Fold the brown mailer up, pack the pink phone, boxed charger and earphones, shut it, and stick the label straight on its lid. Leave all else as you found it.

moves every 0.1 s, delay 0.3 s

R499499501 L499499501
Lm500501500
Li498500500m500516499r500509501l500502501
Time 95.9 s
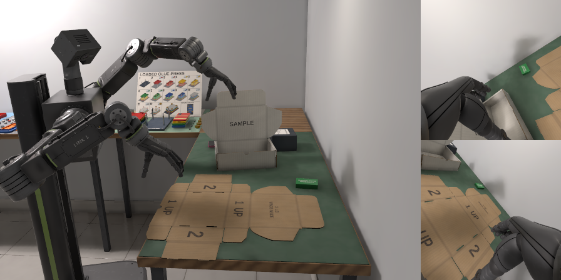C518 R460601491500600500599500514080t513490603i518589604m503590605r489590602l476588586e373591470 L504571591500600500401500486081t513510603i518411604m503410605r489410602l476412586e425532640

Li497500500m500537488r500536496l502520506
Li496500500m501548468r502554473l505545497
Li497500500m502537463r502546457l506552474
Li498500500m502517472r502522461l504535460
Lr501504479
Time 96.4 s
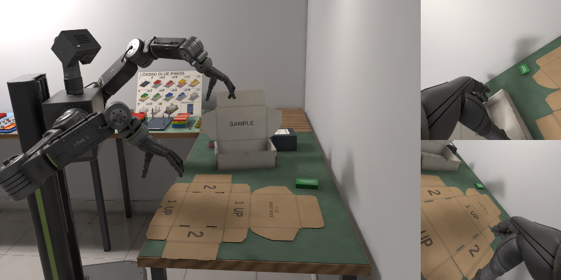C518 R460601491500600500599500514080t513490603i518589604m503590605r489590602l476588586e373591470 L504571591500600500401500486074t513510603i516411604m503436600r489432602l477423590e425532640

Lm500502494l500501486
Lm500500496r500500498l501500498
Rm500499500 Lr500500497l500500498
Ri498500500m500484499r500491501l500498501 Lr500500498
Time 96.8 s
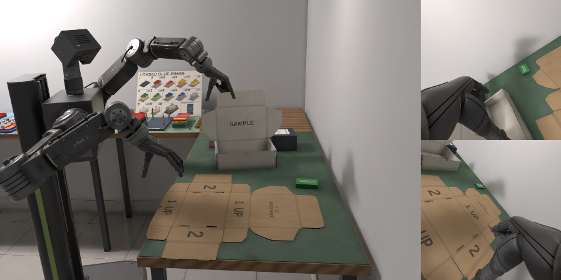C518 R460601491500600500599500514080t513490603i518589604m503590605r489590602l476588586e373591470 L504571591500600500401500486061t513511603i513411604m505463566r492467559l482468553e425532640

Ri496500500m500463488r500464495l502480506 Lm500500499r500500498
Ri496500500m501452468r502446473l505455497
Ri497500500m502463463r502455456l506448474
Rm502483472l504465460
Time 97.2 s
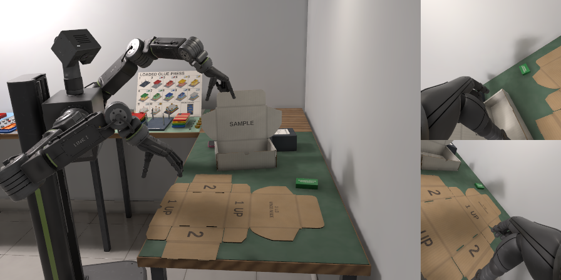C518 R460601491500600500599500514080t513490603i517589604m503581605r489585603l476586587e373591470 L504571591500600500401500486061t513511603i513411604m505463563r492467557l482468551e425532640

hold
Rm500498494l500499486
Rm500500496r500500498l501500498
R499497501r500500498l501500498 L498497501
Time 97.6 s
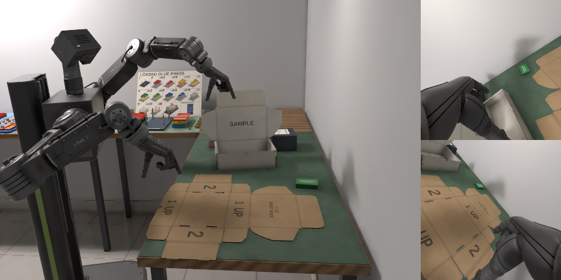C518 R460601491500600500599500514060t513490603i513589604m505537568r491533561l482532559e373591470 L504571591500600500401500486061t513511603i513411604m505463562r492467556l482468550e425532640

R499490501e500491500 L498491501e500492499
R499481501m500500499r500500498e500482500 L498482501e500483499
R499472501l500500499e501475500 L498473501e501476499
R498466501e502471500 L498466502e501474498
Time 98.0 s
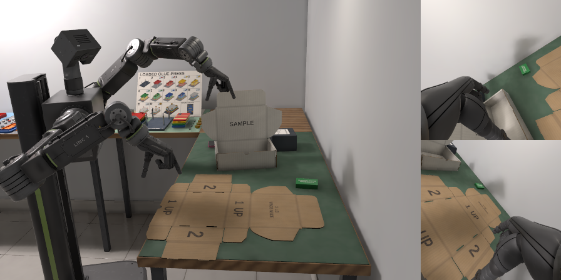C518 R460601491500600500599500514061t513489603i513589604m505537563r491533558l483532552e373591470 L504571591500600500401500486061t513511603i513411604m505463562r492467556l482468550e425532640

R498468501r500500499e502472500 L499468502e501474498
R499469501e501472500 L499469501e500474497
R499472501r500501499e501473500 L499472501e500474498
R499473501e500473500 L499473501e500474498
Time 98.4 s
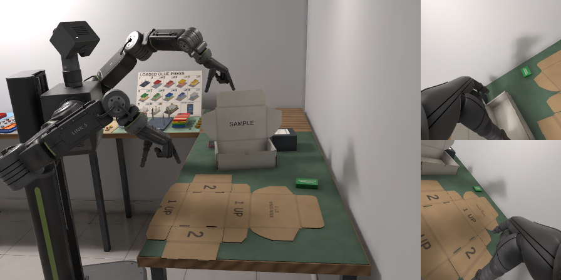C518 R460592491500600500599500514060t513489603i513589604m505537562r491533557l482532550e373584470 L504562591500600500401500486061t513511603i513411604m505463562r492467556l482468550e425525640

R499476501e499474500 L498476501e501474499
R499482501e497478501 L498483501e501478500
hold
hold
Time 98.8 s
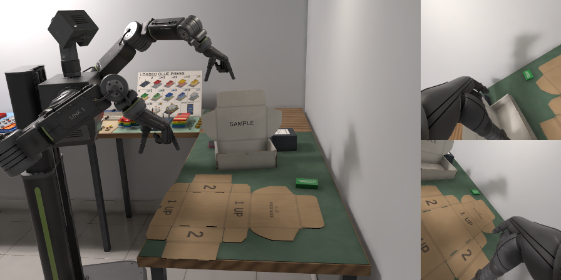C518 R460582491500600500599500514060t513489603i513589604m505537562r492534556l482532550e374575470 L504553591500600500401500486061t513511603i513411604m505463562r492467556l482468550e425516640

R499499501
hold
hold
hold
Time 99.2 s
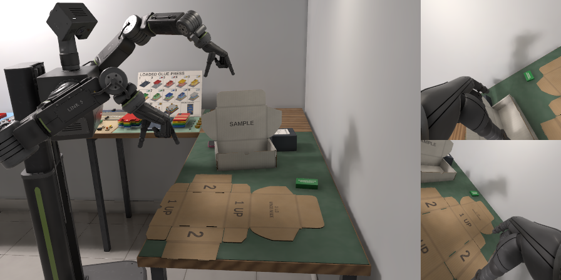C518 R460579491500600500599500514060t513489603i513589604m505537562r492534556l482532550e373569470 L504550591500600500401500486061t513511603i513411604m505463562r492467556l482468550e425510640

hold
R499500501
R499502502501501500500
R500506503502502500500e502505501
R501509504504503501500e503509501
R502513506505503501500e503512501
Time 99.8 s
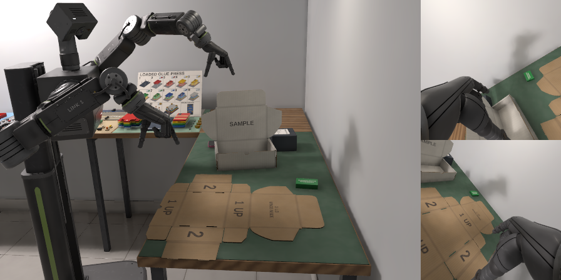C518 R460580491500600500599500514060t513489603i513589604m505537562r492534556l482532550e373569470 L504550591500600500401500486061t513511603i513411604m505463562r492467556l482468550e425510640

R503516508506504501500e505514502
R505519511507504501500e505516502
R506521515508505501500e507519503
R508524519509505502500e509520503
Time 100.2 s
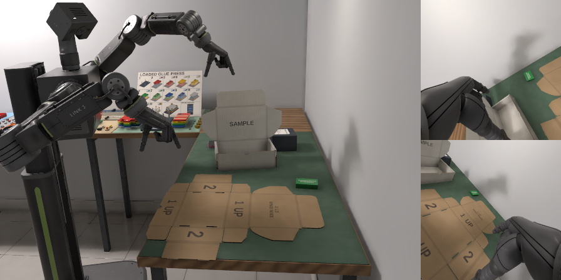C518 R461583492499600505599501511060t513489603i513589604m505537562r492534556l482532550e373571470 L504550591500600500401500486061t513511603i513411604m505463562r492467556l482468550e425510640

R510525524509505502500e512523504
R512526529510504502500e514525505
R514526534511503502500e518527507
R515526541512502502500e522527508
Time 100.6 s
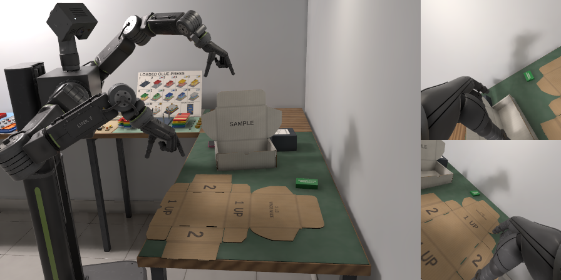C518 R463591498497599514600502505060t513489603i513589604m505537562r492534556l482532550e375578471 L504550591500600500401500486061t513511603i513411604m505463562r492467556l482468550e425510640

R517524548512501502500e526527509
R518522555512500502500e530526511
R518518561511499501500e533524512
R517514567510497501500e538521514
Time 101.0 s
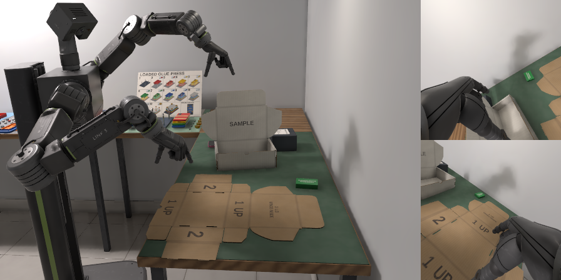C518 R468601512494596528600506502060t513489603i513589604m505537562r492534556l482532550e383588474 L504550591500600500401500486061t513511603i513411604m505463562r492467556l482468550e425510640

R515511572509496500500e540519515
R513507576508494500500
R509503578506493500500e547509517
R505499579505492499500e549503518
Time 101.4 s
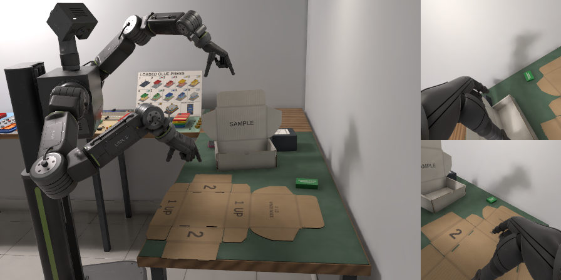C518 R474607534491592539600508505060t513489603i513589604m505537562r492534556l482532550e395595479 L504549591500600500401500486061t513511603i513411604m505463562r492467556l482468550e425510640

R501497577503492498500e549497518
R496497574501491497500e548491518
R492497569499491497500e547484517
R488499562497491497500e546477518
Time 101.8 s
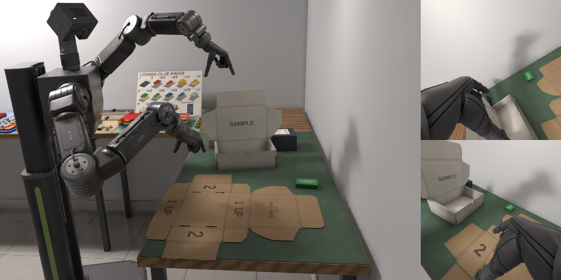C518 R475608557487589543599508513060t513489603i513589604m505537562r492534556l482532550e407597484 L504550591500600500401500486061t513511603i513411604m505463562r492467556l482468550e425510640

R486500555495492496500e543473516
R485503547493492495500e540469516
R485505537492493494500e535465515
R486507528491495494500e531462513
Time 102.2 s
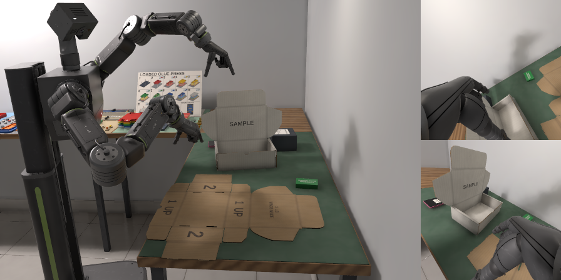C518 R472608582486591539597504524060t513489603i513589604m505537562r492534556l482532550e427591492 L504550591500600500401500486061t513511603i513411604m505463562r492467556l482468550e425510640

R487509519490496494500e526461511
R489510511490497494500e522459511
R492511503489498494500e518458510
R495511497489499494500e514459508
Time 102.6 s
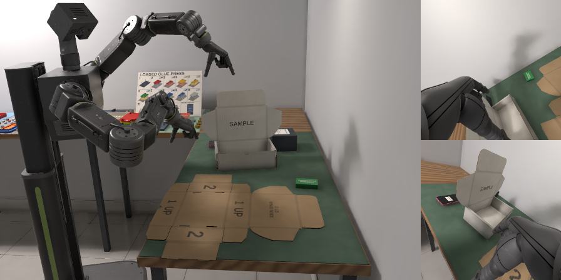C518 R468610591490595530596500530060t513489603i513589604m505537562r492534556l482532550e436582496 L504550591500600500401500486061t513511603i513411604m505463562r492467556l482468550e425510640

R498510492490501495500e510462506
R500509488490501495500e507465505
R501507485491502495500e504466505
R502505484492502495500e502469505
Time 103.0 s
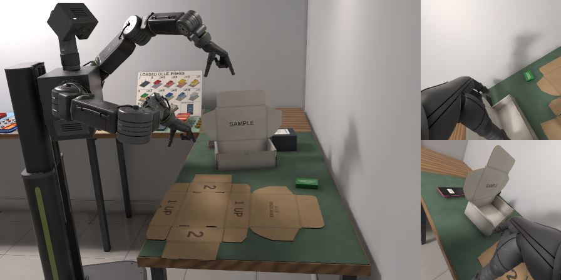C518 R466614591498598517595496532060t513489603i513589604m505537562r492534556l482532550e443565500 L504549591500600500401500486061t513511603i513411604m505463562r492467556l482468550e425510640

R503504484493503495500e501473504
R503503486494502496500e500477503
R503502487495502497500e499481502
R502501490496502498500e499487501
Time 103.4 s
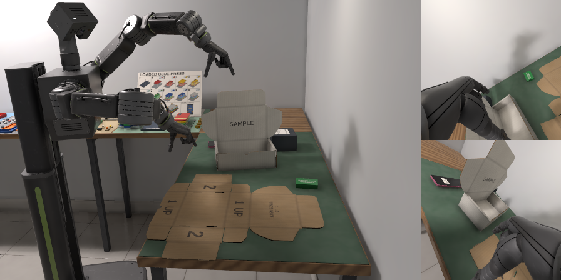C518 R467617586505600508595493530060t513489603i513589604m505537562r492534556l482532550e444555502 L504550591500600500401500486061t513511603i513411604m505463562r492467556l482468550e425510640

R501500493e499490501
R500499497498501499500
R499499499
hold
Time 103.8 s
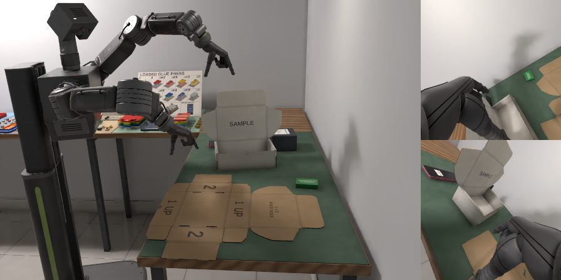C518 R468617582508600504596492528060t513489603i513589604m505537562r492534556l482532550e444550502 L504550591500600500401500486061t513511603i513411604m505463562r492467556l482468550e425510640

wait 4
R498499502
hold
hold
hold
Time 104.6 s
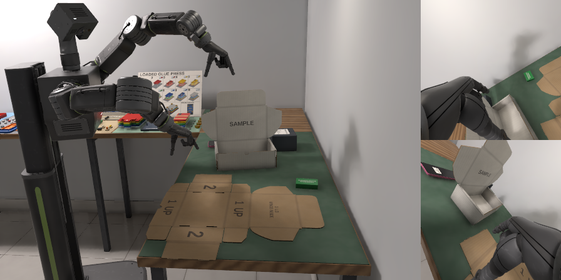C518 R469617581508600503596491528060t513489603i513589604m505537562r492534556l482532550e444548502 L504549591500600500401500486061t513511603i513411604m505463562r492467556l482468550e425510640

hold
B500495497
B499485491
R499499499 B498474485
B497464479
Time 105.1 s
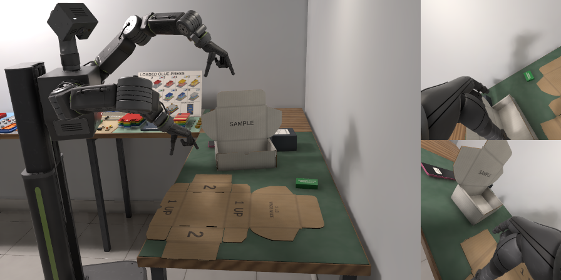C518 R468617581508600503596491528060t513489603i513589604m505537562r492534556l482532550e444548502 L504549591500600500401500486061t513511603i513411604m505463562r492467556l482468550e425510639

B497455474
B496448469
B495443467
B495440465
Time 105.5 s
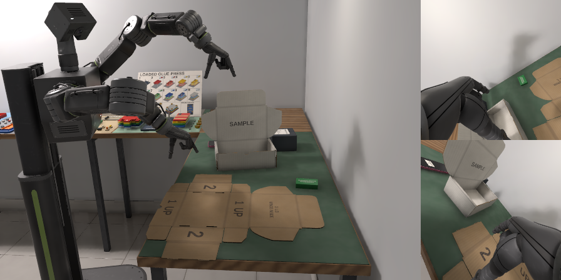C518 R468617568508600502597491524060t513489603i513589604m505537562r492534556l482532550e440548489 L504549577500600500401500490061t513511603i513411604m505463562r492467556l482468550e427510627

B495439464
B495441465
B495444467
B496449470
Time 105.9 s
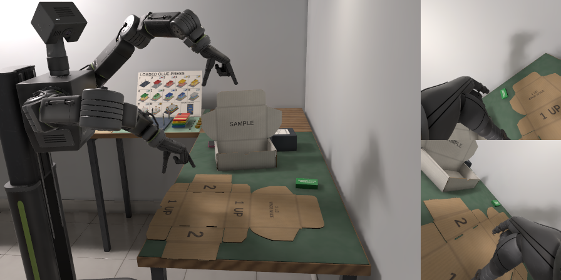C518 R466617533508600502599491514060t513489603i513589604m505537562r492534556l482532550e431548458 L503550538500600500400500500061t513511603i513411604m505463562r492467556l482468550e431510597

B496456474
B497465479
B498474485
B500485491
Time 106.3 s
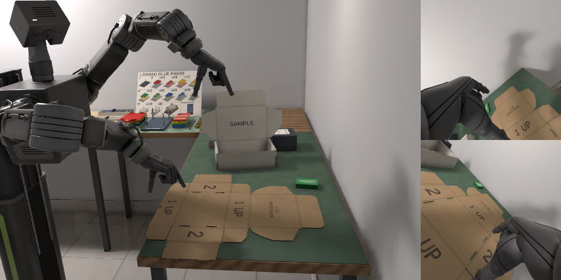C518 R460617498509600501600491505060t513489603i513589604m505537562r492534556l482532550e418548428 L497550499500600501400500509061t513511603i513411604m505463562r492467556l482468550e431510566

hold
hold
hold
hold
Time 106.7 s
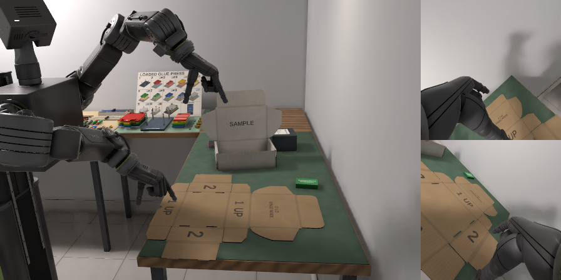C518 R456617481509600501600491500060t513489603i513589604m505537562r492534556l482532550e411548413 L493549481500600501401500514061t513511603i513411604m505463562r492467556l482468550e431510551

hold
hold
hold
hold
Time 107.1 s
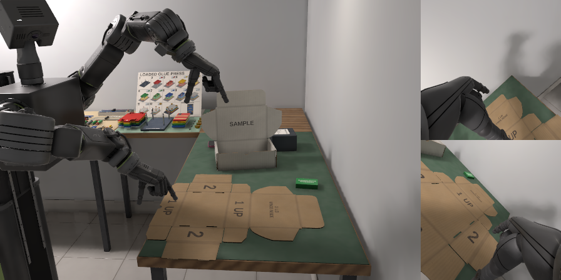C518 R456617483509600500600491500060t513489603i513589604m505537562r492534556l482532550e411548413 L493549482500600500401500514061t513511603i513411604m505463562r492467556l482468550e431510551

hold
hold
hold
R497507518t500502500i500499500 L499514511500508500500e512503519
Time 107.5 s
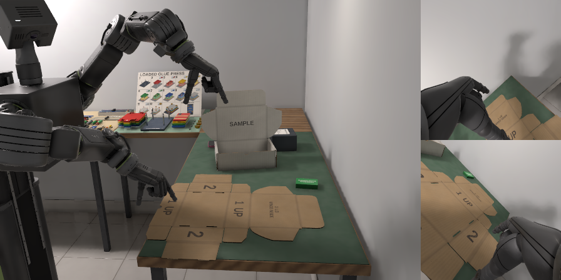C518 R456617482509600500600491500060t513489603i513589604m505537562r492534556l482532550e411548413 L493550481500600500401500514061t513511603i513411604m505463562r492467556l482468550e431510551

R496514537t500507501i500493501 L499528521501515499500e519504537
R495520553t500510499i499489496e549508546 L500539530501521499500e523505548
R496521558t500512494i500485489e552498559 L500541533501523499500
R494521557500499500500t500514487i500487487e548488569 L498542531501524500500
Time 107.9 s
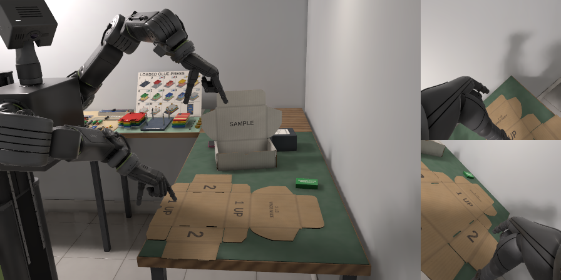C518 R456617483509600500600491500060t513490603i513588604m505537562r492534556l482532550e412549414 L493550481500600501401500516061t513511603i513411604m505463562r492467556l482468550e431510552

R493521555t500511488i500495493e542484575 L496542529501524500500
R493521554t500503493i500497496e534492575 L497542529501524500500
R494520551t500502497e526503566 L498542530501523499500
R495514537t500502501i501495498r500500499l500501499 L499542530501523499500
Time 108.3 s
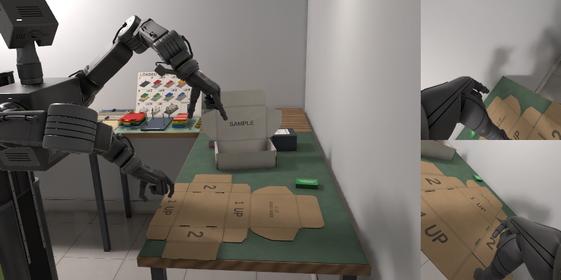C518 R454626503508600500600492500034t513507596i513570594m505537562r492534556l482532550e431547439 L493566493501600502410500544061t513511603i513411604m505463562r492467556l482468550e439513572

Rt499500500i500500499r500500499l500501500 L499543529501523499500
R498502506t499502500i500497500 L498543528501524499500
Rt500500498i500502500r500500501 L498543528501524499500
L498542529501524499500e510535532
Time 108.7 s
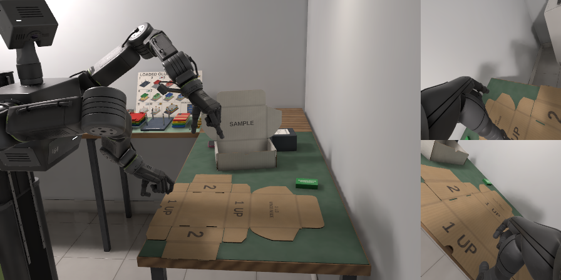C518 R452632518508600500600492500029t513510592i513567591m505537562r492534555l482533550e437548457 L493580503503600503425501567061t513511603i513411604m505463562r492467556l482468550e444521586

Ri500502500 L498542530501523499500
L499542530501523498500
L499542529501523498500
L499543529501523498500
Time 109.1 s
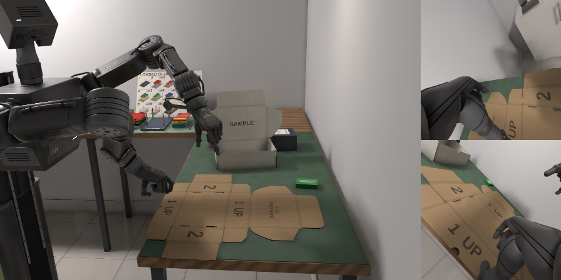C518 R451632519509600500600491500028t513511591i513568591m505537562r492534556l482533550e438549457 L492593511505600503444501583061t513511603i513411604m505463562r492467556l482468550e446529595

L498542529500524499500
L498543529500524499500
L498542529500524498500e498543517
L499543529500524498500e497538513
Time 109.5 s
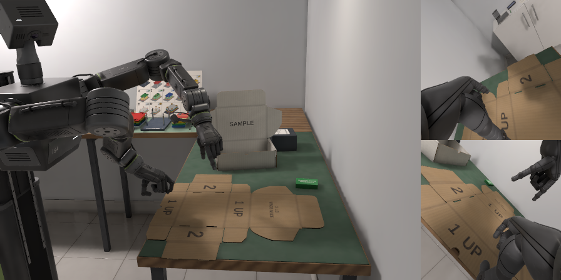C518 R451632519509600500600491501029t513511591i513568591m505537562r492534556l482533550e438549457 L492608521508600502468501595061t513511603i513411604m505463562r492467556l482468550e447543605

L499540528500522498500
L499529520500516499500
hold
hold
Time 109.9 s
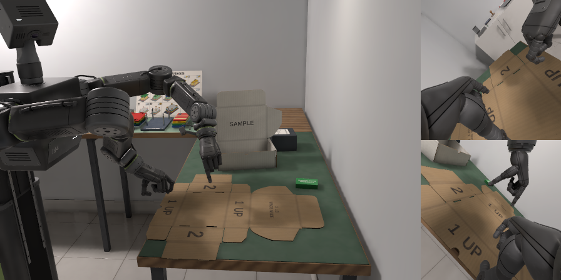C518 R452632519509600500600491501029t513511591i513568591m505537562r492534556l482533550e438549457 L491622531509600499495501600061t513511603i513411604m505463562r492467556l482468550e446557612

hold
hold
hold
hold
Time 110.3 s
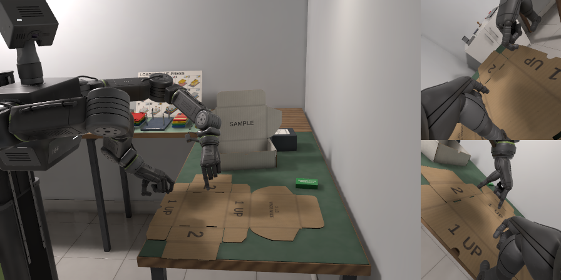C518 R452632519508600500600492501029t513511591i513568591m505537562r492534556l482533550e438549457 L491630536510599498509501600061t513511603i513411604m505463562r492467556l482468550e446563613

hold
R499500498 L498498499
hold
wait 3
R498519500 L498519500
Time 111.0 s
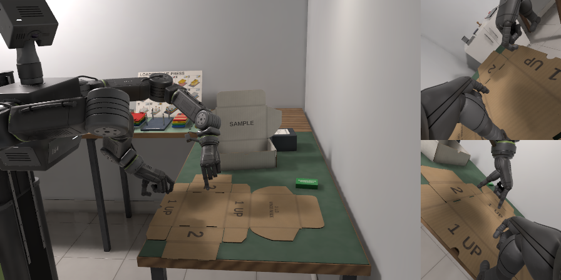C518 R452632519509600500600491501029t513511591i513568591m505537562r492534556l482533550e437549457 L491629536510599498509501600061t513511603i513411604m505463562r492467556l482468550e446563613

R497536501 L498538500501500499500
R497535501e504528509 L498546500
R498520501 L499540500e502522490
R498506500 L498530500e502516491
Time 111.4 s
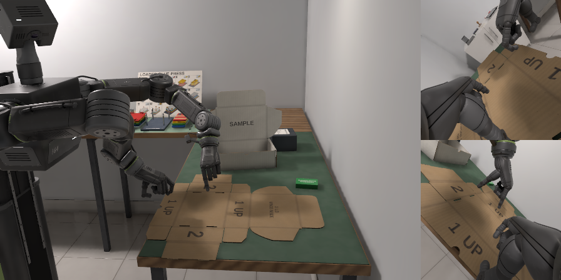C518 R451635519508600500600492500029t513511591i513568591m505537562r492534556l482533550e438550457 L491632536510599498509501600061t513511603i513411604m505463562r492467556l482468550e446564613

L498522500
L498514500
L499510500500500500500
L500510500
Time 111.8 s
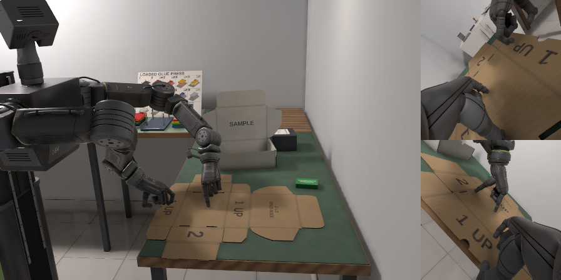C518 R451642519509600500600491501029t513511591i513568591m505537562r492534556l482533550e439556459 L491645536511599499509500600062t512512603i513411604m505463562r492467556l482468550e446572610

Lt503498501
Lt503497501i502500500
hold
Lt503496501
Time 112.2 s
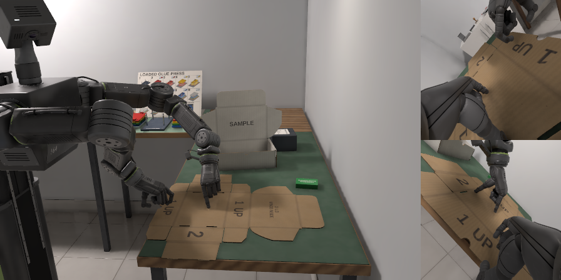C518 R450642519509600500600491501029t513511591i513568591m505537562r492534556l482533550e439557459 L491646536511599498509501600063t511512602i512411604m505463562r492467556l482468550e446572610

Lt503496502
R502500499 Lt503495502i502500501
hold
Lt503494502
hold
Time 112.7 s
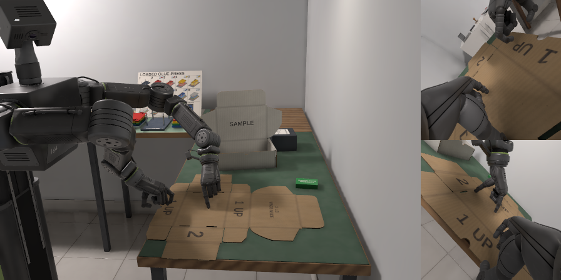C518 R451642519509600500600491501029t513511591i513568591m505537562r492534556l482533550e439557459 L491646536511599498509501600064t512513602i512411603m505463562r492467556l482468550e446572610

Lt503493502
Li502500500
hold
Lt504492503
R500501500 Lt504491503
R501510500500499500500
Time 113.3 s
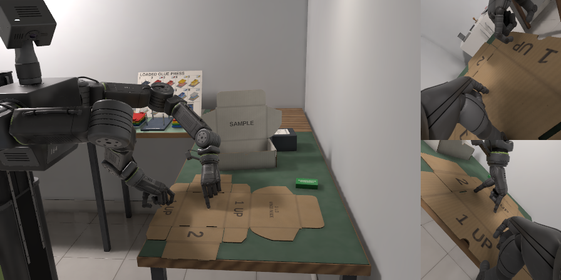C518 R451642519509600500600491501029t513511591i513568591m505537562r492534556l482533550e439557459 L491646536511599499509500600063t512513602i513411604m505463562r492467556l482468550e446572610

R503519500 Lt504490503
R508519499
R512511498 Lt504490503
R511504498 Lt504489503
hold
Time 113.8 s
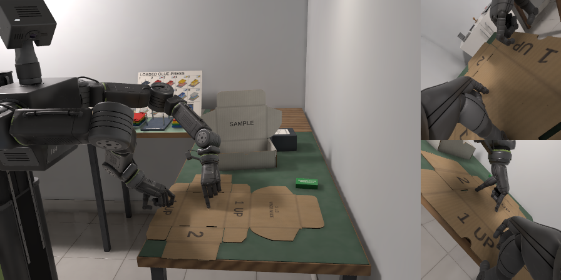C518 R451645519509600500600491501029t513511591i513568591m505537562r492534556l482533550e439559459 L491646536511599499509500600063t512513602i513411604m505463562r492467556l482468550e446572610

hold
Rt499501500 L499511501t504488503
hold
Rt499502500
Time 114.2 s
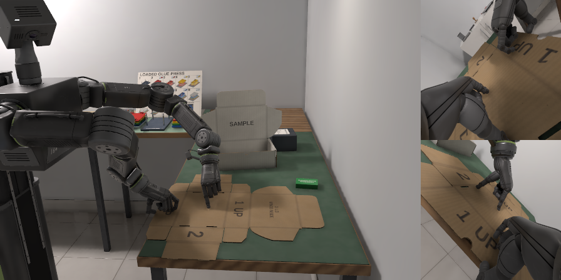C518 R454648519508600500600492501030t513510591i513568591m505537562r492534556l482533550e439561459 L491646536511599499509500600063t512512603i513411604m505463562r492467556l482468550e446572610

hold
R503498499 Lt504490503i502501501
R504493499500500501500t499503499
R506487499500500502500e499486497 Lt504492502
R508481499500500503500e498480496
R513476498500501505500e497478492 Lt504493502
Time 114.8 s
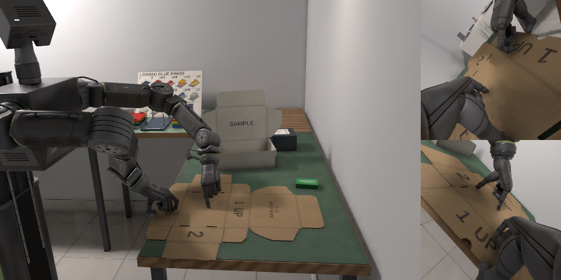C518 R454647519508600500600492502031t514509592i513568591m505537562r492534556l482533550e439560459 L491646536511599499509500600063t512512603i513410603m505463562r492467556l482468550e446572610

R519473497500500508500t499504498e494482482 Li503503501
R525473496500500512500t500499500e493490477 Lt504494501
R532477494500500515500e493497477
R538482493501500515500 Li502504502
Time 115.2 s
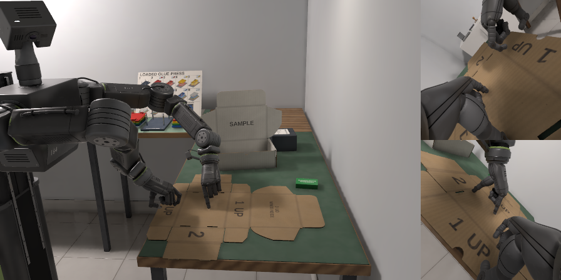C518 R457641518504600500600496501028t513512590i513568591m505537562r492534556l482533550e438555457 L491646536511599499509500600063t513512603i513410603m505463562r492467556l482468550e446572610

R541490493501500513500 Lt505495501i502505502
R542499493501500510500
R541507493500500507500 Lt504495501i502506502
R536515494500500503500
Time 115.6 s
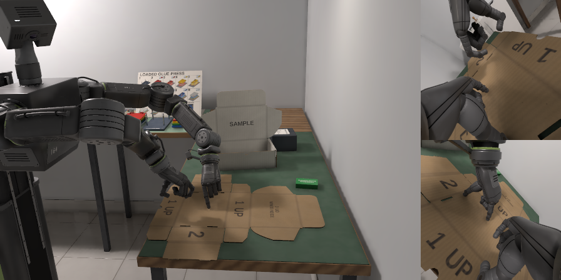C518 R469634517486599499599514501029t513511591i513568591m505537562r492534556l482533550e436553450 L491646536511599499509499600063t513512602i513409603m505463562r492467556l482468550e446572610

R528522495500500499500e503525505
R519522496500500496500e501525502 Li502507503e499507499
Re500517500
R504498499500500496500 Lt503495501
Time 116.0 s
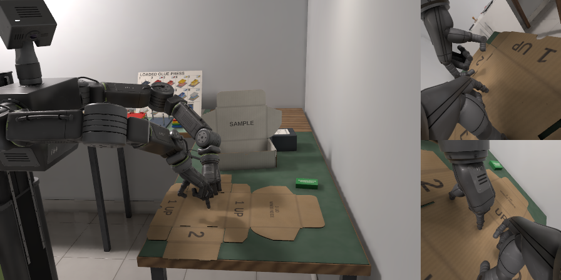C518 R480636515480598499598520501029t513510591i513568591m505537562r492534556l482533550e437555452 L491645536511599499509500600064t513512602i513409603m505463562r492467556l482468550e446572610

R501480499500500494500 Li501508503
R498466496500501492500
R494460489500502491500 Lt503494501
R486463483499503491500
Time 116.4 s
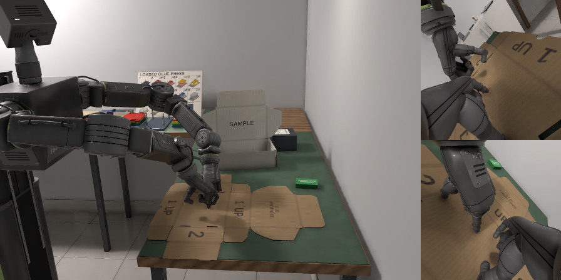C518 R484640515484599500599517501029t513510591i513568591m505537562r492534556l482533550e437561453 L491646536511599499509500600064t513513602i513410603m505463562r492467556l482468550e446572609

R475471477499505491500e486476472 Li502508503
R464482478499506492500e486478475
R455492482499507492500e489485482
R450499487499507492500e493487490
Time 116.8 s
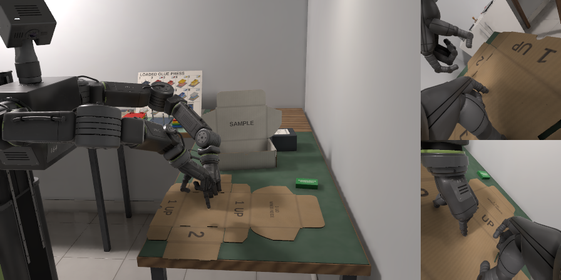C518 R481627511494600500600506499029t513510591i513568591m505537562r492534556l482533550e435554447 L491646536511599499509500600064t512513602i512410603m505463562r492467556l482468550e446572609

R449502489499507492500e496484498
R458503492499505494500e499484504 Li502509503
R475502495e500489505
hold
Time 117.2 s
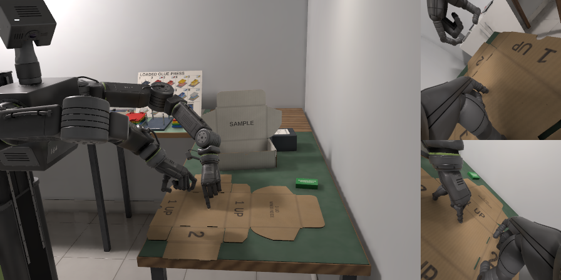C518 R467624504505600500599495491029t513510591i513568591m505537562r492534556l482533550e432549439 L491646536511599499509500600064t512513602i512410603m505463562r492467556l482468550e446572610

hold
Li503509503
R500501500
L498511501t503493502
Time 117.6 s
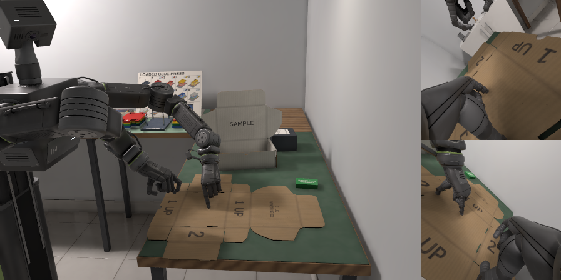C518 R459624502509600499599491488029t513510591i513568591m505537562r492534556l482533550e431544440 L491646536511599499509500600064t513513602i513410603m505463562r492467556l482468550e446572610

Li502510504
R499502502
R494512514500497497500e510497522
R488522526500494495500e517502540 Lt503492502
R483530536499491493500e521515549
R482534538499490492500e520523552
R485538532499491492500e517522554 Li503508503
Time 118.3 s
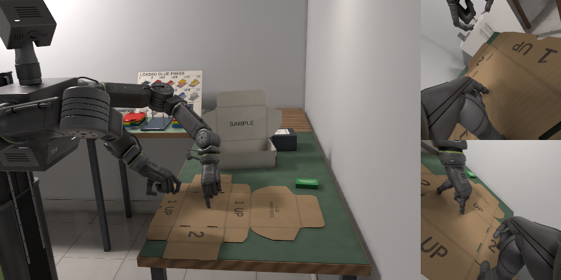C518 R458626504511599499599489489029t513510591i513568591m505537562r492534556l482533550e434544446 L491646535511599499509500600064t512514602i513412604m505463562r492467556l482468550e446572610

R489541524500493492500e512519559
R495542514500496493500e508519550
R501539506500498495500e504522537
R509527500500500497500e502519513
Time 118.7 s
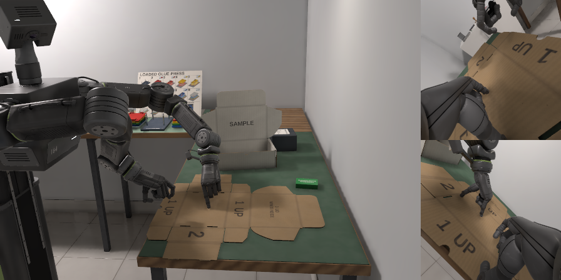C518 R453636515518598499598482499029t513510591i513568591m505537562r492534556l482533550e438550460 L491646535511599499509500600063t512513602i513412604m505463562r492467556l482468550e446572610

R514514497e500516496 Li503508503
R512505497e500508488
R508502498
R504497499500500501500i499502502
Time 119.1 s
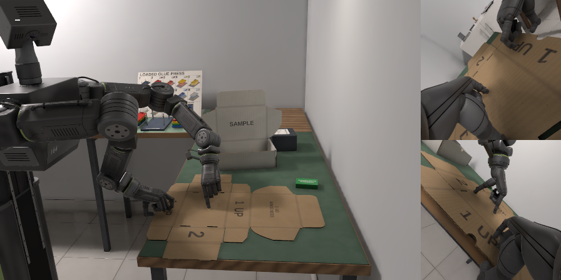C518 R453649519525597500597475502029t513510591i513568591m505537562r492534556l482533550e440556473 L491645535511599499509500600063t512513602i513411604m505463562r492467556l482468550e446572610

R504491499500500503500i499503503e499494487
R508484498500500508500i499503502e497490475
R512480497500500514500i500501500e495485467
R517477496500500518500i500500499e493482464
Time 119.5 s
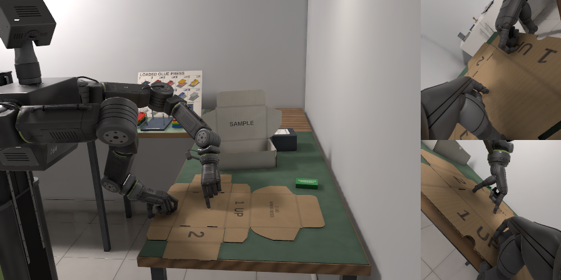C518 R455650518526597500597474502028t513510591i513566590m505537562r492534556l482533550e440558471 L491645535511599499509500600063t512513602i513411604m505463562r492467556l482468550e446572610

R522475496501500520500t499502499i500499499e492482467 Lt504493501
R527475496501500520500t499503499e492485471
R532476496501500520500e493492476
R536482496502500518500e494504478
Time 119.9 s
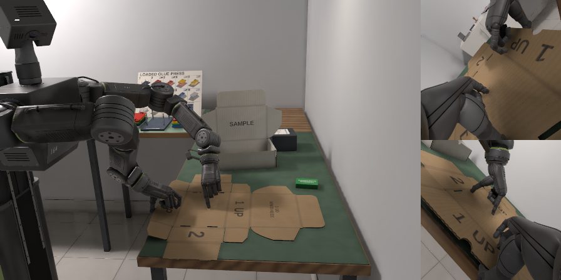C518 R458645518513599499599487502031t513509591i513569592m505537562r492534556l482533550e439554462 L491645535511599499509500600063t513513602i513411604m505463562r492467556l482468550e446572610

R540488495502500515500t499503498e497511487
R540497494502500511500t500503498e499519492
R539504493e501520499 Lt504493502
R534511494e502522502
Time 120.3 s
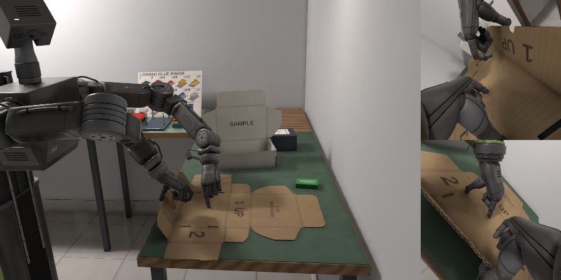C518 R466637517491600499600509501030t513509591i513568591m505537562r492534556l482533550e437552453 L491646535512599499509500600063t512513602i512411604m505463562r492467556l482468550e446572609

R529516495500500500500t500502499e502519506
R520513497 Lt503492502i503508502
R511506498500500498500 Lt504492502
R505490499500500496500
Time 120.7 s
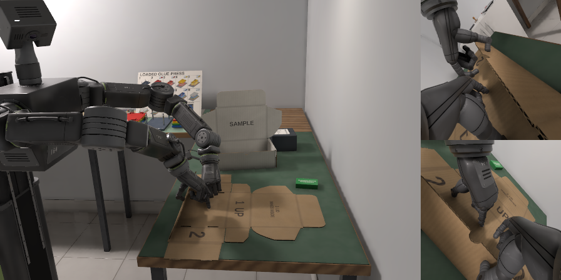C518 R479638515481598500598519501029t513511591i513568591m505537562r492534556l482533550e437558452 L491646535512599499509500600063t513513602i512411604m505463562r492467556l482468550e446572610

R504477498500500493500 Li504507502
R500465493499501491500t499505498 Li504507502
R493461486499502490500 Li504506502
R481465480499504491500t499501499e487475472 Lt503491502
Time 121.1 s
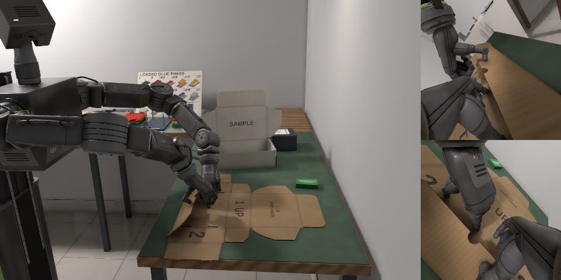C518 R483640515483599500599517502031t514509591i513568591m505537562r492534556l482533550e437560453 L491646535512599499509500600063t512513602i512412604m505463562r492467556l482468550e446572609

R471473477500505491500t500498500e485477471 Li503505501
R460485479500506492500t500497501e486479476
R453494484499507492500e489486481 Li503504501
R449500488499507492500e493491489 Li503503501
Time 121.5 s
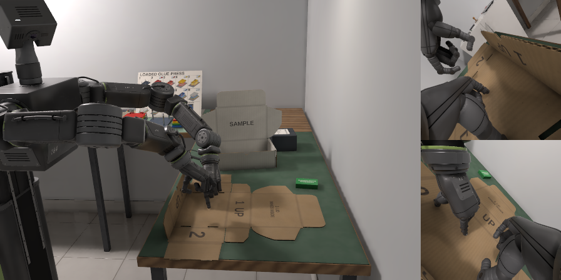C518 R482628511494600499600506499026t513514590i513568591m505537562r492534556l482533550e435553446 L491645535511599499509500600063t513513602i513412604m505463562r492467556l482468550e447572610

R451502490499507492500e497490498
R464502493e499490501 Li503502500
Re500493502 Li503502500
Li503501500
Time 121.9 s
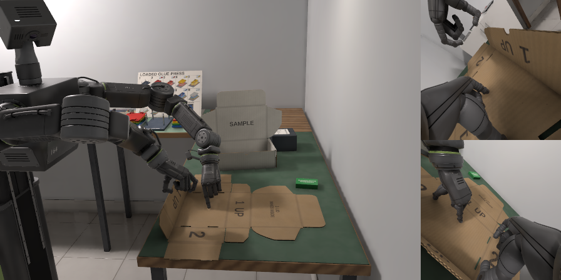C518 R468624504504600500600496492028t513511591i513568591m505537562r492534556l482533550e431548439 L491645535511599499509500600063t513513602i513412604m505463562r492467556l482468550e446572610

Li503501500
Li503501500
Li503501500
Li503500500
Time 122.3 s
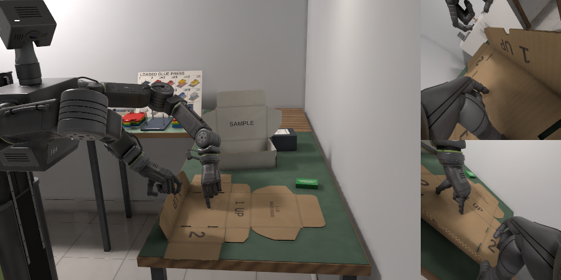C518 R459625502509600499599491488029t513511591i513568591m505537562r492534556l482533550e431545439 L491646535511599499509500600063t513512602i513411604m505463562r492467556l482468550e447572610

Li503500500
R500501501 Li503500500
Li503500500
Li503500500
Li503499500
R500501500 Lt503492502
hold
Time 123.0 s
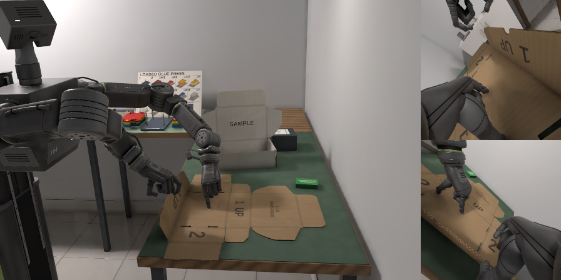C518 R459625502508600499599491488029t513511591i513568591m505537562r492534556l482533550e431545440 L491646536512599500509499600063t513512602i513410603m505463562r492467556l482468550e447572609

Li503500500
Lt504493502
hold
Rt501503500i501497500 L497508501499500501500t502491503i501504501
Rt501505500i501495500 L496499503498496501500t501487500i500509501
L495490504498492501500t501481493i500513496
Rt500504500i500495500 L493483506498486501500t501480489i500512497
Rt500502500i500495500 L491478507498481501500t500486489i500511492e494473517
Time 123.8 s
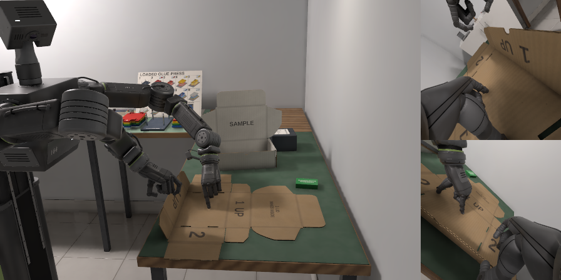C518 R459625502508600499599492488028t513511591i513568591m505537562r492534556l482533550e431546440 L491646535511599500509499600063t513512602i513410603m505463562r492467556l482468550e447572609

L490477507498478500500t500489493i500510490e495466515
Rt500499500r500500499 L490478507497477500500t502489497i501511491
Rt501509498i502490497m500500498r500500498l500500498 L490479507497477501500t501492499i501510495e493470512
Rt500503500i500499500m500499500r500500499l500499500 L490479508497477501500t501494500i501509499e491478514
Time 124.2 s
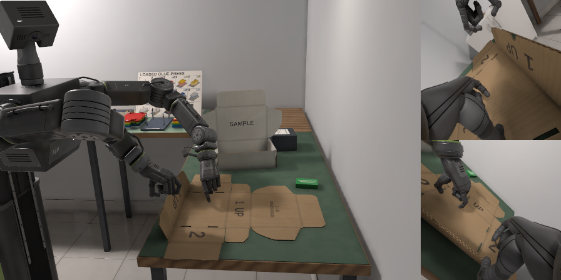C518 R460625502508600499599492488020t513516591i514561591m505537562r492534556l482533550e431546440 L490642537510599500495501600036t513492593i512424600m505463562r492467556l482468550e445567614

R499500500t500503499i500497499m500499500 L489480507497476501500t500493499i500504499r500499499l500499499
Rt500499501i499505502m500500501r500500501l500500501 L489480507498476501500t502484494i502512495m500500497r500500498l501500498
L490481506498476501500t500501500i500502500m500501500r500500499l501500500
R499501500 L490481507498476501500i500501501m500500501
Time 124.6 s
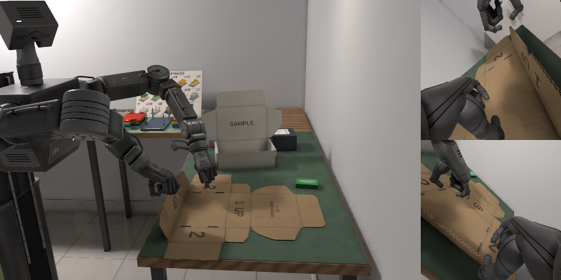C518 R459625502508600499599492488011t514521590i515554590m505537561r492534555l482533549e431545440 L487634540511599499469504595019t514482591i514437592m505463562r492467556l482468550e442556619

R499508499i500501500e503498507 L490483507497476500500t500499500i501506499m500501500r500499499l500500499
R499515498500499500500e504497509 L488485508497476500500t500504501i500498501m500500501r500500501l500500501
R499521498e505503509 L487488508497476500500
R499523498e505511506 L485491508498477501500r500500501l500500501
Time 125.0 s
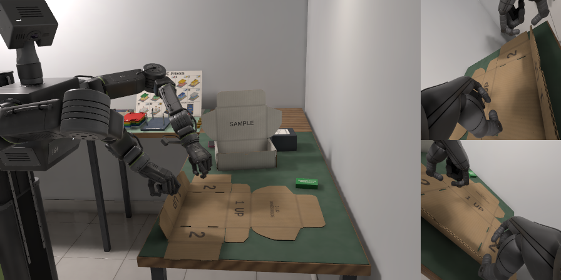C518 R459625502508600499599492488014t514521591i514559592m505536562r492534555l482533550e431545440 L483628542510600500444506583011t514476590i514443591m505464562r492467555l483468550e438556625

R498524499e506516507 L483494508498477501500
R499523499 L481497508498477501500
R499516499 L480500509498476500500
L479502509498476500500
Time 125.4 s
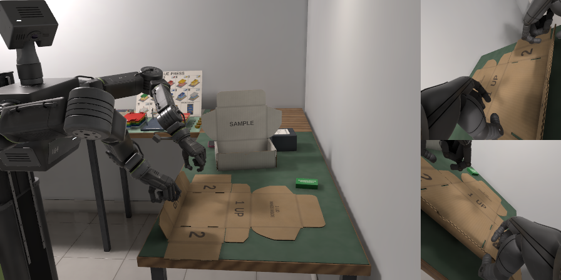C518 R459631502508600499599492489014t514521591i514559591m505537562r492534556l482533550e433546443 L479624545510600499423508564014t514479591i514442591m505464562r492467556l482468550e434559629

L478502509498476500500e504504495
L478504509498477501500e505502494
L480509508498479501500
L483515507499483500500
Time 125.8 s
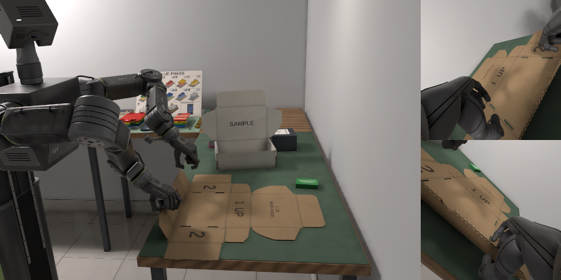C518 R459637502508600499599492489014t514521591i514559591m505537562r492534556l482533550e434551444 L473623548509600499409509540015t514480591i514441592m505464563r492466556l482467550e433562630

L489522504499489500500
R499500500 L494526502
L498528501
L498526500
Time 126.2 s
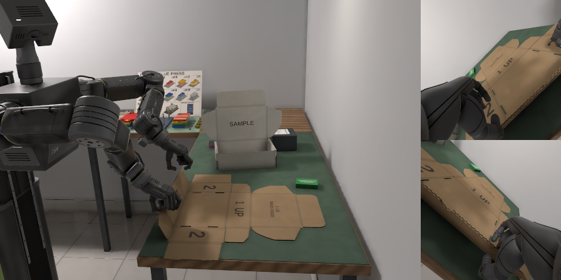C518 R459637502508600499599492489014t514521591i514559591m505537562r492534556l482533550e434551444 L466626551509600499402509516015t514480591i514441592m505464563r492466556l482467550e435564628

L498518500
hold
L499503500
hold
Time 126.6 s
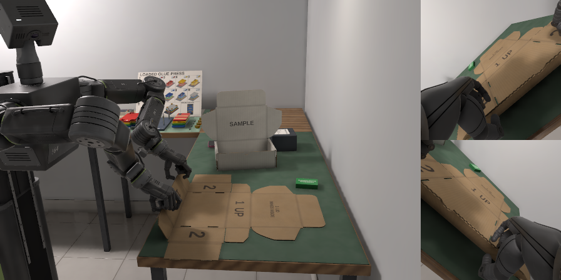C518 R459638502508600499599492489014t514521591i514559591m505537562r492534556l482533550e434551444 L465635551509600499401509511015t514480591i514441592m505464563r492466556l482467550e435569627

hold
hold
L499499499
hold
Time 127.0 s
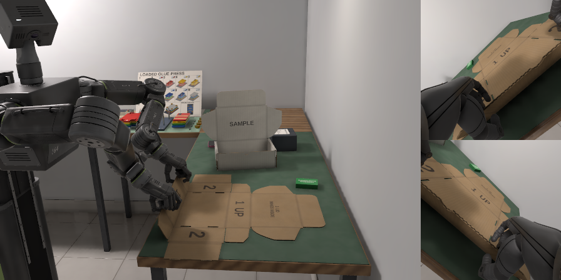C518 R459638502508600499599492489014t514521591i514559591m505537562r492534556l482533550e434551444 L465637551509600499401509512015t514480591i514441592m505464563r492466556l482467550e435571627

R498498499
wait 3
Rt500501500 Lt500499500i500501500
Rt501505500i501495500 Lt500495500i500505500
hold
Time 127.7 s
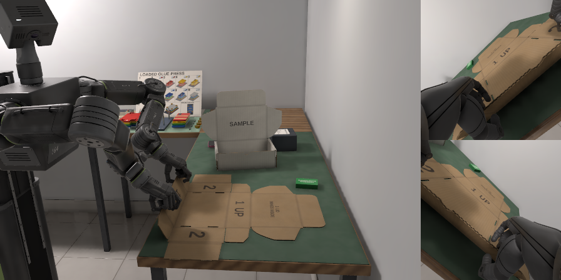C518 R459637502508600499599492489014t514521591i514559591m505537562r492534556l482533550e434550444 L465637551509600499401509512015t514480591i514441592m505464563r492466556l482467550e436571626

Li500505500
Ri500495500 Lt500498500i500505500
Ri500495500 Li500505500
Rt500501500i500495500 Lt500498500i500505500
Rt500502500i501495500 Lt500497500i500505500
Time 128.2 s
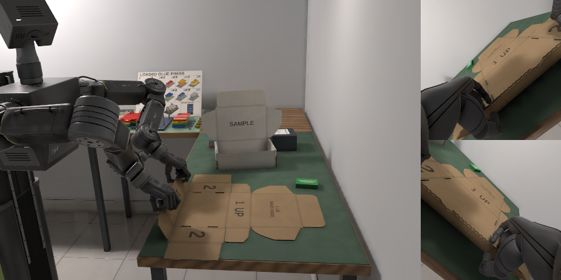C518 R459637502508600499599492489007t515525591i515554591m505537562r492534556l482533550e434550444 L465637551509600499401509512008t514476591i515446592m505464563r492466556l482467550e436571626

Rt500503500i501495500 Lt500497500i500505500
Rt500503500i501495500 Lt500497500i501505500
Rt500504500i500495500 Lt500496499i501505499
Rt500504500
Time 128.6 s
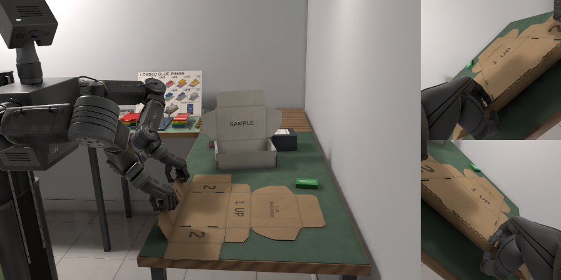C518 R459637502508600499599492489003t515527591i515548592m505537562r492534556l482533550e434550444 L465637551509600499401509512003t514473591i515452592m505464563r492466556l482467550e436571626

Rt500500499i500500499 Lt500500499i500501499
Rt500502498i500497498r500500499l501500499 Lt500498498i500503498m500500499r500500499
Rt500505496i501495496m500500497r500500498l501500498 Lt501495498i501505497m500500498r500500498l500500498
Rt501507496i502494496 Lt501493497i501507496m500500497r500500497l501500498
Ri501494497r500500497l501500498 Lm500500497
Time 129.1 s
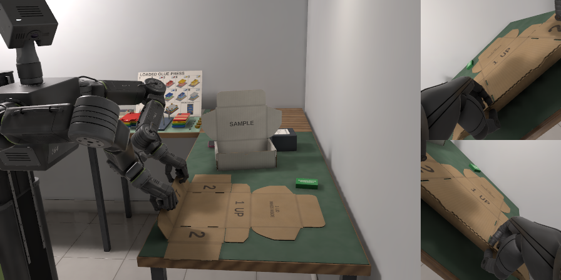C518 R459637502508600499599492489000t515529591i516545592m505537562r492534555l482533550e434550444 L465637551509600499401509512000t514471590i516455592m505464562r492466556l482467550e436571626

R496500496i501494497m500500497l501500498 L496500496m500500497r500500498l501500498
R492500491r500500498 L493500490m500500497r500500498e509499489
R488500485500501500500m500500497r500500498l500500498 L490500485r500500498l500500498e512501484
R486500482m500500497r500500498l500500498 L488499482m500500497r500500498l500500498
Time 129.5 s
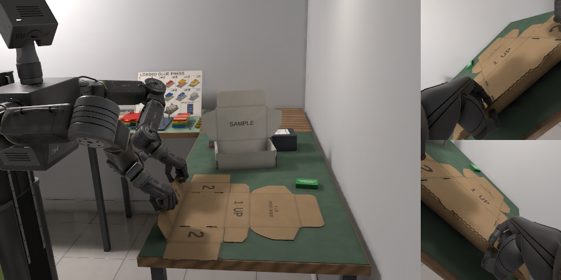C518 R459637502508600499599492489000t515530590i517544591m505537559r492534553l483533548e434550444 L465637551509600499401509512000t514470590i516456591m505464559r492466553l483467548e435571626

R485500481 L487500480500501500500e515499478
R485500481500501500500m500500498r500500498l500500498 L486500480t501493497m500500497r500500498l500500498e520487471
R485500481 L487500481e524473464
R486500481m500501498r500501498 L487500481501501501500e524468459
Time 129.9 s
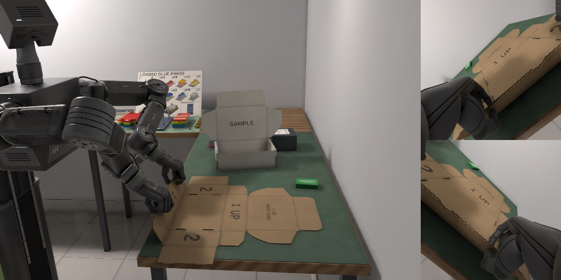C518 R456637497508600499599491488000t515530590i517544591m505537556r492533551l482533546e432550440 L462637547509600499401509512000t514470590i516456591m506464556r492466551l482467546e439571623

R489500485500501500500 L490499485m500499499r500499498l500499499e518473466
Le509486479
R496499497
L499500500500500500500
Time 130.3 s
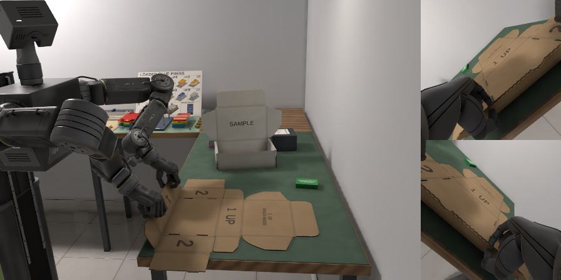C518 R451637490509600499599491487000t515530590i517544591m505537553r492534548l482533544e428550433 L458637539509600499401509513000t514470590i516456591m506464554r492466549l482467544e448563609

hold
Lr499499499l500499499
Rt500504498i500496498r500501499l500501500 Lt501495498i501504498
R499499500t500501499i500499499r500500499l500501500 L499499500t500499499i500501499r500499500l501500500
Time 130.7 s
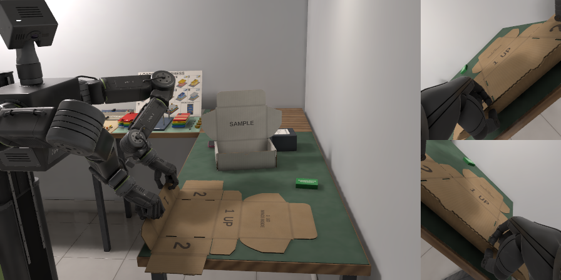C518 R450637489509600499599491487000t515530590i517544591m505538553r492534548l482533544e428550433 L457637538509600499401509513000t514470590i516457591m506463553r492466548l482466544e449561607

R499498500t500499500i500501500r500499500l500499500 L499498500t500501500i500499500r501501501l500501501
R499497500t500499500i500502500r500499500l500499500 L499497500t500502500i500498500
R499494500t500498500i500502500 L499493500t500502500i500498500
R499484500t500497500i500503500 L500481500500501500500t500503500i499497500e498484502
R499475498500498500500t500493501i500508500m500500502r500500501l500500501 L501471499500503500500t500506500i499492500m500500502r500500501l500500501
R499474494500493501500t499489501i498514500m500500505r500500503 L504469496501510499500t499511500i498486500m500500505r500501502l501501502
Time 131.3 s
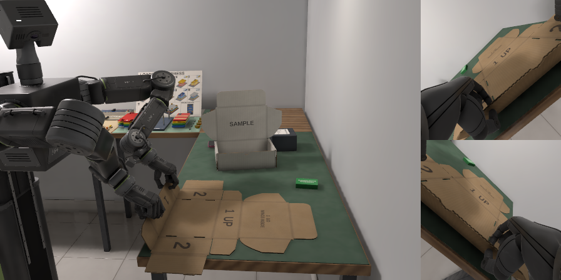C518 R450636489509600499599491487001t515528590i516545591m505538553r492534548l482533544e428550432 L457636539509600499401509513001t514472590i516455591m506463553r492466548l482466544e448561607

R498480488500488503500t498486500i497517500m500498506r500499503l500500503e475481476 L508475494502516499500t499514501i498483500m500501506r499500504l501501504
R498490485500483504500t497489500i497515500m500499506r500500505l501500503e469493467 L511484492502521499500t499516504i498482502m500501506
R498498483500481504500t499493499i498510500m500500504e466504463 L512491491502523500500t499516509i498482508m500500504r499500503
R498503483500480503500t500497500m500500503e466511464 L513495491502523500500t500516512i499482513m500500503l500500502e492493513
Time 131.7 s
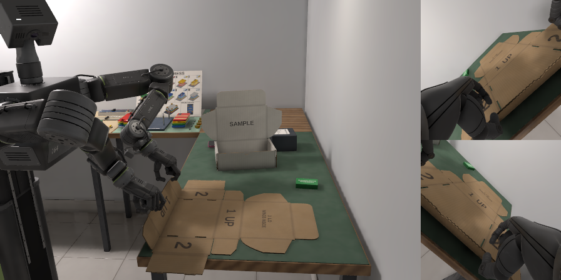C518 R450630488508600499599492491013t514520591i516555591m505537556r492534550l482533545e425544430 L458628538509600499402509519014t514480591i515445591m506463556r492466550l482467545e448555609

R498505482500481503500m500500502r500500502l500500501e467512468 L513496491502523499500t502518509i500482510r500500502e493498513
R498506482500481503500t500499500l500500501e468512473 L513497492502523499500t501513504i501487504
R498506484500482503500l500500501e472508478 L512497492502523499500t500507500r500500502l500500501
R499504489500487502500r499500501l500500502e481506486 L512498492502523499500t498502500e497496505
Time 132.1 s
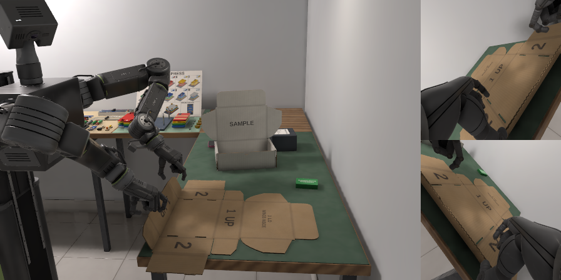C518 R450629482504600500599497513028t513511591i513568591m505536561r492534554l482533547e415544418 L463625535509600499411508544045t513500602i512421602m506464561r491467553l482468548e445550613

L512497491502523500500t499501500e498498503
L513497492501523500500
R499500500 L513497492501523499500e500493497
L513497492502523499500e502490493
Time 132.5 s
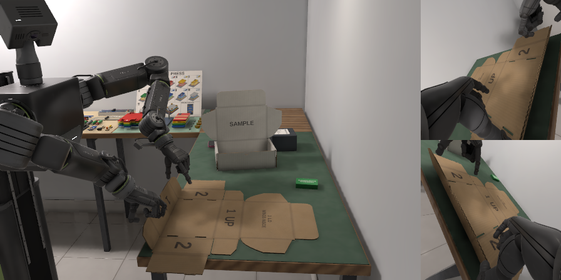C518 R450631477500600500595500531029t513511591i513568591m505536562r492533555l482533549e406547410 L467625532510600500426507567060t513510603i513411604m506464562r492467555l482468550e443548616

L512497491502523499500e503487490
R499499500 L512497491502523499500e505485483
L512498491502523500500e505480480
L513498492502523499500e506481476
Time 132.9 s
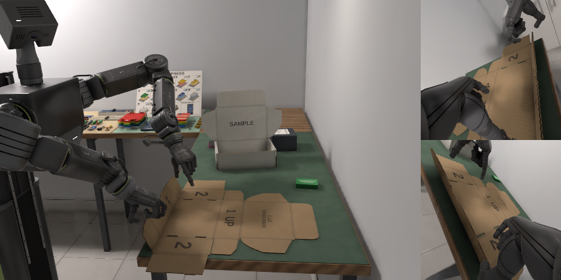C518 R450631477500600500595500532029t513511591i513568591m505536562r491533555l482533550e405547409 L472624529509600500447505584060t513510603i513411604m506464562r492467555l482468550e443546615

L514499491502523499500e507494480
L514501491501522498500e507516493
L512504491501523499500
L512511492501523499500
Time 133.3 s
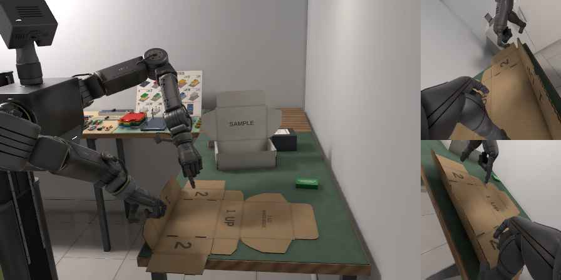C518 R450631477500600500595500532029t513511591i513568591m505536562r491533555l482533550e405547409 L477624526510600500474503597060t513510603i513411604m506464562r492467555l482468550e445540607

L510520493501523500500
L507535494501517500500
L504547496501511499500e506541487
L501548499e504533488
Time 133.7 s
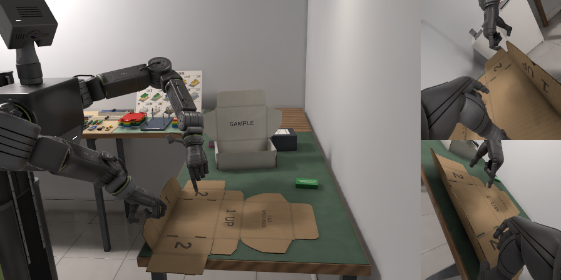C518 R450631477500600500595500532029t513511591i513568591m505536562r491533555l482533550e405547409 L481626524510599499497501600060t513510603i513411604m506464562r492467555l482468550e448548607

L499542500e502527490
L499532501e501520492
L499524501e500516495
L499514501e501510495
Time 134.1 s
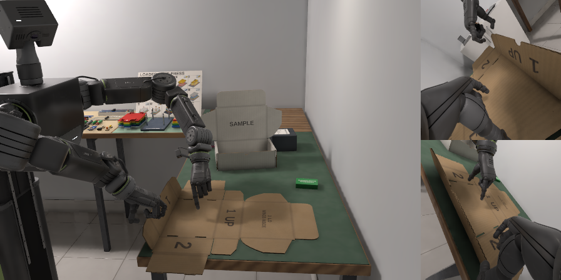C518 R450631477500600500595500532029t513511591i513568591m505536562r491533555l482533550e405547409 L483640522510599499510500600060t513510603i513411604m506464562r492467555l482468550e450562604

hold
L500511501500500501500
hold
hold
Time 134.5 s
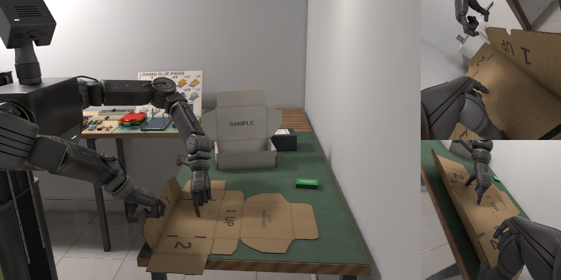C518 R449630477501600500595499532029t513511591i513568591m505536562r491533555l482533550e405547409 L483645522511599498510500600062t511511603i512411603m506464562r492467555l482468550e450567602

Lt502498501
Li502500500
Lt502497501
R502501501 Li502501500
Li502502501
Lt503496501i502504501
Lt503495502i502505502
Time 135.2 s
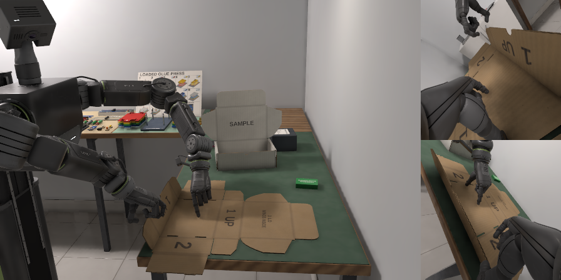C518 R449631477500600500595500532029t513511591i513568591m505536562r491533555l482533550e405547409 L483645522511599498510501600062t512512603i512411603m506464562r492467555l482468550e450567602

Li502507502
Li502509503
Lt503494502i502510503
Li502512503
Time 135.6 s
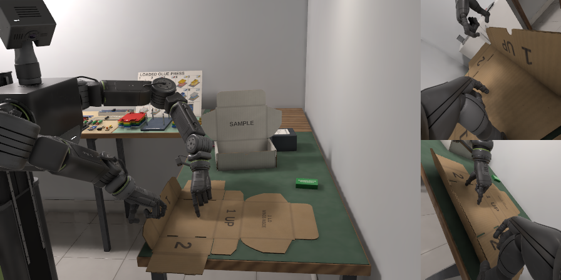C518 R450631477500600500595500532029t513511591i513568591m505536562r491533555l482533550e406547409 L483645522511599498510501600063t512513602i513411603m506464562r492467555l482468550e450567602

Li502513503
R501504501 Lt503493502
R500516501e501521498 Lt503492502
R502527501e502532497 Lt503491503
R507528498500501501500e500534496
R515520495500500500500e499528498 Lt503490503
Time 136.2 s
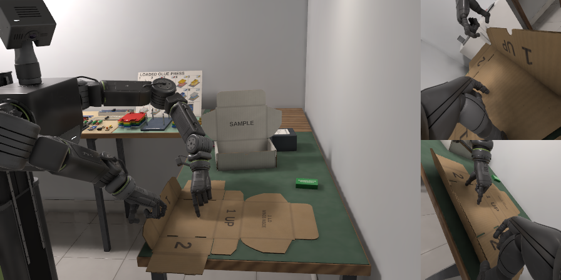C518 R450632477500600500595500532029t513511591i513568591m505536562r491533555l482533550e406549409 L483645522511599497510502599063t512513602i513412604m506464562r492467555l482468550e450568602

R524506494500495500500e498516499
R531496497500489500500e501506501 Lt503490503
R534492502500483500500e507497504 Lt503489503
R533492508500480500500e514495510
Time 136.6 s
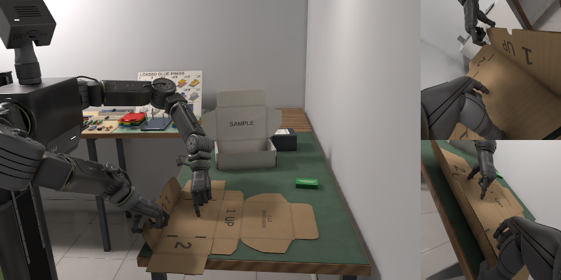C518 R452639477500600500595500531029t513511591i513568591m505536562r491533555l482533550e406557409 L483645522511599497510502599062t513513602i513412604m506464562r492467555l482468550e450568602

R529494513500478500500e517494512 Lt503488503
R523495517500478499500e518494513
R518495519500478499500e518493514 Lt503487503
R513497521500477499500e519492516 Lt503488503
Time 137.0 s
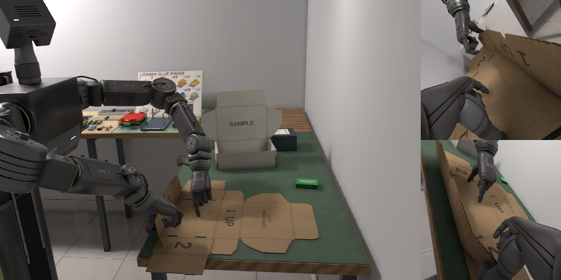C518 R462638477499600500589501546029t513510591i513568591m505536562r491533555l482533550e408558410 L483645522511599497510502599062t513513602i513412604m506464562r492467555l482468550e450567602

R509499523500477500500t500501500e518497516 Lt502489503
R506499525500477500500e516500514 Lt502490503
R503499526501477500500e517502516 Lt502491502
R499500527501477500500 Lt502492502
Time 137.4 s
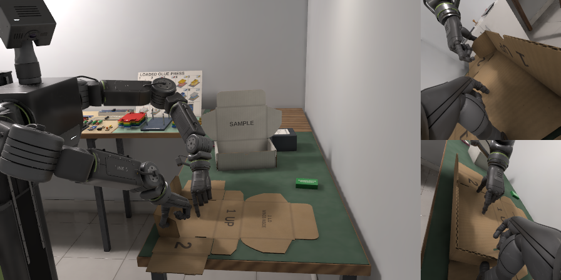C518 R468637483500600499574501568029t513510591i513568591m505536562r491533555l482533550e414556415 L483645522511599498510501600062t513513602i513412604m506464562r492467555l482468550e450567602

R493502529501477500500t499501499
R488502530500478500500 Lt502493502
R482503528500481500500
R478503524500484500500
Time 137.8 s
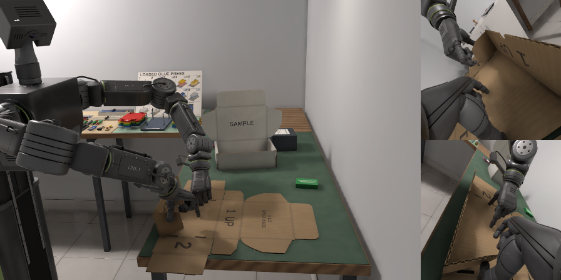C518 R469636493500600500550500587029t513511591i513568591m505536562r491533555l482533550e421557421 L483645522511599498510501600062t513513602i513412604m506464562r492467555l482468550e450567602

R475503520500488500500t501500500 Lt502493501
R476503515500491500500e504498505
R483502510e501497501
R494496504501498500500t501499500e499497499 Lt502494501
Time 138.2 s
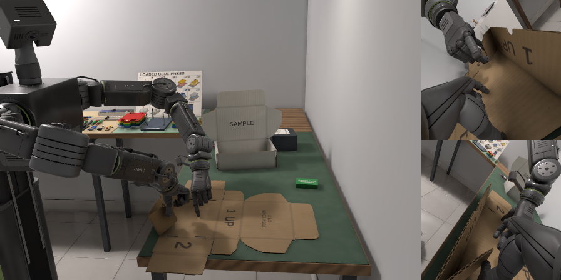C518 R464637501500600500532500595028t512511590i513568591m505536562r491533555l482533550e423559424 L483645522511599498510501600062t513513602i513412604m506464562r492467555l482468550e450567602

R507482497502500500500e494495493
R517467491504500499500t501499500
R524463481504500499500
R527469472504501499500 Li501513503
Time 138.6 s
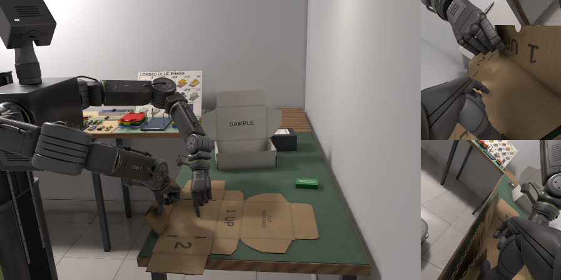C518 R458637505500600500524500597028t512511590i513568591m505536562r491533555l482533550e423558424 L483645522511599498510501600062t513513602i513412604m506464562r492467555l482468550e450567602

R530481461504501499500
R531492453503502499500
R532501449502502500500
R533506449502502500500
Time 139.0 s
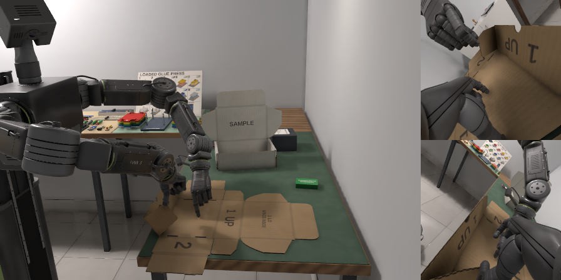C518 R464627500501600504524496597029t513511591i513568591m505536562r491533555l482533550e419557420 L483645522511599498510501600063t513513602i513412604m506464562r492467555l482468550e450567602

R535512453502502499500e499516500
R537519458502503499500
R538527464
R540533469501503499500
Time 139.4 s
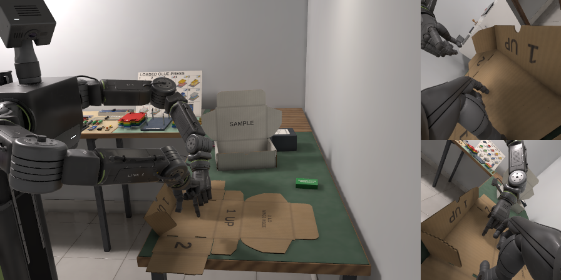C518 R475625484502600507526492596029t513511591i513568591m505536562r491533555l482533550e415563415 L483645522511599498510501600063t512513602i513412604m506464562r492467555l482468550e450567602

R540536472501502499500
R537537476501502499500
R526537484
R516534495500501499500
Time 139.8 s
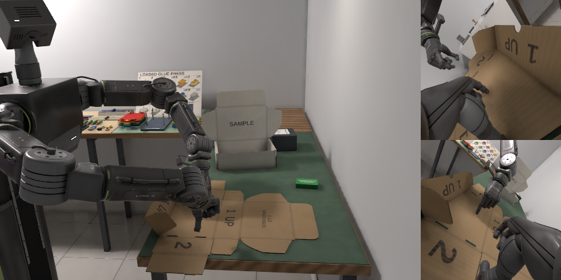C518 R489633471502599510529490595029t513511591i513568591m505536562r491533555l482533550e418571419 L483645522511599498510501600062t512513602i513412604m506464562r492467555l482468550e450567602

R508523506
R505512511
R503504510
hold
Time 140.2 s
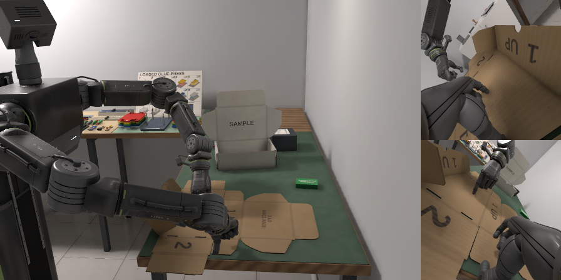C518 R499645465503599512530488595029t513511591i513568591m505536562r491533555l482533550e424580430 L483645522511599498510501600062t513513602i513412604m506464562r492467555l482468550e450567602

Rt500502500
hold
hold
Rt500503499
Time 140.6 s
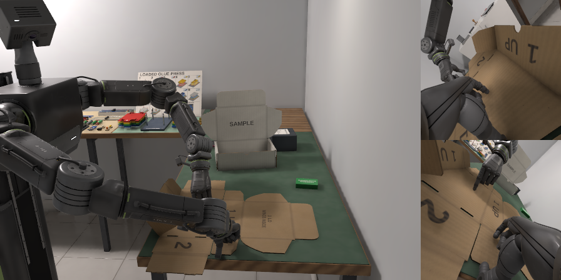C518 R500647467504599511531488594031t513509591i513568591m505536562r491533555l482533550e425582432 L483645522511599498510501599063t512513602i513412604m506464562r492467555l482468550e450567602

Rt500504499
R501502503
R500502501t500505499e502498501
R500502501
Li502513503
Rt499503499
R501501503
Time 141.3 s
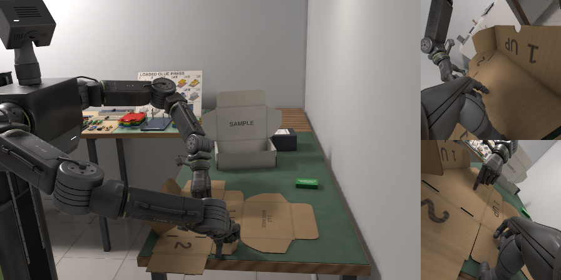C518 R500647467504599511530488595030t513510591i513568591m505536562r491533555l482533550e425582432 L483645522511599498510501599063t512513602i513412604m506464562r492467555l482468550e450567602

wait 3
R501496504499500500500
R501491504498500501500
R502484507497500501500
R502479510496500502500
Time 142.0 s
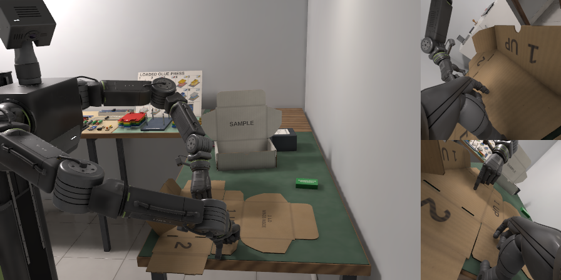C518 R499648466504599511531488594028t513511591i513568591m505536562r491533555l482533550e425581432 L483645522511599498510501600062t512513602i513412604m506464562r492467555l482468550e450567602

R503475516494500502500
R505473523491500503500
R506475532488500505500
R508480540486500506500
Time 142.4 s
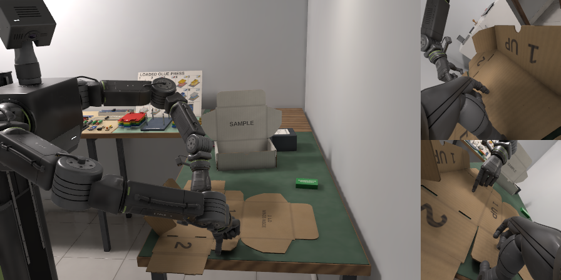C518 R500643467503600508531491595029t513510591i513568591m505536562r491533555l482533550e425578431 L483645522511599498510501600062t513513602i513412604m506464562r492467555l482468550e450567602

R508489545487500505500t500504498e524477533
R509499547489500505500e523486539 Li503512503
R508511546492500503500
R508522541495500502500
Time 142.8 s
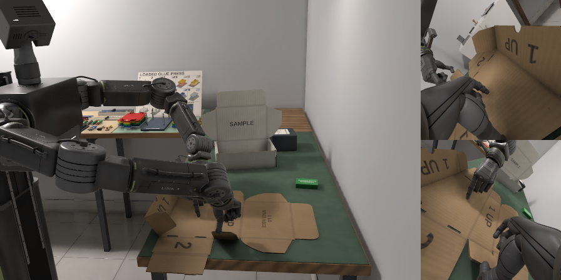C518 R501634474499600496531504595030t513510591i513568591m505536562r491533555l482533550e429570434 L483645522511599498510501599062t512513602i512412604m506464562r492467555l482468550e450568602

R507531533499500501500
R505537524503500499500t499495501
R504538517507500498500t499493501 Lt503495501
R502531513507500497500t499495500
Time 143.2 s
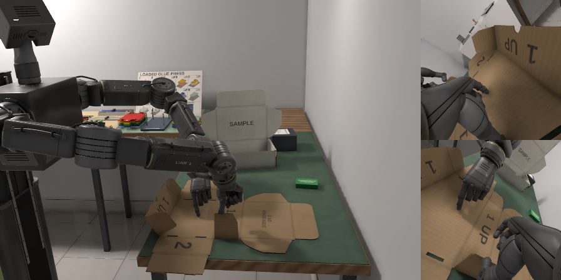C518 R502633490495599484531517594023t513517589i513568591m505536562r491533555l482533550e435566447 L483645522511599498509501600061t512512602i513412604m506464562r492467555l482468550e450567602

R501521508505500498500t500496500
R500509503503500498500t500497500
R500488498504500498500
R499471494506500498500e495484477
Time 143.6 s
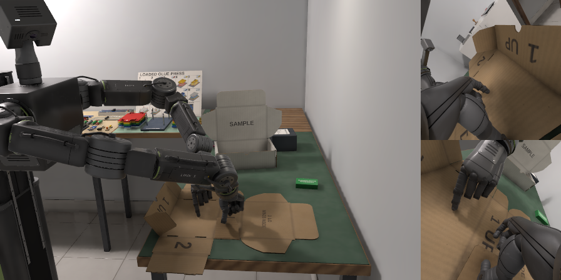C518 R504645497496599489531512594028t512512590i513568591m505536562r491533555l482533550e436575454 L483645522511599498510501600061t513512602i514412604m506464562r492467555l482468550e450567602

R499456489507500498500e494475471
R496451484507500498500
R488459474506499498500t501501500 Li501512503
R480469463506499498500
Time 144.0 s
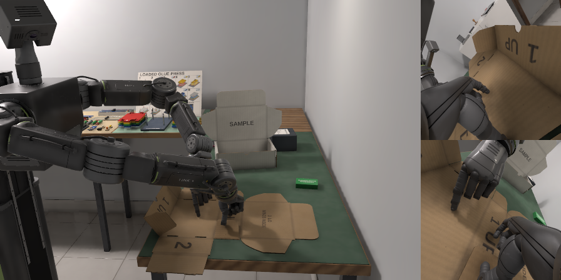C518 R504643497498600494531507595030t512509591i513568591m505536562r491533555l482533550e435575451 L483645522511599498510501600061t513512602i514412604m506464562r492467555l482468550e450567602

R471481455506499499500
R466490451506499499500e463497448
R464496450507499499500e461500452
R463502450507499498500 Li501512503
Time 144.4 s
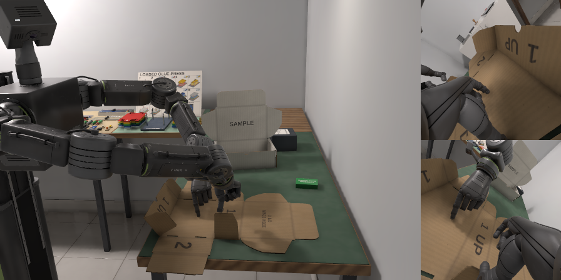C518 R501629490501600501531499595029t513510591i513568591m505536562r491533555l482533550e431567437 L483645522511599498510501600061t513512602i513412604m506464562r492467555l482468550e450567602

R463509451507499498500 Lt502494501
R463518452507499498500
R464525455507499499500
R465531457507498499500e464517480 Lt502495501
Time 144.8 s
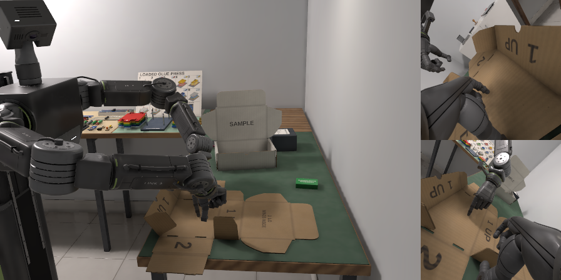C518 R490626473503600509530491595029t513510591i513568591m505536562r491533555l482533550e419566419 L483645522511599498510501600061t513512602i513412604m506464562r492467555l482468550e450567602

R467533458507499499500
R469532461506499498500
R478524472504499499500
R488513486 Lt502494501
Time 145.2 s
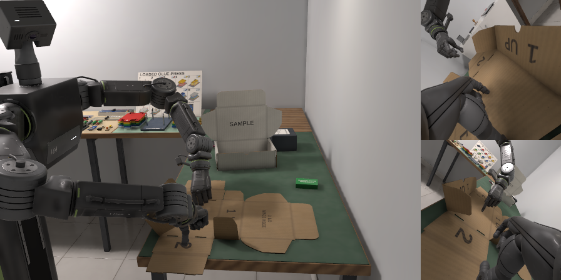C518 R478633457505598517528482594029t513510591i513568591m505536562r491533555l482533550e405572409 L483645522511599498510501600061t513512602i513413604m506464562r492467555l482468550e450567602

hold
hold
hold
hold
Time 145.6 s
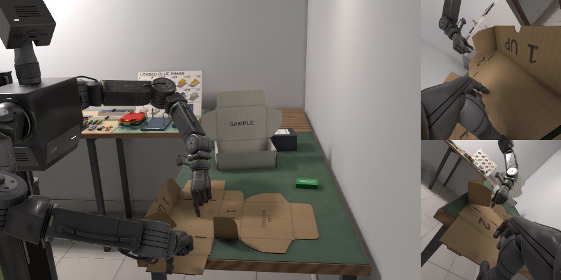C518 R470641447507597523527476593029t513510591i513568591m505536562r491533555l482533550e397576405 L483645522511599498510501599062t512512602i513413604m506464562r492467555l482468550e450567602

hold
R501514501503500499500 Lt502493502
R501526503505500499500
R502528510
R503519517503500499500
R504503520499500500500
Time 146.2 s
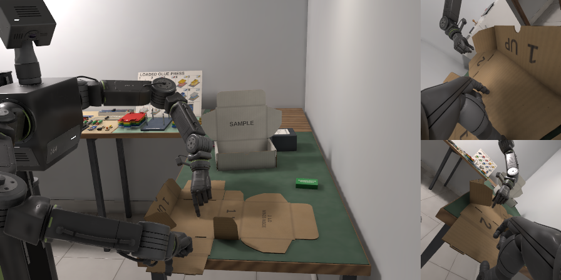C518 R470642447507597524527476593029t513510591i513568591m505536562r491533555l482533550e397577405 L483645522511599498510501599062t512512602i513413604m506464562r492467555l482468550e450567602

R504491520496501500500 Lt503492502
R503481517494500501500
R503476515493500502500
R503474512493500503500 Lt503493501
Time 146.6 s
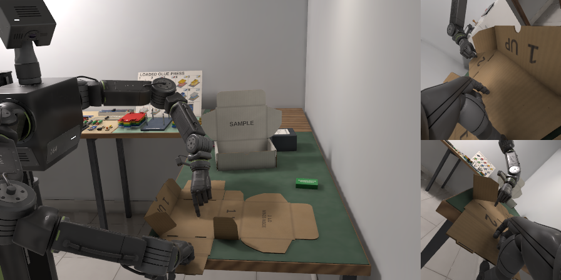C518 R471649451507596528526472592029t513510591i513568591m505536562r491533555l482533550e399582408 L483645522511599498510501599062t512513602i513413604m506464562r492467555l482468550e450567602

R503472512493500503500
R504469516492500503500t500502499 Li501511502
R504466521491500503500
R505465526490500503500
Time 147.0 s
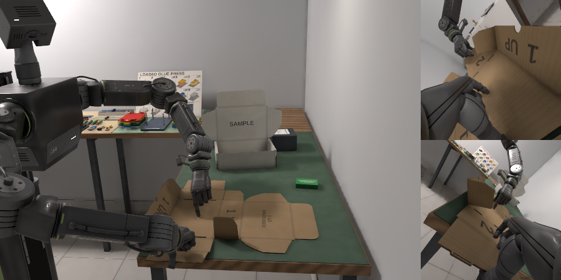C518 R471642456506598520527479594030t513509591i513568591m505536562r491533555l482533550e400577407 L483645522511599498510501599062t513512602i513413605m506464562r492467555l482468550e450567602

R506466531489500504500
R507469535489500504500 Li501512503
R508473538490500504500 Lt504493502
R508478541491500503500e528479518
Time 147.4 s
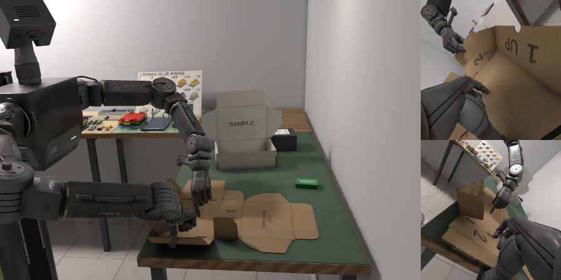C518 R472631461503599510528489596029t513510591i513568591m505536562r491533555l482533550e402570407 L483645522511599498510501599062t513512602i513413604m506464562r492467555l482468550e450567602

R509483544493500502500t499501500e529479522
R509489545494500502500 Lt504492502
R509493546496500502500
R509498546497500501500
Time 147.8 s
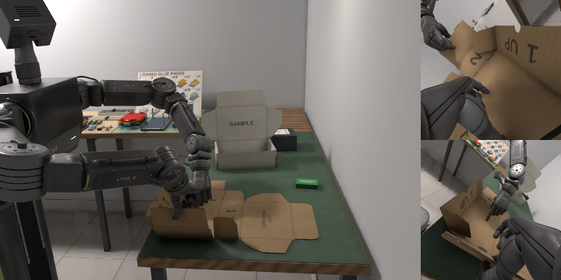C518 R474621475499600497528503596028t513511590i513568591m505536562r491533555l482533550e413561413 L483645522511599498510501599062t513513602i513413604m506464562r492467555l482468550e450567602

R508501543
R506503531t500500499
R503501516
R500494501
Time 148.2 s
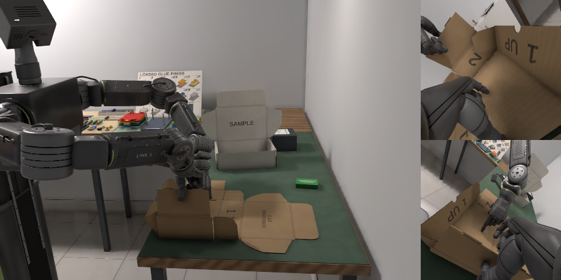C518 R476619490497600491528509596028t512511591i513568591m505536562r491533555l482533550e422558423 L483645522511599498510501599061t513512602i513413604m506464562r492467555l482468550e450567602

R499486492t501499500
R498480487 Lt503493502
R498480486e491489491
R499486490t500499500 Lt503493501
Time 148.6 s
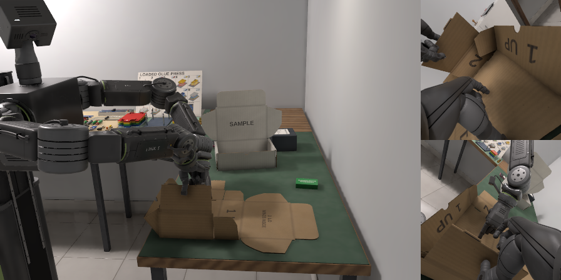C518 R477619495497600491528509596028t512511590i513568591m505536562r491533555l482533550e424558425 L483645522511599498510501599061t513512602i513413604m506464562r492467555l482468550e450567602

hold
R500498499 Lt504493501
hold
Lt504493502
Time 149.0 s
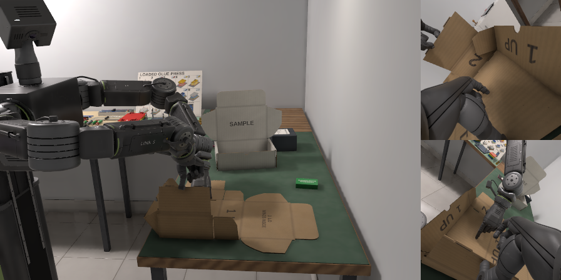C518 R476612491498600492528509596029t513510591i513568591m505536562r491533555l482533550e421554422 L483645522511599498510501599061t513512602i513413604m506464562r492467555l482468550e450567602

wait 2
R501499500t500501500
R501493498
R500486497
R500487497
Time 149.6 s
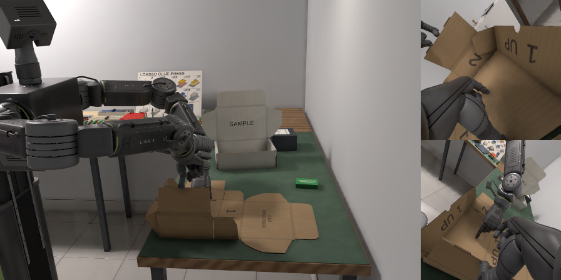C518 R476612491498600491528509596029t513510591i513568591m505536562r491533555l482533550e421554422 L483645522511599498510501599062t513512602i513413604m506464562r492467555l482468550e450567602

Lt503493501
Lt504494501
hold
hold
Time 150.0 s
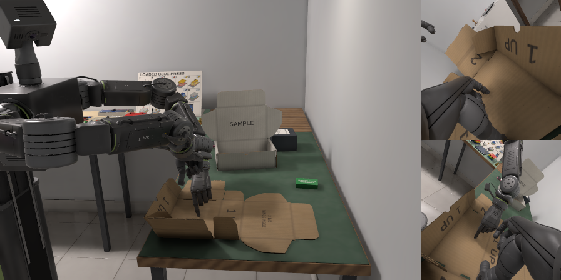C518 R476608490498600491528509596028t513511591i513568591m505536562r491533555l482533550e420553421 L483645522511599498510501599061t513512602i513413604m506464562r492467555l482468550e450567602

hold
hold
R505514510502496496500t500497502i500504503 L499497502t501491503i500512502
R509528519504492491500t500491508i500510510 L499480503t501486499i500515493
R510541523505491490500t500488512i500514513 L500461505t500480491i500515490
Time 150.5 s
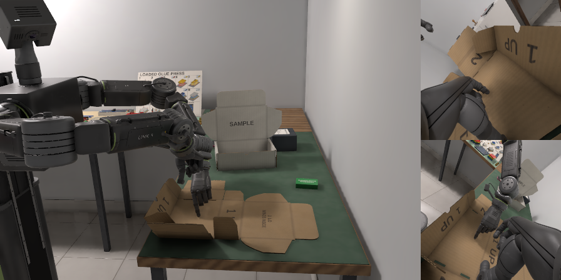C518 R476608490498600491528509596028t513511591i513568591m505536562r491533555l482533550e420553421 L483645522511599498510501599061t513512602i513413604m506464562r492467555l482468550e450567602

R507545521505492491500t498483510i500516509e510528510 L498446508500498500500t499485487i500509486e496465515
R502549514503495494500t502487505e507528509 L492446514500492500500t499491491i500500496
R500553507t501491501i500505500e507528510 L487455520500486501500t500489499i501511497m500500499r500500499l500499499
R499555502t500496500 L484470524500481502500t500501499i500501498m500500501r500500501l500500501e485467526
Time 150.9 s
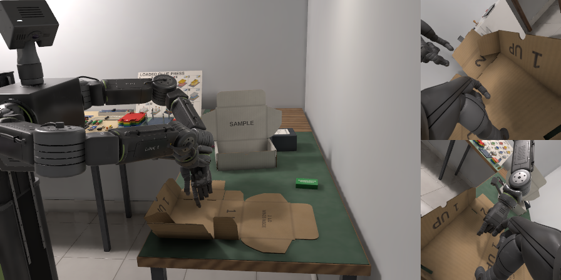C518 R480617496506600496521503598045t513501600i513581603m505536562r491533555l482533550e422558423 L484638523510599498510501600036t513495599i513429597m506464562r492467555l482468550e450564604

R499554500500500499500 L483483526499478503500t500498499i500503499m499500500r500499500l501500500e483477528
R499544500 L482492526499477503500t500503497i500496499m500500501r500500501e483484527
R498533500 L481497525499477503500i500498499e483494527
R499523500 L480498525499477503500e482504529
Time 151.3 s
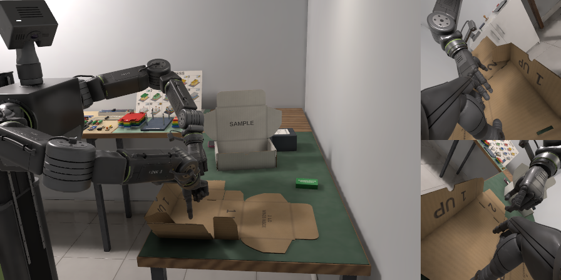C518 R480635498509600498517500598060t513489603i513589604m505536562r491533555l482533550e424567426 L480624530510600500494501600026t513488593i513435592m506464562r492467555l482467550e446550612

R498518500 L480499524499477503500e481512531
R499512500 L481500524499477502500
Rt501502501 L483502524499477502500
L484506521499477502500
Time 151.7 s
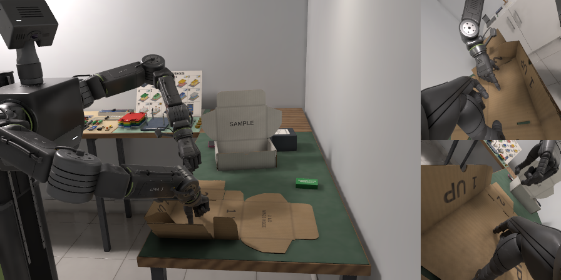C518 R480645498510599499518500598062t512488603i512589604m505536562r491533555l482533550e424574428 L472622539506600501464502593029t513489591i513432591m506464563r492466556l483467550e437548624

Rt503503501i502499500 L485510519499477503500
L484515515500477503500
Rt503504502i502500501 L484520512500477503500
Rt503506502i502500500 L483524509499477502500
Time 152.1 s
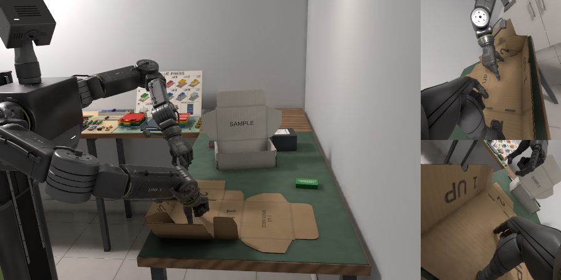C518 R480646498511599499517499598063t511487602i512589604m505536562r491533555l482533550e424574429 L466624547504600500441502580029t513489591i513432591m506464563r492467556l483467550e431554632

L484525507499478502500
Rt503506502 L489518505499484501500
Ri502499501
Rt503506502
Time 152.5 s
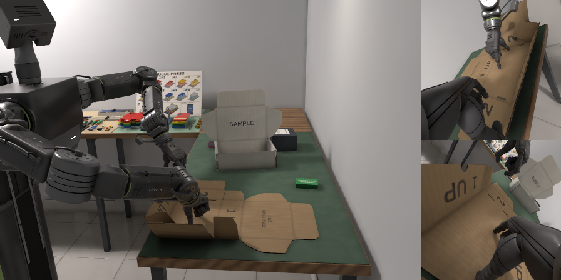C518 R480646498511599499517499598063t512488602i512590603m505536562r491533555l482533550e424575428 L460631550501600500421501562029t513489591i513432591m506464563r492467556l483467550e428561635

Ri503498501
Rt504507502 L500500500
Rt505507502
Rt505507502 L500508500
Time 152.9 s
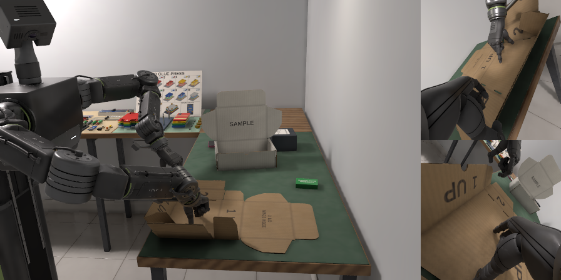C518 R480646498511599499517499598062t512488602i512590603m505536562r491533555l482533550e424575429 L458634551501600500417501556029t513489591i513432591m506464563r492467556l483467550e428564634

Ri502497501 L501521500e505508494
R498511500t503507502 L504528501
Rt505506502i502496502 L510524502
Rt503506502i502495502 L519511501500502500500
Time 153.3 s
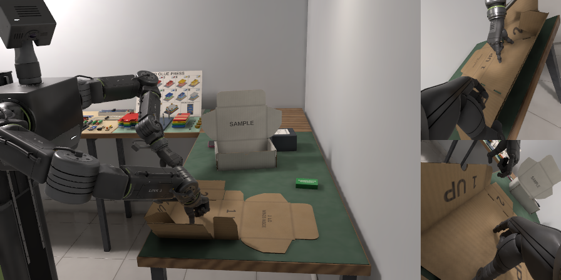C518 R481646498511599499517499598062t513488602i513591603m505536562r491533555l482533550e424575428 L458636551501600500417501556029t513489591i513432591m506464563r492467556l483467550e429565634

L526497497500507500500
Rt504507502 L530488491500512500500
Ri502494502 L532487486500516500500
Rt503508502i502493502e501504503 L530490482500519500500e519476478
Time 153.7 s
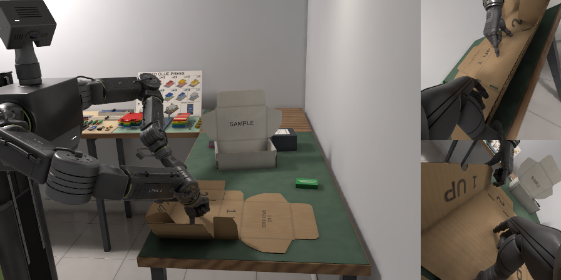C518 R481646498511599499517499598062t512488602i513590603m505536562r491533555l482533550e424575428 L462642551500600500418500557029t513489591i513432591m506464563r492467556l483467550e430567633

Rt504508502i502492502 L526492478500521500500e521476474
Ri502491503 L519494476500523500500e519481475
Ri502489503 L512496476500523500500t499499499e516488477
Rt502509503i502488504 L506497476500523500500e514494478
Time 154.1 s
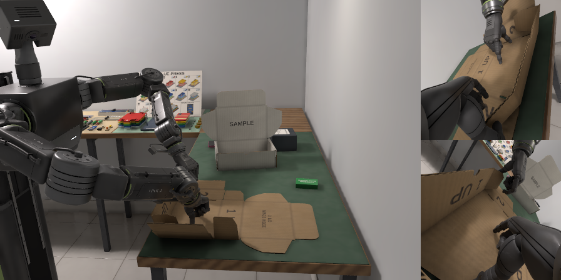C518 R481646498511599500517498598062t512488601i513590603m505536562r491533555l482533550e424575428 L473638546500600500432500574030t513490591i513432591m506464563r492467556l483467550e437559626

Rt501510503i502486504 L501498476500523500500e513497478
Rt504510503i502485504 L497498475499523500500e511501481
Rt503510503 L493500475499523500500e510507483
Rt501511503 L487501475499523500500
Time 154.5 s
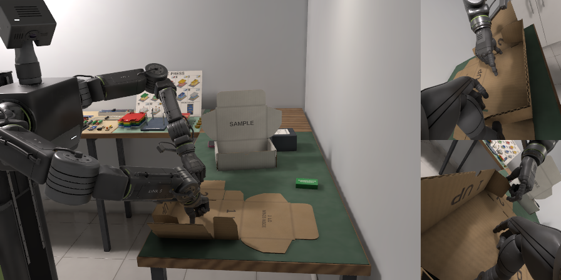C518 R480646498511599500517498598062t512488601i513590603m505536562r491533555l482533550e424575428 L476637539500600501451499587029t513489591i513432591m506464563r492467556l483467550e441556620

Rt505511504 L482501475500523500500
L477502477500522500500
Rt505512504 L473503481500519500500t501500500
Rt504513503 L470504486500515500500
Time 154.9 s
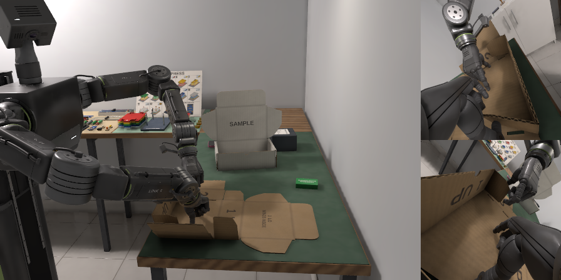C518 R480646498511599500518498598062t511488601i513590603m505536562r491533555l482533550e424575428 L474636531500600500476500597029t512489590i513432591m506464563r492467556l483467550e445557614

Rt502513503 L469504491500512500500
Rt503514503 L474503495500508500500e502499497
Rt504514503 L484502498e500498498
Rt505514503 L498492499499502501500e499496502
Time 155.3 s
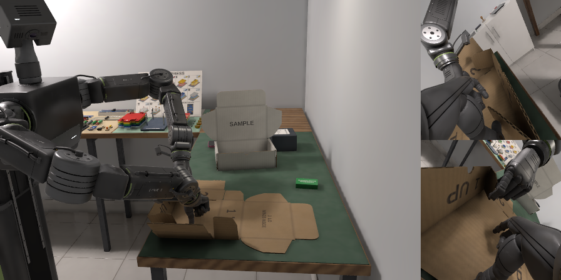C518 R481646499511599499517499598063t512487602i513589604m505536562r491533555l482533550e424575428 L465637524500600500498500600029t512489590i513432591m506464563r492467556l483467550e447560610

Rt504514503 L510476500497501501500e496493509
Ri503486504 L522465505496500501500t501501500e493494515
L531463512495499500500
L538472520496499500500
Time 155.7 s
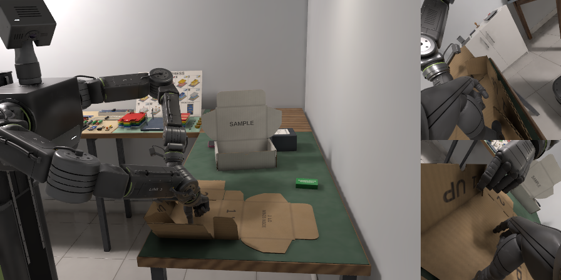C518 R480645498511599498518500598062t513489603i513590603m505536562r491533555l482533550e425574429 L460637523500600500504500600029t513489590i513432591m506464563r492467556l483467550e447559610

L543485529496498500500
L546496535
Rt504514503 L547502537498498500500
Rt504515503 L548507535498498500500
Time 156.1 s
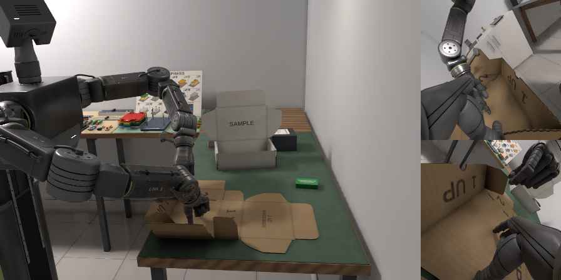C518 R481645498511599498518500598062t513488603i513590604m505536562r491533555l482533550e425574429 L471625528500600495503505600030t513490591i513432591m506464563r492467556l483467550e444558615

Rt504514503 L549513531498498500500
Rt504512503 L550521526498497500500e507519487
Ri502486503 L549529519498497500500e510522478
L548534514e513526469
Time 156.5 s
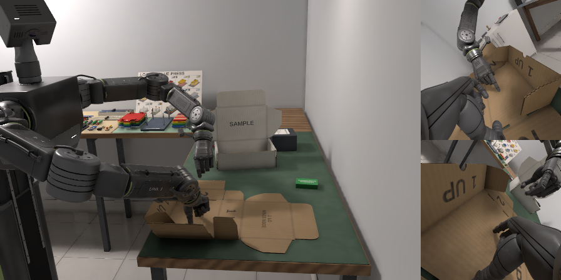C518 R481645498511599498518500598062t513488603i513590604m505536562r491533555l482533550e425574429 L486626540500600492501508600030t513490591i513432591m506464563r492467556l483467550e442563620

L547537511498498499500e514529461
L539538508499498499500
L527537504
L513530498
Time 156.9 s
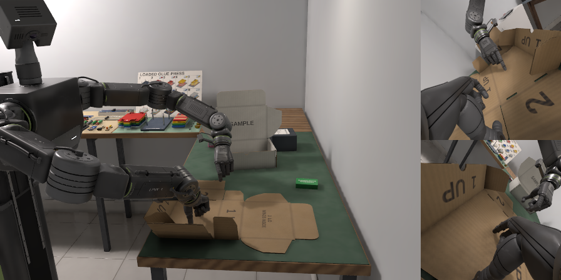C518 R481645499511599499518499598062t513487602i513589604m505536562r491533555l482533550e425575428 L502635547500599489498511599030t513490591i513432591m506464563r492467556l483467550e444571614

L504519490
L500509488
L499503491
hold
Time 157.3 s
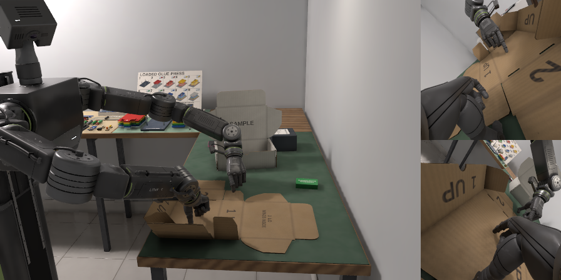C518 R481645499511599499517499598062t513487602i513589603m505536562r491533555l482533550e424575428 L511646549500599488497512599030t513490591i513432591m506464563r492467556l483467550e448580602

Lt500499500
Lt500499500
hold
hold
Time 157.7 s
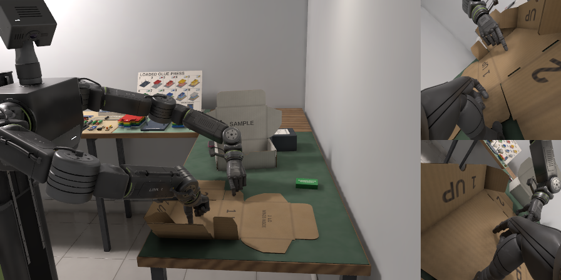C518 R481645499511599499517499598062t513487602i513589603m505536562r491533555l482533550e424575428 L511648547501599488497512599030t513490591i513432591m506464563r492467556l483467550e448581600

Ri501486504 Lt500498499
L500500498
L500496497
Ri502487503 L500491496501500500500
Rt504513503 L500484494503500500500
L499479490504500500500
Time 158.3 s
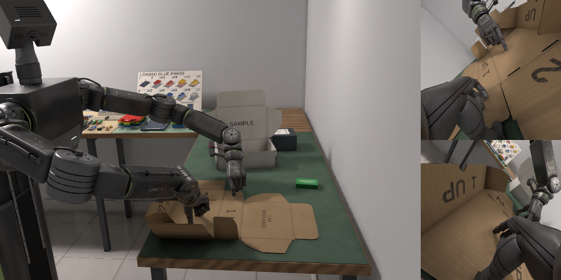C518 R481645499511599499517499598062t513487602i513589604m505536562r491533555l482533550e424575428 L511648547501599489497512599030t513490591i513432591m506464563r492467556l483467550e448581600

L498476485507500500500
Rt504512503 L496474478509500500500t500497499
L495476469513500501500e509470481
L493480461515500501500
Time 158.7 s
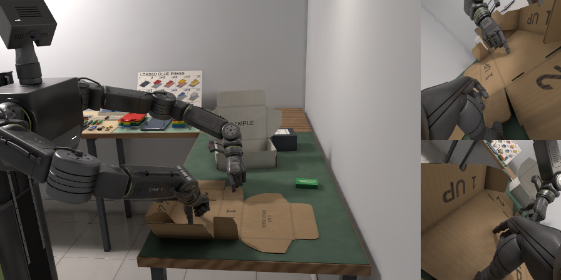C518 R481645499511599499517499598062t513487602i513589604m505536562r491533555l482533550e424575428 L511642546501600492497508600031t513491591i513432591m506464563r492467556l483467550e449578601

L492489454515500501500t500495498
L491499452513500500500
L492511454509500500500
L493522459t500497499
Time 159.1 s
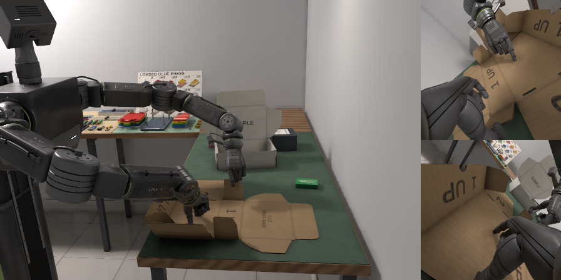C518 R480645499511599499517499598062t512487602i512588604m505536562r491533555l482533550e424575428 L509633538500600506496494600031t513492591i513432591m506464563r492467556l483467550e452569597

L495531467500500501500
L497537475496500501500t500503501
L498538483493500500500t499506501
L498531487492500500500t500504501e495523491
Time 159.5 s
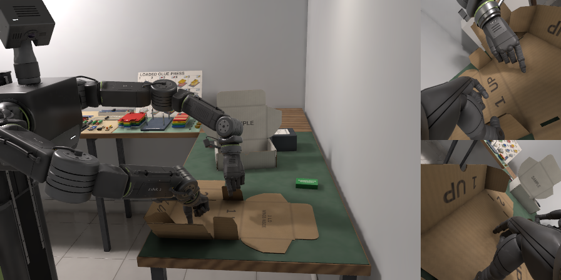C518 R480645498511599499518499598061t512488603i512589603m505536562r491533555l482533550e425574429 L507634522500599517496483598022t514482589i513432591m506464563r492467556l483467550e454566583

Ri502486503 L498521493t500504501
L499508498496500500500
L500488502496500500500t500503500
L501472506494500500500t500502500
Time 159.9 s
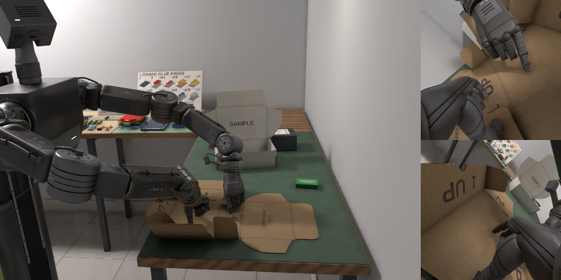C518 R481645498511599499517499598062t513488603i513589604m505536562r491533555l482533550e425574429 L506647516499599510497490599028t513488590i513432591m506464563r492467556l483467550e453576576

L502456510493500500500
L502451515493500500500e501475533
Rt503511502 L499459527495501500500t500499500e497477540
L495469540496501500500e494481547
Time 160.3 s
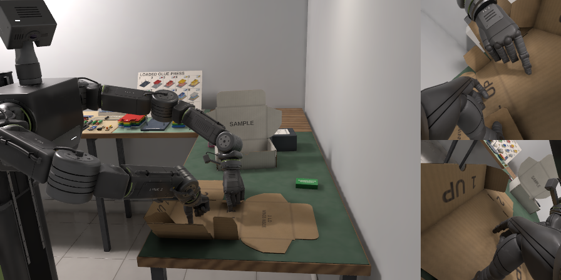C518 R481645498511599499518499598062t513488603i513589603m505536562r491533555l482533550e425574429 L506641516500600505496495600030t513491591i513432591m506464563r492467556l483467550e454574580

L490481551497501501500e489489554
Rt503510502 L487489557496501501500e485494556
L485496559496501501500e481497555
L484500559496501501500
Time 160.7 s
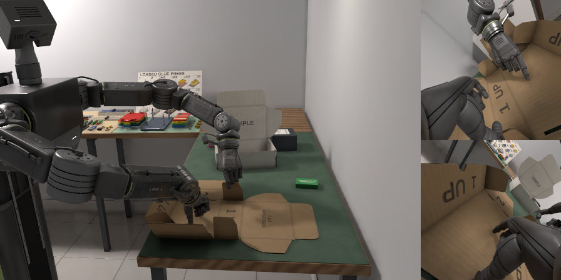C518 R481645498511599498518500598061t513489603i513590603m505536562r491533555l482533550e425574429 L505628526501600499497501600030t513490591i513432591m506464563r492467556l483467550e453566593

L483507558497501501500
Ri501486504 L482515556497501501500
L482524553497501501500
L482532550497501501500
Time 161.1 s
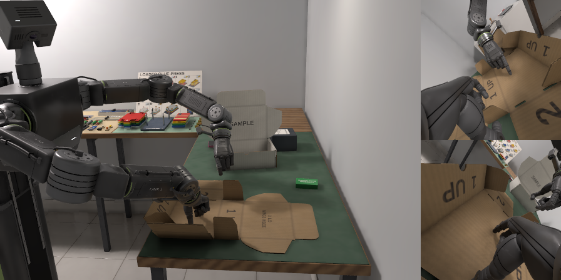C518 R481645498511599498518500598061t513489603i513590603m505536562r491533555l482533550e425574428 L500626545501600495498505600030t513490591i513432591m506464563r492467556l483467550e446564612

L483535548497501501500
L483536545497501501500e480513521
L487536533498501500500
L492534518
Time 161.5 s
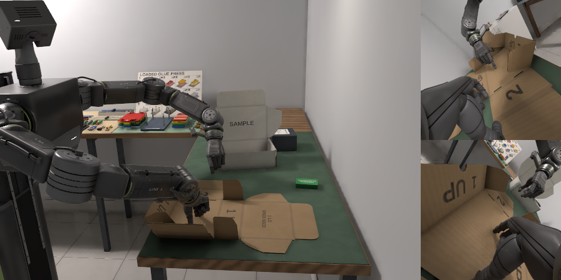C518 R480645498511599498517500598061t513489603i513589604m505536562r491533555l482533550e425575428 L493634563501600491499509600030t513490591i513432591m506464563r492467556l483467550e437569625

L495525501
Rt504510502i502486503 L497514491
L498505490500500500500
hold
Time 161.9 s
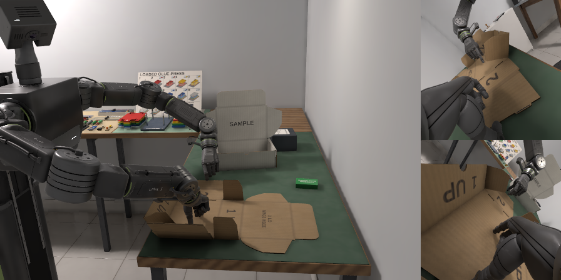C518 R480645498511599498517500598061t513489603i513589604m505536562r491533555l482533550e425574429 L488647573500599488500512599030t513490591i513432591m506464563r492467556l483467550e431575630

L500500497
Lt501499500
hold
hold
Lt501498499
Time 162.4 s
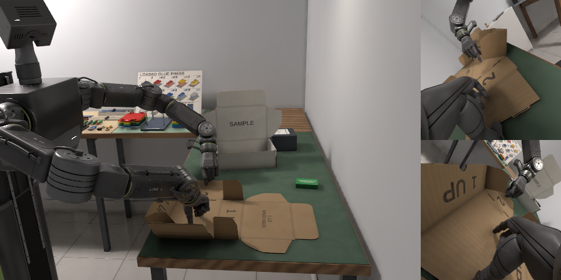C518 R481645498511599499517500598061t513489603i513589603m505536562r491533555l482533550e425575429 L488648570500599488500512599030t513490591i513432591m506464563r492467556l483467550e432575629

Rt503511502 Lt500498499
hold
hold
hold
Lt501498499
hold
hold
hold
hold
hold
Lt501498499
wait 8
Lt500498499
hold
Rt504512503
hold
hold
hold
hold
Rt504513503i503487503
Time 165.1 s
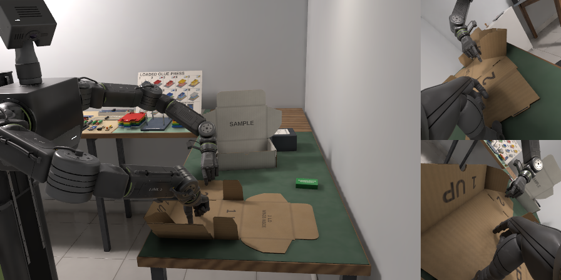C518 R481645499511599499517499598061t513488603i513589604m505536562r491533555l482533550e424575428 L488648571500599488500512599029t513489591i513432591m506464563r492467556l483467550e432575629

hold
hold
hold
hold
Rt503512503 Lt501498500
hold
hold
hold
Ri502487503 Lt500498499
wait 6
L500496496501500500500
L499491495502500500500
L499484493503500500500
L498480491504500500500
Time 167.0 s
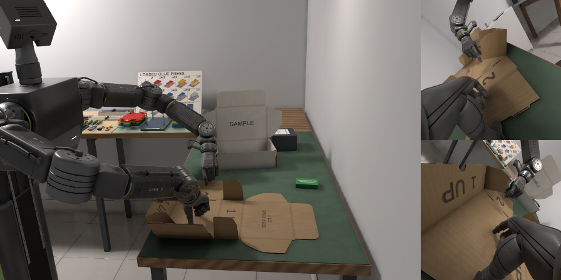C518 R481645499511599499518499598062t513488602i513588604m505536562r491533555l482533550e424575428 L488648571500599488500512599029t513489591i513432591m506464563r492467556l483467550e432575629

L498476485506500500500
L496475479509500500500
Rt504511502 L495476470510500500500t501496498
L494479467510500500500e514479486
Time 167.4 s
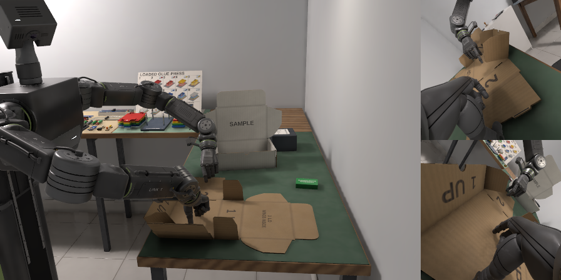C518 R481645499511599499518499598062t513488602i513588604m505536562r491533555l482533550e424575428 L487643570501600492500508600030t512491591i513432591m506464563r492467556l483467550e432571630

L496485479502500501500t501493497
L499494496494500501500
L503509517486500501500t501495498
L506522530483500501500
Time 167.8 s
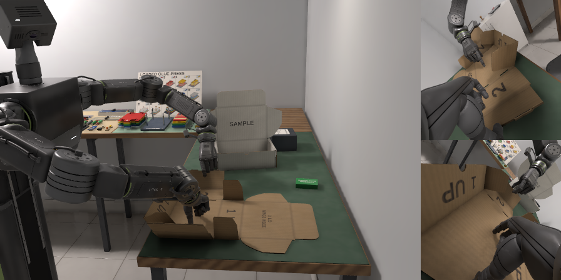C518 R480645499511599499518499598061t513488603i513588604m505536562r491533555l482533550e424575428 L487635564501600502500498600032t512492591i513432591m506464563r492467556l483467550e434566628

Rt503509502 L506534533481500501500t501499499
L505540528481500501500t501500499
L503531518486500500500t500501500
L502517509t500503501
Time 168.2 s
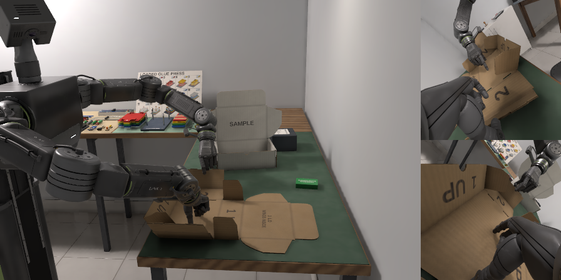C518 R481645498511599498518500598060t513490603i513589603m505536562r491533555l482533550e425574429 L487635566500600492500508600026t513486590i513432591m506464563r492467556l483467550e432568630

Lt499504501
hold
hold
hold
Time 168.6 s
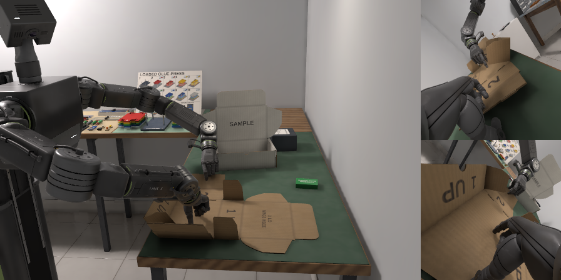C518 R481645499511599499518499598060t513489603i513589604m505536562r491533555l482533550e425574429 L488645573500597474501526597026t514486590i513432591m506464563r492467556l483467550e429578631

hold
L501501499
L502501499500500501500
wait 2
Ri501487503
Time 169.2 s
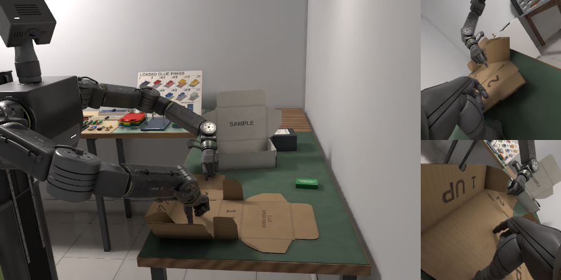C518 R481645499511599499518499598061t513489603i513589604m505536562r491533555l482533550e425574429 L488646573501597474500526597029t513489590i513432591m506464563r492467556l483467550e429578631

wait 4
L498502490
Ri502487503 L497502482
L496497478501500500500
L497490480
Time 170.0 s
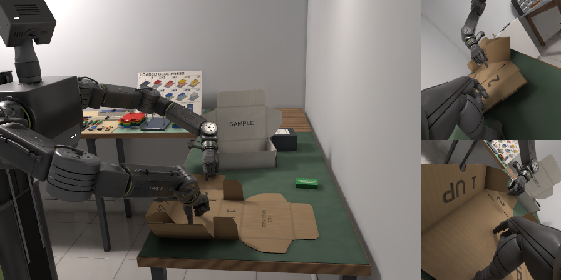C518 R480645499511599499517499598060t513489603i513588604m505536562r491533555l482533550e425574429 L488646573500597474500526597029t513489590i513432591m506464563r492467556l483467550e429578630

L497482484502500500500
L498476486503500500500
L498470485506500500500
L497467480508500500500e507477499
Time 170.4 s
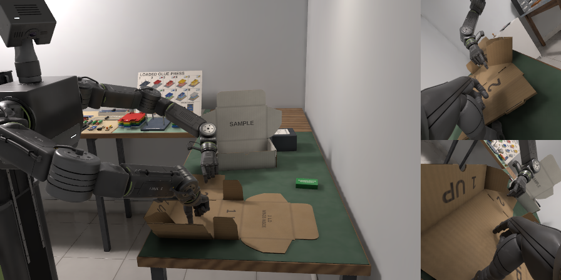C518 R480645499511599499517499598061t513489603i513588604m505536562r491533555l482533550e425574429 L487645567500597475500525597029t513489590i513432591m506464563r492467556l483467550e430578630

L496466474511500499500e511471495
L495466469512500499500
L495469465513500499500
L494473462514500500500
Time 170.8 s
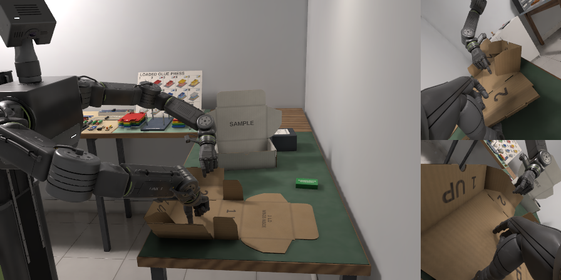C518 R480645499511599499517499598061t513489603i513588604m505536562r491533555l482533550e425574429 L486634561500598482500518598029t513489591i513432591m506464563r492467556l483467550e432570630

L493478459513500500500
Ri503487503 L493482457512500500500
L493487456509500500500
L492492455506500500500e519485466
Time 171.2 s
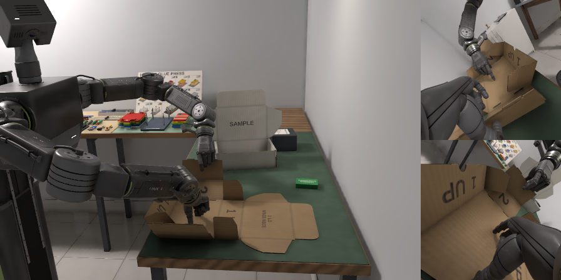C518 R480645499511599499517499598061t513489603i513588604m505536562r491533555l482533550e425574429 L485625552500600495500505600029t513490591i513432591m506464563r492467556l483467550e437563626

L492497454504500500500
L492500457
L495501469
L498500485
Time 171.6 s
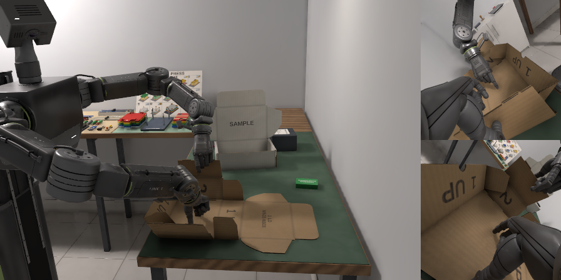C518 R481645499511599499518499598061t513489603i513588604m505536562r491533555l482533550e425574429 L483620538500600507500493600029t513490591i513432591m506464563r492467556l483467550e444557616

Rt503509502 L501487503
L506476515
L518476519498501500500
Ri502487503 L533486517497503501500e501503499
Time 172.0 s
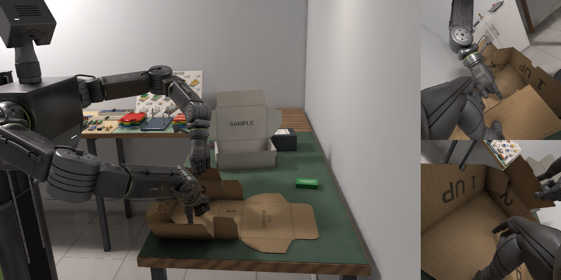C518 R481645499511599499518499598061t513489603i513589604m505536562r491533555l482533550e425574429 L481620526500600509500491600029t513490591i513432591m506464563r492467556l483467550e448555607

L548500513496505501500
R498511498 L556511509496506502500
R498502498 L561517507495506501500
R498493500500500502500 L558518506495506501500
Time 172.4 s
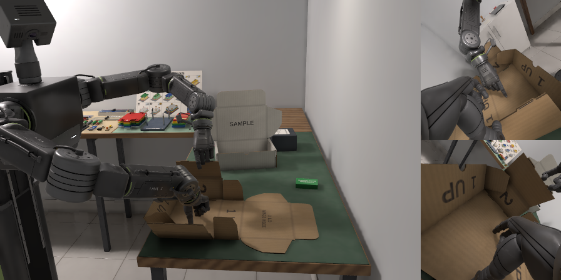C518 R481645499511599499518499598060t513489603i513589604m505536562r491533555l482533550e425574429 L486613532500600507501493600029t513489591i513432591m506464563r492467556l483467550e447554610

R497484511501500506500 L540514504
R496478521502500510500 L519507502
R495480521502500509500t499497500i499503500
R496488513501499506500t497493499i498511498 L498499501500500499500
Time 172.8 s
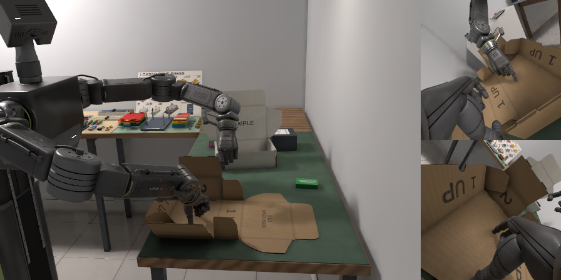C518 R481645498510599499518500598056t514492604i514585605m505536562r491533555l482533550e425574428 L506617535498600502509498600029t513489590i513432591m506464563r492467556l483467550e452563599

R498496505i498511498
R499500501500500501500t498496499i499507498
R499500500i499503499
L499500500
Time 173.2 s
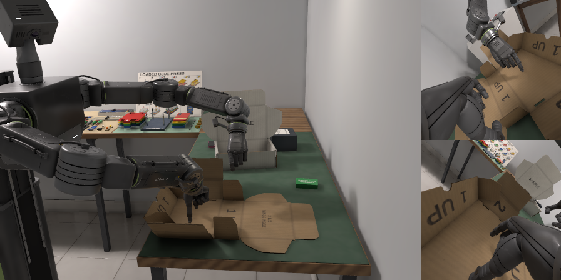C518 R479639504501600500517500598052t515494605i514581606m505536562r491533555l482533550e427572432 L511619536498600500510500599029t513489590i513432591m506464563r492467556l483467550e453565594

hold
hold
hold
L498499500
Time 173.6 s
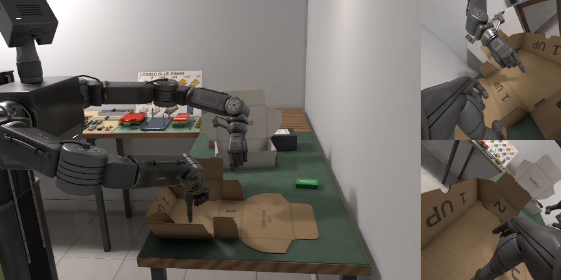C518 R479639504500600500517500598060t513490603i513588604m505536562r491533555l482533550e427572432 L511619536498600500510500599029t513489590i513432591m506464563r492467556l483467550e453565594

R498500500 L497499501
hold
L497499501
hold
hold
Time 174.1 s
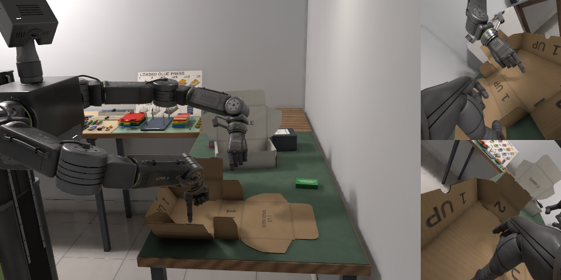C518 R479639504500600500517500598060t513490603i512589604m505536562r491533555l482533550e427572432 L511619536498600500510500599029t513489590i513432591m506464563r492467556l483467550e453565594

hold
Lt500501501i500499502
Lt501504507i500495508m499499510r500501504l500500501
Lt502510512i502487513m498492527r499499521l501503510
Lt499517512i503484511m498468540r497477542l499492532
Lt500517506i504487505m499449532r498449542l494466540
Lt500511501i503494501m500454516r499449526l491447527
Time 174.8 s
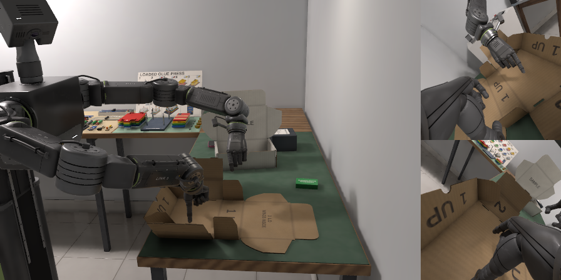C518 R479639504500600500517500598060t513490603i512589604m505536562r491533555l482533550e427572432 L511619536498600500510500599031t513490592i513430594m505464564r492467556l483467550e453565595

Lt500505499i502497499m500476502r500468507l493452507
Lm500490500r500485498l498472495
Lt499501500r500492498l501489495
Lm500497500
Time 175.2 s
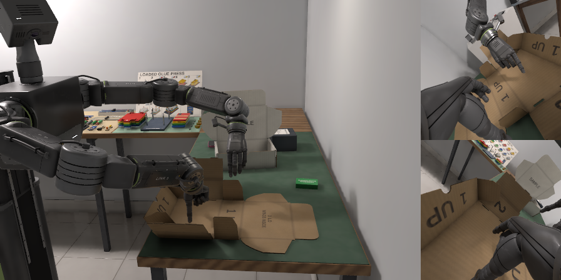C518 R479639504500600500517500598060t513490603i512589604m505536562r491533555l482533550e427572432 L511619536498600500510500599080t514508604i516413605m503420606r489427604l478441592e453565595

Ri501500500m500500506r500500502
Ri503501500m499505521r500500516l501498507
Ri504501500m498525538r499512536l500503526
Ri504501500m498544536r496544544l497526540
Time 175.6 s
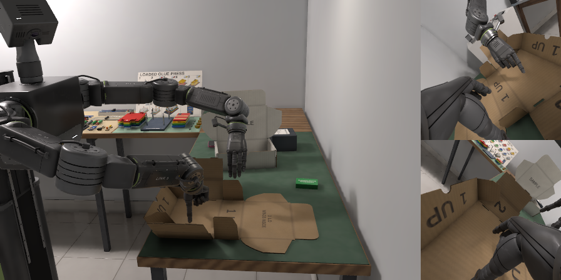C518 R479639504500600500517500598060t513490603i512589604m505536562r491533555l482533550e427572432 L511619536498600500510500599081t513511603i517414605m503410606r490411602l476414587e453565595

Rm498545522r499550532l492551531
Rm501528507r499542512l492550513
Rm500516500r501522500l497531497
Rr500511498l501512495
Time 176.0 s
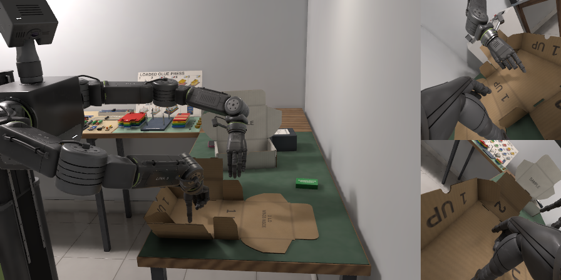C518 R479639504500600500517500598070t513490603i516590604m503556599r490543591l482535575e427572432 L511619536498600500510500599081t513510603i517415605m503410605r490410602l476413587e453565595

Rl501506497 L498501500t500497501i500502500m500504500r500505500l500503502
R499501500500500499500m500502500 L498505500t500491501i500507500m500510500r500511500l500508504
R498503500500500498500 L498509500t500489501i500509500m500512500r500513500l500510505
R498505500 L499511500t500488500m500512500r500513500l501510504
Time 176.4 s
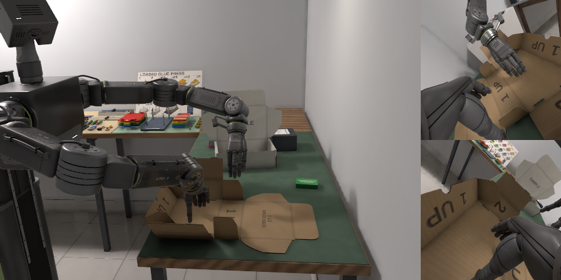C518 R479639504500600500517500598080t513490603i517589604m503588605r489588602l476584588e427572432 L511619536498600500510500599081t513510603i517415605m503410605r490411602l476414587e452565595

R498505500499500497500 L499512500t500489500i501507499m500512500r500513500l501511502
R499505500 L499512500t500488500i501509499m500512500r500513500l500512501e501505493
R499504500499500497500 L498512500t500488500i500510500m500512500r500505500
R499504500 L498512500t500497500i500501500m500501500r500502500l500501499
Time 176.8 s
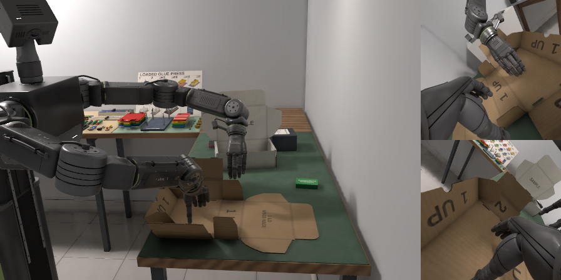C518 R479640504501600500517500598080t513490603i517589604m503590605r489590602l476587586e427572432 L510622536498600500510500599064t513499605i517424606m503422605r490424602l477423591e452566595

R499505500500500498500 L498512500t501485498i500506500m500503500r500502500l500501500
R498507500 L498511500t500499500i500503500m500503500r500503500l500501500
R498508500500500499500e502502503 L498510500t500494499i500505499m500503499
R499509500 L499509500t501481495i499513498m500509499
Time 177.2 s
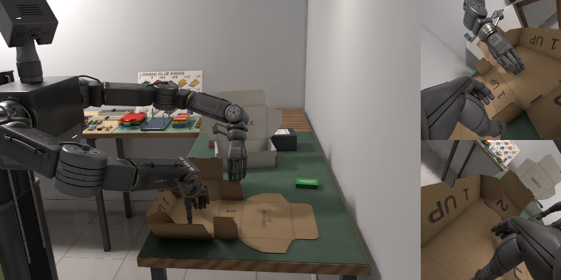C518 R479642504504600499517500598080t513490603i517589604m503590605r489590602l476587586e427572432 L510626536498600500510500599041t513487605i518433605m503435605r490434602l477435592e453568594

R499509500 L499508500t499501500i500501500m500501500
R499510500 L499507500
R499512500 L499507500
R499512500 L499508500t500506501
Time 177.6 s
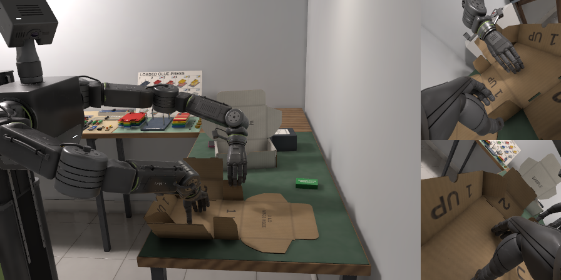C518 R479645504505600499517500598080t513490603i517589604m503589605r489590602l476587586e427573432 L510630536498600500510500599028t513479603i518439605m503438605r490436602l477435592e452570593

Rm500500502 L500508500
hold
hold
hold
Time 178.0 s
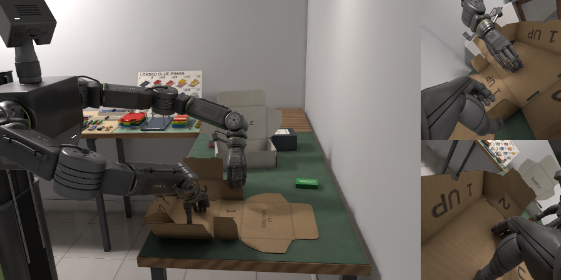C518 R479645504506600501518498598080t512489603i517590604m503589604r489590602l476587586e427574432 L510632536498600500510500599033t512483604i518438605m503438605r490437602l477435592e452572591

hold
Rm500501503
Rt500502501
Rm500502503 L501500501
L502500501
hold
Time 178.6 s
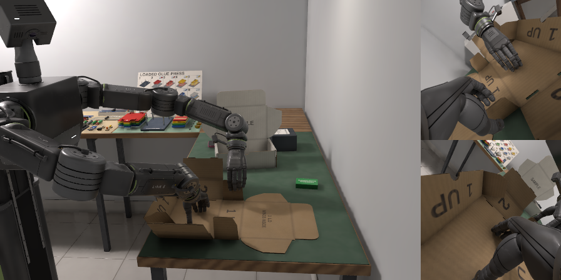C518 R479645505507600502518497598080t513488603i517589604m504589604r489590602l476587586e426575432 L510634536498600500510500599034t513484604i518437605m503438605r490437602l477435592e452573591

hold
Rt500502501
hold
hold
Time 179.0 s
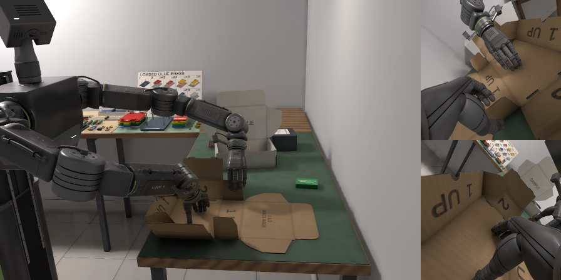C518 R479645504507600502518497598080t513489603i517589604m504589605r489590602l476587586e426575431 L510633536498600500510500599034t513484604i518437605m503438605r490437602l477435592e452573590

Rm499502501 Lt500496500i500504500m500503500r500503500l500503500
Lt500495500i500505500m500505500r500504500l500504500
Rm499503501 Lt500495500r500504500l500504500
Lt500496500i500505500m500505500r500504500l500504500
Lt500496500i500505500m500505500r500504500l500505500
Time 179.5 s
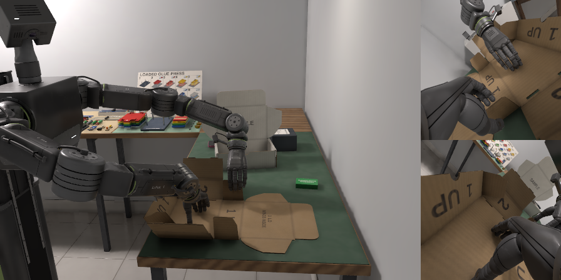C518 R479645504507600502518497598080t513489603i517589604m504589605r489590602l476587586e426575431 L510633536498600501510500599029t513481604i518440605m503440605r490439602l477438592e452573590

Lt500496500i500505500m500505500r500504500l500505500
Lt500496500i500505500m500505500r500504500l500506500
Lt500496500i500505500m500505500r500504500l501506500
Rm499503501 Lt500496500i500505500m500505500r500504500l501506500
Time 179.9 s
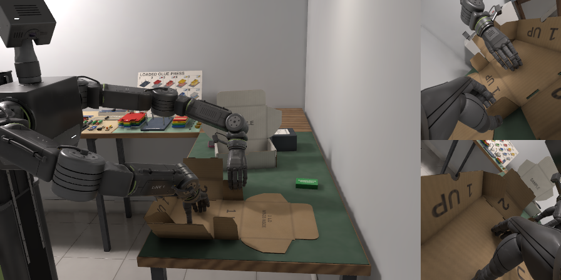C518 R479645504507600502518497598080t513489603i517589604m504589605r489590602l476587586e426575431 L510633536498600501510500599019t513477604i518445605m503445605r490443602l476442592e452573590

Lt500496500i500505500m500505500r500504500l500506500
Lt500496500i500505500m500505500r500504500l500506500
Lt500496500i500505500m500505500r500504500l500506500
Lt500495500i500505500m500505500r500504500
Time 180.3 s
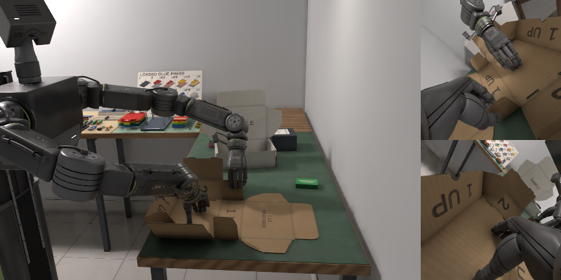C518 R479645504507600502517497598080t513489603i517589604m504589605r489590602l476587586e426575432 L510633536498600501510500599009t513472604i518451605m503451605r490448602l477449592e452573590

Lt500495500r500504500
Lt500496499i500502499m500501499r500508500l500504500
Lt501491496i499504497m500501498r500508500
Lt501487495i499505497m500503498
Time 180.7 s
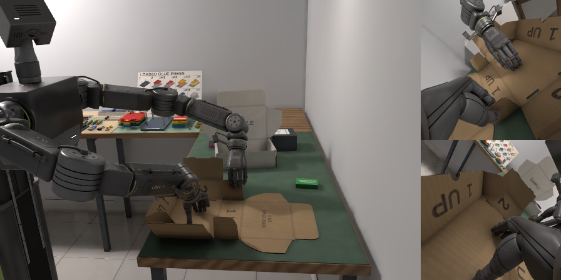C518 R479645504507600502517497598080t513489603i517589604m504589605r489590602l476587586e426575432 L510633536498600500510500599001t513469605i518456606m503456606r490452602l477456592e452573590

Lt501487495r500502499
L500500501500500498500t501486495i500505498m500503499r501503499l500501499
L496499502498500491500
Rm498504501 L491497503497500484500r501503499e492490541
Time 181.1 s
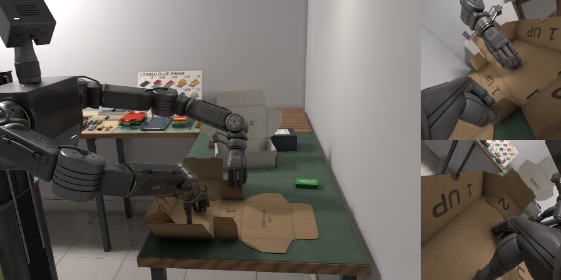C518 R479645504507600502517497598080t513489603i517589604m503589605r489590602l476587586e426575432 L510633536498600501510500599000t513469605i517457605m503456605r489457603l476459592e452573590

L486495504496500480500r501504498e489487549
L484495504496500478500
Rt500503500 L483496504495500478500
L482497504495500479500
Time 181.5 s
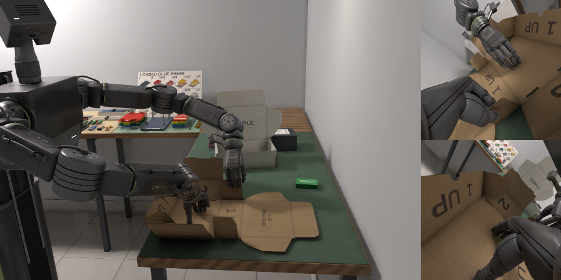C518 R479645504507600502517497598080t513489603i517589604m504590605r489590602l476587586e426575432 L509633536510599499510500599000t512469604i518457605m503456605r489457603l476460591e451572597

Rt500503501 L478498505496500480500
Rt500504501 L473499504496500484500
Rt500505502 L470502504497501490500e488487523
L470506505t505487496
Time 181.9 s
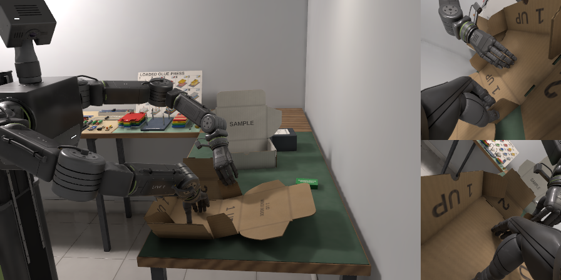C518 R479645504506600502517497598080t513489603i517589604m503590605r489590602l476587586e426575431 L504631537538592496510500599000t511468604i518457605m503456605r490457603l476460591e445567614

Rt501505501 L471510505
Rt501505501 L473514506t507486496i500504499
Rt501505501 L476518505
L480521505t507486495r500504498l503500500
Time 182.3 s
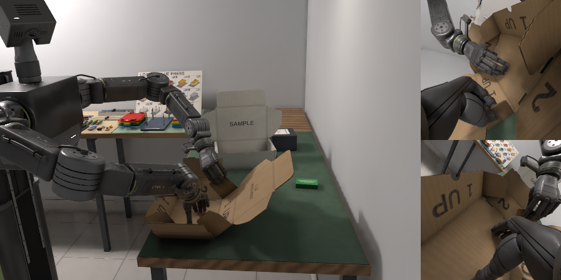C518 R479645504507600502517497598080t513490603i517589604m503590605r489590602l476587586e426575432 L496632538547588493511502599000t509469604i518458605m503456605r490457603l476460591e442564619

Rt501506501 L486519504l508501500
Lt508485495i499502499m500501500l508503499
Rt502506501 Lr501503499l504503498
Rm499502500 L501505502500499501500l501503498
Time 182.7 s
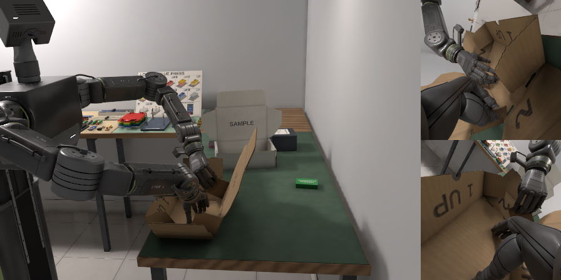C518 R479645504507600502517497598080t512490603i517589604m503590605r489590602l476587586e426575432 L488636538548588493512502599000t510470605i518459605m503457605r489457603l474457592e440564622

Ll499502499
Rt502504501m499501501 Ll499501499
Rt502503500 Lr500503498l499502499
Lt507486495
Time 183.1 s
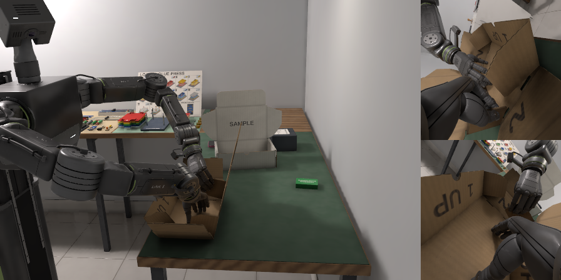C518 R479645504506600501517498598080t512491603i517589604m503591605r489590602l476587586e427574432 L487637539547588493512501599000t511469605i517458605m503457605r490457603l477457592e439565622

Rm499500501
hold
Rt500513503i500492501m500494501r500494500l501496502 L501506503500499504500t507487496i500502500m501501500r501503499
Rt500518502i500487501m500488501r500489500l501492504 L501510503499498509500t506488496i500501500l499502500
Rt500519502i500486501m500486501r500488500l501492504 L501514503499498514500t506489496r501502499l499501500
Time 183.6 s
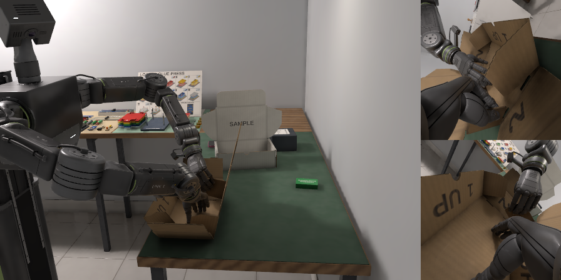C518 R479645504506600501517498598080t513490602i517589604m503591605r489590602l476587586e427574432 L487637539547588493512501599000t512469605i517458605m503457605r489456602l477457592e439565622

Ri500485501m500485501r500488500l500493503 L501517502499497516500
R499506499t501518502i500484501m501486501r500488500l500491502 L501517501499498514500l499503499
R499494498t501517501i500485501m501486501r500488500l500490502 L502517501500498511500t505489497i500499500m500501500e503511493
R497478498i501485501m501487501r500493500 L503517501500499508500r500502499e503510493
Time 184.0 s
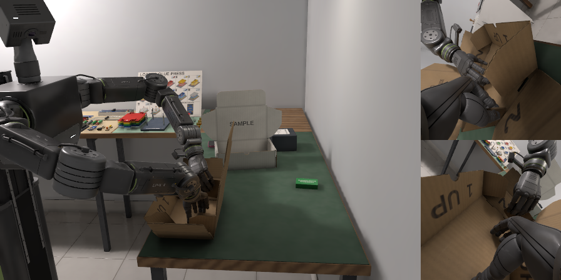C518 R479645505506600500517499598078t511493603i517583604m503587604r489579602l477580590e427574432 L487639539539592493511503599000t512470605i517459605m504456606r490456602l476455592e440565622

R494459498t501512500i501487500m500488500r500495500l500494500 L502517502500499506500t503490497
R489445498t501504500i500495500m500493500r500496500l500496500 L499514502500499504500i500502499m500502499l500503499
R487440497t500503500i500497500m500495500r500497500l500496500 Lt499493498i500505498m500503498r500501500l502502500
R483446493500500498500t500503500m500496500e487467480 L499512501
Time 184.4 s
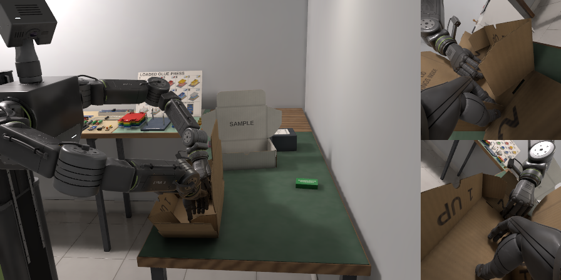C518 R478639504505600499517500598044t512511604i518566606m504569605r489566602l477569592e427570430 L487644539528596492509505599000t515467604i517457606m504456606r490456602l475457592e441569619

R475456485499500495500t500502500i500498500m500499500
R465470476498500490500t501507499i500496499m500498499 Li500504498
R456486469497500487500t500499500i500499500m499500500
R453498466497500484500t500504500i500498500m500498500
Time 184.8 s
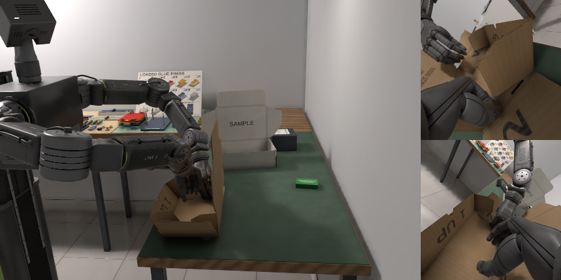C518 R474622502507600499518500598036t512514604i518563605m504564605r489563602l477565592e424562426 L487644539527596492509505599000t512468604i517457606m504456606r489456602l476456593e441569619

R453505465497500484500t500499500i500502500m500500501
R461510471498500486500
R476514480498499491500t500499500i500502500
R491517490
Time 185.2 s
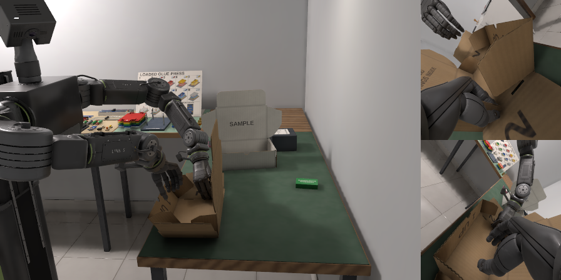C518 R459617490526597496518499598031t513517604i518561605m503563605r489563602l477565592e406555409 L487644539527596493508505600000t512468604i518458605m504456605r489456602l476457593e442569619

R500518496
R504517499
R505516500500500500500
R506516500
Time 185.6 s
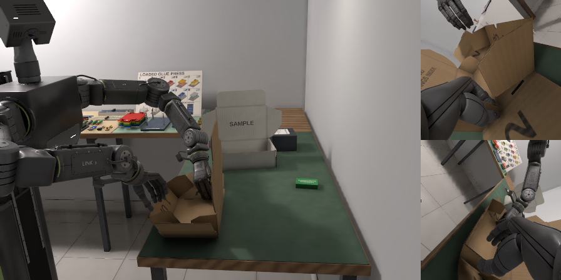C518 R453621484534594495517499599034t513516604i518563605m503563606r489563602l477565592e398558404 L487644539527596493508505600000t512468604i518458605m504457605r489456602l476457593e442569619

R506515499e506504503
R506516499e506503503
R506515499
R505513500
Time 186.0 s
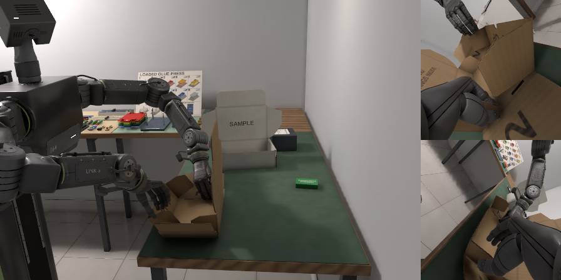C518 R455627484534594495517499599034t513516604i518563605m503563606r489563602l477565592e400560405 L487644539527596493508505600000t512468604i518458605m504457605r489456602l476457593e442569618

R503509500
hold
hold
hold
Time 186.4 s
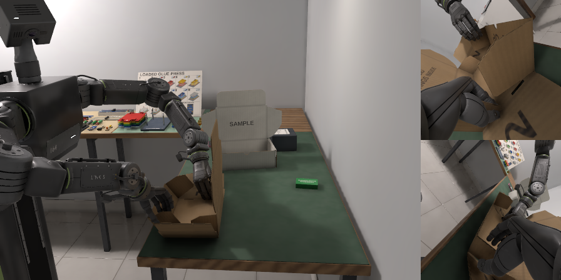C518 R457632483533594495517499599034t513516604i518563605m503563606r489563602l477565592e402561406 L487644539527596493508505600000t512468604i518458605m504457605r489456602l476457593e442569619

hold
hold
R501500501
R502500502
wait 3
Rt500502500i500498500m500497499r500498500l500499500
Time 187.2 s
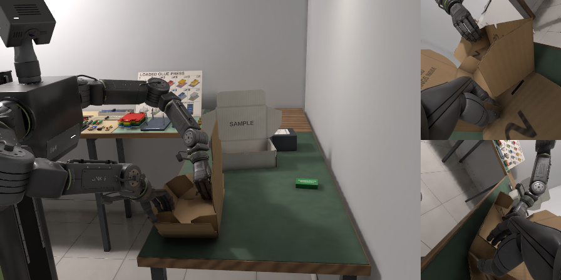C518 R457632484534594495517499599034t513516604i518563605m503563606r489563602l477565592e402562406 L487644539527596493508505600000t512468604i518458605m504457605r489456602l476457593e442569619

Rt500504500i500495500m500494499r500495500l500496500
hold
Rt500504500i500495500m500495500r500495500l500496500
Rt500503500i500495500m500496500r500495500l500496500
Rt500503500i500495500m500496500r500495500l500495500
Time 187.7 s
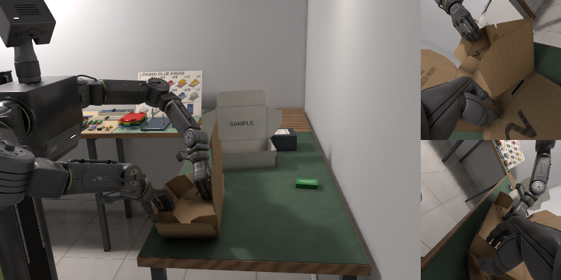C518 R457632484534594495517499599028t513518604i518560605m503559605r489560602l477563592e403562406 L487644539527596493508505600000t512468604i518458605m504457605r489456602l476457593e442569619

Rt500503500i500495500m500496500r500495500l500495500
Rt500503500i500495500m500496500r500495500l500495500
Rt500504500i500495500m500496500r500495500l500494500
Ri500495500m500496500r500495500l500494500
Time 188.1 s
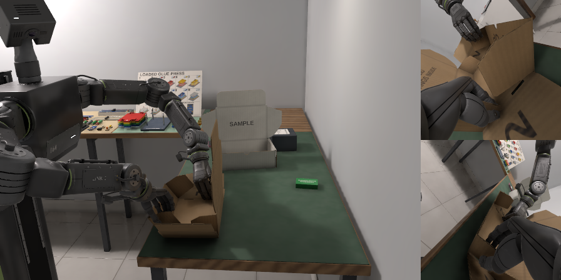C518 R457632484534594495517499599019t513522604i518554605m503554605r489554602l477558592e403562406 L487644539527596493508505600000t512469604i518458605m504457605r489456602l476457593e442569619

Rt500504500i500495500m500496500r500495500l500494500
Rt500504500i500495500m500496500r500495500l501494500
Rt500504500i500494500m500496500r500495500l501494500
Rt500504500m500496500r500496500
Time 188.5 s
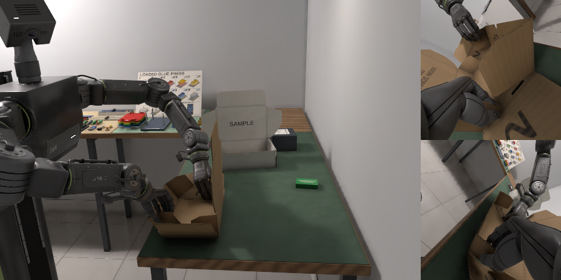C518 R457632484534594495517499599009t513526604i518548605m503549605r489548602l476550592e403562406 L487644539527596493508505600000t512469604i518458605m504457605r489456602l476457593e442569619

Rt499504500m500495500
Rt500501500m500501500r500497500l500497500
Rt500505498i499495498m500500499r500496500l500496500
Rt501510496i499493497m500500499
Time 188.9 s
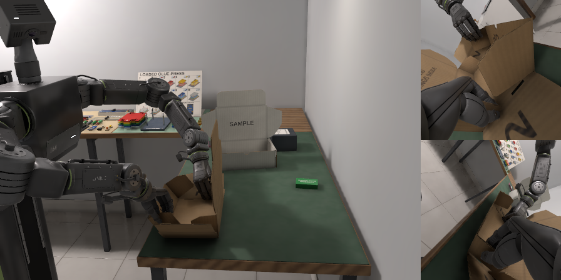C518 R457632484534594495517499599002t513529605i518544606m503545605r489543602l477545592e403562406 L487644539527596493508505600000t512469604i518458605m504457605r489456602l476457593e442569619

R501500500t501512496i499492497m500498499
R506501501500499501500r501498499
R511501502500498502500r501497499
R516502502500497503500
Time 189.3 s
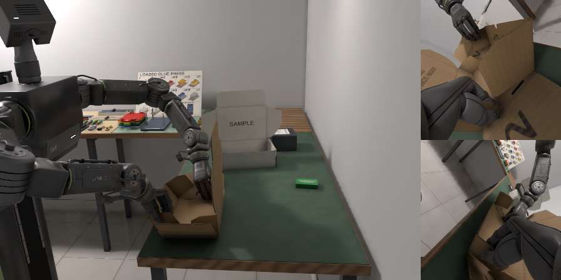C518 R457632484534594495517499599000t513531604i517543606m503544604r489540603l477541592e403562406 L487644539526596493508505600000t512469604i518458605m504457605r489456602l476457593e442569619

R518502502500497504500
R519504503501497505500
R519505504501498506500e518499512
R517507504501499507500i500495498r501495497
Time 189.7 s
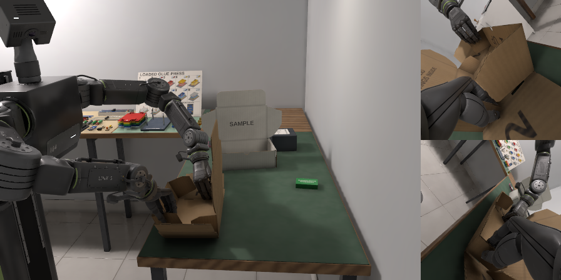C518 R461633484531595496514499599000t513531604i517542605m503543604r489541603l477540592e406561409 L487644539527596493508505600000t512469604i518458605m504457605r489456602l476457593e442569618

R516508503501500507500
R514508502501501507500i500497499
R512509501501501506500
hold
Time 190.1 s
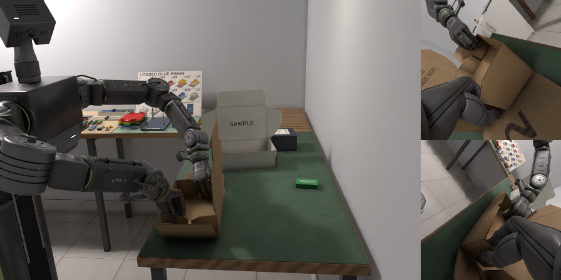C518 R466634485524597498512499599000t513529605i517540605m503543604r489542604l477540592e411561412 L487644539527596493508505600000t512469604i518458605m504457605r490456602l476457593e442569619

R505507500500500502500i500499500r501496498
R503505500500500501500
hold
hold
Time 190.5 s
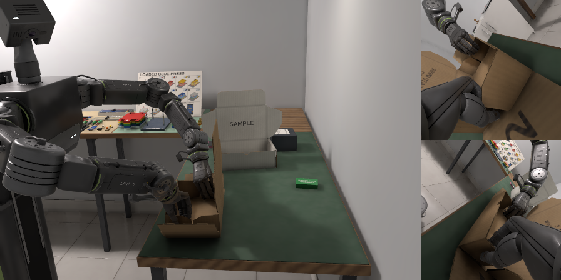C518 R469636485518598498513499599000t513528605i517539604m503543604r489541603l477540592e414563415 L487644539527596493508505600000t512469605i518458605m504457605r490457602l476457592e442570619

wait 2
Ri500501500
L500511502500500499500
Rr501496498 L500511503500499494500
L499512504499497490500
L499512505499497488500
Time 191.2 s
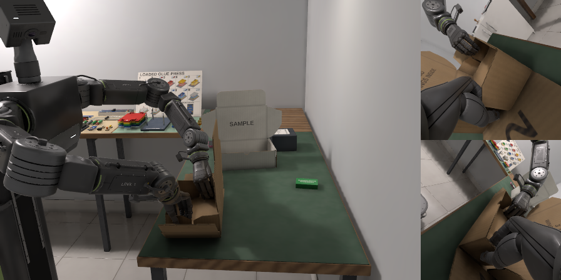C518 R469636485518598498512500599000t513528605i518539605m503543604r489541603l477540592e414563415 L487644539527596492508506600000t512469605i518458605m504457605r490457602l476457592e442570619

Rt501514495 L499512506499497487500e496502506
L499512506499497487500
L499513506498497487500
L500513507498497487500
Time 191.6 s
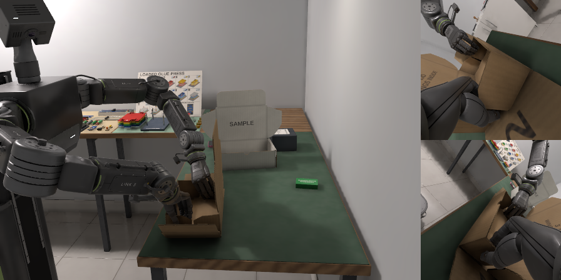C518 R469636485518598498512500599000t513528605i517539604m503543604r489541603l477540592e414564415 L487644539536593492506506600000t512469605i518458605m504457605r490456602l476457593e441567620

L501512508499497489500l501503499
L503512507501497493500
hold
Rl500499499
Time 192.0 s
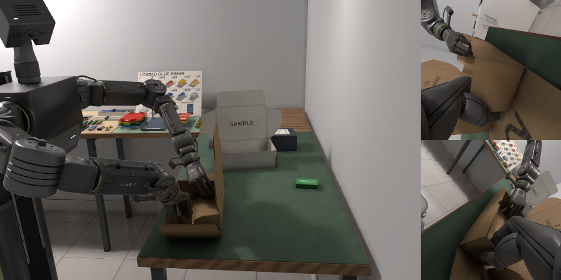C518 R469636485518598498512500599000t513529604i518539605m503543604r489541603l477540592e414564415 L486644539550586491505508600000t511470605i517458605m504457605r489456602l476456593e437573624

hold
hold
Rt500507498r500498499 L503512506501499500500
Rt500499500r500499500l500500501
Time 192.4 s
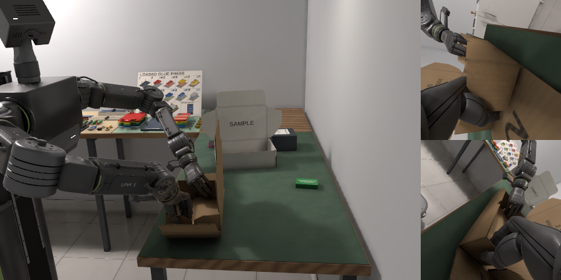C518 R469636485518598498512499599000t513529604i518540605m503543604r489542603l477540592e414564415 L486644540556583491504508600000t510470605i517459605m504457605r489456602l475456593e434578626

Rm500501500r500501500l500501501
Rt500499500i500502501m500502500r500502500l500502500
Rt500499499i500504501m500503500r500503500l500505501
Rt500498499i500505501m500504500r500504500l501503500
Rt500492500i500516502m500510501r500513500l501512500
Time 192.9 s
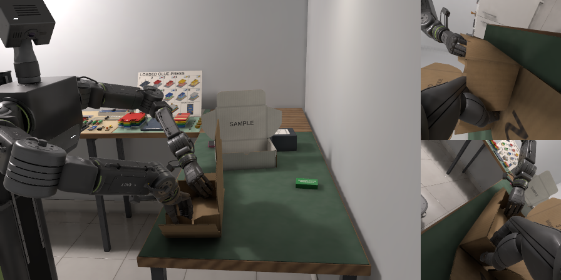C518 R469637485518598498512499599002t513526605i517539604m503543604r489541603l476540592e414564415 L486644540556583491504508600000t510470605i517459605m504457605r489456602l475456593e433578626

Rt500488500i500521501m500514501r500516500l500517500
Rt500484500i500525500m500515501r500519500l500519500
Rt500483500i500519499m500519501r500518500l500519500
Rt500488500i500515499m500515500r500514499l501517499
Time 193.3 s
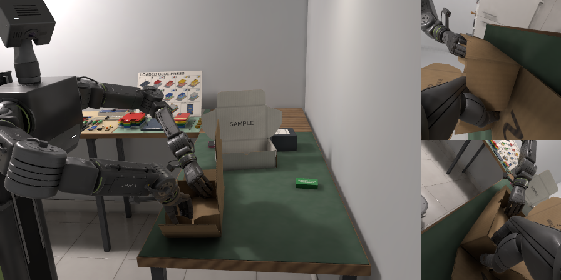C518 R469637485517598498513499599014t513522604i517547607m503550604r489550603l477548592e414564415 L486644540556583491504508600000t511470605i517459605m504457605r489456602l475456593e433578626

Rt500495500r500509499
hold
Rt500501500
hold
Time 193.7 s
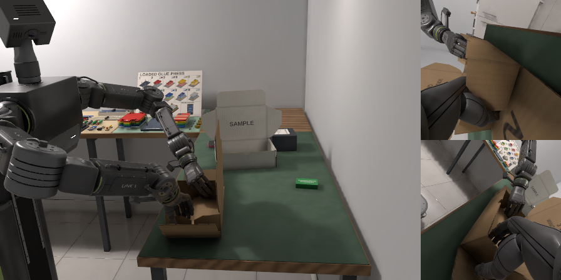C518 R469637485517598498513499599053t513505604i517571606m503570605r489571602l476572592e414564415 L486644540556583491504508600000t511470605i517459605m504457605r489456602l475456593e433578626

hold
R500493502
R499481502
R498468501500500502500e495483495
R499458498501499505500e495480494
R501451493501499509500e495479496 Le500504498
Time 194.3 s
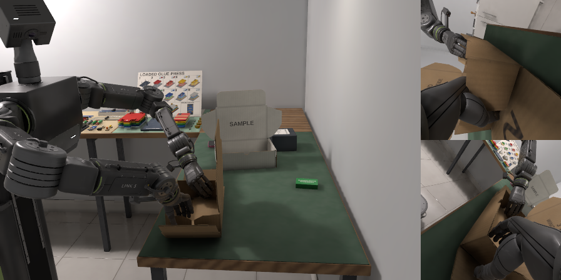C518 R469637485517598498513499599055t512505604i517573605m503573605r489573602l477575592e414564415 L486644540556583491504508600000t511470605i517459605m504457605r489456602l475456593e433578626

R503446486503498513500e494482496
R504453474506497513500
R505467458510497509500
R506484446514497504500
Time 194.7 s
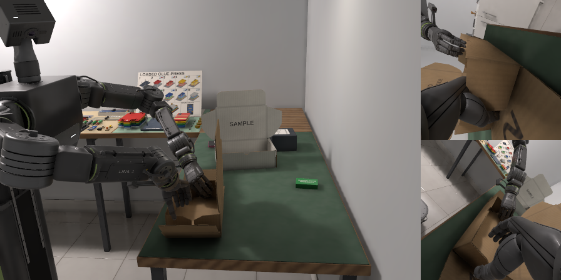C518 R469624484513599499512499599055t513505604i517573605m503573605r489573602l477575592e412558413 L486644540556583491504508600000t511470605i517459605m504457605r489456602l475456593e433578626

R505496438516498501500e475518484
R505503435516498499500e479519488
R505505435516498499500e486517493
R505512441515499498500e495519498
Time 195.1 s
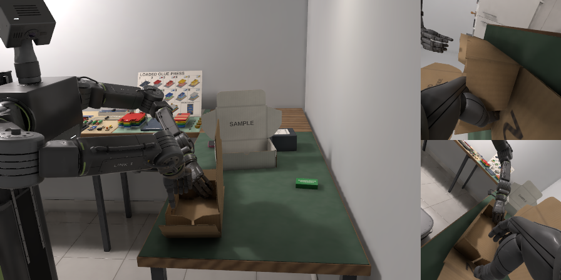C518 R470611472502600508509491599055t513505604i517573605m503573605r489573602l477575592e407558409 L486644540556583491504508600000t511470605i517459605m504457605r489456602l475456593e434578626

R504523452512499499500e502520503
R502527467508499499500e503518504
R501520483
R501510495
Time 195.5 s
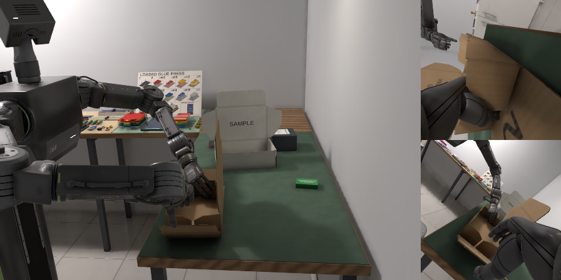C518 R472612451502596528507472596055t513505604i517573605m503573605r489573602l477575592e402564406 L486644540556583491504508600000t511470605i517459605m504457605r489456602l475456593e433578626

hold
hold
hold
hold
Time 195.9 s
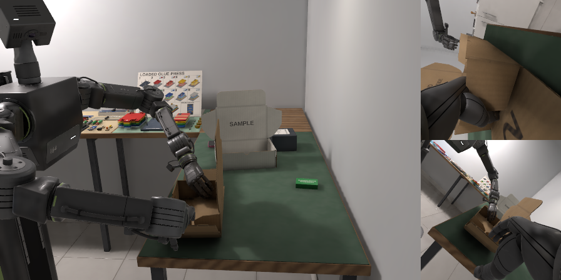C518 R473619442502594535506465593055t513505604i517573605m503573605r489573602l477575592e403569407 L486644540556583491504508600000t511470605i517459605m504457605r489456602l475456593e433578627

hold
hold
R502499502
hold
hold
R501500502
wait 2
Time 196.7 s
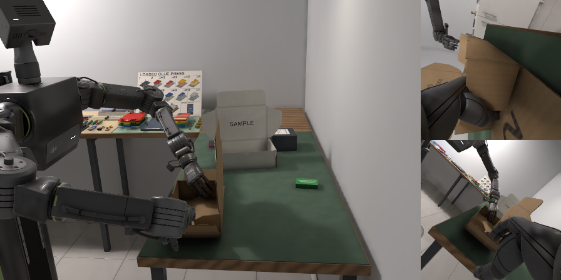C518 R473619442502594535506465594055t513505604i517573605m503573605r489573602l477575592e403569407 L486644540556583491504508600000t511470605i517459605m504457605r489456602l475456593e433578627

R502517505 Lt504481492i500508496m500504497r500503499
R503533508499500500500 Lt506468483i499515492m500508495r501505498l502505498
R504542514 Lt508459473i498521487m501511493r501506497
R504536520 Lm501511494r501506497
R504520528m500505501e508507507 Lt509459473i498521487
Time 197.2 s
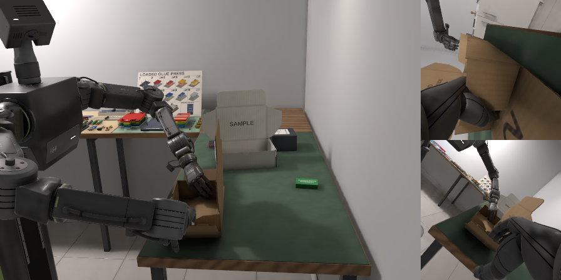C518 R474624443502594535506465594055t513505604i517573605m503573605r489573602l477575592e404571408 L486644539556583491504508600000t511469604i518459605m503457604r489456602l475456593e434578626

R504505537500499501500m500509502e505499504 Li498519489
R505494543500499501500m500513503r500505500e503497502
R505490545501499501500i500506500m499516503e503502502
R505484540502500500500i500501500m500511501r500501500e503504502
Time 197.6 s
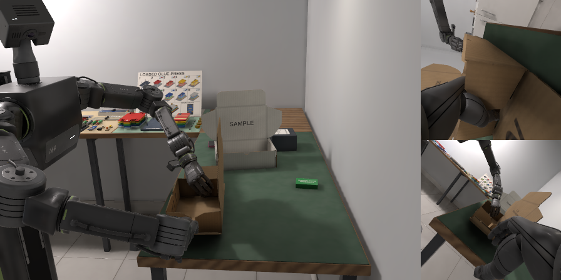C518 R474630447504593536507464593047t513505604i517568605m504563603r489569602l477575592e406574410 L487644541556582493503507600000t511470605i517461604m504460603r490460600l477460591e433578627

R504485537504500500500e501507503
R504487538m500502500e505507505
R505491540m500499500e506504506
R505496540503500500500m500498500e509505508
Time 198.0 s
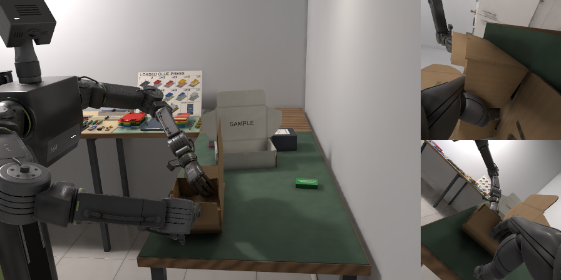C518 R476627462503592538506462592058t513505604i517574605m503578606r489574602l477575592e407574411 L487644541556582492503507600000t511469604i517459605m504460604r490460601l477460591e433578627

R505501540505500500500m500497500e509511510
R504508538508500499500m500497500e509521513
R504514535507500499500m500497500
R503519528499500500500
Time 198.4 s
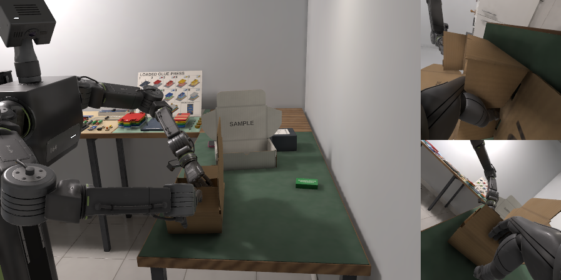C518 R476624475503591541506459591057t512505604i517573605m503577606r489574602l477575592e409576413 L487644541556582492503507600000t511469604i517460605m504460604r490460601l477460591e433578627

R502520521489500501500
R501519514481500502500
R501516508479500502500
R501510502484500502500
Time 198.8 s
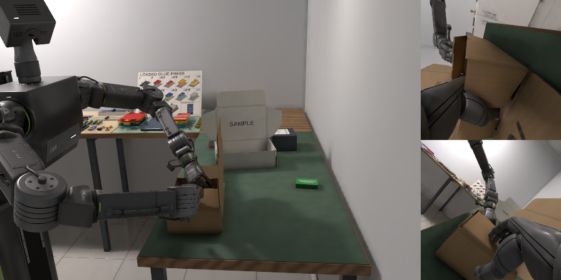C518 R477628487503590543506457590054t512505604i517573605m503572605r489574602l477575592e412582418 L487644541556582492503507600000t511469604i517460605m504460604r490460601l477460591e433578627

R501505500491500501500
Rm500499500
hold
R501501499
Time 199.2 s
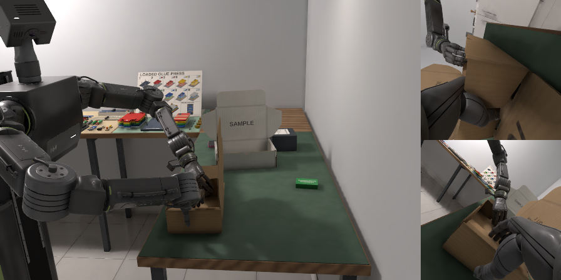C518 R477632489501597525506475597056t512505604i517574605m503575606r489574602l477575592e416578420 L487644541556582492503507600000t511469604i517460605m504460604r490460601l477460591e433578627

Rm500498499
R501503501500500501500t500505500m500500499r500495500l500496500
R502506504500500502500m500501500
R503509506499500504500t500505500m500501500r500495500l500496500
R503510508499500505500t500505500m500500501r500500501l500496500
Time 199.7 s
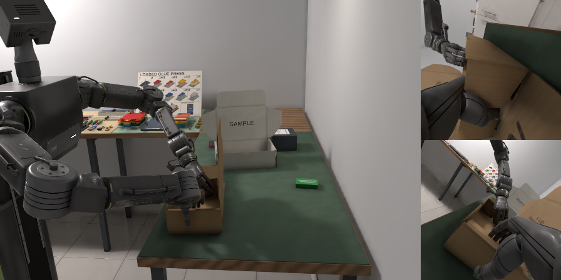C518 R477632489501597524506476597056t512505604i517574605m503574605r489574602l477575592e416577420 L487644541556582492503507600000t511469604i517460605m504460604r490460601l477460591e433578627

R503510507499500505500t500505500r500501500l500496500
R502509505499500505500r500501500l500496500
R502509503499500505500t500504500l500496500
R502508500500500505500t500503500l500496500
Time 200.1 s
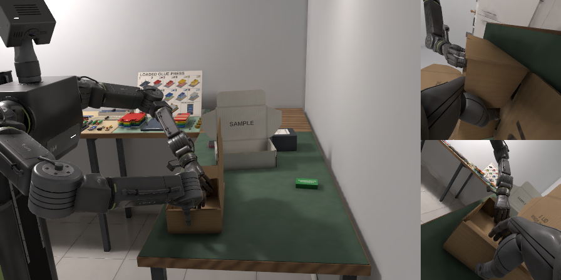C518 R477635491497597523507477597050t513511604i517573605m503575605r489571602l477569592e419579423 L487644541556582492503507600000t511469604i517460605m504460604r490460601l477460591e433578627

R502507498500500505500t500499500l500499500
R501507497500500505500t500506499i500496500m500498499r500499500l500505500
R502506496499500505500
R502505496499500505500t500507499i500496500m500498500
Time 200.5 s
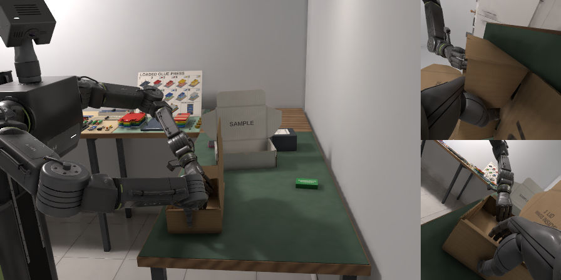C518 R478637492493597523508478597047t513514604i517573605m503574606r489572602l477565592e420580425 L487644541556582492503507600000t511469604i517460605m504460604r490460601l477460591e433578627

R502504496499500505500i500496500m500497500r500498500
R502504496499500505500i500495500
R502503496499500505500t500503500m500497500r500497500
R501503496499500505500t500503500i500495500m500497500
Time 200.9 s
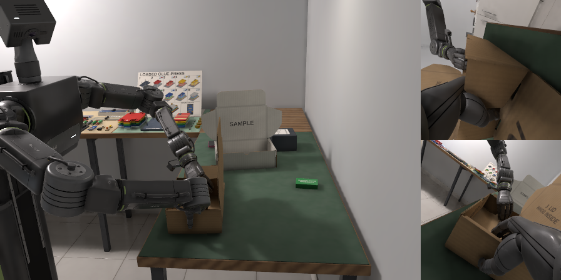C518 R478639491487597522509479597041t513518604i517571605m503573605r489572602l477569592e422581427 L487644541556582492503507600000t511469604i517460605m504460604r490460601l477460591e433578627

R501502496499500504500t500505499i500495500m500497500e506498505
Rt500507499i500494500m500496500e504497503
Rt500507498i500494499
Rt500507498i500493499m500496499r500498500
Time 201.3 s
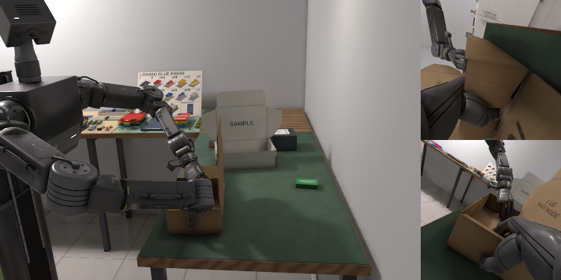C518 R478640490482596521510481598035t513521604i518568605m503570605r490570602l477570592e423581429 L487644541556582492503507600000t511469604i517460605m504460604r490460601l477460591e433578627

R501502499t501508498i500492499m500495499
R501507499t501509498r500498500
R500510500t501510498i499492499m500496500r500498500
R499513500t500511497i499492499m500496500r500498500
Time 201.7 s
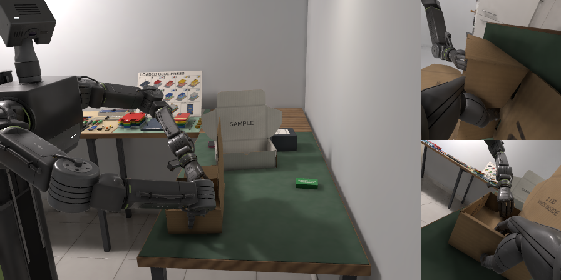C518 R478640489479596520511482598028t513526603i518565605m504568605r490569602l477570592e424580430 L487644541556582492503507600000t511469604i517460605m504460604r490460601l477460591e433578627

R499514501t500512497i499492499m500496500r500498500
R499514501498499501500t500513495i500491498r500498500
R499514501496499501500t501515495i500490498m500495499r500497500
R499514501494499502500i500489498
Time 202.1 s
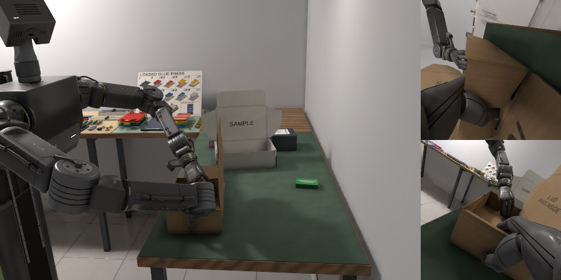C518 R478642489480596520511481598023t514528603i517563605m504564605r490566602l477570592e424581431 L487644541556582492503507600000t511469604i517460605m504460604r490460601l477460591e433578627

R499514501493499502500t501517494m500494499
R498515501493498502500
R498515501493498502500t501519493i499487498r500497500l500499500
R498516501493498503500
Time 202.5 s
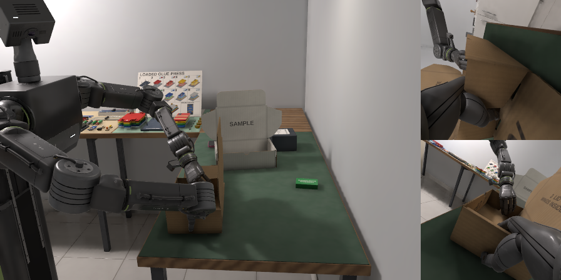C518 R478643489480597517510485598023t514528603i518563605m504565605r490566602l477570592e424581432 L487644541557582492503507600000t511469604i517460605m504460604r490460601l477460591e433578627

R498516501493498503500t501521492i499486497m500493499
R498516501492499503500t502522491i499485497r500496500
R498516501493499502500t502523490i499484497m500492499l500499500
Rt502524490
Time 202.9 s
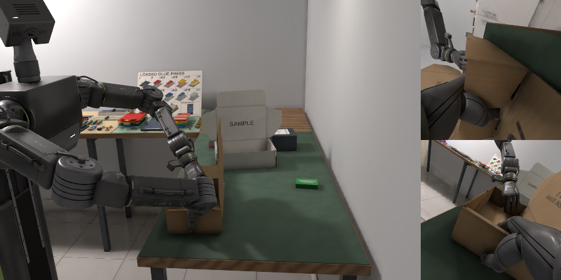C518 R478643489480597511508491599023t514528603i518563605m504565604r490566602l477569592e425580432 L487644541557582492503507600000t511469604i517459605m504460604r490460601l477460591e433578627

Rt502526488i500483496
hold
Rt503528487i500482496m500491499r500495499l500499500
Rt503529486m500491498
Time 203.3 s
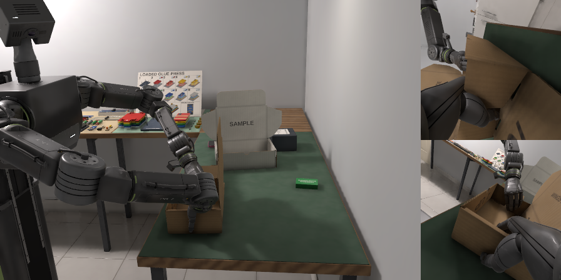C518 R478643489479598505507496600024t514527603i517563605m504564604r490565602l477568592e427578434 L487644541557582492503507600000t511469604i517459605m504460604r490460601l477460591e433578627

hold
Rt503531484i499482495m500491498l500499500
Rt502527487i499484496m500492498
R498511499499500498500t501512496i500493499m500497500r500498500
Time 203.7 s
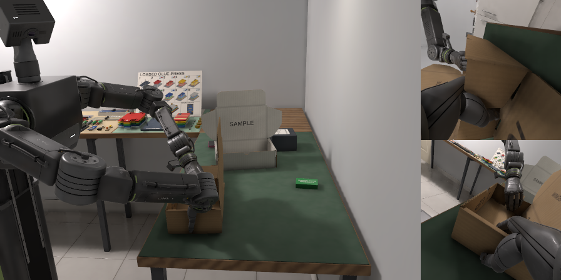C518 R478643489479598505507497600023t514527603i518562605m504564604r490564602l477567592e427578434 L487644541557582492503507600000t511469604i517459605m504460604r490460601l477460591e433578627

R498506499500501494500t500499500i500501500m500501500r500501500l500501500
R497502499500501490500t500499500l500502500e492494484
R498498499498501488500t500499500i500502500m500502500r500502500l500503500
R498497499493500488500t500499500i500502500m500502500r500503500l500504500
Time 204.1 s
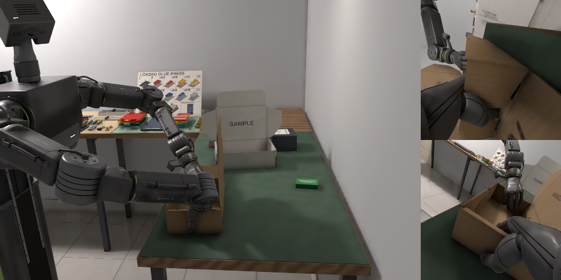C518 R478643489479598505507497600022t514527603i518561604m504563604r489564601l477566592e427578434 L487644541556582492503507600000t511469604i517459605m504460604r490460601l477460591e433578627

R498499500488499489500t500499500m500502500l500502500
R499500501489499492500l500499500
Rr500499500l500497500
Rr500497500l500496500
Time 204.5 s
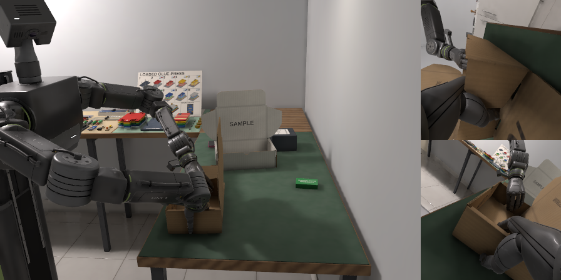C518 R478643489492600503507498600028t514525603i518565604m504566604r489566601l477569592e424575428 L487644541556582492503507600000t511469604i517460605m504460604r490460601l477460591e433578627

hold
Ri500498501
Rr500498500
Rt499499501i499501501m500497501r500500501l500496500
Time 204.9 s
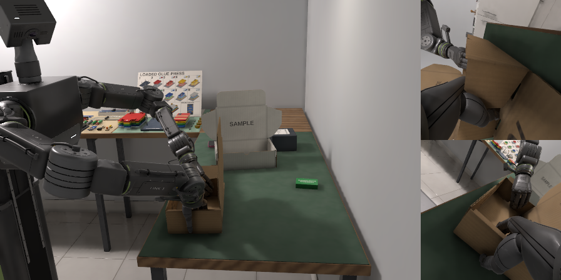C518 R478643489499600493507507600030t514524603i518567604m504567604r489567601l476568592e424572428 L487644541556582492503507600000t511469604i517460605m504460604r490460601l477460591e433578627

Rm500496501
Rt499500501r500501500l500496500
Rt499501501m500501501l500496500
Rt499502501m500502500l501495500
Rt500503500m500501500l501495500
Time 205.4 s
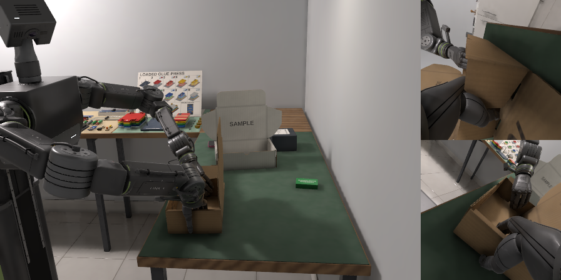C518 R478643489499600493507507600031t513523604i517567606m504566605r489566602l476562592e424572428 L487644541556582492503507600000t511469604i517460605m504460604r490460601l477460591e433578627

Rt500504500l501500500
Rt500505500
Rt500500499i500499500l500503500
Rt501512496i500492499m500496499r500499500
Rt503527487i500483497m500491498r500496500l500501500
Rt506538477i500476494m500487497r500494499l500499500
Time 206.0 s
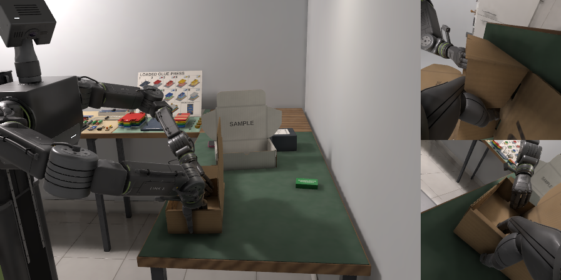C518 R478643489499600493507507600028t513526605i517568606m504567605r489566602l477561592e424572428 L487644541556582492503507600000t511469604i517460605m504460604r490460601l477460591e433578627

R500501500501500500500m500488497
R500500500505500499500m500488497r501494499
R500499501508500499500t505534479l500498500
R501498502511500499500t505532480m500495499r500496500
R501498504512500499500t504530481i499489496r500497500
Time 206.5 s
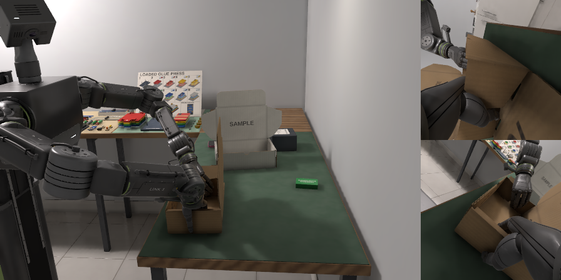C518 R478644488499600494507506600017t513531603i518561605m504562604r489562601l477562592e424572427 L487644541556582492503507600000t511469604i517460605m504460604r490460600l477460591e433578627

R501497504512500499500m500499500r500497500l500500499
R501497504512500498500t505533479i499488496m500495499r500497500l500498499
R501497504513500498500r500497500
R501497504513500499500i500489497r500497500l500498500
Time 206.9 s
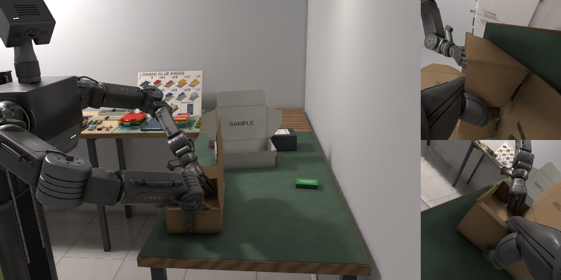C518 R478644487500600504507496600005t513536602i518552603m504554603r490557601l477560592e421576425 L487644541556582493503507600000t512469605i517460605m504460604r490460600l477460591e433578627

R502497503513500499500t505534477i500490496m500498499r500497500
R502497503512501499500t505536476i500492496r500497500
Rt505536476
R502498503506502501500t504536477i500493497r500501500
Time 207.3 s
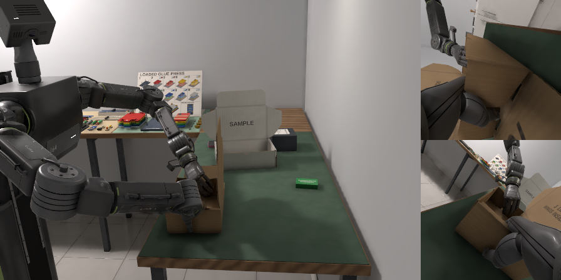C518 R477643488501599517506483598004t513534603i517550603m503552603r490554601l477559591e418580423 L487644541556582492503507600000t512469605i517460605m504460604r490460600l477460591e433578627

R502498503503502504500i500494498r500504501l501497500
R503499503501502507500
R503499503500502510500t505538475r500499500e511495509
R503500504499502511500r500496499
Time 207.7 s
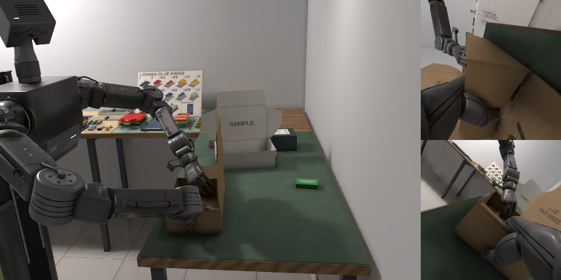C518 R477643488500597523505477597005t514532604i517549603m503551602r490552601l477561591e418582423 L487644541556582492503507600000t512469604i517460605m504460604r490460600l477460591e433578627

R504500504498501512500l499498500
R504501504498501513500r500501500
R503503504497501513500t506537475r500503501l498499501
R503504504497502511500
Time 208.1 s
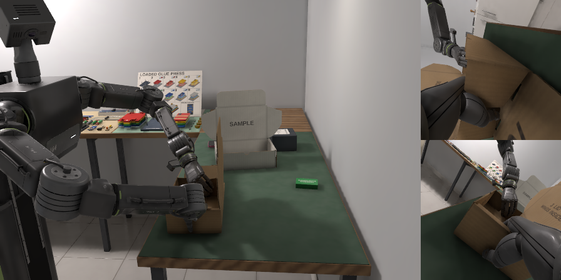C518 R477643488493598520507481598005t513533604i517550603m503551602r490553601l478560591e420581425 L487644541556582492503507600000t512469605i517460605m504460604r490460600l477460591e433578627

R502507504497501508500r500499500l499499500
R501510504498501506500l500498500
R500512505498501506500t506536476i499488495r500499500l500497500
R500514505498501506500r500502500
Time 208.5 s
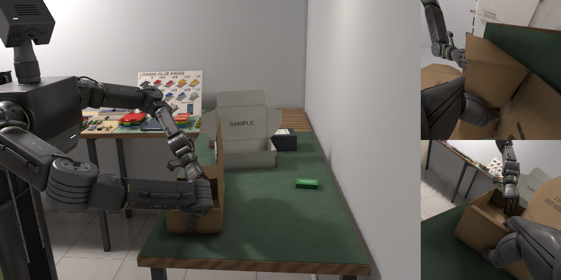C518 R478643488483598514508487599004t512533603i518550603m503551602r490554602l477559592e424579430 L487644541556582492503507600000t512469604i517460605m504460604r490460600l477460591e433578627

Rt506535476l501497500
Rl501500500
Rr500497499l501501500
Rr500496499
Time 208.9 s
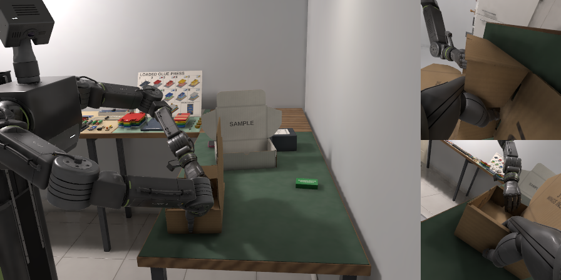C518 R478643488483598510508491599004t513534603i517550603m503552602r490554602l476556592e424579430 L487644541557582493503507600000t511469604i517460605m504460604r490460600l477460591e433578627

hold
Rt506534478i501489496r500500501l501499500
R500515504t504528484i501494497m500501500r500502501
R499518505t503520490i500498499m500503501r500503501l501500500
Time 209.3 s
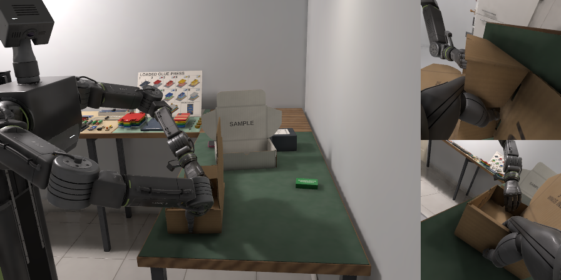C518 R478643488484598510508491599004t513534603i518550603m503552602r490553602l476556592e424579430 L487644541557582493503507600000t511469604i517460605m504460604r490460600l477460591e433578627

R499519505t502514494i500502500m500505502r500503500
R503502500500500501500t501512496i500503501 L503502500500500500500
Rt501513495r499500500
Rr500499500
hold
Li498522487m500510494
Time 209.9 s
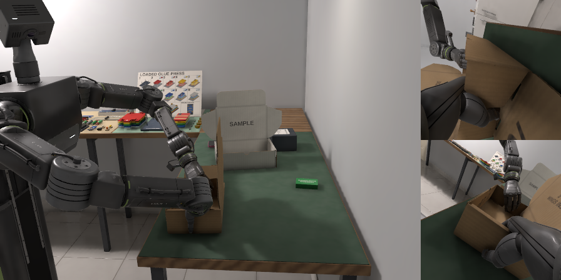C518 R478643488486599510508491599008t514533603i518553604m503556604r490555602l477556592e424579430 L487644541557582493503507600000t512469604i517459605m504460604r490460601l477460591e433578627

Rt500509497i500501500m500501500 L500503500t507461476i498521489m500509495
R500505502501501504500t499507498i500502501 L500505500t505468482i498516491m500507496r500501500
R499507502501501505500t499505498i500503500m500502500r500501500 L500507500t503476489i499513494m500505497
R499510502501501506500t499504499m500502501 L500510500t502482493i499510496m501503498r500501500
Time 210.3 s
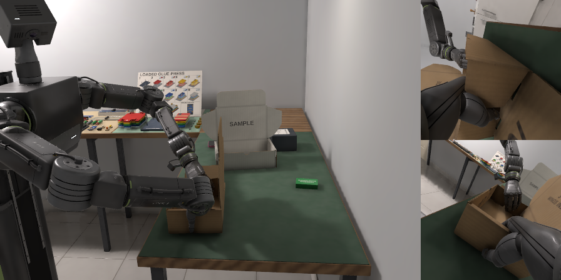C518 R479643488485598509507492599008t514534603i518554604m503557604r490554602l477557592e424578429 L488644542557582493503507600000t512468604i517459605m504459604r490460601l477460591e433578627

R499513502501500507500i500502500 L500512500500500501500t502486495i499508497
R499516502501500508500t500504499i500502501 L501512500t502487496i500506498m501502499
R499518502500500508500l500501500 Lt503488496i501505498r500499500l501500500
R499519501500501508500t500504499 Lt502489497i501504499m500501500
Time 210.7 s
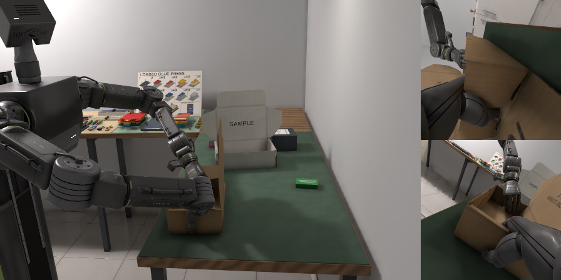C518 R478643488483598510508491599012t513532604i518556604m503559605r490555602l477557592e424579430 L487644541557582492503507600000t511469605i516458605m503459604r490459601l477460591e433578627

Lt502489497i501503499
Lt502490497
Rl501500500 Li501502499m499500500r500499501
Lt502490498
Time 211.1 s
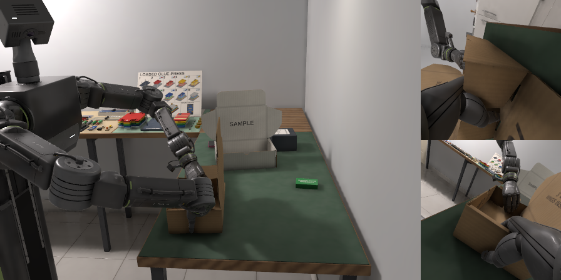C518 R478643489483598511509490599015t513531605i518558605m503559605r490555602l476557592e425580431 L487644541557582492503508600000t511471605i517459605m504459605r490459601l477460591e433578626

Lt502491498
Rm500501500
Ri500501500 Lm501500500r500501500
hold
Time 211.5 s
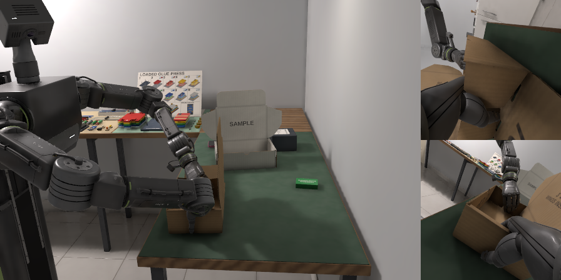C518 R478643489484598512509490599016t513530605i518558605m503560605r490555602l476557592e425580431 L487644541557581491503508600000t511471605i517459605m503459605r490458602l478460591e433578627

hold
R499511501499499507500t500504499r500501500l501501500 Ll499499500
R499505501498499505500t500497500i500501500m500501500r500503500l501503500
R499498502498499502500t500489500i500503500m500502500r500506500l501505500 Lr500501500
R499491503498500500500t500486500r500507500l501506500e501489496
R499479503498500497500l501506500
R500467502498500494500i500501500
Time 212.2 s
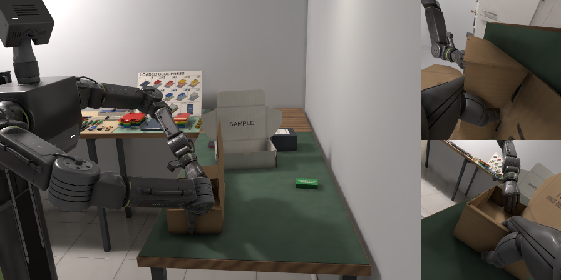C518 R478643489484598511509490599017t513530605i518559605m503561605r490556602l476558592e424580431 L487644541557582491503508600000t511471605i517459605m504458605r490458602l477459591e433578627

R500455501498500491500l500502500
R500450501498500489500
R500461501e493476487
hold
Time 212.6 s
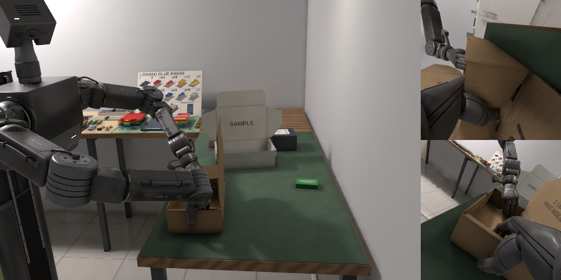C518 R478638489488599509508492599033t513517605i518562605m503562605r490563602l477565592e424575427 L487644541557582491503508600000t511471605i517459605m504458605r490459602l477459591e433578627

hold
hold
hold
hold
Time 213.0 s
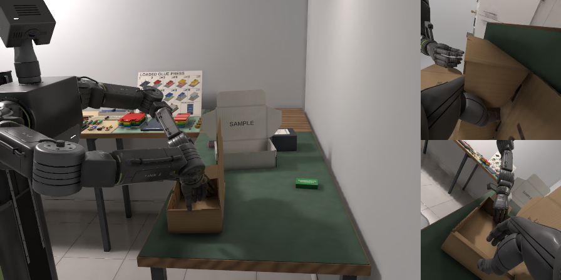C518 R478624489498600507508493599033t513516605i518562605m503562605r490563602l477565592e421567423 L487644541557582491503508600000t511471605i517459605m504458605r490459602l477459591e433578627

hold
R500501499
hold
hold
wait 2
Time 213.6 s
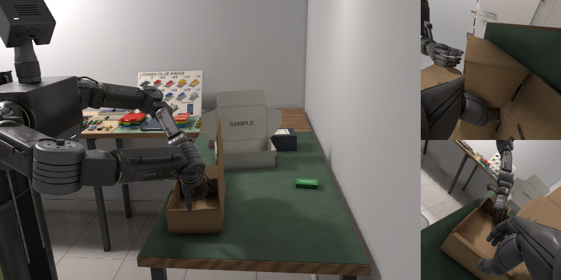C518 R478624489498600507507493599033t513516605i518562605m503562605r490563602l477565592e421567423 L487644541557582491504508600000t511471605i517459605m504458605r490459602l477459591e433578627

R505501518498501500500 Lt501496499i500501500
R509502536496502500500 Lt500501500i500499500
R511509548495502500500 Lm500499500r500499500l500499500
R510519547495502500500e525500534 L501510503t500501500i500497500m500498500r500498500l500498500
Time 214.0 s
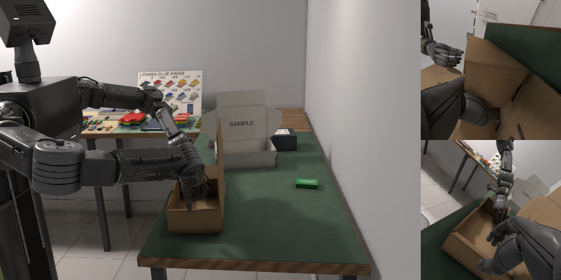C518 R478624489498600507508493599033t513516605i518562605m503562605r490563602l477565592e421567422 L487644541557582491503508600000t511471605i517459605m504458605r490459602l477459591e433578627

R506533534496502500500 L500500503i501496500m500497500r500497500l500497500
R503544519 L499488503502499502500t500502500i501495501m500496500r500496500l500496500
R500547507 L499477501502500507500t501506499i501487501m500489500r500487500l500488500
R497542501 L498468499503501513500t501511499i500482501m500485501r500484500l500484500
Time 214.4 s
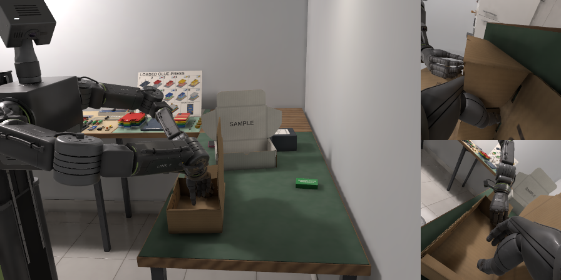C518 R481629505497600501510499599033t513516605i518562605m503562605r490563602l477565592e429567434 L487644541556582492503508600004t511474606i517459604m504457605r490458602l477457591e433578627

R496533500 L497467500504501519500t501513499i500480500m500486500r500482500l500481500
R496524499 L499469500505500522500t501515499i500481500m500485500r500483500l500480500
R498515499 L500470500505500524500t501512500i500486500m500484500r500488500l500486501e513468486
Re499507503 L500472500504501524500r500489500l501492500e509482488
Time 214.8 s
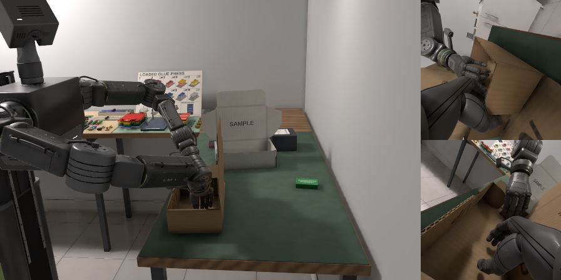C518 R482643507497600500511500599033t513516605i518562605m503562605r490563602l477565592e430573437 L487637541548587493503506600024t512481605i518444605m504445605r489445602l476444592e435571627

R498513494t500501500 L500473502503502524500t500503500
R497513489m500501501 L500474508502502523500l501498499
R497513484 L499479525500502518500
R496513482i500499500m500500501 L497486542497502512500
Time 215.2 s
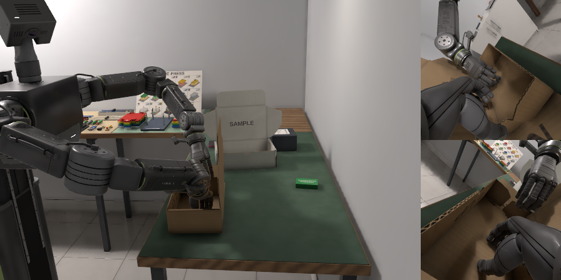C518 R481644507498600500511500599034t513515604i518562605m503562605r490563602l477565592e430575438 L486628542524597497502502600054t513495605i518428605m504428605r489429602l477427592e439558623

R496514481t500503500i500494500m500496500 L496494555494502505500l499496499
R496515483t500508499i500491499m500495500 L497499561492502500500e467509537
R497515487t500510498i500489499m500494500 L497503564492502497500e463509536
Rt500506499 L497504565492502496500e464506532
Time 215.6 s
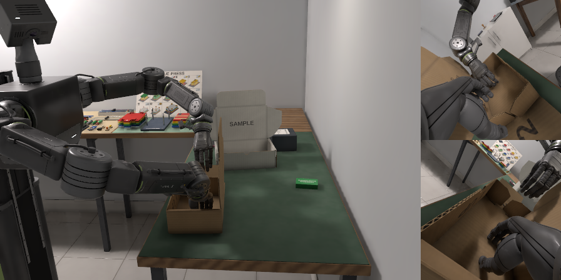C518 R481644503499600502511499599031t513522603i518566605m503565605r490563602l477565592e428576435 L484621554504600494505506600054t513494605i518427605m504427605r489426602l478428592e435560629

Rt500499500i500493499m500498500 L497505565492502496500
Rt499494502i500497501m500501501 L497509562492502496500
Rt499491502i500501501m500503501 L498524548494501496500
Rt499490503i500503502 L499537531
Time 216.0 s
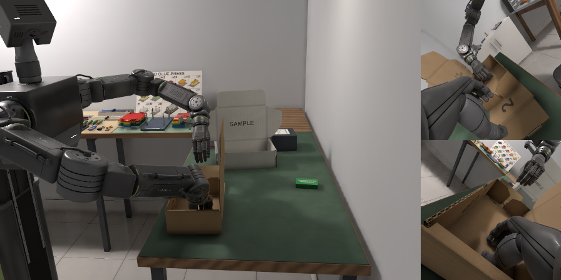C518 R481645501498600503511497599016t514530602i518560604m503559604r490563602l477565592e427577434 L482622573508599485507514599055t513494605i518427605m504427605r489426602l477425592e425562638

Rt499489503m500504502 L500533515
Rt499488503i500504502 L500520505500500500500
hold
Ri500504502m500504502
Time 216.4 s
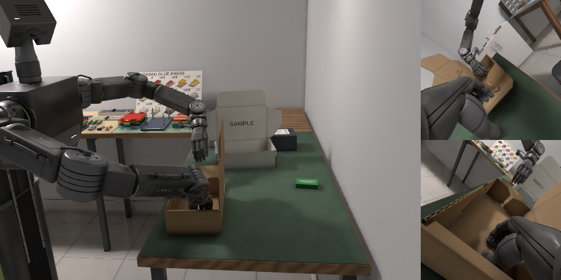C518 R481645501498600502511498599014t514530602i518557603m503558603r490563602l477565592e427577434 L481631589512597478509521597055t513494605i518427605m504427605r489426602l477425592e417566643

Rt499489503
hold
Rt499490502i500504501
hold
L501500498
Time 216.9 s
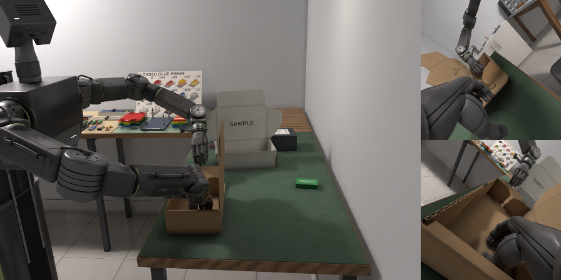C518 R481645500498600502511499599018t513527602i518558604m503559604r490563602l477565592e427577434 L481633589512597478509521597055t513494605i518427605m504427605r489426602l477425592e417567642

L501500497
hold
Rt500492502
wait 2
L500499505503500497500
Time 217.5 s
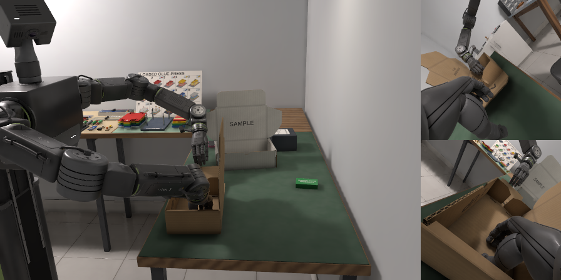C518 R481645500498600501511499599021t513525602i518558604m503559604r490563602l477565592e427576434 L481633589512597478509521597055t513494605i518427605m504427605r489426602l477425592e417567642

L500497511506500494500
L500496515509499492500
L500498515509499492500
L500511509507499494500
L499524501
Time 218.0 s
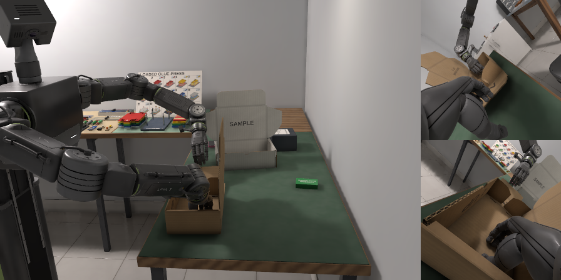C518 R481645500498600501511499599021t513525602i518558604m503559604r490563602l477565592e427576434 L481633590514597481510518598055t513494605i518427605m504427605r489426602l477425592e416566643

L499529492500500500500
L499524486497501501500
L499510480493502501500e509505494
L499497475489503501500
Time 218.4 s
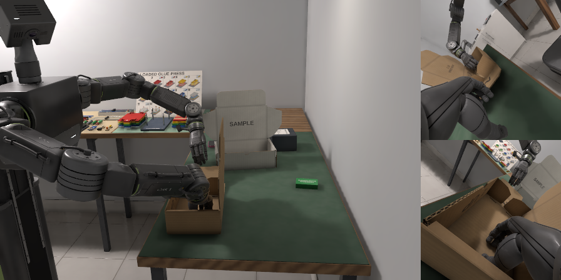C518 R481645500498600501511499599021t513525602i518558604m503559604r490563602l477565592e427576434 L481635595521597489510509599055t513494605i518427605m504427605r489426602l477425592e413566645

L499487471487503501500m500497500
L498483468487503502500m500496500
L498479467489503502500m500496500
L498477467490502502500
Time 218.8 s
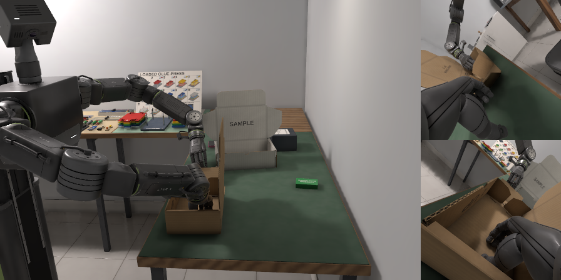C518 R481645500498600501511499599021t513524602i518558604m503559604r490563602l477565592e427576434 L481640589521596482511516598053t513494605i518427605m504430605r489426602l477425592e416568643

L498476467491502502500
L499477466492502504500
L500479464493502506500
L502482462495501510500
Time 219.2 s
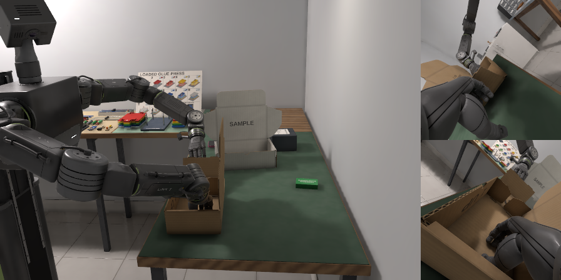C518 R481645500498600501511499599021t513524602i518558604m503559604r490563602l477565592e427576434 L480632577518593467514531594055t513494605i518427605m503426605r489426602l477425592e418569642

L502486461497500511500e519508484
L502490459499500512500m499500500e520509482
L502495458498500511500e518514481
L501500459497500511500e518517479
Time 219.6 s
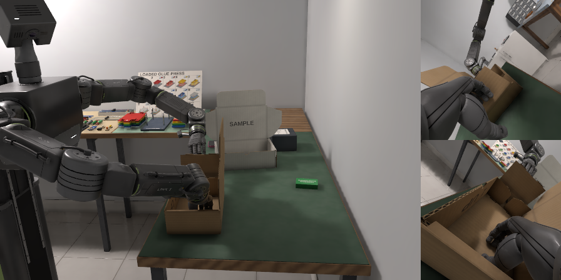C518 R481645500498600501511499599021t513524602i518558604m503559604r490563602l477565592e427576434 L480626567512591460514538591055t513494605i518427605m504426605r489426602l477425592e421569639

L500507460494500508500e513525480
L498514463494500505500m501500500e509528481
L497519469501500502500i500498500m501500500e508522483
L498521477511500499500i500498500
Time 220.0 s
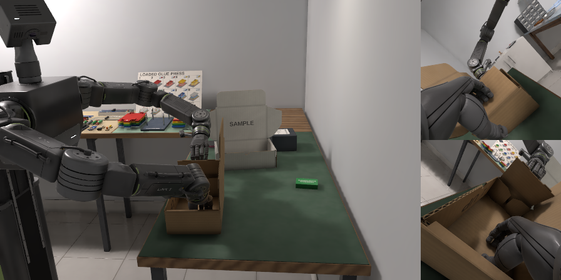C518 R481645500498600501511499599021t513524602i518558604m503559604r490563602l477565592e427576434 L481624553500590457508543590055t513494605i518428605m503426605r489426602l477425592e428573633

L499519485519500498500
L500514492521500497500m500499501
L500509497516500498500
hold
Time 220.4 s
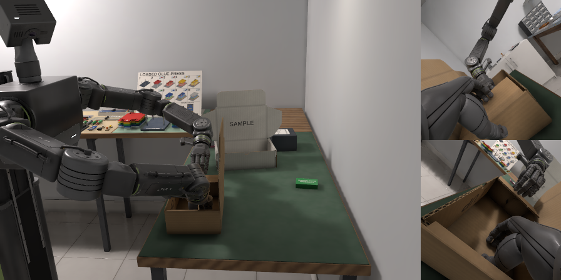C518 R481645500498600501511499599021t513524602i518558604m503559604r490563602l477565592e427576434 L480629542496591460507541591055t512494605i518427605m504427605r489426602l477425592e433579626

L501502499i500501500
hold
hold
hold
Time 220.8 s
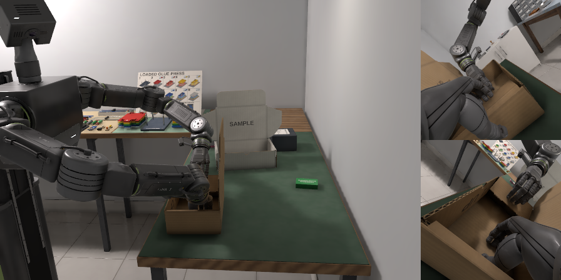C518 R481645500498600501511499599021t513525602i518558604m503559604r490563602l477565592e427576434 L480632541498597475507525596056t512494605i518426605m504426605r489426602l477425592e436576624

L501504501501500501500t500495500r500505500l500505500
L502508502501500503500
L502510502502500504500r500505500
L502511502502500505500t500496500r500500499l500504500
L502510502502500505500t500496500r500499500l500505500
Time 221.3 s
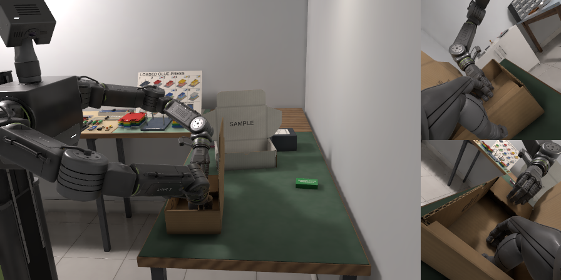C518 R481645500498600501511499599021t513525602i518558604m503559604r490563602l477565592e427576434 L480632542497597476507525597055t513494605i518427605m504426606r489427602l477426592e436576624

L502509502502500505500t500496500r500499500
L503508502502500505500t500496500l500504500
L503507502502500504500t500496500l500504500
L503507503502500504500l499500500
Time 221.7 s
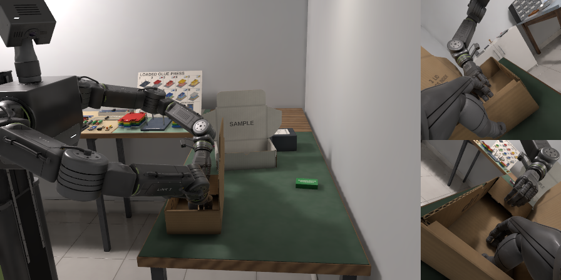C518 R481645500498600501511499599021t513525602i518558604m503559604r490563602l477565592e427576434 L480636543492597477506523597049t513488605i518427605m504426606r489429602l477432592e437578623

L502506503502500505500t500497500l499500500
L502506503502500505500t500497500
L502505503502500505500t500497500
L502504503502500505500t500497500
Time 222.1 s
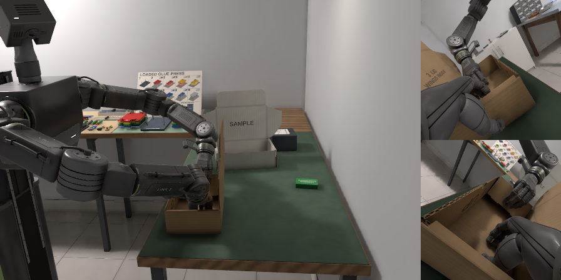C518 R481645500498600501511499599021t513525602i518558604m503559604r490563602l477565592e427576434 L481638544487597479505522597045t513484605i518427605m504426606r490429602l478435592e438579621

L502503502502500505500t500497500
L503503502502500505500t500497500
L503502502502500505500t500497500m500499500
L502502502t500497500
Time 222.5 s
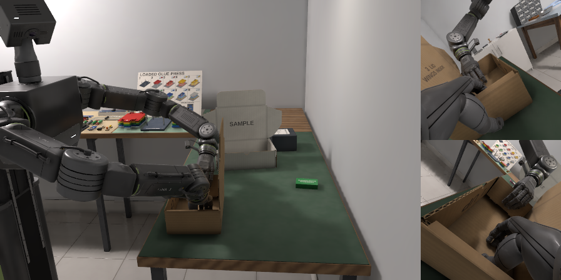C518 R481645500498600501511499599021t513525602i518558604m503559604r490563602l477565592e427576434 L481639545482596480504521598042t513481605i518427605m504426606r490429602l477433591e438579619

L501501501t500497500
Lt499497500l499502500
L501502500
L501506500t500498500
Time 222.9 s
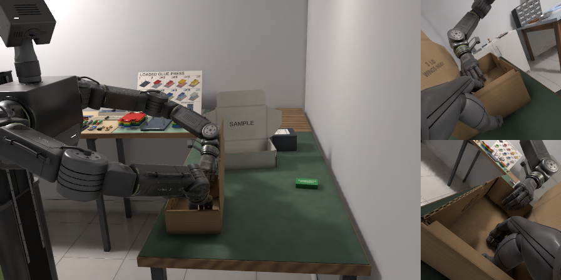C518 R481645500498600501511499599021t513525602i518558604m503559604r490563602l477565592e427576434 L482640546477596482504519598038t513477605i518427605m504426606r490429602l478433591e440580618

L501510500t500498500e502501497
L500513500t500497500
L499514501501500501500t500497500
L499515501502500501500t500497500
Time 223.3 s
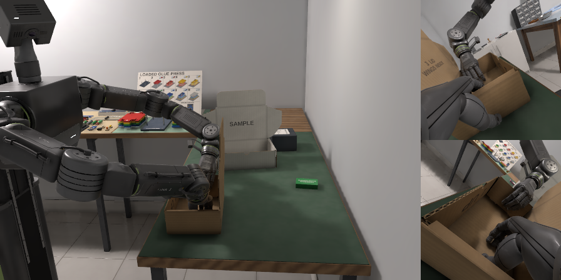C518 R481645500498600501511499599021t513525602i518559604m503559604r490563602l477565592e427576434 L482640546477596482504519598035t513474605i518427605m504426606r490429602l478432591e440580617

L499516502504500502500t500497500
L498517501506500503500t500497500
L498517501507500503500t500497500
L498517501507501504500t500497500
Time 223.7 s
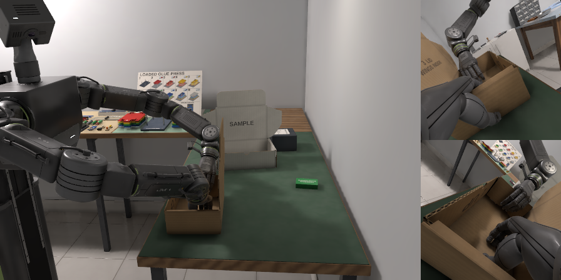C518 R481645500499600501511499599021t513525602i518559604m503560604r490563602l477565592e427577434 L482642545479596483505518598032t513471605i518427605m504426606r490429602l477432591e440580617

L497517501507501505500t500494497i500505500m500502499r500501500l501498500
L497517501507501505500t502478489i500514499m500507499r500503500
L497518500508501506500t505466479i499522497m500512498r500505500
L497518500508501506500t506465476i499521496m500511498r500506500
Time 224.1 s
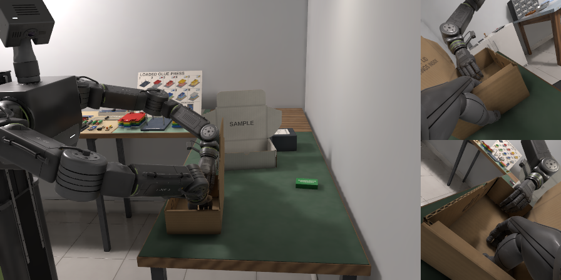C518 R481645500499600501511499599021t513525602i518559604m503560604r490563602l477565592e427577434 L482642546482598490506512599029t513468605i518428605m504426605r490429602l476433591e441578616

L497518500507501506500t506464476i499519495m500510498r500506499l502504501
L497517499505500507500t506464476i500516495m500506499r500506499
Lr500505499
Li500508497r500504500l502500500
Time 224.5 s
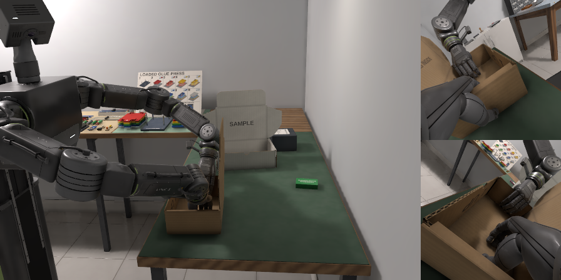C518 R481645500499600501511499599021t513525602i517558604m503559604r490563602l477565592e427577434 L482643546484599498508503600010t513463602i517444604m504438603r490435602l475432592e442576615

Lr500500501
Li500509497r500497501
Lr500496501
hold
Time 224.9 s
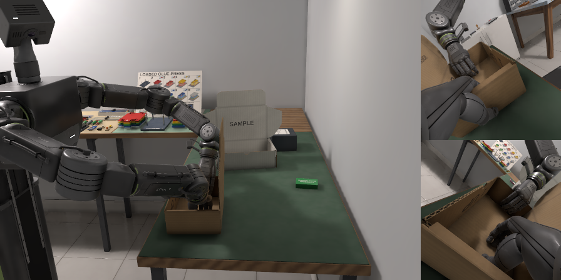C518 R481645500499600501511499599021t513525602i517558604m503559604r490563602l477565592e427577434 L482643546483599501509501600006t513462602i517446603m504442603r490440601l475436592e443576614

Lr500501500
Lt505468479i500508498r500503499
L496516498t503474485i500504499m500497501r500502500
L496516498497498507500t502482491i500499500m500494501r500498500l502499500
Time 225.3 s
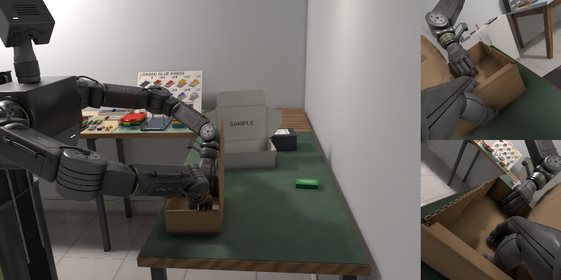C518 R481645500499600501511499599021t513525602i517558604m503559604r490563602l477565592e427577434 L482643546483598501509501600006t513462603i517446603m504442603r490437602l475435592e443576614

L496516498496498507500t501488495i500496501m500493502
L497516499495497507500t501491496i500494501m500494501l502498500
L497516499496497506500t501492497i500494501m500496501r500500499l502498499
L497516500496497506500t501493498i500495501r500501500l502498499
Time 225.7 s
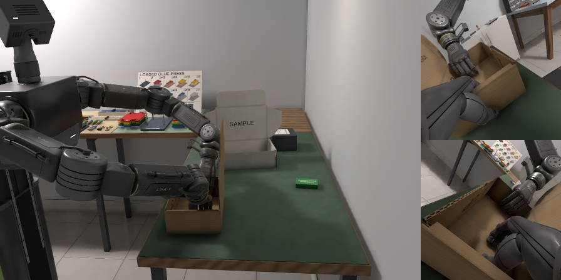C518 R481645500499600501511499599021t513525602i517558604m503559604r490563602l477565592e427577434 L482643546482598500509502600009t513463603i517445604m504438604r490438602l475435592e443576614

Lt501493498i500496500m500498500
L497516501498498506500t501493498i500497500r500500501l502500500
Lt500493498i500498500
Li500498500m500499500
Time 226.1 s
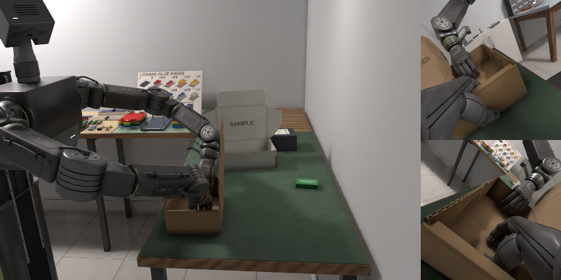C518 R481645500499600501511499599021t513525602i517559604m503560604r490563602l477565592e427577434 L482643546482598495508507599019t513467604i517438605m504433605r490437602l475433592e442577615

Lt500493498
hold
Lt500493498
hold
Lt500494498
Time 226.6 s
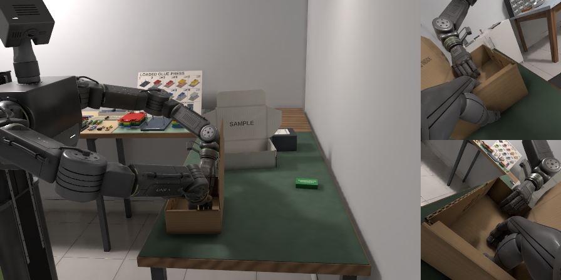C518 R481645500499600502511499599021t513525602i517559604m503560604r490563602l477565592e427577434 L482643545482598494508508599023t513468605i517435605m504432605r490437602l475434592e442578615

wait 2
R498512499 L498514503
R497504506t500491502i500504501m500504501r500501500 L498510502500499504500t500497499i500499500r500499500l501499500
R495492512t500487503i500507502m500507502r500504500l500504500e505488502 L498504502500499502500t500508500i500497500m500499500r500496500l501496500
R494477509t500484502i500511501m500510501r500507500l501504500 L498498502499499500500t500520500i500495500m500498500r500493500l502496500
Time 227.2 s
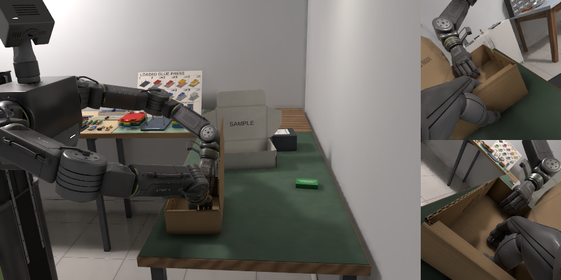C518 R481645500499600502511499599021t513525602i517559604m503560604r490563602l477565592e427577434 L482643545482598494508508599023t513469605i517435605m504432605r490437602l475434592e442578615

R493461500t501487501i500509501m500509501r500507500l500507500 L497492502499498498500t500522500m500498501r500493500l502496500
R492451488m500505500 L497485502499499497500l501497500e498489508
R491448479 L497477500500499495500l501497500
R492448473 L498466499500500493500l500498500
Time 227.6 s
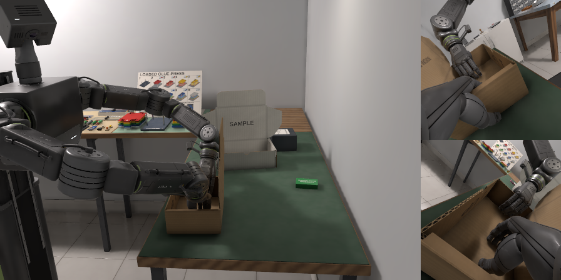C518 R480643502498600500511500599038t512515605i517565605m503566605r490566602l477568592e428574434 L482643545483598494508507599031t513475605i517432605m504431605r490434602l476431592e441577617

R494451472e485477480 L498456499499500492500
R496466480e491483488 L498449500499500492500
R497482490 L498450500499500492500
L498464500499500494500
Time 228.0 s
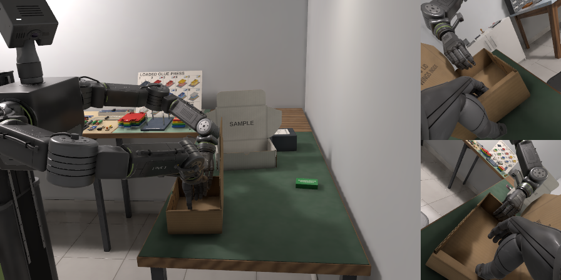C518 R478624496498600500511500599049t512508604i517570606m503571605r490571602l476573592e423562424 L482635546490599494507507600049t513491605i517430605m504429606r490429602l477427592e439571622

hold
hold
hold
hold
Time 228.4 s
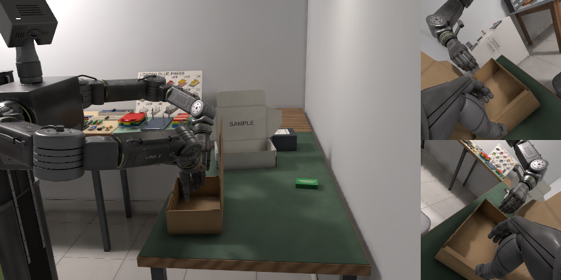C518 R477617492498600500511500599049t512508604i517570606m503571605r490571602l476573592e422560423 L482620546499600493508507599049t513492605i517430605m504429606r490429602l477427592e437565625

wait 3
R498500499 L498500501
R497500499
hold
hold
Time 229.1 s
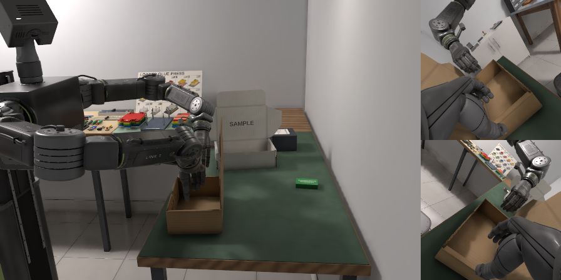C518 R477617492498600500511500599049t512508604i517570606m503571605r490571602l476573592e422560423 L482619546499600493508507599049t513492605i517430605m504429606r490429602l477427592e437565626

hold
hold
R483490495498507501500t500495500i500505500m500505500r500505500l501502500 L493492498501493500500t500505500i500495501m500495500r500495500l500496499
R466480490496514501500t500490500i500511500m500510500r500510500l501507498 L488485495501486500500t500511500i500490501m500490500r500490500l500492497
R453471485494520501500t500485500i500513500m500515500r500512500l500511496 L483479493501480500500t500515500i500488501m500485500r500487500l500488495
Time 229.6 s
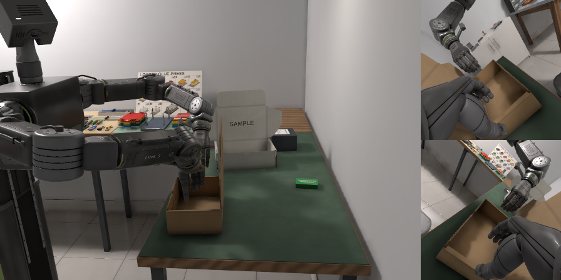C518 R477617492498600500511500599049t512508604i517570606m503571605r490571602l476573592e421560422 L482619546499600493508507599049t513492605i517430605m504429606r490429602l477427592e437565626

R448469484494521502500r500509500 L480477492501478500500t500515498i500488499m500485499r500488500l500488495e492481511
R448469484495522502500i500506500r500507500l499507497 L481477492501478500500i500491498r500492500e492480509
R449470484495522503500 L483478493501478500500t500504499r500494499e493481507
R450471484495522503500e457479480 L483478492501478501500m500498500e495482504
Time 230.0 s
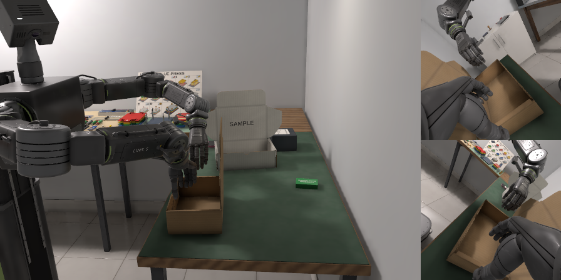C518 R469612489497600497523504597068t512499605i517580606m503580606r490580602l477579590e415554416 L479615545500600494495506600068t513501605i517420606m503420606r489420603l477420589e435562628

R449471483494522504500 L482477492501478501500
R449470484494522504500 L482477492501478501500r500499500
R451472484495521504500 L482477493501477501500
R466480489496515503500 L483477493501477501500
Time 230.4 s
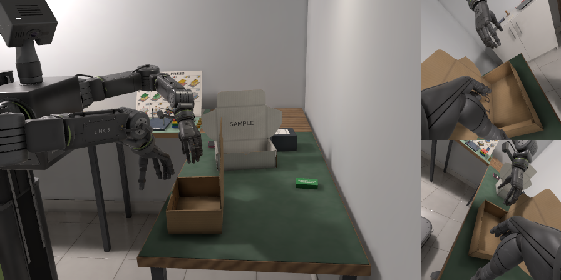C518 R452602482494599492547510588080t512492604i518584606m503586605r490586602l476585587e401546407 L473608542501600496470504595081t513510603i517413605m503410605r489411602l477413586e432555631

R481489494 L483478493501477501500
R494496498499503502500 L483478493501478501500
L484478493501478501500
L483477493501478500500
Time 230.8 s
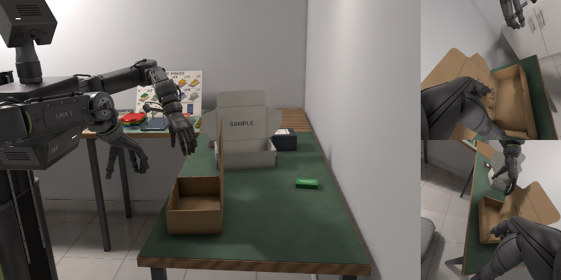C518 R436593477488599488566517574080t512492604i517584606m503586605r490586602l476586587e387542401 L468600540501600497446503584081t513510603i517413605m503410605r489410602l477413586e431550631

L482477493501477500500
L482477492501478501500e510477480
L483479493501479501500e508472479
L488485495500485501500e504476484
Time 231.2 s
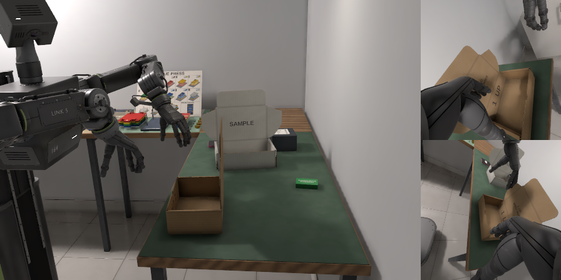C518 R435592476486598488567519572080t512492604i517584606m503586605r490586602l476586587e386542401 L462593537501600499426501567081t513510603i517413605m503410605r489410602l477413586e433545628

hold
hold
hold
hold
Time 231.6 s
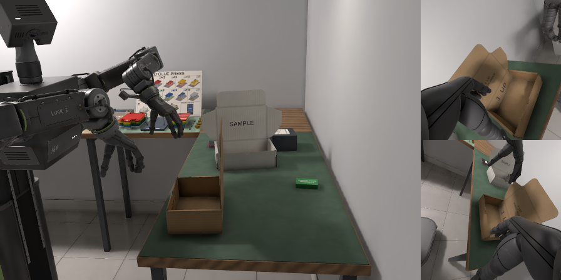C518 R435592476486598488567519572080t512492604i517584606m503586605r490586602l476586587e386542401 L457586534500600500412500548081t513510603i517413605m503410605r489410602l477413586e436537622

hold
hold
hold
R499499501
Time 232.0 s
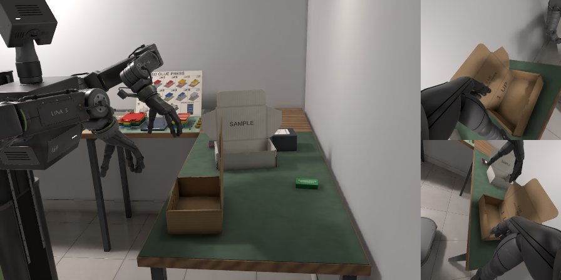C518 R435592476486598488567519572080t512492604i517584606m503586605r490586602l476586587e386542401 L457585534500600500411500546081t513510603i517413605m503410605r489410602l477413586e436536621

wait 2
B500502500
B501506502
R499499501 B503513504
B505521506
L501500504500500500500 B506529507
B507536510
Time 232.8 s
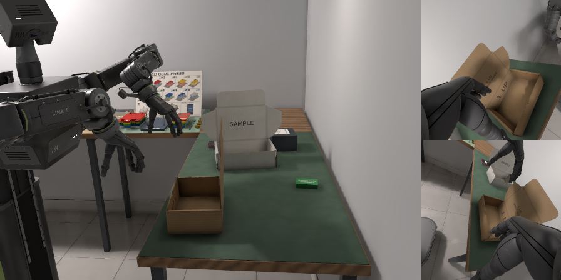C518 R436592477486598488567518572080t512492604i517584606m503586605r490586602l476586587e387542402 L457585535500600500411500545081t513510603i517413605m503410605r489410602l477413586e436536623

B508542512
B509548513
B510553514
B510558515
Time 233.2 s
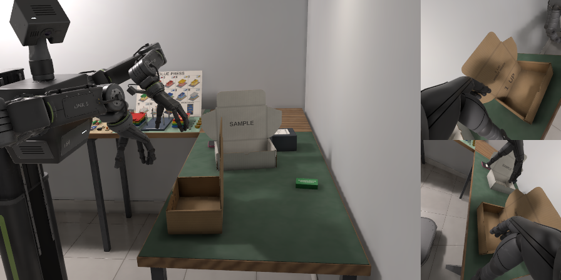C518 R442592492486598487565518574080t512492604i517584606m503586605r490586602l476586587e394542414 L462585551500600500410500543081t513510603i517413605m503410605r489410602l477413586e438536636

B511562517
B512566518
B513569519
B513571519
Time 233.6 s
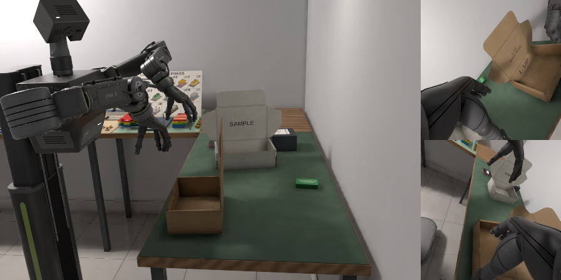C518 R450592518487598487562518576080t512492604i517584606m503586605r490586602l476586587e405542437 L468585578500600500408500539081t513510603i517413605m503410605r489410602l477413586e440536660

B513572520
B513573520
B513573520
B513571519
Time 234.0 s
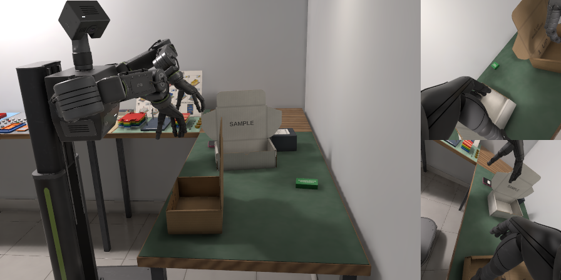C518 R460592552488598486558519580080t512492604i517584606m503586605r490586602l476586587e419542468 L474585613500600500406500534081t513510603i517413605m503410605r489410602l477413586e442536692

B513569519
B512567518
B512564517
B511560516
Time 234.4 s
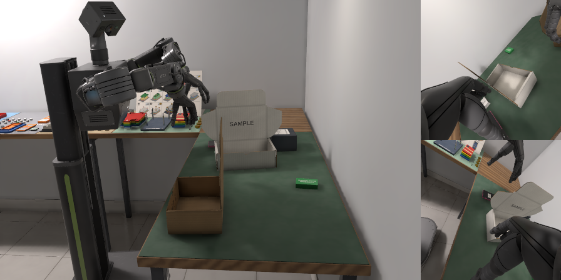C518 R468592589489598485553519583080t512492604i517584606m503586605r490586602l476586587e432542502 L478585650500600500404500529081t513510603i517413605m503410605r489410602l477413586e442536727

B510555515
B509550514
B508544512
B507537510
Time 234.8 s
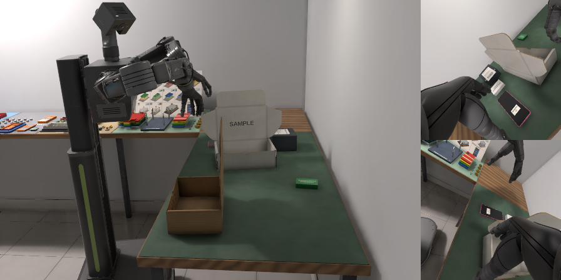C518 R473592624489598484548519586080t512492604i517584606m503586605r490586602l476586587e444542539 L480585685500600500403500523081t513510603i517413605m503410605r489410602l477413586e439536764

B506531508
B505524507
B504517505
B502509503
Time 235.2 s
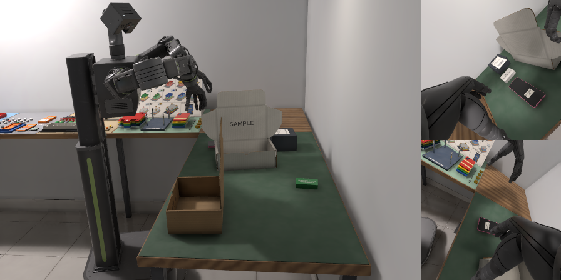C518 R475592643490598484545519587080t512492604i517584606m503586605r490586602l476586587e448542557 L481585705500600500402500520081t513510603i517413605m503410605r489410602l477413586e437536783

hold
hold
hold
hold
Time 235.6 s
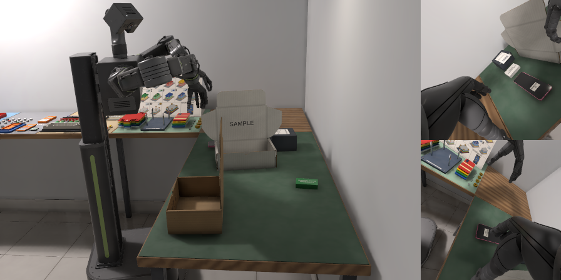C518 R476592649490598484544519588080t512492604i517584606m503586605r490586602l476586587e450542563 L481585711500600500402500519081t513510603i517413605m503410605r489410602l477413586e437536788

hold
hold
hold
hold
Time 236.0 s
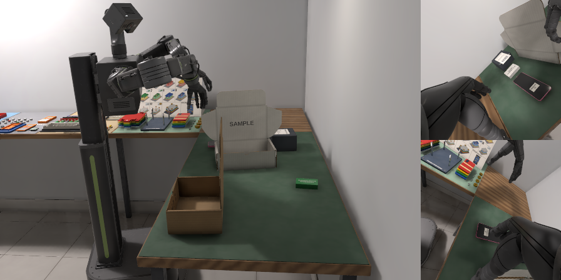C518 R476592648490598484545518588080t512492604i517584606m503586605r490586602l476586587e450542563 L481585710500600500402500519081t513510603i517413605m503410605r489410602l477413586e437536788

L503506494500507500500
L508513488500514499500
L511519483500520499500
L512520482500522499500
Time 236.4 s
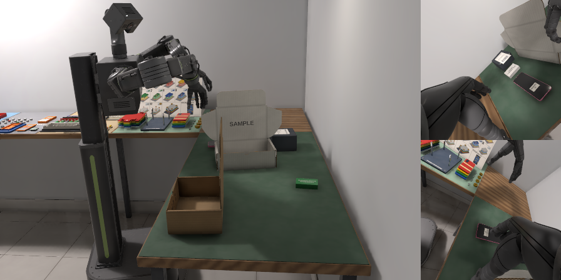C518 R476592648490598484545518588080t512492604i517584606m503586605r490586602l476586587e450542563 L481585710500600500402500521081t513510603i517413605m503410605r489410602l477413586e437536788

L512520482499522499500
L512520482499522499500
L512520482499522499500
L512520482499522499500
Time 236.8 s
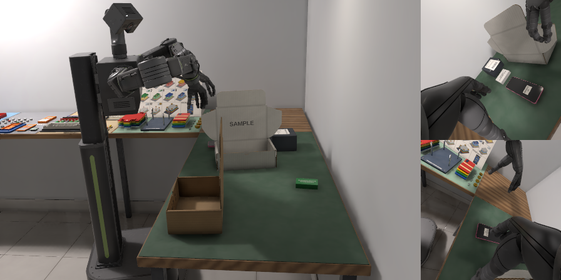C518 R476592648490598484545519588080t512492604i517584606m503586605r490586602l476586587e450542563 L485591705500600500409500541081t513510603i517413605m503410605r489410602l477413586e440540787

L512520481499522499500e514511489
L512520482499522499500e514508487
L512520481499522499500e515509486
L512519482499522499500
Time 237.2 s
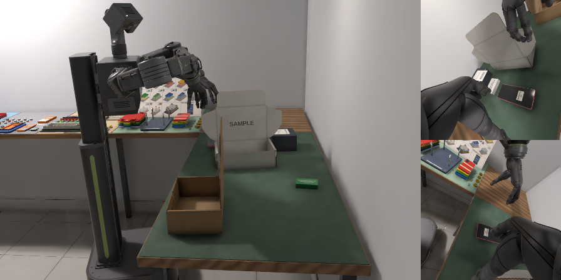C518 R476592648490598484545519588080t512492604i517584606m503586605r490586602l476586587e450542563 L490598699501600499422501563081t513510603i517413605m503410605r489410602l477413586e444544785

L512519482499522499500
L512520482499522499500
L512520482499522499500
L512520482499522499500
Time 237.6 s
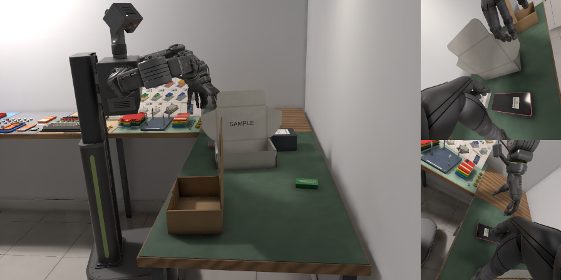C518 R476592648490598484545518588080t512492604i517584606m503586605r490586602l476586587e450542563 L495606692501600498444502583081t513510603i517413605m503410605r489410602l477413586e451549779

L512520482500522500500
L512519482500522500500
L512520482500522499500
L512519482499522499500
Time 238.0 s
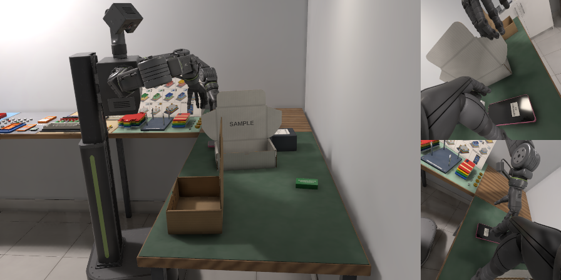C518 R476592648490598484545519588080t512492604i517584606m503586605r490586602l476586587e450542563 L499612686501600498464503593081t513510603i517413605m503410605r489410602l477413586e455554774

L512520482499522499500
L511519483499521499500
L507513488499515499500
L503506493
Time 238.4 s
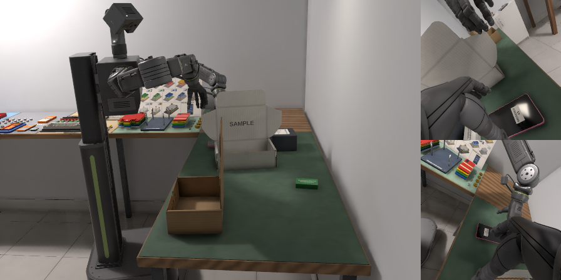C518 R476592648490598484545519588080t512492604i517584606m503586605r490587602l476586587e450542563 L504619680500600498489502599081t513510603i517413605m503410605r489410602l477413586e461562766

hold
hold
L499499501500500500500
hold
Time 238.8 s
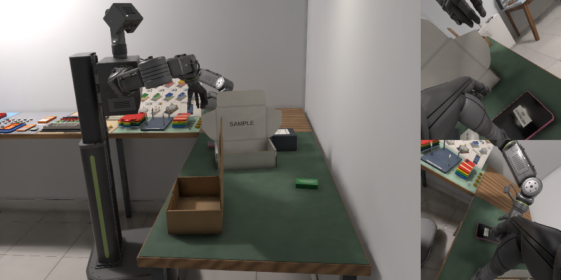C518 R476592648490598484545518588080t512492604i517584606m503586605r490586602l476586587e450542563 L507623676500600497505503600081t513510603i517413605m503410605r489410602l477413586e464569758

hold
L499500501
Le501497499
hold
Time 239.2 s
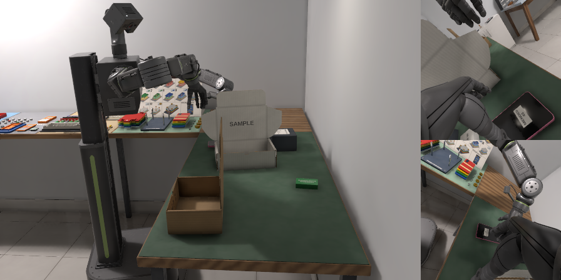C518 R476592648490598484545518588080t512492604i517584606m503586605r490586602l476586587e450542563 L507623676500600497505503600081t513510603i517413605m503410605r489410602l477413586e464569758

hold
L500515502
L501530502500501500500
L501540502
L500539502
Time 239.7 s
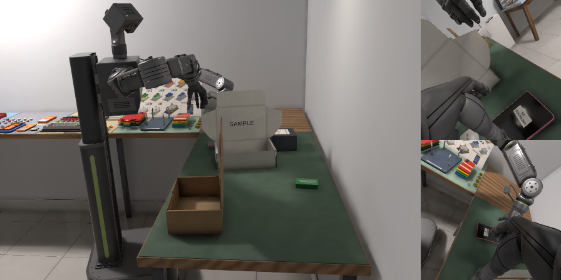C518 R476592648490598484545518588080t512492604i517584606m503586605r490586602l476586587e450542563 L507623676500600497505503600081t513510603i517413605m503410605r489410602l477413586e464568757

L499533501
L499527501
L499522501e499510494
L499518501
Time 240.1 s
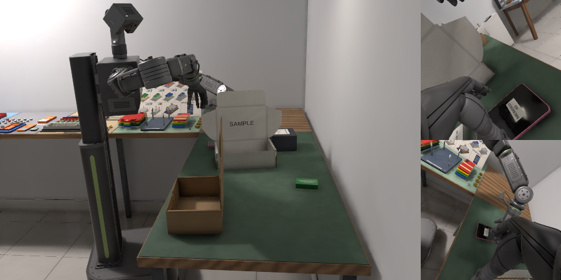C518 R476592648490598484545518588080t512492604i517584606m503586605r490586602l476586587e450542563 L507634677499600497506503600081t513510603i517413605m503410605r489410602l477413586e464575756

L499511501
hold
hold
L498500500
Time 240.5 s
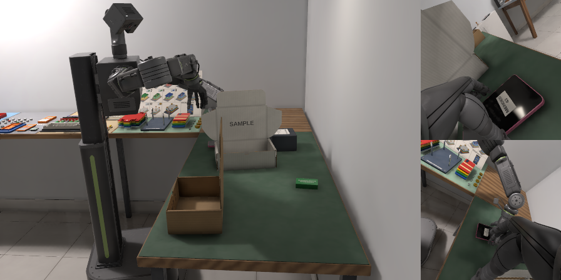C518 R476592648490598484545518588080t512492604i517584606m503586605r490586602l476586587e450542563 L507643677500600497506503600081t513510603i517413605m503410605r489410602l477413586e463580754

hold
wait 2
L499499501
L499498502
hold
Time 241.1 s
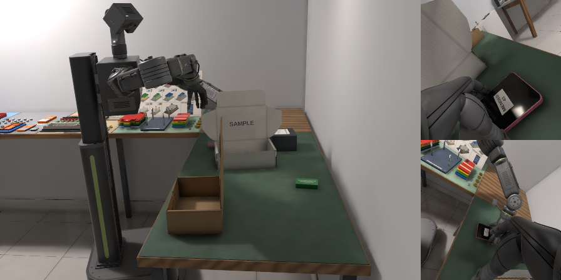C518 R476592648490598484545518588080t512492604i517584606m503586605r490586602l476586587e450542563 L507645677500600497506503600081t513510603i517413605m503410605r489410602l477413586e463580753

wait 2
Lt500498501i500502500m500503500r500503500l500503501
Lt500496501i500504500m500505500r500505500l500504502
Lt500495501m500505500r500505500l500504502
Lt500495501i500496499m500505500r500505500l500505502
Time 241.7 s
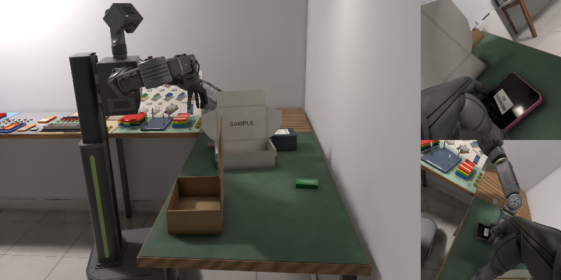C518 R476592648490598484545518588080t512492604i517584606m503586605r490586602l476586587e450542563 L507644677500600497506503600081t513510603i517413605m503410605r489410602l477413586e463580754

Lt500501500m500505500r500505500l500505502
Lt500501500m500505500r500505500l500506502
Lm500505500r500505500l499505501
Lm500505500r500506500l499504500
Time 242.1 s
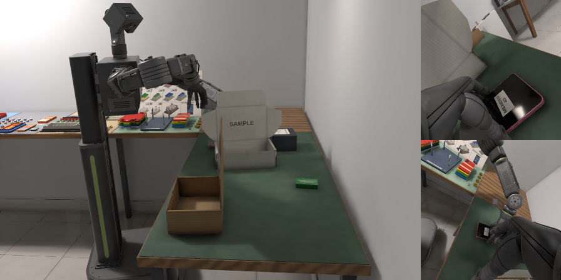C518 R476592648490598484545518588080t512492604i517584606m503586605r490586602l476586587e450542563 L507644677500600497506503600079t513507604i517416606m504416605r489416602l478422591e463580754

Lm500505500r500506500l499501499
Lm500505500r500505500l499499499
Lm500505500r500499500l499497498
Lt500487503i500504501m500501500r500499500l499490497
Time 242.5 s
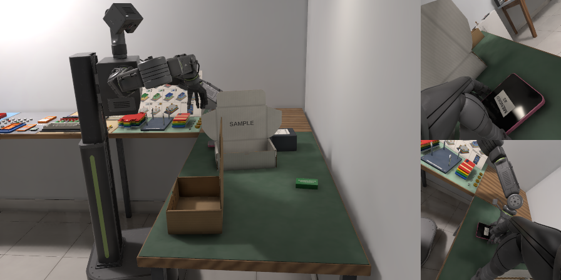C518 R476592648490598484545518588080t512492604i517584606m503586605r490586602l476586587e450542563 L507644677500600497506503600080t513509604i517413605m504422605r489422602l478431593e463580754

Lt500478503i500509502m500502500
Lt500470503i500512503m500505500r500502500
L499498500t500476502i500509502m500509499r500505500
L499492500t499479501i500509502m500513499r501507501
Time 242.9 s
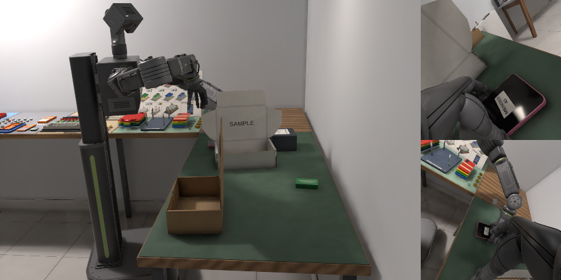C518 R476592648490598484545518588080t512492604i517584606m503586605r490586602l476586587e450542563 L507644677500600497506503600077t513508604i517415605m503423605r489423602l477429593e463580754

L499484500t498480501
L499470501
L499458501t497478501i500507501m501511499
L498449501e503473508
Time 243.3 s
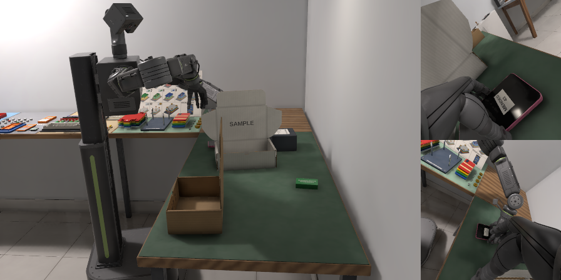C518 R476592648490598484545518588080t512492604i517584606m503586605r490586602l476586587e450542563 L507643677500600497506503600071t514503605i517419607m503421605r489421602l477425592e463580754

L499449501e502472508
L499463501e502479504
L499480501
hold
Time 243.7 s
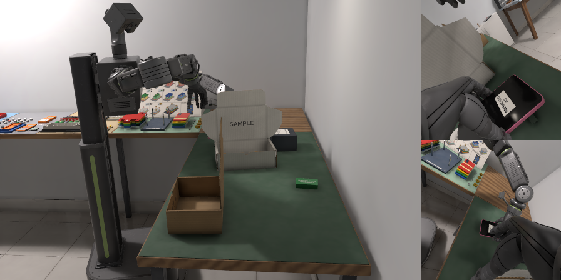C518 R476592648490598484545518588080t512492604i517584606m503586605r490586602l476586587e450542563 L507630677500600497506503600071t513505605i517420607m503422605r490422602l477424591e464574756

hold
hold
L501491500500493500500
L503484500500486500500
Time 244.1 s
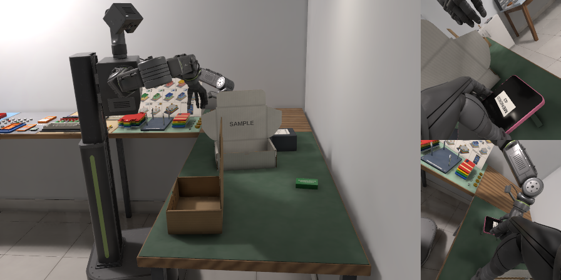C518 R476592648490598484545518588080t512492604i517584606m503586605r490586602l476586587e450542563 L507623677500600497506503600071t513505605i517420607m503422605r490422602l477424591e464568758

L505477500500480500500
L505475500499478499500
L505475500499477499500
L505475501499478500500e498470505
L505475500500478500500e498468502
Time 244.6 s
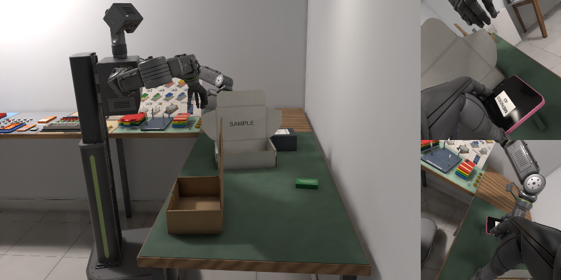C518 R476592648490598484545518588080t512492604i517584606m503586605r490586602l476586587e450542563 L508619677500600497493503600071t512505605i518420607m503422605r490422602l477424591e464565759

L505475500500478500500t500476502r500504500
L505475500500478500500
L505475500500478500500
L505475500500478500500
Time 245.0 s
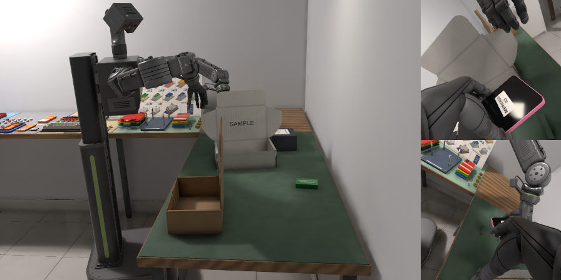C518 R476592648490598484545518588080t512492604i517584606m503586605r490586602l476586587e450542563 L511611677501600496468504595071t512505605i518420607m503422605r490422602l477423591e463555761

L505475500500477500500
L505475500500477500500
L505475500500477499500
L505475500500478499500e497475489
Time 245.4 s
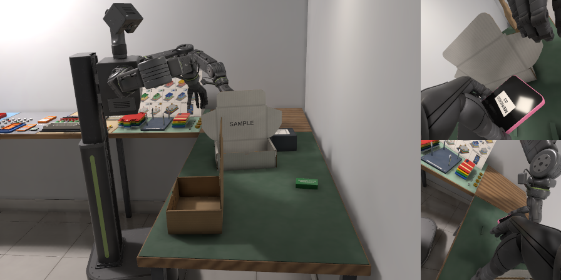C518 R476592648490598484545518588080t512492604i517584606m503586605r490586602l476586587e450542563 L513603677502600497445503583071t513505605i518420607m503422605r489422602l477423591e462546761

L505475500500478500500e497476488
L505475500500478500500e496476487
L506475500500477500500
L505474500500477500500
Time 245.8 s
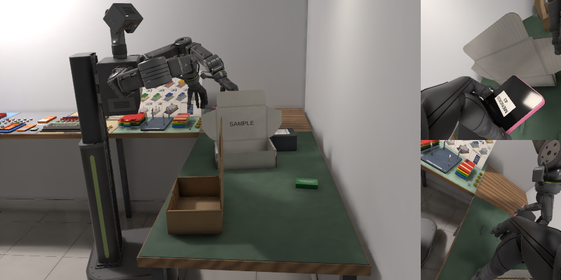C518 R476592648490598484545518588080t512492604i517584606m503586605r490586602l476586587e450542563 L515595676503600498425504566071t513505605i518420607m503422605r489422602l477423591e461537758

L505474500500478499500
L505475500500478499500
L505475500500478499500
L505475500500478500500
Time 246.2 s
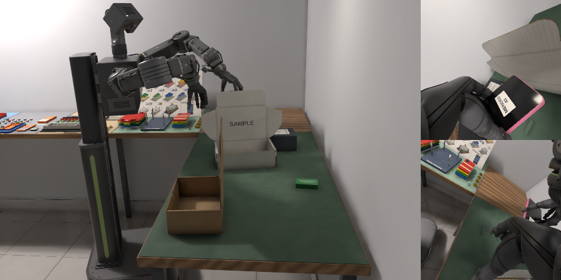C518 R476592648490598484545519588080t512492604i517584606m503586605r490586602l476586587e450542563 L517587676503600499410503543071t513505605i517420607m503422605r489422602l477423591e460529753

L505475500500478500500
L505475500500478500500e496485477
L505475500500478500500e496485476
L505475500500478500500e495486475
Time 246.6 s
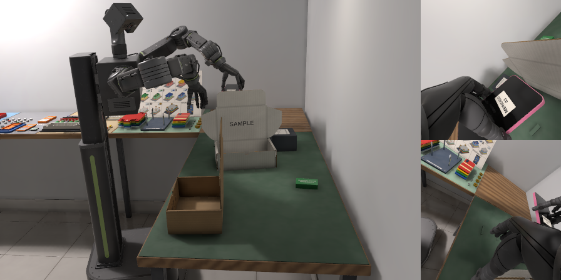C518 R476592648490598484545519588080t512492604i517584606m503586605r490586602l476586587e450542563 L520579676504600500402504519071t513505605i517420607m503422605r489422602l477423591e459524748

L505476500500479499500e494486474
L503483500500485499500e495490480
Le497494489
hold
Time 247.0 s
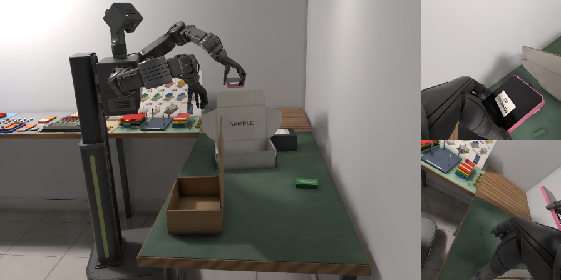C518 R476592648490598484545518588080t512492604i517584606m503586605r490587602l476586587e450542563 L522571676503600500400503493071t513505605i517420607m503422605r489422602l477423591e458519740

Lt500477502i499505501r500505500
L498499502500500500500
hold
B500498500
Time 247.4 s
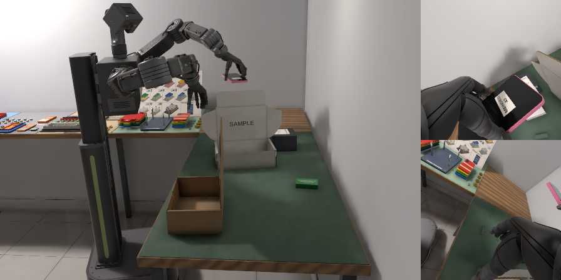C518 R476592648490598484545518588080t512492604i517584606m503586605r490586602l476586587e450542563 L523567676504600501402504480071t513505605i517420607m503422605r489422602l477423591e457516735

B498494498
B496487496
Lt498478501m501510499 B494479493
L498498497 B492472492
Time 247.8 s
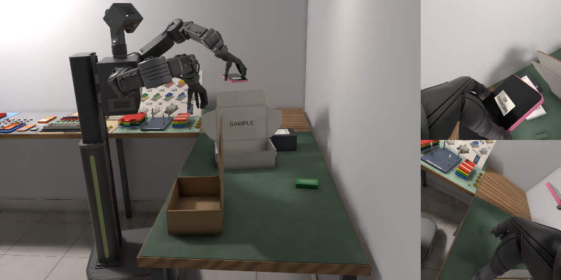C518 R476592648490598484545519588080t512492604i517584606m503586605r490586602l476586587e450542562 L523567676504600501402504480071t514505605i517420607m503422605r489423602l477423591e457516735

B489466490
B487460488
B486454485
B484449484
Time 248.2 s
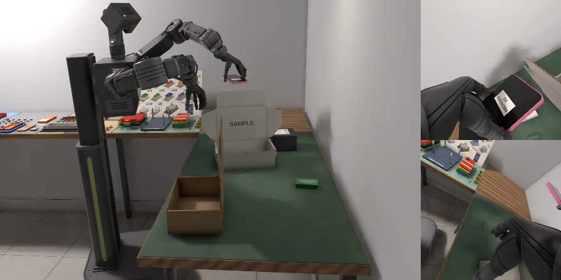C518 R474592639490598484546519587080t512492604i517584606m503586605r490586602l476586587e447542553 L522567666504600501402504482071t514504605i517420607m503422605r489422602l477423591e456516726

Lt497478501 B483445483
B482441482
B481438481
B480436481
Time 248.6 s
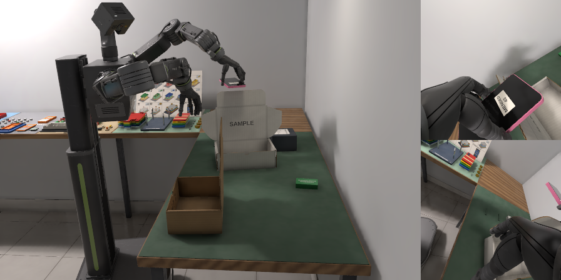C518 R469592612489598485550519585080t512492604i517584606m503586605r490586602l476586587e435542524 L517567636504600501401504486071t514504605i517420607m503422605r489422602l477423591e454516696

B479435480
B479435480
B479435480
B480436480
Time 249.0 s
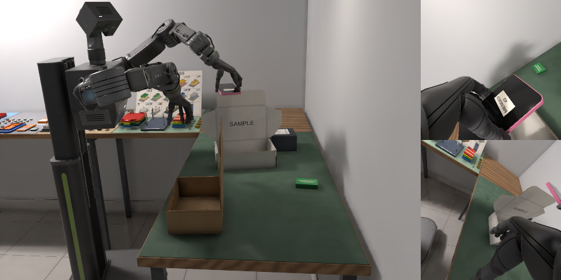C518 R461592583488598486554518582080t512492604i517584606m503586605r490586602l476586587e426542501 L511567606504600501400504491071t512504605i517420607m503422605r489422602l477423591e452516672

B481437480
B482440481
B482443483
B483447484
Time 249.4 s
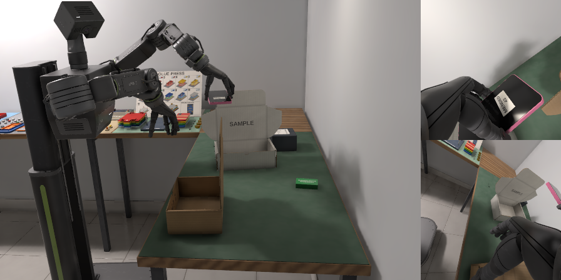C518 R450592550488598486559518579080t512492604i517584606m503586605r490586602l476586587e410542471 L501567570504600500400504497071t512504605i517420607m503422605r489422602l477423591e446516640

B485452485
B487458487
B489463489
B491469491
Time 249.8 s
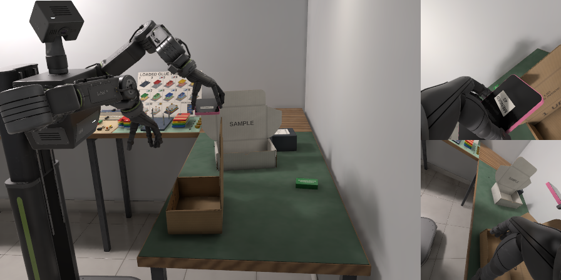C518 R440592522487598487563518575080t512492604i517584606m503586605r490586602l476586587e395542444 L491567538504600500400504502071t512504605i517420607m503422605r489422602l477423591e440516611

B493476493
B495483495
B497490497
hold
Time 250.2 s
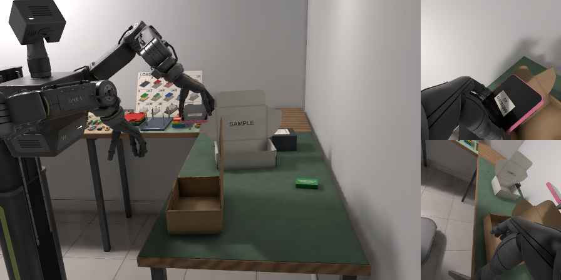C518 R431592502486598488566518573080t512492604i517584606m503586605r490586602l476586587e383542425 L483567516504600500400504506071t512504605i517420607m503422605r489422602l477423591e434516590

hold
hold
hold
hold
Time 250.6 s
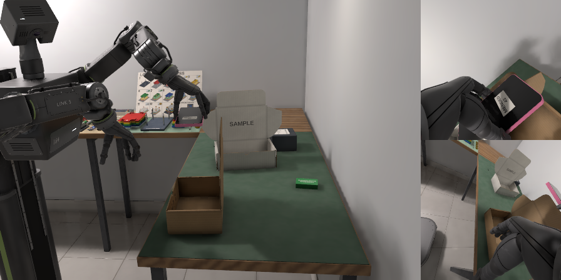C518 R429592497486598488566518573080t512492604i517584606m503586605r490586602l476586587e382542423 L481567512504600500400504507071t512504605i517420607m503422605r489422602l477423591e434516587

hold
hold
hold
L500519503
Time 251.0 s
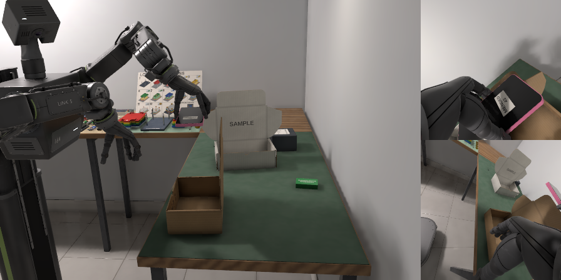C518 R429592498486598488566518573080t512492604i517584606m503586605r490586602l476586587e381542422 L482567512504600500400504507071t512504605i517420607m503422605r489422602l477423591e434516587

L500539503
L500556504
L501560505e512522496
L501561505500499500500e512524494
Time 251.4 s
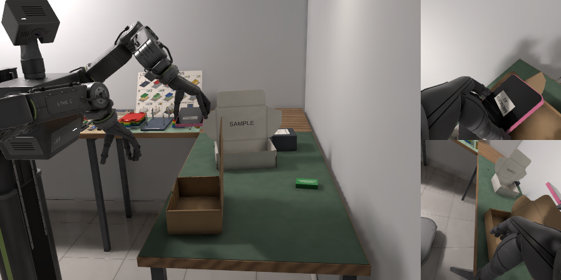C518 R429592498486598488566518573080t512492604i517584606m503586605r490586602l476586587e381542422 L482568512504600500400504507071t512504605i517420607m503422605r489422602l477423591e434516587

L500561505e511525492
L500561505e514534495
L500561505e516542497
L501560504
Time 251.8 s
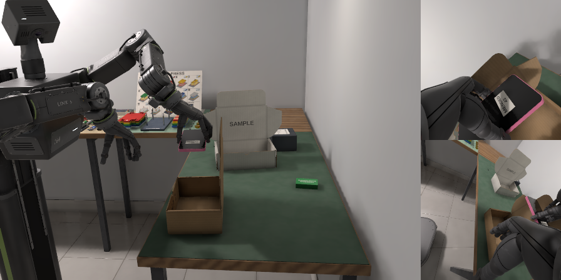C518 R429592498486598488566518573080t512492604i517584606m503586605r490586602l476586587e381542422 L482588513504600500400504506071t512504605i517420607m503422605r489422602l477423591e438524586

L501558504e514549499
L500555504e510544497
L499552503e508546499
L499549502e505544498
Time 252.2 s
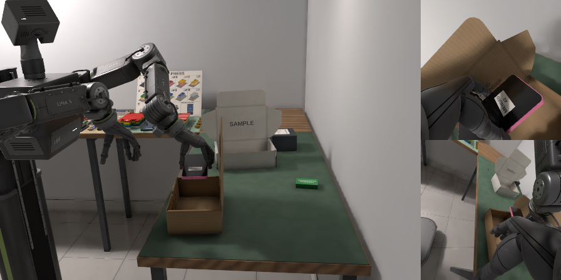C518 R429592498486598488566518573080t512492604i517584606m503586605r490586602l476586587e381542422 L483609514504600500400504506071t512504605i517420607m503422605r489422602l477423591e443536585

L499546501t498479502i501505501e503542497
Re501500500 L499542501e501540498
L499537501e500538499
Re501499500 L499530502e499531499
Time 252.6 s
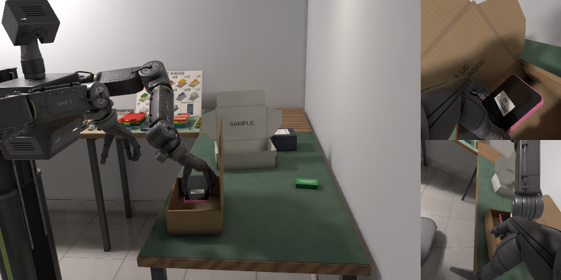C518 R429592498486598488566518573080t512492604i517584606m503586605r490586602l476586587e381542422 L483627515504600500400504506071t512504605i517420607m503422605r489422602l477423591e446551584

L499523502e498521498
L499513501499499500500
hold
hold
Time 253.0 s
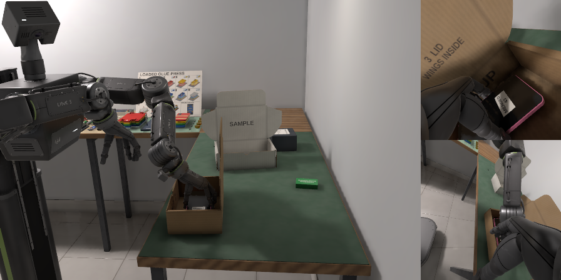C518 R429592498486598488566518573080t512492604i517584606m503586605r490586602l476586587e381543422 L483641515504600500400504506071t512505605i518420607m504422605r489422602l477423591e446564584

L499500501500500500500t500479502i499505501
hold
hold
R511499485500506499500t501497499i500505498m500503500r500504500l500502499 Lt500489502i500502501m500505500r500503500l500499500
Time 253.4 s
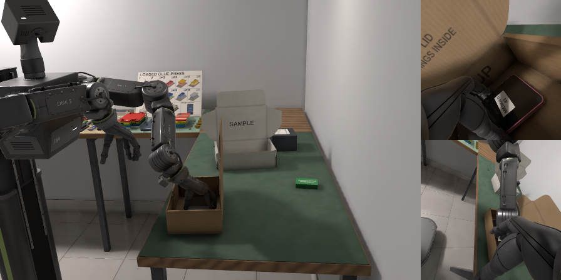C518 R429592498486598488566518573080t512492604i517584606m503586605r490586602l476586587e381542422 L483644515503600500400503505071t512505605i517420607m504422605r489422602l477423591e446567583

R522499469501513498500 Lt499500500i501500500m500500501r500499500l500499500
R530499456502518497500m500503500r500503500l500502499 Lt499501500i500499500m500499500
R532499451502519497500 L499498501t499501500i500498500m500498500r500498500l500499499
R534498450501520497500 L499491501t500501500m500497500r500497500l500498499
R534498451500520497500 L500480502t500502500m500497500r500497500l500496499
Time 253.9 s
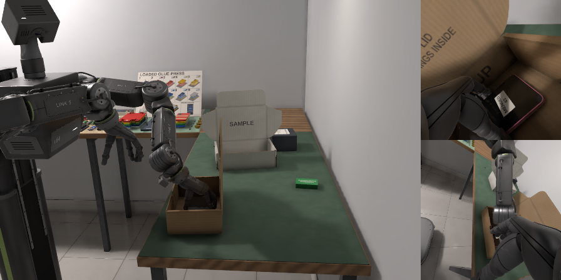C518 R434592492486599490572517567080t513490603i517585605m503589605r489590602l476587586e377544421 L483644515503600500400503505073t512507604i518420607m503422606r489422602l477423591e446567583

R534498452500520496500 L500464502t500503499m500496500r500496500l499494498
R534499452500520496500e497503499 L499451502500501500500t501502500i500495499m500492500r500493500l500493497e503470509
R534498451500520496500e501500500 L496445504500503500500i500493498r500493500l500492496e502464513
R534498451500520496500 L492447506501507500500r500494500
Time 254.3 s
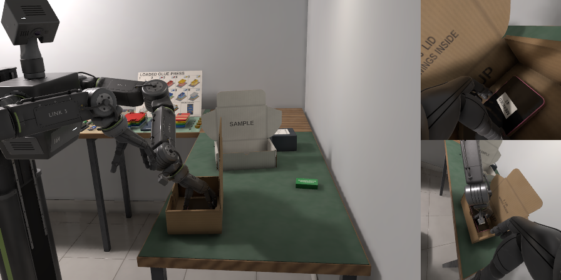C518 R444591478487599495585514552080t513490603i517585605m503590605r489590602l476588586e374547419 L483642515503600500400503505076t512508604i517420607m503419606r489419602l477423591e446565584

R534498451499520496500 L486461511502513499500i500496499m500498499
R534499452499520496500 L481477515503518499500i500498499
R534498452499520496500 L478491518503521499500
R534498452499520496500 L477497519503522499500
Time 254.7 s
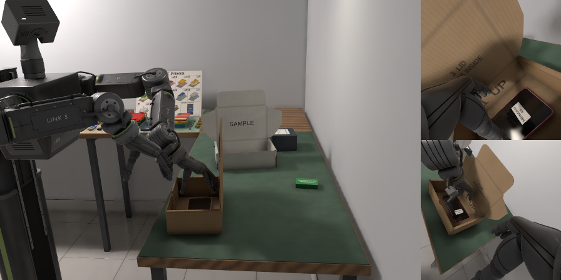C518 R457591462490599498595510531080t513490603i517586605m503590605r489590602l476588586e374548419 L482626516504600500400504508081t512510603i517414605m503412606r489412602l477414587e447554589

R534498452499520496500 L477500519503522499500i500497499
R534498452499520496500e521494507 L477501519503522499500e498492527
R534498452499520495500e524494509 L477501519503522499500e498490526
R534497452498520495500 L477501520503522499500
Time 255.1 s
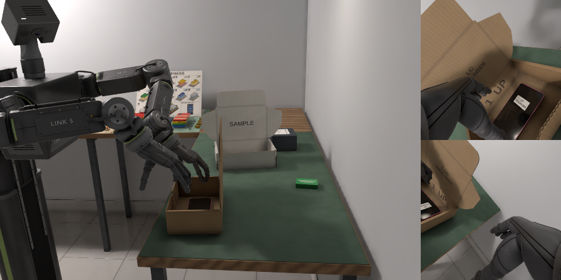C518 R469591446493600500599506508080t513490603i517586605m503590605r489590602l476588586e377547420 L476620520506600502405505530081t512510603i517415606m503411605r489410602l477413586e447549598

R534498452498520496500 L477501520502522499500
R534498452497520496500 L476502519502522499500
R534498453497520496500 L476502519502522498500
R532498455497519496500 L477502519502522498500
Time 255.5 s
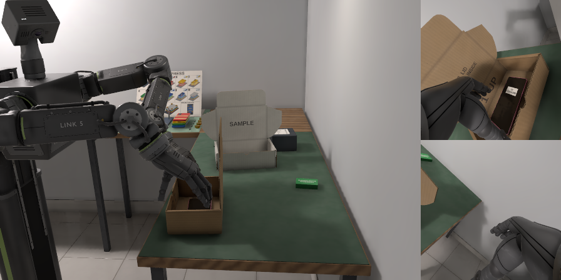C518 R482591430498600501599502485080t513490603i517586605m503590605r489590602l476588586e385546423 L468620526508600504416505554081t513510603i517413605m503411605r489410602l477413586e446546607

R523498469498514497500 L477501519502522498500
R512498484 L477501519502522498500e493491522
L476501519502523498500
L476501519502523498500
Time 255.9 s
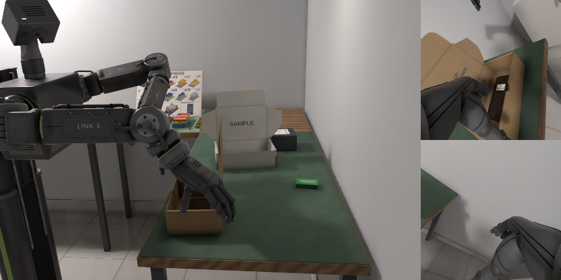C518 R494591414501600500593499463080t513490603i517586605m503590605r489590602l476588586e396546428 L460621532511599504433505574081t513510603i517412605m503411605r489410602l477413586e444545616

L476501520502522498500
L477501520501522497500
L477502520501522497500
L477502520501522497500
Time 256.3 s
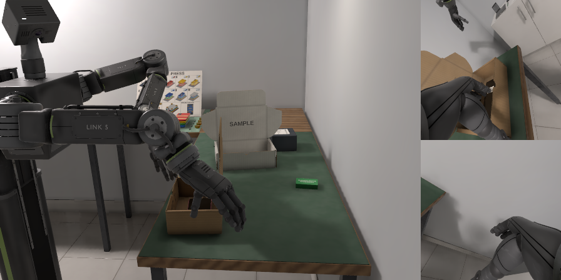C518 R497591409503600499590497457080t513490603i517586605m503590605r489590602l476588586e400546431 L451622539516599502458504591081t513510603i517412605m503411605r489410602l477413586e440542626

L476501519501522498500e490495519
L476501519500522498500e489497519
L477501519500522498500e489496518
L477502520500522497500e490493514
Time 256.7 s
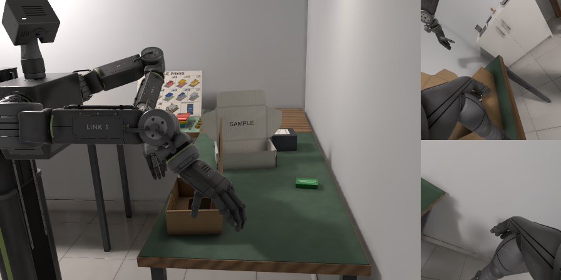C518 R497591409503600499590497457080t513490603i517587605m503590605r489590602l476588586e400546431 L445622544519598500479504598081t513510603i517412605m503411605r489410602l477413586e438540631

L477501519500522497500e490489511
L478501518500521497500
L485501513500515498500
L492500507
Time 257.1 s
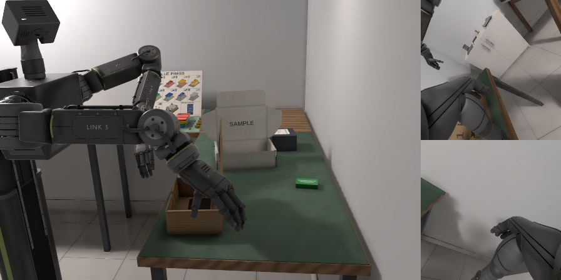C518 R497591409503600499590497457080t513490603i517587605m503590605r489590602l476588586e400546431 L437623550521598495506504600081t513510603i517412605m503411605r489410602l477413586e434539637

L497500503
hold
hold
hold
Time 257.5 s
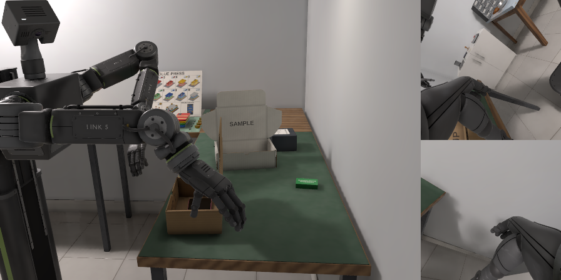C518 R497591409503600498590497457080t513490603i517587605m503590605r489590602l476588586e400547431 L431623554523597490525504597081t513510603i517412605m503411605r489410602l477413586e431535639

hold
R499498501
R499498502
hold
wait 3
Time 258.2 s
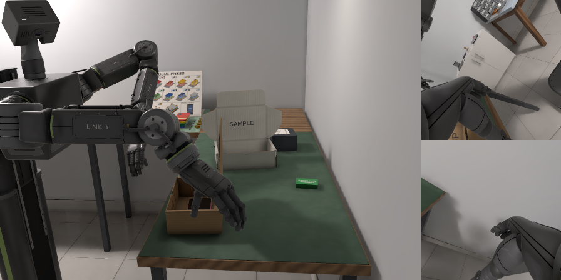C518 R497590409503600498590497457080t513490603i517588605m503590605r489590602l476588586e400547431 L431623554523597490525504597081t513510603i517412605m503411605r489410602l477413586e431535639

B501502500
B504508502
B507516504
B510524505
B513532506
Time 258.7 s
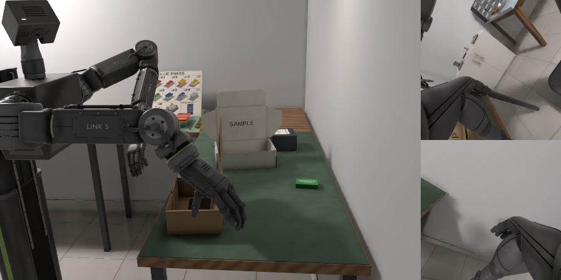C518 R498590410503600499590497457080t513490603i517588605m503590605r489590602l476588586e400546431 L431623555523597491525503597081t513510603i517412605m503411605r489410602l477413586e431535639

B516538508
B519544510
B521550511
B523555512
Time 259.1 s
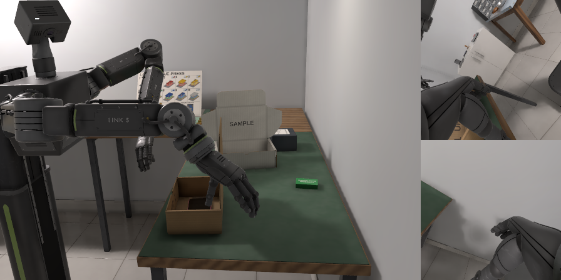C518 R506590423503600499591497459080t513490603i517588605m503590605r489590602l476588586e407546441 L437623567523597491523504597081t513510603i517412605m503411605r489410602l477413586e435535649

B525559513
B526562514
B527565514
B528567515
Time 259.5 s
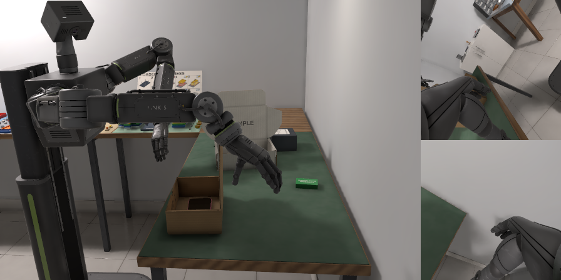C518 R524590453503600499593497462080t513490603i517588605m503590605r489590602l476588586e426546469 L450623594523597492520504598081t513510603i517412605m503411605r489410602l477413586e445535678

B528568515
B528567515
B527565514
B527563514
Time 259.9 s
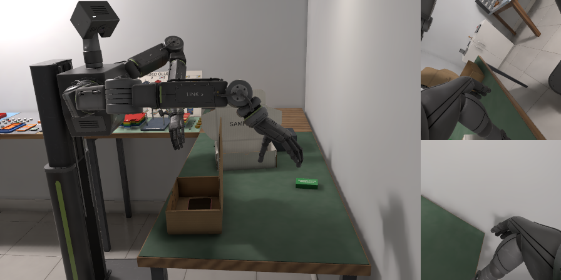C518 R541590483503600499594497466080t513490603i517588605m503590605r489590602l476588586e440546491 L462623621524597493516504599081t513510603i517412605m503411605r489410602l477413586e452535701

B525561513
B524557512
B522552511
B520547511
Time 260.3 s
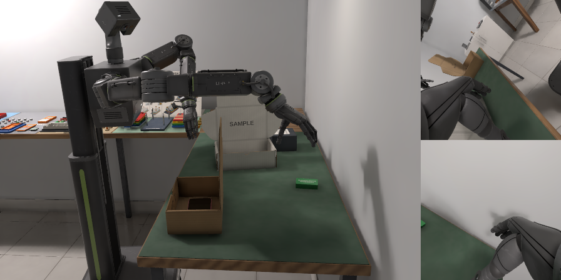C518 R559590517503600499595497470080t513490603i517588605m503590605r489590602l476588586e457546521 L473623651524597494512504599081t513510603i517412605m503411605r489410602l477413586e461535731

B517541509
B514534507
B512527506
B509520505
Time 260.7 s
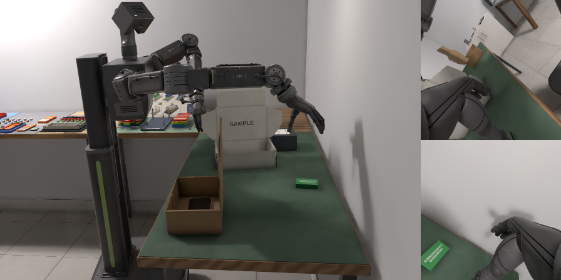C518 R571590545503600499596497473080t513490603i517588605m503590605r489590602l476588586e470546546 L482623676524597494508504600081t513510603i517412605m503411605r489410602l477413586e467535757

B505512503
hold
hold
hold
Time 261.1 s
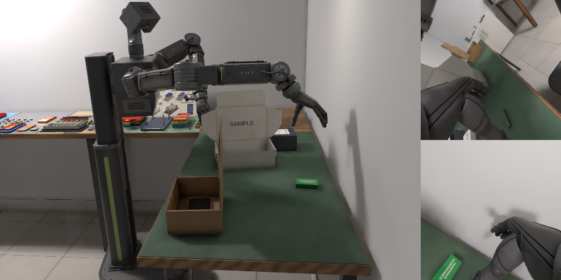C518 R577590558503600499597497475080t513490603i517588605m503590605r489590602l476588586e477546560 L485623689524597494507504600081t513510603i517412605m503411605r489410602l477413586e469535770

hold
hold
hold
hold
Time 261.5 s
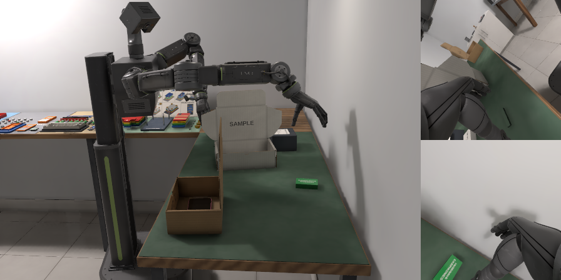C518 R577590558503600499597497475080t513490603i517588605m503590605r489590602l476588586e477546561 L485623688524597495507504600081t513510603i517412605m503411605r489410602l477413586e470535771

hold
hold
hold
hold
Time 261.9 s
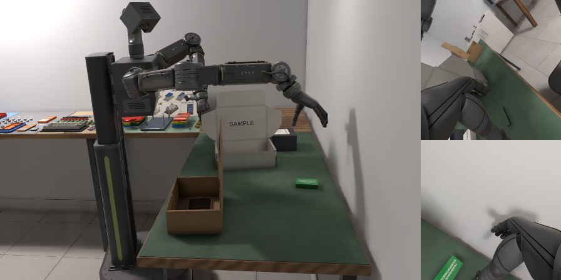C518 R577590558503600499597497475080t513490603i517588605m503590605r489590602l476588586e477546561 L485623689524597495507504600081t513510603i517412605m503411605r489410602l477413586e470535771

Lt500502499i500496498m500499500
Lt500509496i500489495m500494497r501497498l500499499
Lt498515492i500482490m500487493r501489494l499494496
Lt500518488i500480486m500486491r501486491l498489491
Lt498514489m500485489r500485490l498486488
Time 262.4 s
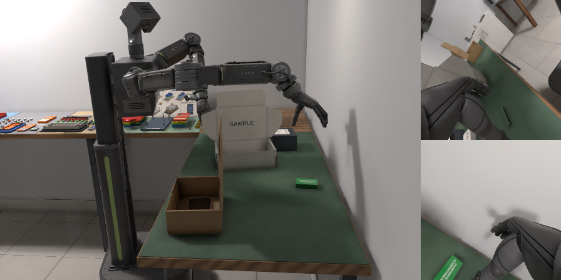C518 R577590558503600499597497475080t513490603i517588605m503590605r489590602l476588586e477546561 L485623688524597495507504600081t513512603i517411604m503409605r489410602l477413586e470535771

Lt501508492m500489491r500491493l498487487
Li500496496r500492493
Lm500497498
hold
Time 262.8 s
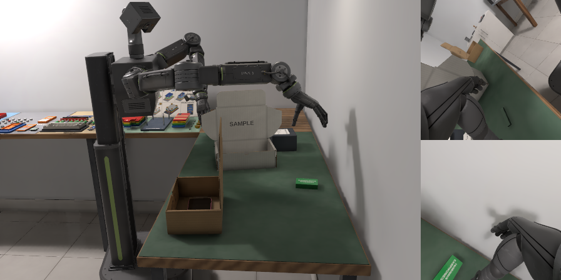C518 R577590558503600499597497475080t513490603i517588605m503590605r489590602l476588586e477546561 L485623688524597495507504600081t511529591i517393592m503394594r490395593l475403579e470535771

R499500501 L500500500t500499502i500502502m500502502r500501502l501503503
R499514501 L513501496t500496504i500506504m500505504r500505504l502505505
R499532501 L530503490t500496504i500506504m500506504
R498538501 L535504488t500496503i500506504m500505504r500506504
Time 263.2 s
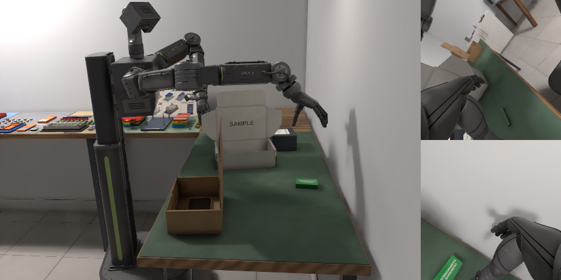C518 R577590558503600499597497475080t513490603i517588605m503590605r489590602l476588586e477546561 L485623688524597495507504600081t513531589i517390590m503389591r490389588l474397572e470535771

R499532501 L529503489t500497502i500504503m500505504r500504504
R498521501 L520501492i500503503m500504503r500504503
R497516502 L515501495t500498502
R498514502 L513501496t500497502
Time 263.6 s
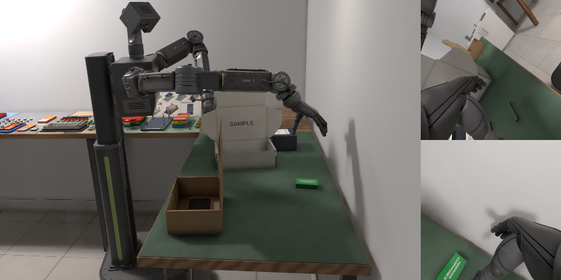C518 R577600558503600499597497475080t513490603i517588605m503590605r489590602l476588586e478550561 L494624686524597495507504600081t513527593i517397595m503395596r490395592l477404580e474532765

R499515501 L514502496i500502501m500502501e507497486
R499516500 L514502494t500500499i501501500m500500501e507502489
R499518501 L516502491t500499500e504538518
R498520501 L519501493m500499500e500562535
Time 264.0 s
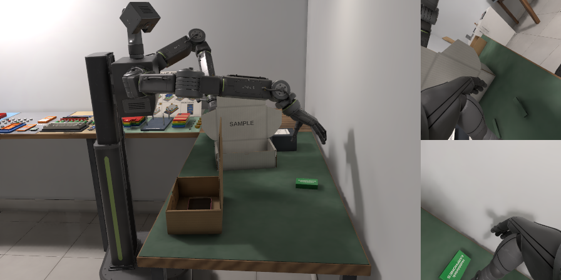C518 R577607559503600499597497475080t513490603i517588605m503590605r489590602l476588586e478553561 L501625684524597495507504600081t513523596i517399597m503399598r490398595l477404580e478529758

R498522502 L520502496t500499501i500499500l499497498e500559529
R499523503 L522501498
R499528502 L526503493
R499538500e507517508 L536503488
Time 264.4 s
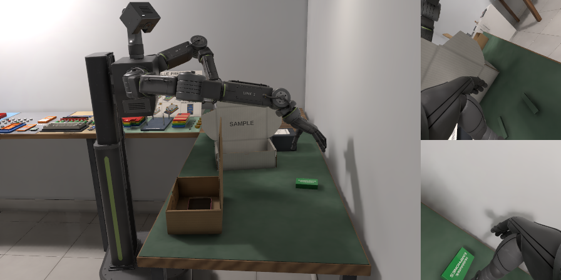C518 R577613558503600499597497475080t513490603i517588605m503590605r489590602l476588586e479555561 L507625681524597495507503600081t513523596i518400597m503398599r490398595l477404579e479538762

R499541500e508517510 L545505484
R498530501 L550505483
L552505482
L552505482500500499500
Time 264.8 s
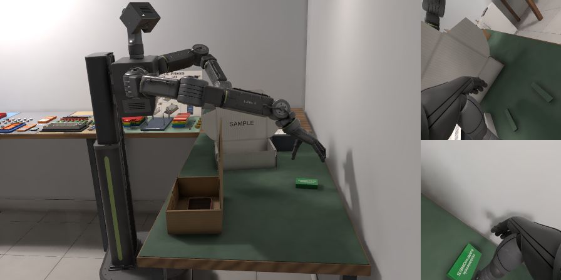C518 R577624559503600499597497475080t513490603i517588605m503590605r489590602l476588586e480559562 L517627679524597495507503600081t513523596i518399597m503398599r490398595l476401577e480549764

L545505484
L530503490
hold
hold
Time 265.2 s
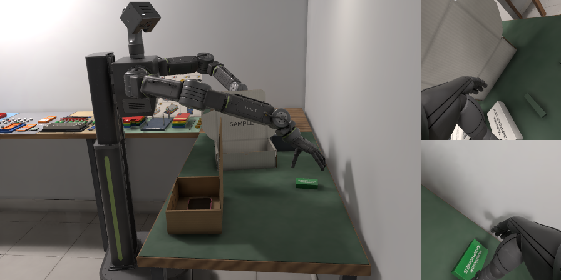C518 R577629559503600499597497475080t513490603i517588605m503590605r489590602l476588586e481562564 L535629673523597495507503600081t513523596i518399597m503398599r490398595l476401577e486559755

hold
hold
hold
hold
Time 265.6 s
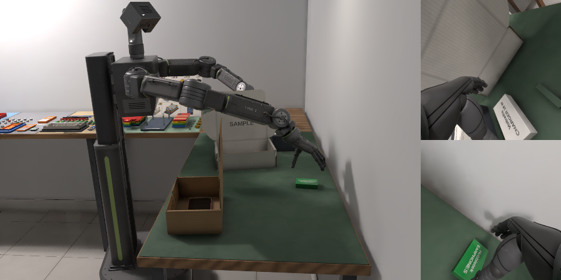C518 R577629559503600499597497475080t513490603i517588605m503590605r489590602l476588586e481562564 L541629671524597495507503600081t513523596i518399597m503398599r490398595l476401577e489563750

R499499501
R499504501 L499504501e501501497
R499516502 L499516501e502509494
R499527502 L499527500e501516493
R499531502 L499532500500499500500e501521492
R500529502 L500529501e501520492
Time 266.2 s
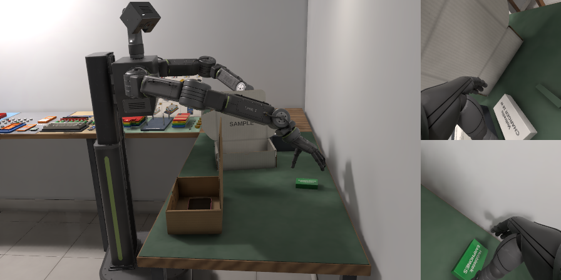C518 R577630559503600499597497475080t513490603i517588605m503590605r489590602l476588586e482563564 L541630671524597495507503600081t513523596i518399597m503398599r490398595l476401577e489563750

R499525501 L499525501
R498519502 L498519501
R498511501 L498511501
hold
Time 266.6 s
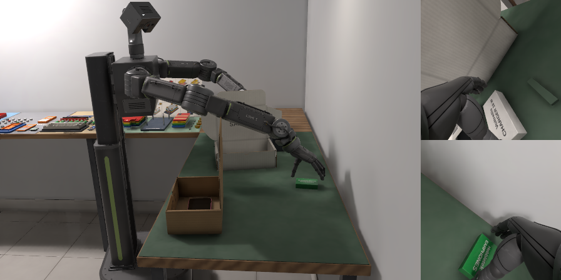C518 R577639559503600499597497475080t513490603i517588605m503590605r489590602l476588586e483568567 L541639671524597495506503600081t513523596i518399597m503398599r490398595l476401577e489568748

hold
hold
hold
hold
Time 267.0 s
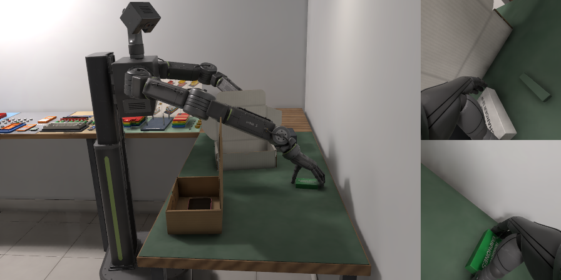C518 R578645559503600499597497475080t513490603i517588605m503590605r489590602l476588586e484572569 L541644671524597495506503600081t513523596i518399597m503398599r490398595l476401577e489571747

Rt500504501i500499500m500499500r500499500l500499500 Lt500499501i500502501m500502501l500501501
Rt500510502i500495501m500495500r500495500l501497502 Lt500495503i500506503m500506503r500504503l500504504
Rt500509501r500495500
Rt499504501i500500499m500495500r500495500 Li500504503m500506503r500504503l500505504
Rt500501500i500504499m500495500r500495500l500498501 Lt500498501i500503502m500505503r500505503l500504503
Rm500495500r500495500l500497501 Lt500498501i500503502m500504503r499505503l500504503
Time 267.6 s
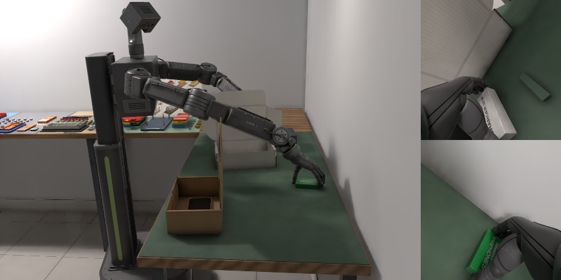C518 R578645559503600499597497475078t513494604i517583606m503587605r490587602l476586587e484572569 L541644671524597496506503600081t513520598i518402599m503402600r490400596l476403579e489571747

Rm500495500r500495500 Li500505503m500504503r499505503l500504503
Rm500495500r500495500l500499500 Lt500498502m500505502r500505503l501504503
Rt499505501i500499500m501500500r500498500l500498501 Lt500497502i500499500m500506501r500505502l501505503
Rt499510502i500497501m501500500 Lt500496502m500506500r500505501l500505503
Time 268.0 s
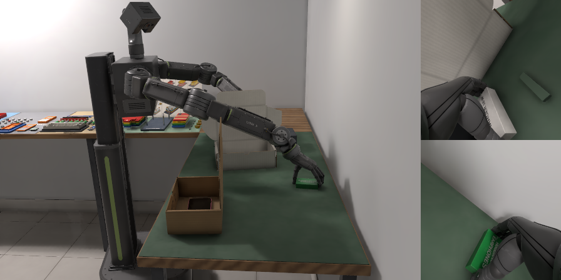C518 R578645559503600499597497475076t513495604i517586605m503581605r490581602l477583588e484572569 L541644671524597496506503600081t513517600i518406601m503407604r490406600l476408583e489571747

Rt499516502i500495502m500499500r500499500 Lm500505500r500505500l500503502
Ri500495501m500496500l500499501 Lt500494502i500505502m500501500r500505500l500502501
Rm500495500r500496501 Lt500490503i500508503m500502501r500502500
Rm500494500 Lt500486504i500509503m500503501r500503501
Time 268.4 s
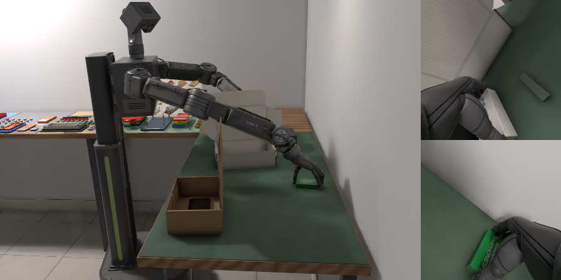C518 R578645559503600499597497475073t513497605i517585606m504582605r489581602l477580589e484572569 L541644671524597496506503600081t512515601i518406602m503413605r489412602l476415587e489571747

Rt499511501 Lm500505501
R498494502 L498494501i500506502r500504501
R498486502i500498501r501497500 L498486501r500503501
R498473501 L493473502
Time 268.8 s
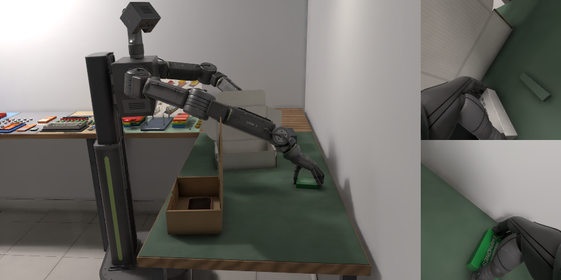C518 R578645559503600499597497475071t513498605i517583606m503581605r489581602l477580590e484572569 L541644671524597496506503600081t512513602i518409603m503412605r489413602l477416588e489571747

R498460502 L486461503i500505502e499471512
R498451501 L480452503e497463516
R498447502 L478449504
R498458501 L483460503
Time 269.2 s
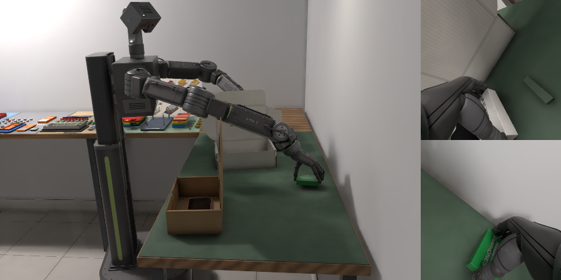C518 R578640559503600499597497475072t513498605i517585606m503581605r490581602l477580590e484569568 L540639672524597496506503600081t513513602i518409603m503413606r489413602l477416588e489569748

R498475501 L490477502
hold
Lt498488503
hold
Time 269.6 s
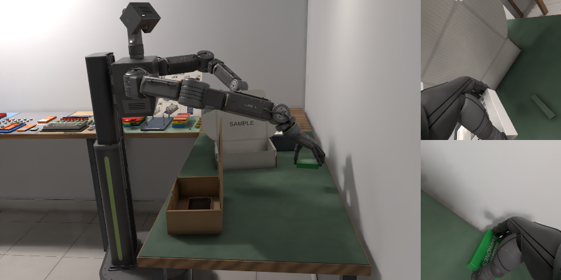C518 R577624559503600499597496475072t513498605i517584606m503581605r490581602l477580590e480560563 L534623672525597496506503600081t513513602i518408603m503413606r489413602l477416588e487555754

L498499501
hold
hold
L498499501
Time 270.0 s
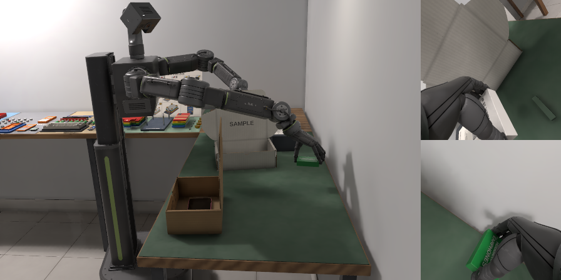C518 R578623559503600499597497475072t513498605i517584606m503581605r490581602l477580590e480560563 L534623672524597496506503600081t512513602i518408603m503413606r489413602l477416588e487555755

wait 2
R484493511500493501500e490491490 L499479504500499500500e498490503
R469488520500485503500 L499460507500498500500e494478508
R457483527501479505500 L499444510500497500500e491471511
R453481529501477506500 L499441511500497500500e490470510
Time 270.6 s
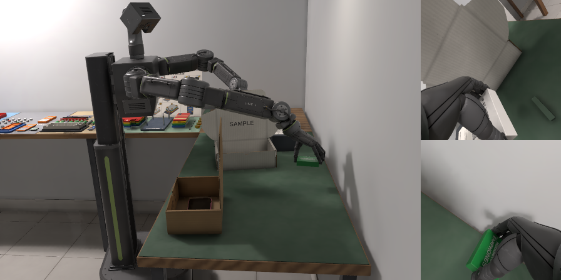C518 R577623559503600499597497475072t513498605i517584606m503581605r490581602l477580590e480560563 L533623672524597496506503600081t512513602i518408603m503413606r489413602l477416588e486555755

R453481530501477507500 L500440511500497500500e489472510
R454482530500476507500 L501441510500497500500e489474508
R454483530499476507500 L501441510500497500500e489476507
R453482530499476506500 L500441510500497500500e489476506
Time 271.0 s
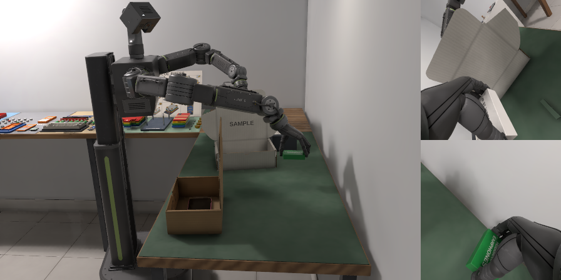C518 R564618567498600499600502497072t513498605i517584606m503581605r490581602l477580590e471556554 L533606675524597496503503600081t512513602i518408603m503413606r489413602l477416588e484547758

R453482531499477506500 L500440511500497500500e490478504
R453481531499477506500 L499440511500497500500e489477503
R453482531498476507500 L500441511500497500500t500489503i499506502r501503501e490478501
R453482530498476507500 L500444510500497500500e491479499
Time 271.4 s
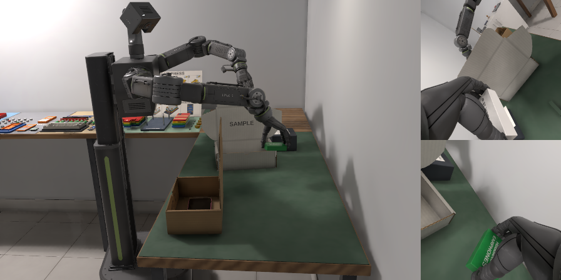C518 R548613576492600496597509524072t513498605i517584606m503581605r490581602l477580590e461554548 L534586678524597497499503600081t512513602i518408603m503413606r489413602l477416588e480538761

R453482530498476507500 L500460507e494486498
R453483530498477506500
R454482531497477506500
R454483531496476506500
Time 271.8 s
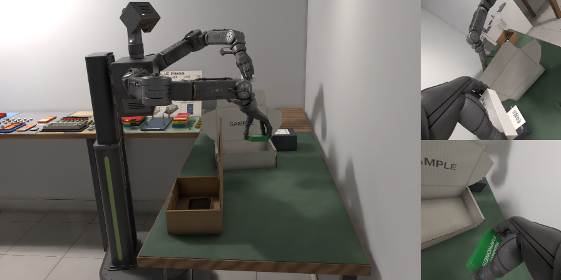C518 R532607585487599491586516549072t513498605i517584606m503581605r490581602l477580590e453553544 L534566682524597498496503600081t512513602i517409603m503413606r490413602l477416588e476530761

R453482531496476505500
R452483531496476505500t498510501i500496501r500496501
R452482530496477505500 L498499501
R455484528496478505500
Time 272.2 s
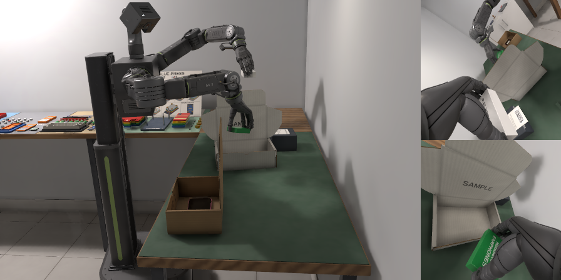C518 R517602594485597483569523569072t513498605i517584606m503581605r490581602l477580590e448554542 L534563682524597498496503600081t513513602i517409603m503413606r490413603l477416588e475528761

R468488520497484504500
Rt499511501m500495500r501498500
R493497505
hold
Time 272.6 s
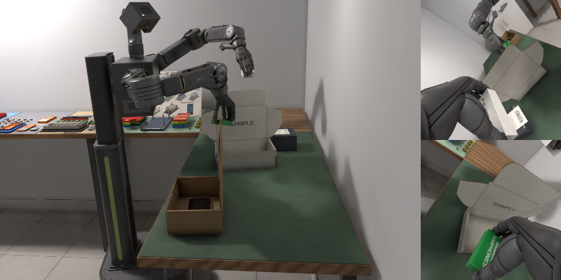C518 R502596603486596474548529583071t513498605i517583606m503581605r489581602l477580590e446553541 L534563682524597498496503600081t513513602i517409603m503413606r490413603l477416588e475528761

R498499501
hold
Lt498489503i501505502m501505501r500502501 B499498500
B498494500
B495487499
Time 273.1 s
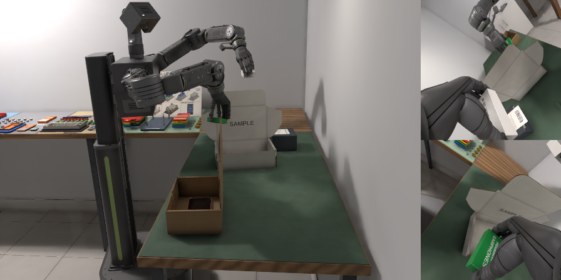C518 R499595604486595473543531585071t513498605i517584606m503581605r490581602l477580590e447553542 L534563682524597498496503600081t513513602i517409603m503413606r490413603l477416588e475528761

Rt500510501i500498501r500497500 B492480498
Lt500489503m500504500r499501500 B489473497
B487467497
B485460496
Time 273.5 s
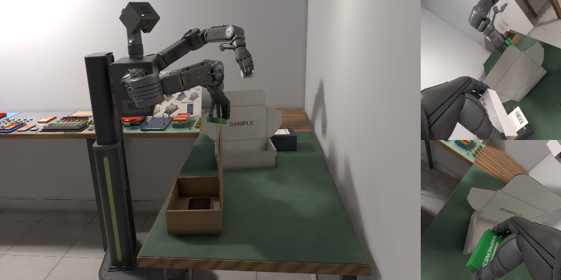C518 R498595602486595472543531585071t513498605i517584606m503581605r490581602l477580590e446553539 L534563680524597498496503600081t512514602i518408603m504413606r490412603l477416588e474528758

B483455496
Li499504501m500505500r500503501 B480450496
B478445495
B477441494
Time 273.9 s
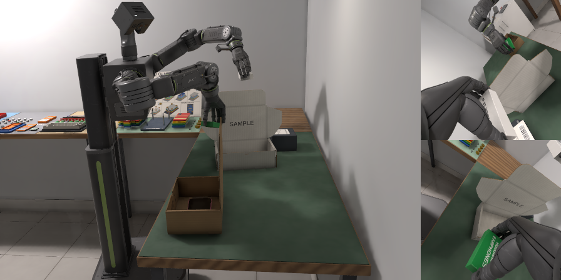C518 R493595587485595473544531584072t513497605i517584606m503581605r490581602l477580590e440553525 L529563665524597498497503600081t512513602i518409603m504413606r489412603l477416588e471528744

B476438494
B474435494
B474433494
B473432494
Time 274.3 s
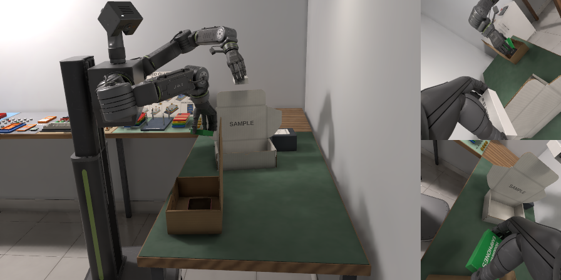C518 R484595563485595473545531584072t513497605i517584606m503581605r490581602l477580590e430553501 L521563640524597497498503600081t512512602i517410603m503412605r489412603l477416588e464528719

B473432494
B473431494
B474432494
B474434494
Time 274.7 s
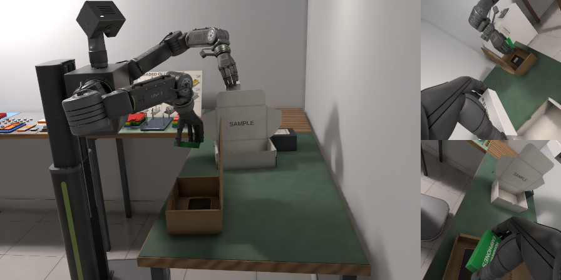C518 R471595528484595473547531583072t513497605i517584606m503581605r490581602l477580590e414553464 L510563604524597497500503600081t512512602i517410603m503412605r489412603l477416588e453528682

Rt501511501m500496500r500497501 B474436494
B476439494
B478443495
B479447495
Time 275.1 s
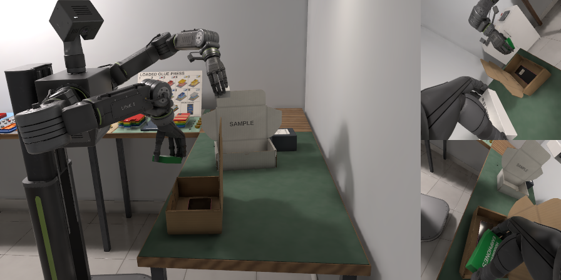C518 R460595501484595474548531582072t513497605i517584606m503581605r490581602l477580590e404553442 L500563577524597497502503600081t512512602i517410603m503412605r489412603l477416588e446528659

Rr500499500 B481451496
B483457496
Lt500491502i501503501m500506501 B485463497
B488469497
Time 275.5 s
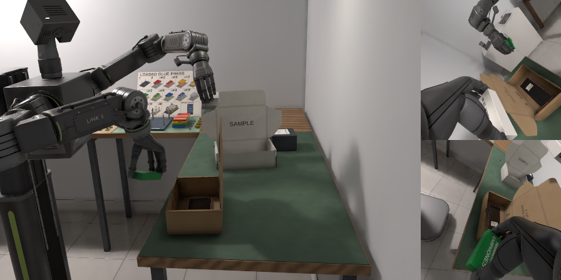C518 R449595475484595474550531581072t514497605i517584606m503580605r489580603l477580590e392553417 L490563550524597497503503600081t512512602i517410603m503412605r489412603l477416588e437528634

B491475498
B493482498
B495489499
Rt499511501r500498500 Lt498493502i500505502m500508501r501504501
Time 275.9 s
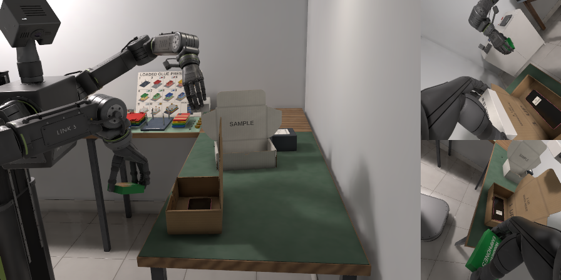C518 R441595458483595474550531581072t514497605i517584606m503581605r489581603l477580590e384553401 L483563533524597496504503600081t513511603i518409603m503412606r489412603l477416588e431528617

hold
hold
Lt498490502i500503501m500506500r500502500
hold
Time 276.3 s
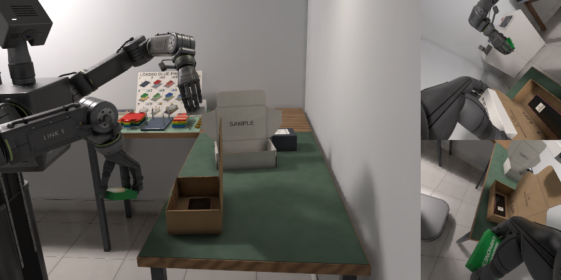C518 R439595452483595474551531581072t514497605i517584606m503581605r489581603l477580590e381553395 L481563527524597496505503600081t514511603i518409603m503412606r489412603l477416588e429528611

hold
hold
Li500505502m500508501r500505501
hold
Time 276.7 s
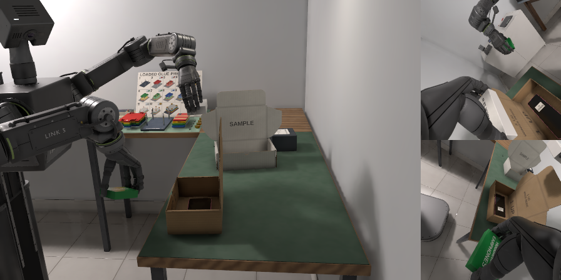C518 R439595453483595474551531581072t513498605i517584606m503581605r489581602l477580590e381553395 L481563528524597496504503600081t513511603i518409603m503412606r489412603l477416588e429528611

Rt498511501r501497500
hold
hold
L498519500
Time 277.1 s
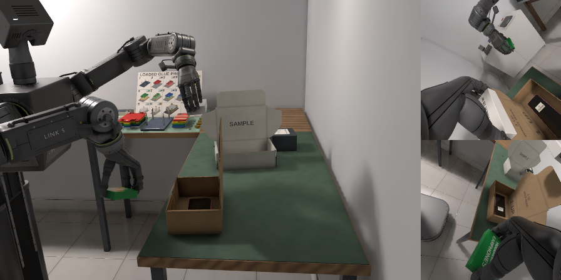C518 R439595453483595474551531581072t513498605i517584606m503581605r489581602l477580590e381553395 L481563527524597496504503600081t513510603i518408603m503412606r489411602l477416588e429528611

L498539500
L498556499e507521504
L498559499e508522502
L497560499e508522501
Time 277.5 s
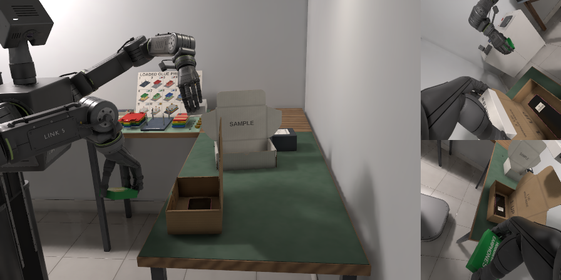C518 R439595453483595474551531581072t512497605i517584606m503581605r490581602l477580590e381553395 L481566527524597496505503600081t513510603i518408603m503412606r489412602l477416588e430530612

L497560499e509524499
L497560498e510525496
L497560498500501500500e510526495
L497560499e509527495
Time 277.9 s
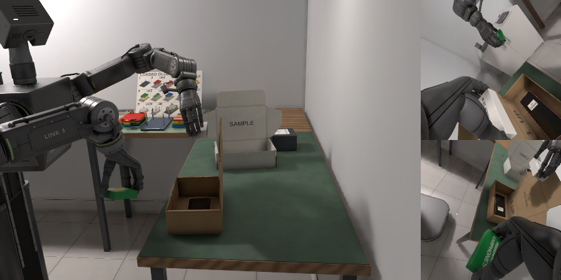C518 R439595453483595474551531581072t512497605i517584606m503581605r490581602l477580590e381553395 L481584527524597496504503600081t513510603i518408603m503412606r489412602l477416588e432536612

Rt500511501 L497559499499501499500e509527493
L498557499e509528491
L498554499t497493502m501508501r501505501e508527491
L498551500e507527491
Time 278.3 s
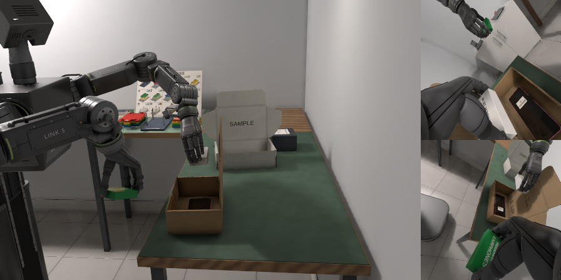C518 R439595453483595474551531581072t512497605i517584606m503581605r490581602l477580590e381553395 L480607526523597496505503600081t513510603i518408603m503412606r489412602l477416588e436546611

L498548501500500500500
L498542501i501503501m500505500r501503501
L499536501
L499529501
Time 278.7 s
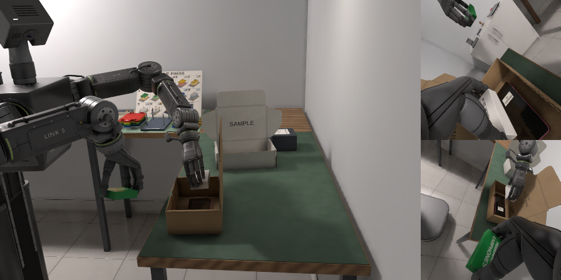C518 R439595453483595474551531581072t513497605i517584606m503581605r490581602l477580590e381553395 L480624525524597495506504600081t512513602i518409604m503413606r489413603l477416588e438553609

L499522501
L499513501
L499506501t500490503i499503501r500503501
hold
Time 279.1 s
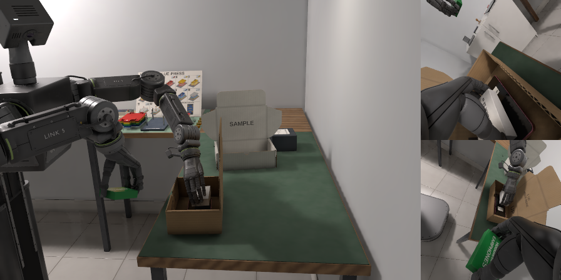C518 R439595453483595474551531581072t513497605i517584606m503581605r490581602l477580590e381553395 L480637525524597495506503600081t511514602i518410604m503413606r490412603l477416588e439561607

hold
R510504513502507498500t501511501r500497501 Lt500492502i500502501m500504501r500502500
R521508525503515497500 Lt500497501i500501500m500501500r500501500
R530511534505520495500 Lt500501500i501500500m500499500r500499500
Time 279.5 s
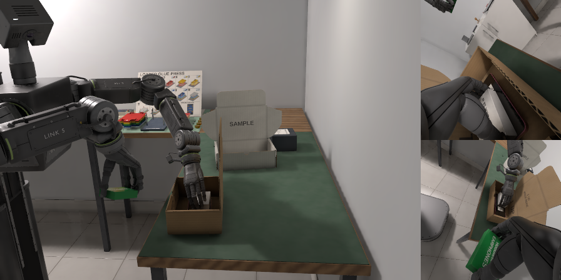C518 R439595453483595474551531581072t513497605i517584606m503581605r490581602l477580590e381553395 L480641525524597495506504600081t512513602i518409603m503413606r490412603l477416588e439564607

R533512537505522495500 L499499501t499502499i500500499r500498499l500498499
R533513538505523493500r500499500 L499492501t499501499i501497498m500498499r500497499l500497498
R532513538505523493500 L499481501t499502498i501495497m500497498r500497498l500497498e500485501
R532513538504523493500 L499464501t500504497i501491495m500492496r500493496l500494496
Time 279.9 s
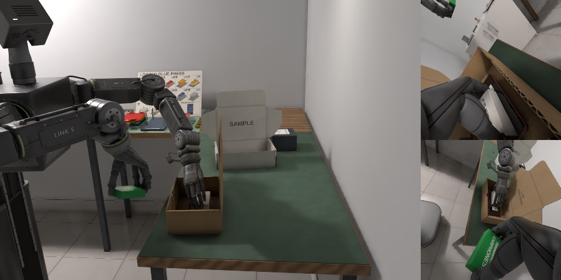C518 R446598461483596480564526572072t514497605i517584606m503580605r490580603l477580590e390551398 L480641525524597495506504600081t512516601i517408603m503412606r489412603l477416588e439564607

R532512538504522492500 L498451502i500491495m500491496r500492496l500493495
R532513538504522492500 L495447510502497501500t501502499i500493496l500493495
R532513539504522492500e544498530 L492451521504494502500t501500500i500496497m500497498
R532513539503523492500 L487463535506491504500m500499499r500499499l500497498e483463523
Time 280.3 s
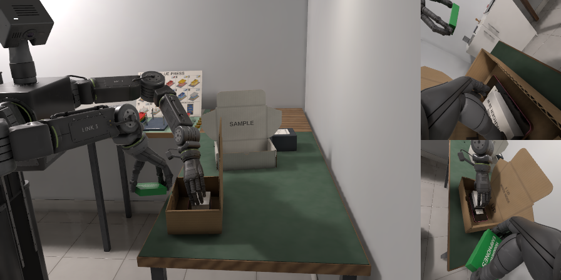C518 R455602472485598488580519556072t514498605i517584606m503580605r489581603l477580590e400549402 L480635525524597495506503600081t511518599i518406602m503409604r489408601l476412585e439560607

R532513539502523492500t499511501r500498500 L484474546507488506500r500499499
R532512539502523491500 L482482553508486507500
R532512539502523491500 L481486556508485507500
R532513539501523491500 L480487556509485508500e470494537
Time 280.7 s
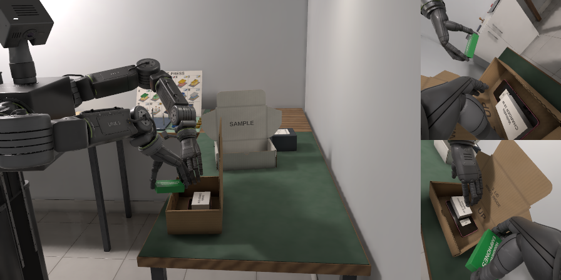C518 R466607485490599496593511535072t514498605i517584606m503580605r489581603l477580590e414548412 L478619531522597500500500600081t512520599i518403601m503402601r489402598l476405580e435548613

R530512537501522492500e536505551 L480487556509485508500e468503539
R521508527500515494500e525501539 L481487556508485509500e468509536
R511504514500508496500e513497523 L481487556508484509500
Re504500507 L481487556508484509500
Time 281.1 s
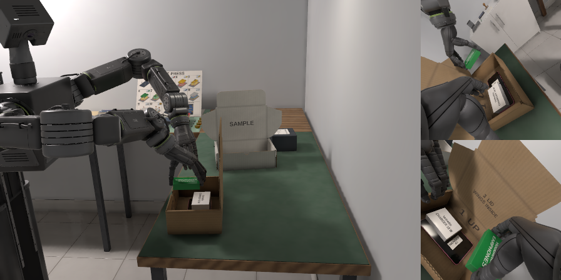C518 R478612500499600499600501505072t514498605i517584606m503581605r489581602l477580590e431551431 L470613551512598513482490598081t512520598i518403601m503402600r489401597l476404580e422541628

L480487555508485509500e465508528
Rt498511501 L481487555507485509500e464513527
R499499500 L482488553507486509500e467515523
L487492538505490507500
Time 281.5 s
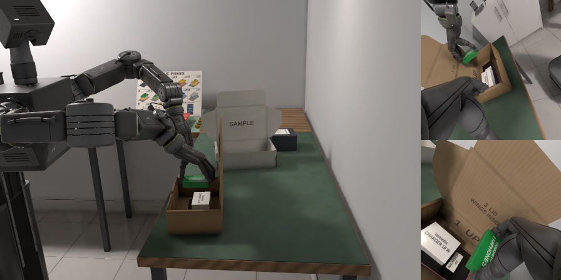C518 R483614506503600499600497495072t514498605i517584606m503580605r489581602l477580590e434550437 L464609568501598521468481593081t512520598i518403601m503402600r489401597l476404580e413542636

L493495521
L497498507502498502500
hold
hold
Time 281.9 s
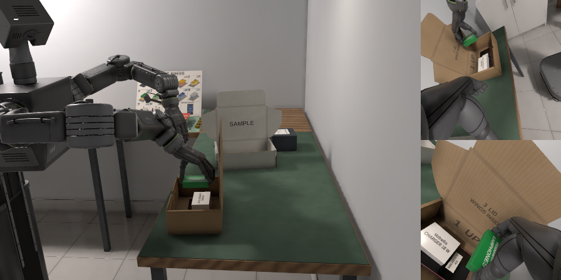C518 R483613506503600499600496495072t512498605i517584606m503581605r489581602l477580590e434550437 L457605586487596526456471585081t512520598i518403601m503402600r489401597l476404580e400547645

hold
hold
hold
R499500498 L499500498
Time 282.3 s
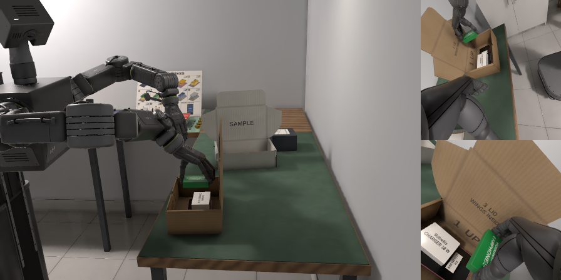C518 R483614506503600499600497495072t512498605i517584606m503581605r489581602l477580590e434550437 L457605587486595527456469584081t512520598i518403601m503402600r489401597l476404580e400547645

hold
Rt500510501i499498500r501497500
R499500498 L499499498
hold
L499499499
R499499499
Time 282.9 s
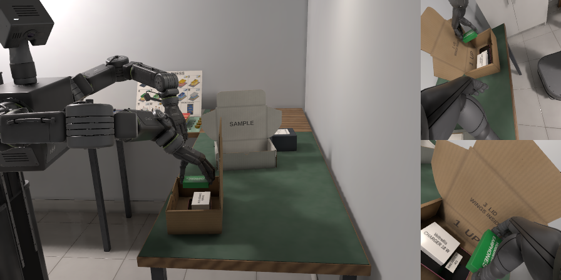C518 R483614505503600499600497495072t512497604i517584606m503580605r490581602l477580590e434550437 L457605587486595527456469584081t512520598i518403601m503402600r489401597l476404580e400547645

R499509499
R498527500500501500500
R498542500t501511501r500498500
R498549500e506527508
R499547499e504525507
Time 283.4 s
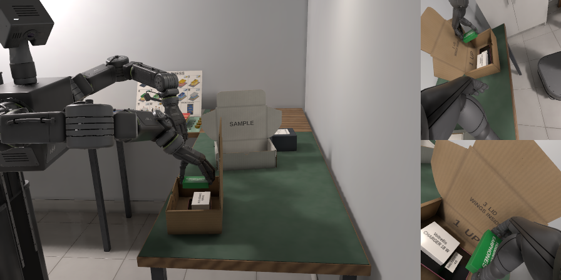C518 R483614505503600499600497495072t512497604i517583606m503580605r490580602l477580590e434551436 L457605587486595527456469584081t512520598i518403601m503402600r489401597l476404580e400547645

R499543499e503524507
R499536499e502522506
R498528499e501517504
R498519499e501512504
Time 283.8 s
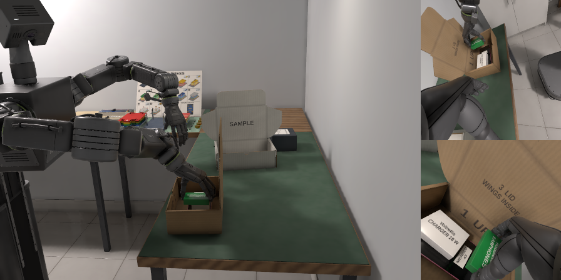C518 R483631505503600499600497494072t513497604i517583606m503580605r490580602l477580590e435561439 L457605587486595527456469584081t512520598i518403601m503402600r489401597l476404580e400547645

R499510499
hold
hold
hold
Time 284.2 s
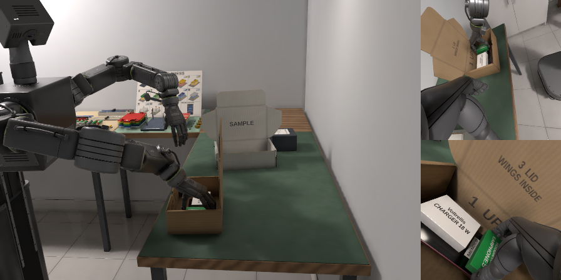C518 R482641505503600499600497495072t513497604i517583606m503580605r490580602l477580590e436566441 L457605587486595527456469584081t512520598i518403601m503402600r489401597l476404580e400547645

hold
Rt499512501i501499500r500497500 Lt500499501i500499499
Lt500496502i500503501m500502501r500502501
Lt500493504i500506503m500506503r500505503l500503502
Lt500492504i500506502m500508504r500507504l500505504
Li500503501m500507504r500507504l500505504
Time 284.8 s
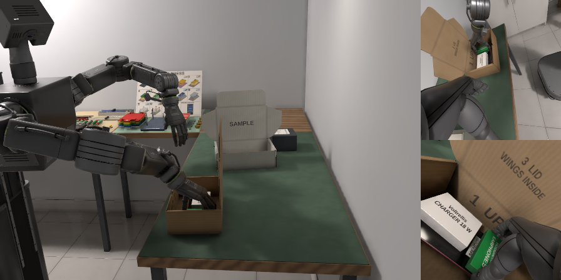C518 R483641505503600499600497495072t513497604i517583606m503580605r490580602l477580590e436566441 L457605587486595527456469584081t512520599i518404601m503402600r489401597l476404580e400547645

hold
Ll500504503
hold
hold
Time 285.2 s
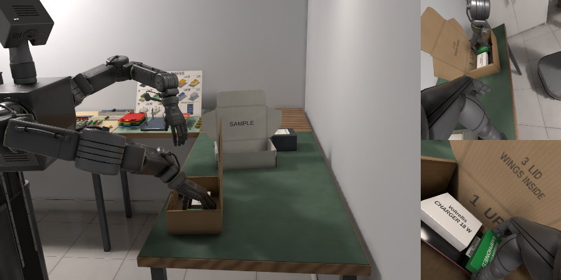C518 R483641505503600499600497495072t513497604i517583606m503580605r490580602l477580590e436566441 L457605587486595527456469584081t512512602i517411604m503409604r489407601l476408583e400547645

hold
hold
Rt500506501m500498500r500498500 L506484487498493499500t500490502i500509502m500505500r500506500l500503502
Rt500501500i500501500m500499500r500499500 L514469475497487498500
Rt500499500m500501500r500501500l500501500 L519458466496482496500i500508501r500506500l500503502
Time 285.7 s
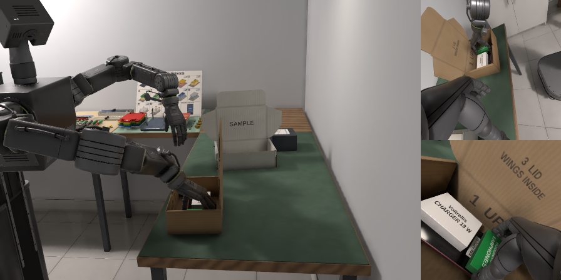C518 R483641505503600499600497495072t513497604i517583606m503580605r490580602l477580590e436566441 L457605587486595527456469584081t512511603i517411604m503411605r489410602l476412586e400547645

R499498499t500499500i500502499m500502500r500502500l500502499 L521455463495481496500t500495500i500504500m500505500r500506500l500504502
R499491499t500499500m500503500r500503500 L521455461495481496500i500503500m500505500r500506500e521473478
R499480500t500498500m500503500r500503500l500503498 L521456460495481496500t500498500i500504500m500505500r500506500l500503502e521470475
R499465500t500494499i500504499m500508500r500509500l499508496 L523459459495480495500t500497500i500504500m500505500r500506500e522469471
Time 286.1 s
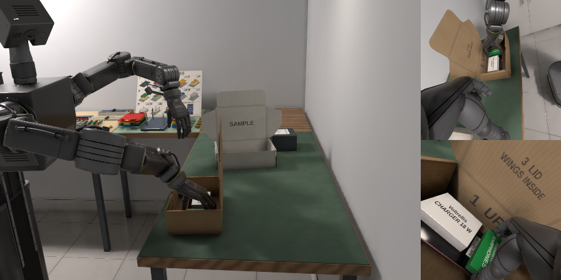C518 R483641505503600499600497494075t513495604i517584606m503581605r489580602l477580590e436566441 L462596579485596522443473578071t512501605i517420606m503415605r489416602l476415588e404543642

R499453499t500495499i500506498 L524463457495480495500t500496500m500505500r500506500l501503501
R497445497502500500500 L525467454495480494500i500504500m500505500r500506500l501505502
R494442494504500500500i500504499e489468482 L526470452496480494500t500497500i500504500m500505500r500506500l500505502
R490443488508499500500 L527472451496481494500t500497500m500505500r500505500l500505501e522473455
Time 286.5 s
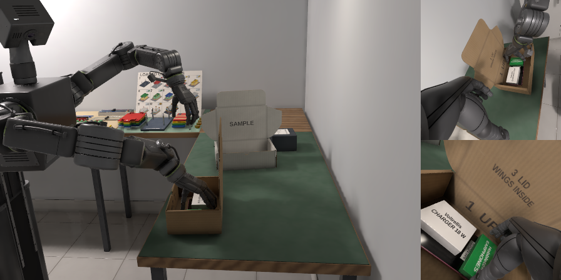C518 R483634505503600499600497494080t513491604i517584606m503587606r489587602l477583588e435563440 L470582566485598513426480564063t512498605i517424606m503422605r490424602l476420590e411534634

R487444482512498500500 L527475450497481494500t500497500i500504500m500505500r500505500l500505500
R485446477515498501500 L527480449497480494500t500497500i500504500m500505500r500505500
R486447474516498501500t500501500 L528485448497480493500t500497500i500504500m500505500r500505500l500503500
R493450469517498501500 L529493447497480493500t500496500i500504500m500505500r500505500l499505500
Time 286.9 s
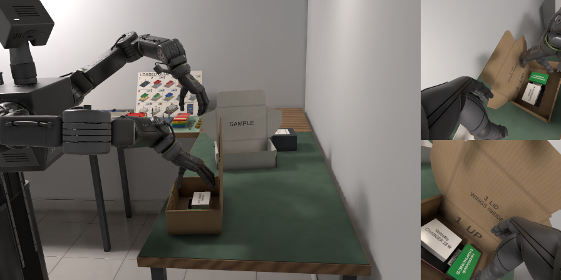C518 R481615503503600505600497495080t513489603i517588605m503590605r489590602l476588586e432553434 L480572550489599506412487546054t512494605i517428606m503428605r490430602l477427592e419524622

R503454464517498501500 L530500447498480493500i500505500m500505500r500505500e519492436
R514463459517498501500 L530506447498480493500t500496500i500505500m500505500r500505500l500504500e518497432
R524472457517498501500 L528509450499482493500t500496500i500506500m500505500r500505500l500505500
R533486458518498501500 L519507465499487494500t500496500i500506500m500505500r500504500l500505500
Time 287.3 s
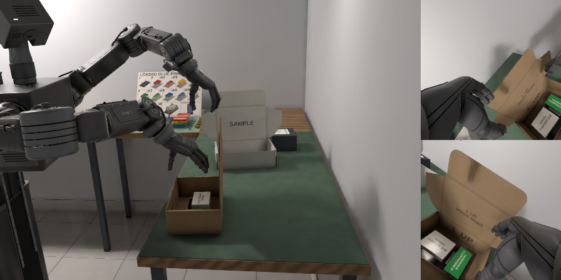C518 R478597494502597524600499497080t513490603i517589604m503590605r489590602l476588586e421548419 L491567533495600501403494524045t512491605i517433606m503434605r490436602l477433592e427518604

R540499462518498500500 L510504482t500495500i500506500m500505500r500504500
R545510466517499500500 L503502496t500495500i500506500m500505500r500504500l500505500
R544514470515499500500 Lt500495500i500506500m500505500r500504500l500505500
R532512479510500500500e511512507 Lt500494500i500506500m500505500r500504500l500505500
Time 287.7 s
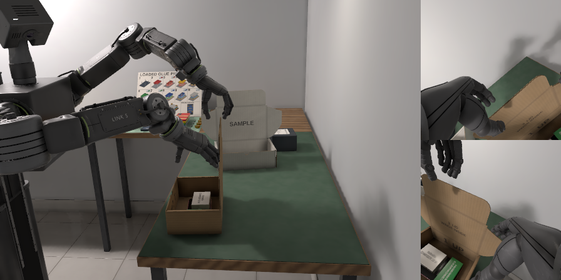C518 R487589481498590543600502500080t513490603i517589604m503590605r489590602l476588586e410549409 L500569517501600500400501505034t512486605i517440606m503440605r490442602l477438592e433517583

Lt500494500i500506500m500505500r500504500l500505500
R504503497502500499500 Lt500494500i500506500m500505500r500504500l500506500
Lt500494500i500506500m500506500r500504500l501506500
Lt500494500i500507500m500506500r500505500l501506500
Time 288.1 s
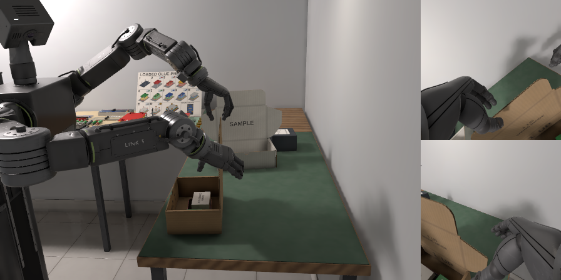C518 R500593472496582557600504502080t513490603i517589604m503590605r489590602l476588586e412555410 L501570517502600500400502504021t512480605i517447606m503446605r490447602l476444592e433518581

Lt500494500i500507500m500506500r500505500l500506500
Lt500494500m500506500r500505500l500505500
Lt500494500m500505500r500505500l500504500
R499500503 L499499503t500494500
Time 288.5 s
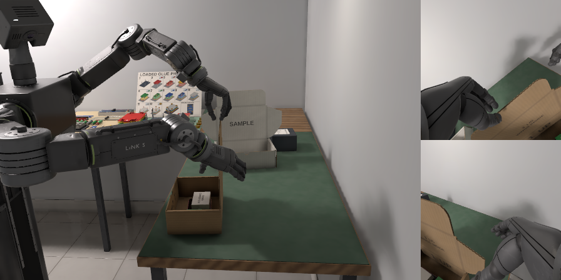C518 R501593472497582558600503502080t513490603i517589604m503590605r489590602l476588586e412555410 L501570517502600500400502504008t513473605i517454606m503452606r490452602l477451592e433518581

R499500504 L499499503t500494499m500501499
Lt501493498i500502500m500502499l500501500
Lt501495498i500501499m500501499
R499499501 Lt501495498i500502499
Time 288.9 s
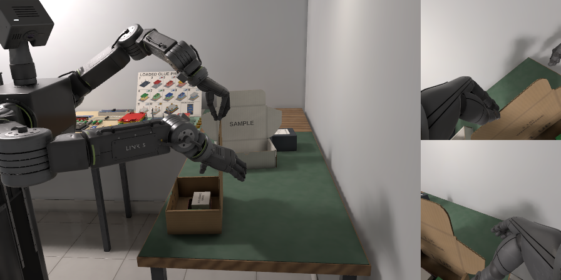C518 R501593472497582558600503502080t513490603i517589604m503590605r489590602l476588586e412555410 L501570517502600500400502504000t512468605i517459605m503458606r490457602l477455592e433518581

Li500503499m500501500
hold
hold
hold
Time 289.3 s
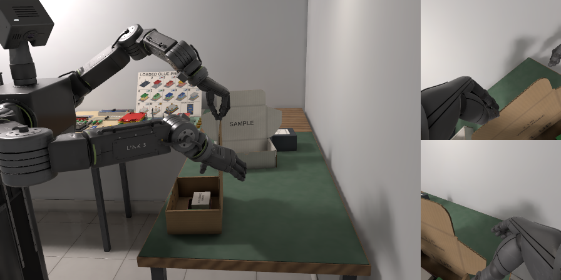C518 R501593472497582558600503502080t513490603i517589604m503590605r489590602l476588586e413556410 L501570517502600500400502504000t513466604i517457605m503459605r490458602l477456592e433518581

Rt500511502i500493501m500494500r500494500l501496502 L499504502
Rt500517502i500487501m500489500r500489500l501492504 L499508502500500501500
Rt500516501i500486501m500489500r500488500l501492504 L499511502
Rt499512500i500489500m500489500r500488500l500494503 L498511502
Rt499510500i500489500m500488500r500488500l500492503 L490509503500501498500
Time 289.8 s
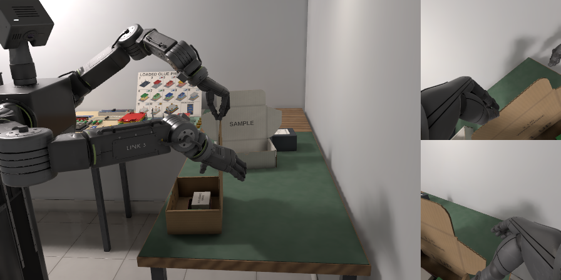C518 R501593472497582558600503502078t513494604i517585605m503587605r489587602l476586587e413555410 L501570518502600500400502504000t513466604i518458606m503459605r490458602l477456592e433519582

Rt500513500i500489500m500488500r500488500l500490502 L481507504499501495500e500500514
Rt500507500i500489500m500488500r500488500l500489501 L475508504499501493500
Rt500504500i500495500m500489500r500489500l500488500 L473511504499500491500
Rt500503500i500495500m500494500r500495500l500491500 L474515504499500490500
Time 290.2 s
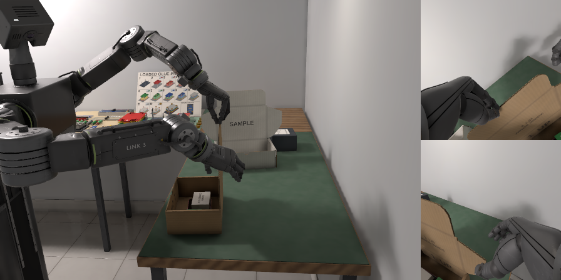C518 R501593472497582558600503502050t512509605i517571606m503574606r490574602l477578591e413555410 L501573518502600500400502504000t513466604i518459605m504461604r490458602l477456592e434519582

Rm500495500r500496500l500496500 L475521504499500489500m500498501
Rt500501499m500499499l500497500 L477528504499500489500i500504498m500499501r500504500l500504500
Rt501506498i500495499m500497499 L481535503500500489500i500503499
Rt500501500i500499500m500499500 L487540503500500491500t501490496i500504498m500499501
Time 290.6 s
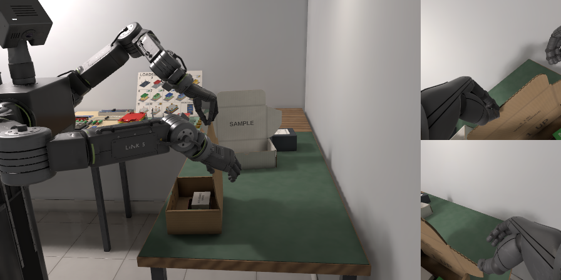C518 R501593472497582558600503502031t512517605i517561606m503561606r490561602l477563592e413555410 L492574518513599499401513505000t512467605i517460605m504462603r490458602l477456592e432516587

L491538502500500493500t501490497i499505498e509511492
L494536501499500495500e510514491
L497535501499500495500i499502499m500499500r500497500l500499500e512517489
L503535501500500495500t502490497i499503499r500496500l500496500
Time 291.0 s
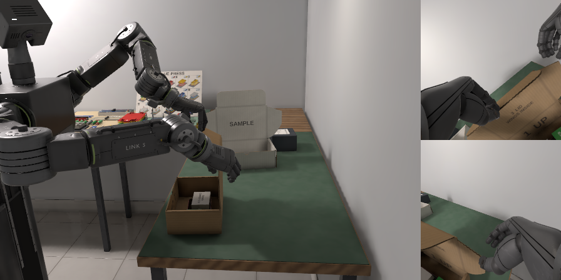C518 R501594472497582558600503502023t513521604i517557605m503558605r490559602l477561592e413555410 L486583519526597499403526504000t512467605i518461605m504462604r490461602l476460592e432517588

L507532500500500495500t502489496
L507523501t501492498i500503499
L504512501t501497498i500502499m500500501
Li500501499m500500501
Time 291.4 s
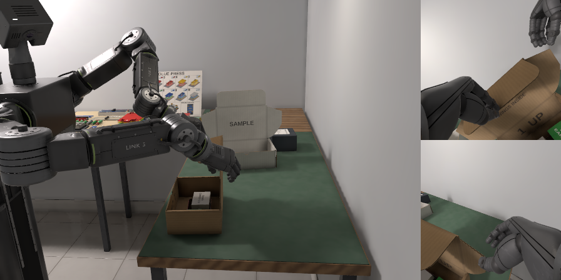C518 R501593472497582558600503502026t513520605i517558606m503558605r490559602l477561592e413555410 L485594519532595498405532504000t512466604i518459605m504460604r490460602l477459592e435522585

Lt501497499m499500500
Lm500500499
Lt501495499
L496501503t501495498i500499500
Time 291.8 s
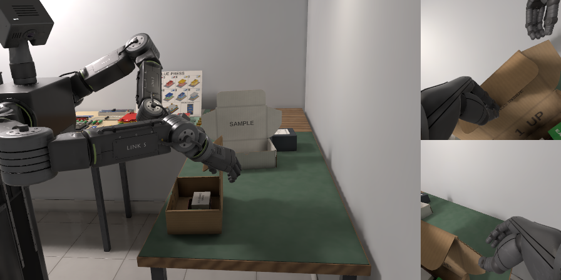C518 R501593472497582558600503502026t513520605i517558606m503558605r490559602l477561592e413555410 L487600519534594499406534504000t512467604i518460605m504459605r490458602l476456592e438526584

L481500511t501501499i501493501m500495501r500495501l500495500
L467496520498500501500t500509500i501486503m500491501r500489500l500488500e493490518
L462484528495501503500t500514500i502481501m500481502r500487500l500486500
L467472534491501506500t500512500i500483501m500484501r500491499l500491500
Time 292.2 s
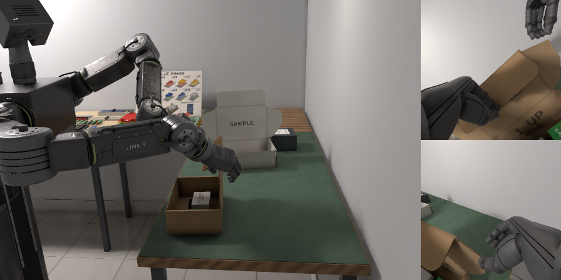C518 R501593472497582558600503502026t513520605i517558606m503558605r490559602l477561592e413555410 L487600519534594499406534504000t511467604i518461605m504459604r490458602l476456592e438526584

L478461538488502510500i500487499m500487500r500492500l501493500
L491457541485503512500i499495499m500496499e461489575
L507461545483503513500m500500499e460503576
L522470547482503512500t501500500i499502499m500502500e466522572
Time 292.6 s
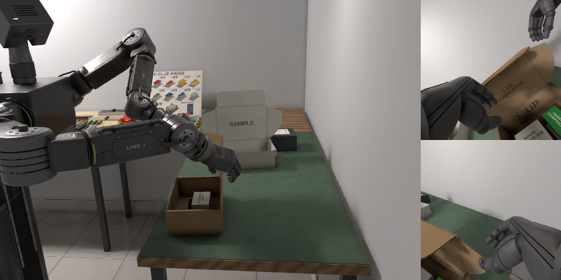C518 R501593472497582558600503502026t513520605i517558606m503558605r490559602l477561592e413555410 L475594527531595492405531503024t512479604i519443607m504442606r490445602l476443592e433522594

L535485546482503512500e477535559
L544499543482503512500e488542543
L550513537482502512500
L552523532483502511500
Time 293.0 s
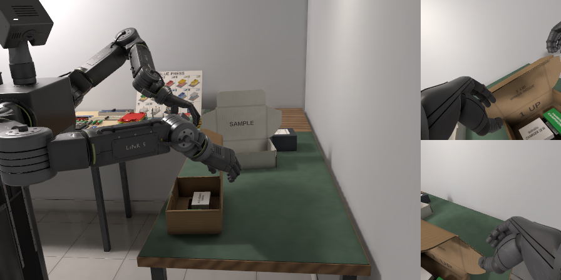C518 R501593472497582558600503502026t513520605i517558606m503558605r490559602l477561592e413555410 L477583541517595473402518502027t512481604i518441606m504441605r490441602l477440592e420521618

L552528527483502511500
L548528523485502509500
L533520516489501506500
hold
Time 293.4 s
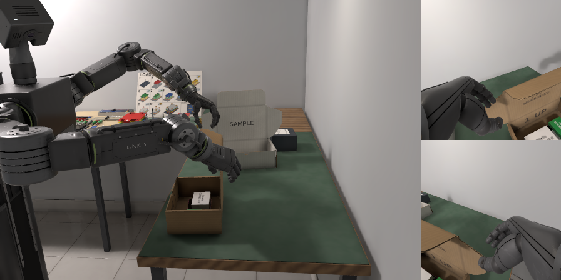C518 R501593473497582558600503502026t513520605i517558606m503558605r490559602l477561592e413555410 L495588554501587451400502503027t513481604i517442605m504441605r490441602l477440592e419537630

hold
hold
hold
hold
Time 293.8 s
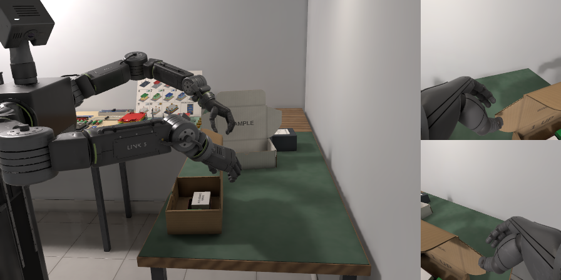C518 R501593473497582558600503502026t513520605i517558606m503558605r490559602l477561592e413555410 L503593559496582442400498504027t513481604i517442605m504441605r490441602l477440592e422543629

hold
hold
L498499498
hold
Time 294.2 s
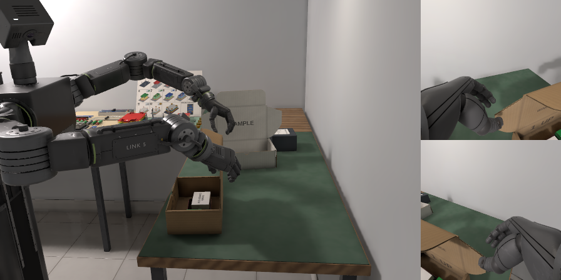C518 R501593473497582558600503502026t513520605i517558606m503558605r490559602l477561592e413555410 L503593558496582442400498504027t513481604i517442605m504441605r490441602l477440592e422543629

hold
hold
hold
R498507507500501500500 L499507495
R497514512499503500500 L498515490500501500500
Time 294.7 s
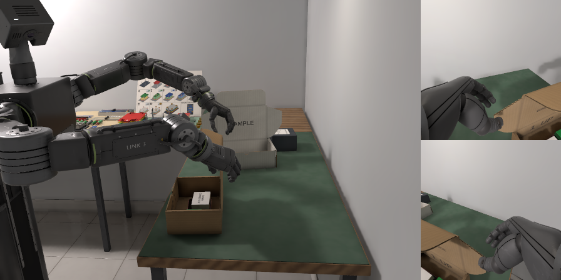C518 R501593473497582558600503502026t513520605i517558606m503558605r490559602l477561592e413555410 L503593558496582442400498504027t513481604i517442605m504441605r490441602l477440592e422543629

R496520517499504499500 L498522486
R496520517500504499500 L498522486500502500500
R496515513 L498516489
hold
hold
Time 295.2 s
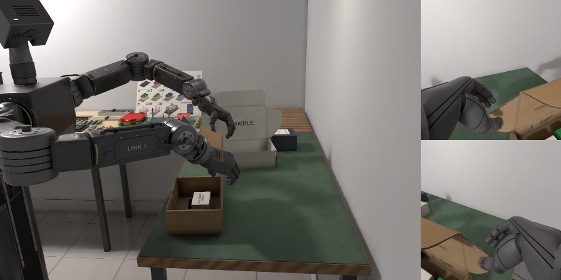C518 R501597475498582557600503499026t513520605i517558606m503558605r490559602l477561592e414556411 L503597555495582443400498505027t513481604i517442605m504441605r490441602l477440592e424544627

hold
hold
hold
hold
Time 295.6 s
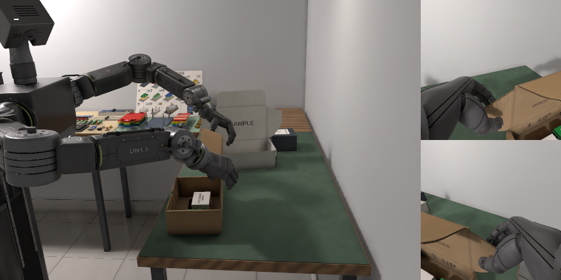C518 R500601479500582558600502497026t513520605i517558606m503558605r490559602l477561592e414557411 L503601553495582443400498506027t513481604i517442605m504441605r490441602l477440592e426546626

hold
R499499499
hold
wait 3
Rt500505500i500494500m500495500r500495500l500495500 Lt500496500i500505500m500505500r500505500l500504500
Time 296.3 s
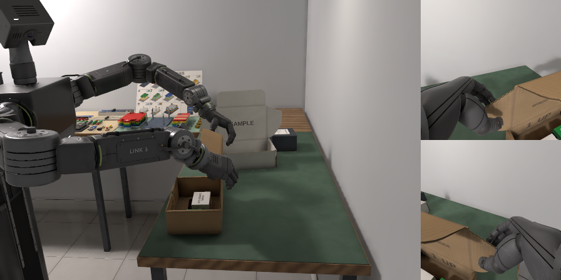C518 R500601478500582558600502497026t513520605i517558606m503558605r490559602l477561592e414557411 L503601553495582443400498506027t513481604i517442605m504441605r490441602l477440592e426546626

hold
Rt500505500i500493500m500494500r500495500l500495500 Li500505500m500505500r500505500l500504500
Rt500505500i500493500m500494500r500495500l500494500 Lt500497501i500505500m500505500r500505500l500505500
Rt500505500i500493500m500494500r500495500l500494500 Lt500497501i500505500m500505500r500505500l500505500
Rt500505500i500493500m500494500r500495500l500494500 Lt500497500i500505500m500505500r500505500l500506500
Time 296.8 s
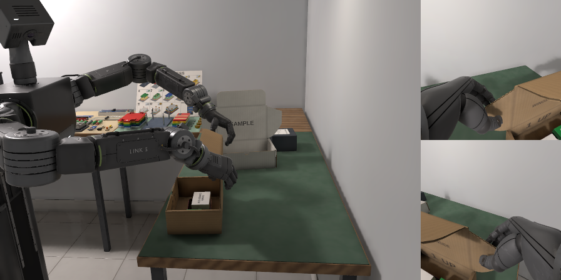C518 R500601478500582558600502497017t513524605i517553606m503554605r490555602l477556592e414557411 L503601553495582443400498506019t513477604i517446605m504446605r490445602l477443592e426546626

Rt500505500i500493500m500494500r500495500l501494500 Lt500495500i500506500m500505500r500505500l500506500
Rt500505500m500494500r500495500l501494500 Lt500494500i500506500m500505500r500505500l500506500
Rt500505500r500495500l500495500 Li500506500m500505500r500505500l500506499
Rt500508497i500494498m501498499r500493500l500495500 Lt500495500m500505500r500505500
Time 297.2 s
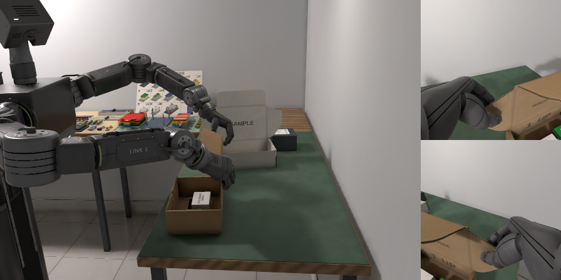C518 R500601478500582558600502497005t513529605i517546606m503547606r490549602l476550592e414557411 L503601553495582443400498506011t513474605i517451605m504451605r490451602l477449592e426546626

Rt503524488i499487494m501495496r500493500l500494500 Lt500494500
Rt505537477i498479489m501491494 Lt500491497i500506498m500502499r500505500l500504500
Rt506540473i497477487m501490494r501493496 Lt503476489i499514494m500506496r500505500l500505500
Rm501490495r502492496 Lt505463477i498522489m501510494r501506497
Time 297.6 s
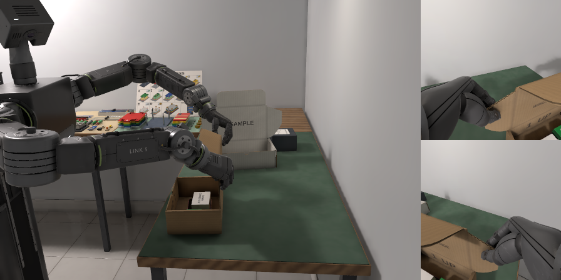C518 R500601478500582558600502497000t513531605i518542606m503543606r489543603l476543592e414557411 L503601553495582443400498506001t513470605i517456606m503456606r489456603l477456591e426546626

R497499500499504500500i497476487 L497500500501496500500t506461473i498524487m501511493r502508496
R493499501499510500500i497476486 L493499500501489500500t506461473i497525486m501512493r502508496e498489499
R490499501499516500500m502491495 L490499500501484500500r502507496e497491501
R489499502500519500500 L488499500500481500500t505462474
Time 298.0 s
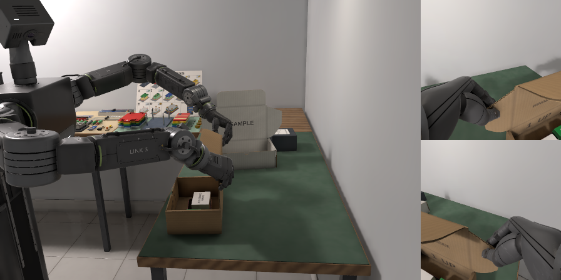C518 R500601478500582558600502497000t513533604i518542605m504542605r489541603l477539592e414557411 L503601553495582443400498506000t513467604i518457606m505457605r489459603l477460591e426546626

R489499503500521500500 L489499499500479500500
R490499504500521500500 L490499499500479500500
R490499505500521500500 L490499497500478500500
R490499506500521500500 L489499496500479500500
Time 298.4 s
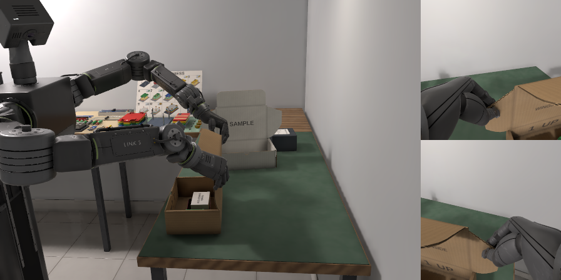C518 R497601479512582555597502477000t513532604i518542605m502541604r489541603l477539592e413556410 L500601552506582444401498485000t513467604i518458606m502458605r490458603l477461591e424544627

R490499508500521500500 L488499494500479500500e508500490
R489499509500521500500 L488499493500479500500
R489499512500521500500e517498514 L487499491500479500500
R489499514500521500500 L487499488500479500500m502511494r500506497
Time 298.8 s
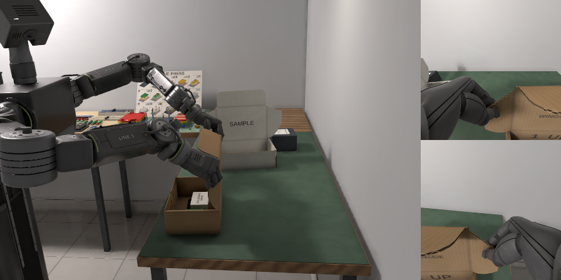C518 R495601479524583551590501456000t513533604i518542605m502542604r489541603l477539592e413556410 L498601552519583447407498464000t513467604i518458606m502458605r490458603l477461591e425545627

R490499514500517500500 L488499489500483500500
Rt505538475i497474485r501494497
L495500495500496500500i497527484
Ri497472484r501496498
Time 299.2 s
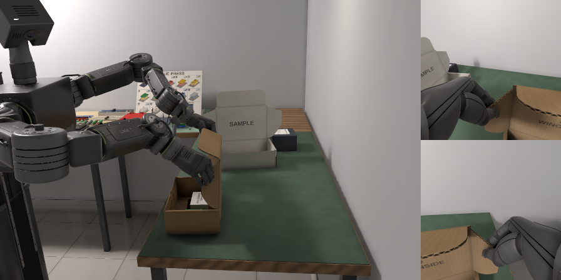C518 R492601482536583544577501436000t514533604i518543606m502541604r490539602l477539592e417556414 L495601549532582453418499442000t514466604i518457606m503458605r490460602l477461591e428544622

hold
hold
R498500503t504537477i497474486 L498500498t504463476i497526486r501502499
R495501503t501519491i499486494m501496498r500498499 L495501498t501481491i499514494m501505497r500501500
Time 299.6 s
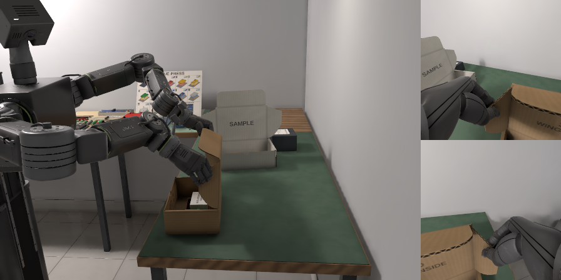C518 R491601483539582541572500431000t514534604i518544606m502541604r490538602l477539592e420556416 L494601548535582455422499437000t514466604i518456606m503459604r490461601l477461591e430544619

R492502505t500499500i500499500m500501500r499500500 L492502497t500501500i500499500m500499500r499500500
R490502508i499501500r500501500l500501500 L489502494500502501500r500499500l500499500
R491501513500497501500t499499500i498501500m500502500r500502500l500502500 L489501490500503501500t499501500i499499500m500498500r500498500l500498500
R492501516500495501500t499499500i499501500m500502500r500503500l500503500 L490501487500504501500t499501500i499499500m500498500r500497500l500497500
R494501517500494501500t499497499i500501499m499503499r500504500l499504500 L491501485500506501500t500503500i499499499m500497500r500496500l500496500
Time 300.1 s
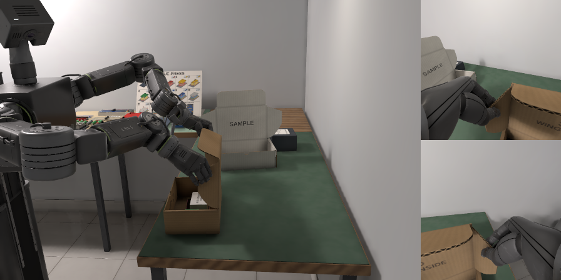C518 R490601483539582541572500431000t516533604i520545606m502541604r490537601l477539592e419556416 L493601548535582455422499437000t515467604i520455606m503458605r489462601l477461591e430544620

R495501517501493501500t498491500i500509499m500511501r500511500l499513501 L492501484500508501500t499509500i500490499m500490500r500488501l499488501e504498492
R497501517501491501500t497484500i500512497m500513501r499518501l499518501 L494501484500509501500t498516499i500486497m500487500r500485501l500481500
R498501517500490501500t497477499i500518495m501516501r500520501l500519500 L496501484500509501500t497522499i500482496m500483501r500483501l499482501
R500501516500490501500t498478499i500518494m501518500r500519501l500518500 L498501486500510500500t498520499i500481495m500482501r500483501l500482501
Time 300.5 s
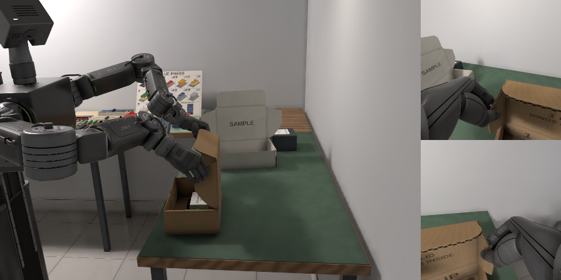C518 R487601488537583543575500434006t515529604i517552607m501544604r490541601l476543592e421557417 L490601544533582454420499440007t515470605i517448607m503455605r489458601l477457591e431544618

R500501514500490501500t500489500i500513496m502515501l500512499 L498501487500510500500t499510500i500485496m500486500l500486500
R500500512500490500500t500498500i501506498m501510500r500510500l501509499 L498501490499510500500r500489500l501490499
R499500509500491500500t500503501i501499501m501504500l501505499 L498500492499509501500t500499501i501498501
R498500505500491500500i502495502e497497497 L498499496500509501500i501503502
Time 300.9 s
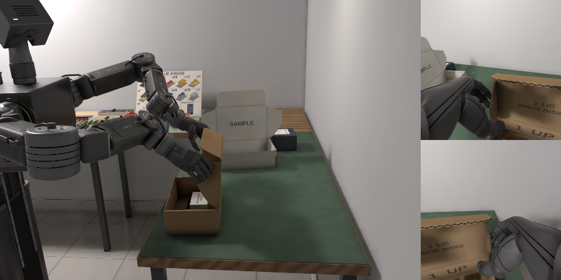C518 R487601492533583546580501440045t512509604i516573603m502561605r489561603l476563593e421557418 L489601540529583452415499447044t513490604i517429603m503438605r489440602l476437593e432544617

R498498496499487501500i502491503 L499498505502512501500i502507503
R499496487497482502500i502488503 L501497514504517501500i502509503e487493517
R500494480495479503500i502488503 L503495521505521501500i502511503
R500494477494478503500i502490503 L504494524506522501500i502510502
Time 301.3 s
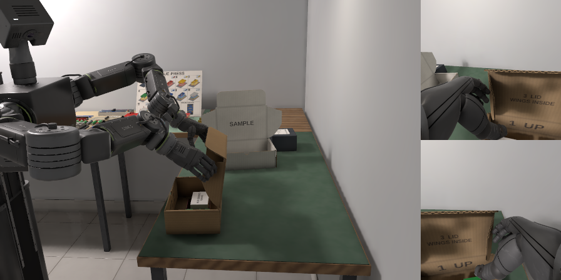C518 R487601495528583549586501448057t512507604i515583601m503570605r489571603l476572592e421557418 L488601537524582449410498456057t512493605i515418602m503430605r489430602l477427592e431544617

R500494476494478502500i502492502 L504493524506522501500i502508502
R501494477495478501500i503495501 L505494523506522500500i502506501
R503494478495478499500 L506495520505522499500
R505496481495478498500i501500500 L508496518504522498500e492501509
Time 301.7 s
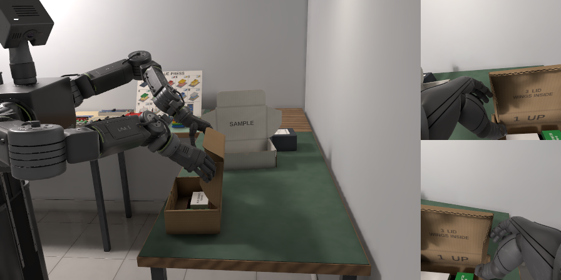C518 R486600489515586549595502468050t512508605i517571605m503571605r489571602l476573592e415554412 L489601543512585449403499476051t512493605i517428605m503430605r489429602l477427592e426542624

R507497483495478498500i499503500 L510497516504522497500i500498500e496505506
R508498484496478497500i499504500 L511498515504522496500i499497500e499507504
R509499486496478496500i499504500 L512499514504522495500i499496500
R510500486496478496500 L511499512503522495500
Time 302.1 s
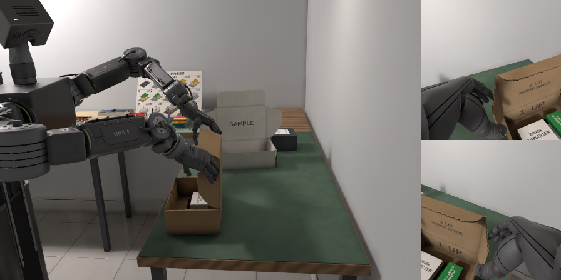C518 R487599482503589546600500493048t512508605i519566606m503571605r489571602l476573592e410553408 L490599550499589453400499501049t512493605i519433606m503430605r489429602l477427592e422540628

R510500488497478495500 L511500511502522495500
R510501489498478495500 L511501509501522495500
R510501492501479495500 L512502506498522496500
R511503495504479495500 L512503503495521496500
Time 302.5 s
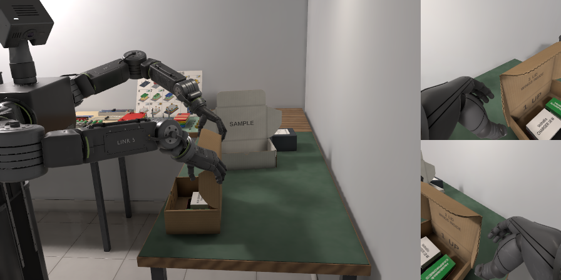C518 R491599477495591542598497518050t512508605i518570606m503571605r489571602l476573592e410553408 L494599555492591459404503526050t512492605i518430606m503430605r489429602l477427592e421543629

R511504499508480496500 L511504500491520497500
R512506501511480496500 L511506497489519497500
R512506503512481496500 L510506496487519498500
R511506504512483496500 L510506495487517498500
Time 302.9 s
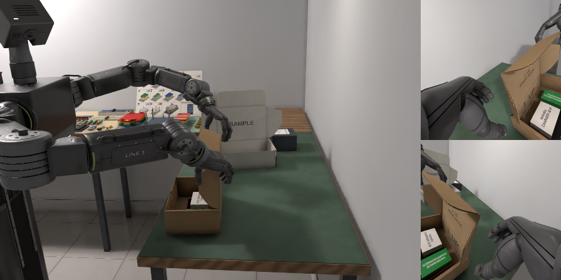C518 R495599474488591541589491545050t512508605i518571606m503571605r489571602l476573592e414560411 L499600558485590460415509552051t512492605i518429606m503430605r489429602l477427592e424554628

R507504503509488497500 L506504496490512498500
hold
hold
L498499500
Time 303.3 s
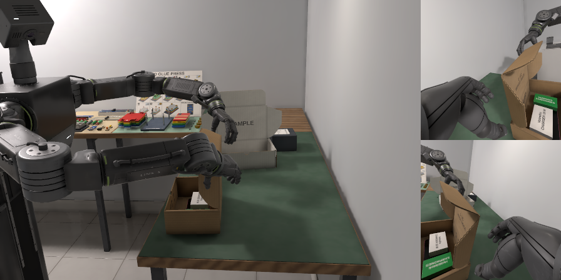C518 R499601475482586549579482559050t512508605i518571606m503571605r489571602l476573592e418566415 L502601556478585453427518566051t512492605i518429606m503430605r489429602l477427592e428562624

hold
hold
R499500512e503496503 L497500486500501500500
R497500522500501499500 L494499473e507497490
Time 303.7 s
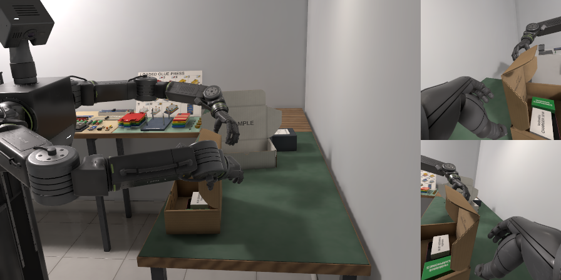C518 R499602475481584551575479563050t512508605i518571606m503571605r489571602l476573592e420568417 L503602556477583450430522568051t512492605i518429606m503430605r489429602l477427592e429565623

R495500530 L489499465e509494489
R494500530 L486499466e505495493
R493500529 L486500469500500499500
R493499527 L488499473
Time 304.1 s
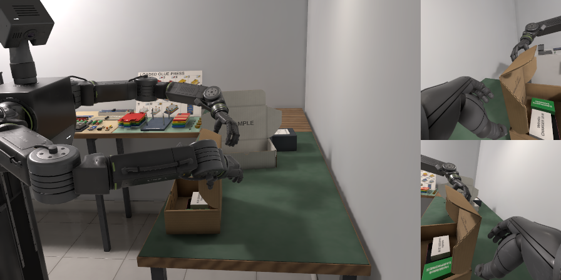C518 R499602478481584551575479563050t512508605i518571606m503571605r489571602l476573592e421568418 L502602552477583450431522569051t512492605i518429606m503430605r489429602l477427592e430565621

R493500525 L492500482t501499500
R494500522500500499500t501501500 L495500490500500499500r500501500l500502500
R496500515 Lt501490500i500504500m500502500r500505500l500505500
Lt501482498i500508499m500504499
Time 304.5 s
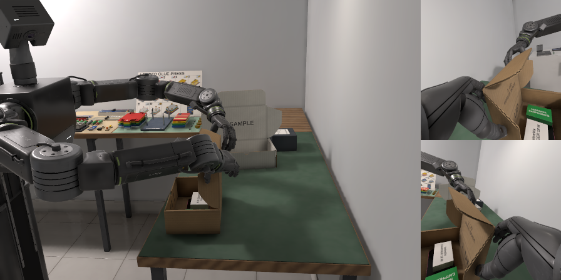C518 R497602488482584551575478562050t512507605i518571606m503571605r489571602l476573592e421567419 L499602541477584450431522569052t512494605i518429606m503430605r489429602l477427592e432563620

Rr500499500l500498500 L499499500t502477497i500510499m501506499
Rt501507500i500497500m500498500r500495500l500495500 Lt501486498i500507499m500503500
Rt501508500 Lt501492499i500508499m500506500r500505500l500505500
R499499501t501509500m500498500l500497500 Lt500499500i500506500r500507500l500507500
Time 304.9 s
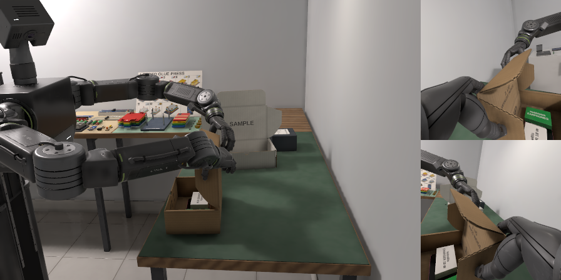C518 R496602493482584551575478562051t512506605i518571606m503571605r489571602l476573592e422567419 L498602539478584450431523569043t512487604i517432605m503432604r489433602l477432592e432563619

Ri500497500m500498500r500497500l500498500 Lt500502500i500504500m500503500
Ri500496500m500498500l500498500
Rm500498500r500498500 Lm500499501
Rt501504500r500498500l500498500 L498499501t501499500i501502500
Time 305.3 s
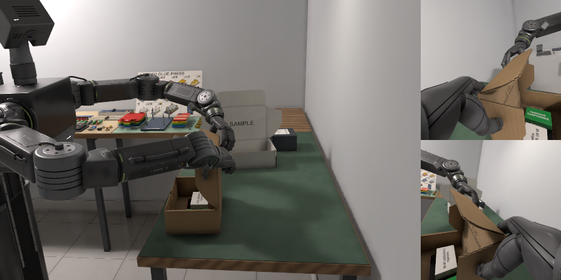C518 R496602493482584551575478562048t512509605i518570606m503569605r489566603l476568592e422567419 L498602539478584450431523569034t512482604i517434605m503438604r489438602l476436592e432563619

Rt501503500i500498500
Rt501502500i500499500 Lt501500500
hold
Rt500502500 Lm500499500
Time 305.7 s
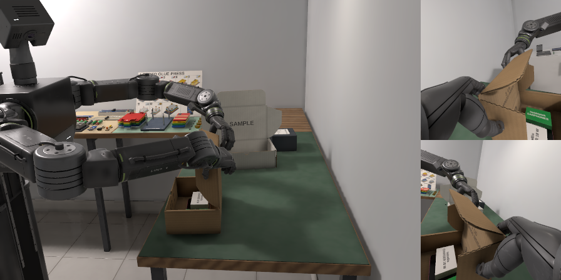C518 R496602494482584551575478562045t512510605i518568606m503567605r489564603l476566592e422567419 L498602539478584450431523569038t512486604i517434605m503438605r489441602l476439592e432563619

Ri500500499m500501500 Li500501500
hold
Rt501502500
R494501501500500498500i500501500 L494501500500500498500
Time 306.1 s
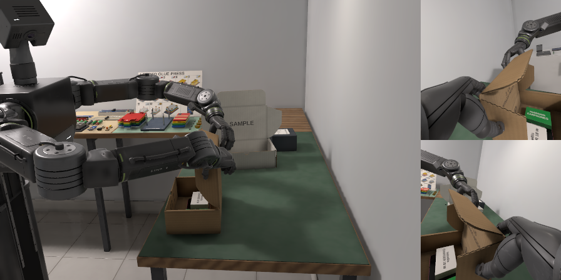C518 R496602494482584551575478562046t512509605i518568606m503567605r489563603l476565592e422567419 L498602539478584450431523569039t511487604i518434606m503437605r489441602l476439592e432563619

R485503502500500495500 L485503501499500495500
R475507503499500491500 L475507501499500492500
R470510503499500488500t501500500i500502500m500503500r500508500l501506500 L470510502499500489500
R470514503499500487500e478504482 L469513502499500488500
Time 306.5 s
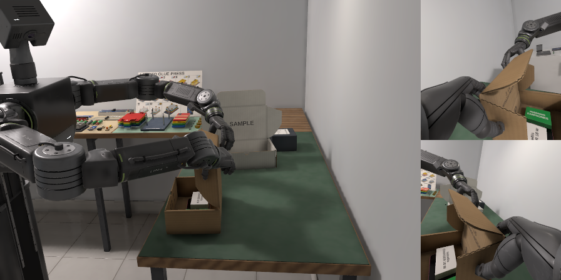C518 R495602494483584552575477562047t512508605i518568605m503567605r489563603l476565592e422567419 L498602539479584450432523569040t511487604i518434606m503437605r489441602l476439592e432563620

R472517503499500487500e480505485 L471517502499500487500
R474520503499500487500l500504500e481507487 L473520501498500487500
R476522503499500487500e482511489 L475523501498501486500
R478524502499500487500t502501500e484512491 L478524501499501486500
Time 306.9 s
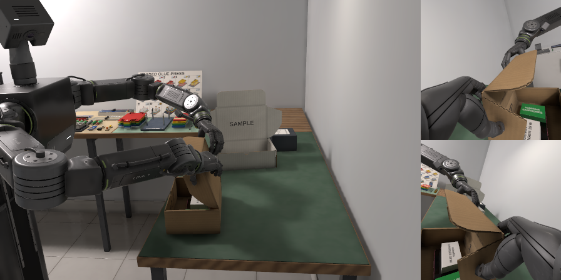C518 R487606494495586551571468562049t512508605i518570605m503570605r489570603l477570592e415568413 L489606539489586450435532569040t511487604i518433606m503436605r489441602l476439592e426564627

R481524502499500486500e485515493 L481526501499500486500
R485521501499500488500e489513496 L485523501499500489500
R491514501e494508498 L491515500499500493500
Rt503502499
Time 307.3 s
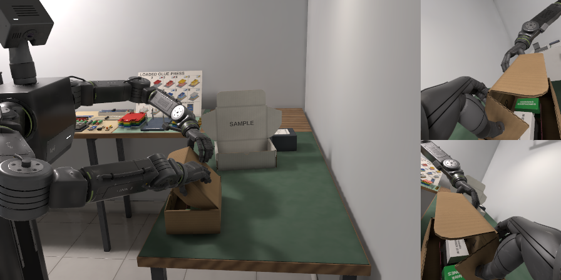C518 R479615494510586550565456562051t511507605i518570605m503570605r489571603l477573592e408572407 L481614540505586449442544569040t511487604i518433606m503436605r489441602l476439592e419569633

R498502501
Rt503503500
hold
Rt503504501i500500501
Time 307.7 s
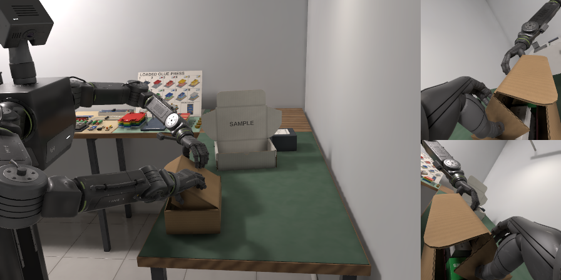C518 R477619495516585550561452563051t512507604i518571605m503570605r489571603l477573592e406574407 L479618540511585448445549568040t511487604i518433606m503436605r489441602l476439592e417572634

hold
Le499508499
Ri500499500 Le497514499
R499499500t503503500 L500500504501499500500e493516502
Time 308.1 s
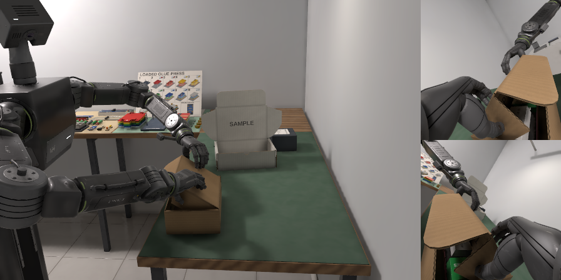C518 R477619495516585550561452563051t512507604i518571605m503570605r489571603l477573592e406574407 L479618540511585448445548568041t511488604i518433606m503436605r489441602l476439592e417572634

R500497497500499501500 L501500515502497500500e489511506
R501496495i500498500 L501497524504494501500
R502495493501499502500t502503500 L498493528506491502500
R501495494 L492487525508488503500t501504501i499499500m500494500r500489500l501492500
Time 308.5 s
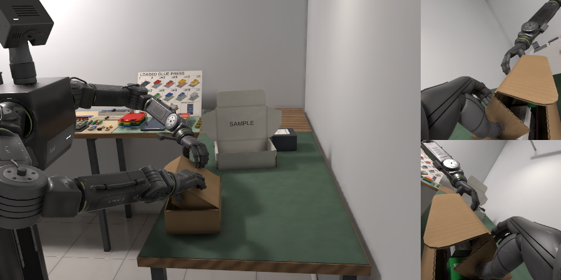C518 R477618494516585550561452563050t513508605i518571606m503570605r489571603l477573592e406574407 L479618540511585449445548568041t511488604i518433606m503436605r489441602l476439592e416575634

Rt499500500 L486483517510486503500t500506500i499496499m500493500l501489500
Rt498498500i500501500 L483479509511483503500t500505500r500490500
R499499499 L482477503512481502500l500494500
Rt498498500 L482475499512480501500
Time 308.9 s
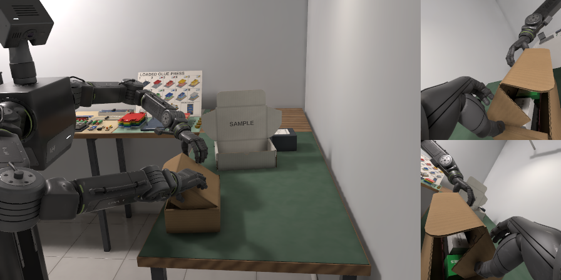C518 R478617492513585551562453563047t515510605i518570606m503570605r489571603l477573592e405575406 L477615550514590458436541565045t513489605i517431606m503432605r489433603l477433592e410569640

Ri500499499 L481473494512481501500i500501500
L480474487512482502500e521492487
L481478478511484502500e533491476
Ri500498500 L485484471509486502500
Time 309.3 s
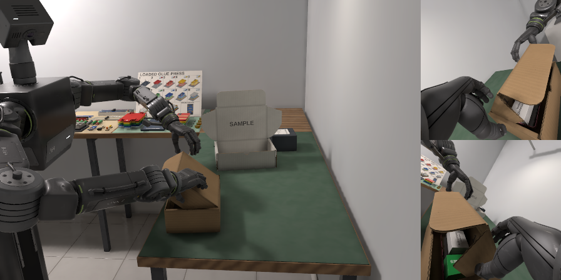C518 R478617492513585551562453563050t513508605i518572606m503570605r489571603l477573592e405575406 L472608550518594472423531556050t512492604i517429605m503430605r489430603l477427592e408568641

L490494464506491501500
L495501461504495501500
L498505460502497500500
Ri500497500 L499506460502498500500e531497459
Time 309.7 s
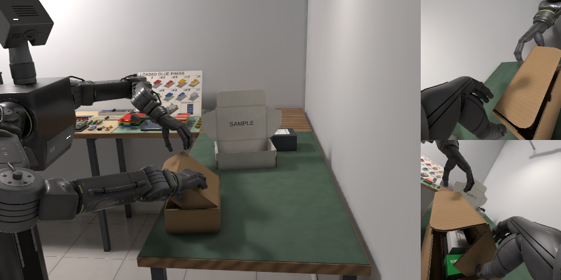C518 R478617492513585551562453563050t513508605i518572605m503570605r489571603l477573592e405575406 L466602543519597487413523544050t512492604i517430605m503429605r489430602l477427592e417566635

L498506459501498500500e529488457
L499505464501498500500e525479460
R499500500i500497501 L498504477
hold
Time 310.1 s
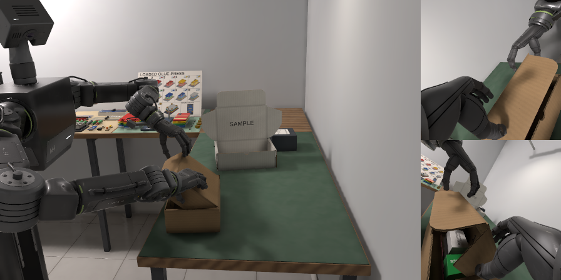C518 R478617492513585551562453563050t513508605i518571605m503570605r489571603l477573592e405575406 L466603530519598491411521541050t512492604i517430605m503429605r489430602l477427592e430567621

hold
L499499501
hold
hold
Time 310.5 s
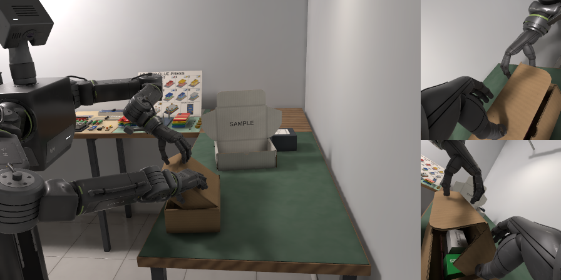C518 R478617492513585551562453563050t513508605i518571606m503570605r489571603l477573592e405575406 L466605522519598492411521540050t512492604i517430605m503429605r489430602l477427592e437562612

hold
Ri500497499 L501509504499500496500
L503518507497499493500
L504525508494499488500
R499498500 L504526507493499486500
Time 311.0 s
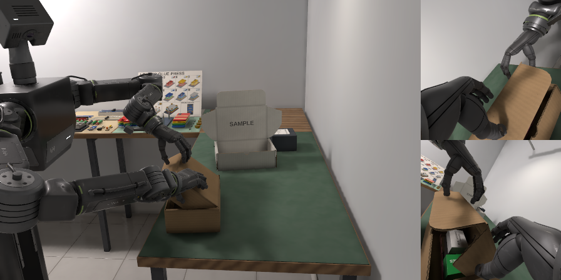C518 R478617492513585551562453563050t513508605i518571606m503570605r489571603l477573592e405575406 L467605522519598491411521540050t512492604i517430605m503429605r489430602l477427592e437562611

R500489491499500501500 L502526505493499486500
R500479481498500501500i500502500 L500525503494500487500i501500501
R496472474495501505500 L496523502494500487500e491527505
R491469473490502508500 L493521502494500488500e491525504
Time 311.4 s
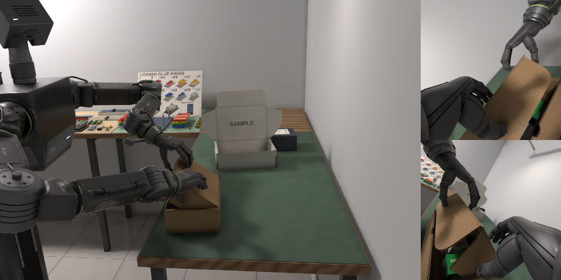C518 R478617492513585551562453563048t513508605i518568605m503570605r489571603l477573592e405575406 L468612524532594487414535537050t514492604i517430605m503429605r489429602l477427592e434569614

R486472477486503512500 L489518499497500494500t498499501e496517499
R483475481484504514500 L486515497501500503500
R483478483483504515500 L486511496506500512500
R483480484483504514500 L486510497508500517500i500503500
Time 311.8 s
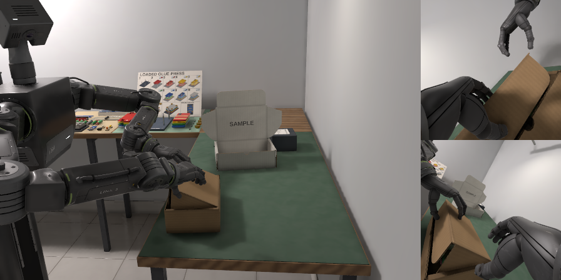C518 R476608483509589544565461565049t513508605i518570605m503570605r489571603l477573592e401569403 L467619524545587481420549535052t513493604i518428606m503429605r489429602l477427592e431578616

R488486489488503510500 L487510499509500519500
R493492495493502505500 L488512500509500519500t501500500i500504500
L491514501507501515500m501503500
L493514501505501510500t501500499i500503499e504496494
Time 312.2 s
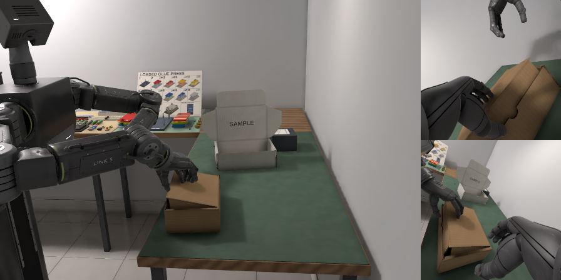C518 R471601476496597526572485567049t513508605i518570605m503570605r489571603l477573592e399560401 L463624523533593486414536537052t512492605i518428606m503428605r489429602l477427592e433579614

L496510501
L498503501i500499500m500503500
L498490501
L499478501500500501500
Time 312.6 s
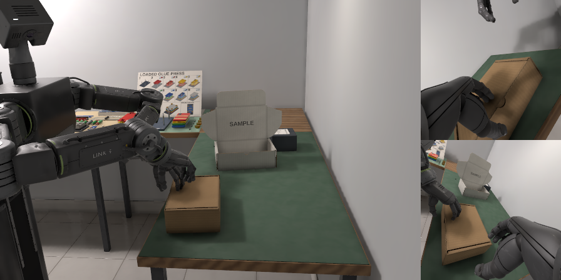C518 R470600475493597522574490567049t513508605i518570605m503570605r489571603l477573592e399558401 L460628523517598493410519539050t513492605i518431605m504428605r489429602l477427592e434578611

L499467500e505475501
L499465500m500499500e506468500
L499474500e505473498
Le503483498
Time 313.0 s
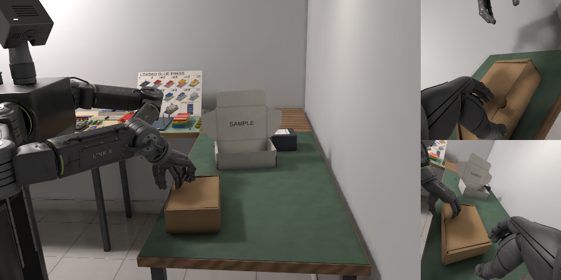C518 R470600475493597522574490567049t513508605i518570605m503570605r489571603l477573592e399558401 L460625523516598493410518539049t513492604i518430605m504431605r489429602l477427592e435576611

hold
hold
hold
hold
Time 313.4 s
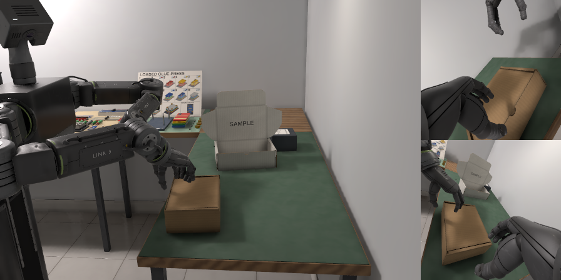C518 R470600475493597522574490567049t513508605i518570605m503570605r489571603l477573592e399558401 L460617523516598493410517539050t513492604i518430605m504430605r489429602l477427592e437566611

hold
R498499501
L500500502
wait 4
B501503499
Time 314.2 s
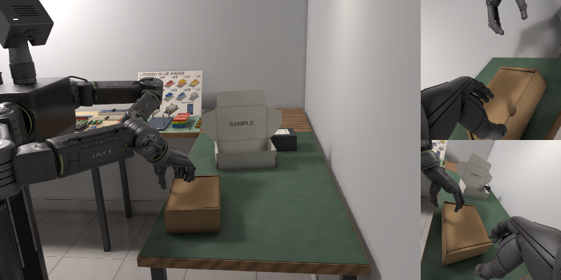C518 R470600475493597522574490567049t513508605i518570605m503570605r489571603l477573592e399558401 L460617523516598493410517539050t513492604i518430605m504430605r489429602l477427592e437566611

B503512498
B506524495
B509537492
B511547490
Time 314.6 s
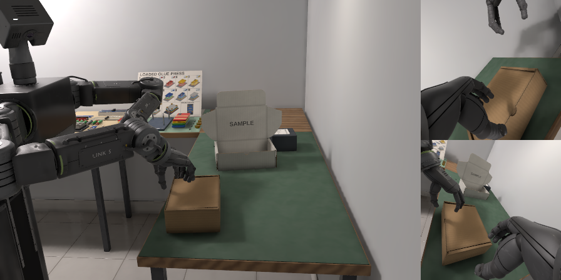C518 R470600475494597522574490567049t513508605i518570605m503570605r489571603l477573592e399558402 L460617524516598493410517539050t513492604i518430605m504430605r489429602l477427592e437566611

B513555489
B515560488
B516563487
B516563487
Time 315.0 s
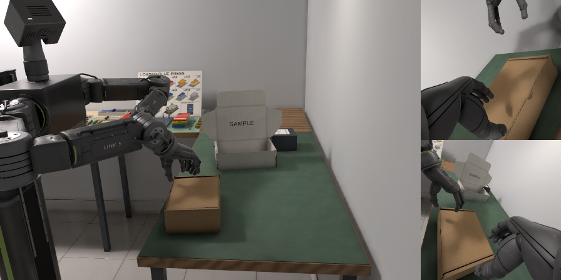C518 R474600492494597522575490565049t513508605i518570605m503570605r489571603l477573592e402558420 L466617541516598493411517542050t513492604i518430605m504430605r489429602l477427592e445566629

B515559488
B513553489
L498499499 B511544491
B508534493
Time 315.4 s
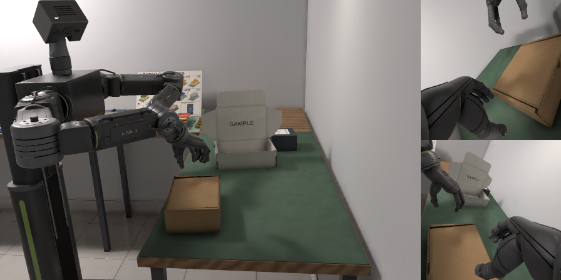C518 R480600511495597522578490562049t513508605i518570605m503570605r489571603l477573592e404558439 L473617560515598492412517545050t513492604i518430605m504430605r489429602l477427592e454566646

B505522496
hold
hold
hold
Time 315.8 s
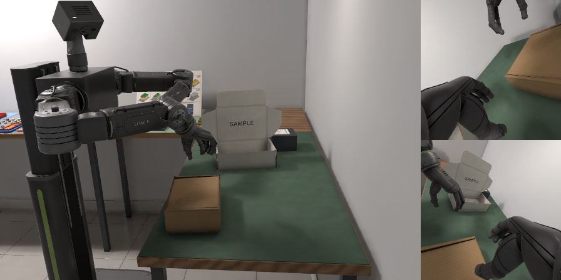C518 R485600527495597522579490560049t513508605i518570605m503570605r489571603l477573592e408558458 L479617575515598491414517547050t513492604i518430605m504430605r489429602l477427592e464566664

hold
hold
hold
hold
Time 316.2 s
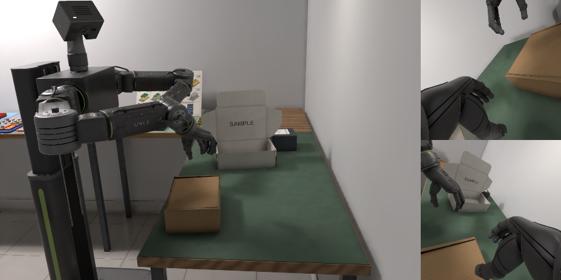C518 R484600525496597523579490560049t513508605i518570605m503570605r489571603l477573592e408558458 L479617574515598492414517547050t513492604i518430605m504430605r489429602l477427592e464566664

hold
hold
L509485512498499498500t500493500i500505500m500506500r500505500l500505500
L519471525496499497500t500488500i500511500m500511500r500511500l500510500
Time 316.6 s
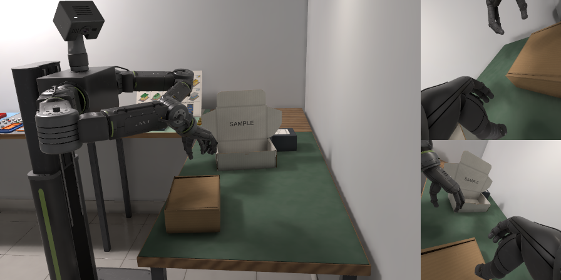C518 R485600526495597522579490560049t513508605i518570605m503570605r489571603l477573592e408558458 L479617575515598492414517547050t513492604i518430605m504430605r489429602l477427592e464566664

L527459535495498495500t500488500i500512500m500512500r500512500l500510500
L529456538495498495500t500496500i500502500m500501500r500506500
Re501501501 L529456538495497495500t501483496i500508498m500504498r500505500l500506500e475478541
L529456537495498495500t500499500i500503500m500503500l500502500
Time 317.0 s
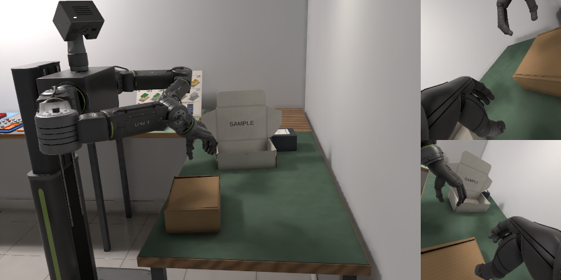C518 R485600526495597523579490560049t513508605i518570605m503570605r489571603l477573592e408558458 L483611579517598489414520546036t513485604i518436606m504437605r489436603l477434592e462564668

L529456536494498494500t500500501i500502500m500503500l500503500
L530455536494498494500t501490497i500507498m500504499
L530456537494497494500t500501501i500501500m500501500
L530456537495497495500t500492498i500505499m500503499
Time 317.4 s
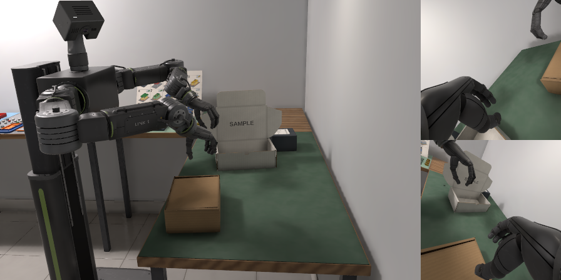C518 R485600526495597523579490560049t513508605i518570605m503570605r489571603l477573592e408558458 L493597592523596484414528542020t513475603i518443605m504442605r489443603l477440592e453557683

L529456537495497495500t499507502i500497501m500500501
L529456537495498495500
L529455537495498494500m500499501
L529456537495498494500e484492511
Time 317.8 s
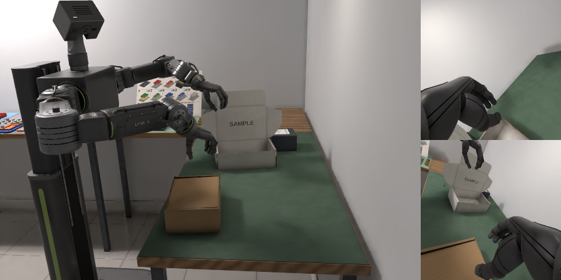C518 R485600526495597523579490560049t513508605i518570605m503570605r489571603l477573592e408558458 L503582604530593479415536538014t513472603i518447604m504444604r489443603l477441592e443553692

L530457538494497494500e486492509
L531461539494497494500
L533469543494497494500
L534478546494497494500
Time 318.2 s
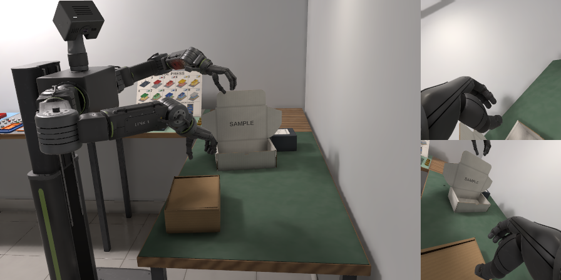C518 R485600526495597522579490560049t513508605i518570605m503570605r489571603l477573592e408558458 L513567617536590475417543534021t513477605i518444605m504444605r489443603l477441592e436551698

L535492549494497494500
L535503551495497494500
L535512552495497494500
L534518551495497494500
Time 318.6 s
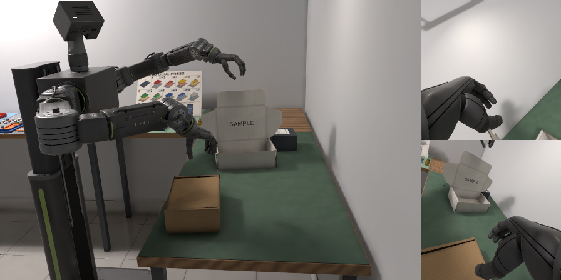C518 R485600526495597523579490560049t513508605i518570605m503570605r489571603l477573592e408559458 L524557631543585470419551528021t513478605i518444605m504443605r489443603l477441592e432550700

L534522550495497494500
L532526548495497493500
L529533543495497493500
L524542535494497493500
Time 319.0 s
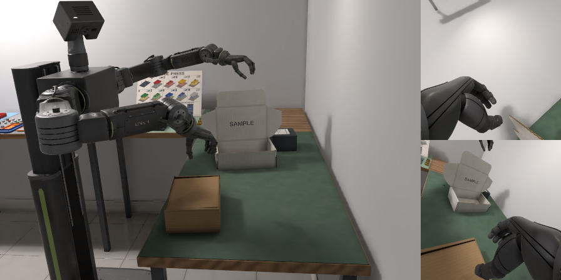C518 R485600526495597522579490560049t513508605i518570605m503570605r489571603l477573592e408559458 L537562651550579466422559522021t513478605i518444605m504443605r489443603l477441592e430555702

L517552524494497493500
L511559513495497493500
L505563505495497493500
L501565500496497494500
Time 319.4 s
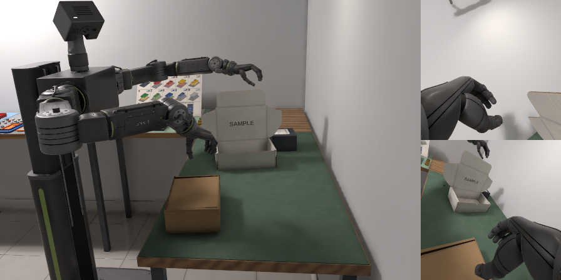C518 R485600526495597522579490560049t513508605i518570605m503570605r489571603l477573592e408559458 L545572663556574462426565517021t513478605i518444605m504443605r489443603l477441592e431559701

L499566498495497494500
L499566498495497495500
L499567499495496495500
L498564500496496495500
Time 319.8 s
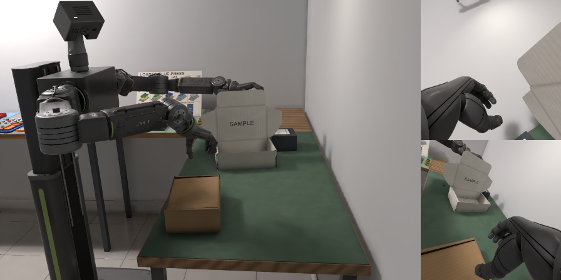C518 R485600526495597522579490560049t513508605i518570605m503570605r489571603l477573592e408559458 L548593664563567460431571511021t513478605i518444605m504443605r489443603l477441592e432575699

L498546500497497496500
L498524501
L498507500
hold
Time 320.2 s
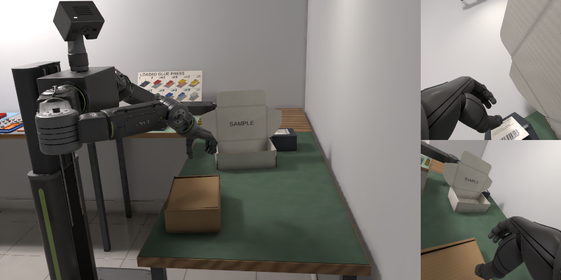C518 R485600526495597522579490560049t513508605i518570605m503570605r489571603l477573592e408559458 L548614663568561459435576505021t513478605i518444605m504443605r489443603l477441592e430599689

hold
hold
hold
hold
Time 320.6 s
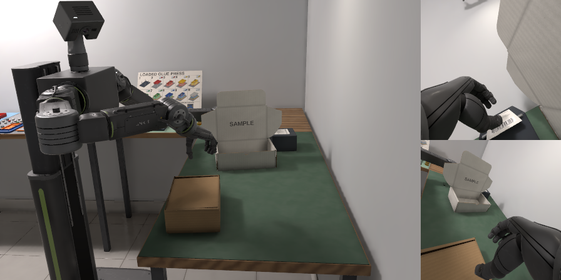C518 R485600526495597522579490560049t513508605i518570605m503570605r489571603l477573592e408559458 L548618664569560459436577503021t513478605i518444605m504443605r489443603l477441592e429606684

L499498499
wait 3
L502506500
L506513500500501500500
L509519499
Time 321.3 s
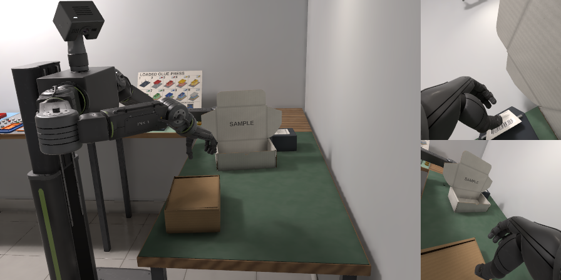C518 R485600526495597522579490560049t513508605i518570605m503570605r489571603l477573592e408559458 L548618663569560459436577503021t513478605i518444605m504443605r489443603l477441592e430606684

L510521498
L510518498
L511513498
L512507499
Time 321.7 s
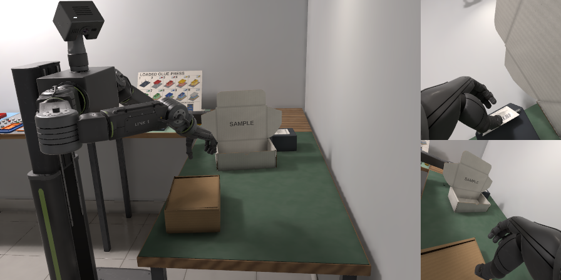C518 R485600526495597522579490560049t513508605i518570605m503570605r489571603l477573592e408559458 L550623663569560458436577504021t513478605i518444605m504443605r489443603l477441592e432607681

L513503499
L510500499
hold
hold
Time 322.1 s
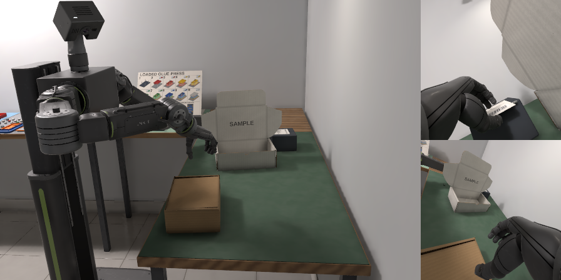C518 R485600526495597522579490560049t513508605i518570605m503570605r489571603l477573592e408559458 L555627663569559458436577504021t513478605i518444605m504443605r489443603l477441592e439608673

hold
hold
hold
L497499500t500497500i500501501m500503500r500504500l500503500
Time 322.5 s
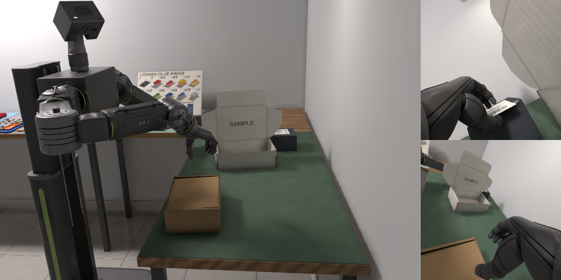C518 R485600526495597522579490560049t513508605i518570605m503570605r489571603l477573592e408559458 L557627663569560458436577504021t513478605i518444605m504443605r489443603l477441592e441607672

L496498500t500494500i500503501m500505500r500506500l500505500
L495498500i500504500m500505500r500506499l500505500
L495497500t500495500i500507500m500505500r500506499l500506499
L495498500t500495500i500507500m500505500r500506500l500506499
L496497500t500495500i500506500m500505500l500506500
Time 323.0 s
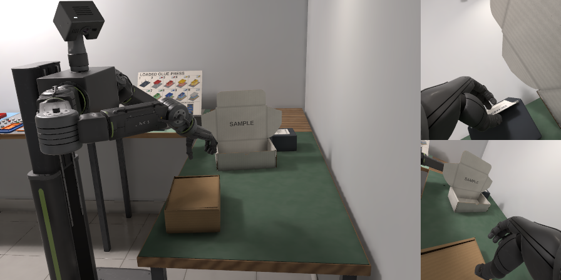C518 R485600526495597522579490560049t513508605i518570605m503570605r489571603l477573592e408559458 L556627663569560458436577504014t513473605i518446606m504448605r489448603l477445592e440608672

L496498500t500495500i500507500m500506500r500505500l500505500
L496498500t500495500i500506500m500506500r500501500l500505500
Lt500498499i500503499m500501499r501502499l500506500
Lt501492497i499504498m500502498r501503499
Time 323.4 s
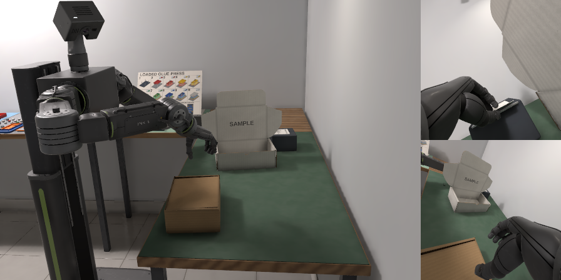C518 R485600526495597522579490560049t513508605i518570605m503570605r489571603l477573592e408559458 L555627663569560458436577504004t513469605i518453606m504453606r489453603l476451592e439608673

L497499501t502485494i499506497m500504497r501504498
L498498501t503482492i499508496m500505497l501502499
L501494500
L505488500t503483493i500509497m500506498
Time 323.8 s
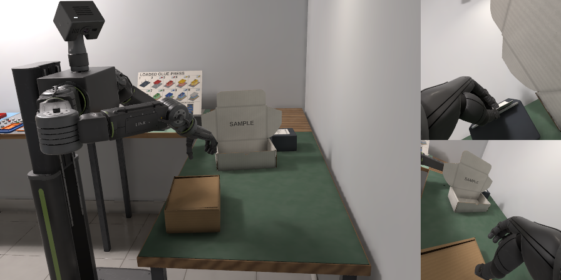C518 R485600526495597522579490560049t513508605i518570605m503570605r489571603l477573592e408559458 L555626663569560458436577504000t512467605i517456605m503454605r489454603l476457592e438608674

L508484500
L510482500i499510496
L511481499t502486494m501504498
L512480498t501486494i498511495
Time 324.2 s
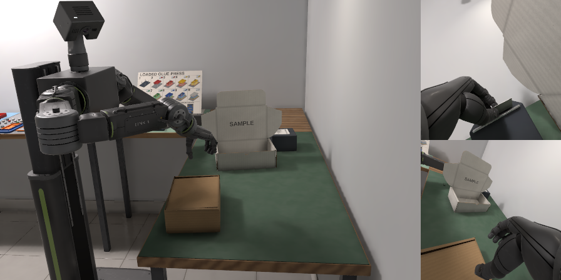C518 R485600526495597522579490560049t513508605i518570605m503570605r489571603l477573592e408559458 L556624663569560458436577504000t513464603i519456606m503456605r490456601l477458591e439607674

L514477498e515482499
L516473498
L517470498
L517468499
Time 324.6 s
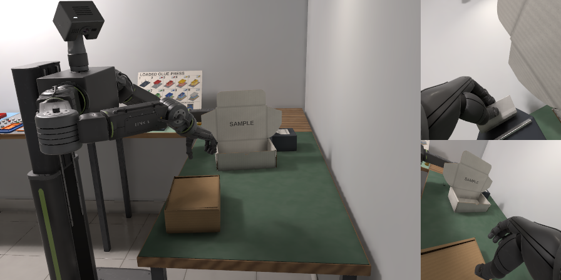C518 R485600526495597522579490560049t513508605i518570605m503570605r489571603l477573592e408559458 L560618663569560458436577504000t513464603i517455606m504456605r490457601l477458591e442604674

L516468499
L516468499t501488495i499512495
L516468498
L516470498
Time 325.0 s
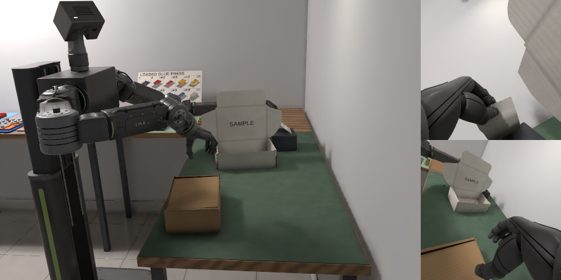C518 R485600526495597522579490560049t513508605i518570605m503570605r489571603l477573592e408559458 L566609662568560458436577504000t513463603i518455606m504455605r490457601l477458591e448597674

L511478498
hold
L500495500
hold
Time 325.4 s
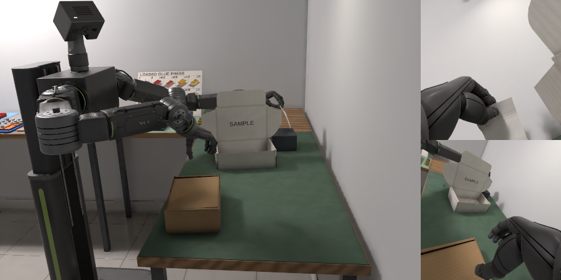C518 R485600526495597522579490560049t513508605i518570605m503570605r489571603l477573592e408559458 L572599662568560458436577504000t513463603i518456606m504455605r490457601l477458591e454589671

hold
hold
hold
hold
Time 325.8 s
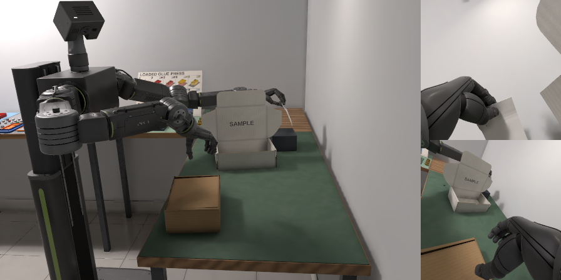C518 R485600526495597522579490560049t513508605i518570605m503570605r489571603l477573592e408559458 L573597662569560458436577504000t513463603i518456606m504455605r490457601l477458591e456586670

L497500499t500488495m500505497
hold
hold
hold
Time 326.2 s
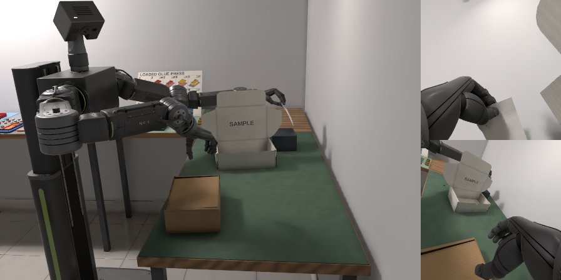C518 R485600526495597522579490560049t513508605i518570605m503570605r489571603l477573592e408559458 L573597662569560458436577504000t513463603i518456606m504455605r490457601l477458591e456586670

hold
hold
Le503502493
hold
R501501500499498500500t500504500i500496500m500496500r500496500l500498500 L498493498e502505491
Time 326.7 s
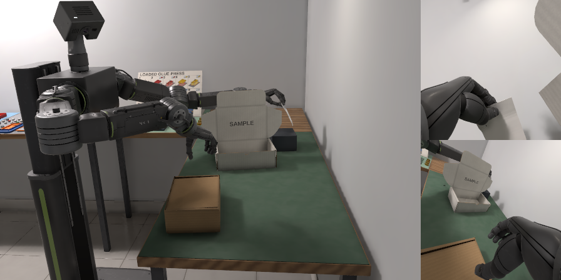C518 R485600526495597522579490560049t513508605i518570605m503570605r489571603l477573592e408559458 L573597662569560458436577504000t513464603i518456606m503455605r490457601l477458591e456587670

R508505499497492500500t500509500i500490500m500491500r500491500l500492500 L495476492500499499500e498507501
R515509498495486500500t500512500i500488500m500488500r500488500l500490500 L493457486499499498500e493502511
R520512497493482501500t500511500i500488500m500488500r500488500l500491499 L491444481499499497500e492493520
R521513498492481500500t500511500i500490500m500489500r500489499l500491499 L490440479499499497500
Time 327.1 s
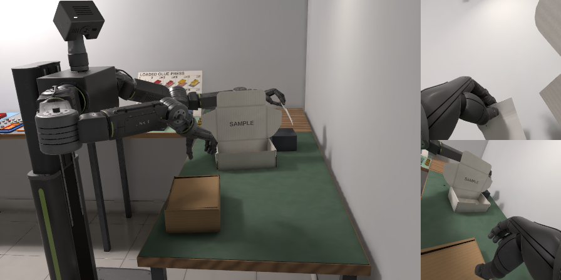C518 R485600526495597522579490561048t513508605i518570605m503570605r489571603l477573592e408558459 L573597662569560458436577504000t513464603i518456606m503455605r490457601l477458591e456588669

R521513498492481500500t500509500i500496500m500495500r500494499l500490500 L489439477499499497500
R520513498492481499500t500504500i500496500m500496500r500496500l500495500 L489438477498500497500
R520513497492480499500t500500499i500500501m500499500l500496500 L489438477498500497500
R521513497492480498500t501507497i500495499m500496499 L487440476498500497500
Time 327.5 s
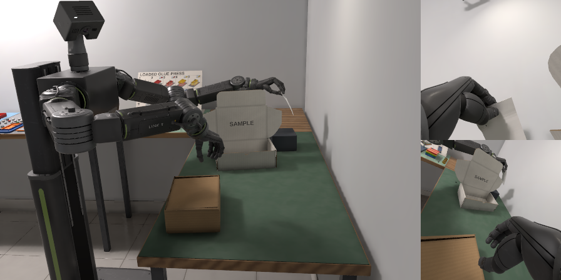C518 R491604525491599514567495574022t513521605i518556605m503556605r489556603l477561592e417560462 L571581656571558459437578503000t513464603i518456606m503455605r490457601l477458591e453587674

R521514497492480498500t500501500i500500499m500499500 L482445472
R521513497493481498500t501508498i500496498m500498499e530502524 L475453467498499498500
R520513497493481498500t501513496i500494498m500497499 L466465462498499497500
R520513497492481497500t502517493i499492497m500496498 L458478459498499497500t500489496m501506497
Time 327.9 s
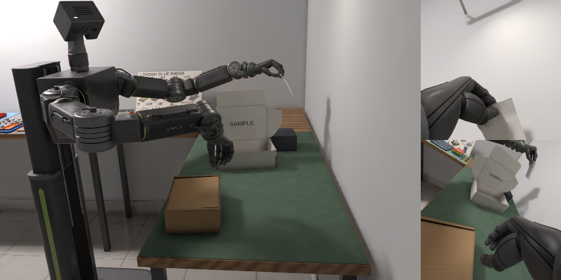C518 R498609524490599503548502588013t513526604i518553605m503552605r489553602l477554592e427562469 L569560649573555459440580501000t513464603i518456606m503455605r490457601l477458591e453578679

R520513497492481496500t501512496i500494499 L453491458499499497500
R518512498493482496500t499489504i500505502m500503501 L451499459499499497500
R511508499 L450504459499499497500
L450505458498499497500
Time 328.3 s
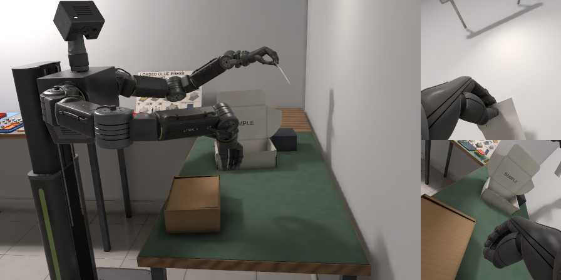C518 R506614523493600493527508596000t514538601i518547603m503549604r489553602l477554592e436563477 L559548636575552459442582500000t513464603i518456606m503455605r490457601l477458591e452579680

R500500499499498499500 L449505458498499497500
L450506457
L451509457499500498500
L454514456499500498500
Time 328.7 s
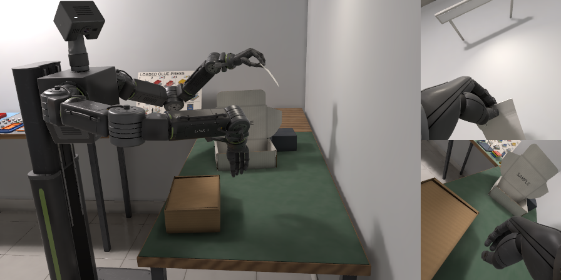C518 R511617523498599487512513598009t513529604i518551605m503551605r489553602l477554592e441564484 L544548622577549460445584498000t513464604i518457605m504455605r490457601l477458591e449590677

L458521456499500498500
L462528455499499498500
L467535456499499498500
L472540457499499498500
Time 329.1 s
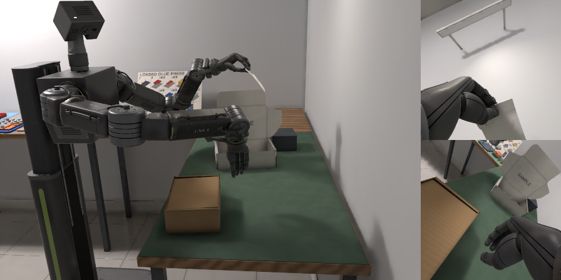C518 R511617522499599486511514598011t513527604i518552605m503551605r489553602l477554592e441564484 L528550607579546460448585496000t513464604i518457605m504455605r490457601l477458591e448600669

L475543458499500497500e474535468
L477545459e471533469
L478546460500499497500e468531469
L478546460e467528470
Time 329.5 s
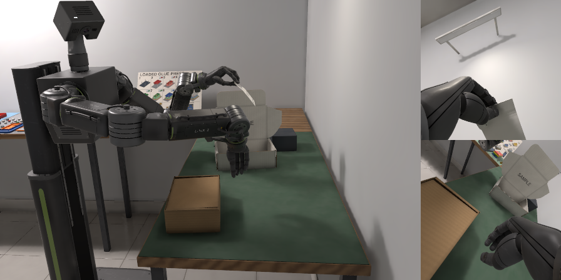C518 R511617522499599486511514598011t513527604i518552605m503551605r489553602l477554592e441564484 L517561592581544461450587494000t513464604i518457605m504455605r490457601l477458591e444613657

L478546460499499498500e471522475
L478545459499500498500e477515481
L478545459499500497500e485509486
L479545460499499497500e487507485
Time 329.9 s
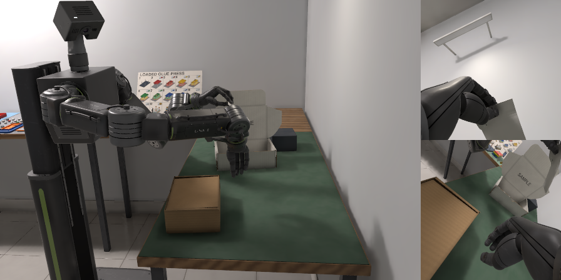C518 R511617522499599486511514598011t513527604i518552605m503551605r489553602l477554592e441564484 L511576577583541461453588493000t513464604i518457605m504455605r490457601l477458591e433624646

L478546461499499497500e484509481
L480541465
L486527476
hold
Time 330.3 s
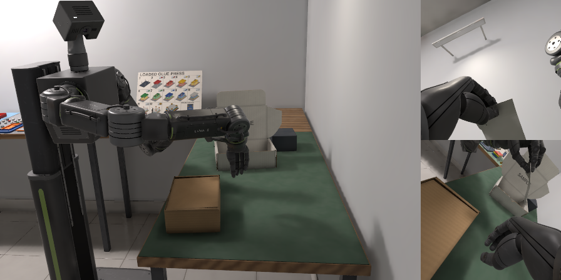C518 R511617522499599486511514598011t513527604i518552605m503551605r489553602l477554592e441564484 L503593561584538462456590492000t513464604i518457605m504455605r490457601l477458591e425629638

hold
L499500501
hold
hold
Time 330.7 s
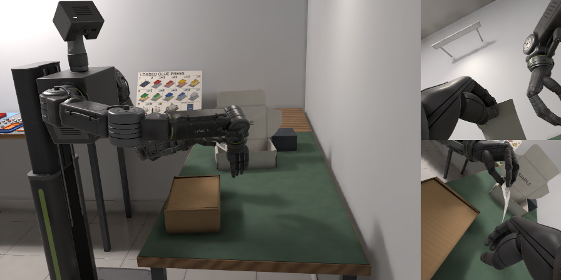C518 R511617522499599487511514598011t513527604i518552605m503551605r489553602l477554592e441564484 L499602553585536462458590491000t513464604i518457605m504455605r490457601l477458591e422631634

hold
L500499502
L501499503
hold
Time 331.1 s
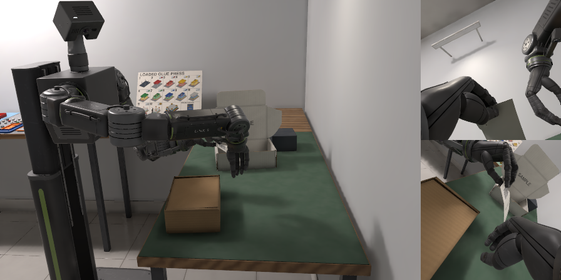C518 R511617522499599486511514598011t513527604i518552605m503551605r489553602l477554592e441564484 L499602553585536462457590491000t513464604i518457605m504455605r490457601l477458591e422631634

hold
hold
hold
B498495500
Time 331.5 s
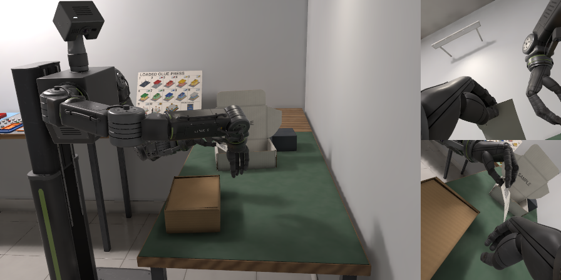C518 R511617522499599486511514598011t513527604i518552605m503551605r489553602l477554592e441564484 L500602554585537462457590491000t513464604i518457605m504455605r490457601l477458591e422631634

B492484500
R498499500 L498499500500500499500 B485471500
B479459500
B476451500
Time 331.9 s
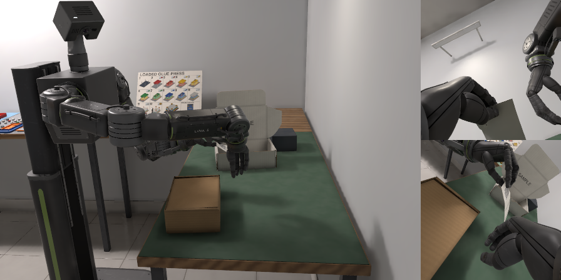C518 R511617522498599486511514598011t513527604i518552605m503551605r489553602l477554592e441564483 L500603553585537462457590491000t513464604i518457605m504455605r490457601l477458591e422631634

B474448500
L500500500 B474449500
B477455500
B482465500
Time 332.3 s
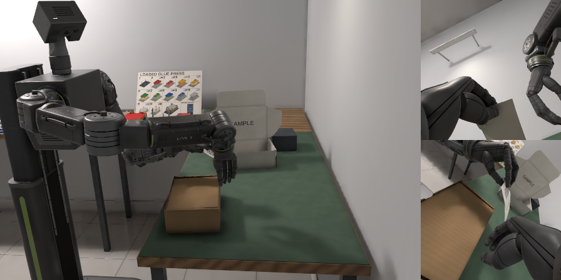C518 R497617501499599487511513598011t513527604i518552605m503551605r489553602l477554592e427564463 L486602533585536462458590491000t513464604i518457605m504455605r490457601l477458591e408631614

B489478500
hold
hold
hold
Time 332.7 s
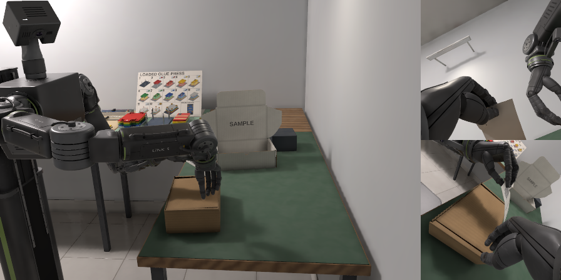C518 R487617487499599487511513599011t513527604i518552605m503551605r489553602l477554592e419564451 L476602519585536462458590492000t513464604i518457605m504455605r490457601l477458591e400631602

hold
hold
hold
hold
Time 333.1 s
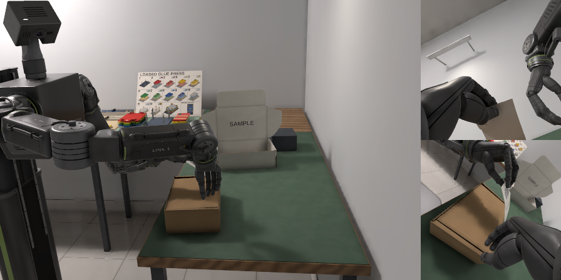C518 R488617488498599486511514598011t513527604i518552605m503551605r489553602l477554592e418564449 L477603520585536462458590491000t513464604i518457605m504455605r490457601l477458591e399631600

Lt501488495
hold
hold
hold
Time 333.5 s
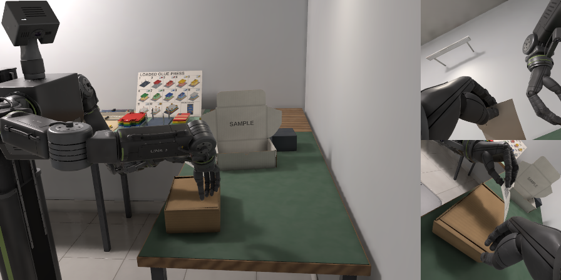C518 R487617487499599486511514598011t513527604i518552605m503551605r489553602l477554592e418564449 L476602519585536462458590491000t513464604i518457605m504455605r490457601l477458591e399631600

L498503500499500502500
L497508500499500505500
L497513500
L497517501
L496519501
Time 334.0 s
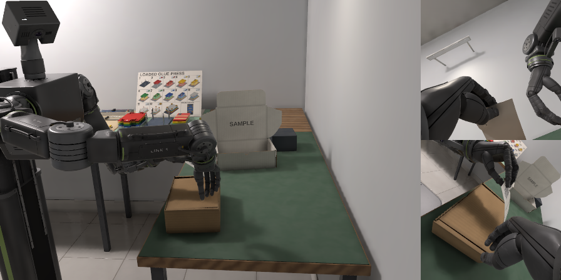C518 R487617487499599486511514598011t513527604i518552605m503551605r489553602l477554592e418564449 L476603519585536462458590491000t513464604i518457605m504455605r490457601l477458591e399631600

L493519502
L489519502
L486520502
L485520502
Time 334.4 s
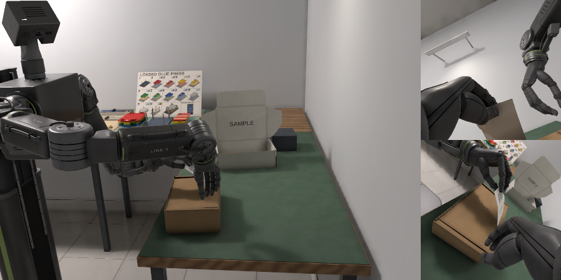C518 R487617487499599486511514598011t513527604i518552605m503551605r489553602l477554592e418564449 L475608519584539461454588490000t513464604i518457605m504455605r490457601l477458591e396632600

R499499504 L486521501
R498500518 L488522501
R497501533 L490522502
R496501545 L494516502
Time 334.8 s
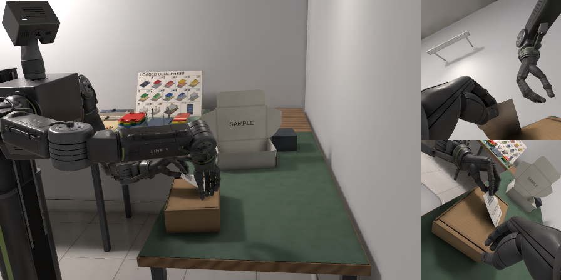C518 R487617487499599486511514598011t513527604i518552605m503551605r489553602l477554592e418564449 L472615519584539461454588491000t513464604i518457605m504455605r490457601l477458591e392633601

R496501550
R496501552e513500518
R496502550e513499519 L499500501
R497506539e510500516
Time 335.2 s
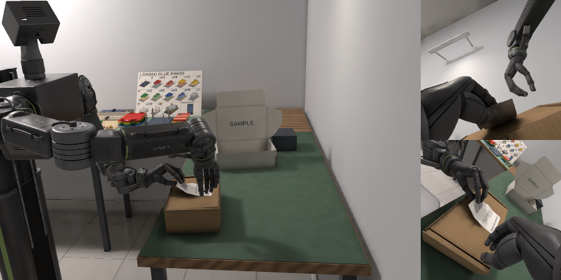C518 R487617496499599486511514598011t513527604i518552605m503551605r489553602l477554592e419565451 L468622519584539461454588490000t513464604i518457605m504455605r490457601l477458591e389634602

R498512527
R498517514
R499519506
R499518502
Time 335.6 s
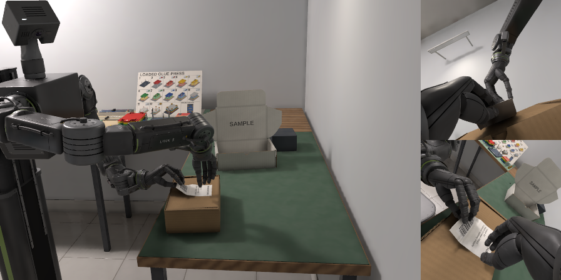C518 R485618512499599486511514598011t513527604i518552605m503551605r489553602l477554592e423564457 L468623519583539461454588491000t513464604i518457605m504455605r490457601l477458591e389634602

R499515501
R499510501
hold
hold
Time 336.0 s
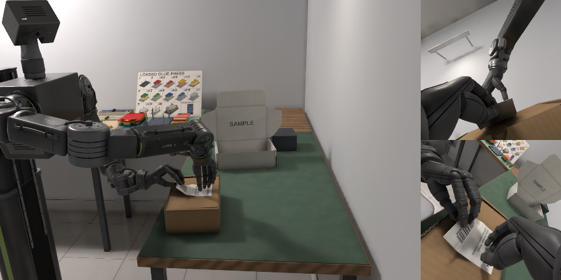C518 R485625515498599486511514598011t513527604i518552605m503551605r489553602l477554592e424567459 L468623519583539461454588491000t513464604i518457605m504455605r490457601l477458591e389634602

hold
Ri500503502m500502501
Ri500504502
Rm500503502
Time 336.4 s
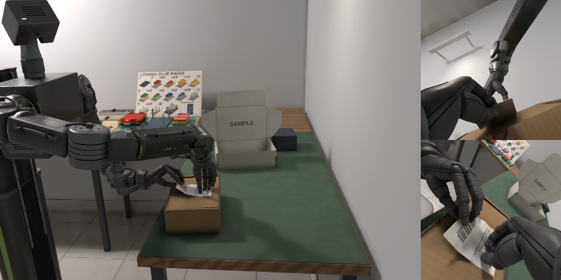C518 R485626516499599487511513599009t513527605i517549604m503550604r489553602l477554592e424569459 L468623519584539461454588490000t513464604i518457605m504455605r490457601l477458591e389633602

Ri501505502 L500500499
Ri501506502
Ri501507502
hold
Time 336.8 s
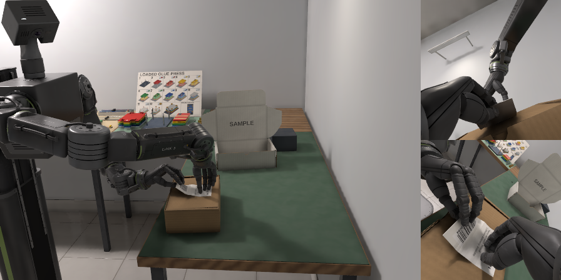C518 R485626516499599487511513599009t513527605i517549605m503551605r489553602l477554592e424569459 L468623519584539461454588490000t513464604i518457605m504455605r490457601l477458591e389633602

Ri501508502m500503502
hold
Ri500509502m500503502 Lt502491497i499508496m500505497
Lt501497499i499503499m500502499
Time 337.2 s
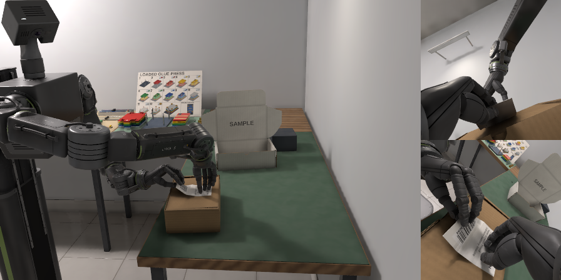C518 R485626516499599487511513599010t513527605i518549605m504551605r489553602l477554592e424569459 L468623519584539461454588490000t513464604i518457605m504456605r490457601l477458591e389634602

Ri500510502m499504502 Lt500501500i500499500m500499500r500499500l500499500
Lt500501500i500499500m500498500r500498500l500498500
Lt500502500i500498500m500498500r500497500l500497500
Ri501510502 Lt500503500i500497500m500497500r500497500l500497500
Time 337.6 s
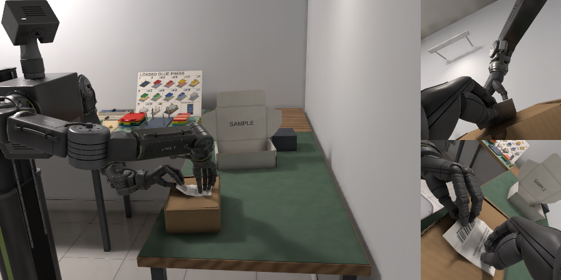C518 R485626516499599487511513599010t513527605i518550605m504551605r489553602l477554592e424569459 L468623519584539461454588490000t513465604i518456605m504456605r490457601l477458591e389634602

Lt500506500i500493500m500494500r500494500l498493500
Lt501512500i500490500m500492500r500491501l499489501
Ri501510502 Lt501513500m500493500r500491501
Lt501511500l500492500
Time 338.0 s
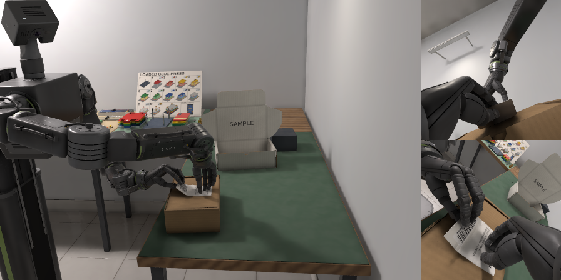C518 R485626515499599487511513599011t513527605i517550605m503551605r489553602l477554592e424569459 L468623519584539461454588491001t512467604i518454605m504453605r490454601l477456591e389633602

Lt502508500m499498500l501496500
Ri501510502
L498499501t503502500
L490498501t503500501
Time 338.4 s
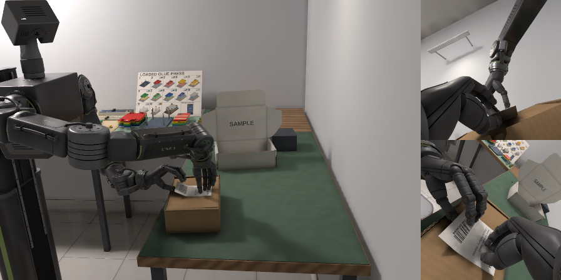C518 R485626515499599487511513599011t513527605i518551605m503551605r489553602l477554592e424569459 L468623519584539461454588491023t511480604i518445605m504445605r490445602l476444592e389633602

Ri501511502 L481498502t503498501
Rm500504502 L472497502t503497501e488504507
L469495504t503496500e486504509
Rm500504501 L472487513t504496500
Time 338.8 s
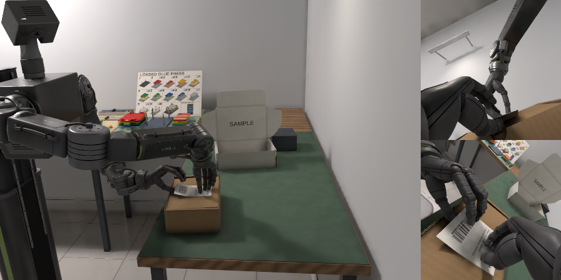C518 R485626515499599487511513599011t513527605i518551605m503551605r489553602l477554592e424569459 L468623519584539462454588491026t512483604i518444605m503445605r490444602l477443592e389634602

Ri499508501 L482481525500501501500t500496500
L495480531504503505500t499497500
Ri499507501 L504483531508505510500
Ri499506502 L511489525512507513500
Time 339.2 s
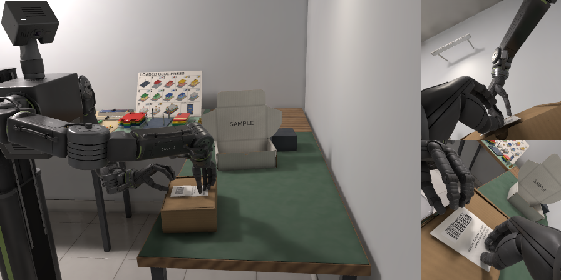C518 R485626515499599487511513599013t513527605i518554606m503553606r489553602l477554592e424569459 L458620521584539461454588491022t514479605i518444605m503445605r490444602l477443592e383635607

Rm500502501 L514494518514509515500
L515498512515510515500t499500500
Ri500506501 L515501509515510516500
Ri500506501 L515502508515509516500
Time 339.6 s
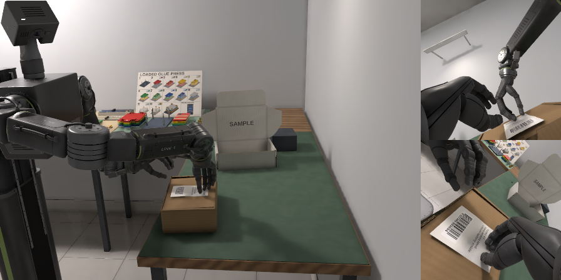C518 R485626515499599487511513599013t513527605i518554605m503553605r489553602l477554592e424569459 L458616530577550461446584499020t513477605i518444605m503445605r490444602l477443592e384634615

Ri500505501m500501501 L515502508515509516500
L515502508515509516500
Rm500501501 L516503508515509516500e542473512
Rm500501501 L516503508515509516500e541471510
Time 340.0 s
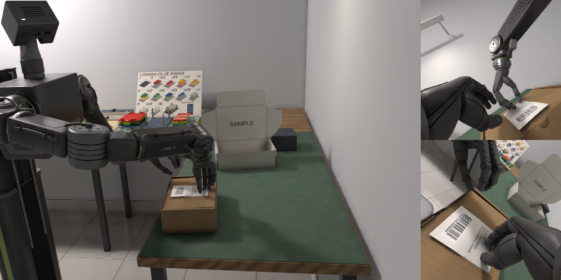C518 R485626516499599487511513599013t513527605i517553605m503553605r489553602l477554592e424569459 L462616534562569463432571519020t513477605i518444605m503445605r490444602l477443592e395629622

Rm500501501 L516503508515509516500
Ri500505502 L516503508515509516500
L516502507514509516500
Rm500501501 L516502507515509516500
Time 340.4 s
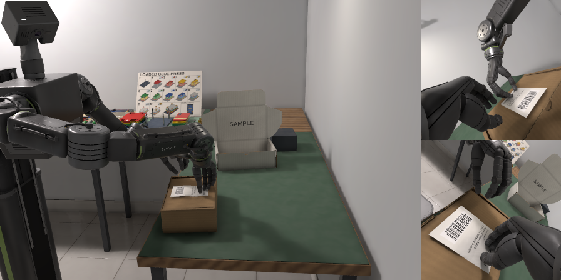C518 R485626516499599487511513599012t513527605i517552605m503552605r489553602l477554592e424569459 L467618537544585470423553537020t513477605i518444605m503445605r490444602l477443592e409620626

L516503507515509516500e531469498
Ri501505501 L516503507515509516500e532464498
L515505507514509516500e530462498
Rm500500501 L514509506513508515500e525466497
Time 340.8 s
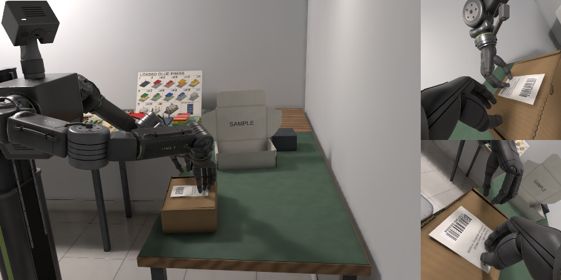C518 R485626516499599487511513599012t513527605i518552606m503552606r489553602l477554592e424569459 L472619540524595482420530552020t513477605i518444605m503445605r490444602l477443592e420611627

Ri500504501m500501500 L511515505510507512500e519472497
Rm500501500 L507520503507504508500e512481499
Rm500501500 L504520502e505491501
Ri500504500 L501514501
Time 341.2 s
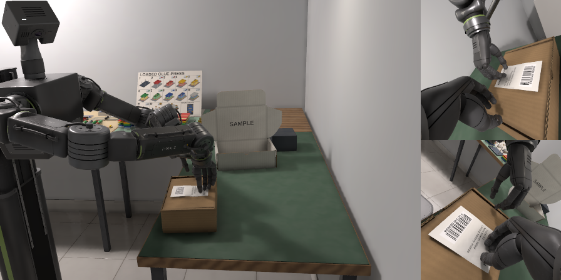C518 R485626516499599487511513599012t513527605i518552606m504552606r489553602l477554592e424569459 L477622543503600498423503564020t513477605i518444605m503445605r490444602l477443592e431597627

R499505498 L500510501
Rm500499500
Lt499501500
Ri500503501
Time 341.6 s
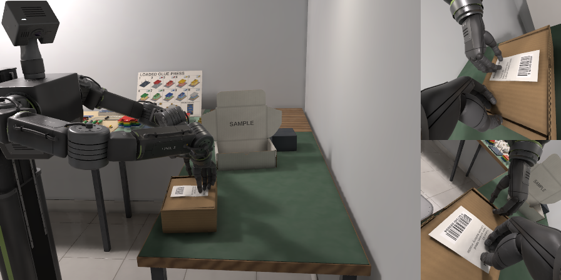C518 R485626516499599487511513599012t513527605i518552606m504552606r489553602l477554592e424569459 L478626544498600502425497566020t513477605i518444605m503445605r490444602l477443592e433594627

L500509500
R492504499499504501500 Lt498501500
R479504502499510501500i500502501
R466504504499516501500e481490471 Lt498501501
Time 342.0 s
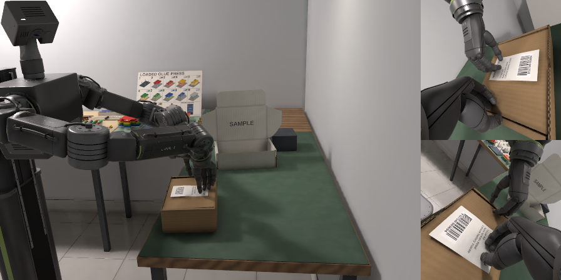C518 R485626516499599487511513599012t513527605i518553605m504551605r489553602l477554592e424569459 L478626544497600502425496566020t514476604i518444605m503445605r490444602l477443592e433594627

R458504506500520500500i501503502m500502501e479488469
R454504506500521501500m500501500e479487471
R454504507500521501500e480489475
R461503504500521501500e484489481
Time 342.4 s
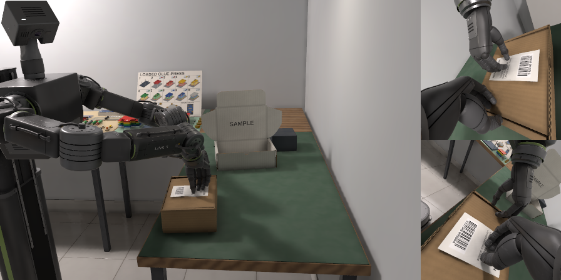C518 R478626516497599486523514596010t513527605i517550604m504551605r489553602l477554592e421568454 L478626544497600503425496566021t513477604i518444605m503445605r490444602l477443592e433594627

R472503499500522501500
R482503494500522501500i501504501
R490503490500522501500 Lt498501501
R500503489500521501500i501502500
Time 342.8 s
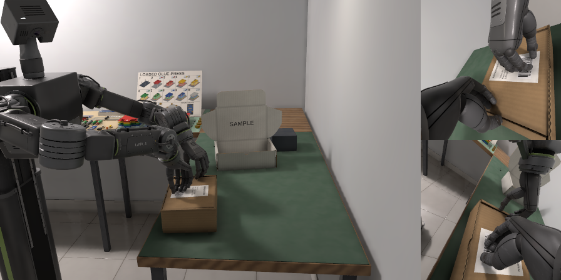C518 R464626518495599488546514588012t513527605i518551606m504552605r489553602l477554592e415563445 L478626544497600503425496566020t513477604i518444605m503445605r490444602l477443592e433593626

R512503489500518501500
R524503491499514501500i500498499
R535502494499510501500i499500500
R541501496499507500500i499501500
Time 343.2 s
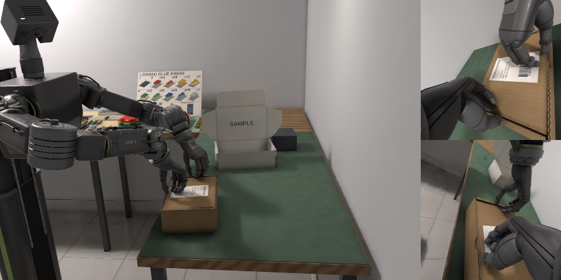C518 R461626515491599490566513574013t513527605i519555606m504552605r489553602l477554592e411562441 L478626544497600502425496566020t513476605i518444605m503445605r490444602l477443592e433594626

R544501497500505500500e518501520
R541501503500504500500e519500522 Le497506502
R534501512500504499500i500504501 Lt498501500
R523501523
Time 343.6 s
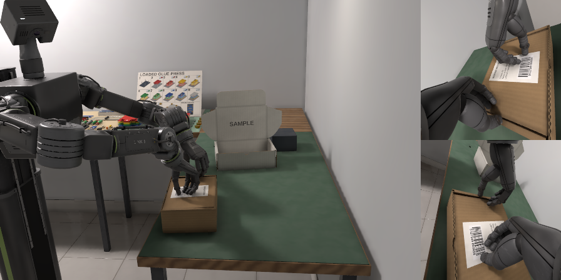C518 R473626513489599491574514566010t513527605i518550605m504551605r489553602l477554592e414562445 L478626544497600503425496566020t513477605i518444605m503445605r490444602l477443592e433594626

R511501532m500503501
R496502531i500505502
R478502522i500506502
R465503512m499502502
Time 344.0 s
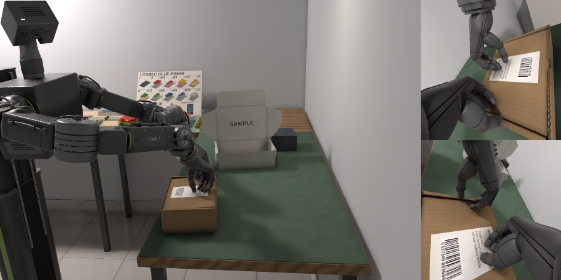C518 R483626520489599492577513563010t513527605i517550604m504550604r489553602l477554592e422563454 L478626544497600503425496566021t512477604i518444605m503445605r490444602l477443592e433594626

R457503506e489496484
R455504503m500499500e488495483
R455504502
R462504502
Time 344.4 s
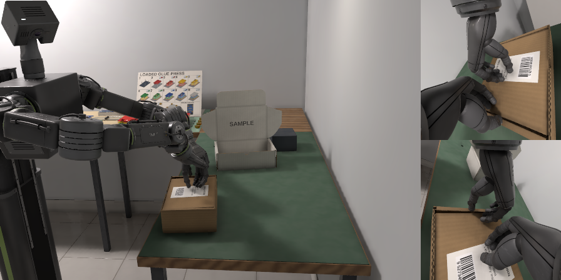C518 R474626525490599492577513563013t513527605i517554606m503553606r489553602l477554592e421562453 L478626544497600503425496566021t512477604i518444605m503445605r490444602l477443592e433594626

R476503501499500502500i501499500 Lt499500501
R489503500
Ri501498500
Ri501498500
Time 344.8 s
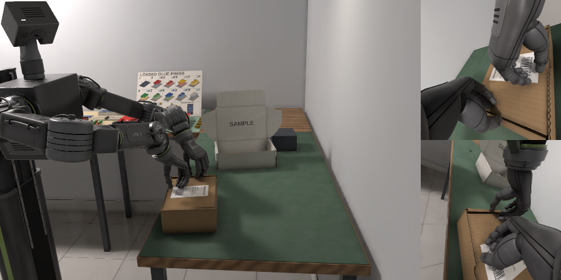C518 R462626525491599492577512563013t513527605i517555606m503552606r489553602l477554592e418561449 L478626544497600503425496566021t512477604i518444605m503445605r490444602l477443592e433594626

hold
R498500499t500497500i500501500m500502500r500502500l500502500 L500507501t498503500i500498500m500497500r500497500l500497500
R493487496t500492500i500508499m500508500r500508500l500508500 L499493502t499509500i500492500m500492500r500492500l500492500e503488506
R488473490t500487500i500515499m500513500r501509500l500511500 L497479506500501499500t499517499i500487500m500487500r500487500l500488500e508472511
R484463479499499501500t500483500i500518499m500515500r501513500l499516500 L493467517501503500500t499523499i500483500m500483500r500484500l500484499e507460523
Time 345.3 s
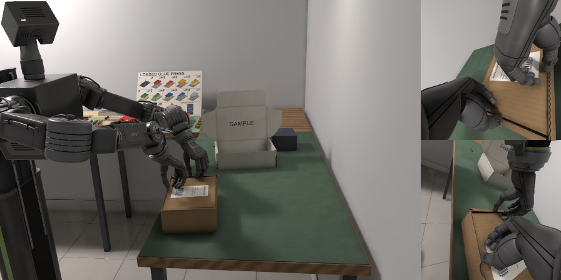C518 R461626525490599491577513562012t513527605i518553606m503552606r489553602l477554592e417561448 L478626544497600503425496566020t513477605i518444605m503444605r490444602l477443592e433594626

R480463468498498502500t500482500i500517500m500517500r500516500l500515500 L488463529502505502500t501514499r500487500l500487499e503456531
R480467457497496503500i499510500l501510500 L486468541504507504500t501506500i500492500e496457537
R481471451497496504500r500509499 L486473547504508504500e489461540
R482474448497496505500l501503499 L486476550505509505500
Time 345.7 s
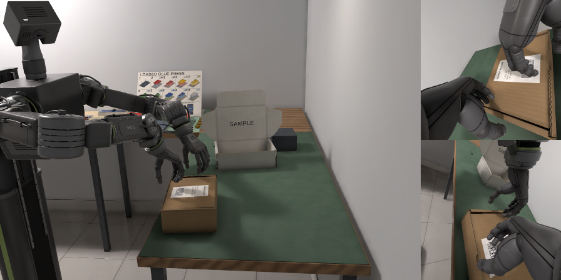C518 R458618521489599491577514563041t513513605i518568605m503566606r490564603l476568592e414557444 L478620547497600504426495568053t512495604i518429606m503429605r490429602l477428592e435587630

R482475448497496505500 L486477551505509505500e481471537
R482475447496495505500r500501500 L485478552506509505500e479472535
R482475447496495504500 L484477552506509505500e477471533
R482475447496495504500 L485477551506509504500e475474531
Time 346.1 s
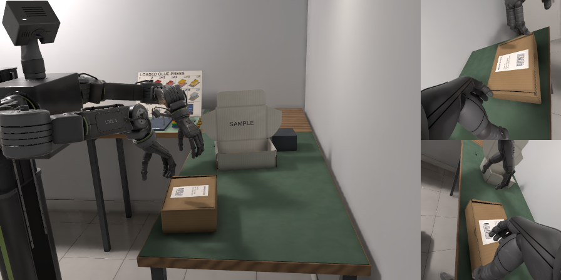C518 R452608504486598487573519565059t513503605i517575605m503575606r490575602l477576591e402552434 L472611562493599509433489574060t513497604i518424606m503425605r490424602l477423591e431574643

R482475447496495504500 L485477551506509504500e474474529
R481475447496496505500 L485478551506510504500
R482476449496496504500 L485478551506510504500
R487483464497497503500e481502495 L485477551506510504500e471476522
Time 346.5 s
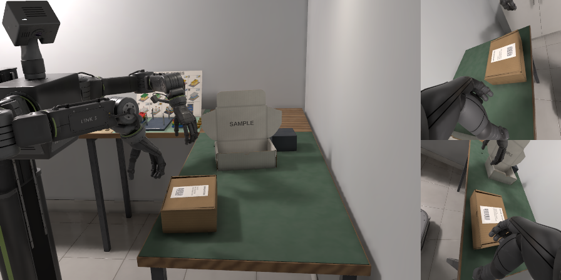C518 R447600487483597482568525569060t513503605i517575605m503575606r490576602l477578591e388550426 L467603580489598516442481579060t513497604i518424606m503425605r490424602l477423591e423564655

R493490480e491499498 L485479549506509504500e471474519
L489484535505506503500
L494492519
L498497507
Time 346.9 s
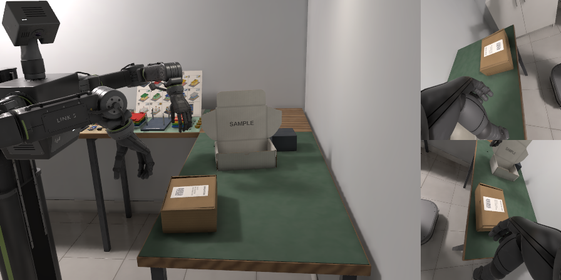C518 R442593471480595478564530570060t513503605i517575605m503575606r490576602l477578591e376551421 L461595599487596525453472584060t513497604i518424606m503425605r490424602l477423591e410555665

hold
R499500500
hold
hold
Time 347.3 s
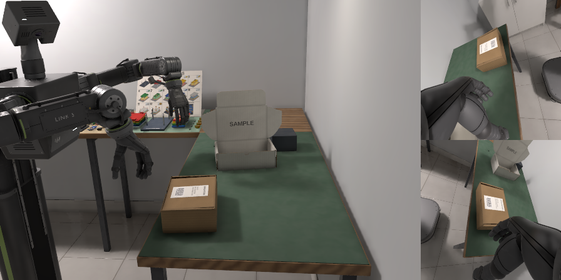C518 R442592470479595477564531570060t513503605i517575605m503575606r490576602l477578591e376551421 L459593604486595527456469584060t513497604i518424606m503425605r490424602l477423591e407553666

hold
L498500500
hold
hold
hold
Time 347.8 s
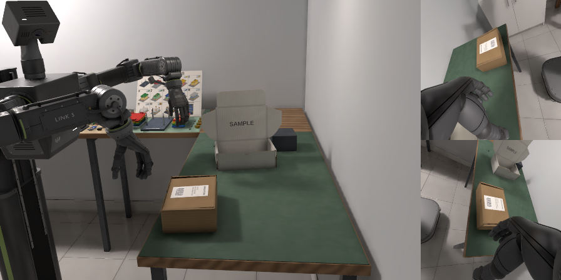C518 R442592470479595477564531570060t513503605i517575605m503575606r490576602l477578591e376551421 L459593604486595527456469584060t513497604i518424606m503425605r490424602l477423591e407553666

hold
hold
hold
hold
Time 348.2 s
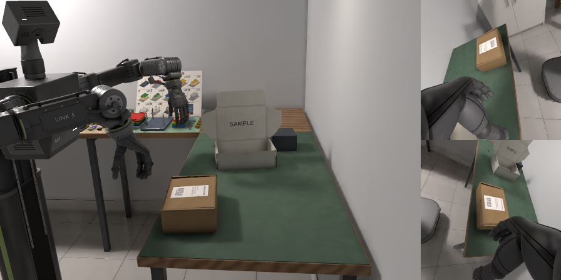C518 R442592470479595477564531570060t513503605i517575605m503575606r490576602l477578591e376551421 L459593604486595527456469584060t513497604i518424606m503425605r490424602l477423591e407553666

hold
hold
hold
hold
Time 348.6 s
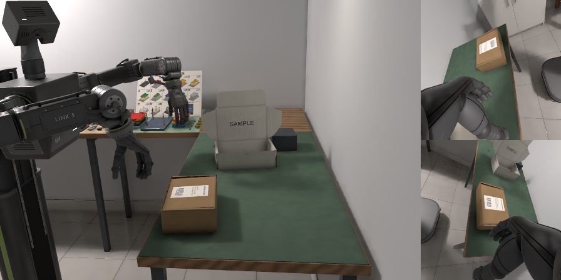C518 R442592470479595477564531570060t513503605i517575605m503575606r490576602l477578591e376551421 L459593604486595527456469584060t513497604i518424606m503425605r490424602l477423591e407553666

done
